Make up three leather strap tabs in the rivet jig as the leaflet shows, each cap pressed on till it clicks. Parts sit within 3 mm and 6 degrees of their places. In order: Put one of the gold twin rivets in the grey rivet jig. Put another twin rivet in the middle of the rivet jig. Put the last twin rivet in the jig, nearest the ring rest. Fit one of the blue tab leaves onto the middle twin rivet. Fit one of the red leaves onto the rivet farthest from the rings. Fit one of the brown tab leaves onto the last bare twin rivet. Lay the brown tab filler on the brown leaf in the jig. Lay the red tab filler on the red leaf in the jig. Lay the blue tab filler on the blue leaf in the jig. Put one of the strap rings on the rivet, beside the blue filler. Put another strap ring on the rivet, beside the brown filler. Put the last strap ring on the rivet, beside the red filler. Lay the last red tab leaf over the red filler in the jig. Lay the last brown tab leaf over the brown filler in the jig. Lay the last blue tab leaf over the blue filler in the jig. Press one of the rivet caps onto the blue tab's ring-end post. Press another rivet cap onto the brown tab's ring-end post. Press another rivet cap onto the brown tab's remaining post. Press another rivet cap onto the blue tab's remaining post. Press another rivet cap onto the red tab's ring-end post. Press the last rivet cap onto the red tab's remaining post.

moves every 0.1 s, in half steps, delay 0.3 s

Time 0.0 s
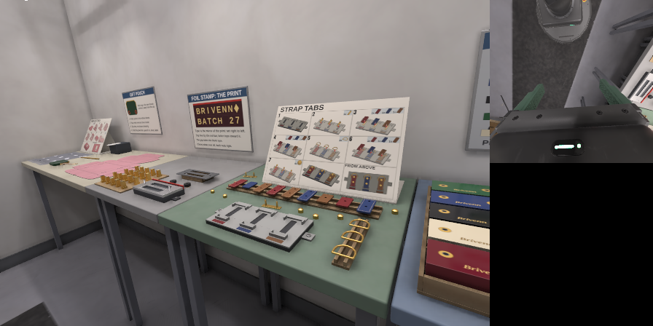C515 R330491366500600500529500596110e241452376

hold
B501499501
B504497504
B509494508
B514490513
B519487517
B523485521
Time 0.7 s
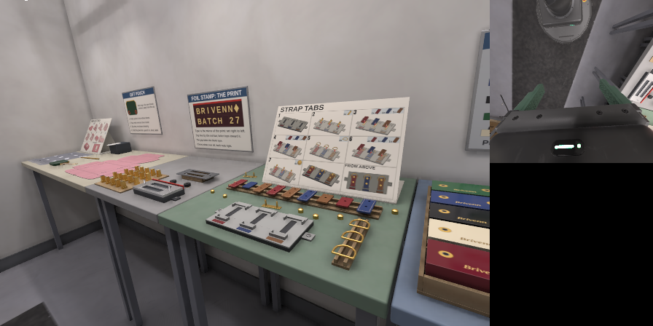C515 R332491366500600500527500596110e242452375

B527482525
B531479529
B535477533
B539475536
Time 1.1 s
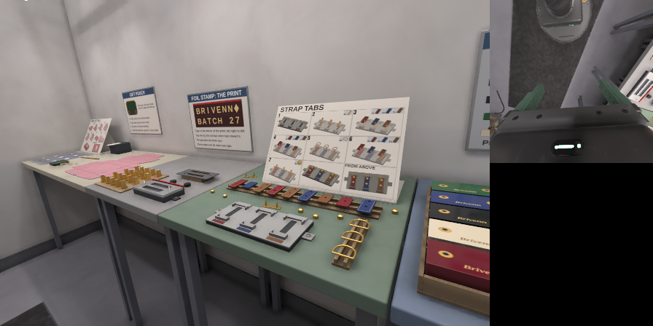C515 R340491362500600500521500598110e250452366

B542472539
B545470542
B549468545
B552467548
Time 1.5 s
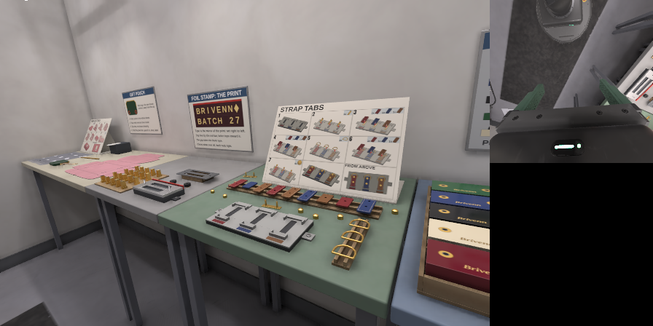C515 R355491358500600500511500599110e265452352

B554465550
B556464552
B559463554
B560462555
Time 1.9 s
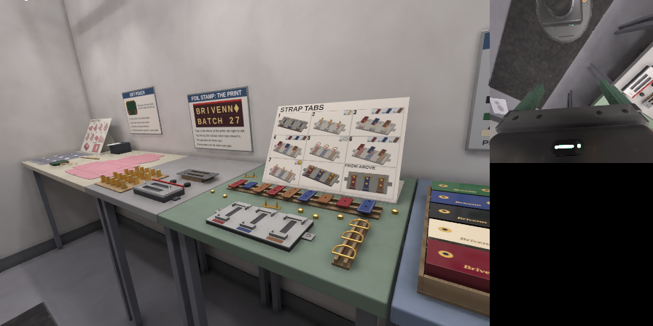C515 R375491355500600500496500600110e287452335

B561461556
B562460557
B563460557
B563461557
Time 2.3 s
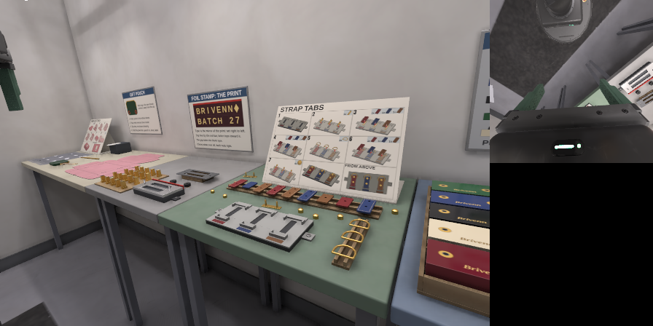C515 R398491354500600500480500598110e315452321

B562461557
B561461557
B561461556
B560462555
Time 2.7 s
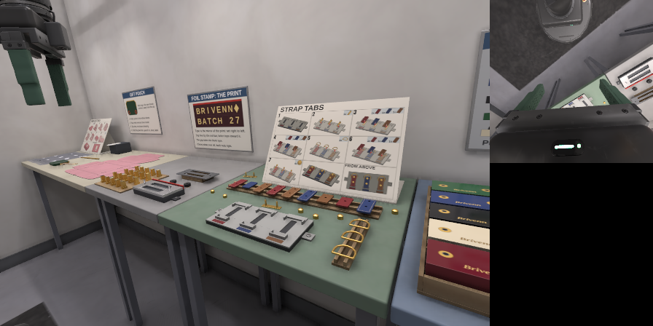C515 R423491358500600500463500593110e346452311

B558463553
B556465551
B553466549
B551467547
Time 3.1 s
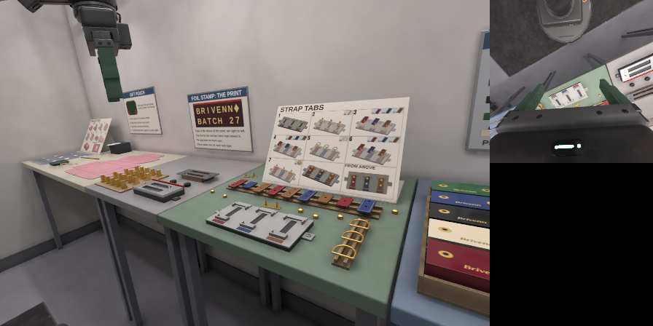C515 R445491366500600500448500585110e378452306

B548469545
B545471542
B541473538
B537475534
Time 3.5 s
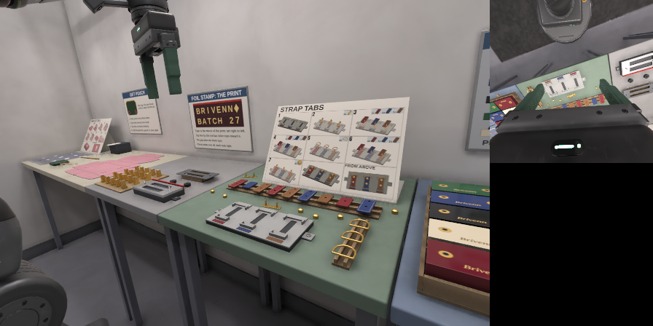C515 R464491376500600500436500577110e405452307

B534477531
B530480528
B525483524
B521486520
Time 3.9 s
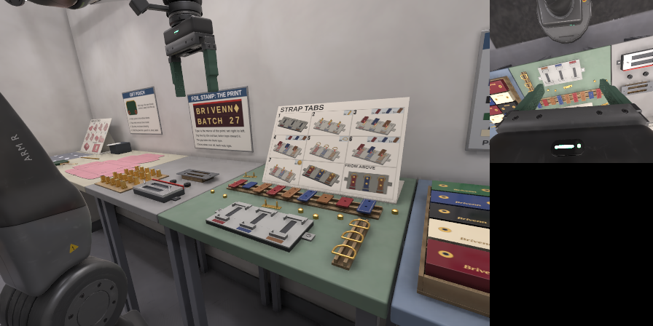C515 R476491385500600500428500570110e425452310

B517488516
B512491512
B508494507
hold
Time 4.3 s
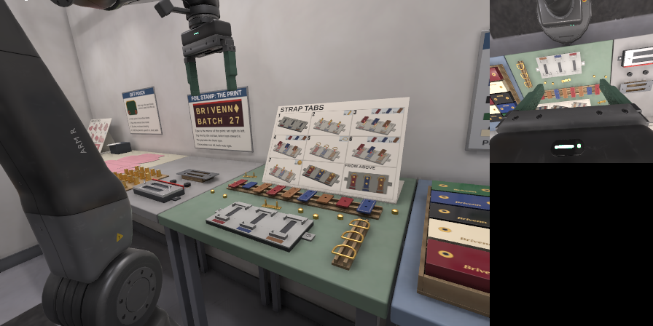C515 R483491391500600500424500565110e437452313

hold
hold
hold
hold
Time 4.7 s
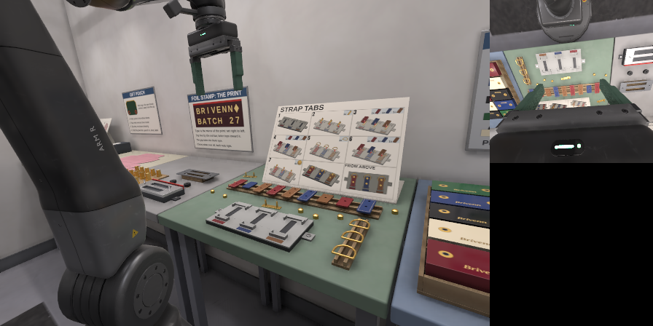C515 R484491392500600500423500564110e440452314

R505502525500498500460
R509506554500496500460
R512520580500496500460
R513530594500494500500
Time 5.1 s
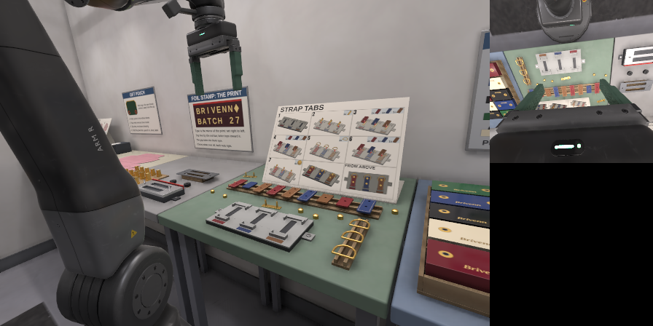C515 R485491393500600500423500564110e440452315

R515540599500494500460
R516546597500494500478
R513550594502494501500
R514554592503494499500
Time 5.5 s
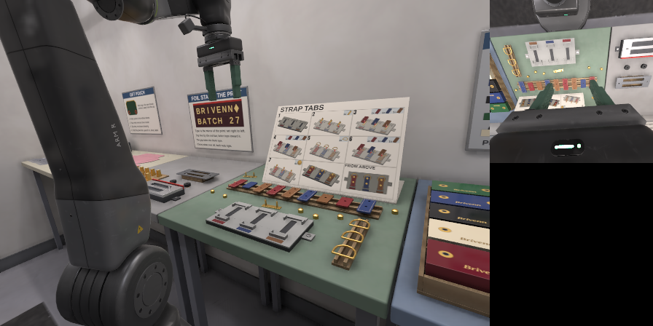C515 R488497413500600499421500561070e446451332

R513558589503494499500
R514560588502492501500
R513562585500492500500
R513564585501492498500
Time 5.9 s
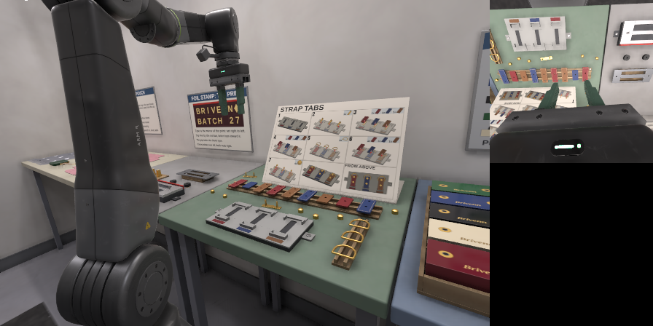C515 R490507431500600499418500557050e450453346

R513566582503494499500
R513570578502494501500
R512574575502492501500
R511578572503492499500
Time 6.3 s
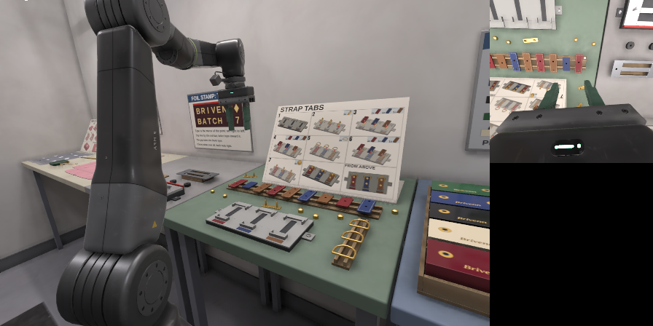C515 R494523452500600499415500552050e455459368

R510580565501494498500
R510584561500494500500
R509586554502494501500
R507582544503496499500
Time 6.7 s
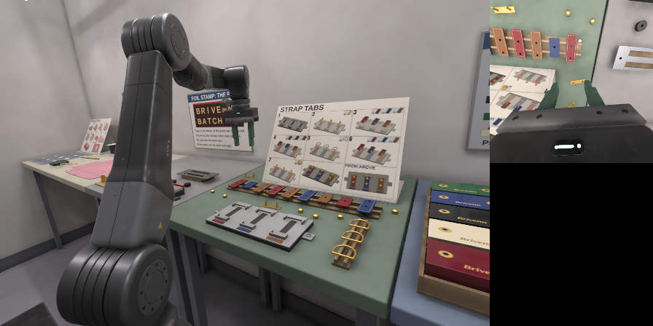C515 R496540468500600499412500548050e459468385

R504564529503496499500
R504546515500496500500
R502528505
R502516501
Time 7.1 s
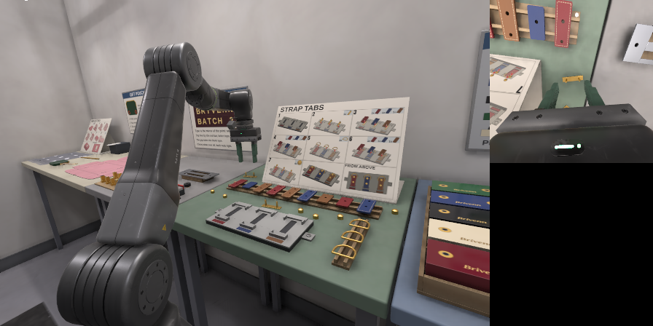C515 R498558479500600500410500544050e461477396

R499506497
hold
hold
hold
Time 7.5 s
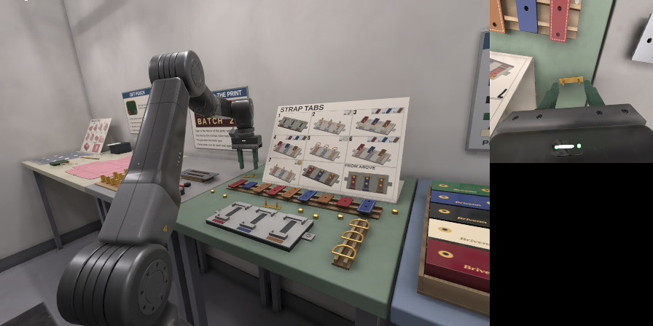C515 R498563480500600499410500543050e462479398

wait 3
R500496496
hold
R502496496
hold
hold
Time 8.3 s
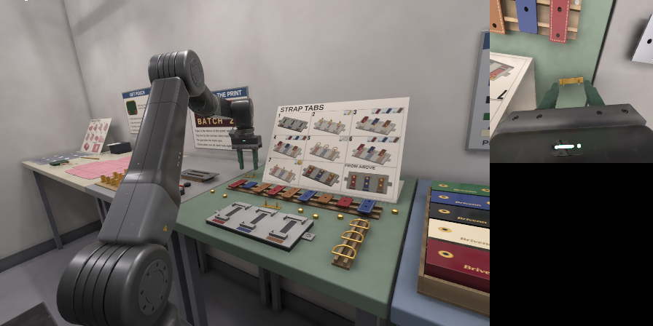C515 R498562479500600499410500543050e462478398

R502508501502498501500
R504516502
R504520502
R501518498
R499518497
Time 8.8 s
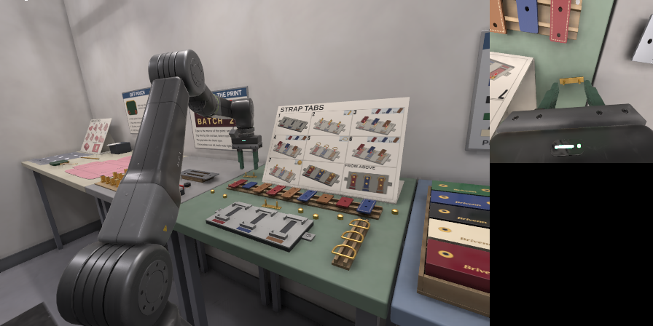C515 R499564480500600500410500543050e462479399

R499514497
hold
R501500498
hold
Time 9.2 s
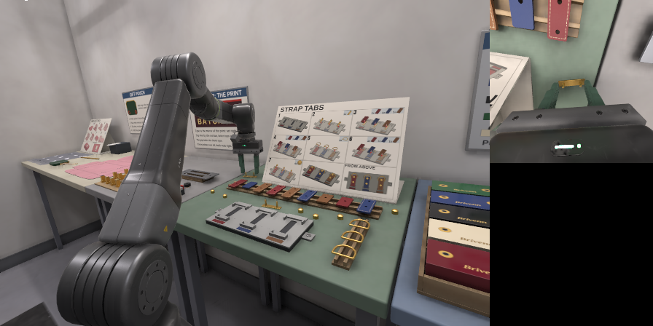C515 R499567480500600500410500543050e462480400

hold
R499498497500500500483
hold
hold
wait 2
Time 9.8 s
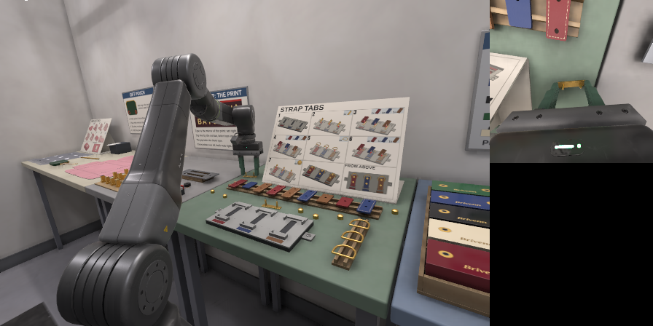C515 R499569480500600500410500543050e462480400

hold
R501494498
R501474498
R500452491501498498500
R495454462501486498500
R489468432503474499500
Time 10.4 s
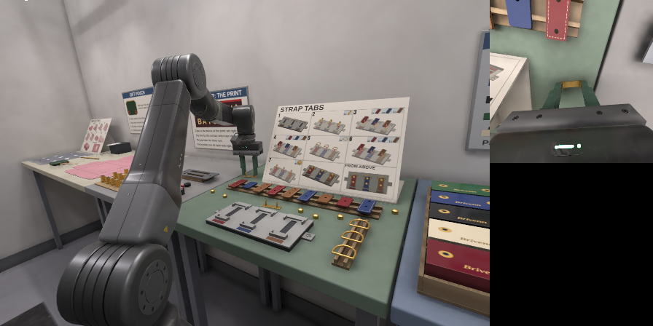C515 R499568480500600500410500543039e462480399

R487478411504464500500
R484482398504458500500
R483486395504456502500
R483490395504454502500
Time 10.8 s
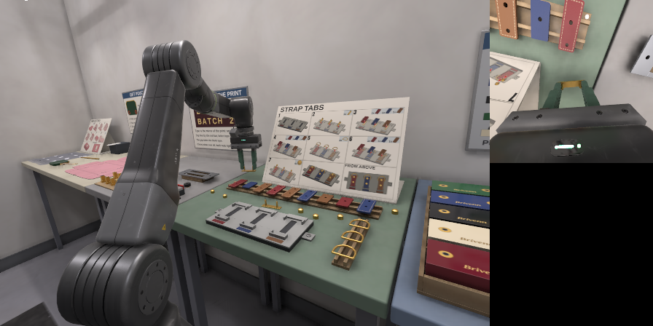C515 R497560470500600502405500530039e460470387

R485492396504450502500
R483492395504448502500
R483494395504448502500
R483494395504448502500
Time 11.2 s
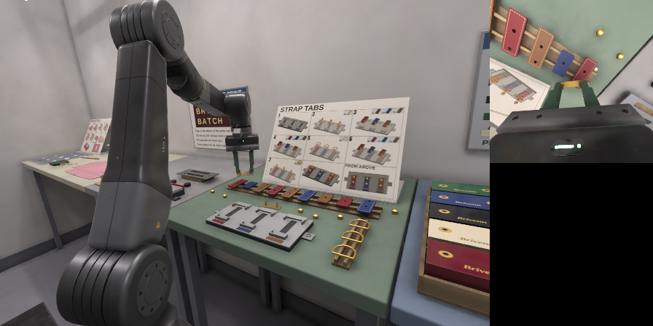C515 R493557448498600505400499496039e456459367

R482496397503450504500
R484498398503452504500
R484502398503454504500
R485504401503456504500
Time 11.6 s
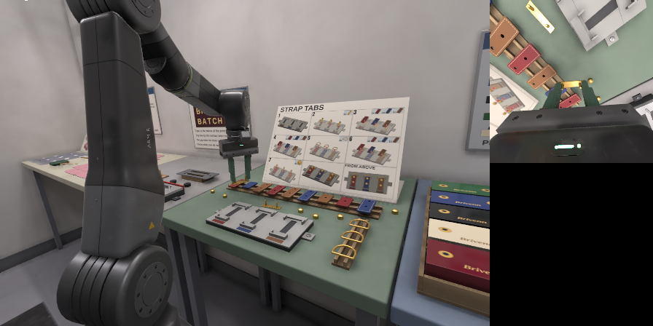C515 R490556425494600507410498457039e452453348

R486506417500462504500
R490510439500468504500
R496520467499480502500
R498528490
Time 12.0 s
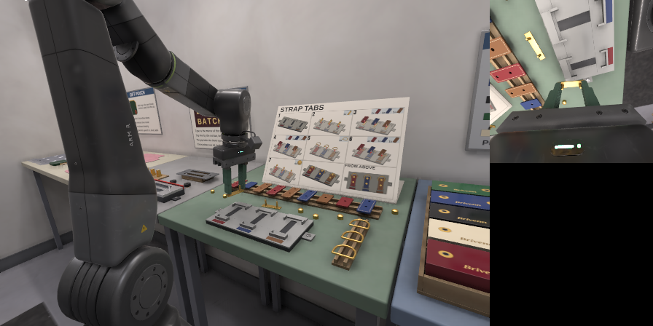C515 R486557404489599507429497430039e447451333

R500522500
hold
hold
hold
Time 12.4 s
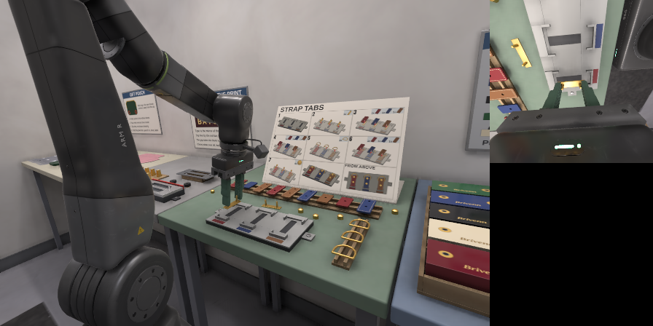C515 R485562398487599505438496422039e447451333

hold
hold
R499500502
hold
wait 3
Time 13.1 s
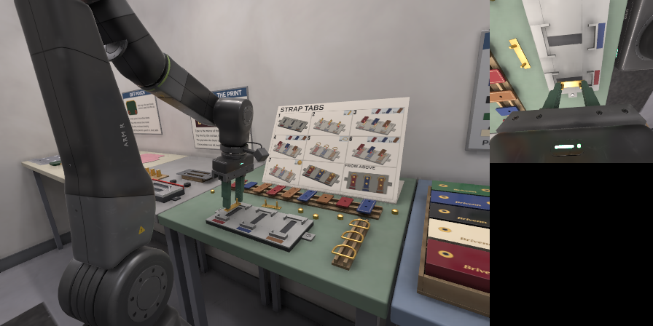C515 R485562398487599506438496422039e447451334

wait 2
R500506500
R501514503502502501500
R501514503
R500510500
R498508499
R500506500
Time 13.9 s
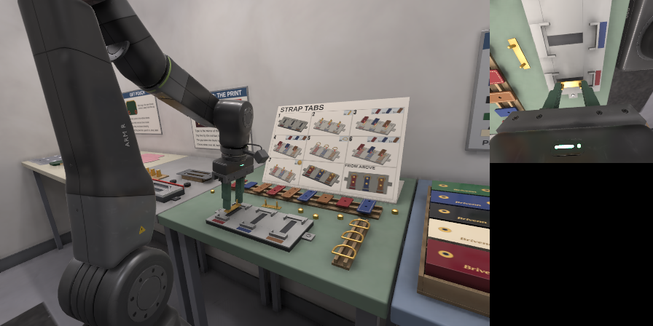C515 R485564398487599506437496422039e448451335

R502502501
R504500502501500498500
R502502501504500497500
R500502500506500496500
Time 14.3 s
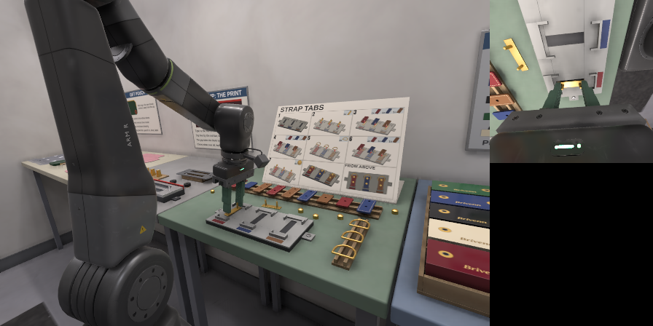C515 R485566398487599506437496422039e448451336

R501500498
R502500496499500497500
R499502497492500489500
R498502499487500482500
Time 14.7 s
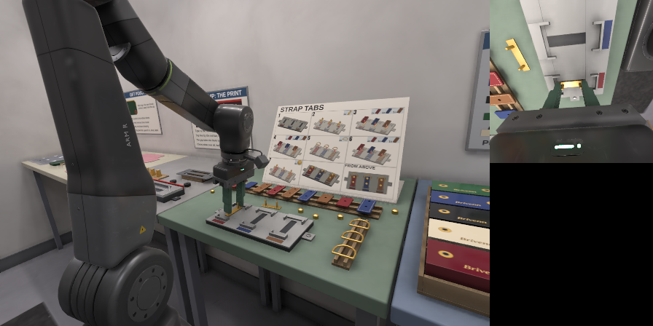C515 R485566399489599509437500422039e448451335

R497502501489500486500
R499502502493500492500
R499502502497500496500
hold
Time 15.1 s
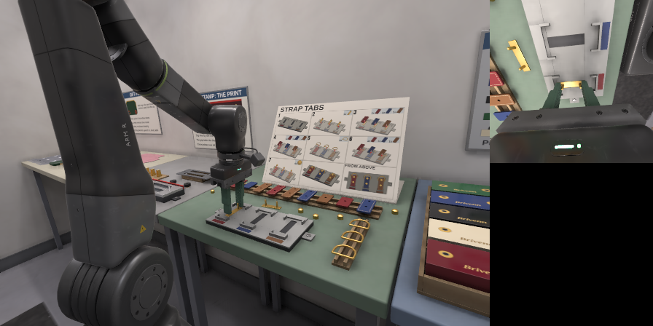C515 R485566398497600502437500422039e447451335

hold
hold
hold
R500500500500500500510
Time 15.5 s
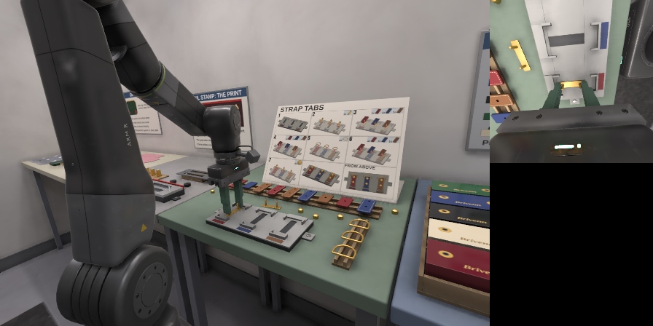C515 R485566399500600500437500422039e447451336

R500500500500500500507
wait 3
R500500500
hold
hold
R500476500
R498456504500498500500
R481462529499492497500
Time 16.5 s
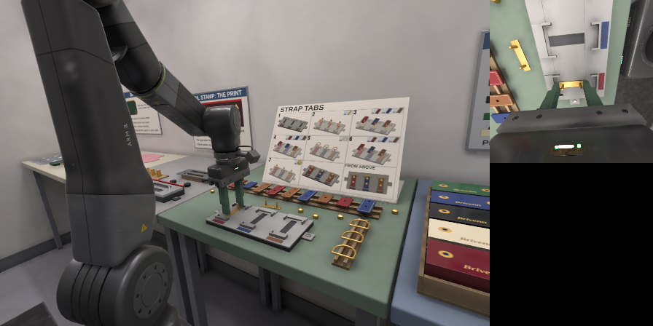C515 R485567399500600500437500422046e447451336

R466482559497486496500
R465492583497482496500
R477494596497480496500
R488496604497476496500
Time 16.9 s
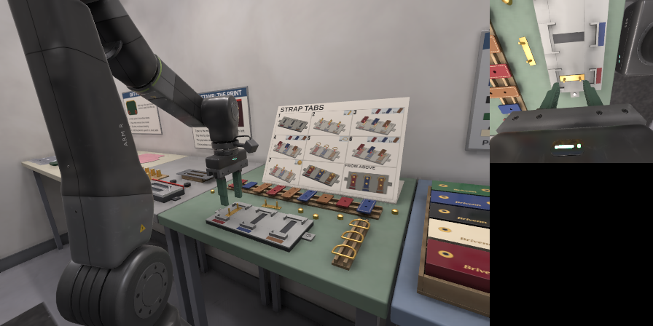C515 R482560403501600500440500420046e447451336

R497496604498474495500
R506496604499474493500
R513496603499474493500
R520498604498474495500
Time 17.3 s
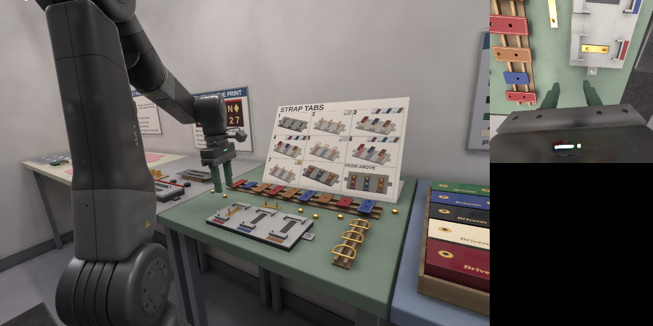C515 R478559425504600497455500411046e448454353

R523498601498474495500
R529500599499474493500
R534500597500474491500
R539500596501478494500
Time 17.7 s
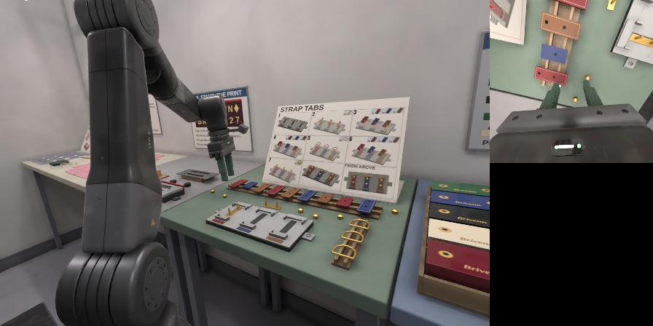C515 R482558448510599497473499404046e450461372

R545500594501480494500
R548500591502484496500
R552500589502488496500
R561502584
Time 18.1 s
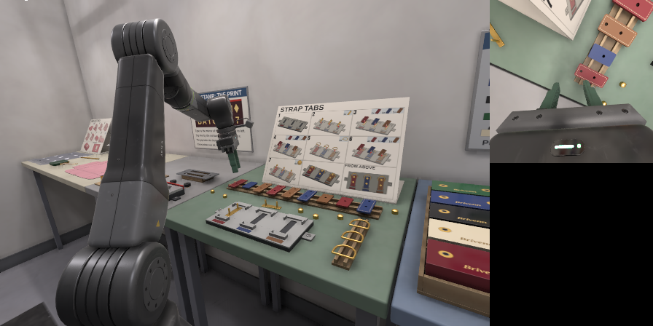C515 R489558469515599498491499400046e453471390

R566504578501498498500
R572506565
R572506552
R562504533
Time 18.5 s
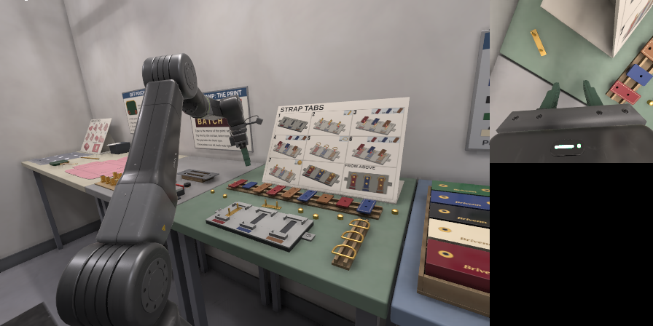C515 R502559489517598499498499400046e460486406

R546504516
R524506505
R508508502
R501506498
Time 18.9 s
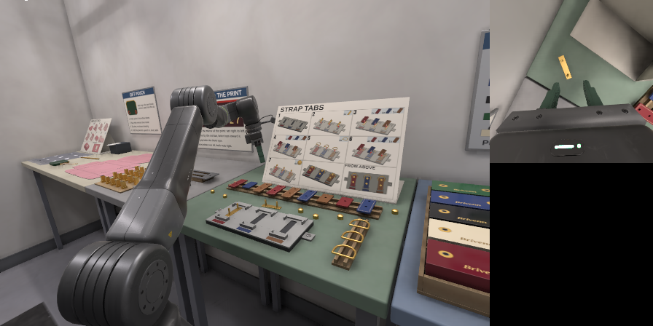C515 R516560499517598499498499400046e468500416

hold
R499498497
hold
R499498497
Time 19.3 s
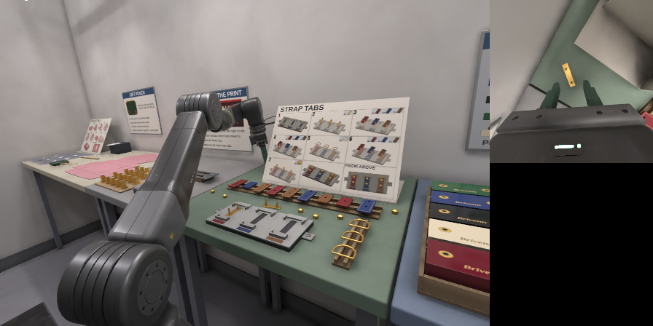C515 R518562499518598499498500400046e468501416

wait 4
R500498496
R500496496
hold
hold
hold
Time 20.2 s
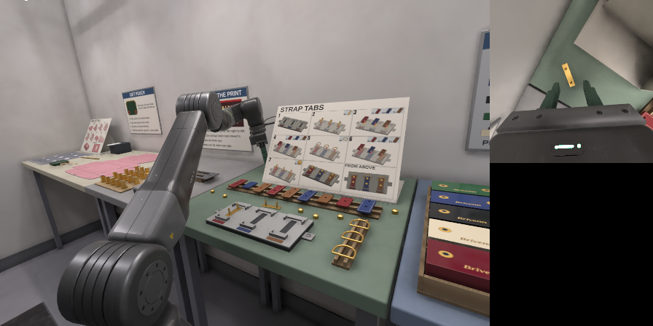C515 R518562499518598499498500400046e468500416

R499498497500500500470
hold
hold
R502498496
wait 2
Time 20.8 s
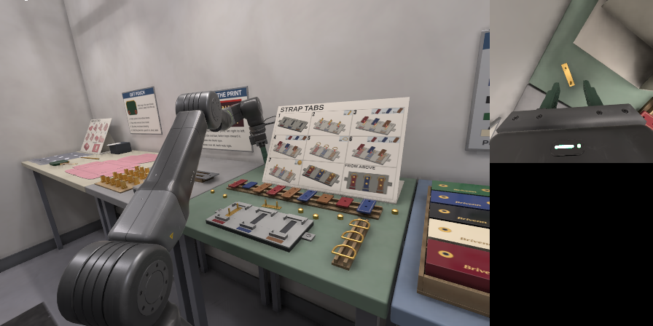C515 R518562499518598499498500400038e468500416

R500506500
R500520500
R500528500
R500522500
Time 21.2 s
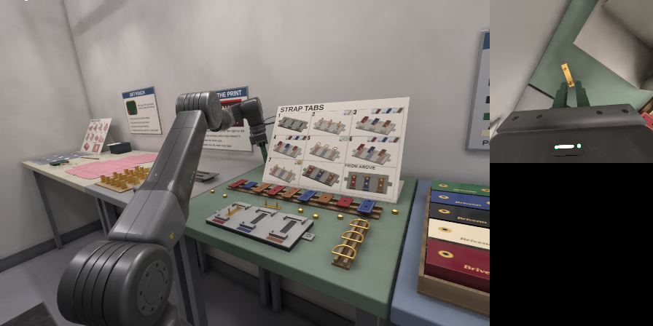C515 R518562499518598499498500400016e468501416

R501514498
R501510498
R501506498
R499502497
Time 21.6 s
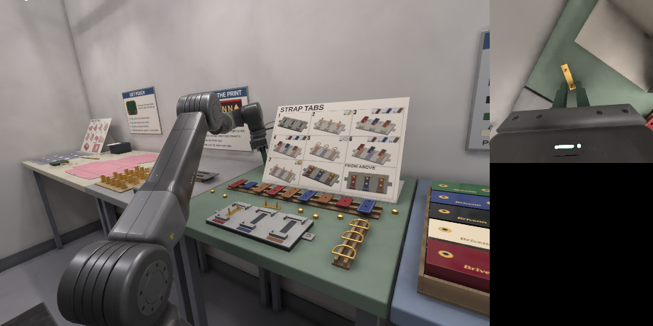C515 R518568500518598499498499400016e469502417

hold
hold
hold
R502498496502500501484
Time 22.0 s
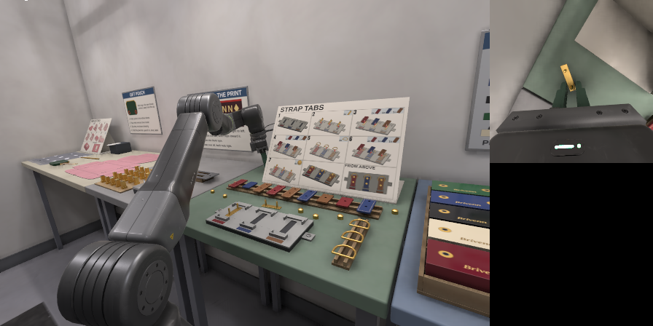C515 R518569500518598499498500400016e469502417

hold
R501498498500500500500
hold
hold
hold
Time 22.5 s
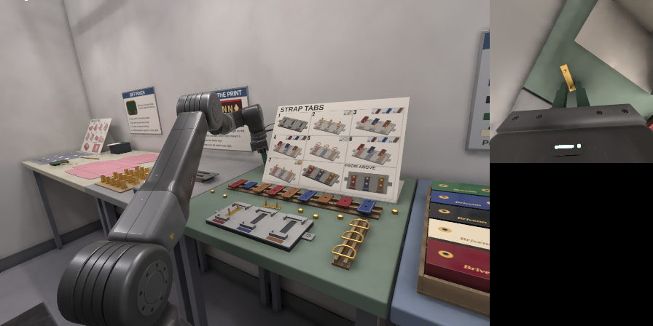C515 R518569500517598500498500400004e469501416

R499486497
R499462497
R491454496
R478472491
R464488487
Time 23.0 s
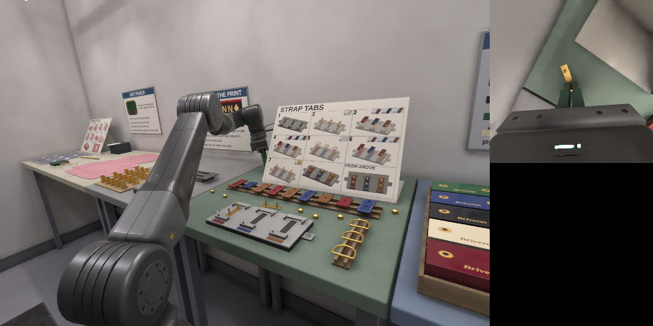C515 R518567500517598499498500400003e469501416

R455490482
R452490476
R451492473
R453492470
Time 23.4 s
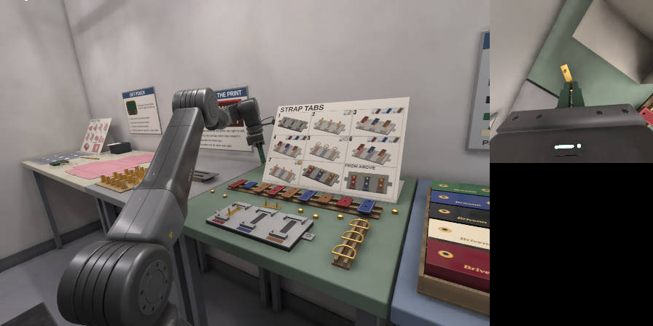C515 R512562498518598500498500400003e464495413

R454492466
R458492463
R462492461
R463492457
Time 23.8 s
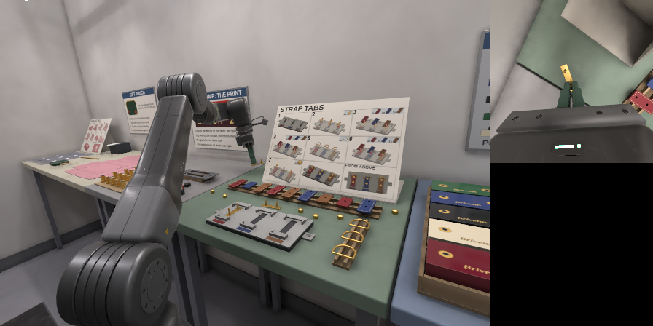C515 R502560492518598500498500400003e459486406

R464492455
R468494453
R469494451
R471494450
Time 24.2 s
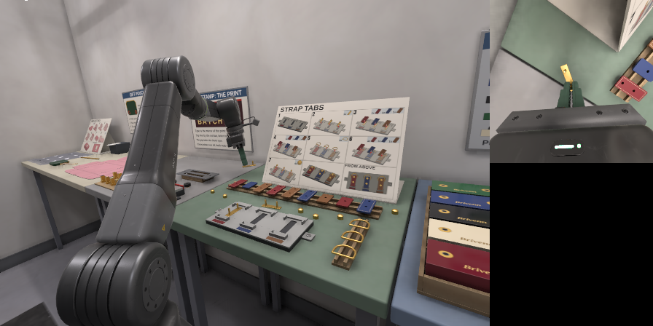C515 R493559484518598500498500400003e454477398

R474494449
R477494448
R479494449
R480494445
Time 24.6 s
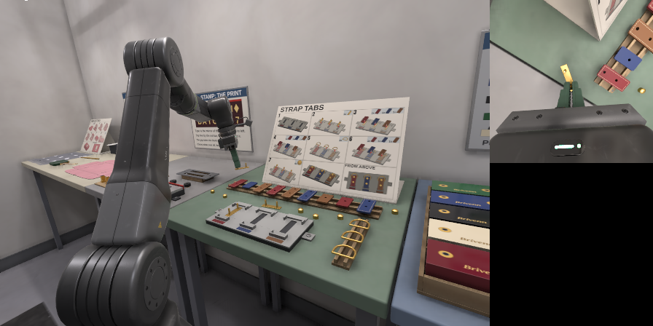C515 R486558474518598500498500400003e451470389

R483496445
R486496444
R487496445
R487494445
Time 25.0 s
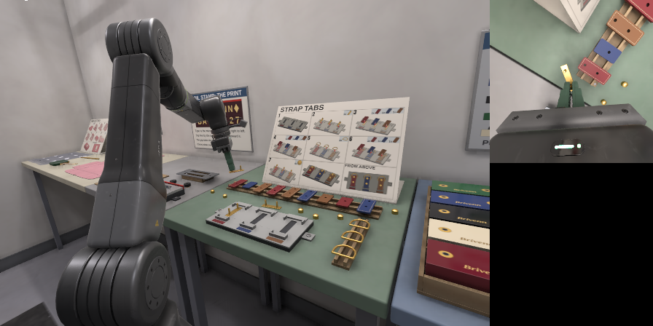C515 R482558463518598500498500400003e449464379

R490496444
R493496443500508500500
R496496442502524501500
R497496443502536501500
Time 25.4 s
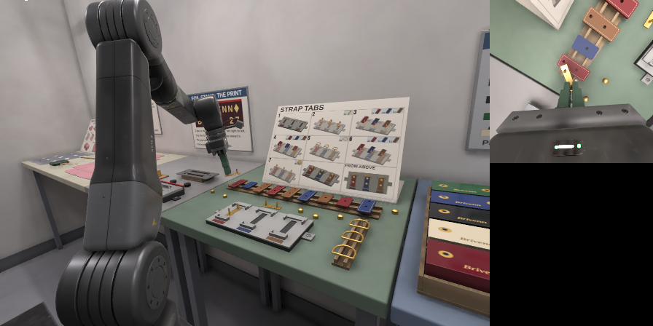C515 R479557451518598500498500400003e447459369

R499498444502544501500
R501498445503548499500
R504498444501552498500
R506498443501556498500
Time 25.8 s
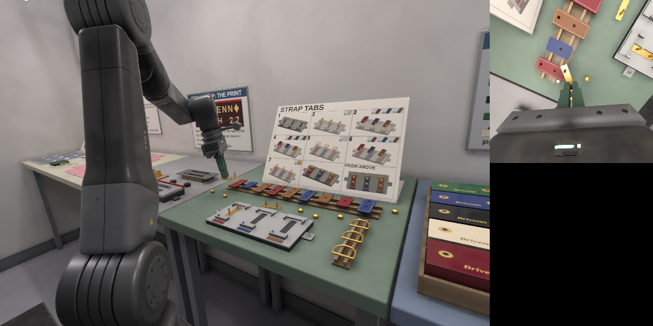C515 R478557439517599498479501402003e447456360

R508500444503558499500
R510498445504560497500
R512498445502562496500
R514500445501562498500
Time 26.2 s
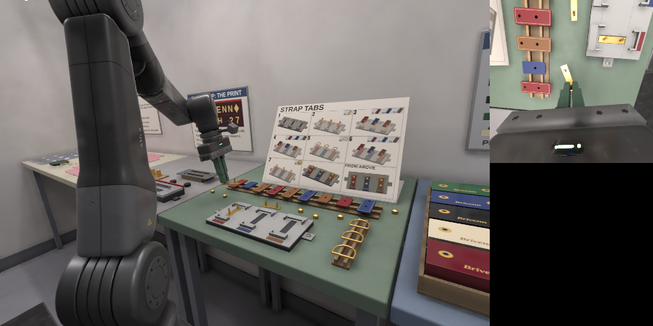C515 R479557427516598493442503419003e447454353

R518500446501564498500
R521500448502564496500
R523500449500564496500
R525500450500564496500
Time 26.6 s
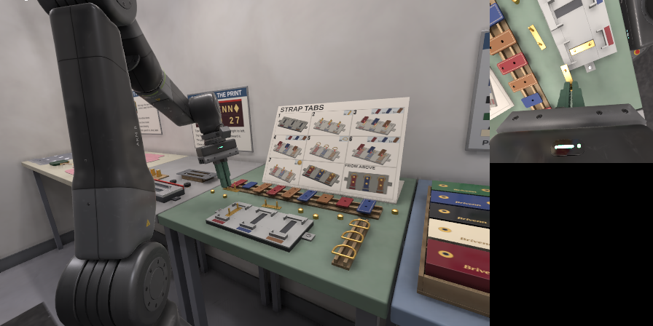C515 R481557416514598488414506449003e447453348

R529502452500564496500
R532502453499564497500
R535502457499562497500
R538502461497558496500
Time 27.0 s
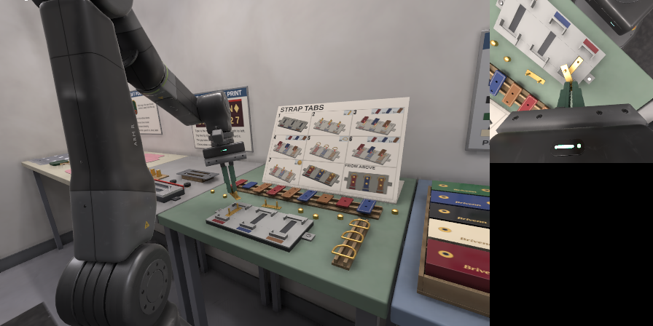C515 R487557404509598483400509501003e448452342

R539502462497554496500
R538502468497552496500
R536502473497550496500
R532502480497544496500
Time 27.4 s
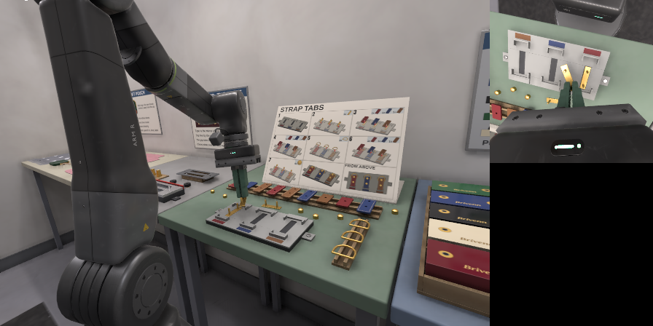C515 R494558395502598480412511545003e450452341

R528502485499540497500
R518508491498530499500
R507522495
R501524498
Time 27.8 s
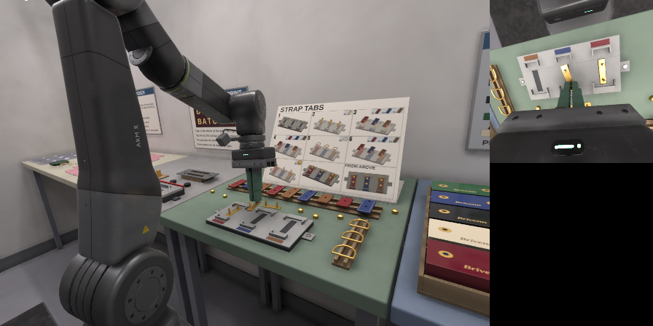C515 R502558390496598478434514574003e453452343

R498514499501500498500
hold
hold
hold
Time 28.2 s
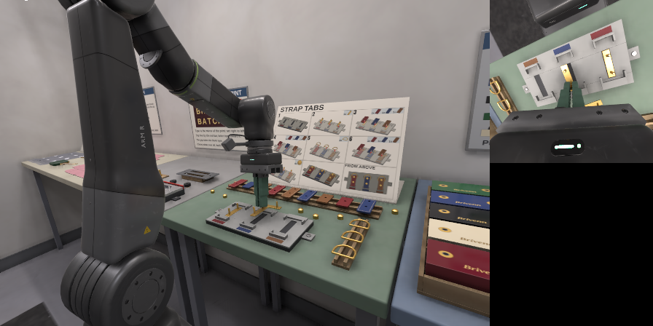C515 R504562389494597478441515580003e455453345

hold
hold
R500500500
R499500502
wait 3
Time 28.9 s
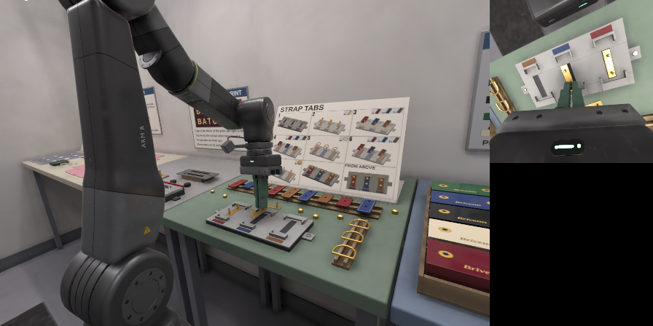C515 R503562389495597478441515580003e455453346

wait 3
R501506498499502502500
R499512497
R498514499
R498510499
R499506497
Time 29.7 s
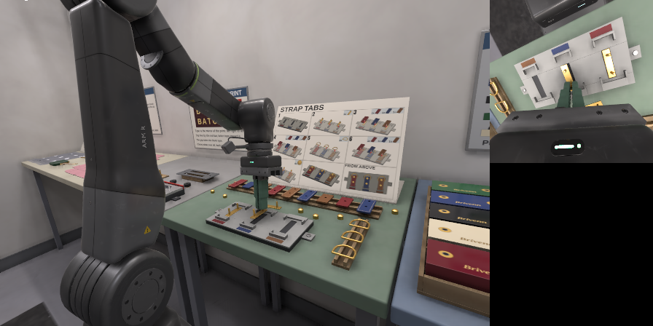C515 R503564389494597478442515580003e456453347

R501504498
R502502501
hold
R499500502504500497500
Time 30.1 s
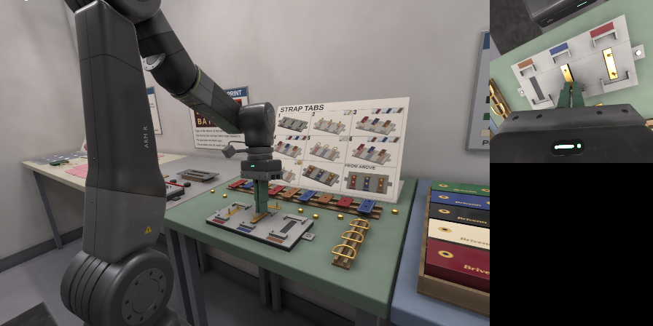C515 R503566389494597478442515580003e456454348

R498500499504500496500
R497500501504500496500
R497500501503500499500
R498500499507500508500
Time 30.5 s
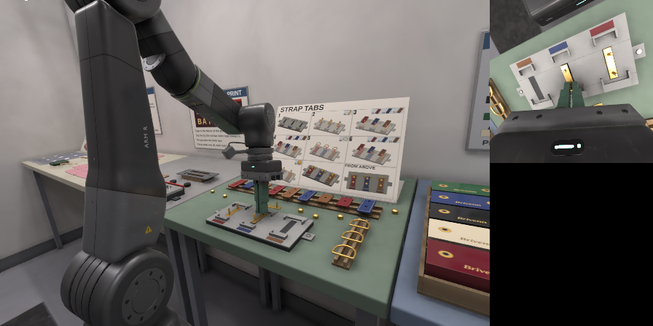C515 R503566389495598479442514580003e456453347

R501502498513500518500
R504502497513500515500
R503500499508500511500
hold
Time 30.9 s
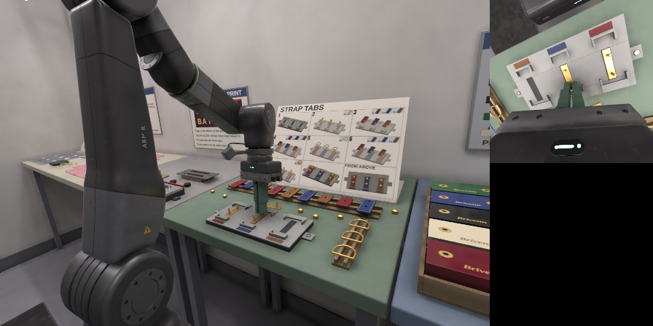C515 R503566389490598486442506581003e456453346

hold
hold
hold
hold
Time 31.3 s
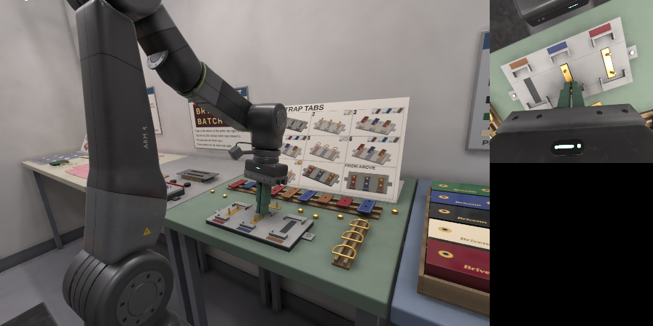C515 R504566389485598489441500581003e457453346

R500500500500500500510
R500500500500500500509
hold
hold
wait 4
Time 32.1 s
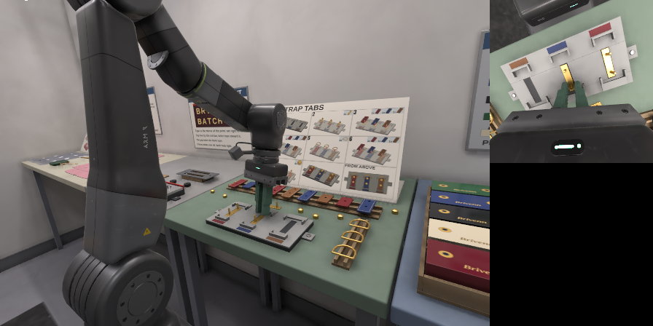C515 R504567389485598489441500581012e457453346

R499474497
R501452503501498498500
R512456526504488496500
R521478551509476491500
R528496565511466487500
R528504565513462488500
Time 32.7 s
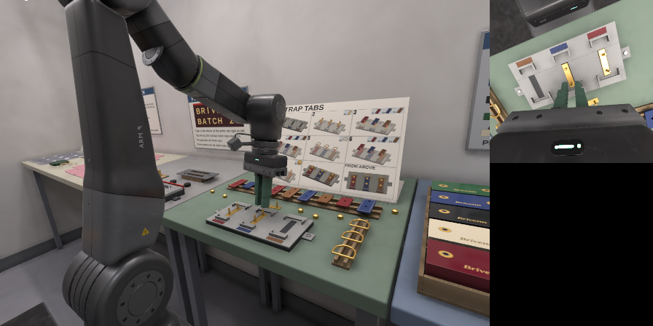C515 R504560390487599489440500580012e455453343

R521510551513464491500
R515512532513470491500
R506514514508482493500
R501512503
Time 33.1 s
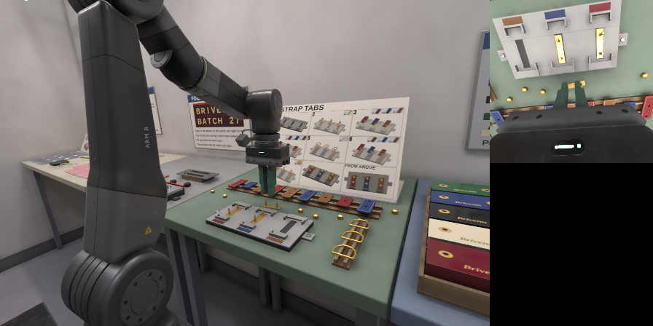C515 R510560404497600496420500560012e457454349

hold
hold
R498500499
hold
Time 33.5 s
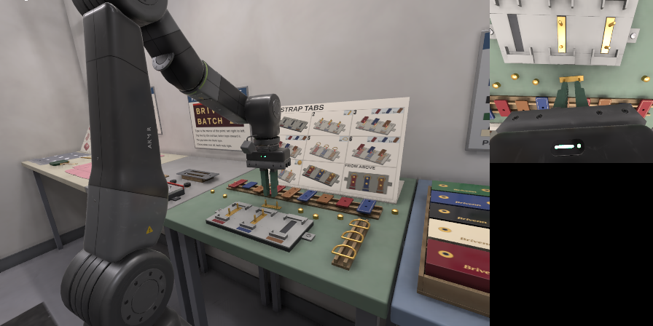C515 R511562406500600500415500553012e458454350

hold
hold
R501498498500500500537
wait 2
R498500499
hold
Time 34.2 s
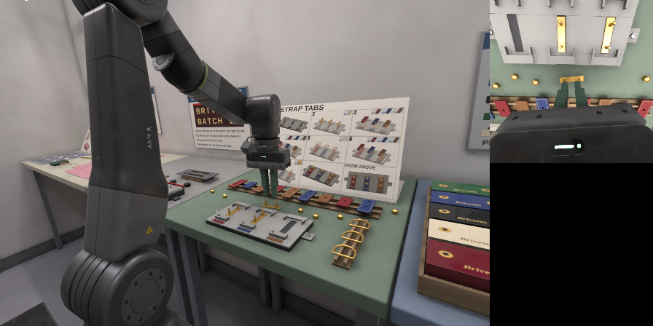C515 R511562406500600500415500553025e458454349

hold
R500506500
R500518500
R498526499
R498522499
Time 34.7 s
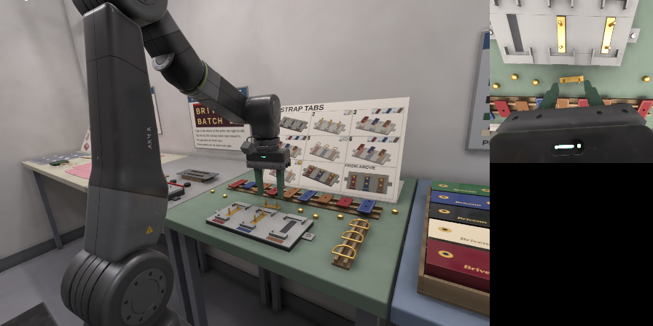C515 R511562406500600500415500553049e458454350

R498514499
R500510500
R500508500
hold
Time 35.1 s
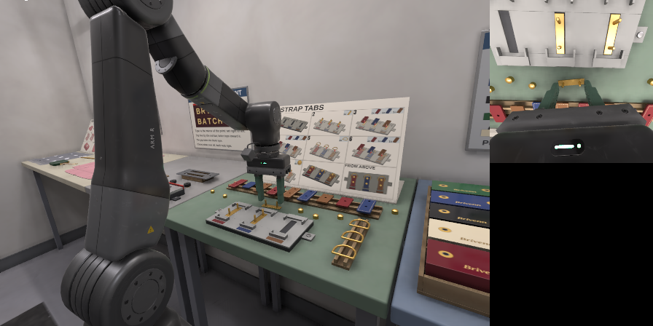C515 R511567406500600500416500553049e459455352

hold
hold
R499500497500500500483
hold
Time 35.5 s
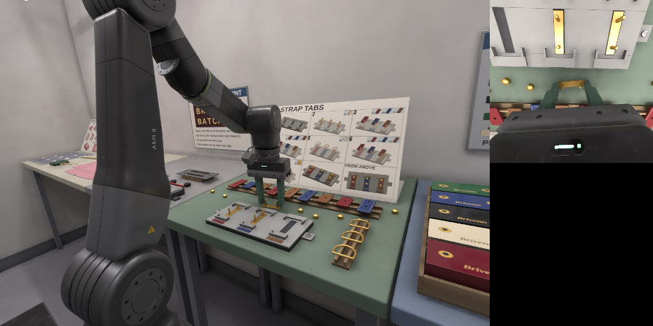C515 R511569406500600500415500553049e460455353

hold
R500498500
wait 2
R498486499
R498462499
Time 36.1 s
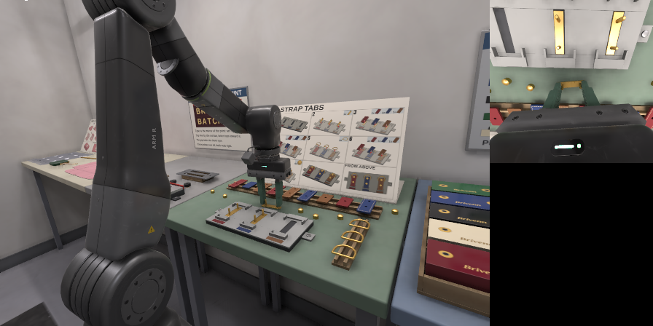C515 R511569406500600500416500553039e460455353

R500452491502490501500
R504462479503474499500
R506476465504460500500
R507482454504450500500
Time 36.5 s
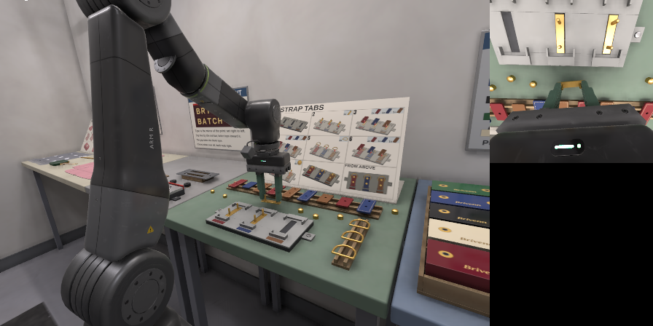C515 R511562406500600500414500551038e457454349

R510484449504444500500
R511486447504440500500
R509490446506438501500
R510492445506436501500
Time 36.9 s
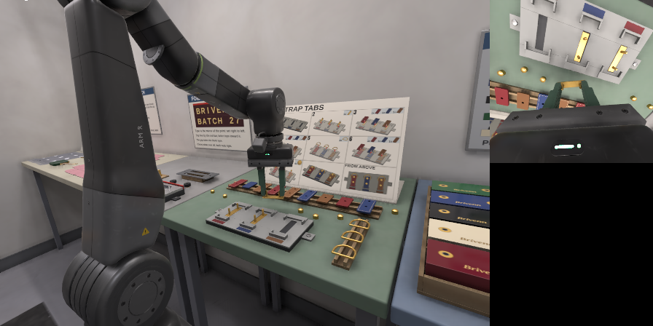C515 R513558397499600504402499517038e454452341

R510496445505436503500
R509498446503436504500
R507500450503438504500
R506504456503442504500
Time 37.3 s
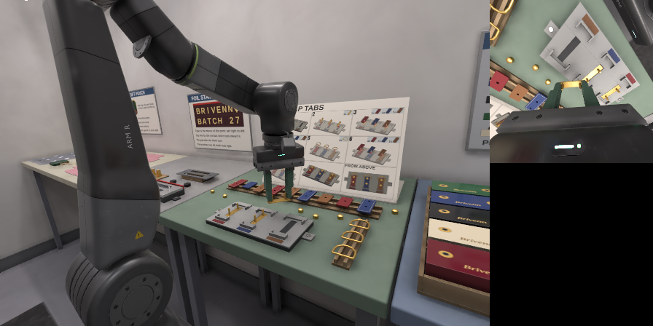C515 R515556385495600508405498470038e452452335

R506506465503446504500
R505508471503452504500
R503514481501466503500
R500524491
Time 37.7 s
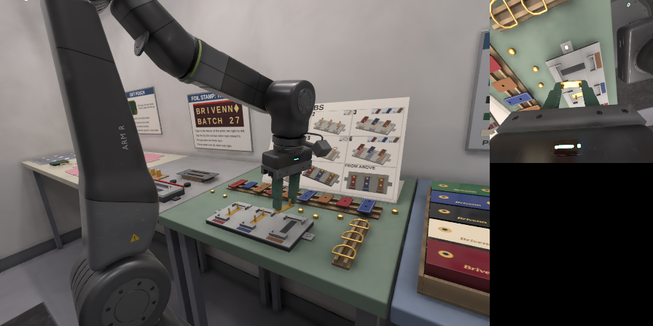C515 R517557375489599507427496432034e452452335

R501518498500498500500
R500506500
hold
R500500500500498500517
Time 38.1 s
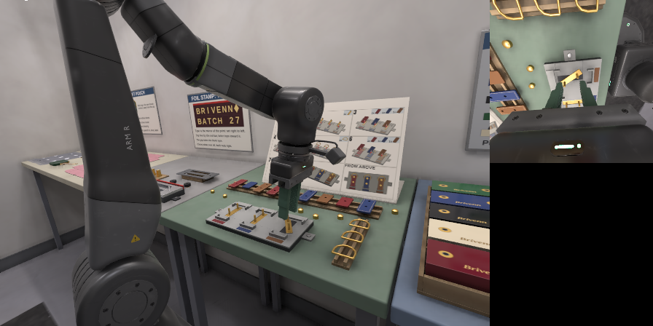C515 R517561373487599506438496422032e455452336

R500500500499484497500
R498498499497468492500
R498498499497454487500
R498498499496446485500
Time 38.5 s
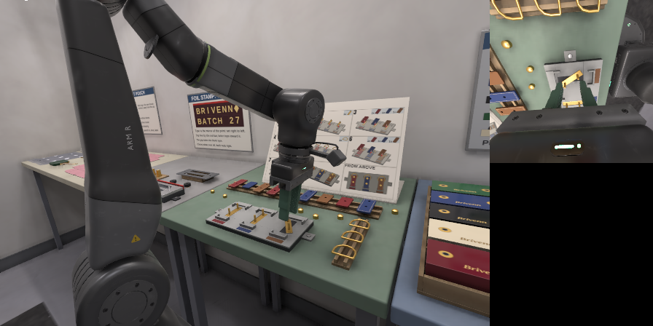C515 R517561373487599505442496419032e455452336

R500498500499448484500
R500500500500454487500
R498500499502472492500
R498500499501490498500
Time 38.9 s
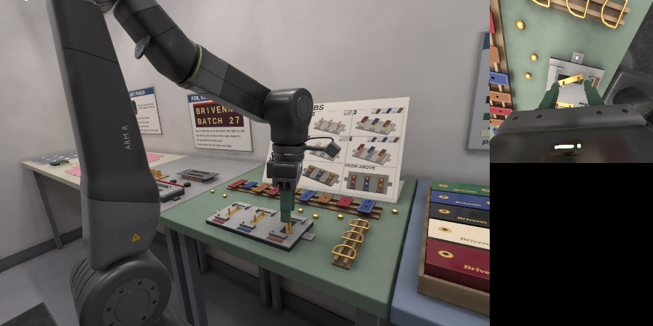C515 R517561373497600500475499403049e452452335

R500498500500498500500
hold
hold
R500510500
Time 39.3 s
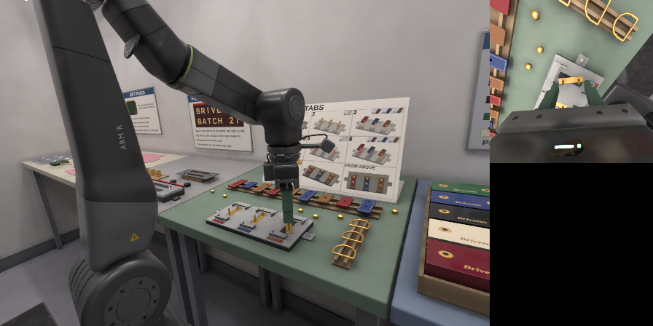C515 R517561373500600500488500401049e450451334

R502518501
R502520501
R500518500
hold
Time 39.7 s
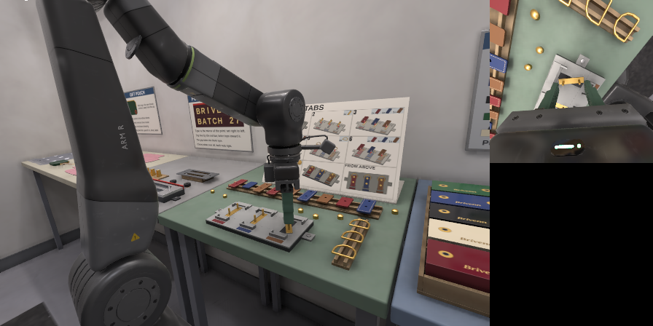C515 R517563373500600500488500401049e452452335

R498502499
hold
hold
R500500500500500500483
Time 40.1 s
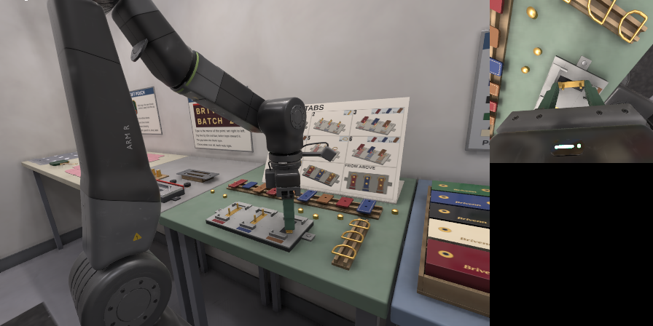C515 R517565373500600500488500401049e453452336

hold
hold
hold
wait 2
R498498499
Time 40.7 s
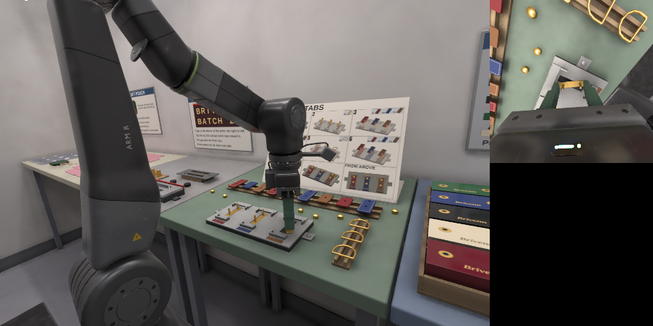C515 R517565373500600500488500401039e453452336

R498490499
R500482500500502500500
R500484500500518504500
R500490500500536509500
R500492500501548512500
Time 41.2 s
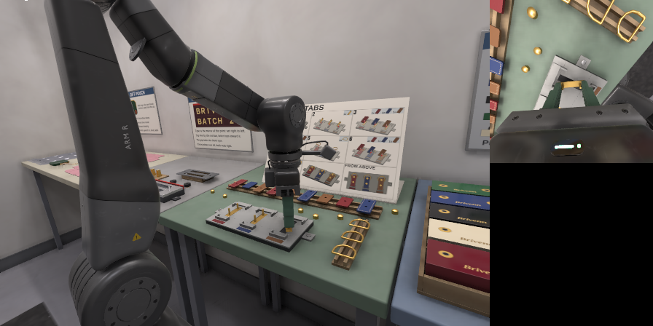C515 R517563373500600500487500401038e452452335

R498490499502554514500
R498490499502552514500
R498494499504544511500
R498502499504524506500
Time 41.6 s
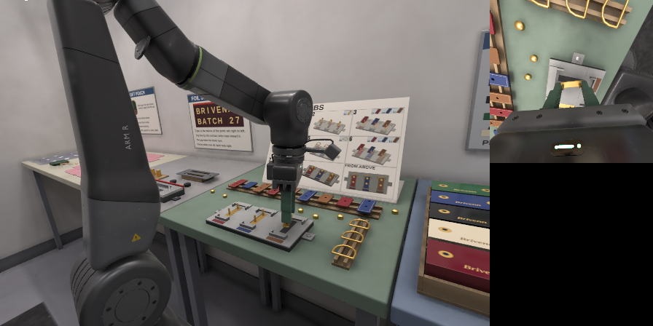C515 R517561373492600502455498411038e454452336

R498508499501508503500
R500508500
hold
hold
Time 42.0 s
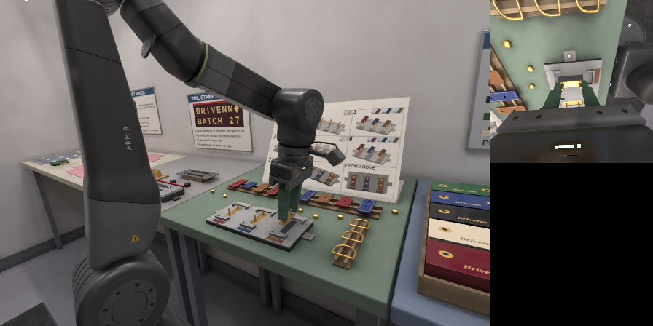C515 R517561373487599506438497422038e455452336

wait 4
R500506500
R500512500502502501500
R500514500
R500510500
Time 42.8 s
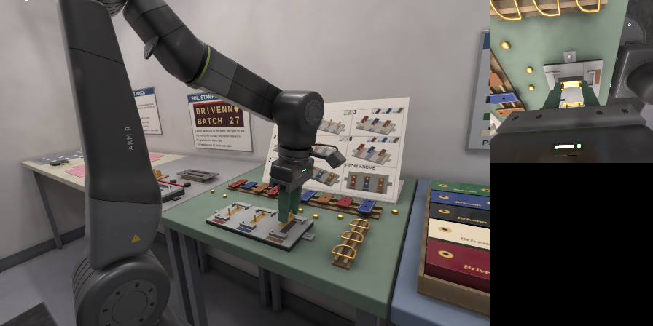C515 R517562373487599506438497422038e456452337

R500506500
R498504499
R500502500
R501502503
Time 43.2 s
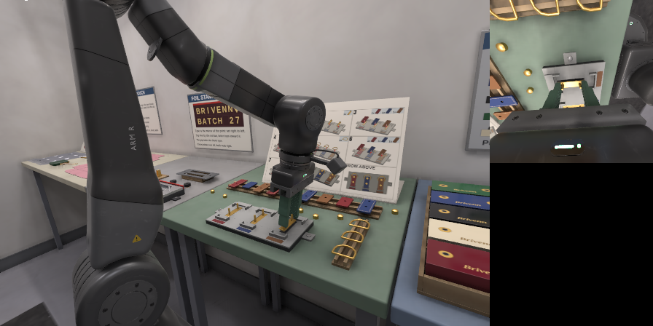C515 R517565373487599507437497422038e457452338

R502502501504500497500
R500500500506500496500
R501500498
R499500497499500497500
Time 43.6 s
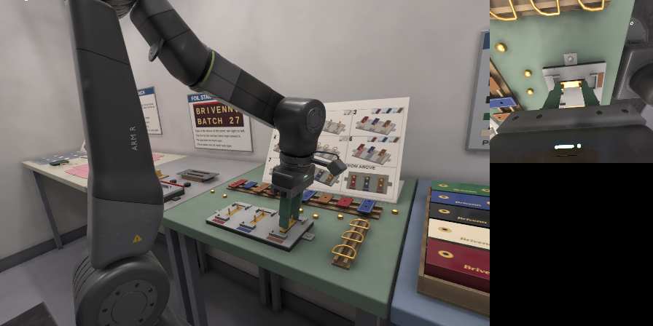C515 R518565373487599507437497422039e457452338

R498500499494500490500
R497502501488500483500
R497502501487500485500
R499502502492500489500
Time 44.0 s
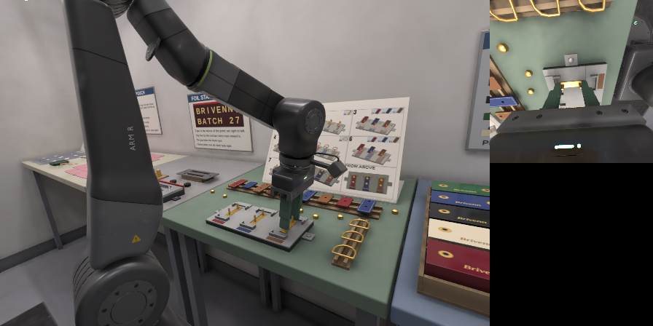C515 R518566373489599509437500422038e456452337

hold
hold
hold
hold
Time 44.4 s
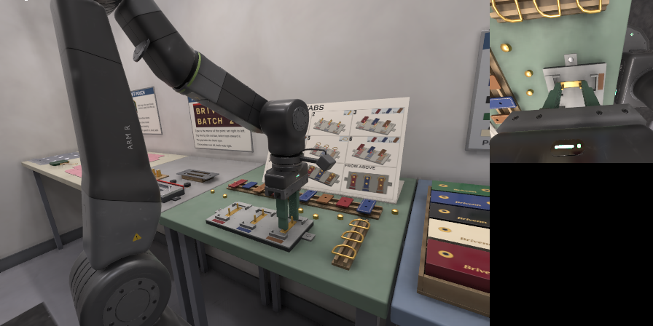C515 R517566373499600501437500422038e453452336

hold
R500500500500500500510
R500500500500500500507
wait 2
R498500499
hold
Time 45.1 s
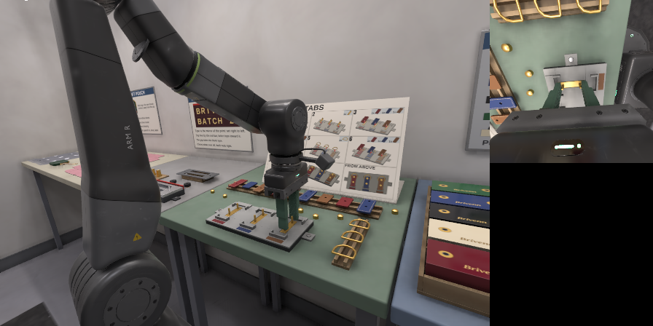C515 R517566373499600501437500422049e453452336

hold
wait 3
R500478500
R501458503500504500500
R506462514500516500500
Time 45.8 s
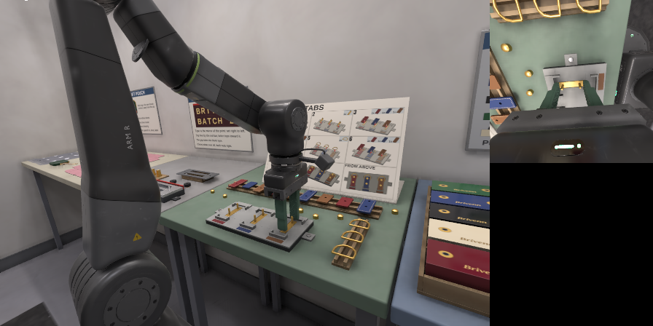C515 R517566373499600501437500422045e453452336

R514480530500530500500
R521490542500542500500
R525492548500548500500
R528494552500552500500
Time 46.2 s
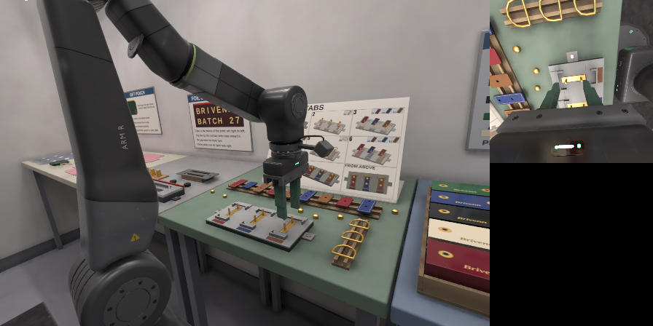C515 R519559376500600501428500430045e452452335

R529496555500556500500
R530498555500560500500
R529500555500560500500
R529502555500560500500
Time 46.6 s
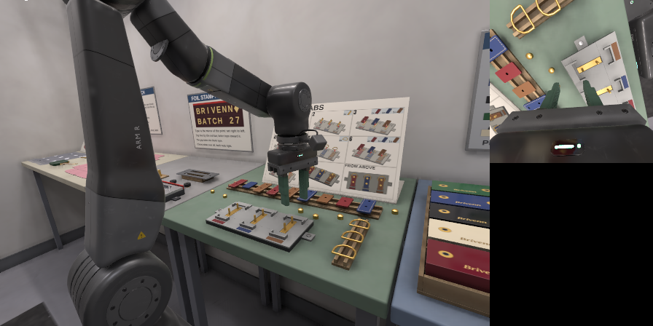C515 R525558387500600501407500463045e459453342

R529502555500560500500
R528502552500560500500
R525504548501558498500
R520506541501554498500
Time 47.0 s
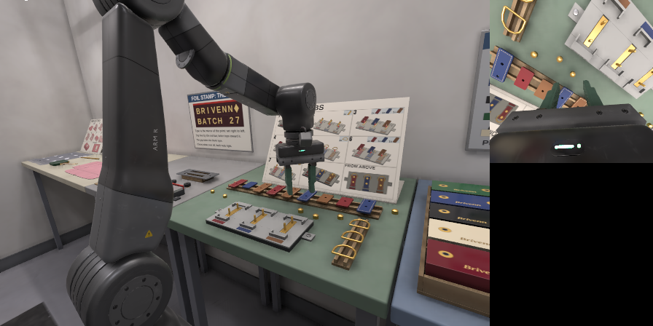C515 R532558400500600500400500508045e466456351

R517506533502550501500
R513506524502544501500
R510508516500538500500
R504510509501522498500
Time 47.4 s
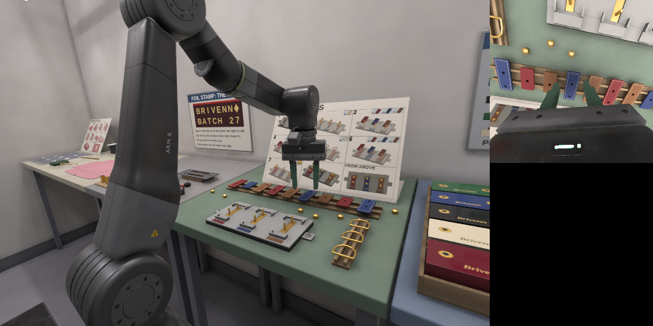C515 R537560409500600500412500548045e471459359

R499512502
R496506498500500500500
hold
hold
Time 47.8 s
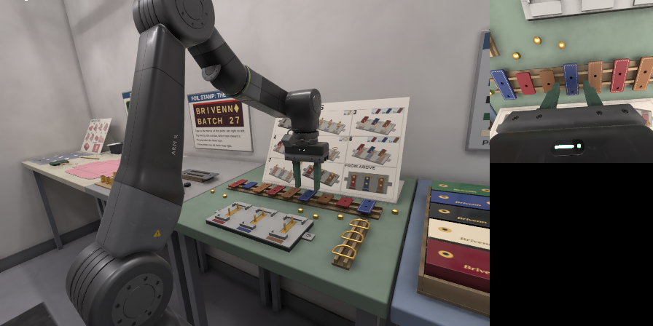C515 R538562411501600500422500563045e473460361

hold
hold
hold
R499498497
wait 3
R499508497500500500492
R499518497
R498520499
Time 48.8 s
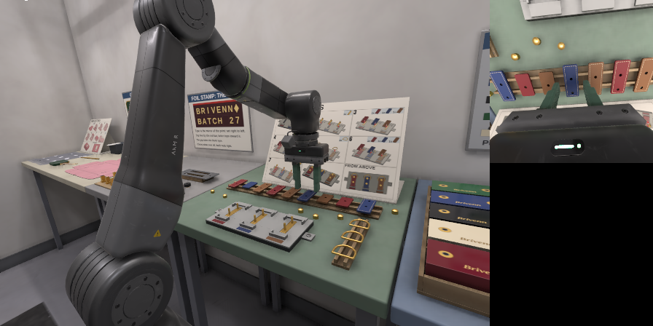C515 R538562411500600500422500562045e473460361

R498516499
R498510499
hold
hold
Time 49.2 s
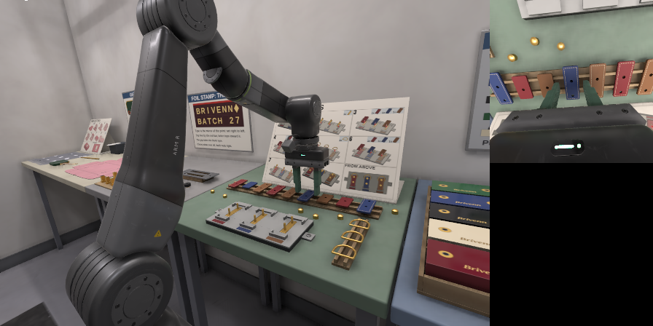C515 R538566411500600500422500562042e474461362

hold
hold
hold
R499498497500500500486
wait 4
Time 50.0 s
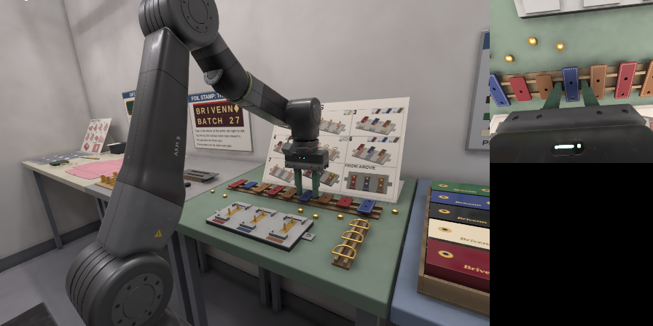C515 R538567411500600500422500562037e474461363

hold
R498492499500500500494
R498478499
R487470491
R467470477
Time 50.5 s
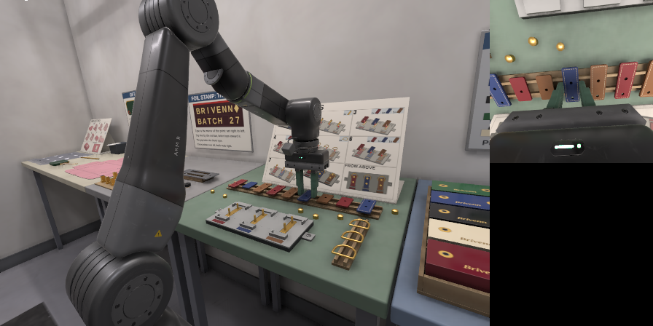C515 R538566411500600500422500562029e474461363

R445474459
R425478445
R411484437
R407490436
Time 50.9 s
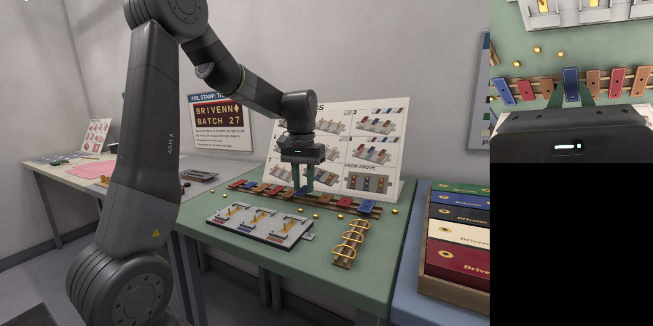C515 R532560406500600500422500562029e468457356

R411494437
R415500437
R427504445
R445508462
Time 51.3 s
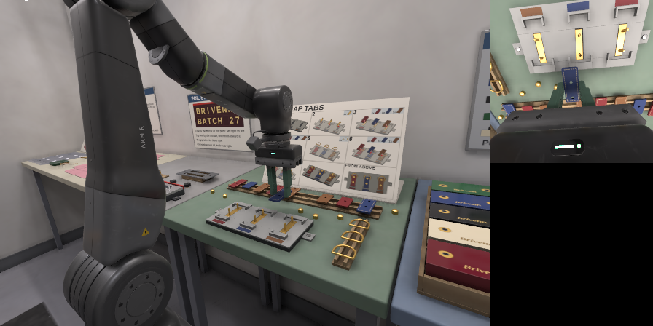C515 R512558393501600500422501562029e453452340

R469512478
R487514491
R496510498
hold
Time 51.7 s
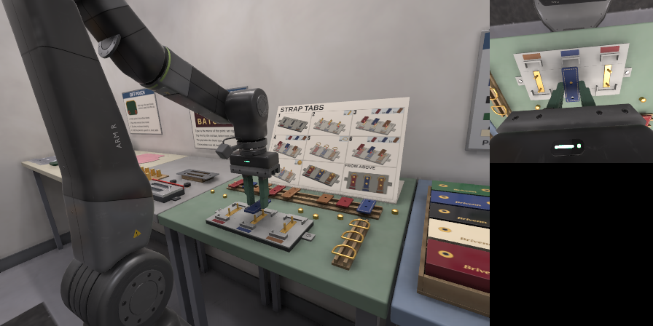C515 R500559384501600500422500562029e446451330

hold
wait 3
R502500501
hold
hold
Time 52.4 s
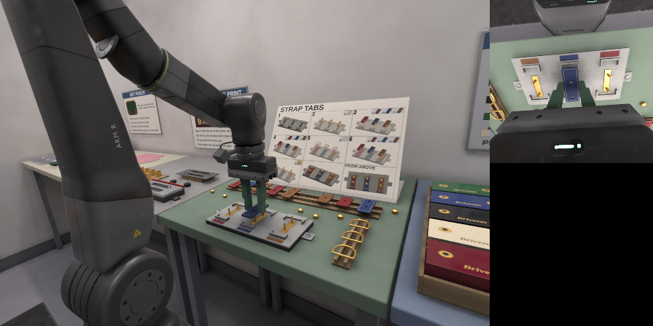C515 R499561384500600500422500562029e445451329

R500500500
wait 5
R498504499
R499508497
R501512498
R500514500
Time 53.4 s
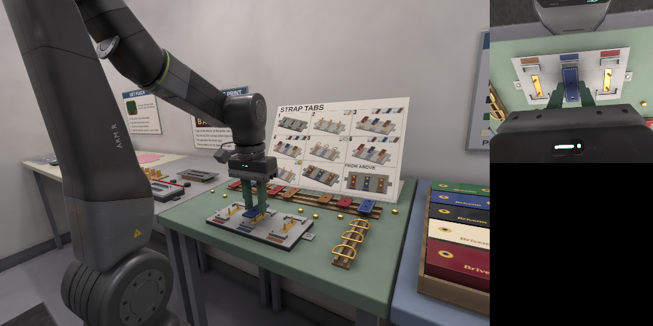C515 R500561384500600500422500562029e446451330

R498514499
R498514499
R500516500
R500516500
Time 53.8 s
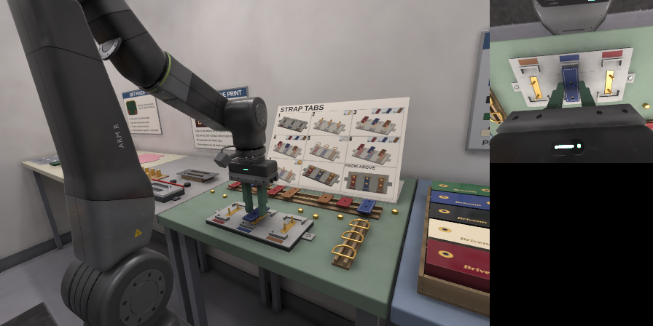C515 R500564384500600500422500562029e447451331

R500510500
hold
hold
hold
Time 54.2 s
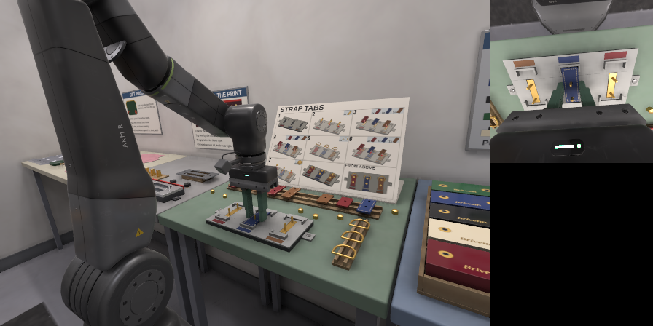C515 R500567384500600500422500562029e448451333

hold
R500500500500500500510
R500500500500500500509
hold
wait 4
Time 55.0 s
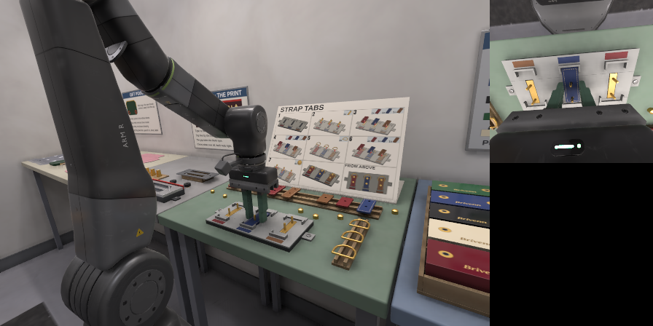C515 R500568384500600500422500562039e448451333

hold
R500490500
R500478500
R498468499
R502464505
R514470534
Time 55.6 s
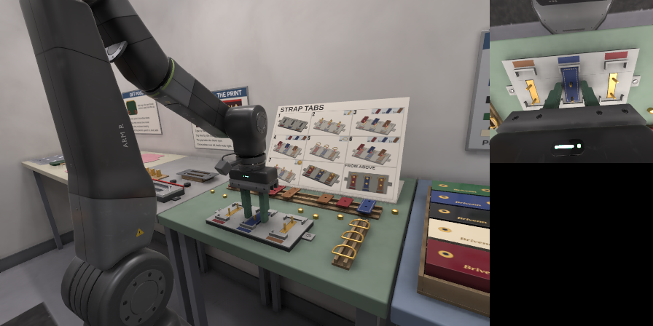C515 R500566384500600500422500562038e447451332

R527478567
R535488587500500500500
R539494596
R541498597
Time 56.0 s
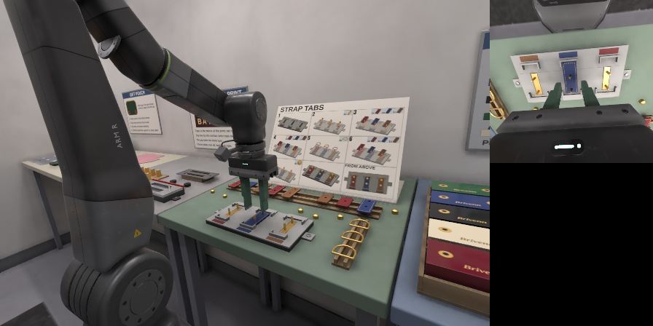C515 R502559389500600500422500562038e448451334

R539502596
R538504590
R534508584
R526510564
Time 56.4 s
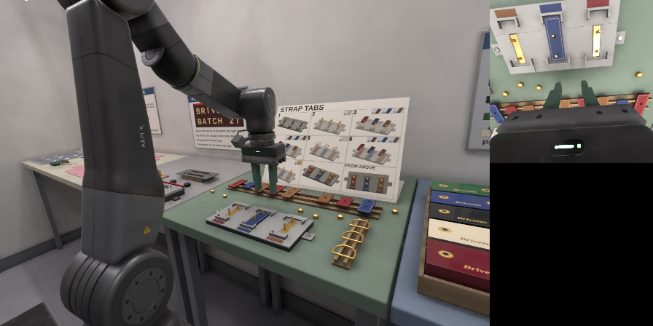C515 R510558410500600500422500562038e458455352

R517512542
R508512520
R502512505
hold
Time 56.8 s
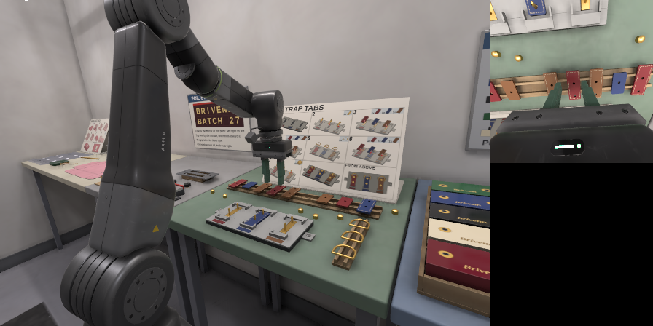C515 R517560426500600499422500562038e464459364

hold
hold
hold
hold
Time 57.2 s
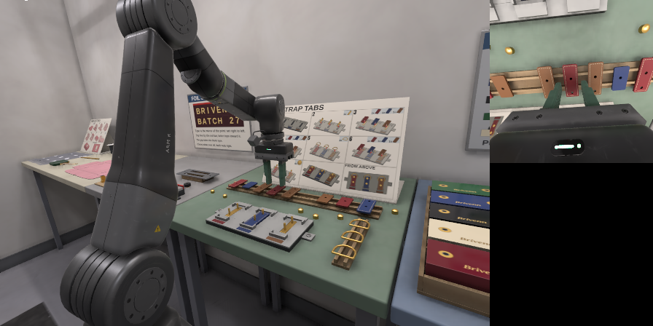C515 R518562428500600500422500562038e465460365

hold
hold
R499498497
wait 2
R499508497
R499518497
R499522497
R498518499
hold
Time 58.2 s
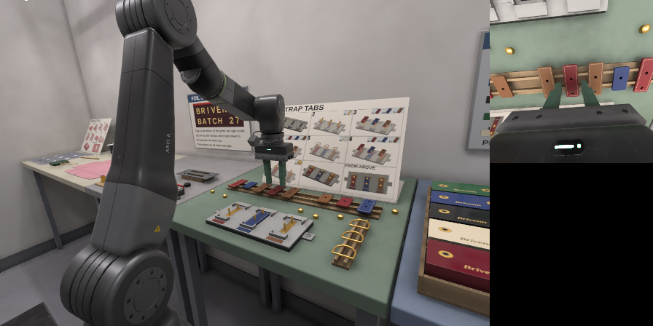C515 R518564427500600500422500562038e465460366

R499502497
hold
hold
R498498499500500500485
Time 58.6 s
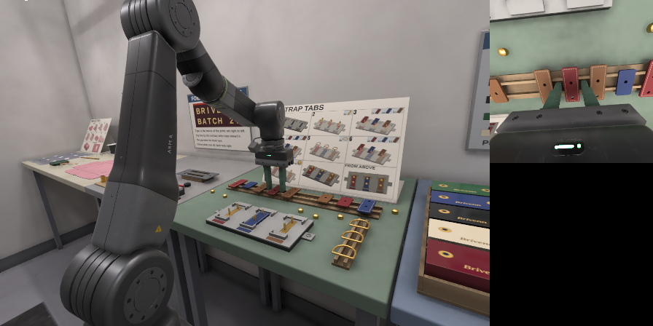C515 R518567427500600500422500562038e466461367

hold
hold
hold
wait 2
R501496498
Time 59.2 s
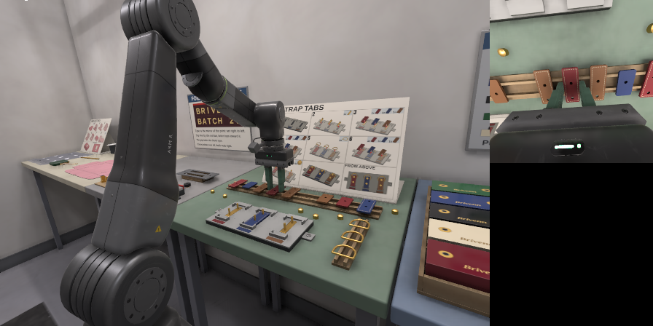C515 R518567427500600500422500562029e466461367

R501484498
R496472496
R480470481
R460474464
R440478445
R427480432
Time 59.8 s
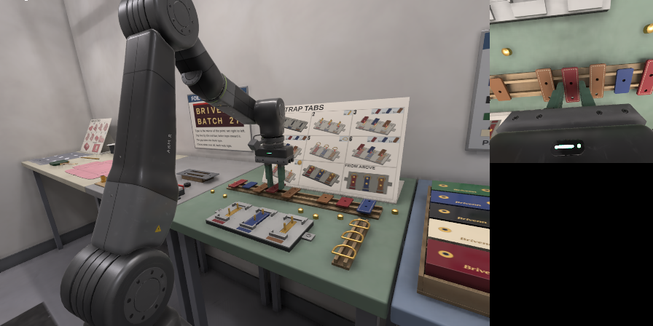C515 R517563427500600500422500562029e464459364

R419486426
R419492426
R422498428
R428504433
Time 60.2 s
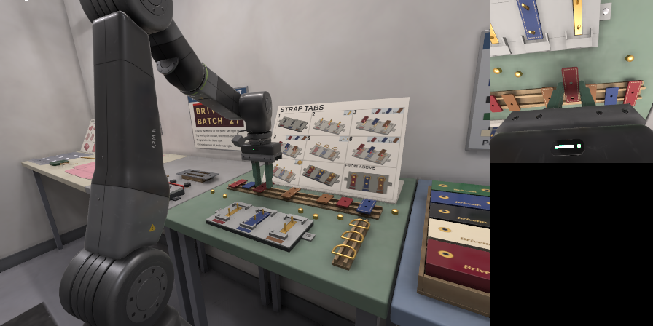C515 R503559414501600500422500562029e454453348

R443508449
R462510465
R482512482
R496512496
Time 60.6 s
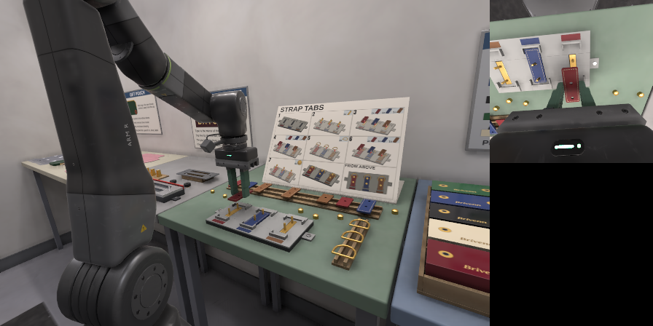C515 R487559400501600500422501562029e446451331

R500508500
hold
hold
hold
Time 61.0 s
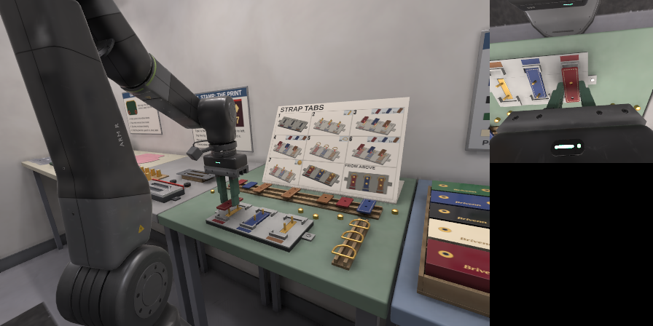C515 R483562397500600500422500562029e445451330

hold
hold
R501500503
hold
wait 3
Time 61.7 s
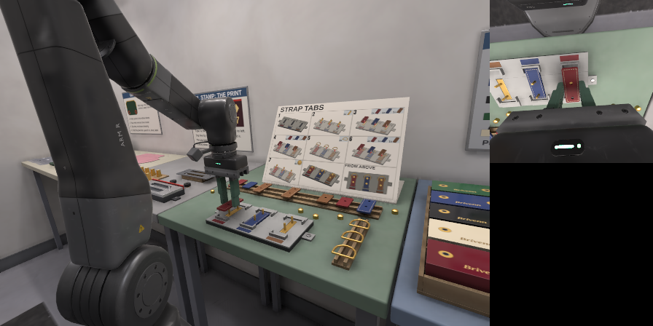C515 R484562397500600500422500562029e445451330

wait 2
R499504497
R499508497
R498512499
R500512500
R500514500
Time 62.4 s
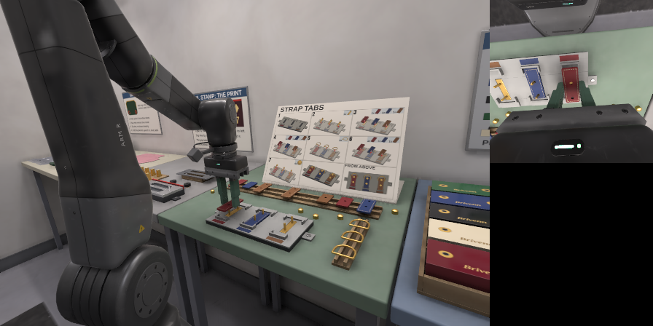C515 R483563397500600500422500562029e446451331

R501514498
R501516498
R500516500
R500510500
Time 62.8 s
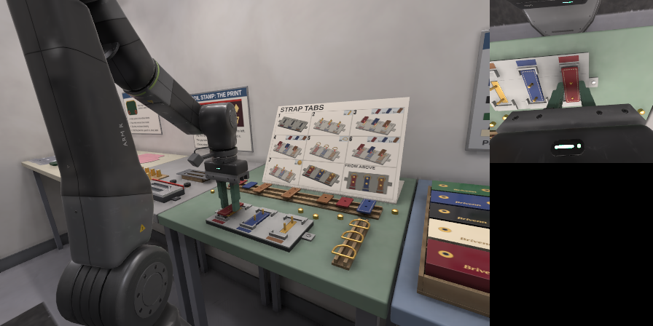C515 R483566397500600500422500562029e446451333

hold
hold
hold
hold
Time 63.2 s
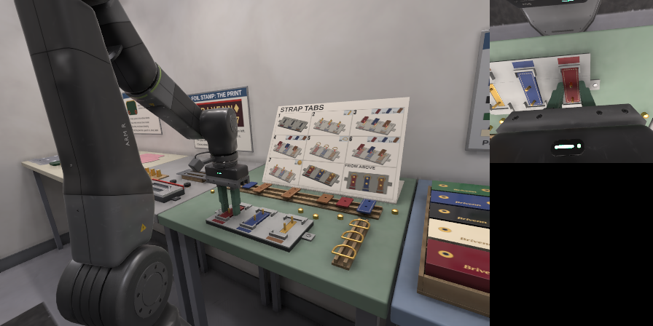C515 R483568397500600500422500562029e447451334

R500502500500500500510
R500502500500500500509
hold
hold
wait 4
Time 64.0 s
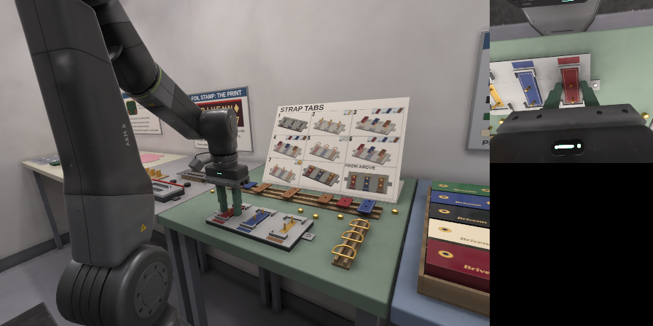C515 R483568397500600500422500562038e447451335

R500488500
R500476500
R501466498
R507462504
R536468518
R568478534
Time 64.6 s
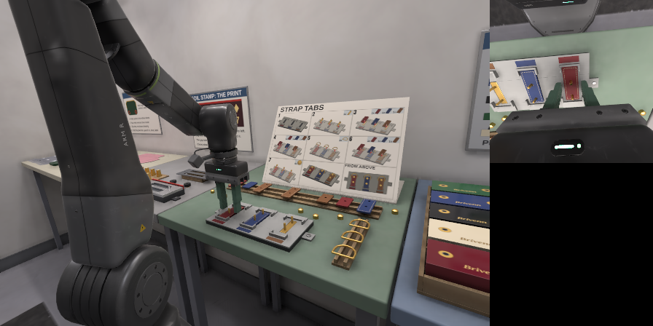C515 R483564397500600500422500562038e446451331

R589490547
R596494550
R596498550
R597500548
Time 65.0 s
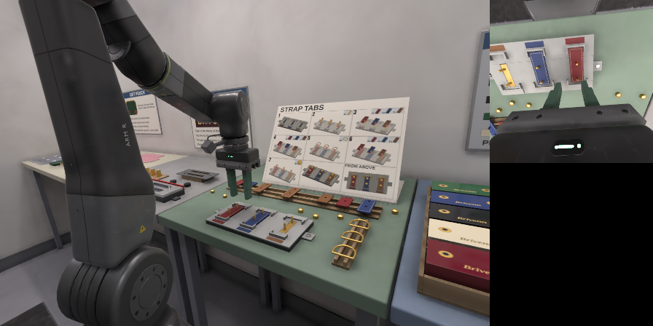C515 R496558403500600500422500562038e450452339

R593506547
R585508545
R565510535
R545512522
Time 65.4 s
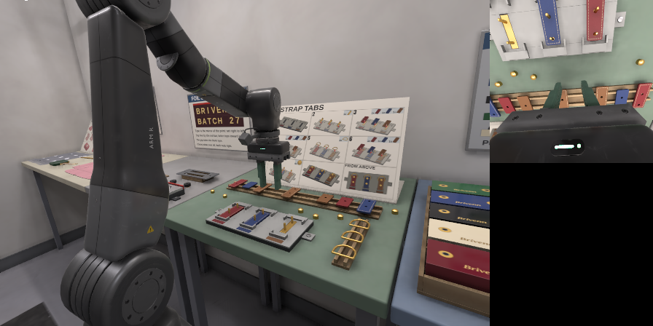C515 R517559414500600500422500562038e461456355

R522512509
R505512503
R498506499
hold
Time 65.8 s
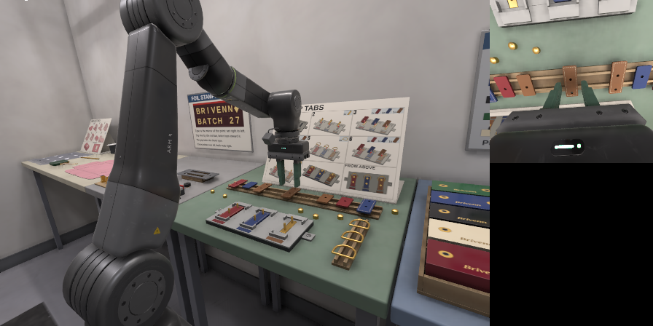C515 R528561419500600500422500562038e469460363

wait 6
R497498496
hold
hold
hold
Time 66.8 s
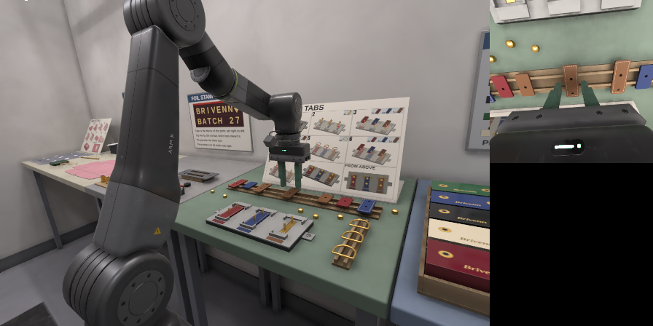C515 R528562419500600500422500562038e469460363

R498508499
R498518499
R499520497
R499516497
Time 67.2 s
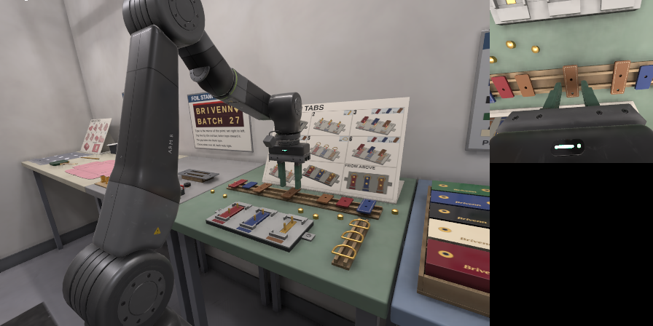C515 R528563419500600500422500562038e469460363

R498510499
hold
hold
hold
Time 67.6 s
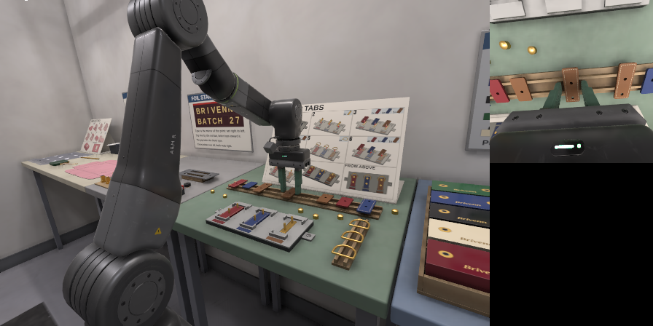C515 R528567419500600500422500562038e470461365

R499498497500500500485
hold
hold
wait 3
R500490500
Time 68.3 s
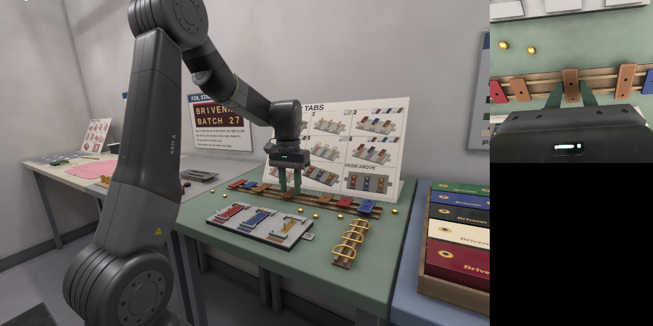C515 R528567419500600500422500562029e470461365

R500478500
R497472487
R492474467
R486478444
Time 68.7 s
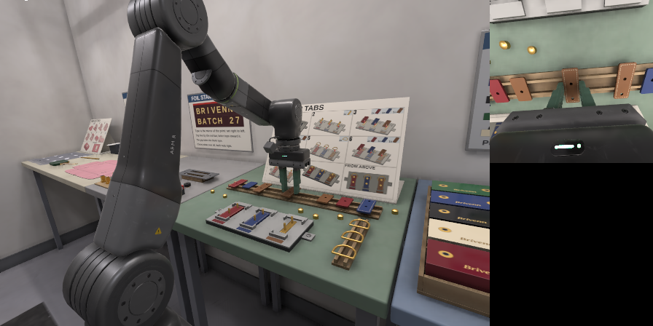C515 R528565419500600500422500562029e469460364

R480480423
R478482411
R475488407
R476492405
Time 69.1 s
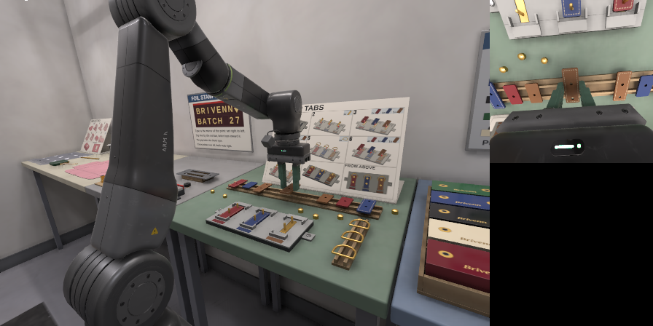C515 R525560408500600500422500562029e464456354

R476496405
R478498411
R479502416
R482506428
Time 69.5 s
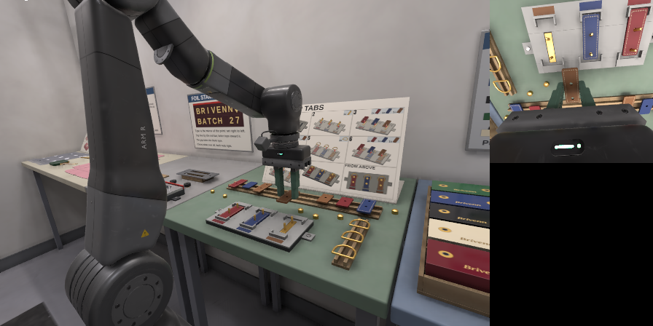C515 R520558388500600500422500562029e455452340

R487508449
R492510471
R497512487
R499510497
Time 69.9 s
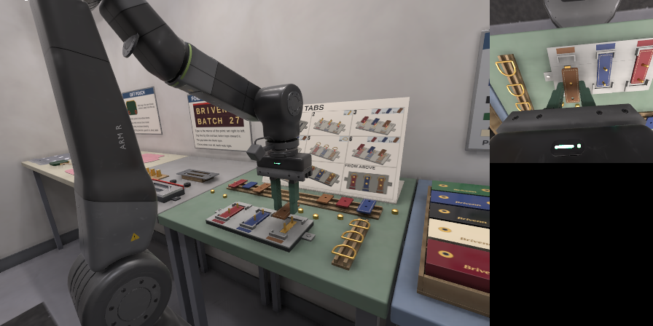C515 R516559372500600500422500562029e449451332

hold
hold
hold
hold
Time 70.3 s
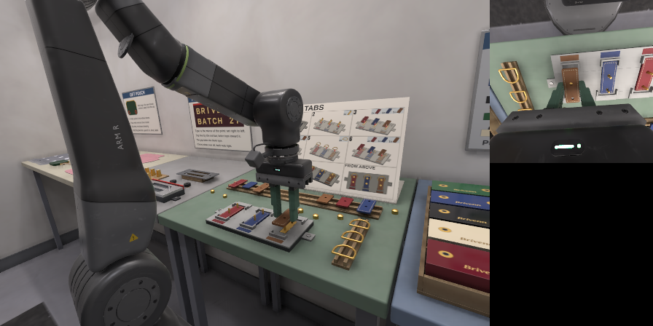C515 R515561371500600500422500562029e449451332

hold
R501500503
hold
hold
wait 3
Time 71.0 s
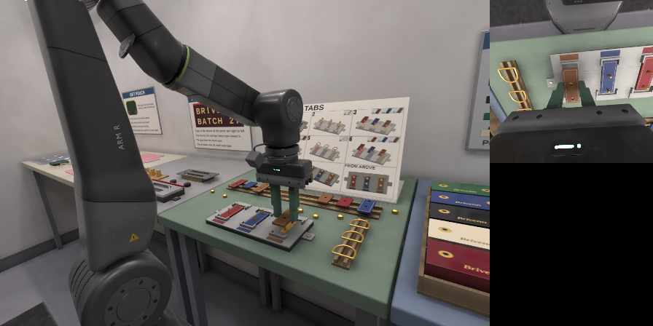C515 R516561371500600500422500562029e449451332

hold
R499504497
R497508496
R497512496
R498514499
R500514500
R500514500
R498516499
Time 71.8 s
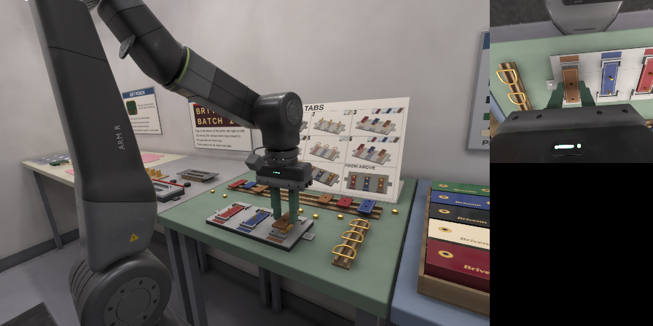C515 R515564371500600500422500562029e450451333

R498516499
R500510500
hold
hold
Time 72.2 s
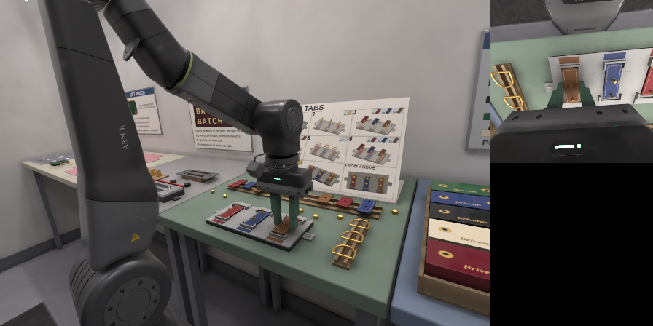C515 R515567371500600500422500562029e451452334

hold
hold
R500502500500500500510
R500502500500500500509
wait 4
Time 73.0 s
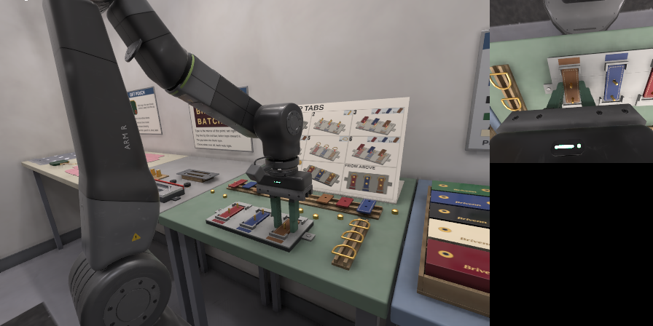C515 R515568371500600500422500562030e452452335

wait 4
R500488500
R500476500
R498466499
R503462504
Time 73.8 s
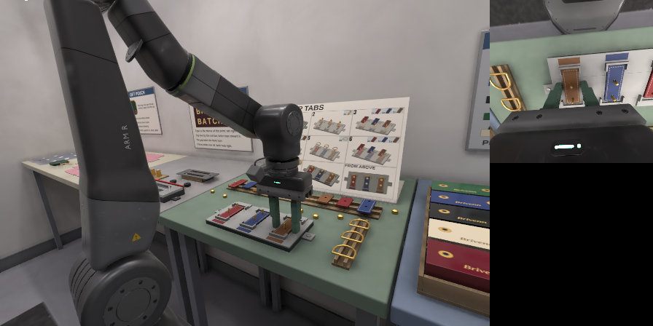C515 R515568371500600500422500562038e452452335

R525468526
R550478552
R565488566
R570494571
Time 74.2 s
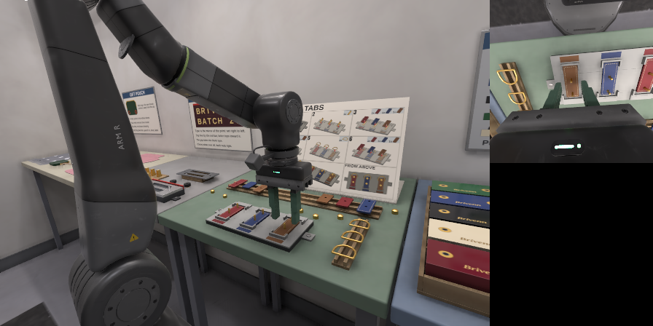C515 R516560372500600500422500562038e450451333

R572500572
R572502572
R569504568
R561508562
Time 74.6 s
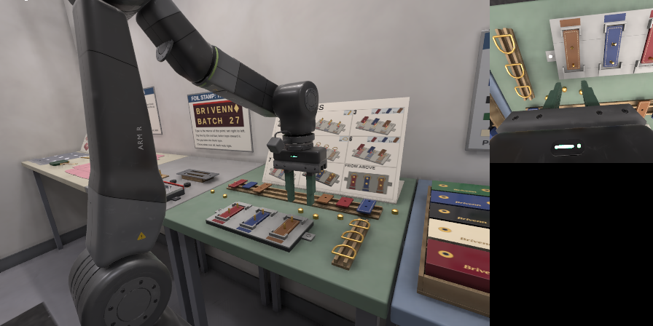C515 R529558384500600499422500562038e460453343

R546510547
R531512531503498499500
R515512514
R504510504501500498500
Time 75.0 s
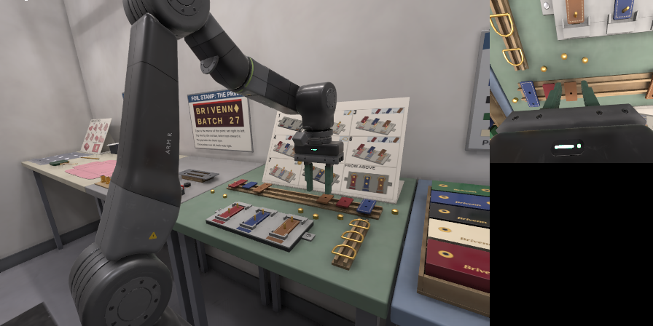C515 R545560400500600499422500562038e476460357

R498506499
hold
hold
hold
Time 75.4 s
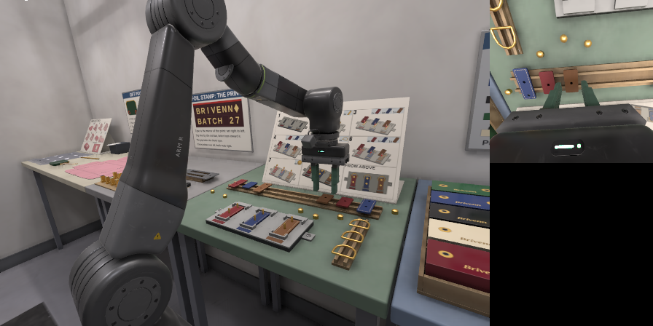C515 R548562403500600500421500562038e478461360

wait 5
R499508497
R499516497500502500500
R498520499
R498516499
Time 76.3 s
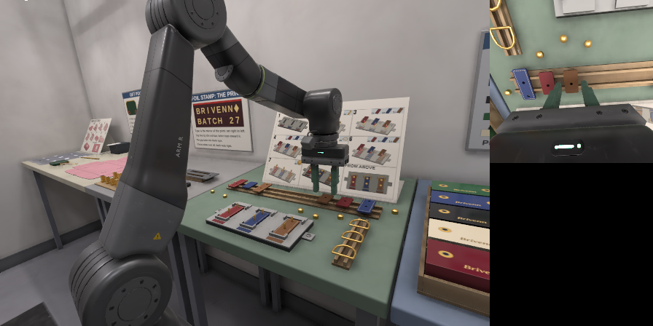C515 R548563403500600500421500562038e478461360

R498510499
hold
hold
hold
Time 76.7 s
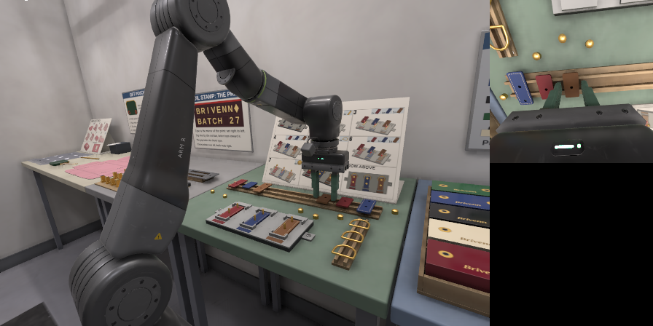C515 R548567403500600500422500563038e479462361

R498498499500500500485
hold
hold
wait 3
R498490499
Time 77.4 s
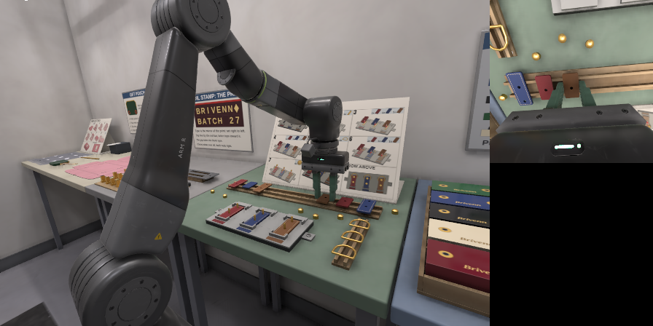C515 R548567403500600500422500563029e479462361

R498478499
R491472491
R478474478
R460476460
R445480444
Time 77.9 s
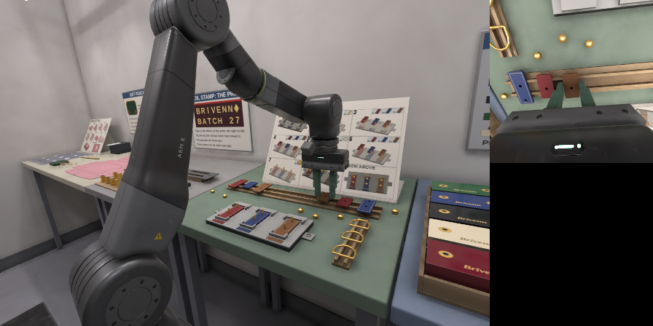C515 R548564403500600500422500563029e478461359

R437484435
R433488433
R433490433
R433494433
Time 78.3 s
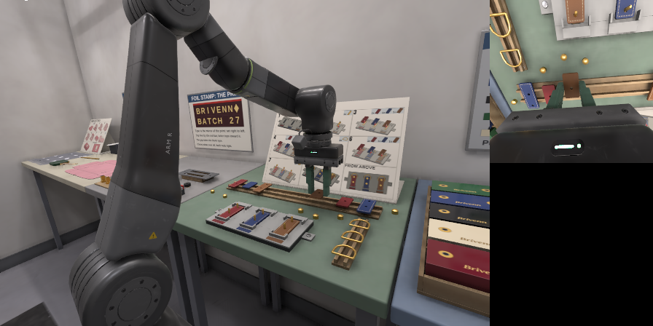C515 R539560393500600500422500563029e467456349

R434500436
R438504440
R451506451
R465508462
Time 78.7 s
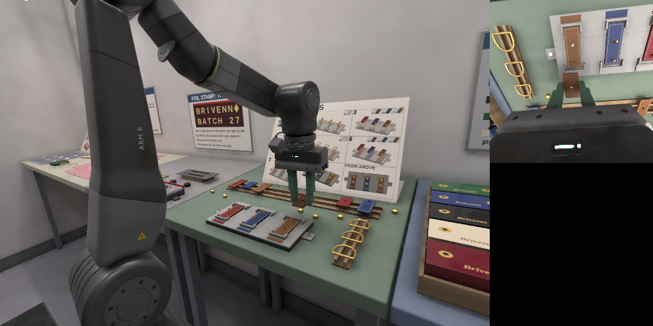C515 R524558379501600500422500563029e454452337

R478510478
R491512491
R498510499
hold
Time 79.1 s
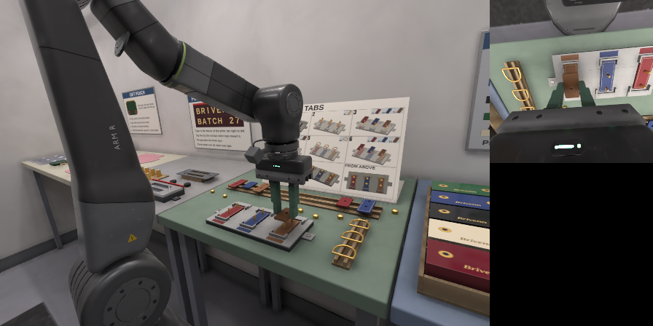C515 R514560369500600500422500563029e446451330

hold
hold
hold
hold
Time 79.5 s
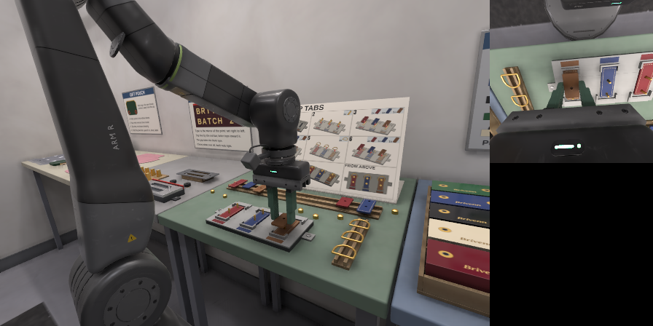C515 R514561369500600500422500563029e447451330

R502500501
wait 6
R499504502
R499508502
R500512500
R500514500
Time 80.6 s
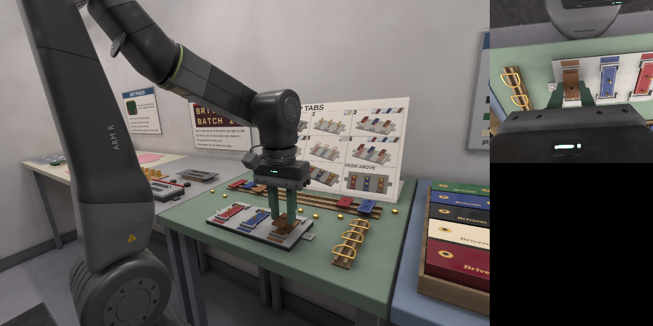C515 R514561369500600500422500563029e447451331

R500514500
R498514499
R498512499
R500510500
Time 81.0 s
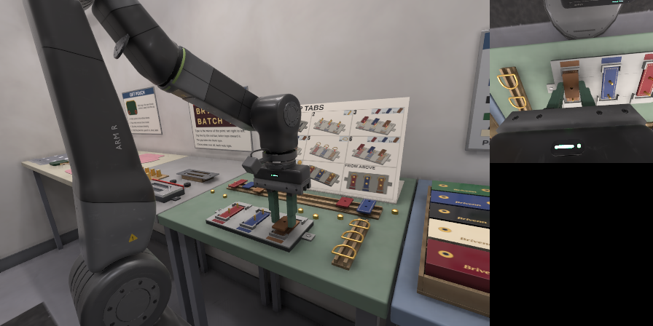C515 R514564369500600500422500563029e449451332

hold
hold
hold
hold
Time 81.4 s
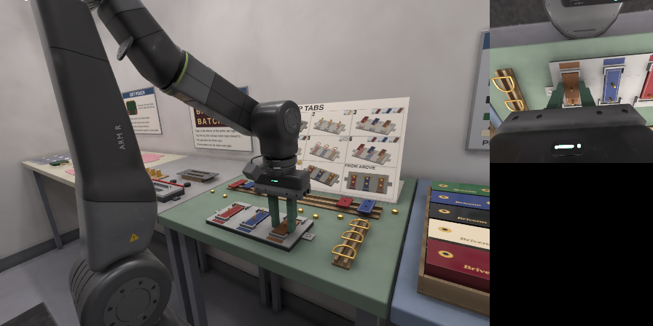C515 R514567369500600500422500563029e450451333

hold
R498502499500500500510
R498502499500500500509
hold
R500500500
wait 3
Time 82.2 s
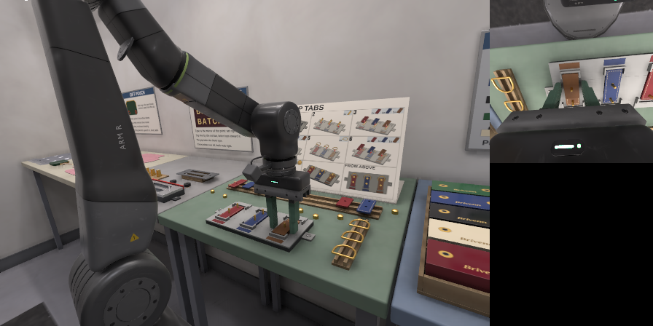C515 R514567369500600500422500563038e450451333

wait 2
R500476500
R503454504
R526458515
R552476530
R571488542
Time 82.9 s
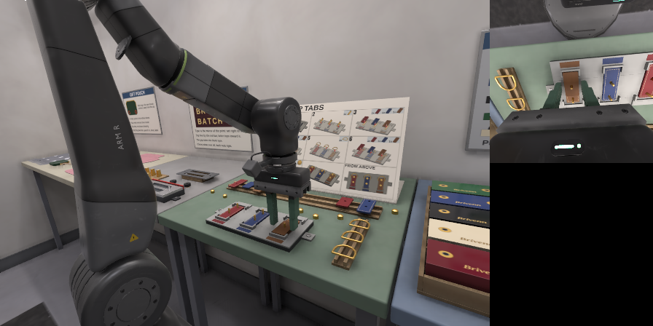C515 R514562369500600500422500563038e448451331

R577494547500498500500
R580496549
R581498547
R581502547
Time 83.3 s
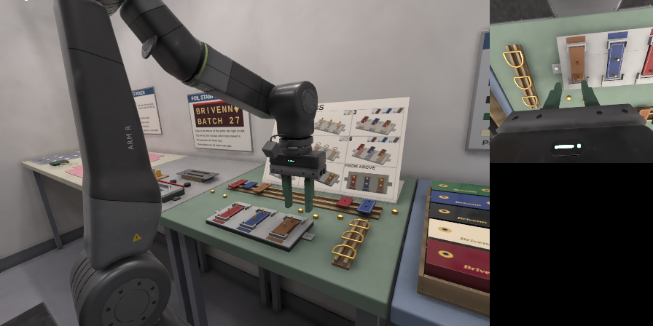C515 R528558377500600500422500562038e458453339

R580504547
R574506544
R565508539
R550510530
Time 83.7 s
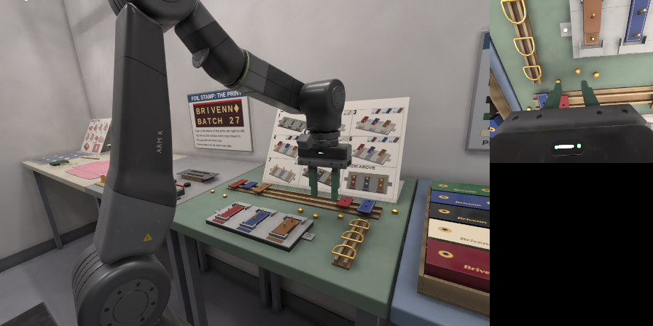C515 R546558388500600500421500562038e473457351

R533510519
R516510508
R504510502501498498500
hold
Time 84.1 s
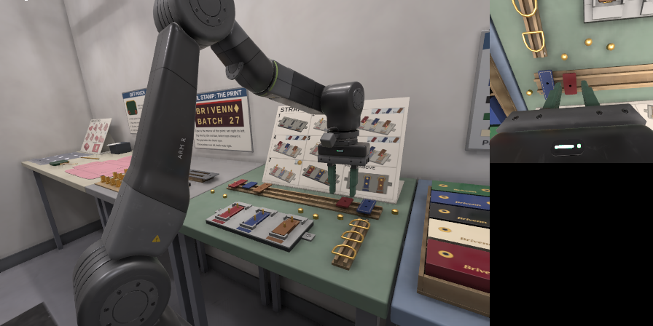C515 R558561394499600500421500562038e483462358

R497500501
hold
hold
hold
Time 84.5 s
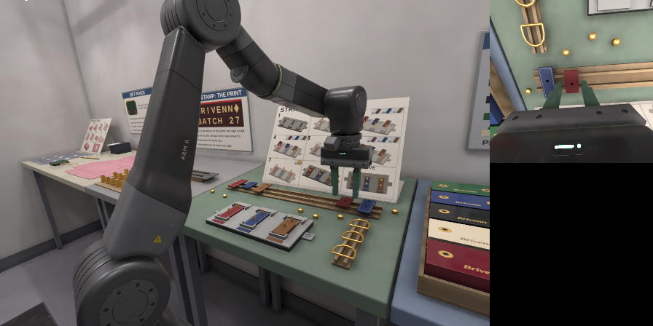C515 R558562395500600500421500561038e484463358

hold
hold
R496498498
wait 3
R498508499500502500500
R496518498500504500500
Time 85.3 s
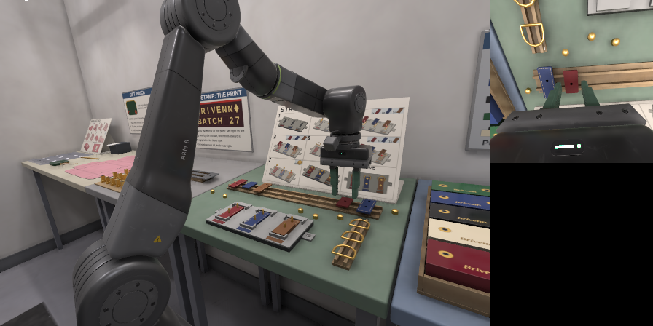C515 R558562395500600500421500561038e483463358

R498520499
R498516499
hold
R498502499
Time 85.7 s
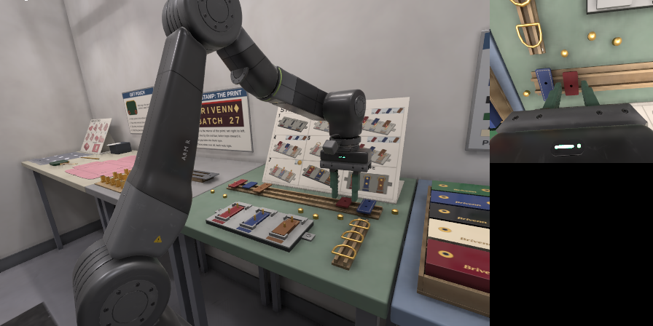C515 R558565395500600500422500563038e484463359

hold
hold
R498498499500500500485
hold
hold
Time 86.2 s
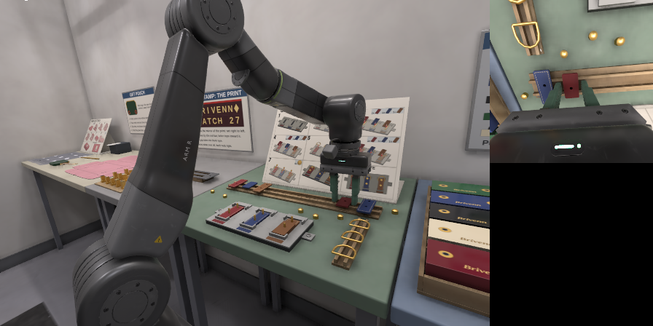C515 R558567395500600500422500563038e485464359

hold
R499496497
R499484497
R494474499
R473472500
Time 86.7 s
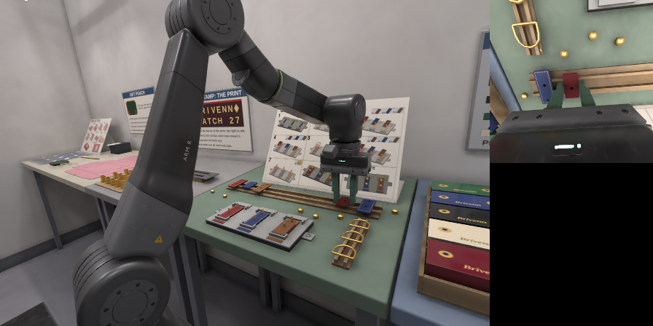C515 R558567395500600500422500563029e485464359

R449478499
R423482497
R405484497
R398486498
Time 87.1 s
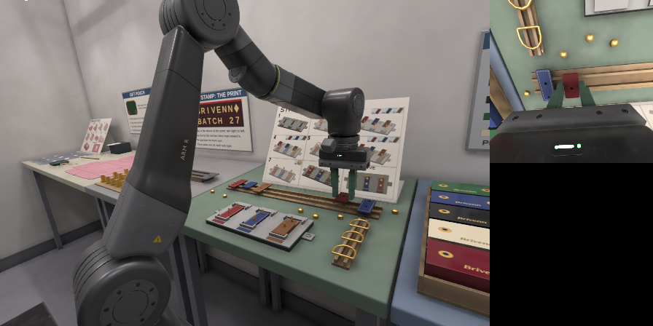C515 R554562395500600500422500563029e479461356

R398490498
R396492497
R396492497
R396494497
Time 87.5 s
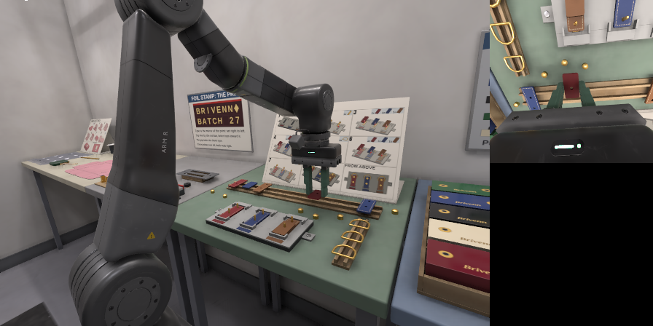C515 R534559395501600500422501563029e465455349

R395496499
R397498500
R398502498
R403504498
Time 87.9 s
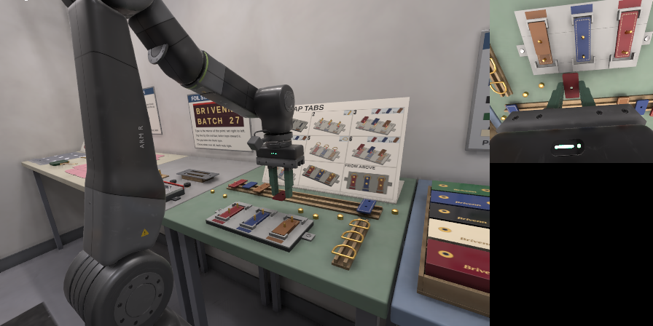C515 R512558394501600500422501563029e452452339

R411504498
R431506499
R453508501
R477512502
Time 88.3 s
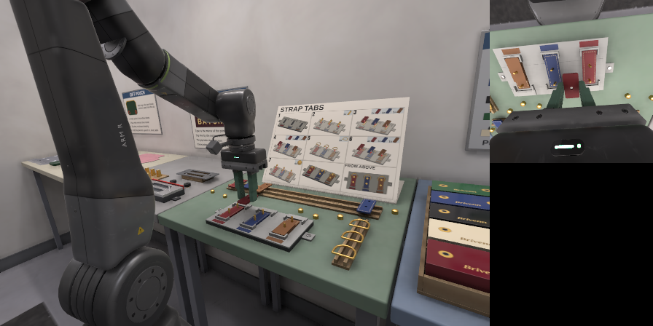C515 R490558394501600500422501563029e445451329

R493512501
hold
hold
hold
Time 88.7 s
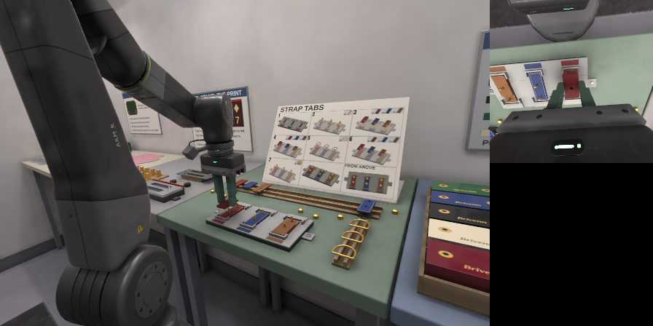C515 R482561394500600500422500563029e444451327

hold
hold
R502502501
hold
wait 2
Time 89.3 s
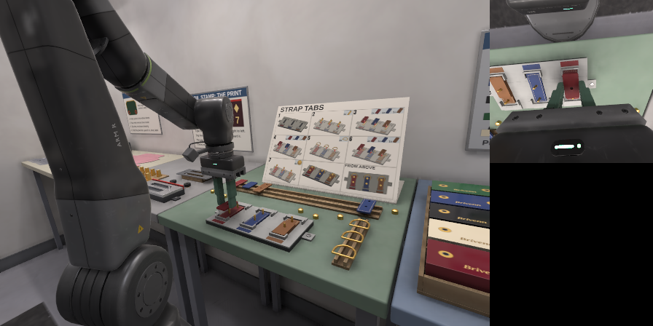C515 R482561394500600500422500563029e444451327

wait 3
R501504498
R499508497
R498510499
R500512500
R502514501
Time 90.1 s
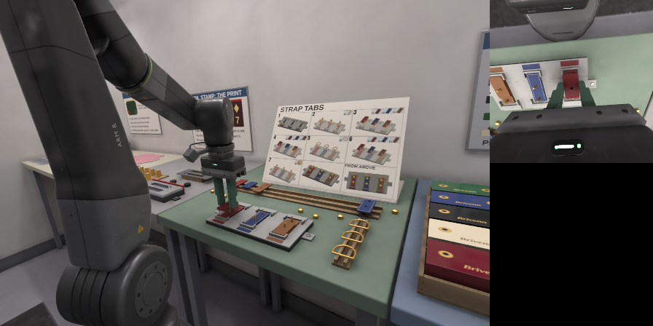C515 R482562394500600500422500563029e445451328

R502514501
R501512498
R501510498
hold
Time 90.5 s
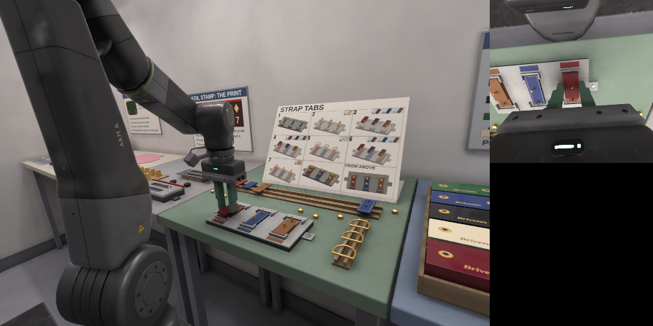C515 R482565395500600500422500563029e445451330

hold
hold
hold
hold
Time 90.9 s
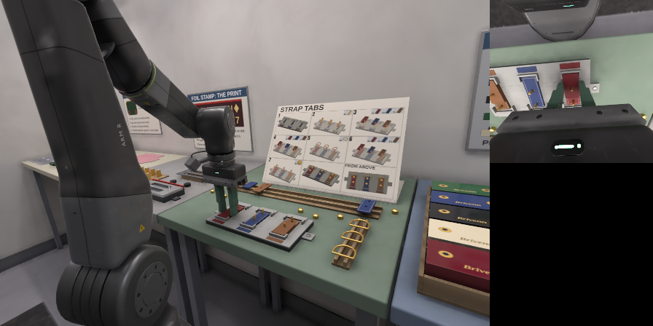C515 R482567394500600500422500563029e446451331

R500500500500500500510
R500500500500500500509
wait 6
R498476499
R500456500500498500500
R503464508500484500500
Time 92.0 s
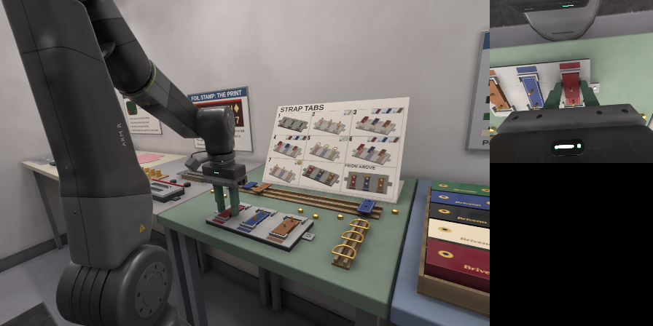C515 R482567394500600500422500563038e446451331

R506482519500468500500
R507492526500460500500
R508494529500456500500
R511496532500452500500
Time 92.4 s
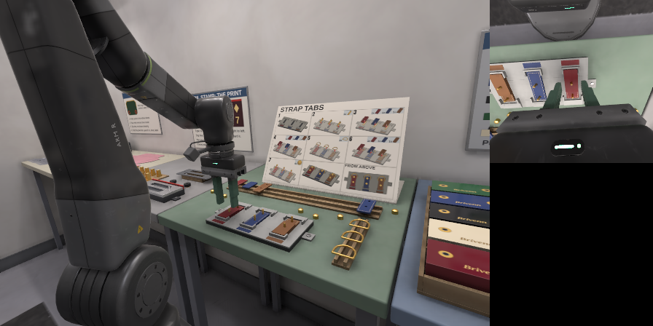C515 R482560396500600500417500556038e445451328

R512496535500450500500
R511496537500446500500
R512496535500444500500
R512498535500442500500
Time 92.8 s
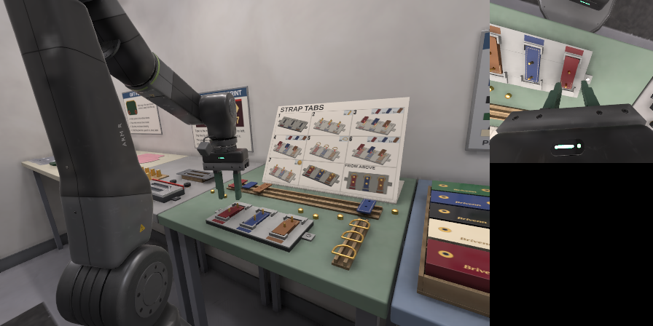C515 R484559402500600500403500524038e447451334

R511498537500440500500
R511498537500438500500
R512498535501436498500
R512498535503436499500
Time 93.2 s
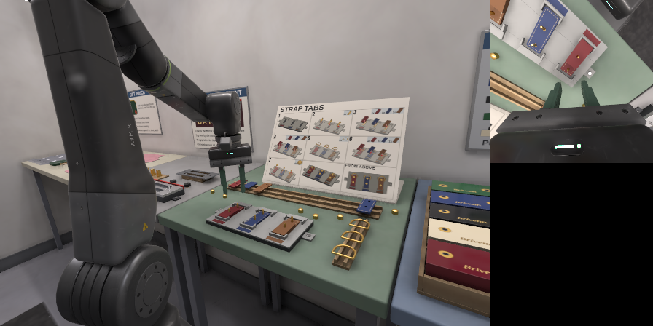C515 R487558409500600500401500487038e448452340

R511500537502434501500
R511500537500434500500
R511500537500434500500
R512500535500434500500
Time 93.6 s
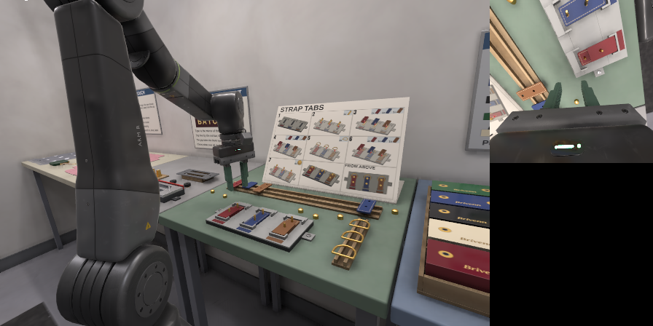C515 R489558418500600500422500438038e451453349

R512500535500434500500
R512502535500434500500
R512502535501436498500
R512502535503438499500
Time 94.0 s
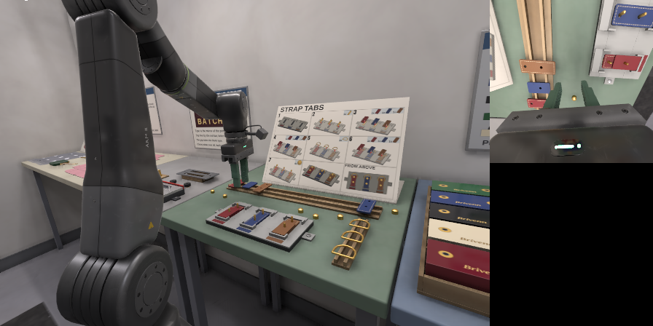C515 R492558426500600500462500408038e453455356

R510502534502438501500
R509502531500440500500
R508502529500444500500
R508502524500446500500
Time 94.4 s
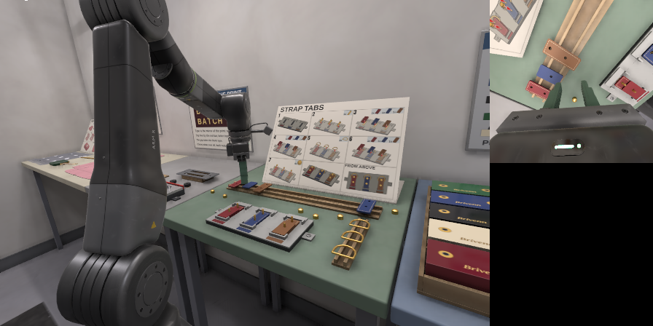C515 R494559434500600500509500400038e455458363

R507504521500448500500
R506504519501450498500
R504504513500454500500
R504502511502458501500
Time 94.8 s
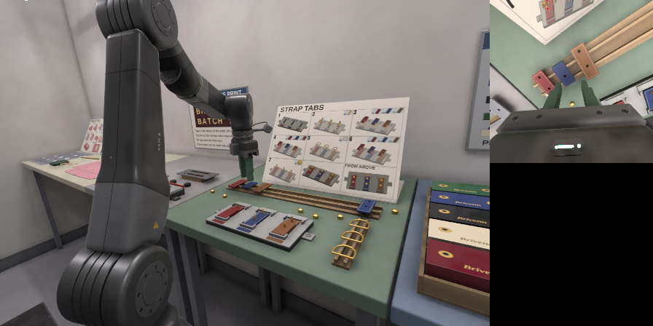C515 R496560441500600499550500413038e457460369

R503502508502464501500
R501506503500480500500
R501510498500494500500
R499508497
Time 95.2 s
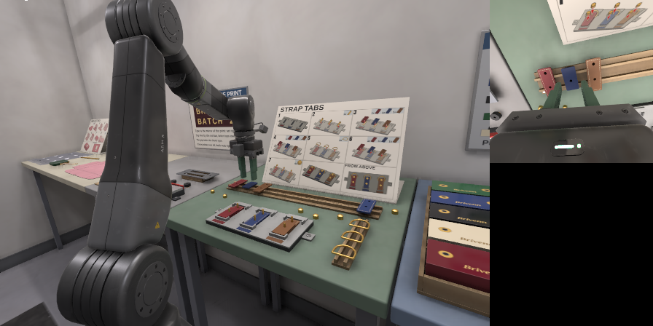C515 R497561444500600500576500435038e458461371

hold
hold
hold
hold
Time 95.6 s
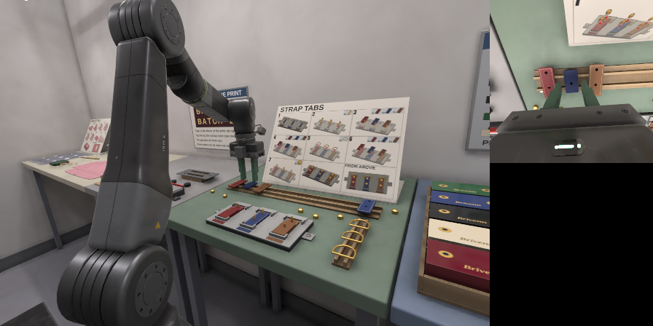C515 R498562444500600500580500439038e458461372

hold
hold
R500496496
hold
R499498497
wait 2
R500508500
R500518500
R499522497
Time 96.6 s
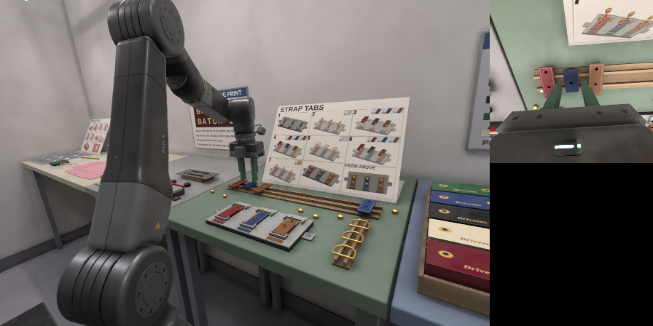C515 R497562444500600500579500439038e458461372

R499516497
R499508497
hold
hold
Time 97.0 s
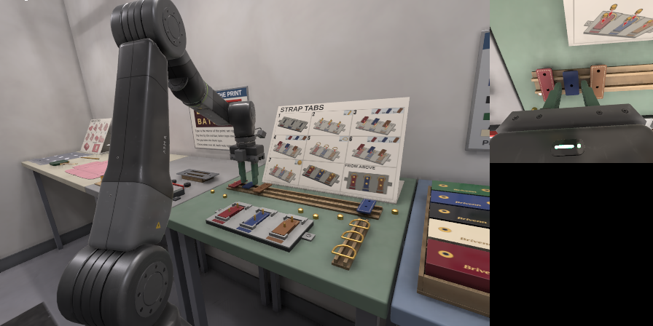C515 R497566444500600500579500439038e459462374

hold
R500498500500500500485
hold
hold
hold
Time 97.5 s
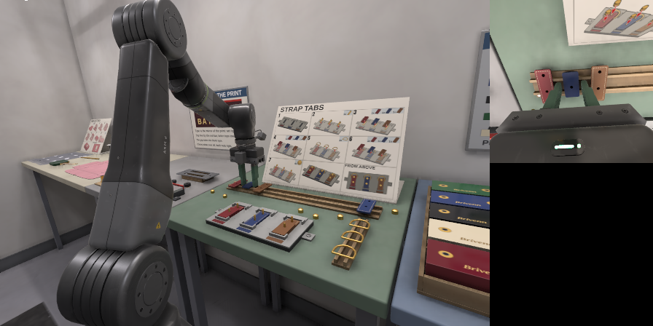C515 R497567444500600500579500439038e459462374

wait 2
R499492497
R499478497
R501474494501508498500
R500480487501524498500
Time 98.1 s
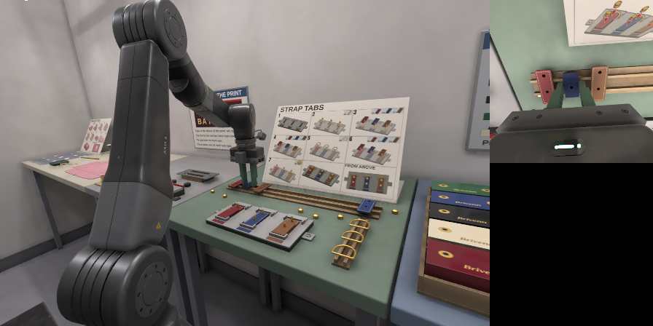C515 R497567444500600500579500439029e459462374

R499488479500536500500
R500490473500542500500
R502490465500546500500
R500488460500548500500
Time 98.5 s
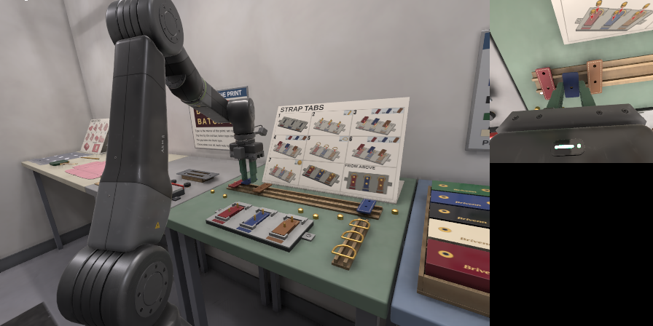C515 R497562442500600500569500428029e458460370

R500490455500552500500
R501492453500554500500
R501492453500558500500
R499492453500560500500
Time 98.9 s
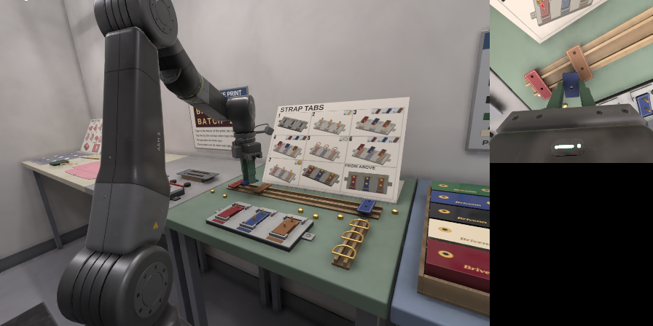C515 R497560434500600500538500408029e456458363

R500494451500560500500
R502494452500562500500
R501496453500564500500
R501496453500566500500
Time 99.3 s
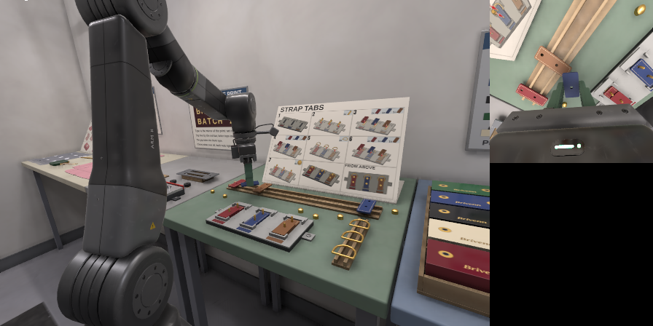C515 R498559424500600500494500400029e455455355

R501496453500566500500
R499496453499566502500
R499496453499566502500
R502498452500566500500
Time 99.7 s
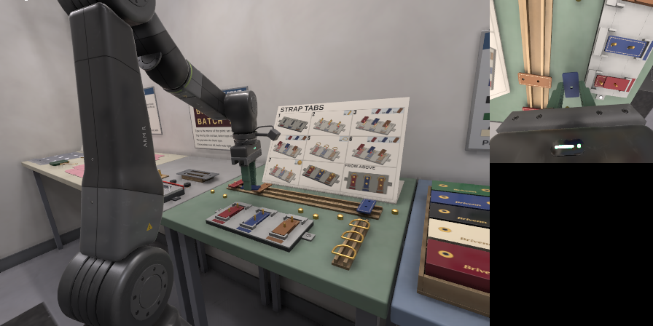C515 R498558414500600500447501415029e453453347

R501498453498566499500
R501500453498564499500
R501500453500562500500
R501500453500562500500
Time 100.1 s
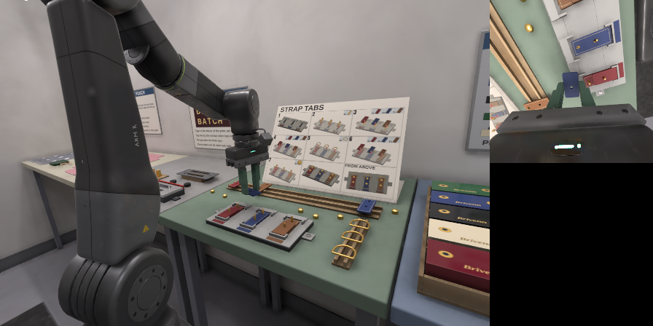C515 R498558404500600500413500451029e450452340

R501500453500560500500
R500502455500558500500
R500502460500556500500
R500502464500554500500
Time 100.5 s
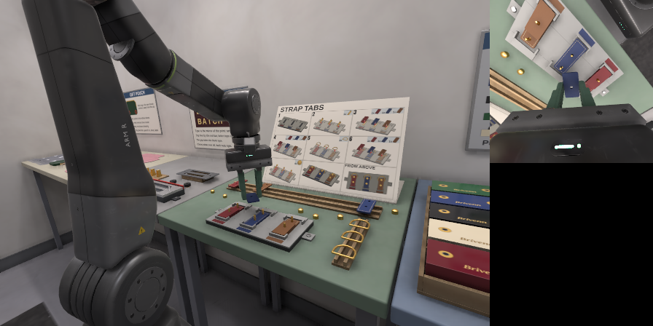C515 R498558394500600500400500496029e447451333

R500504469500550500500
R500504473500548500500
R500504478500544500500
R501504485500540500500
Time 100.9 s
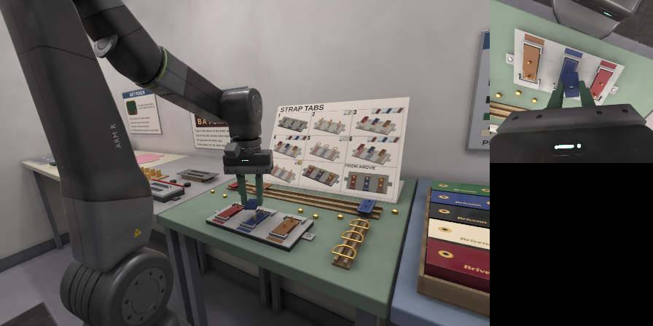C515 R498559386500600501407500536029e444451328

R500506491500528500500
R500510496497512501500
R501510498
R500504500500500500500
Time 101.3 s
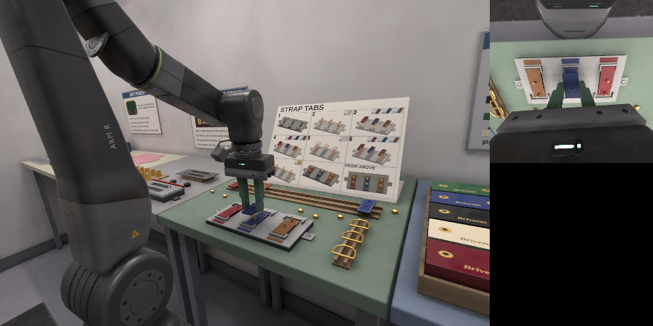C515 R498560382500600500421500561029e443451326

hold
hold
hold
hold
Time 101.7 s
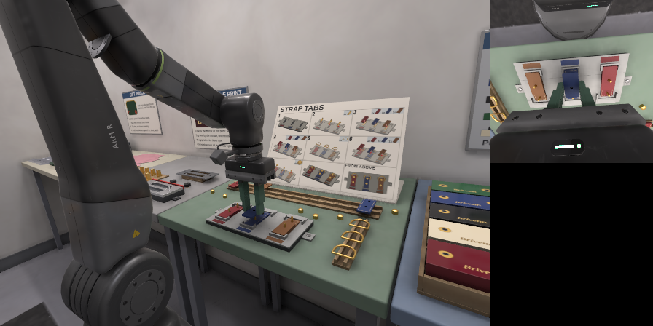C515 R498561382500600500422500562029e444451327

R500500500
hold
R501502503
hold
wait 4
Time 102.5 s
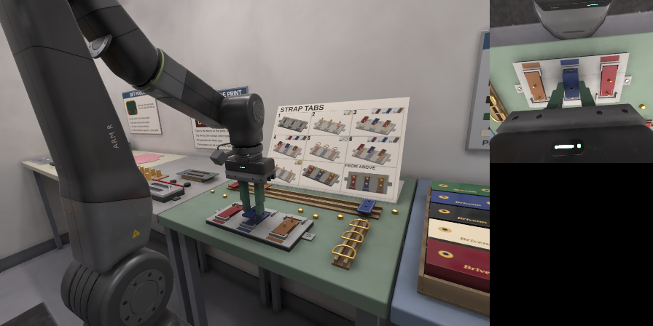C515 R498561382500600500422500562029e444451328

hold
R499504497500502500500
R499508497
R501510498
R500512500
R498514499
R497514501
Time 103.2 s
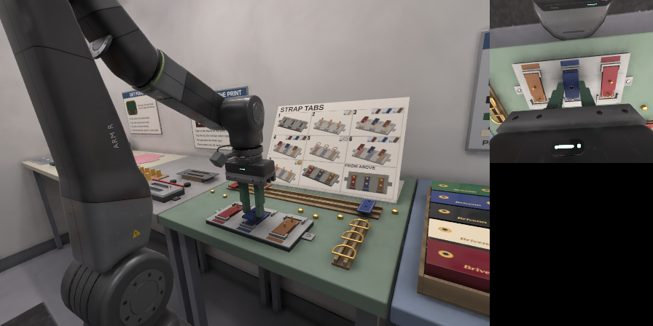C515 R498563382500600500422500563029e445451328

R500512500
R500510500
hold
hold
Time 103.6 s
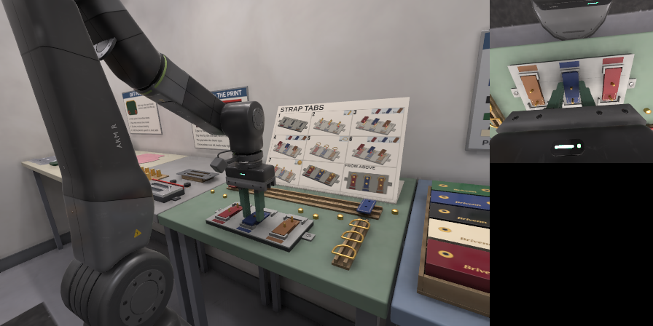C515 R498566382500600500422500563029e446451330

hold
hold
hold
R500500500500500500510
R500500500500500500509
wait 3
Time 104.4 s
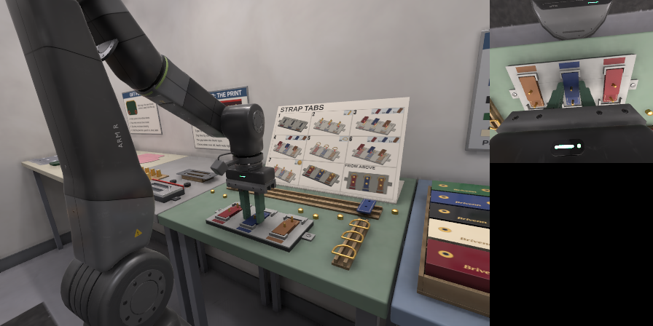C515 R498567382500600500422500563029e446451330

hold
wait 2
R500476500500500500510
R503456495
R521460475
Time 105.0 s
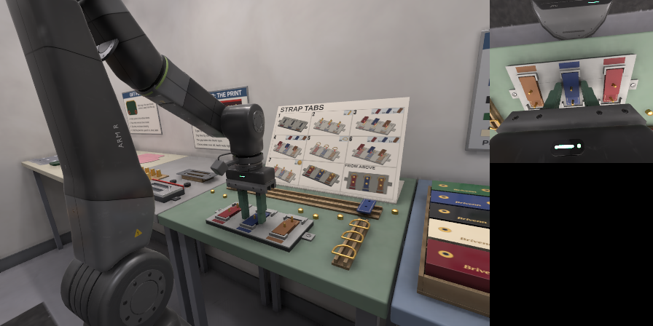C515 R498567382500600500422500563038e446451331

R543476454
R557488439
R564492429
R568496427
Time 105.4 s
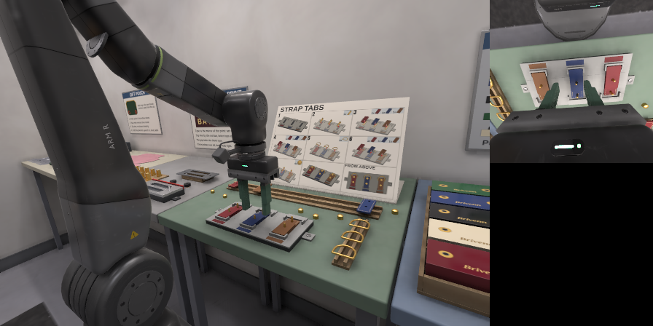C515 R501559378500600500422500563048e443451326

R568500427
R568502427
R570504428
R564506431
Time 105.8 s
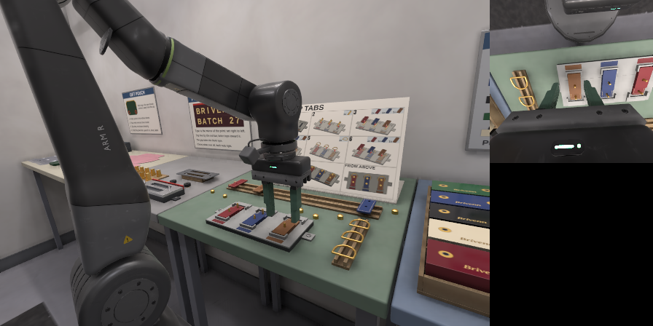C515 R517558361500600501422499563048e445451328

R558510437
R545512451
R532512467
R517512484
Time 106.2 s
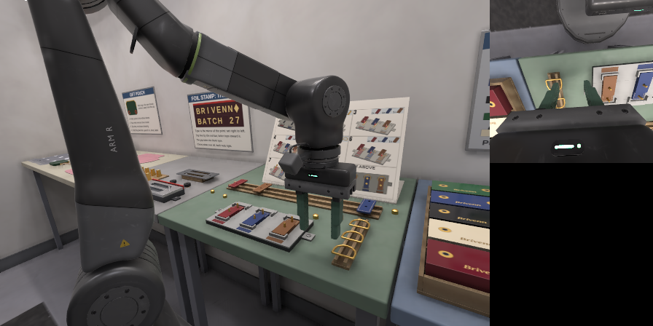C515 R530559346500600501422499563048e453452332

R504512496
hold
hold
hold
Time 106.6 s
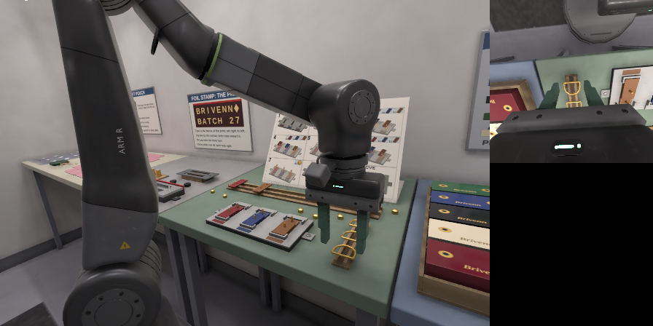C515 R535562342500600500422500563048e458452333

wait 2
R500512500
R498522499
R498524499
R498520499
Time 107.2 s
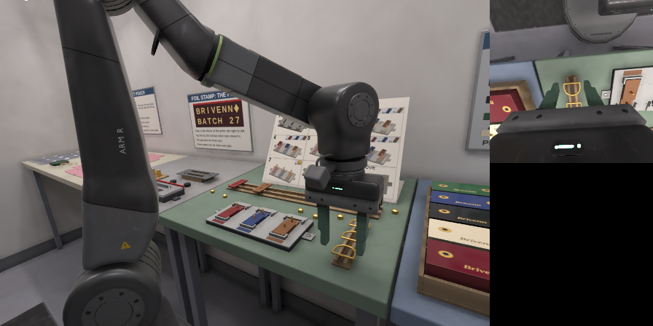C515 R535562342500600500422500563048e459452333

R499512502
R499504502
hold
hold
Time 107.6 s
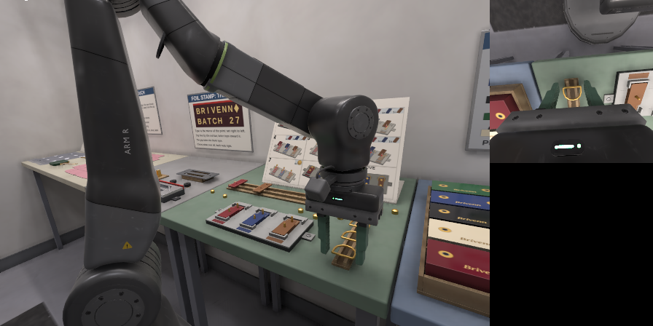C515 R535567342500600500422500563048e461453334

R500498500500500500485
hold
hold
hold
R498498499
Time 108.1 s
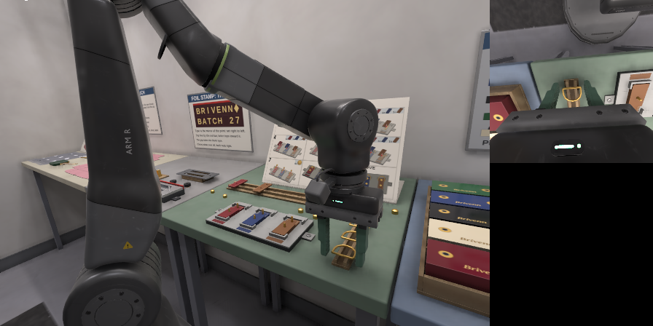C515 R535568342500600500422500563040e462453334

R498486499
R496474504
R485472521
R470476541
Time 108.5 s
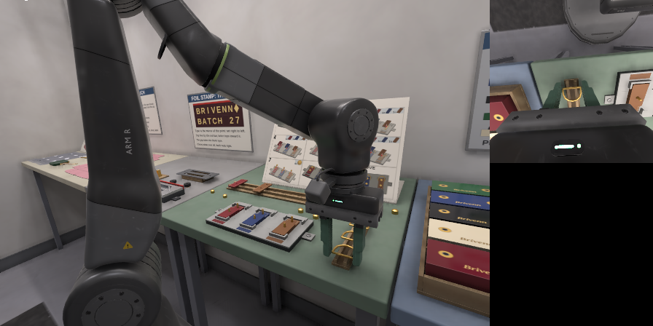C515 R535566342500600500422500563039e461453334

R453480562
R441484578
R437488585
R437490585
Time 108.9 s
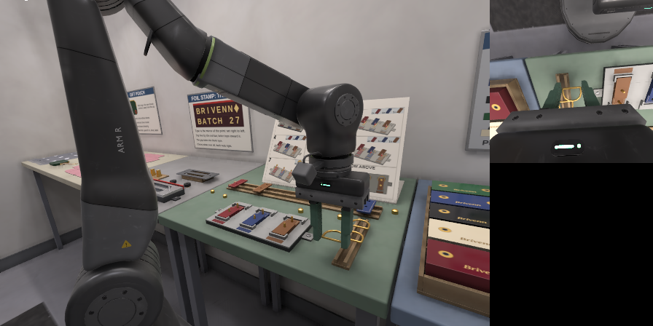C515 R529561350500600499422501563039e454452333

R437494585
R436498587
R438502583
R445506575
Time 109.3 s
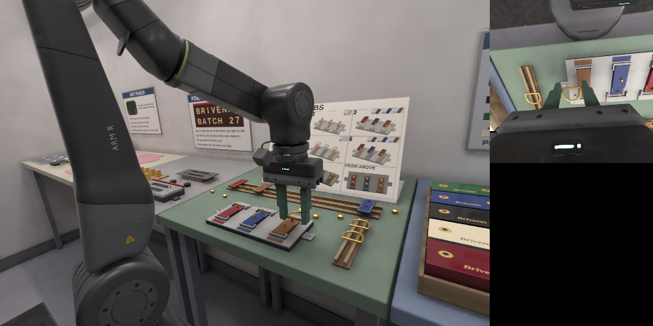C515 R516559369501600499422501563039e447451330

R457510559
R470510541
R485512521502498501500
R496512507
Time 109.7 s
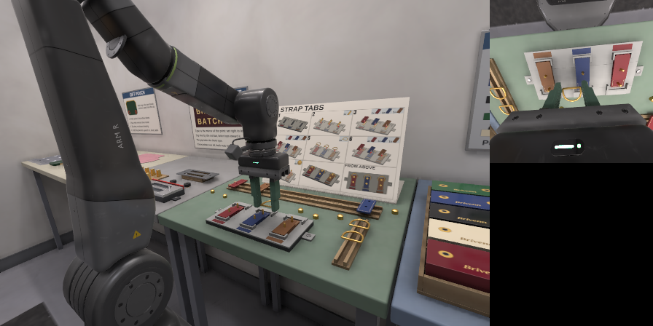C515 R504560385501600499422501563039e447451332

R500508500
hold
hold
hold
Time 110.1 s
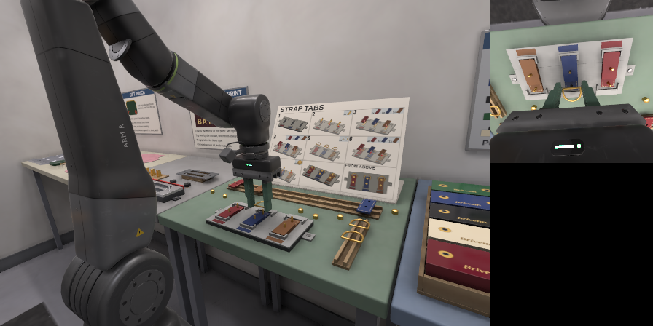C515 R502562387500600500422500562039e448451334

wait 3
R500506500500502500500
R502512501
R502514501
R500514500
R498516499
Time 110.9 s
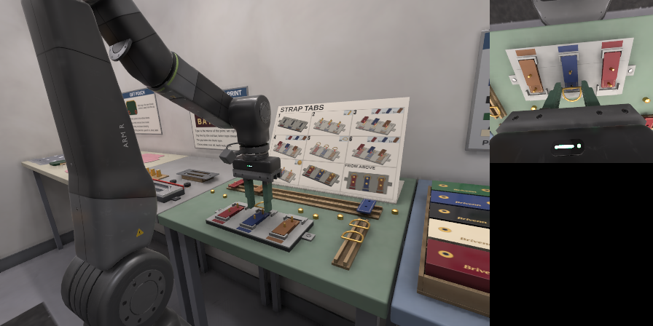C515 R502563387500600500422500563039e449451335

R498516499
R500510500
hold
hold
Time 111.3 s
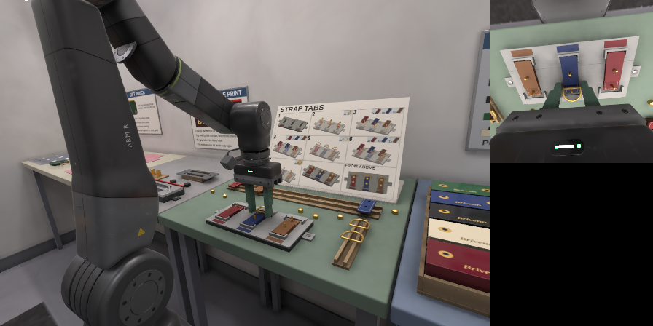C515 R502567387500600500422500563039e450452337

hold
hold
R500500500500500500510
R500500500500500500509
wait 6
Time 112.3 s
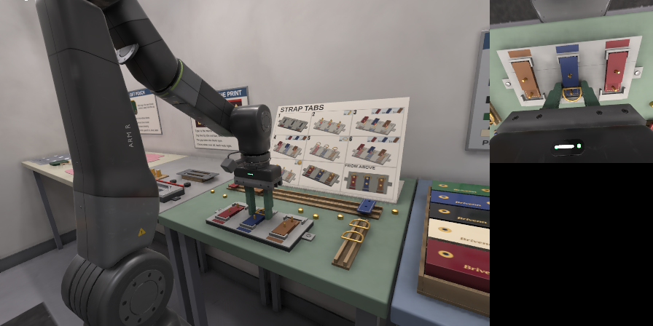C515 R502567387500600500422500563039e450452337

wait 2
R501490498
R501478498
R498468499
R502464496
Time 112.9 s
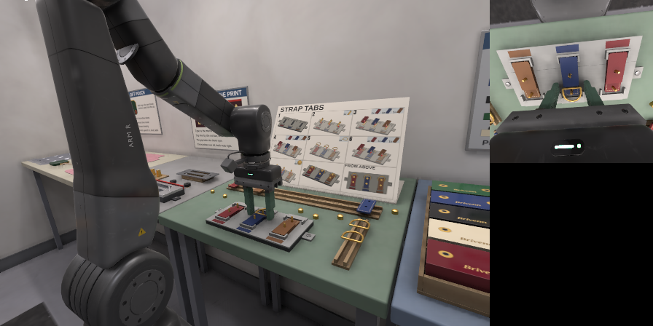C515 R502567387500600500422500563048e450452336

R526470479
R550480458
R566488444
R573492438
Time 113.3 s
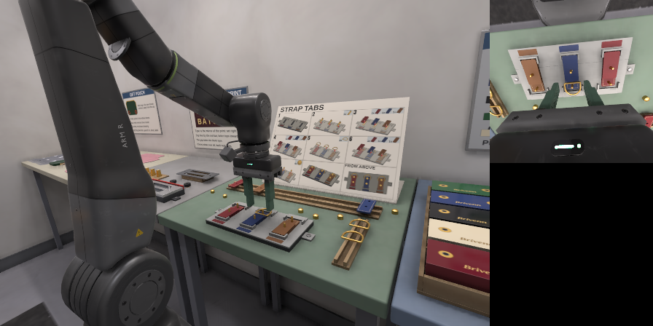C515 R505560386500600500422500563048e448451332

R576498437
R576500437
R574502437
R574504437
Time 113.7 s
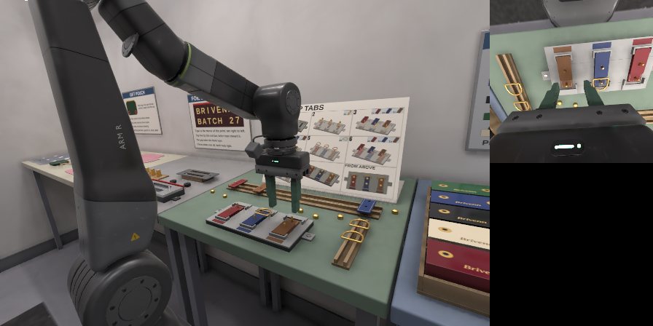C515 R520558373500600501422499563048e451451334

R570506441
R563508446
R549510460
R534512472
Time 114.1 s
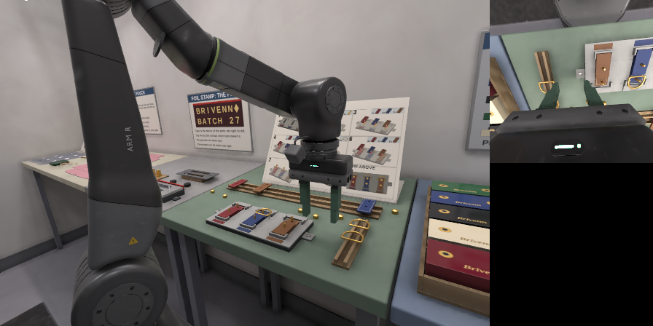C515 R535559359499600501422499563048e460453336

R516512486
R504512496
hold
hold
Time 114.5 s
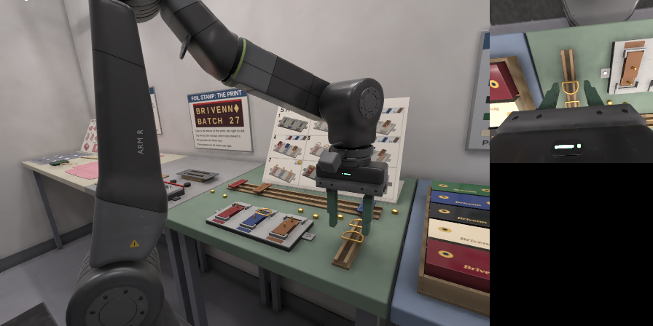C515 R543561353500600500422500563048e466454338

hold
hold
hold
hold
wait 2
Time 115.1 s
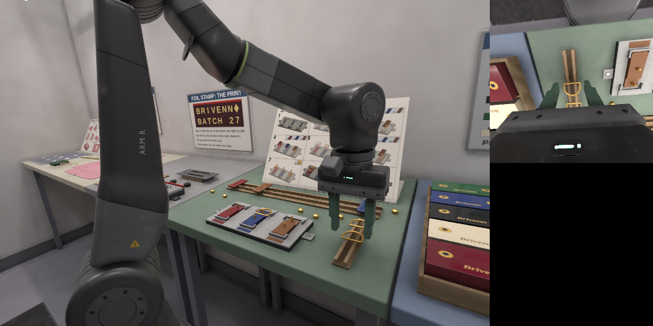C515 R543562353500600500422500563048e467454338

hold
R497510501
R497522501
R498524499
R498520499
R498512499
hold
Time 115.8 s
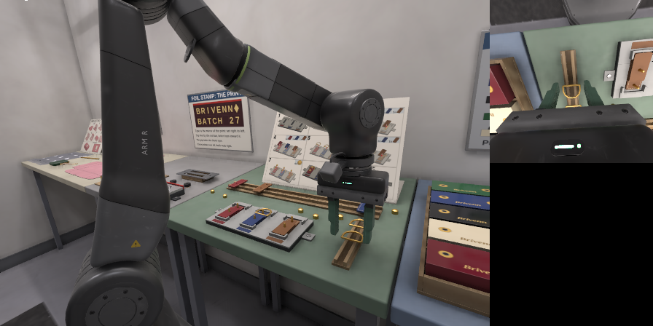C515 R543565353500600500422500563048e468454338

hold
hold
R500498500500500500486
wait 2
R497500501
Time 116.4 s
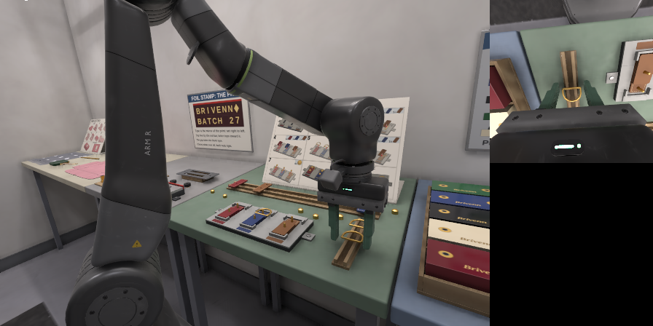C515 R543567353500600500422500563048e470455339

hold
R498500499500500500494
R498492499
R498480499
R489470508
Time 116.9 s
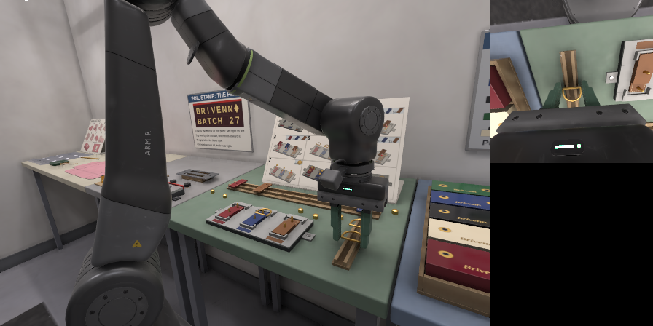C515 R543567353500600500422500563039e470455339

R472468524
R450472542
R431478557
R420486565
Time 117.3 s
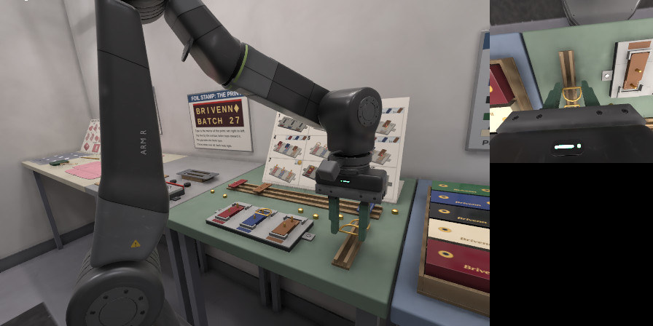C515 R541562355500600500422500563039e465453338

R420494565
R434502556
R453508541
R472514524
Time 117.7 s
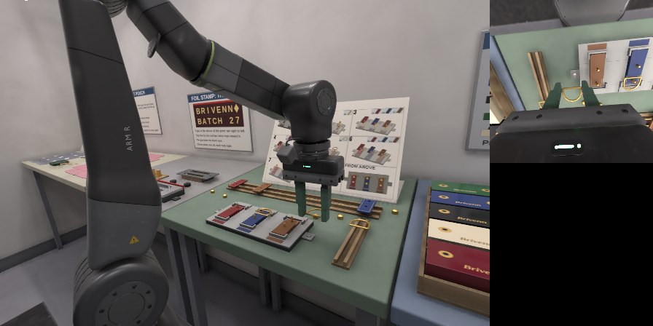C515 R525559368500600499422501563039e454452335

R488514510
R496510503
hold
hold
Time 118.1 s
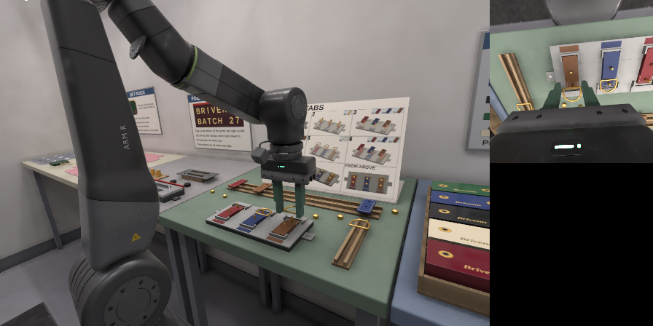C515 R518561374500600500422500563039e452452335

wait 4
R500506500500498500500
R500512500
R500516500
R500516500
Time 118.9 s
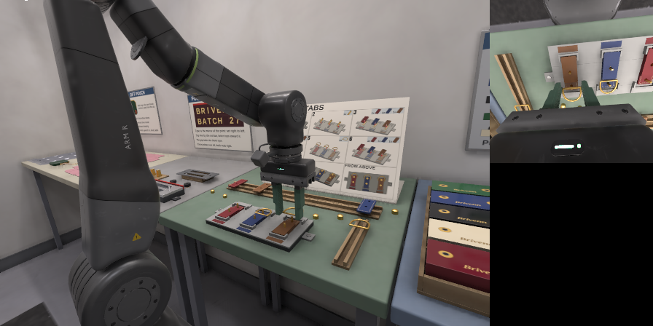C515 R518563374500600500422500562039e453452336

R500516500
R500516500
R500510500
hold
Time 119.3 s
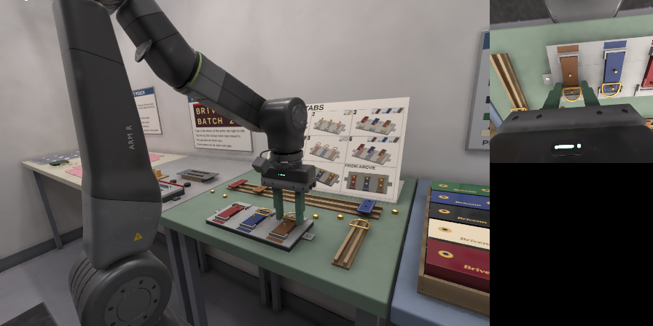C515 R518566375500600500422500562039e454452337

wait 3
R498502499500500500510
R498502499500500500509
hold
hold
R500498500
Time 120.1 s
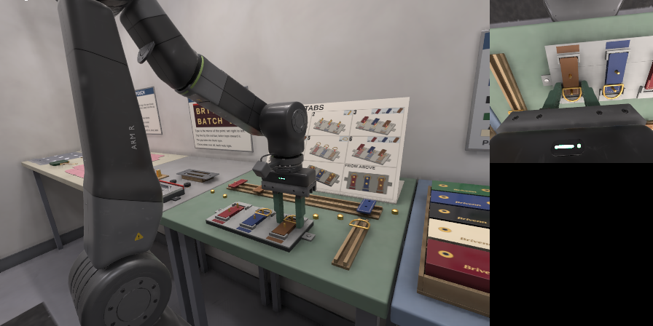C515 R518567375500600500422500562039e455452338

hold
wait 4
R500488500
R498478499
R498468499
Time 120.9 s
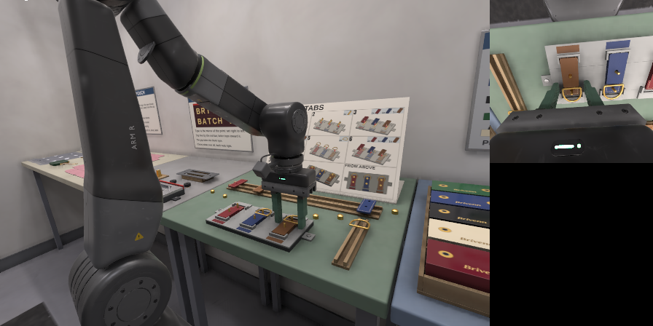C515 R518568375500600500422500562048e455452338

R505464498
R537468489
R568478480
R588488472
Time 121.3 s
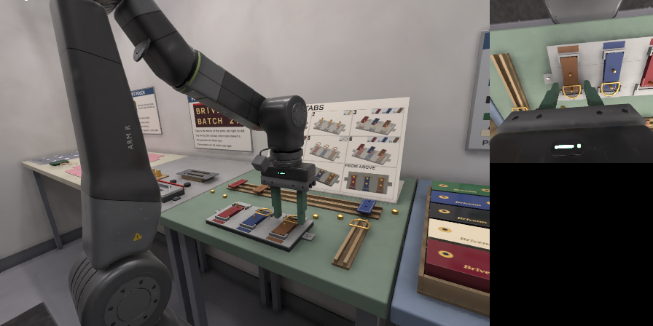C515 R518562374500600500422500562048e452452335

R596496470
R596502470
R588508472
R566512479
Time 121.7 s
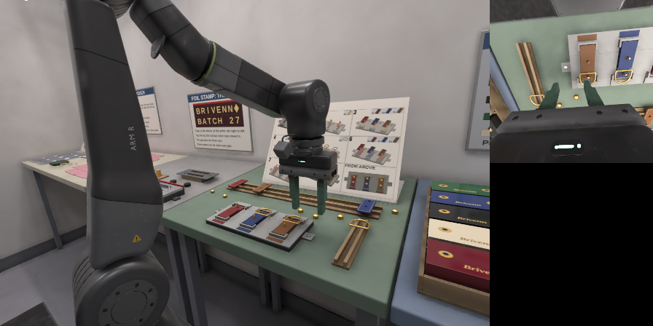C515 R533558370499600500422499562048e462453340

R545514487
R521514493
R505512498
R497506501
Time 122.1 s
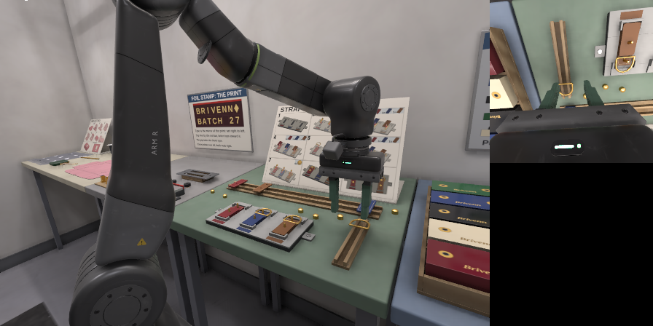C515 R550560364499600500422499562048e474456343

hold
hold
hold
hold
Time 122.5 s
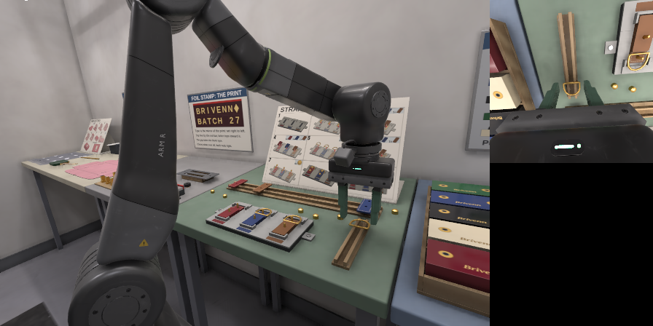C515 R552562364500600500422500562048e475457344

R498510499
R498520499
R496524498
R498520499
R498512499
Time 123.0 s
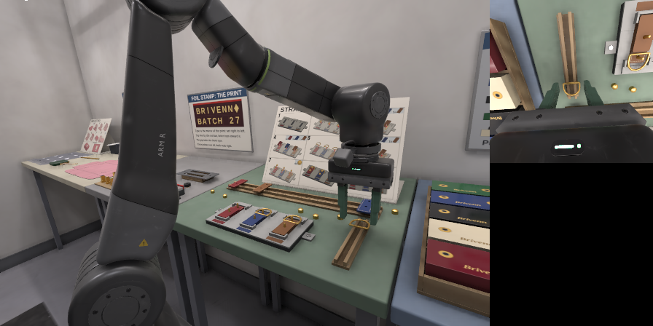C515 R552564364500600500422500562048e476457344

hold
hold
hold
R500498500501502498486
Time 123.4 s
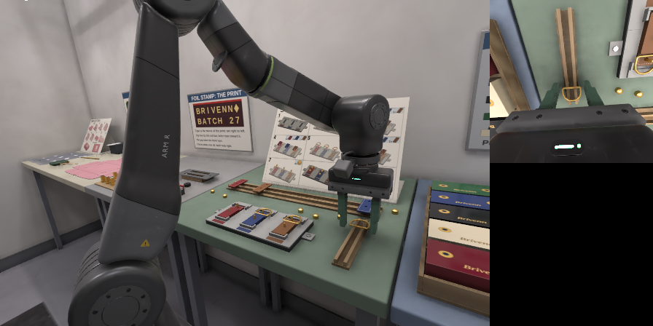C515 R552568364500600500422500562048e478458345

hold
R498500499500500500500
hold
hold
hold
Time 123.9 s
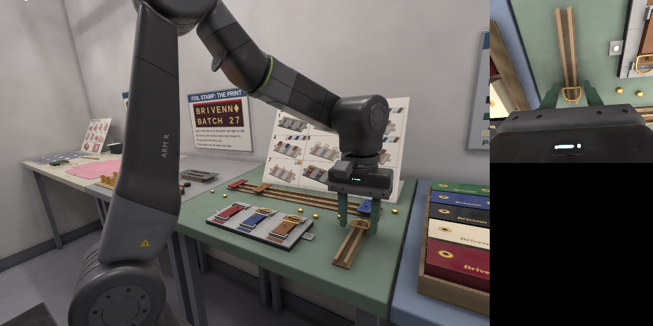C515 R552567364500600500422500563048e477457345

hold
R497498501500500500494
R497490501
R498478499
R488472505
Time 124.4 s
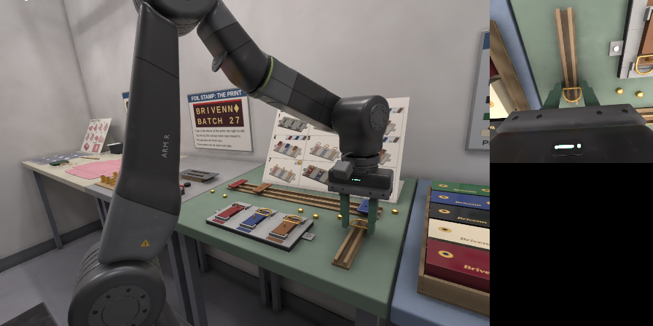C515 R552568364500600500422500563039e477458345

R467476517
R445480530
R425484538
R413486544
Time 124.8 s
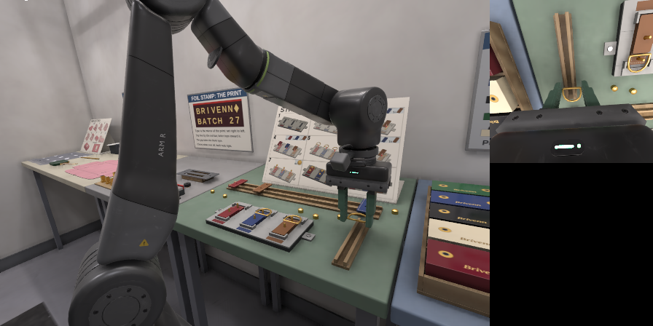C515 R549563366500600500422500563039e473456343

R410488547
R411490549
R411492549
R409494548
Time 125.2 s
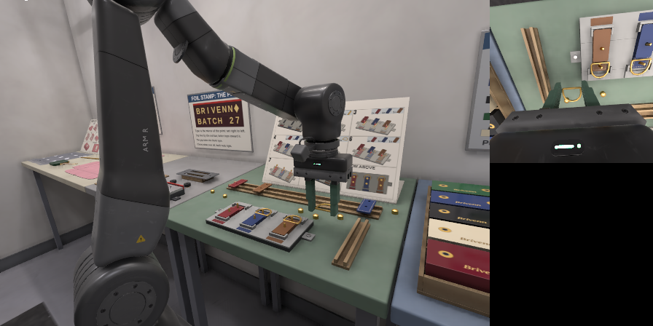C515 R532560375501600500422501563039e460453340

R409498548
R409500548
R411500549
R414502547
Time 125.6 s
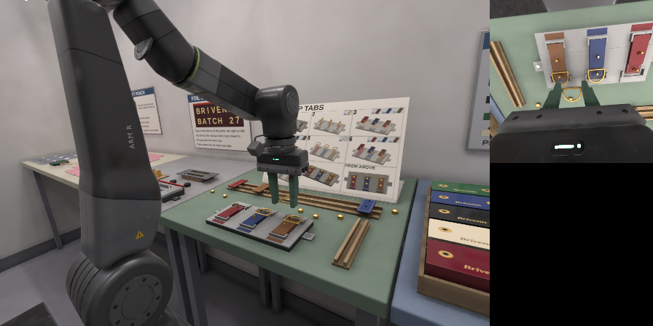C515 R512559386501600500422501563039e451452336

R418504544
R430506537
R448508528
R469510518
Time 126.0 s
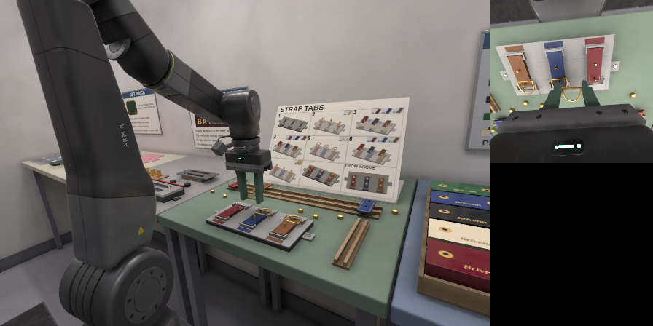C515 R493559396501600500422501563039e447451333

R487512507
R499510502
hold
hold
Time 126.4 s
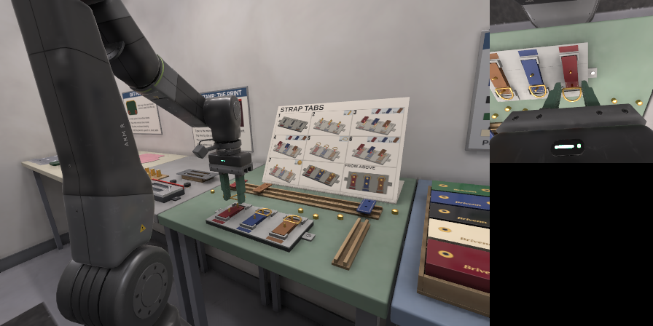C515 R486562400500600500422500563039e447451334

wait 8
R501506498
R501512498500498500500
R501516498
R500516500
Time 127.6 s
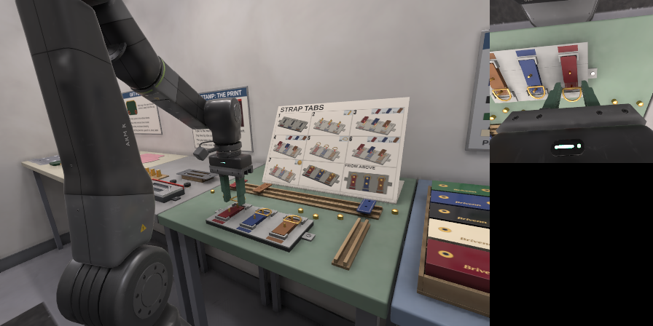C515 R486563400500600500422500563039e447451335

R500516500
R500516500
R500510500
hold
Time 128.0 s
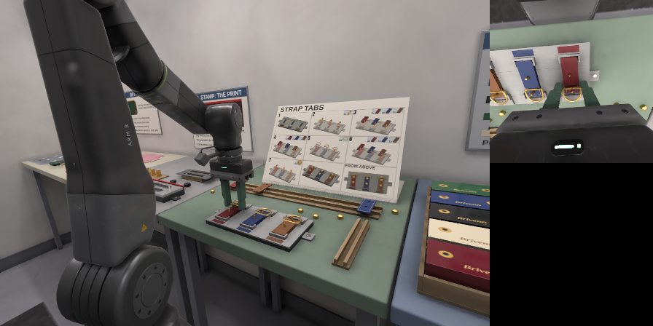C515 R486566400500600500421500562039e448452337

hold
hold
hold
R501500498500500500510
R501500498500500500509
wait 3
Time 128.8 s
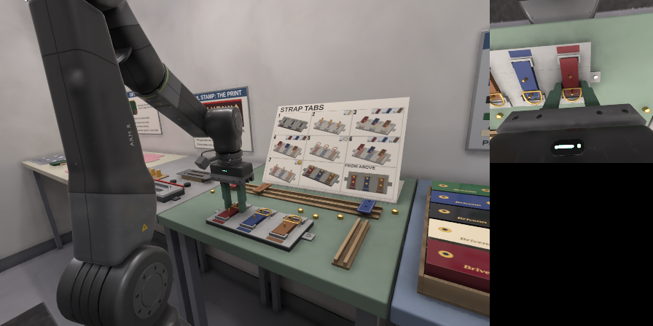C515 R486568400500600500421500562039e448452338

hold
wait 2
R498490499
R498478499
R500468500
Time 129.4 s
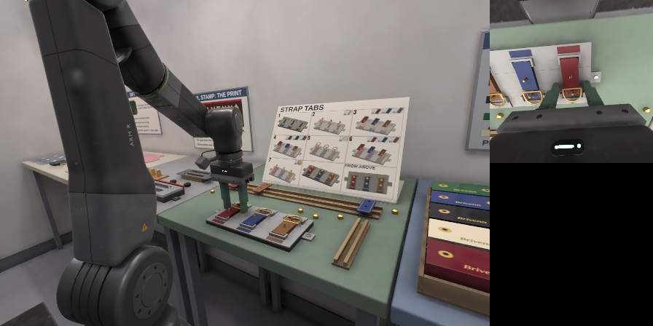C515 R486568400500600500421500562048e448452338

R500464504
R501470534
R502480564
R501488583
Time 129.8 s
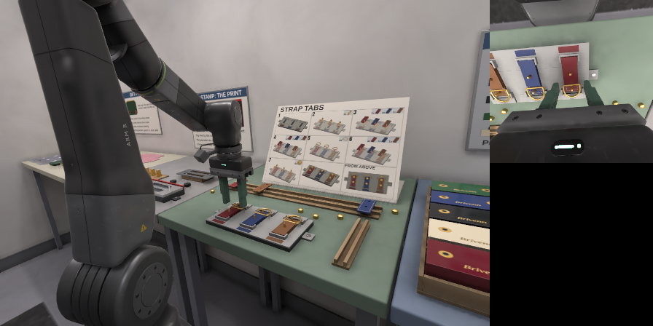C515 R486561400500600500422500562048e447451334

R502492590
R500496594
R502500595
R500502594
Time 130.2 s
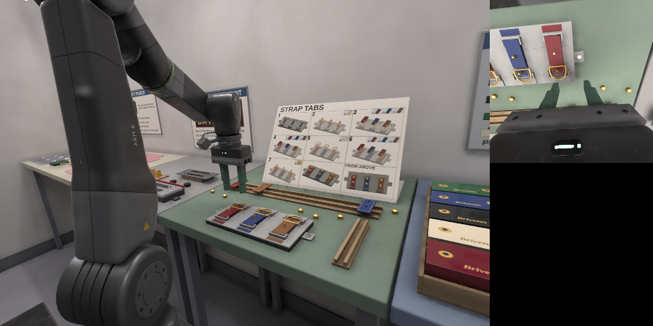C515 R487558417500600500421500562048e450453346

R501504592
R502506586
R500508576
R500508558
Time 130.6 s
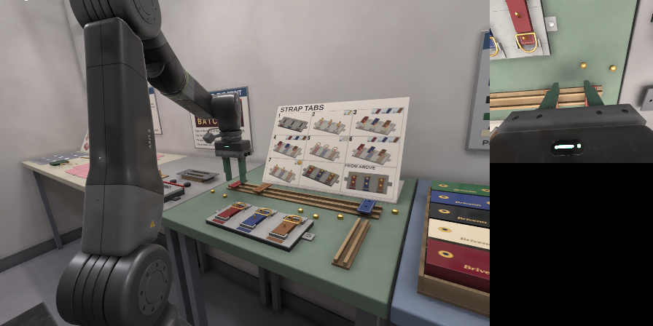C515 R487559438500600500422500562048e453457363

R502510537
R501510516
R500510504
R499506497
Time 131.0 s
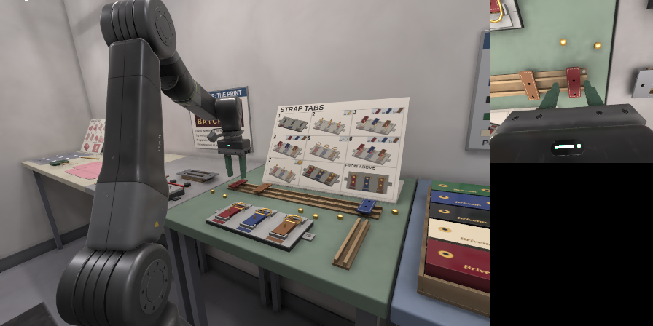C515 R487561451500600500421500562048e454462374

R499502497
hold
hold
hold
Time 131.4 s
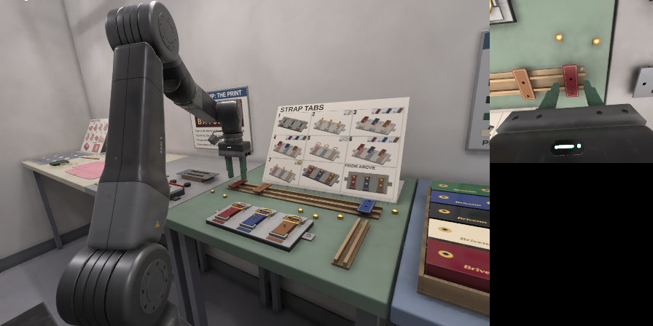C515 R487562452500600500421500562048e455463376

hold
hold
R500498496
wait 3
R501508498500502500490
R502516496
R500520496
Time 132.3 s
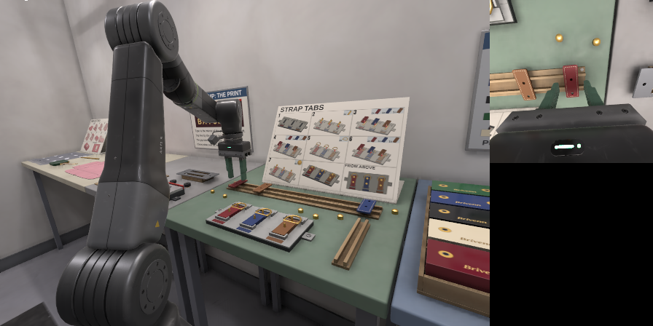C515 R487562452500600500421500562048e455462375

R499516497
R498510499
hold
hold
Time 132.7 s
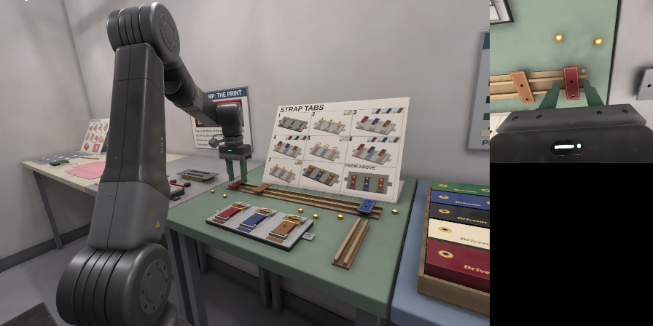C515 R487566451500600500422500563038e455463377

hold
hold
hold
R501498498500500500486
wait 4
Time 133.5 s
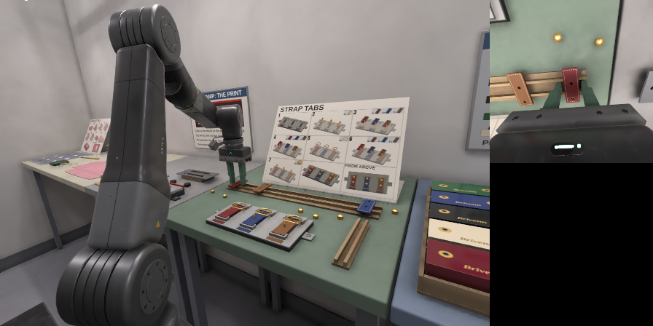C515 R487567452500600500422500563038e455463377

hold
R499490497500500500494
R499478497
R499470484
R499472462
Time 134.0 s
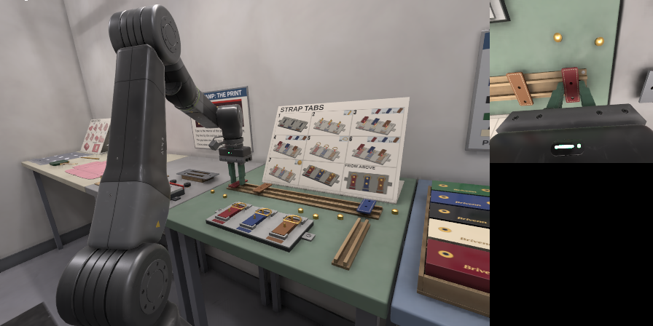C515 R487567451500600500422500563029e455463377

R496476436
R495480412
R493484398
R493488394
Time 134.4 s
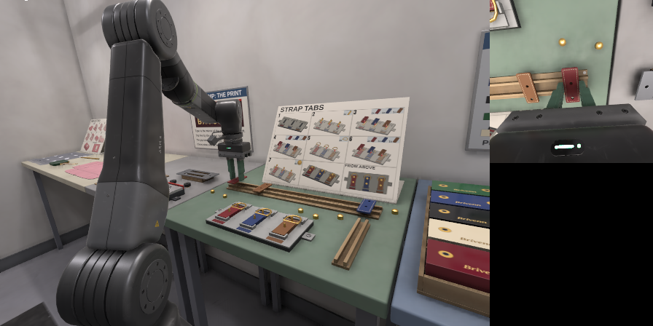C515 R487561446500600500422500563029e454459369

R493492394
R495496394
R496500397
R495502403
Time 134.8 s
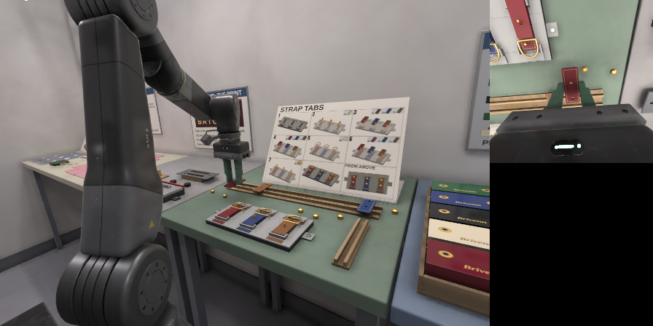C515 R485558425500600500422500563029e450453349

R494506419
R496508440
R498510463
R499512484
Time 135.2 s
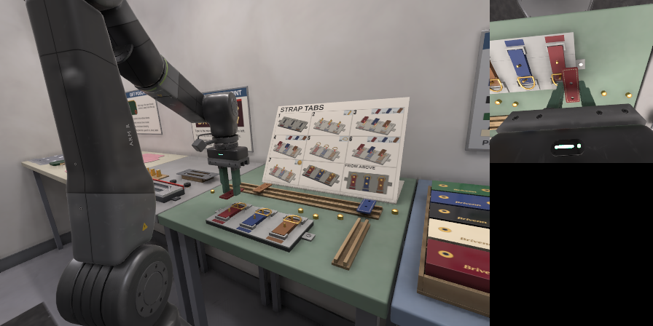C515 R484559403500600500422500563029e446451332

R499510497
hold
hold
hold
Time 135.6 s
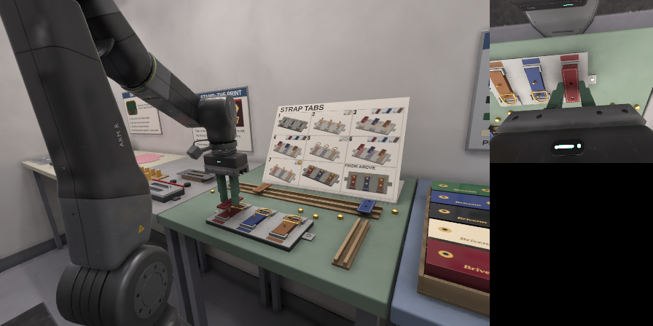C515 R483561396500600500422500563029e445451330

hold
hold
R502500501
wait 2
R500500500
hold
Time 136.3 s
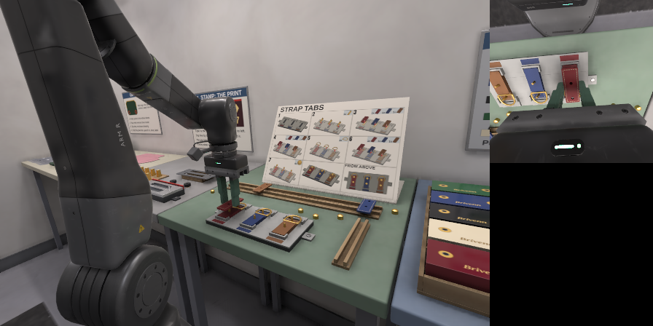C515 R484561397500600500422500563029e445451330

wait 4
R498504499
R498508499500498500500
R498512499
R498514499
R500516500
R503514499
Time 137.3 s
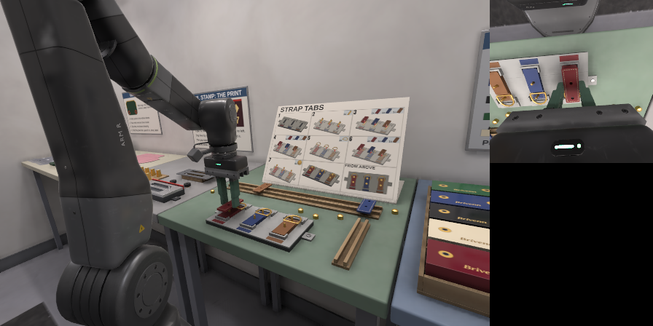C515 R483563397500600500421500562029e446451331

R501508498
hold
hold
hold
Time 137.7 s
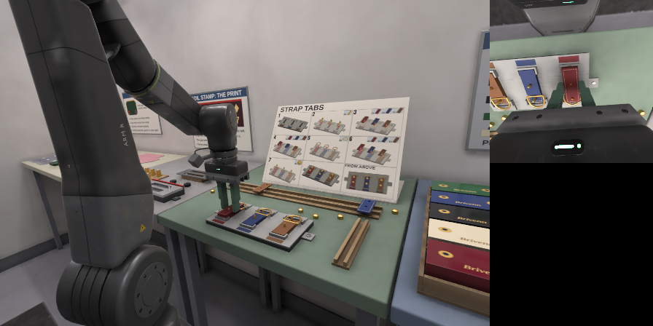C515 R483566397500600500421500562029e446451333

hold
R500502500500502500510
R500502500500502500509
hold
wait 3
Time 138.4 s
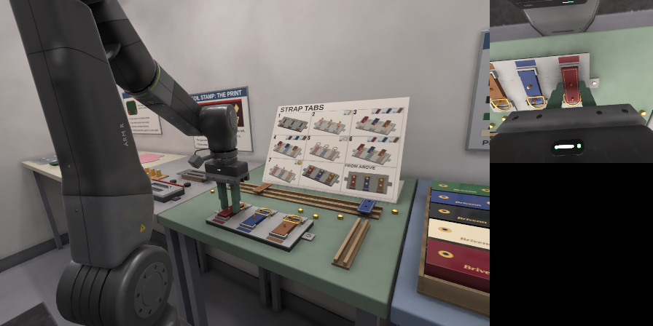C515 R483566397500600500422500563039e446451333

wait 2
R500478500
R503458504
R516462526
R534478553
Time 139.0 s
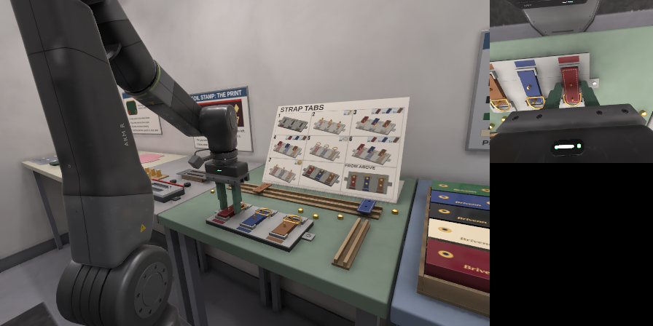C515 R483566397500600499422500563038e446451333

R546488574500500500500
R551494586
R555498588
R555502588
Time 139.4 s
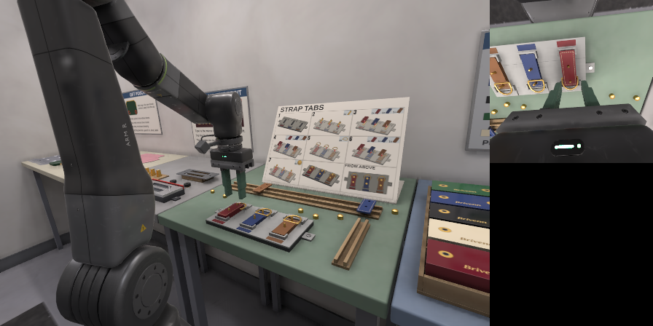C515 R490558407500600500422500563038e449452339

R552504584
R547508577
R538510559
R525512539
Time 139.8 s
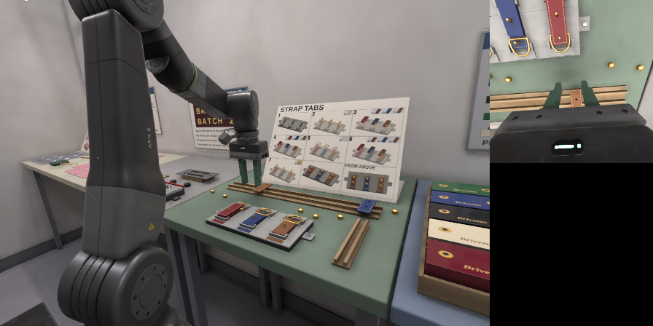C515 R502559426500600499422500563038e457456358

R511512519
R503510504
R499506497
hold
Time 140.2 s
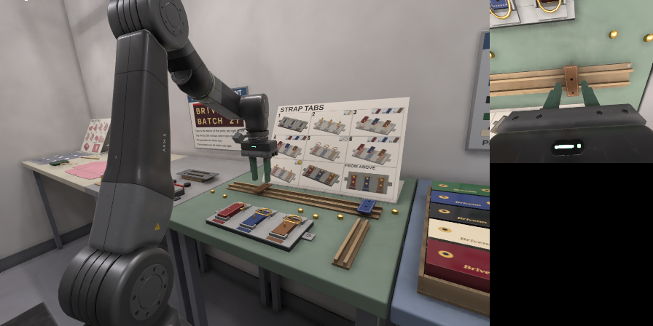C515 R508561436500600500422500563038e461460368

hold
hold
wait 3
R499498497
hold
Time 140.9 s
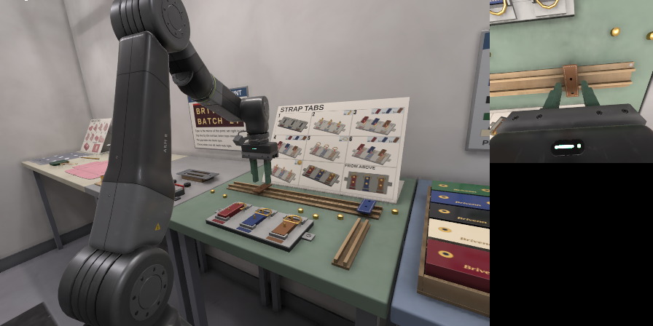C515 R508562436500600500422500563038e461460368

hold
R499508497
R499518497
R501520498
R501516498
R499510497
hold
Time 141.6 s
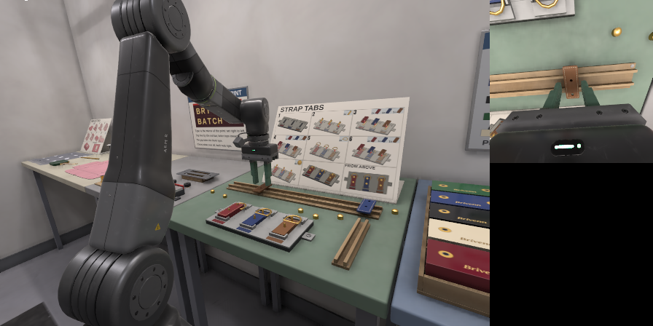C515 R508565435500600500422500563038e462461369

hold
hold
R500498500500500500485
hold
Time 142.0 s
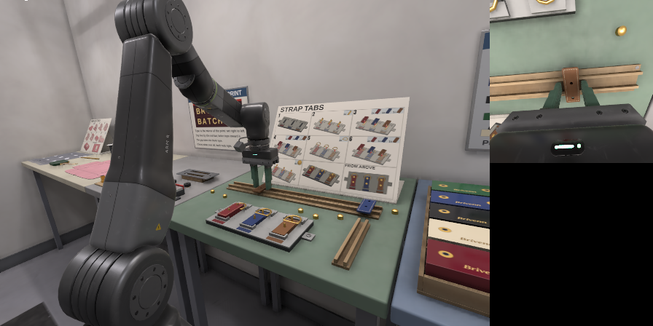C515 R508567435500600500422500563038e462461370

hold
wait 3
R499492497
R499478497
R501470485
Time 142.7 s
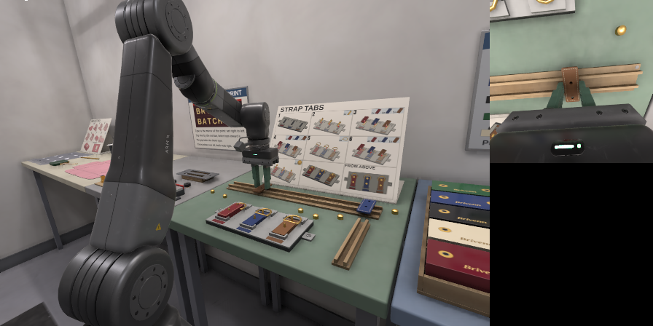C515 R508567436500600500422500563029e462461370

R504474462
R507480436
R511482416
R513484403
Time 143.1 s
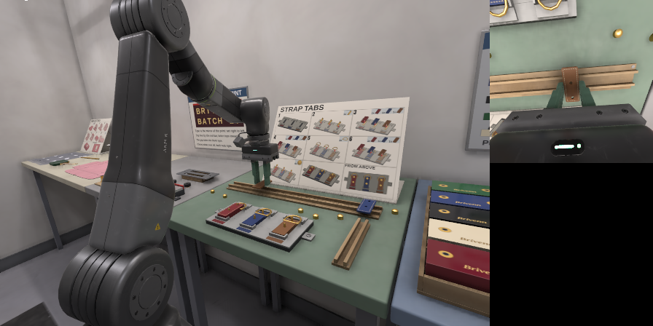C515 R508562432500600500422500563029e461459365

R513486397
R512490396
R512494396
R513496397
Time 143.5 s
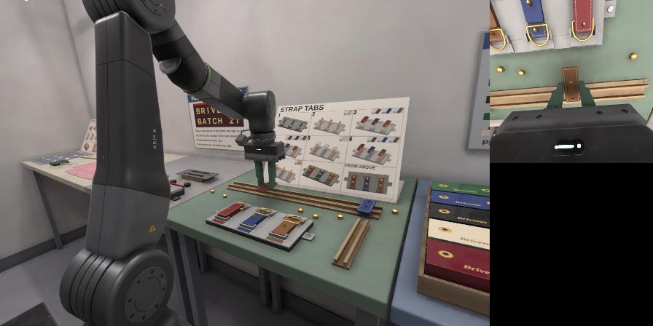C515 R510559415500600500422500563029e459455355

R513498397
R512500401
R512504405
R511506420
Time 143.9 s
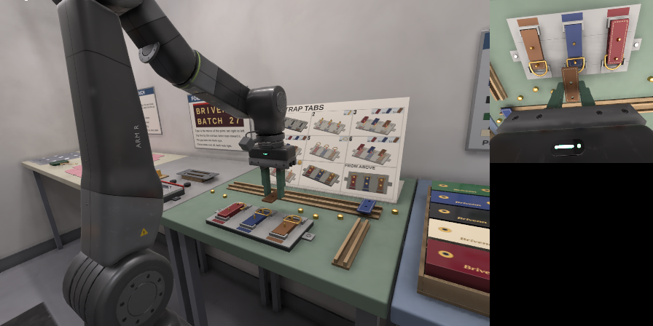C515 R513558390500600501422500563029e452452338

R509508442
R505510467
R502512487
R499510497
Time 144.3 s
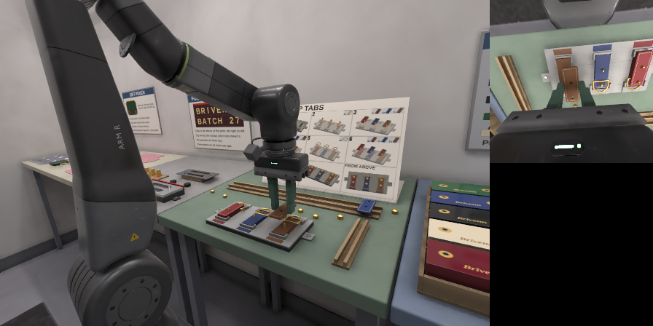C515 R515559373500600500422500563029e448451332

hold
hold
hold
hold
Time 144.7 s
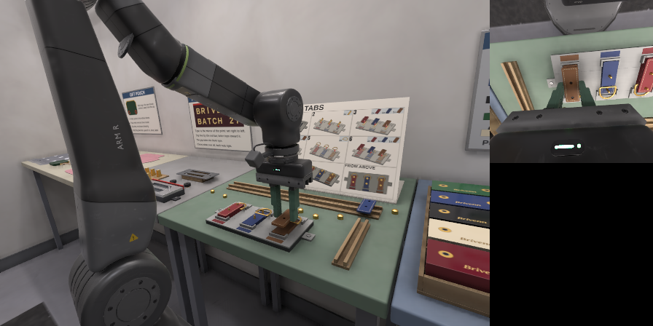C515 R515561371500600500422500563029e449451332

R500500500
hold
R499500502
hold
R500500500
hold
R500500500
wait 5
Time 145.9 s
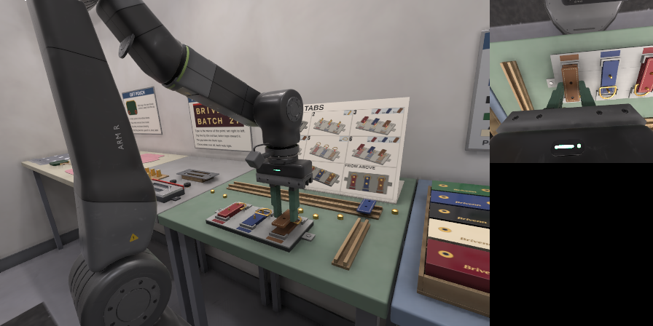C515 R516561371500600500422500563029e449451332

hold
R500504500
R500508500
R500510500
R498512499
R499514502
R499514502
R500508500
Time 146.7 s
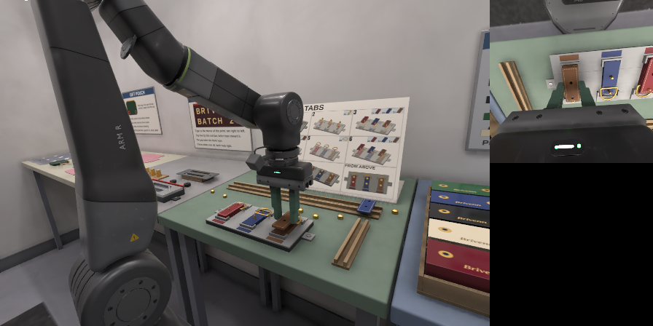C515 R516563371500600500422500563029e450451333

hold
hold
hold
hold
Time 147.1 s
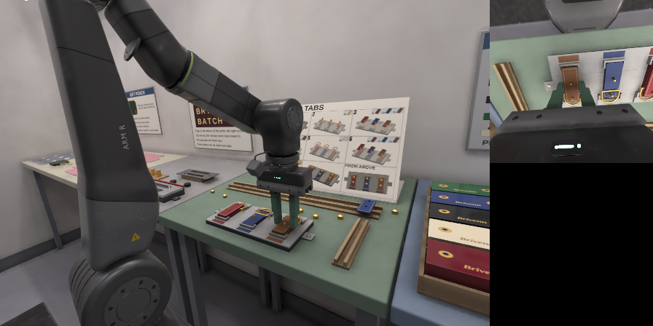C515 R516566371500600500422500563029e451452334

R500500500500500500510
R500500500500500500509
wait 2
R498500499
hold
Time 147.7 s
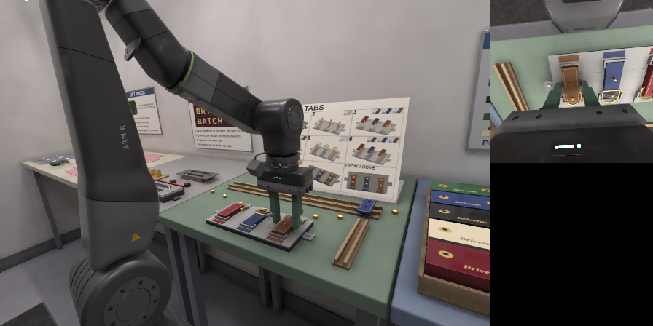C515 R516566371500600500422500563038e451452335

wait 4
R500480500
R504462502
R530464508
R556478517
R580488524
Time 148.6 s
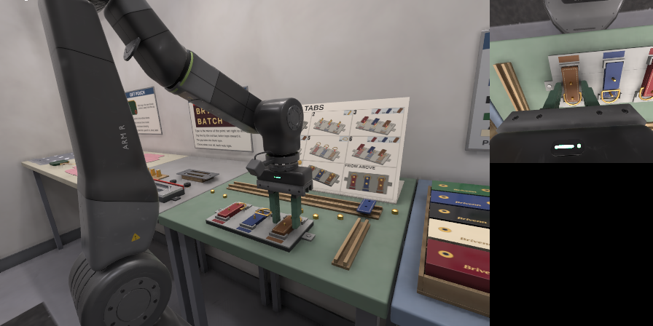C515 R516563371500600500422500563038e450451333

R593492529
R597496529
R597498529
R595500530
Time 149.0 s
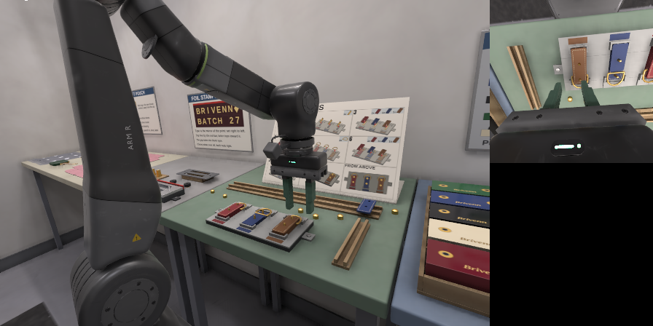C515 R529558375500600500422500563038e460453341

R595504530
R591506528
R582508523
R563508518
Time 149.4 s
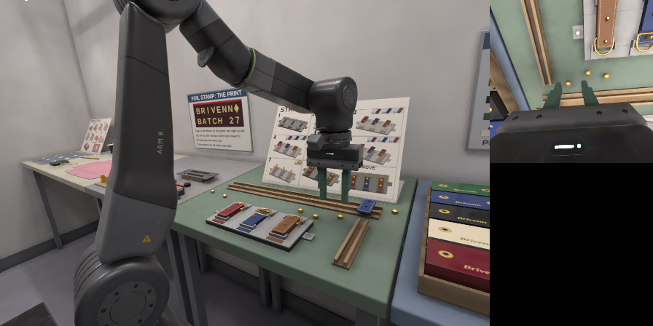C515 R551558382499600500422500562038e477459350

R543510513
R520510505
R504510502
R497506501
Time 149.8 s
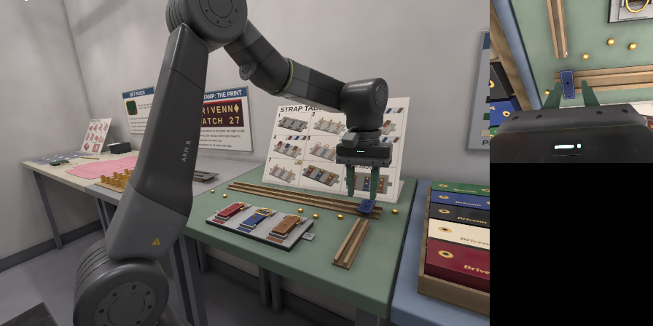C515 R567560386499600500422500563038e489465356

hold
hold
hold
hold
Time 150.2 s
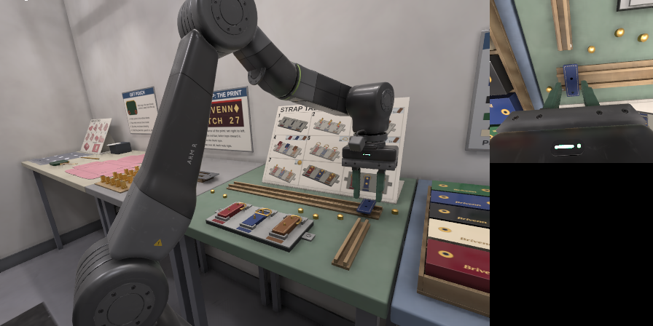C515 R569562387500600500422500563038e490465357

hold
hold
R496496498
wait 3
R498508499
R496518498
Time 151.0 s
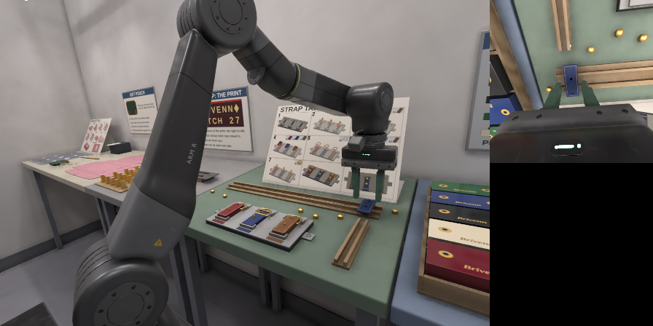C515 R569562387500600500422500563038e490465357

R496520498
R498516499
hold
R498502499
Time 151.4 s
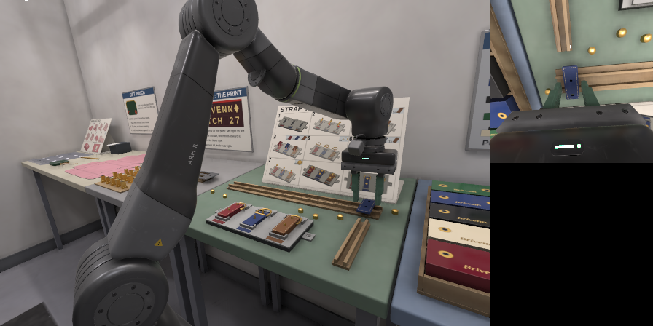C515 R568565387500600500422500563038e491466357

hold
hold
R498498499500500500485
hold
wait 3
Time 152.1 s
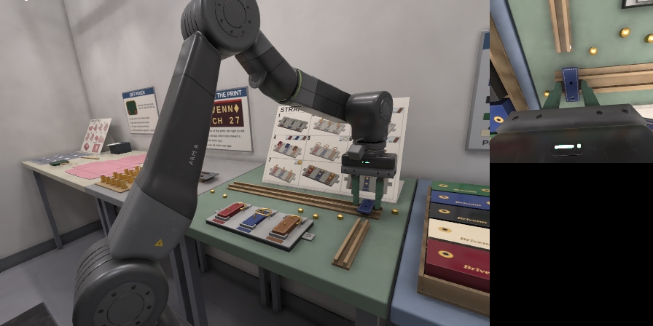C515 R568566387500600500422500563038e491466357

hold
R497498501
R497488501
R494474499
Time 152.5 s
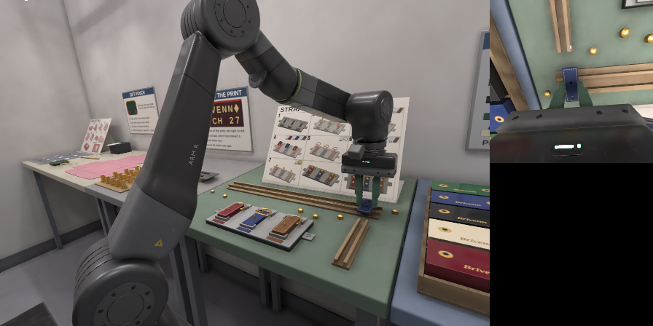C515 R568566387500600500422500563023e491466357

R472470497
R445476497
R420480496
R402482496
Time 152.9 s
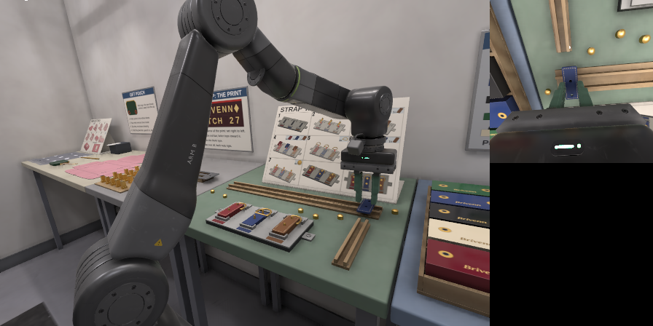C515 R567563387500600500422500563023e490465357

R394486494
R391490495
R391492495
R391494495
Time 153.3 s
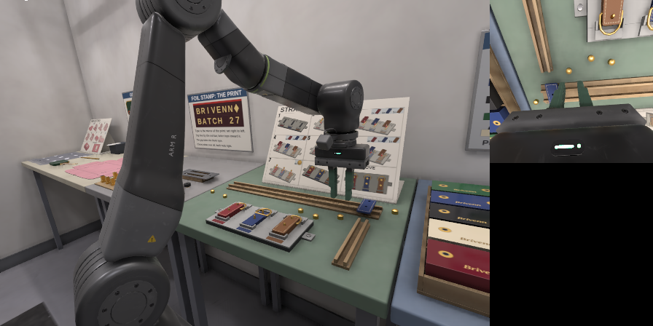C515 R546559386500600500422500563023e473457350

R392496493
R392498493
R395502495
R404504495
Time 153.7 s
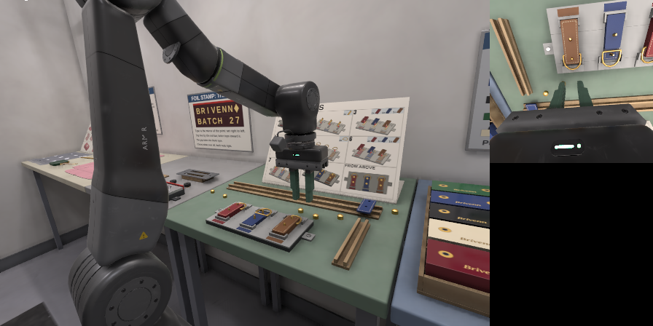C515 R523558385501600500422501563023e456452340

R426506496
R450510497
R476512499
R493510501
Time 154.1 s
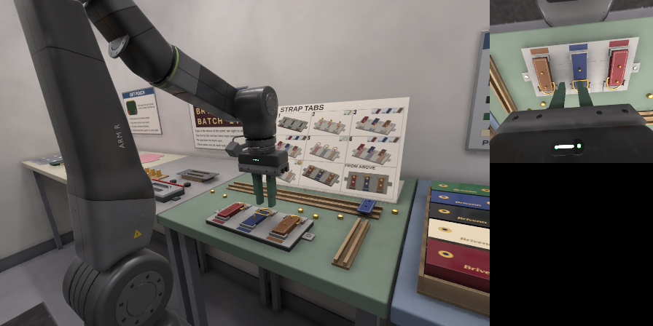C515 R503559384501600500422501563023e446451330

R499508502
hold
hold
hold
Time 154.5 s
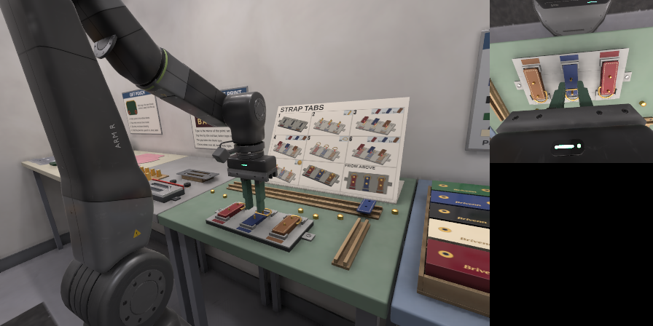C515 R499561384500600500422500563023e445451329

hold
hold
R503500499
hold
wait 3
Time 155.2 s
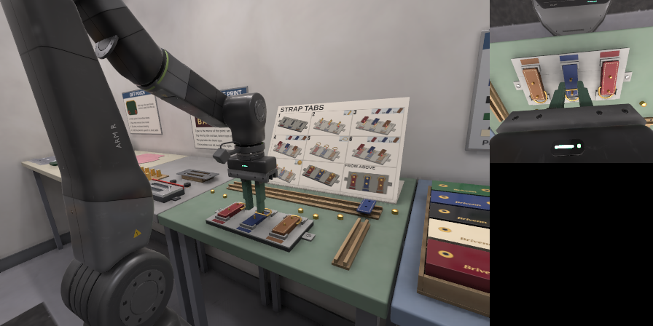C515 R500561384500600500422500563023e445451329

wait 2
R500496500500500500515
R504494500
R524490501
R550488503
R579490504
R598492504
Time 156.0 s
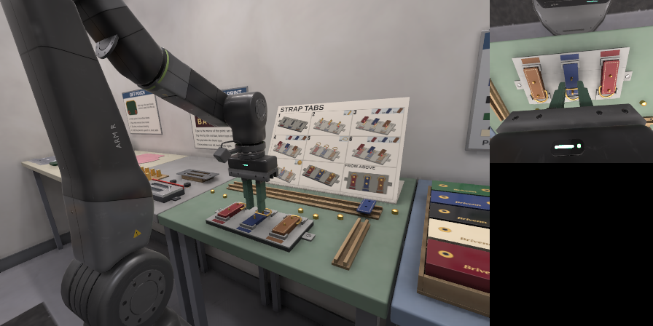C515 R501560384500600500422500563031e446451330

R606494506
R607496504
R607500504
R607500504
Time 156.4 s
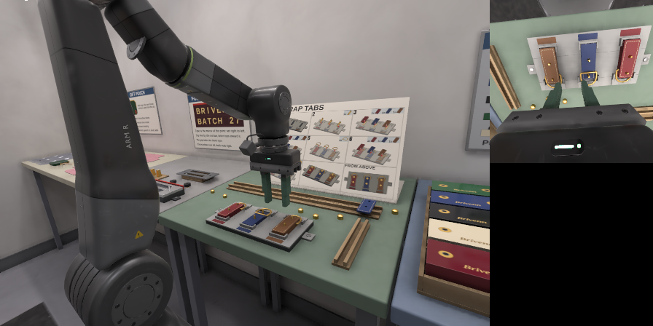C515 R519558385500600500422500563038e456452340

R607502504
R607504504
R603506504
R594508504
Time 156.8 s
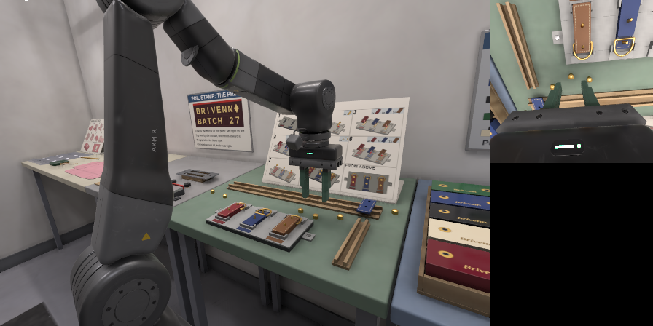C515 R542558386499600500422500563038e472457349

R572508503
R548508502
R522510500
R504512500
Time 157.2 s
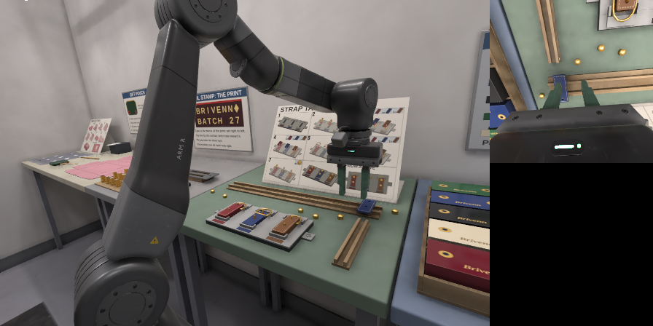C515 R564560387499600500422500563038e487464356

hold
hold
hold
hold
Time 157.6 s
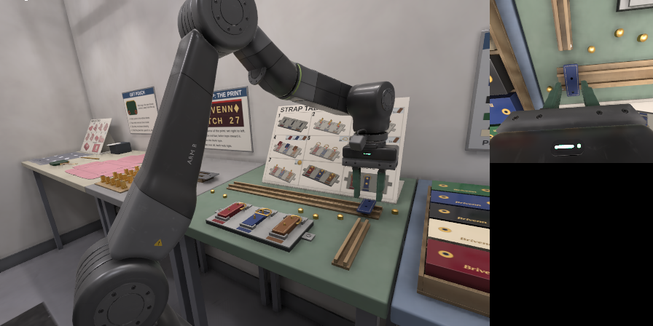C515 R569562387500600500422500563038e490465357

hold
hold
hold
R496498498
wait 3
R498508499
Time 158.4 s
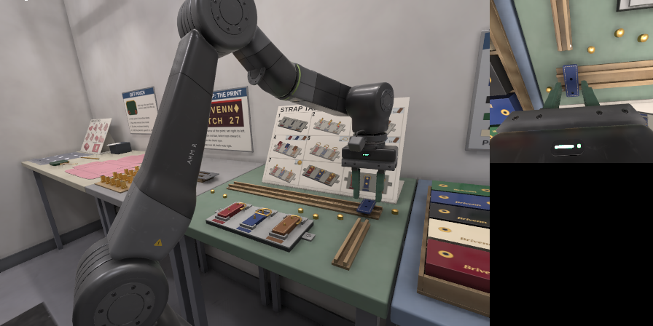C515 R568562387500600500422500563038e490465357

R496518498
R498522499
R497518501
hold
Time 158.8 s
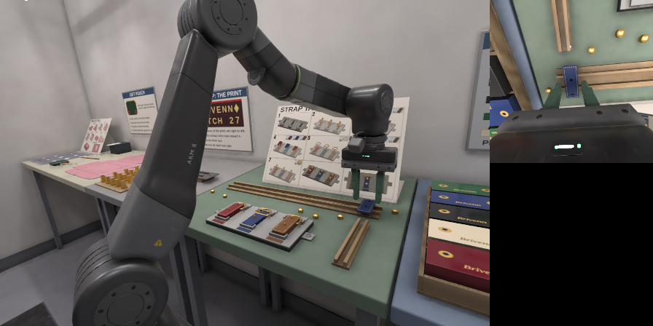C515 R568564387500600500422500563038e490465357

R498502499
hold
hold
R498498499500500500485
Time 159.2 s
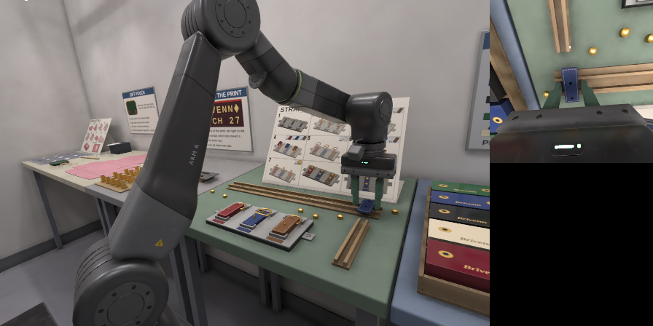C515 R568567387500600500422500563038e491466358

hold
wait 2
R498496499
R498484499
R494472499
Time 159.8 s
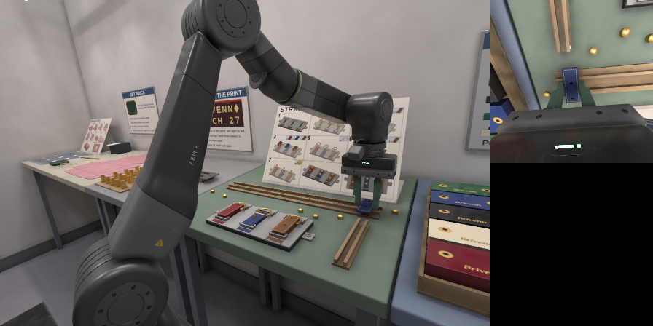C515 R568567387500600500422500563029e491466358

R471472499
R445476497
R420480496
R400482495
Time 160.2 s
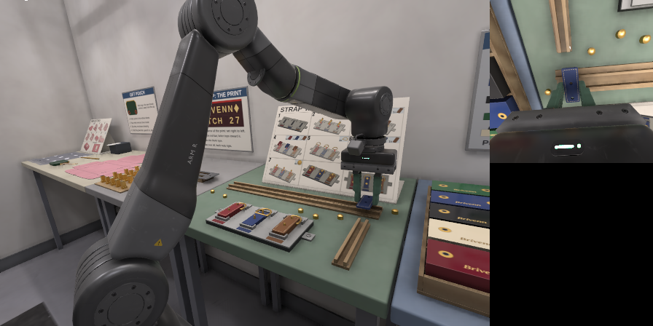C515 R566563387500600500422500563029e488464356

R393486496
R391488495
R391492495
R392494493
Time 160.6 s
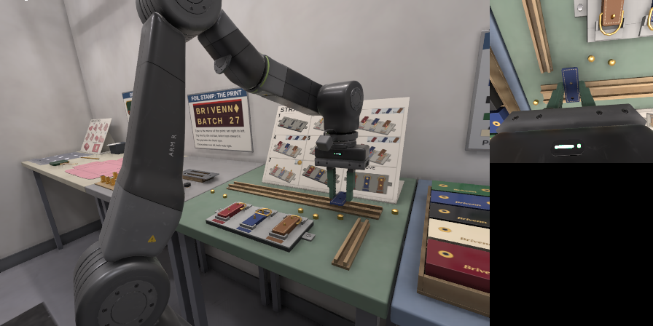C515 R546559386500600500422500563029e473457350

R392496493
R393498496
R397502496
R404504495
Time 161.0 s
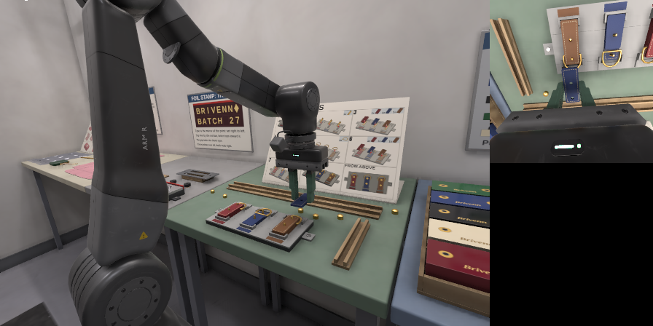C515 R523558385500600500422501563029e456452340

R426506496
R450508497
R476512499
R491512500
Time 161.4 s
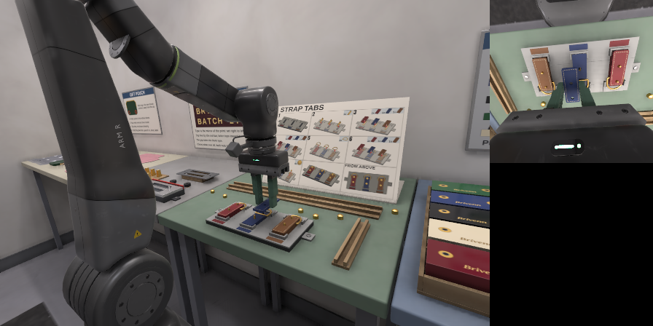C515 R504559384501600500422501563029e447451332

R499508502
hold
hold
hold
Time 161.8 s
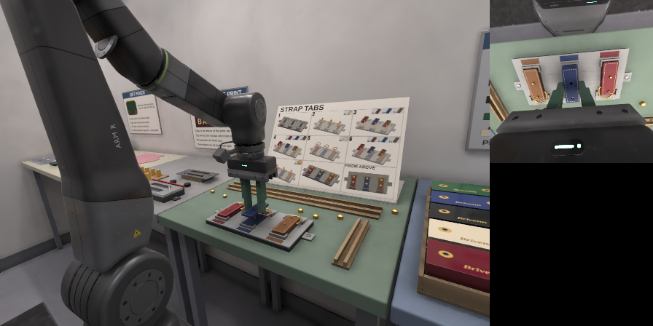C515 R499561384500600500422500563029e445451329

hold
hold
R503500499
hold
R500500500
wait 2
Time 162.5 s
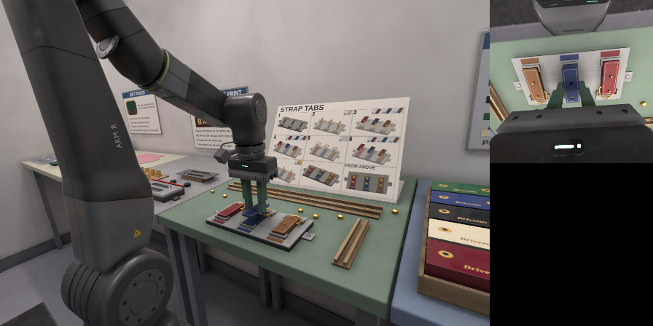C515 R500561384500600500422500563029e446451330

R500500500
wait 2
R498504499
R498508499
R498512499
R499514497
R500516500
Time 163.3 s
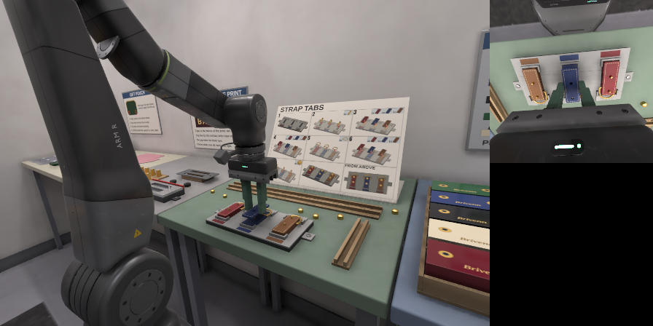C515 R500562384500600500422500563029e446451330

R500514500
R500508500
hold
hold
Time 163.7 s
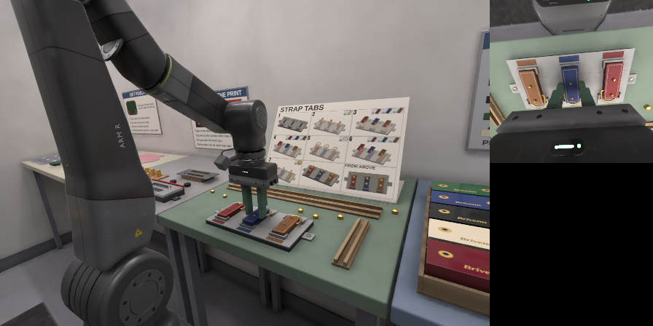C515 R499566384500600500422500563029e447451332

hold
hold
R500500500500500500510
R500500500500500500509
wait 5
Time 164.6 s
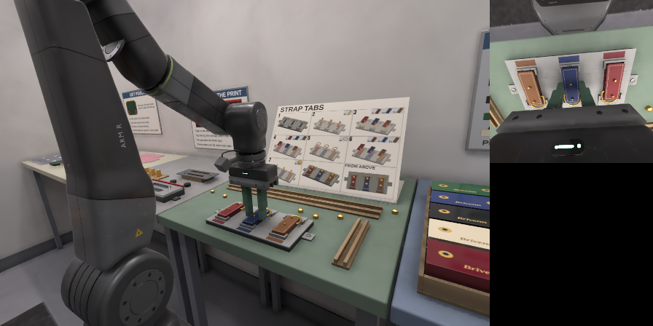C515 R500566384500600500422500563038e447451332

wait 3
R498480499
R504460500
R527462509
R555476521
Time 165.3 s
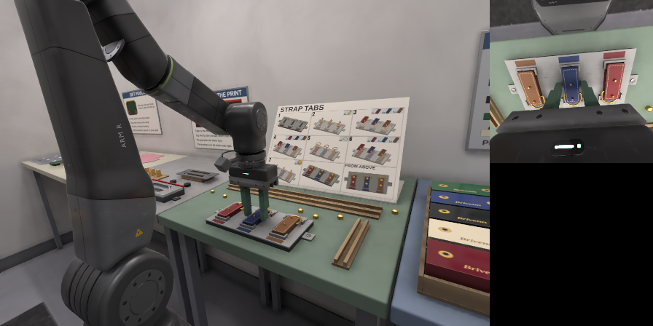C515 R499564384500600500422500563038e447451331

R577490530500500500500
R589498533
R588506530
R578512528
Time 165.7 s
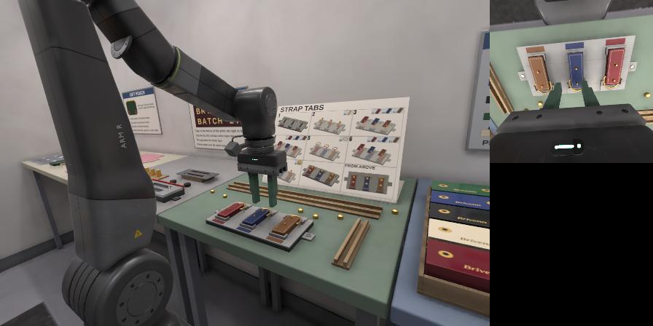C515 R510558388500600500422500563038e450452336

R559516521
R540516513
R519514507
R504512502
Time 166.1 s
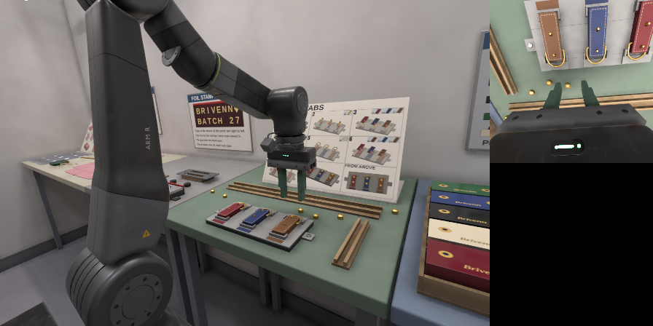C515 R527561394499600500422500562038e462454347

R498506499
hold
hold
R498500499
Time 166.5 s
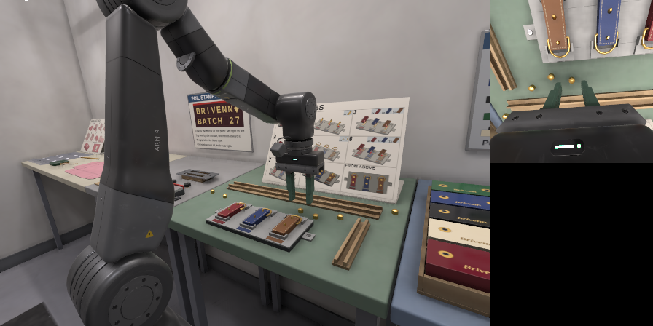C515 R529563395500600500422500563038e465455350

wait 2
R498514499500500500486
R500528500
R500528500
R500518500
R498512499
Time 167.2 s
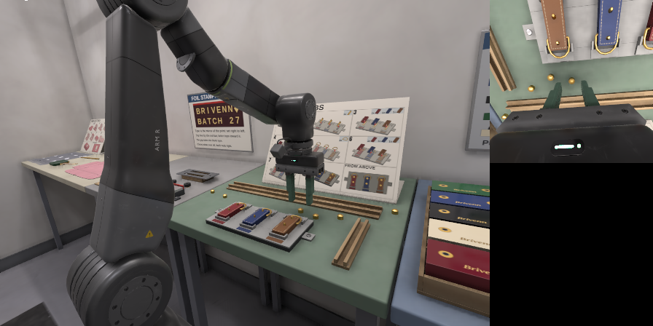C515 R529566394500600500422500563038e466456351

R498510499
R498506499
hold
hold
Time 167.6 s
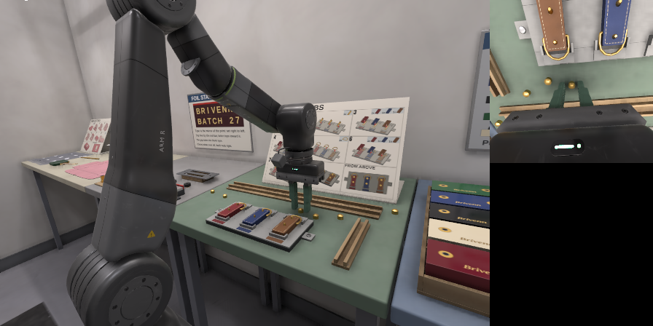C515 R529570395500600500422500563024e468457353

hold
hold
hold
R498498499
hold
hold
R498500499500500500476
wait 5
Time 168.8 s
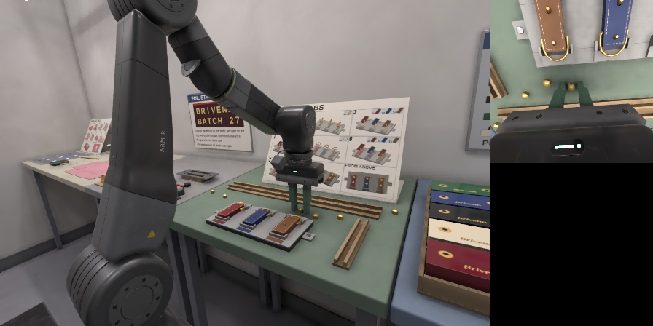C515 R529570395500600500422500563024e468457353

R499494497
R499476497
R496458498
R479452496
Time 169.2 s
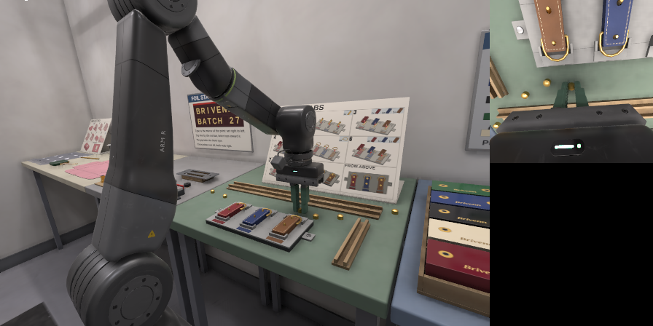C515 R529570395500600500422500563013e468456353

R462454492
R440458486
R424466482
R422476481
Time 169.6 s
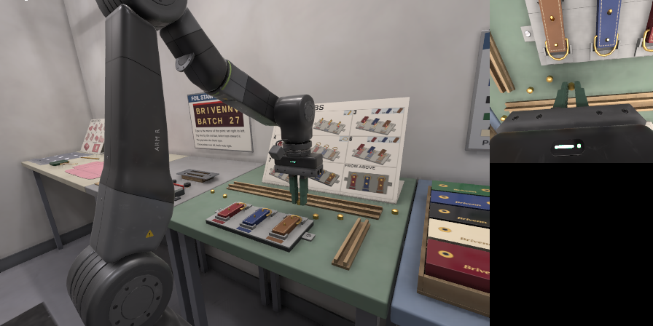C515 R528563394500600500422500563013e464455349

R428486484
R445498488
R464506491
R482510496
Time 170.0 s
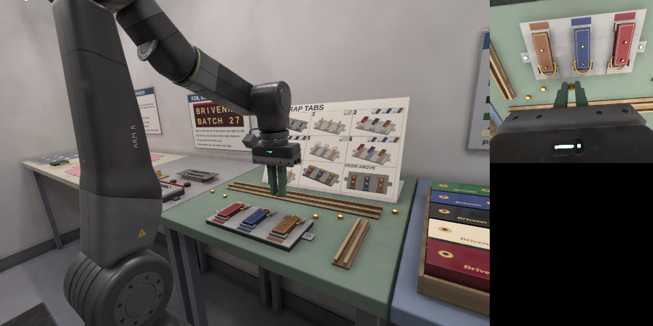C515 R511555391501600500422500563013e450452335

R494512499
hold
R500502500
hold
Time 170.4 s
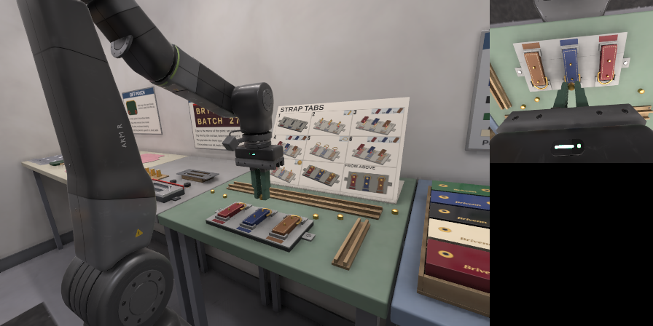C515 R504557389500600500422500563013e448451333

hold
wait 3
R498514499
R498528499
R498526499
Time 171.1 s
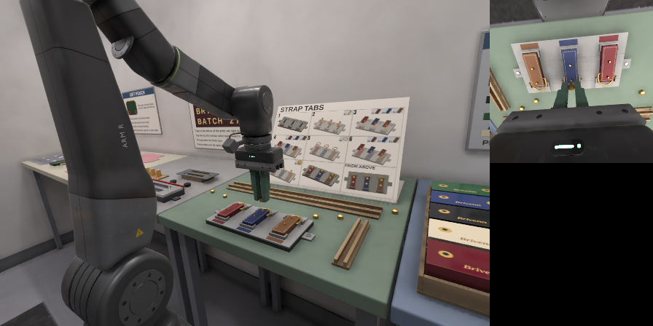C515 R504557389500600500422500563013e448451333

R498516499
R500510500
R500508500
R500506500
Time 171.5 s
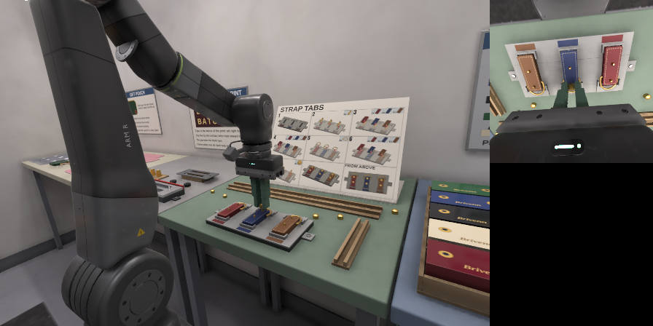C515 R504562389500600500422500563013e449452336

R500506500
R500510500
R499514497
hold
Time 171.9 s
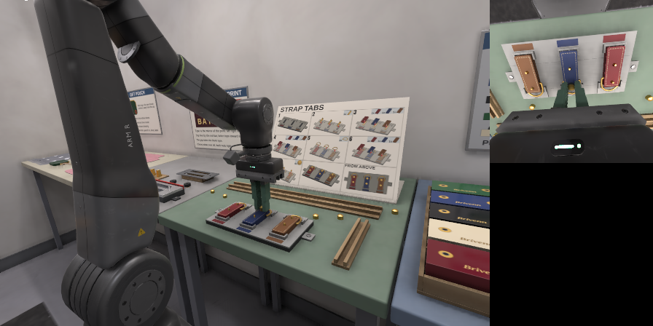C515 R504564389500600500422500563013e450452337

hold
R498504499
R498500499
R498498499
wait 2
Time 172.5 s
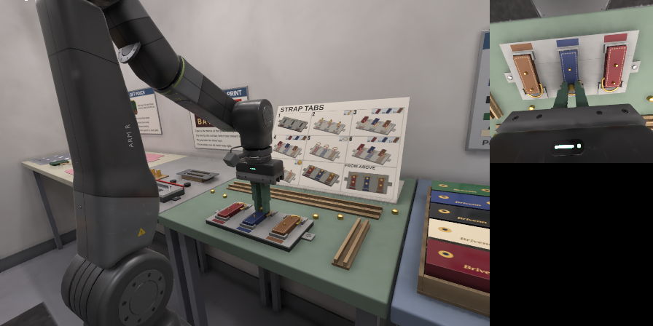C515 R504565389500600500422500563013e450452337

hold
R500498500500500500511
hold
hold
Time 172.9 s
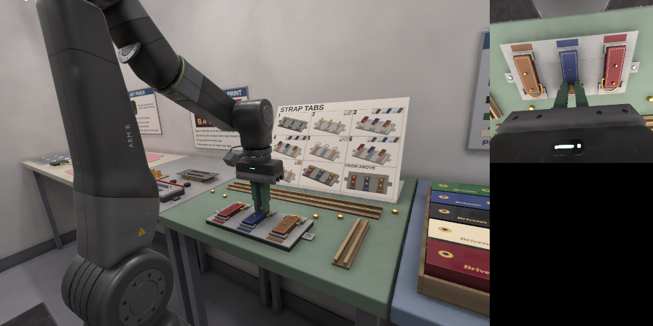C515 R504565389500600500422500563013e450452337

R501500498
hold
hold
hold
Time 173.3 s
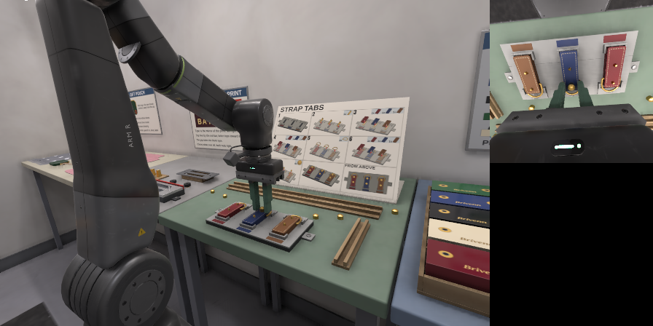C515 R504564389500600500422500563024e450452337

R498484499
R503468499
R526468497
R555478494
R581490489
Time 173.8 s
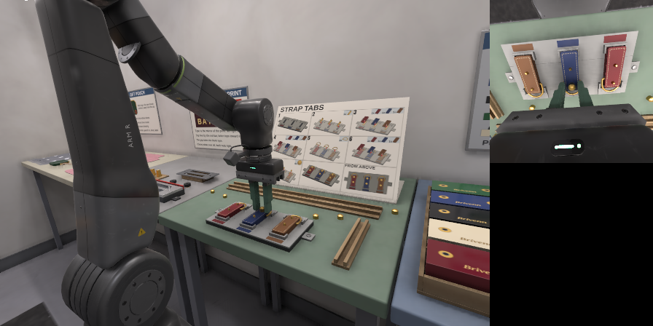C515 R504562389500600500422500563024e449451335

R596498487
R597506488
R589510488
R567514491
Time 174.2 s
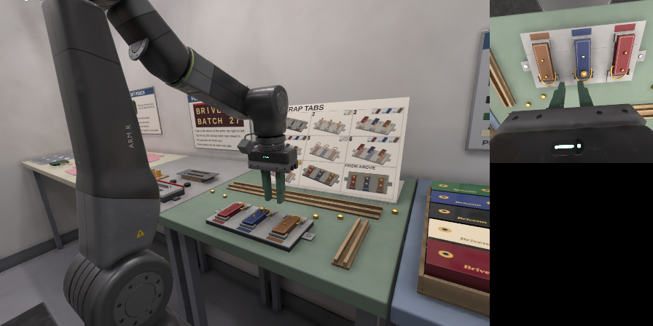C515 R517558387500600500422500563024e456452340

R546516494
R521516497
R505514498
hold
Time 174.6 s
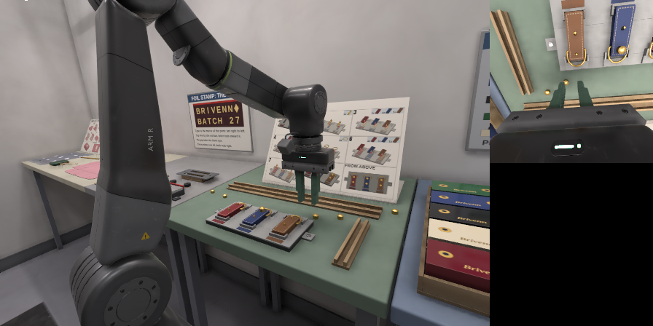C515 R534561385499600500422499563024e466455347

hold
R497500501
hold
hold
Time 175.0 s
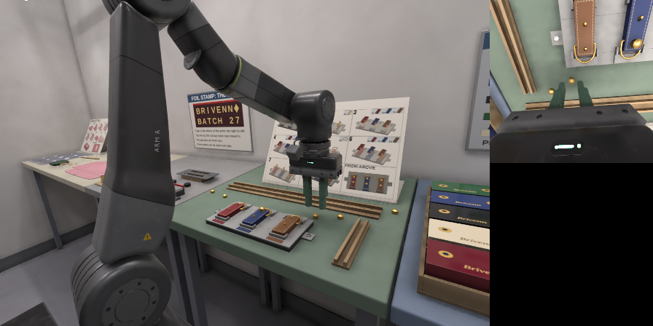C515 R536563385500600500422500563024e467455348

hold
R500514500
R500528500
R498528499
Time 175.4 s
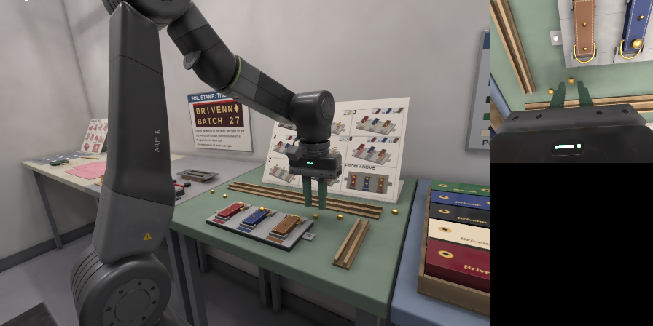C515 R536563385500600500422500563024e467455348

R498518499
R498512499
R500510500
R500506500
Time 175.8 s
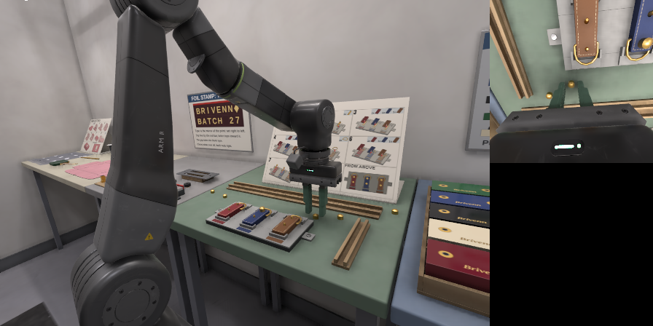C515 R536569385500600500422500563024e470456350

R498502499
hold
hold
R500498500500500500476
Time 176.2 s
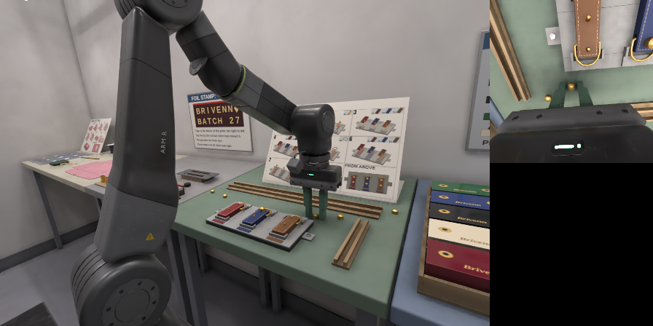C515 R536570385500600500422500563024e470457350

hold
hold
hold
hold
hold
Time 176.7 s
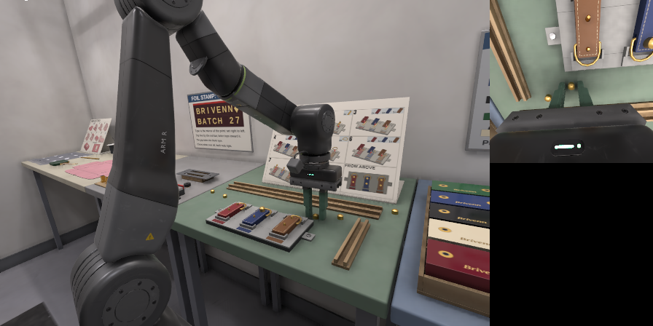C515 R536570385500600500422500563022e471457350

R498496499
R498478499
R495458497
R479448489
R462448479
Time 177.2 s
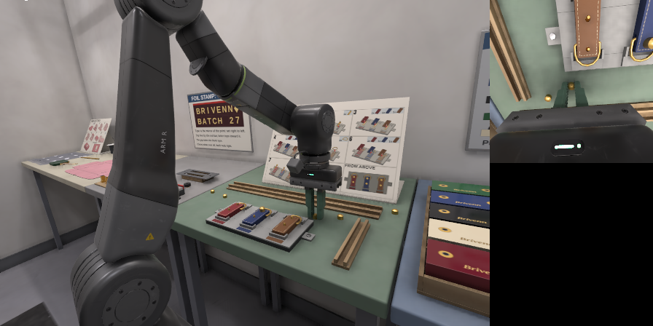C515 R536570385500600500422500563012e470456350

R446456469
R437468464500500500500
R445484470
R460498478
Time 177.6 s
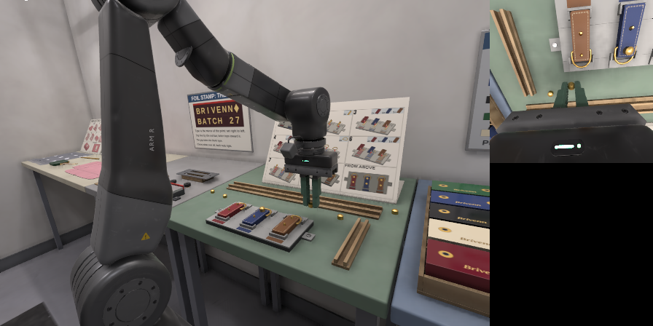C515 R531559382500600500422500562012e459453341

R479508489
R493510496
R500508500
hold
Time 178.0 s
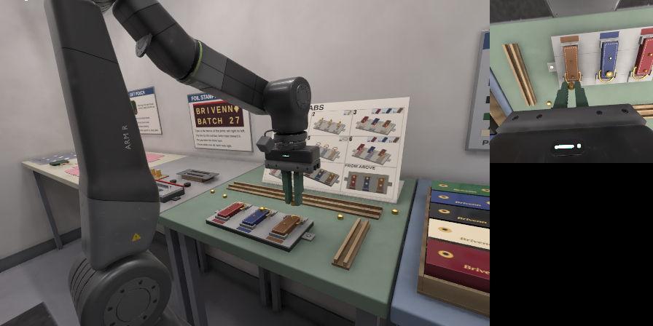C515 R520556376500600500422500563012e451452335

hold
hold
hold
hold
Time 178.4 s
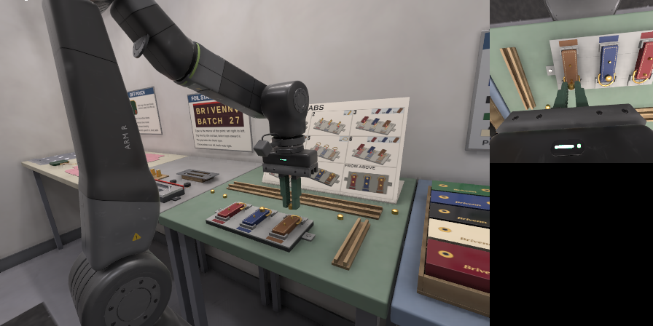C515 R520558376500600500422500563012e452452335

hold
R499514502
R499526502
R501524503
R500516500
R498512499
R500508500
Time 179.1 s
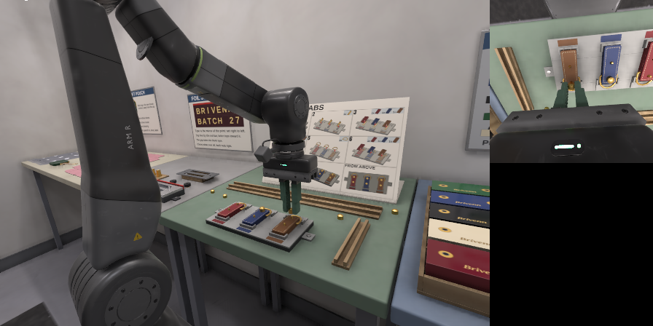C515 R520562377500600500422500562012e454452337

R500506500
R500506500
R498510499
R498514499
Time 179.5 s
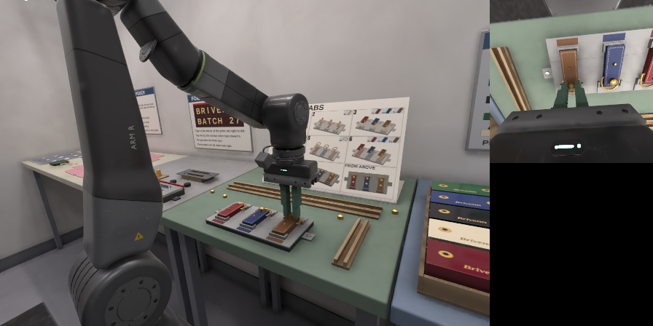C515 R520564377500600500422500563012e455452338

R500514500
hold
R500504500
R498498499
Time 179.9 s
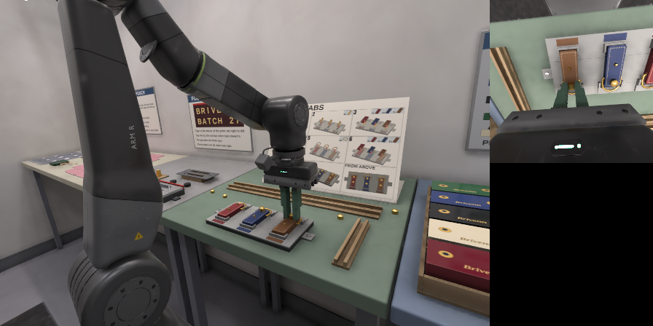C515 R520565377500600500422500562013e455452338

hold
R500498500
hold
hold
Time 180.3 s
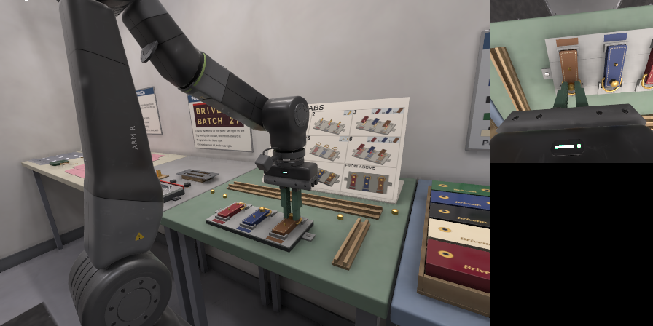C515 R520565377500600500422500563012e455452338

hold
R498498499500500500511
hold
hold
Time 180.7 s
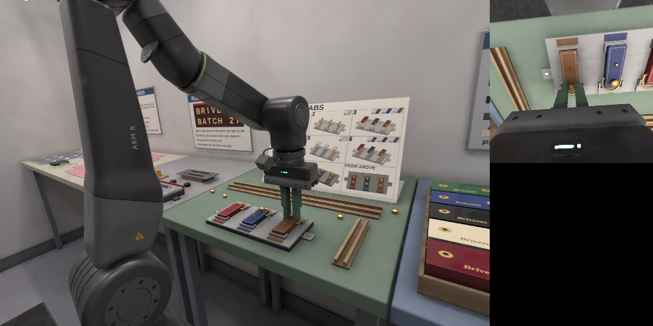C515 R520565377500600500422500563012e455452338

R500500500
hold
hold
hold
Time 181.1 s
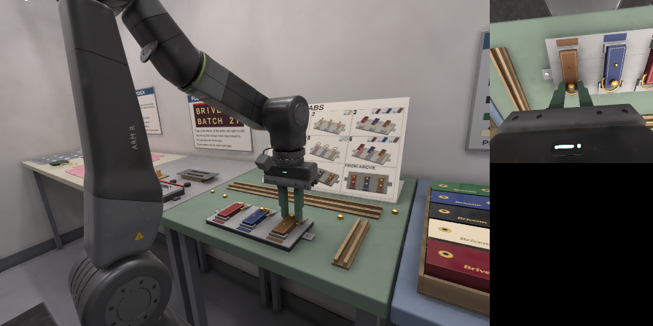C515 R520565377500600500422500563023e455452338

hold
R500482500
R504468500500502500500
R524470501500516500500
R551482505500532500500
R577490507500542500500
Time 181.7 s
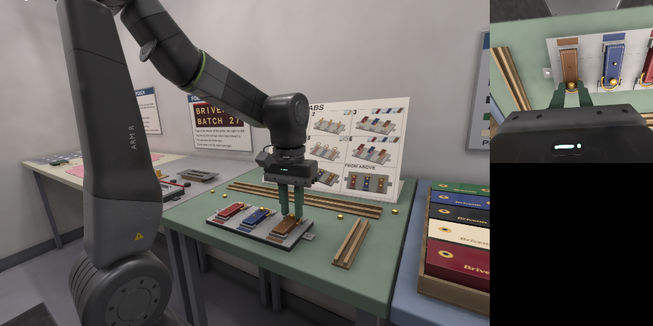C515 R520561377500600500422500563023e454452337

R590494507500550500500
R597496508500554500500
R598498509500558500500
R598500509500560500500
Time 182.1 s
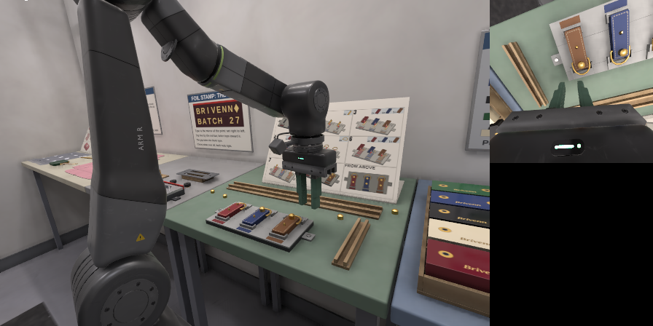C515 R536558378500600500445500583023e463454343

R597502508499560497500
R597504508499558497500
R595506507500558500500
R590508507501556498500
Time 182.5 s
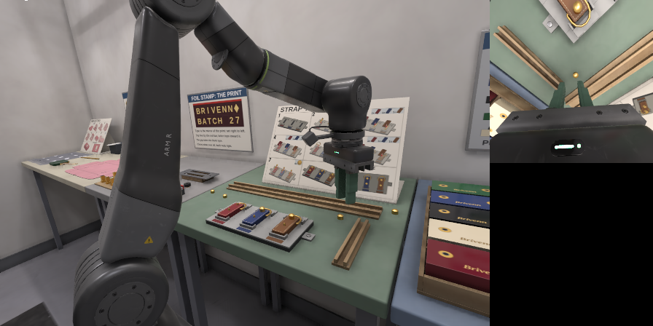C515 R555558380499600500481500598023e476458349

R581510507501552498500
R562510506501546498500
R540510504501538498500
R517510502501522498500
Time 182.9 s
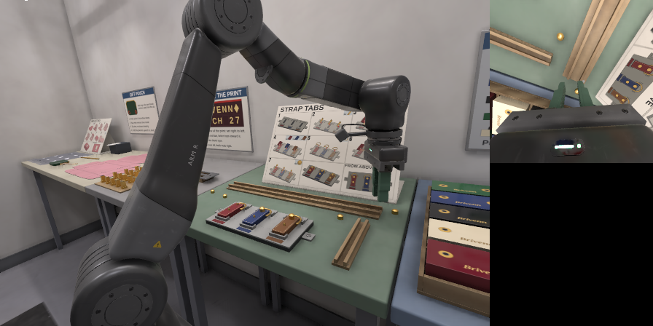C515 R577560381499600500528500596023e495468356

R504510500
R498506499
hold
hold
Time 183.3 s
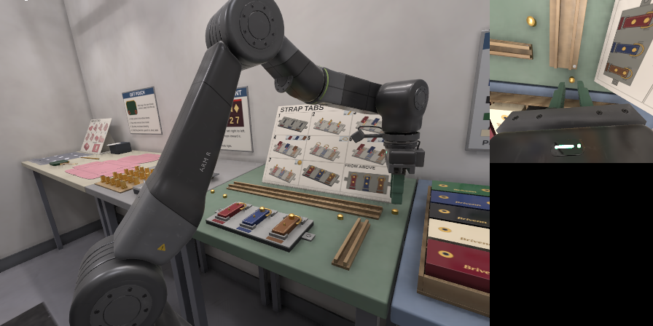C515 R583563382500600500545500589023e500471357

hold
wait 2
R500512500
R499526502
R497528501
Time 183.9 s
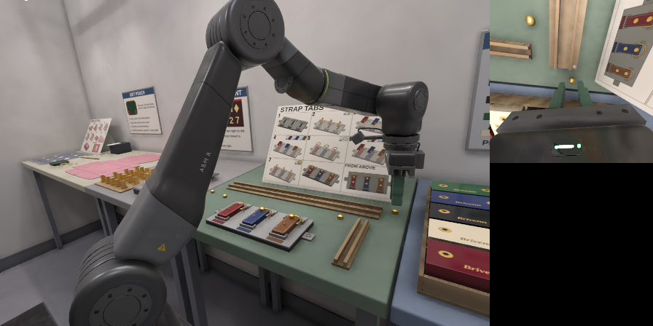C515 R583563382500600500545499589023e500471357

R498520499
R498512499
R498510499
hold
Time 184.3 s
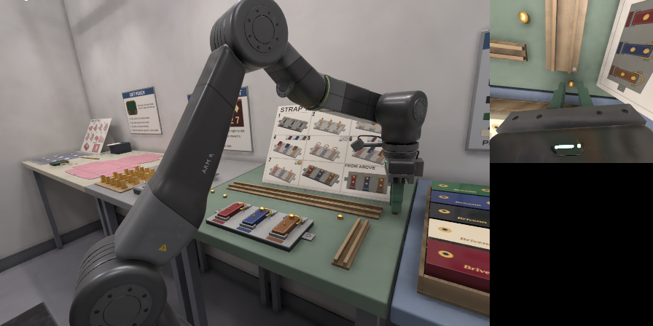C515 R583568382500600500545500589023e502472358

hold
hold
R497498501500500500476
hold
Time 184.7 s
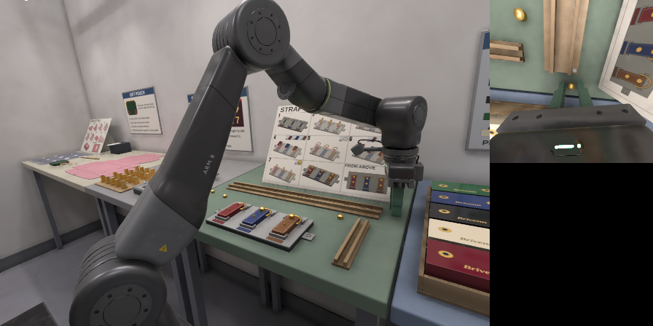C515 R583570382500600500545500589023e502473358

hold
R498498499
hold
hold
R498486499
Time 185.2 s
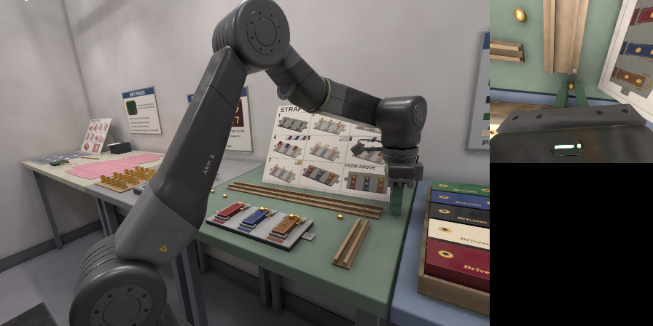C515 R583570382500600500545500589013e502473358

R498466499
R481456497500494500500
R453458492500484500500
R424464487500476500500
R406470482500472500500
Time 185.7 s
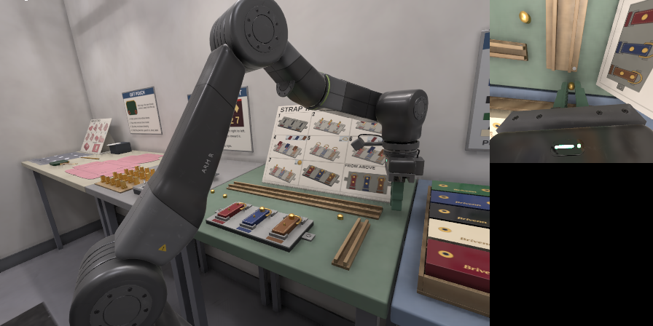C515 R582565382500600501543500590013e500471357

R396476479498468499500
R394480480497466501500
R394482480499464502500
R394486479499464502500
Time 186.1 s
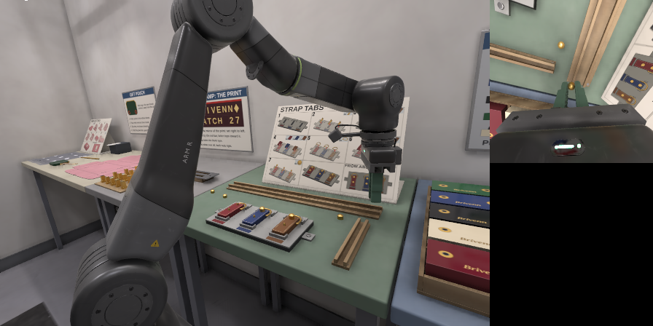C515 R563559378501600500524500597013e483461351

R394490480500464500500
R394492480499464502500
R396494479501464503500
R400498481501466503500
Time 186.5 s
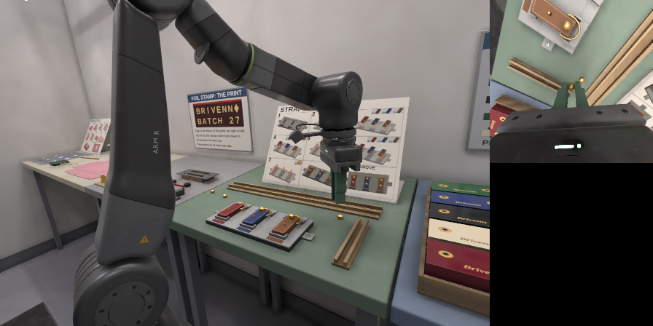C515 R540556374501600500496500600013e465454342

R416502485500470500500
R438506489500474500500
R463510493499482502500
R484512496
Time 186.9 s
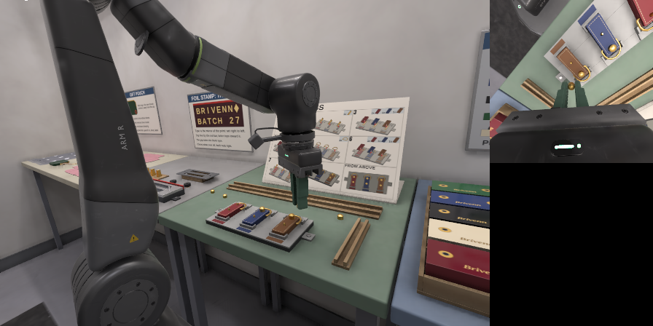C515 R519555370501600500471500596013e449451332

R498510499
hold
R500500500
hold
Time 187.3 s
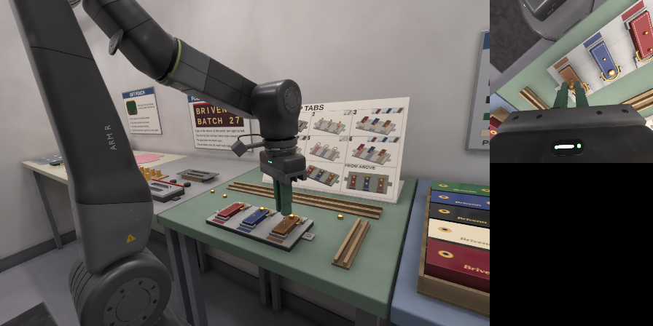C515 R515558370500600500464500593013e446451330

hold
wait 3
R499514502
R497526501
R497526501
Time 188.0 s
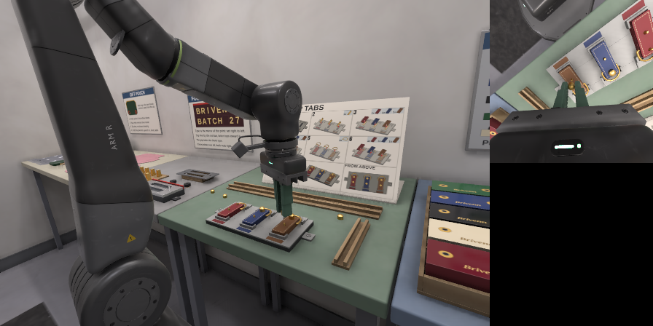C515 R515558370500600500464500593013e446451330

R499516502
R500510500
R500508500
R500506500
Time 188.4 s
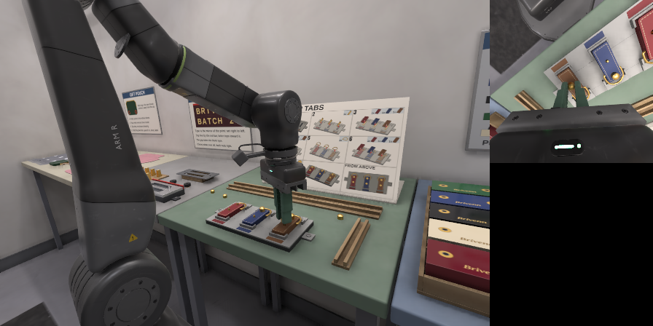C515 R514563370500600500464500593013e449451332

R500506500
R498510499
R498514499
R500516500
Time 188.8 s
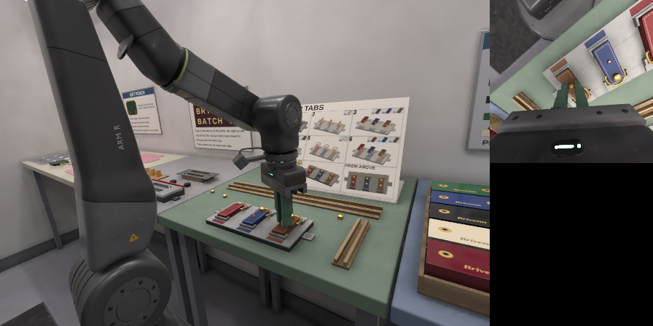C515 R514564370500600500464500593013e449451333

R500512500
R500504500
R500498500
hold
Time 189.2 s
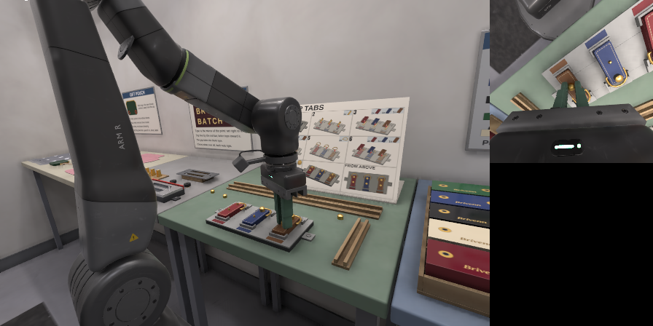C515 R514565370500600500464500593013e450451333

hold
R498498499
hold
hold
hold
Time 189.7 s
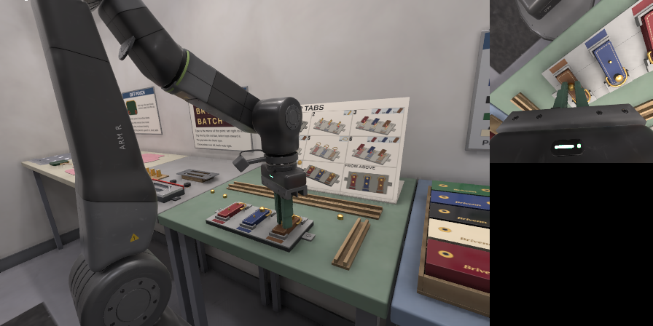C515 R514565370500600500464500593013e450451333

R500498500500500500511
hold
hold
hold
hold
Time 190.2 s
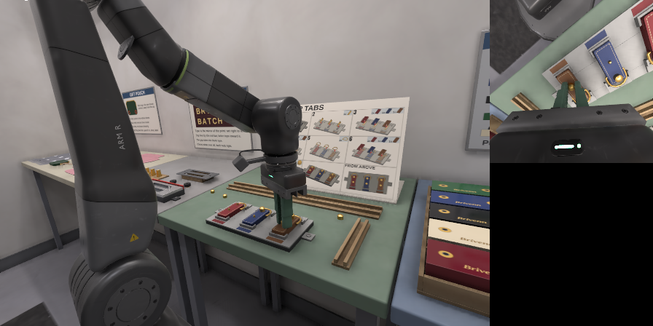C515 R514565370500600500464500593013e450451333

hold
R500484500
R504468502
R521470508500498500500
R544480515500496500500
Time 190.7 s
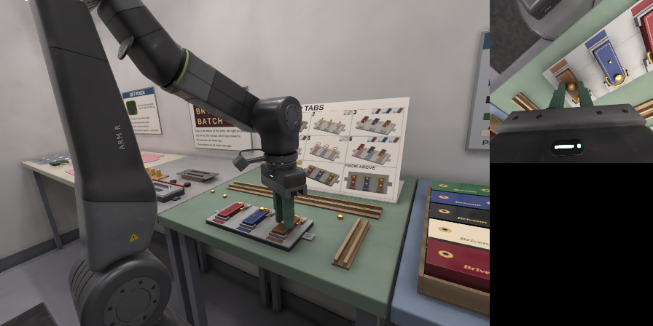C515 R514564370500600500464500593024e449451332

R567490522500496500500
R580494527
R586500530500496500500
R586504530
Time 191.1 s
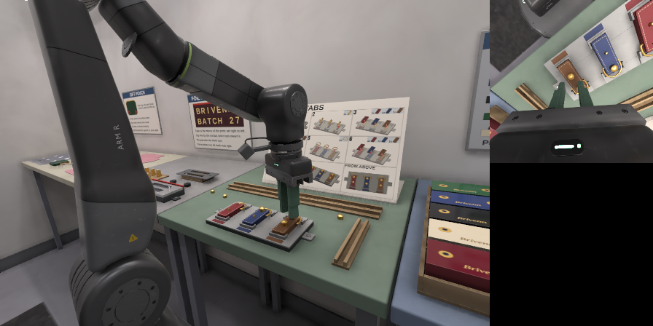C515 R521559372500600500462500593024e454452336

R580508527501496498500
R569510523501496498500
R551512519501496498500
R534514513501496498500
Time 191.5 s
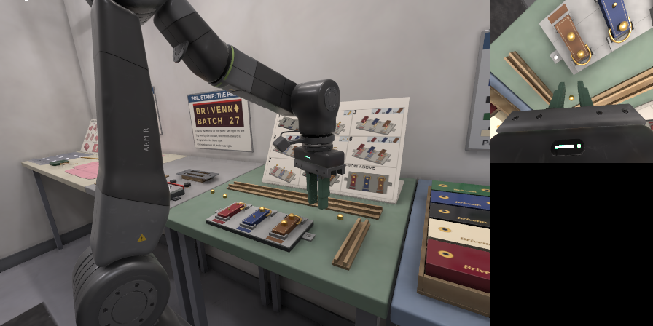C515 R540559378499600500460500592024e469455346

R517514506
R504512500
R498506499
hold
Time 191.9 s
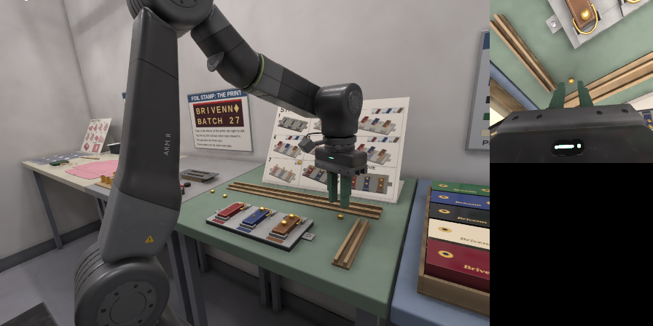C515 R550561382500600500457500590024e475458350

hold
hold
hold
R496514498
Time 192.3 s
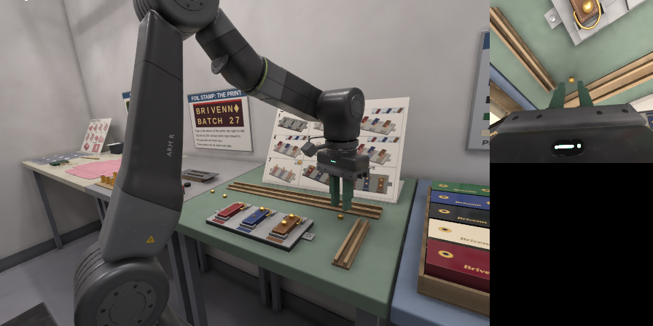C515 R550563382500600500457500590024e476458350

R496526498
R498526499
R500520500
R498514499
R498510499
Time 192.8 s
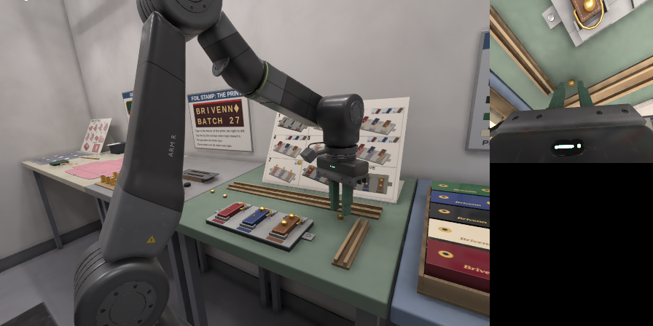C515 R550568382500600500457500590024e478459351

hold
hold
hold
R498500499500500500476
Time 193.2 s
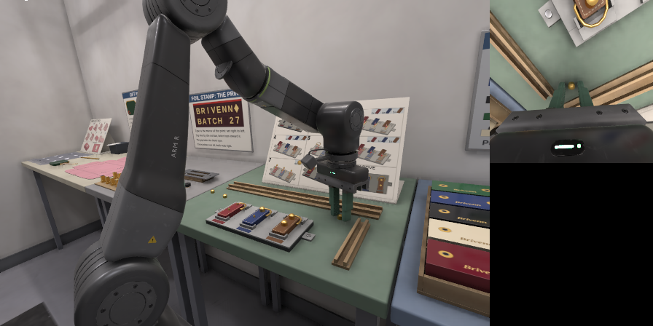C515 R550570382500600500457500590024e479460352

hold
hold
hold
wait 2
R498486499
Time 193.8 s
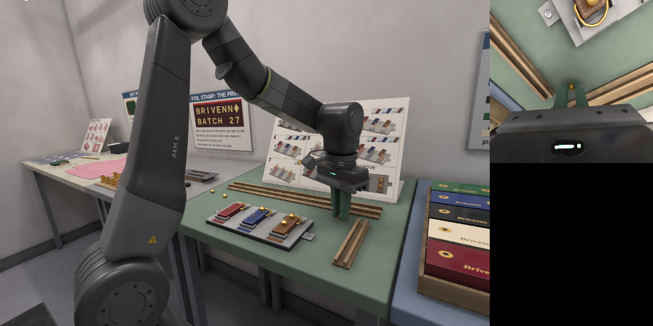C515 R550570382500600500457500590013e479460352

R498466499
R485454499
R460456500
R433462500
R415468500
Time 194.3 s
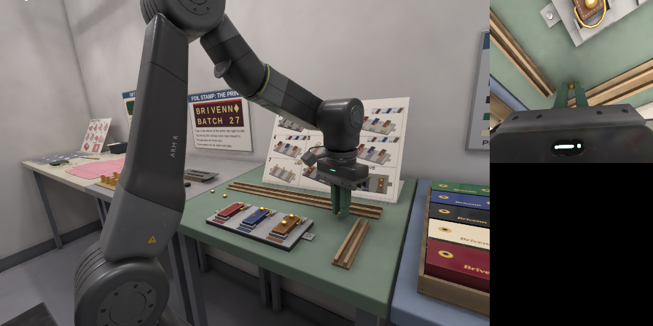C515 R550566382500600500457500590012e476458350

R406474500
R402480500499500502500
R402484500
R402488500
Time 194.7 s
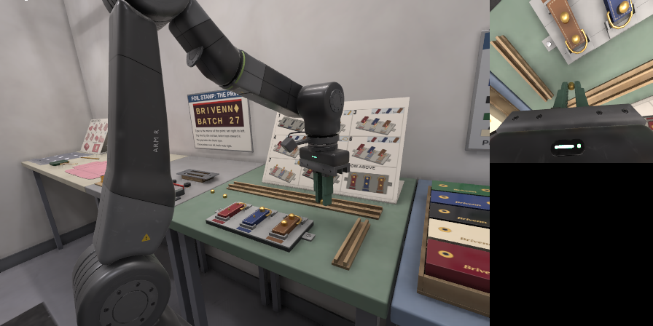C515 R535558382501600500457500590012e461453343

R404492499
R411496500
R426502501
R444506501
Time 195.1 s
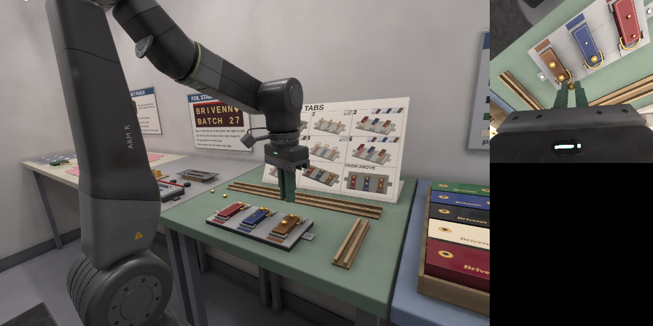C515 R514555382501600500457500590012e448451332

R466510501
R487512500
R498510499
hold
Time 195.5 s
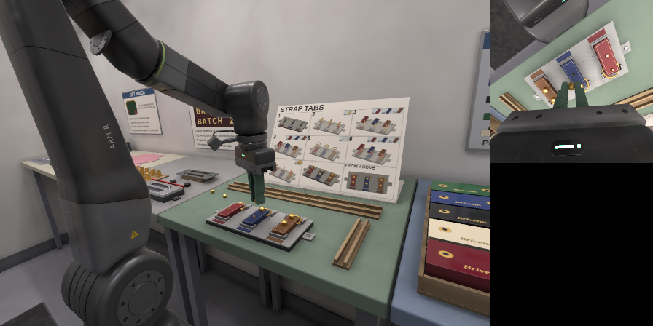C515 R499556382500600500457500590012e443451325

R500500500
hold
hold
hold
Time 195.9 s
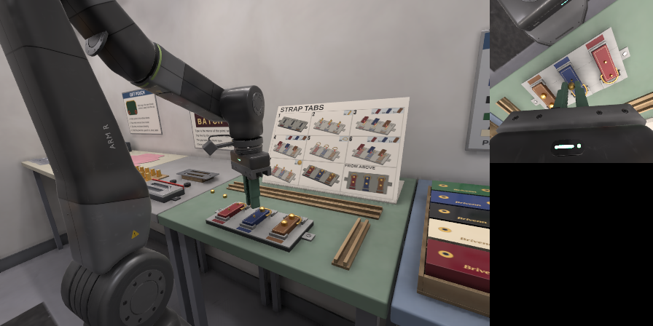C515 R498557382500600500457500590012e443451326

hold
R502500501
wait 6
R498516499
R498528499
R497526501
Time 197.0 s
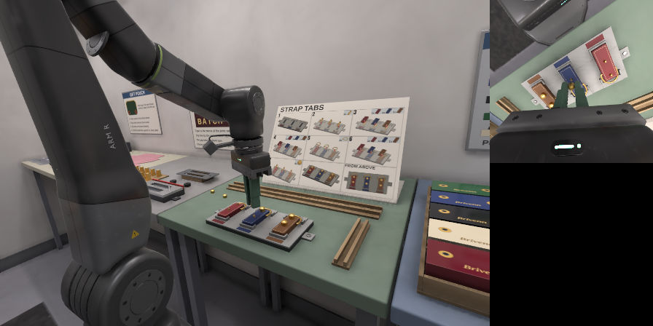C515 R499558383500600500457500590012e443451326

R498516499
R500510500
R500508500
R500506500
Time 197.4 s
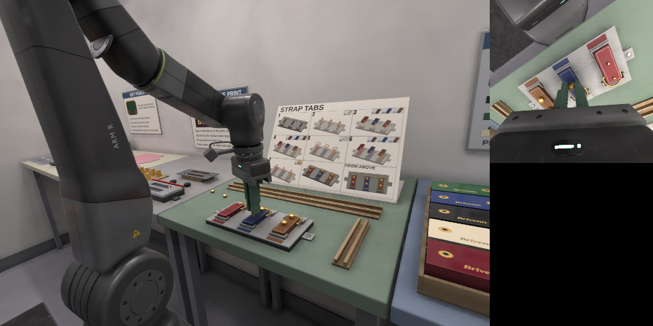C515 R498562383500600500457500590012e445451328

R500506500
R500510500
R500514500
R500514500
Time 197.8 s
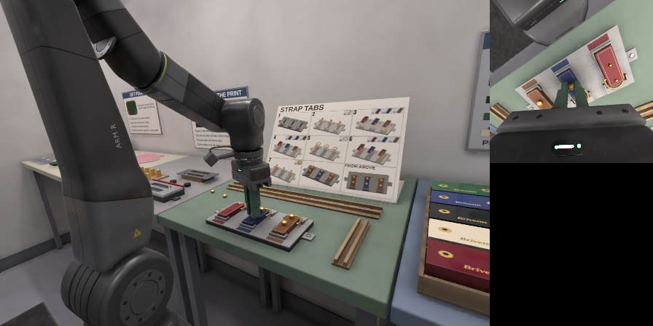C515 R498564382500600500457500590012e445451330

hold
R500504500
R500500500
R500498500
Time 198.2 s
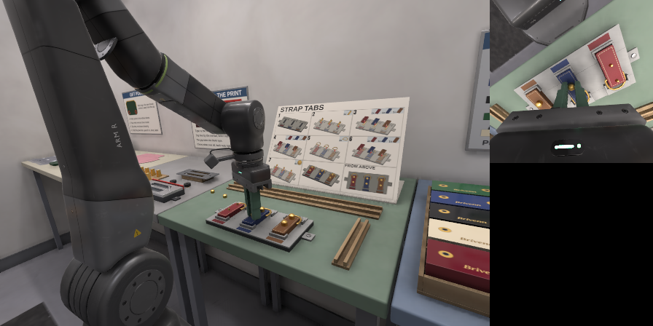C515 R498565382500600500457500590013e446451330

hold
hold
R498500499500500500511
hold
hold
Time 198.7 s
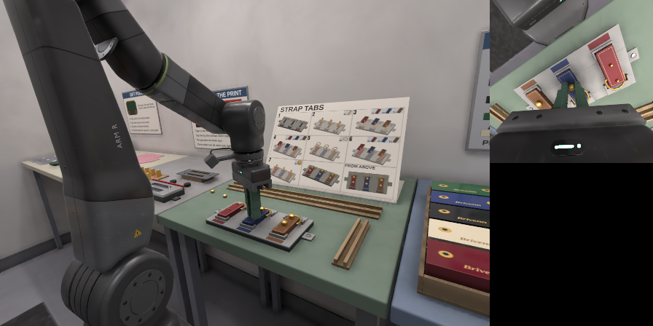C515 R498565383500600500457500590012e446451330

R500498500
hold
hold
hold
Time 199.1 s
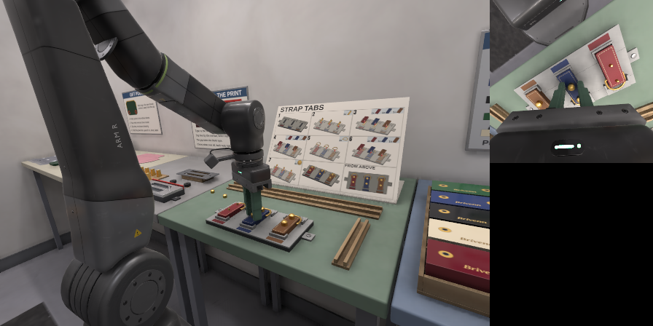C515 R498565382500600500457500590023e446451330

hold
R500484500
R498470504
R488470523
R478482549
R468490573
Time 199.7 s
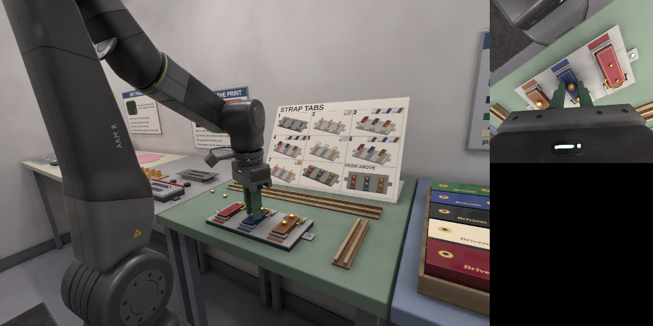C515 R498562383500600500457500590023e445451328

R462494586
R459496591
R458500593
R458502593
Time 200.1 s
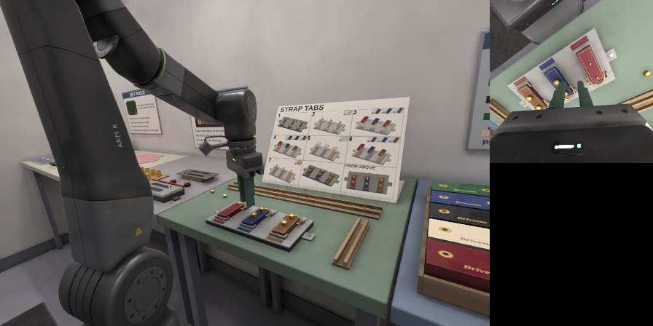C515 R493558395500600500457500590023e447451333

R459506591
R461510588
R463512578
R472512560
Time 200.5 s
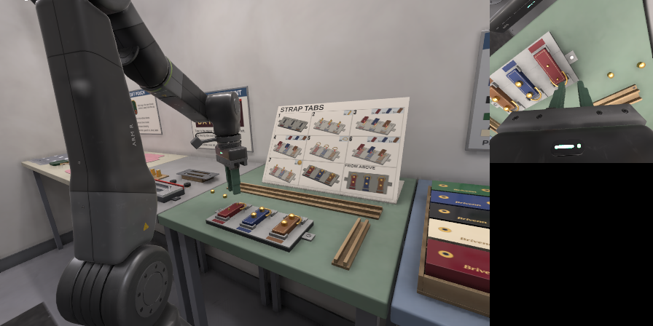C515 R484559415500600499457501590023e449453346

R482512540
R492512521
R497512505
hold
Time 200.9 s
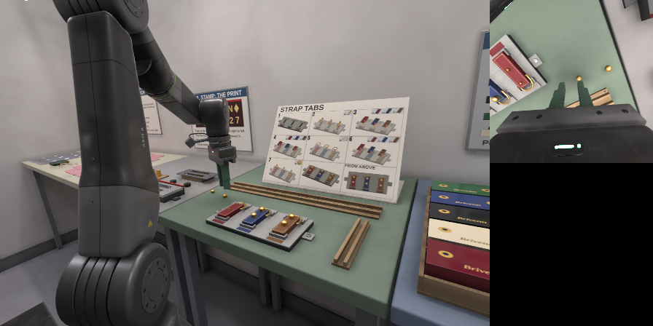C515 R477561430500600499457501590023e449455357

R501502498
hold
hold
hold
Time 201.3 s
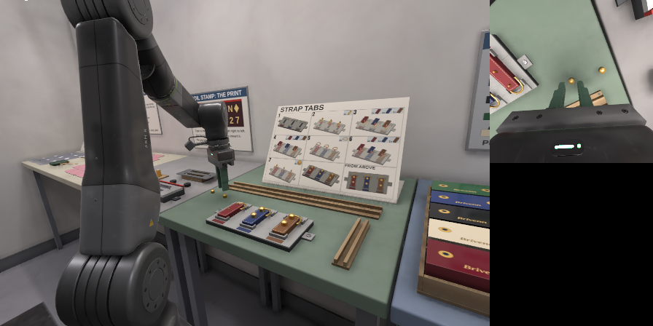C515 R476563432500600500457500590023e449456359

hold
hold
R499498497
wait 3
R501514498
R501528498
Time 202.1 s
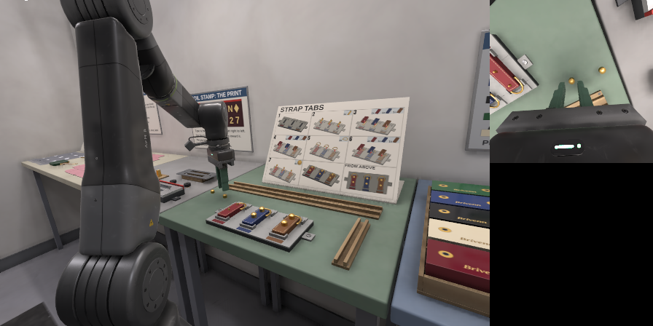C515 R476563432500600500457500590023e449456358

R501528498
R500518500
R501514498
R501510498
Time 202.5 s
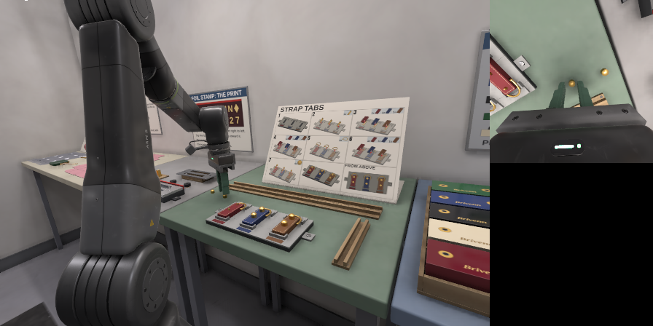C515 R476568432500600500457500590023e450456361

R501506498
hold
hold
hold
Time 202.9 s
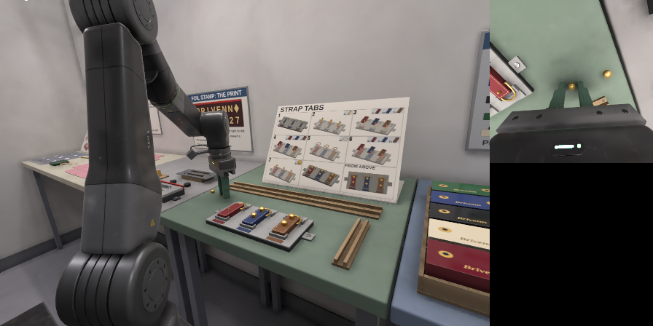C515 R477570432500600500457500590023e450457362

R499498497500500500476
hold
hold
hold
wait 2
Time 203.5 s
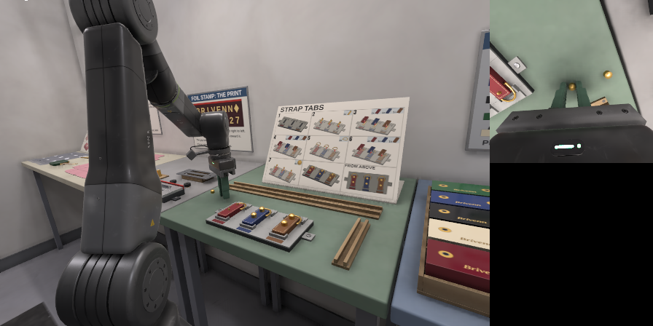C515 R476570432500600500457500590013e450457362

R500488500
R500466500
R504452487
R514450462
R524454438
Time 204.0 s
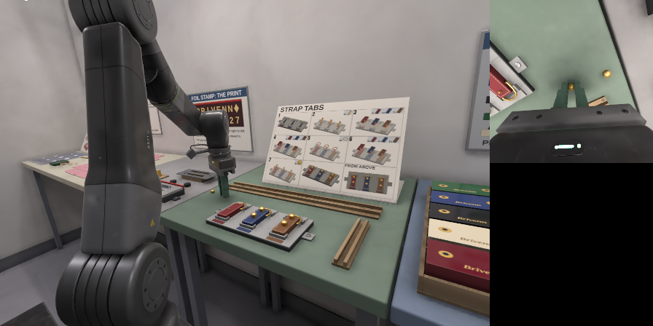C515 R476567432500600500457500590013e449456360

R531462420
R534472410
R533482411
R530494423
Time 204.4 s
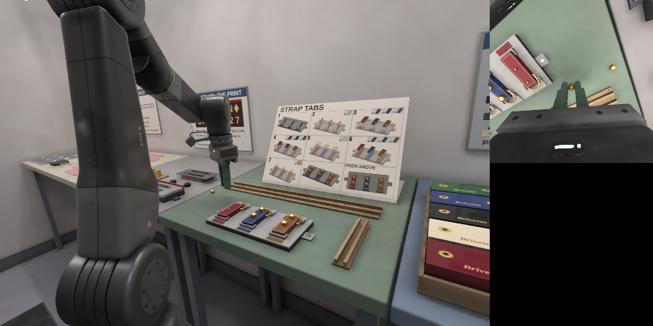C515 R481558420500600500457500590013e449453346

R521504444
R514510467
R506512487
R502512496
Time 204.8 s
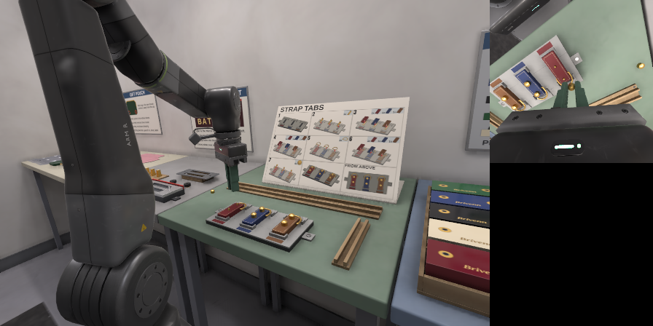C515 R487556404500600500457500590013e447451334

hold
hold
hold
hold
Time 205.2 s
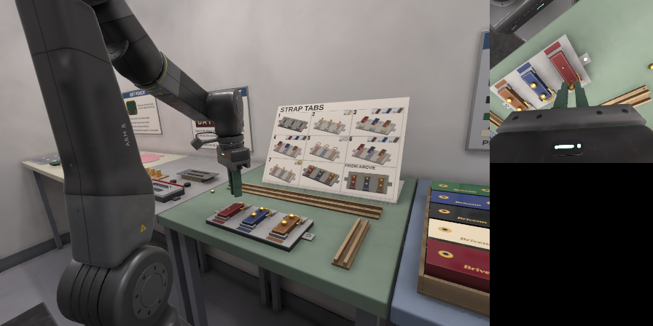C515 R488558402500600500457500590013e447451334

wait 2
R497514501
R497526501
R499524502
R500516500
R501512498
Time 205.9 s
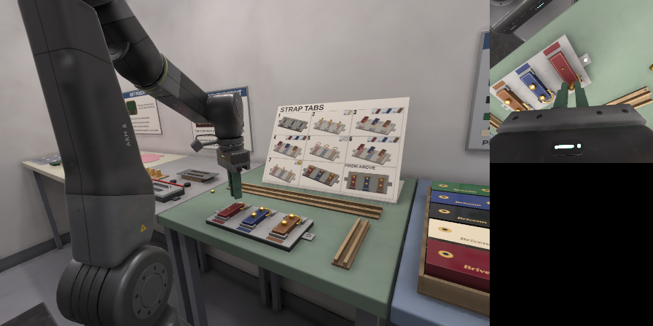C515 R488561402500600500457500590013e447452336

R499508497
R498506499
R500506500
R500510500
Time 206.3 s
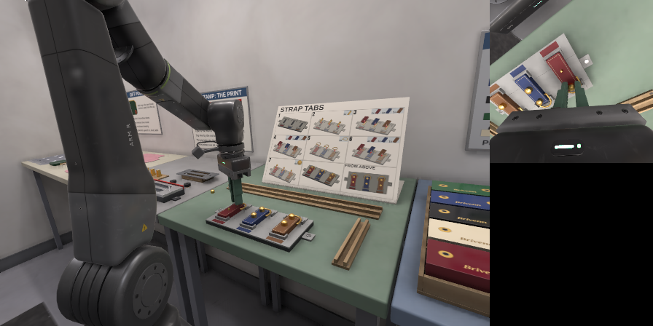C515 R488564402500600500457500590013e448452338

R500516500
hold
hold
R500504500
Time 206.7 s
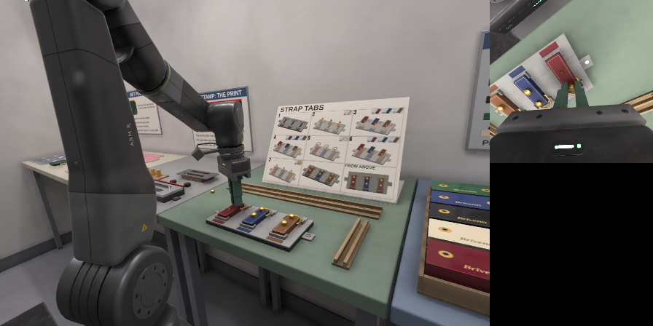C515 R488565402500600500457500590013e448452339

R500498500
hold
hold
hold
R498498499500500500511
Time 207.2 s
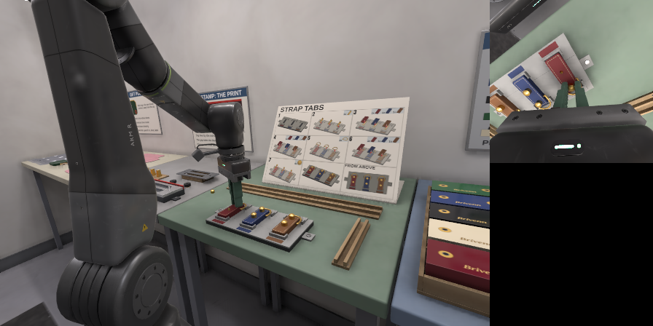C515 R488565402500600500457500590013e448452339

hold
hold
hold
hold
hold
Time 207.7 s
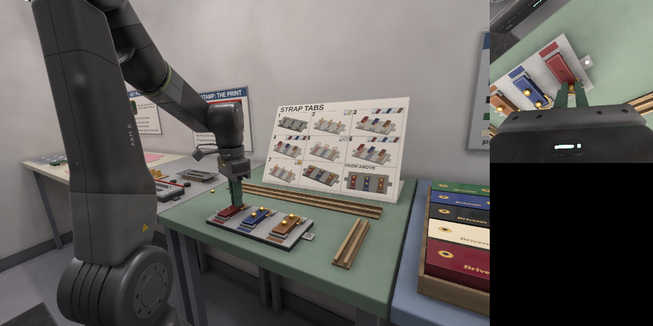C515 R488565402500600500457500590013e448452339

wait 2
R501482498
R499468502
R489470521500510500500
R476482544500520500500
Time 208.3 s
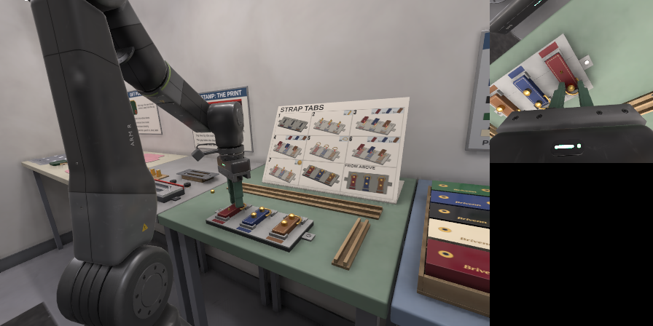C515 R487564402500600500457500590024e448452338

R466490564500526500500
R461494574500530500500
R457496581500532500500
R454500582502534501500
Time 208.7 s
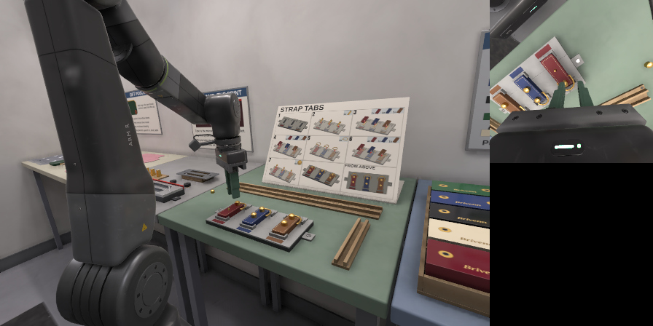C515 R484559409500600500466500594024e448452340

R455504580502536501500
R456506579502534501500
R461508574502532501500
R464510567502532501500
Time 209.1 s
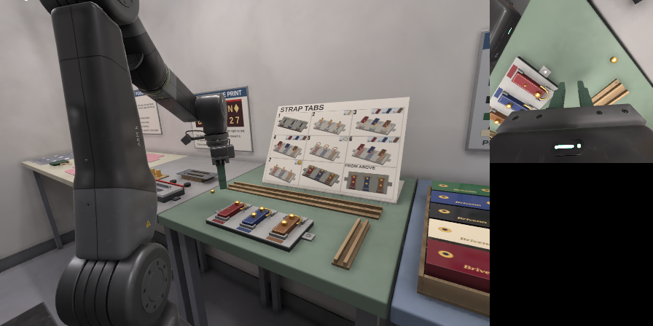C515 R475558427500600500491500600024e448454353

R473512549502528501500
R482512531502522501500
R490512515502514501500
R498512504
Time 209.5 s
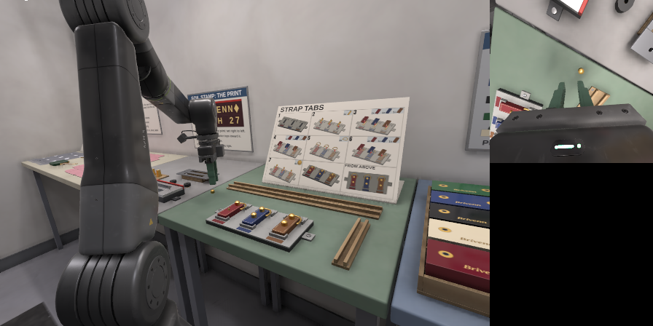C515 R466561442500600500516500599024e446457365

R501506498500500500500
hold
hold
hold
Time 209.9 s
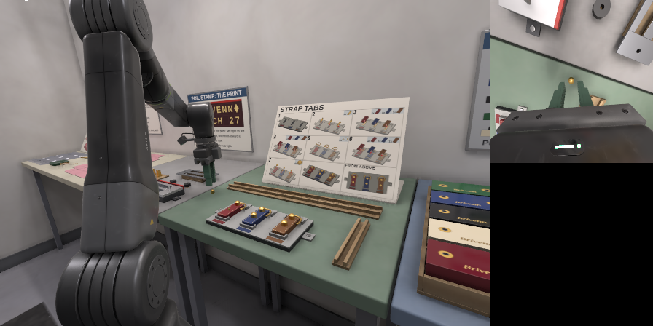C515 R465563445500600500524500597024e446459367

hold
R501514498
R501528498
R501528498
R499518497
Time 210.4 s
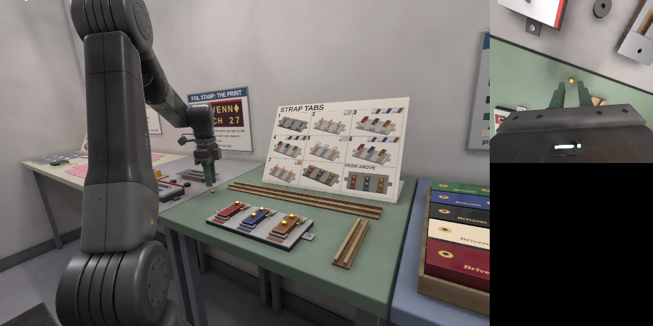C515 R465564445500600500524500597024e446459368

R499512497
R501510498
R501506498
hold
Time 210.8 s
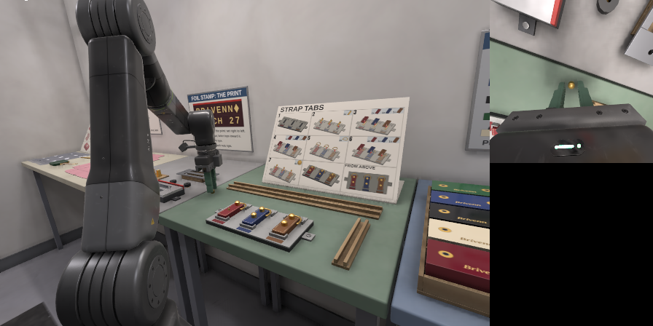C515 R465569445500600500524500597024e446460370

hold
hold
R501498498500500500476
hold
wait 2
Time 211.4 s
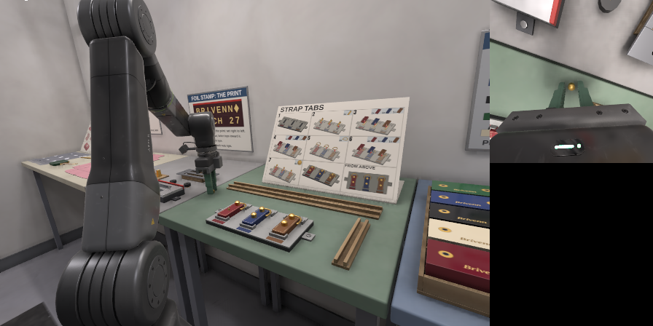C515 R465570445500600500524500597024e446460371

hold
hold
R501488498
R501468498
R505456485500496500500
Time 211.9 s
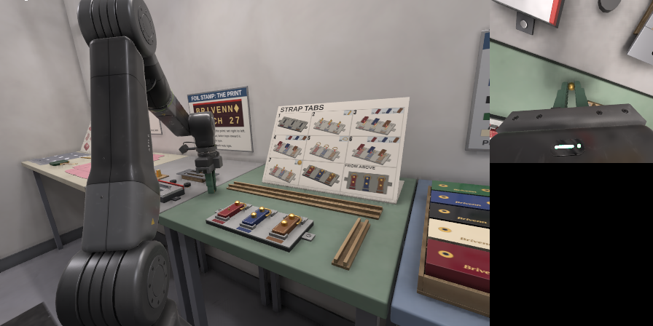C515 R465570445500600500524500597013e446460371

R513456460500486500500
R521462435500478500500
R528468418500476500500
R532474409500472500500
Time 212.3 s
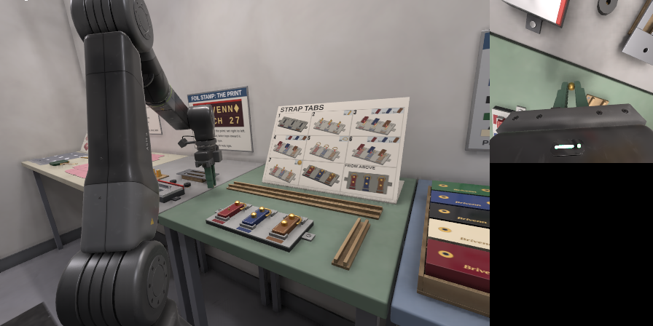C515 R466563442500600500519500598013e446457364

R534478405500470500500
R534484405498470499500
R534488405498468499500
R533492407498468499500
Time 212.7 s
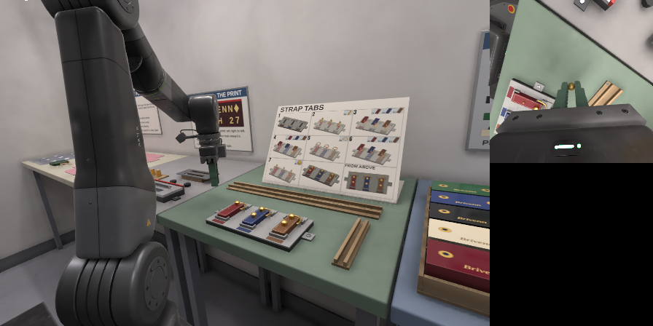C515 R473557423500600501498499600013e447453346

R530496412498472499500
R528502427498474499500
R521506445500476500500
R512510468500484500500
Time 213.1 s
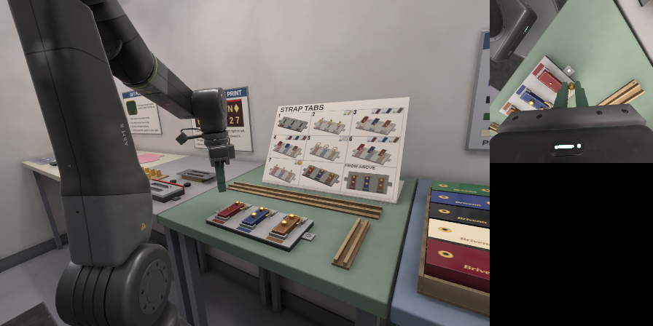C515 R479555403500600500476500597012e445451330

R504512487498492499500
R501510498
hold
hold
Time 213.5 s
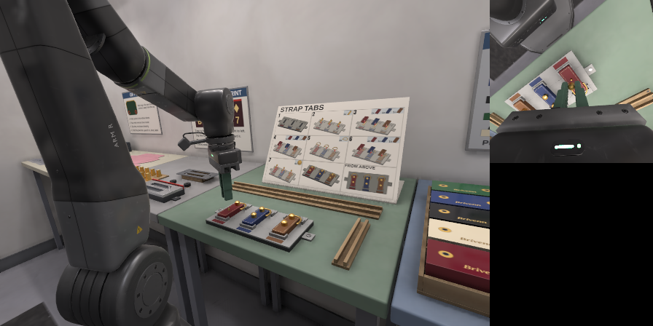C515 R482557395500600500463500593012e444451325

hold
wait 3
R500514500
R501528503
R501526503
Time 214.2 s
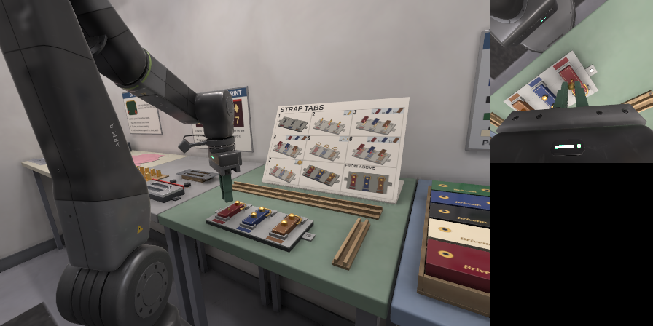C515 R482558395500600500463500593012e444451326

R500516500
R501510498
R500508500
R500506500
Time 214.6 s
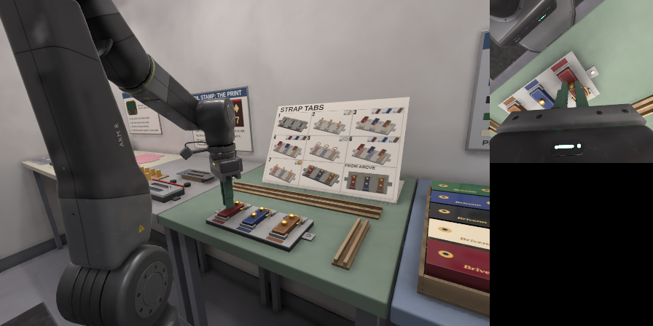C515 R482563395500600500463500593012e445451329

R500506500
R500512500
R500516500
R500516500
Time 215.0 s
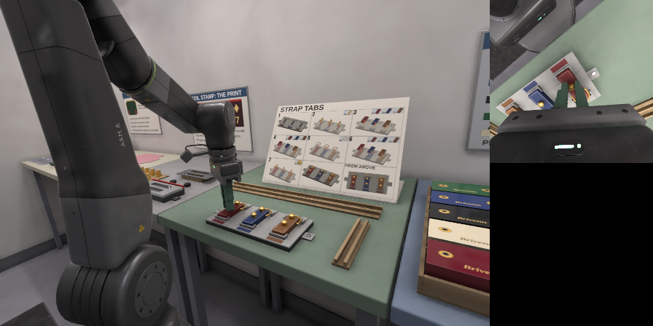C515 R482564395500600500463500593012e445451330

hold
R500504500
R500498500
hold
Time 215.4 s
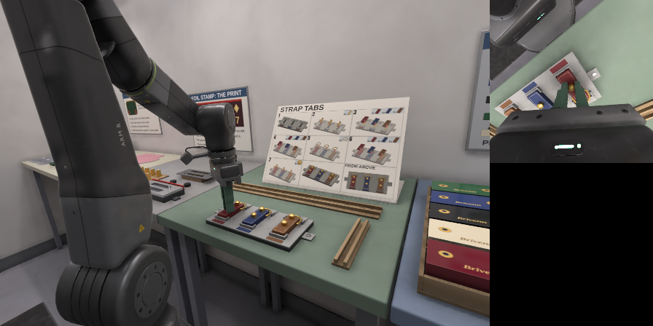C515 R482565395500600500463500593013e446451331

hold
hold
R500498500500500500511
hold
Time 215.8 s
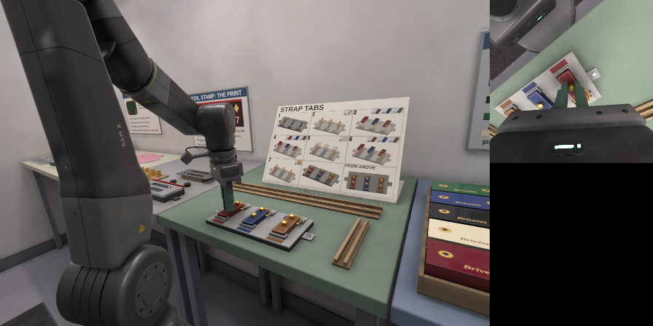C515 R482565395500600500463500593012e446451331

hold
hold
hold
hold
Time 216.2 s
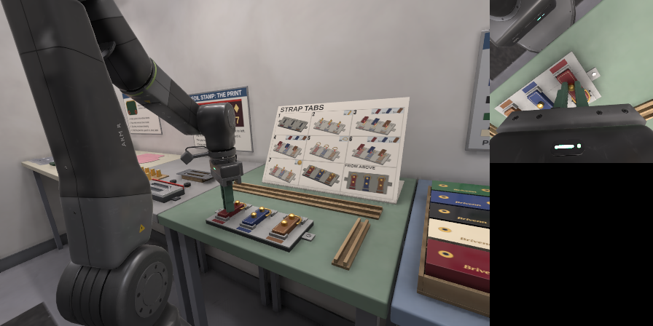C515 R482565395500600500463500593024e446451331

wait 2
R501482498
R504464497
R514458494500492500500
R531460487500482500500
R553462479500474500500
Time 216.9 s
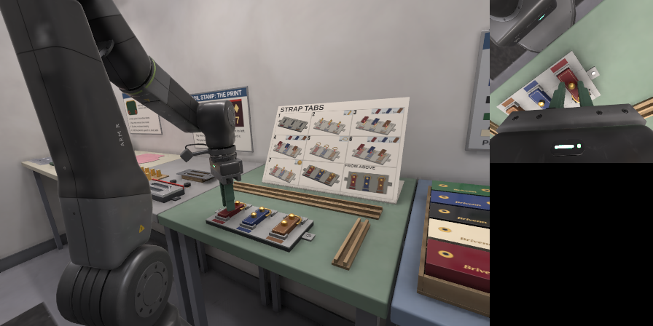C515 R483561395500600500463500593023e445451328

R567464473500470500500
R576470469500468500500
R579476468500468500500
R576486469498468499500
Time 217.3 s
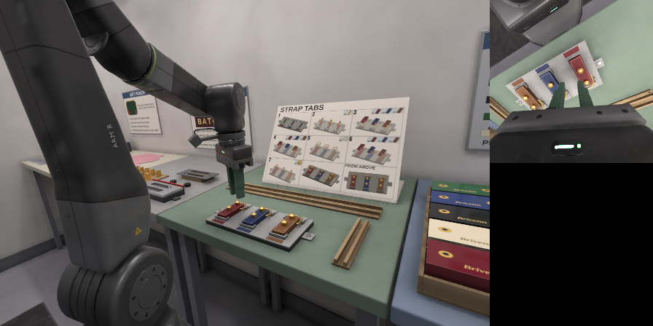C515 R493552391500600500447500585023e443451326

R568494471499470497500
R553502479499474497500
R536506487498478499500
R517506493498486499500
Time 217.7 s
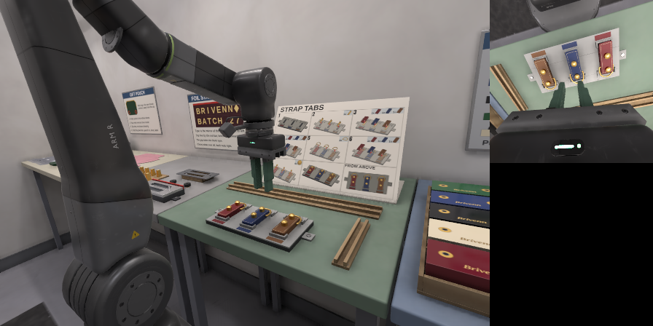C515 R509549384499600500429499570023e446451329

hold
R500500500
hold
hold
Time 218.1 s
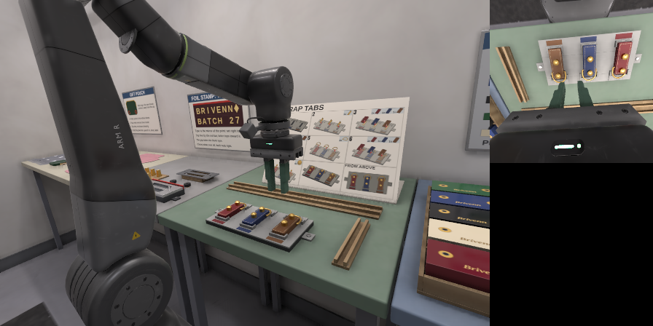C515 R514550382500600500422500562023e448451332

hold
hold
hold
hold
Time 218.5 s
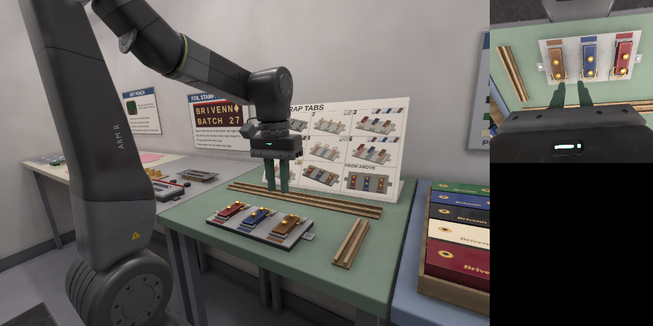C515 R514550383500600500422500562023e448451332

hold
hold
hold
hold
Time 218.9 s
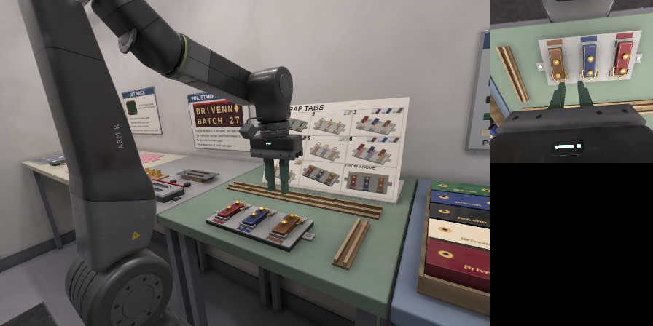C515 R514550383500600500422500562023e448451332

hold
hold
hold
hold
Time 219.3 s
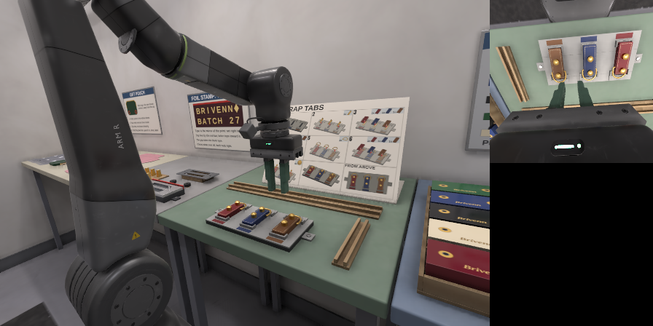C515 R514550383500600500422500562023e448451332

done
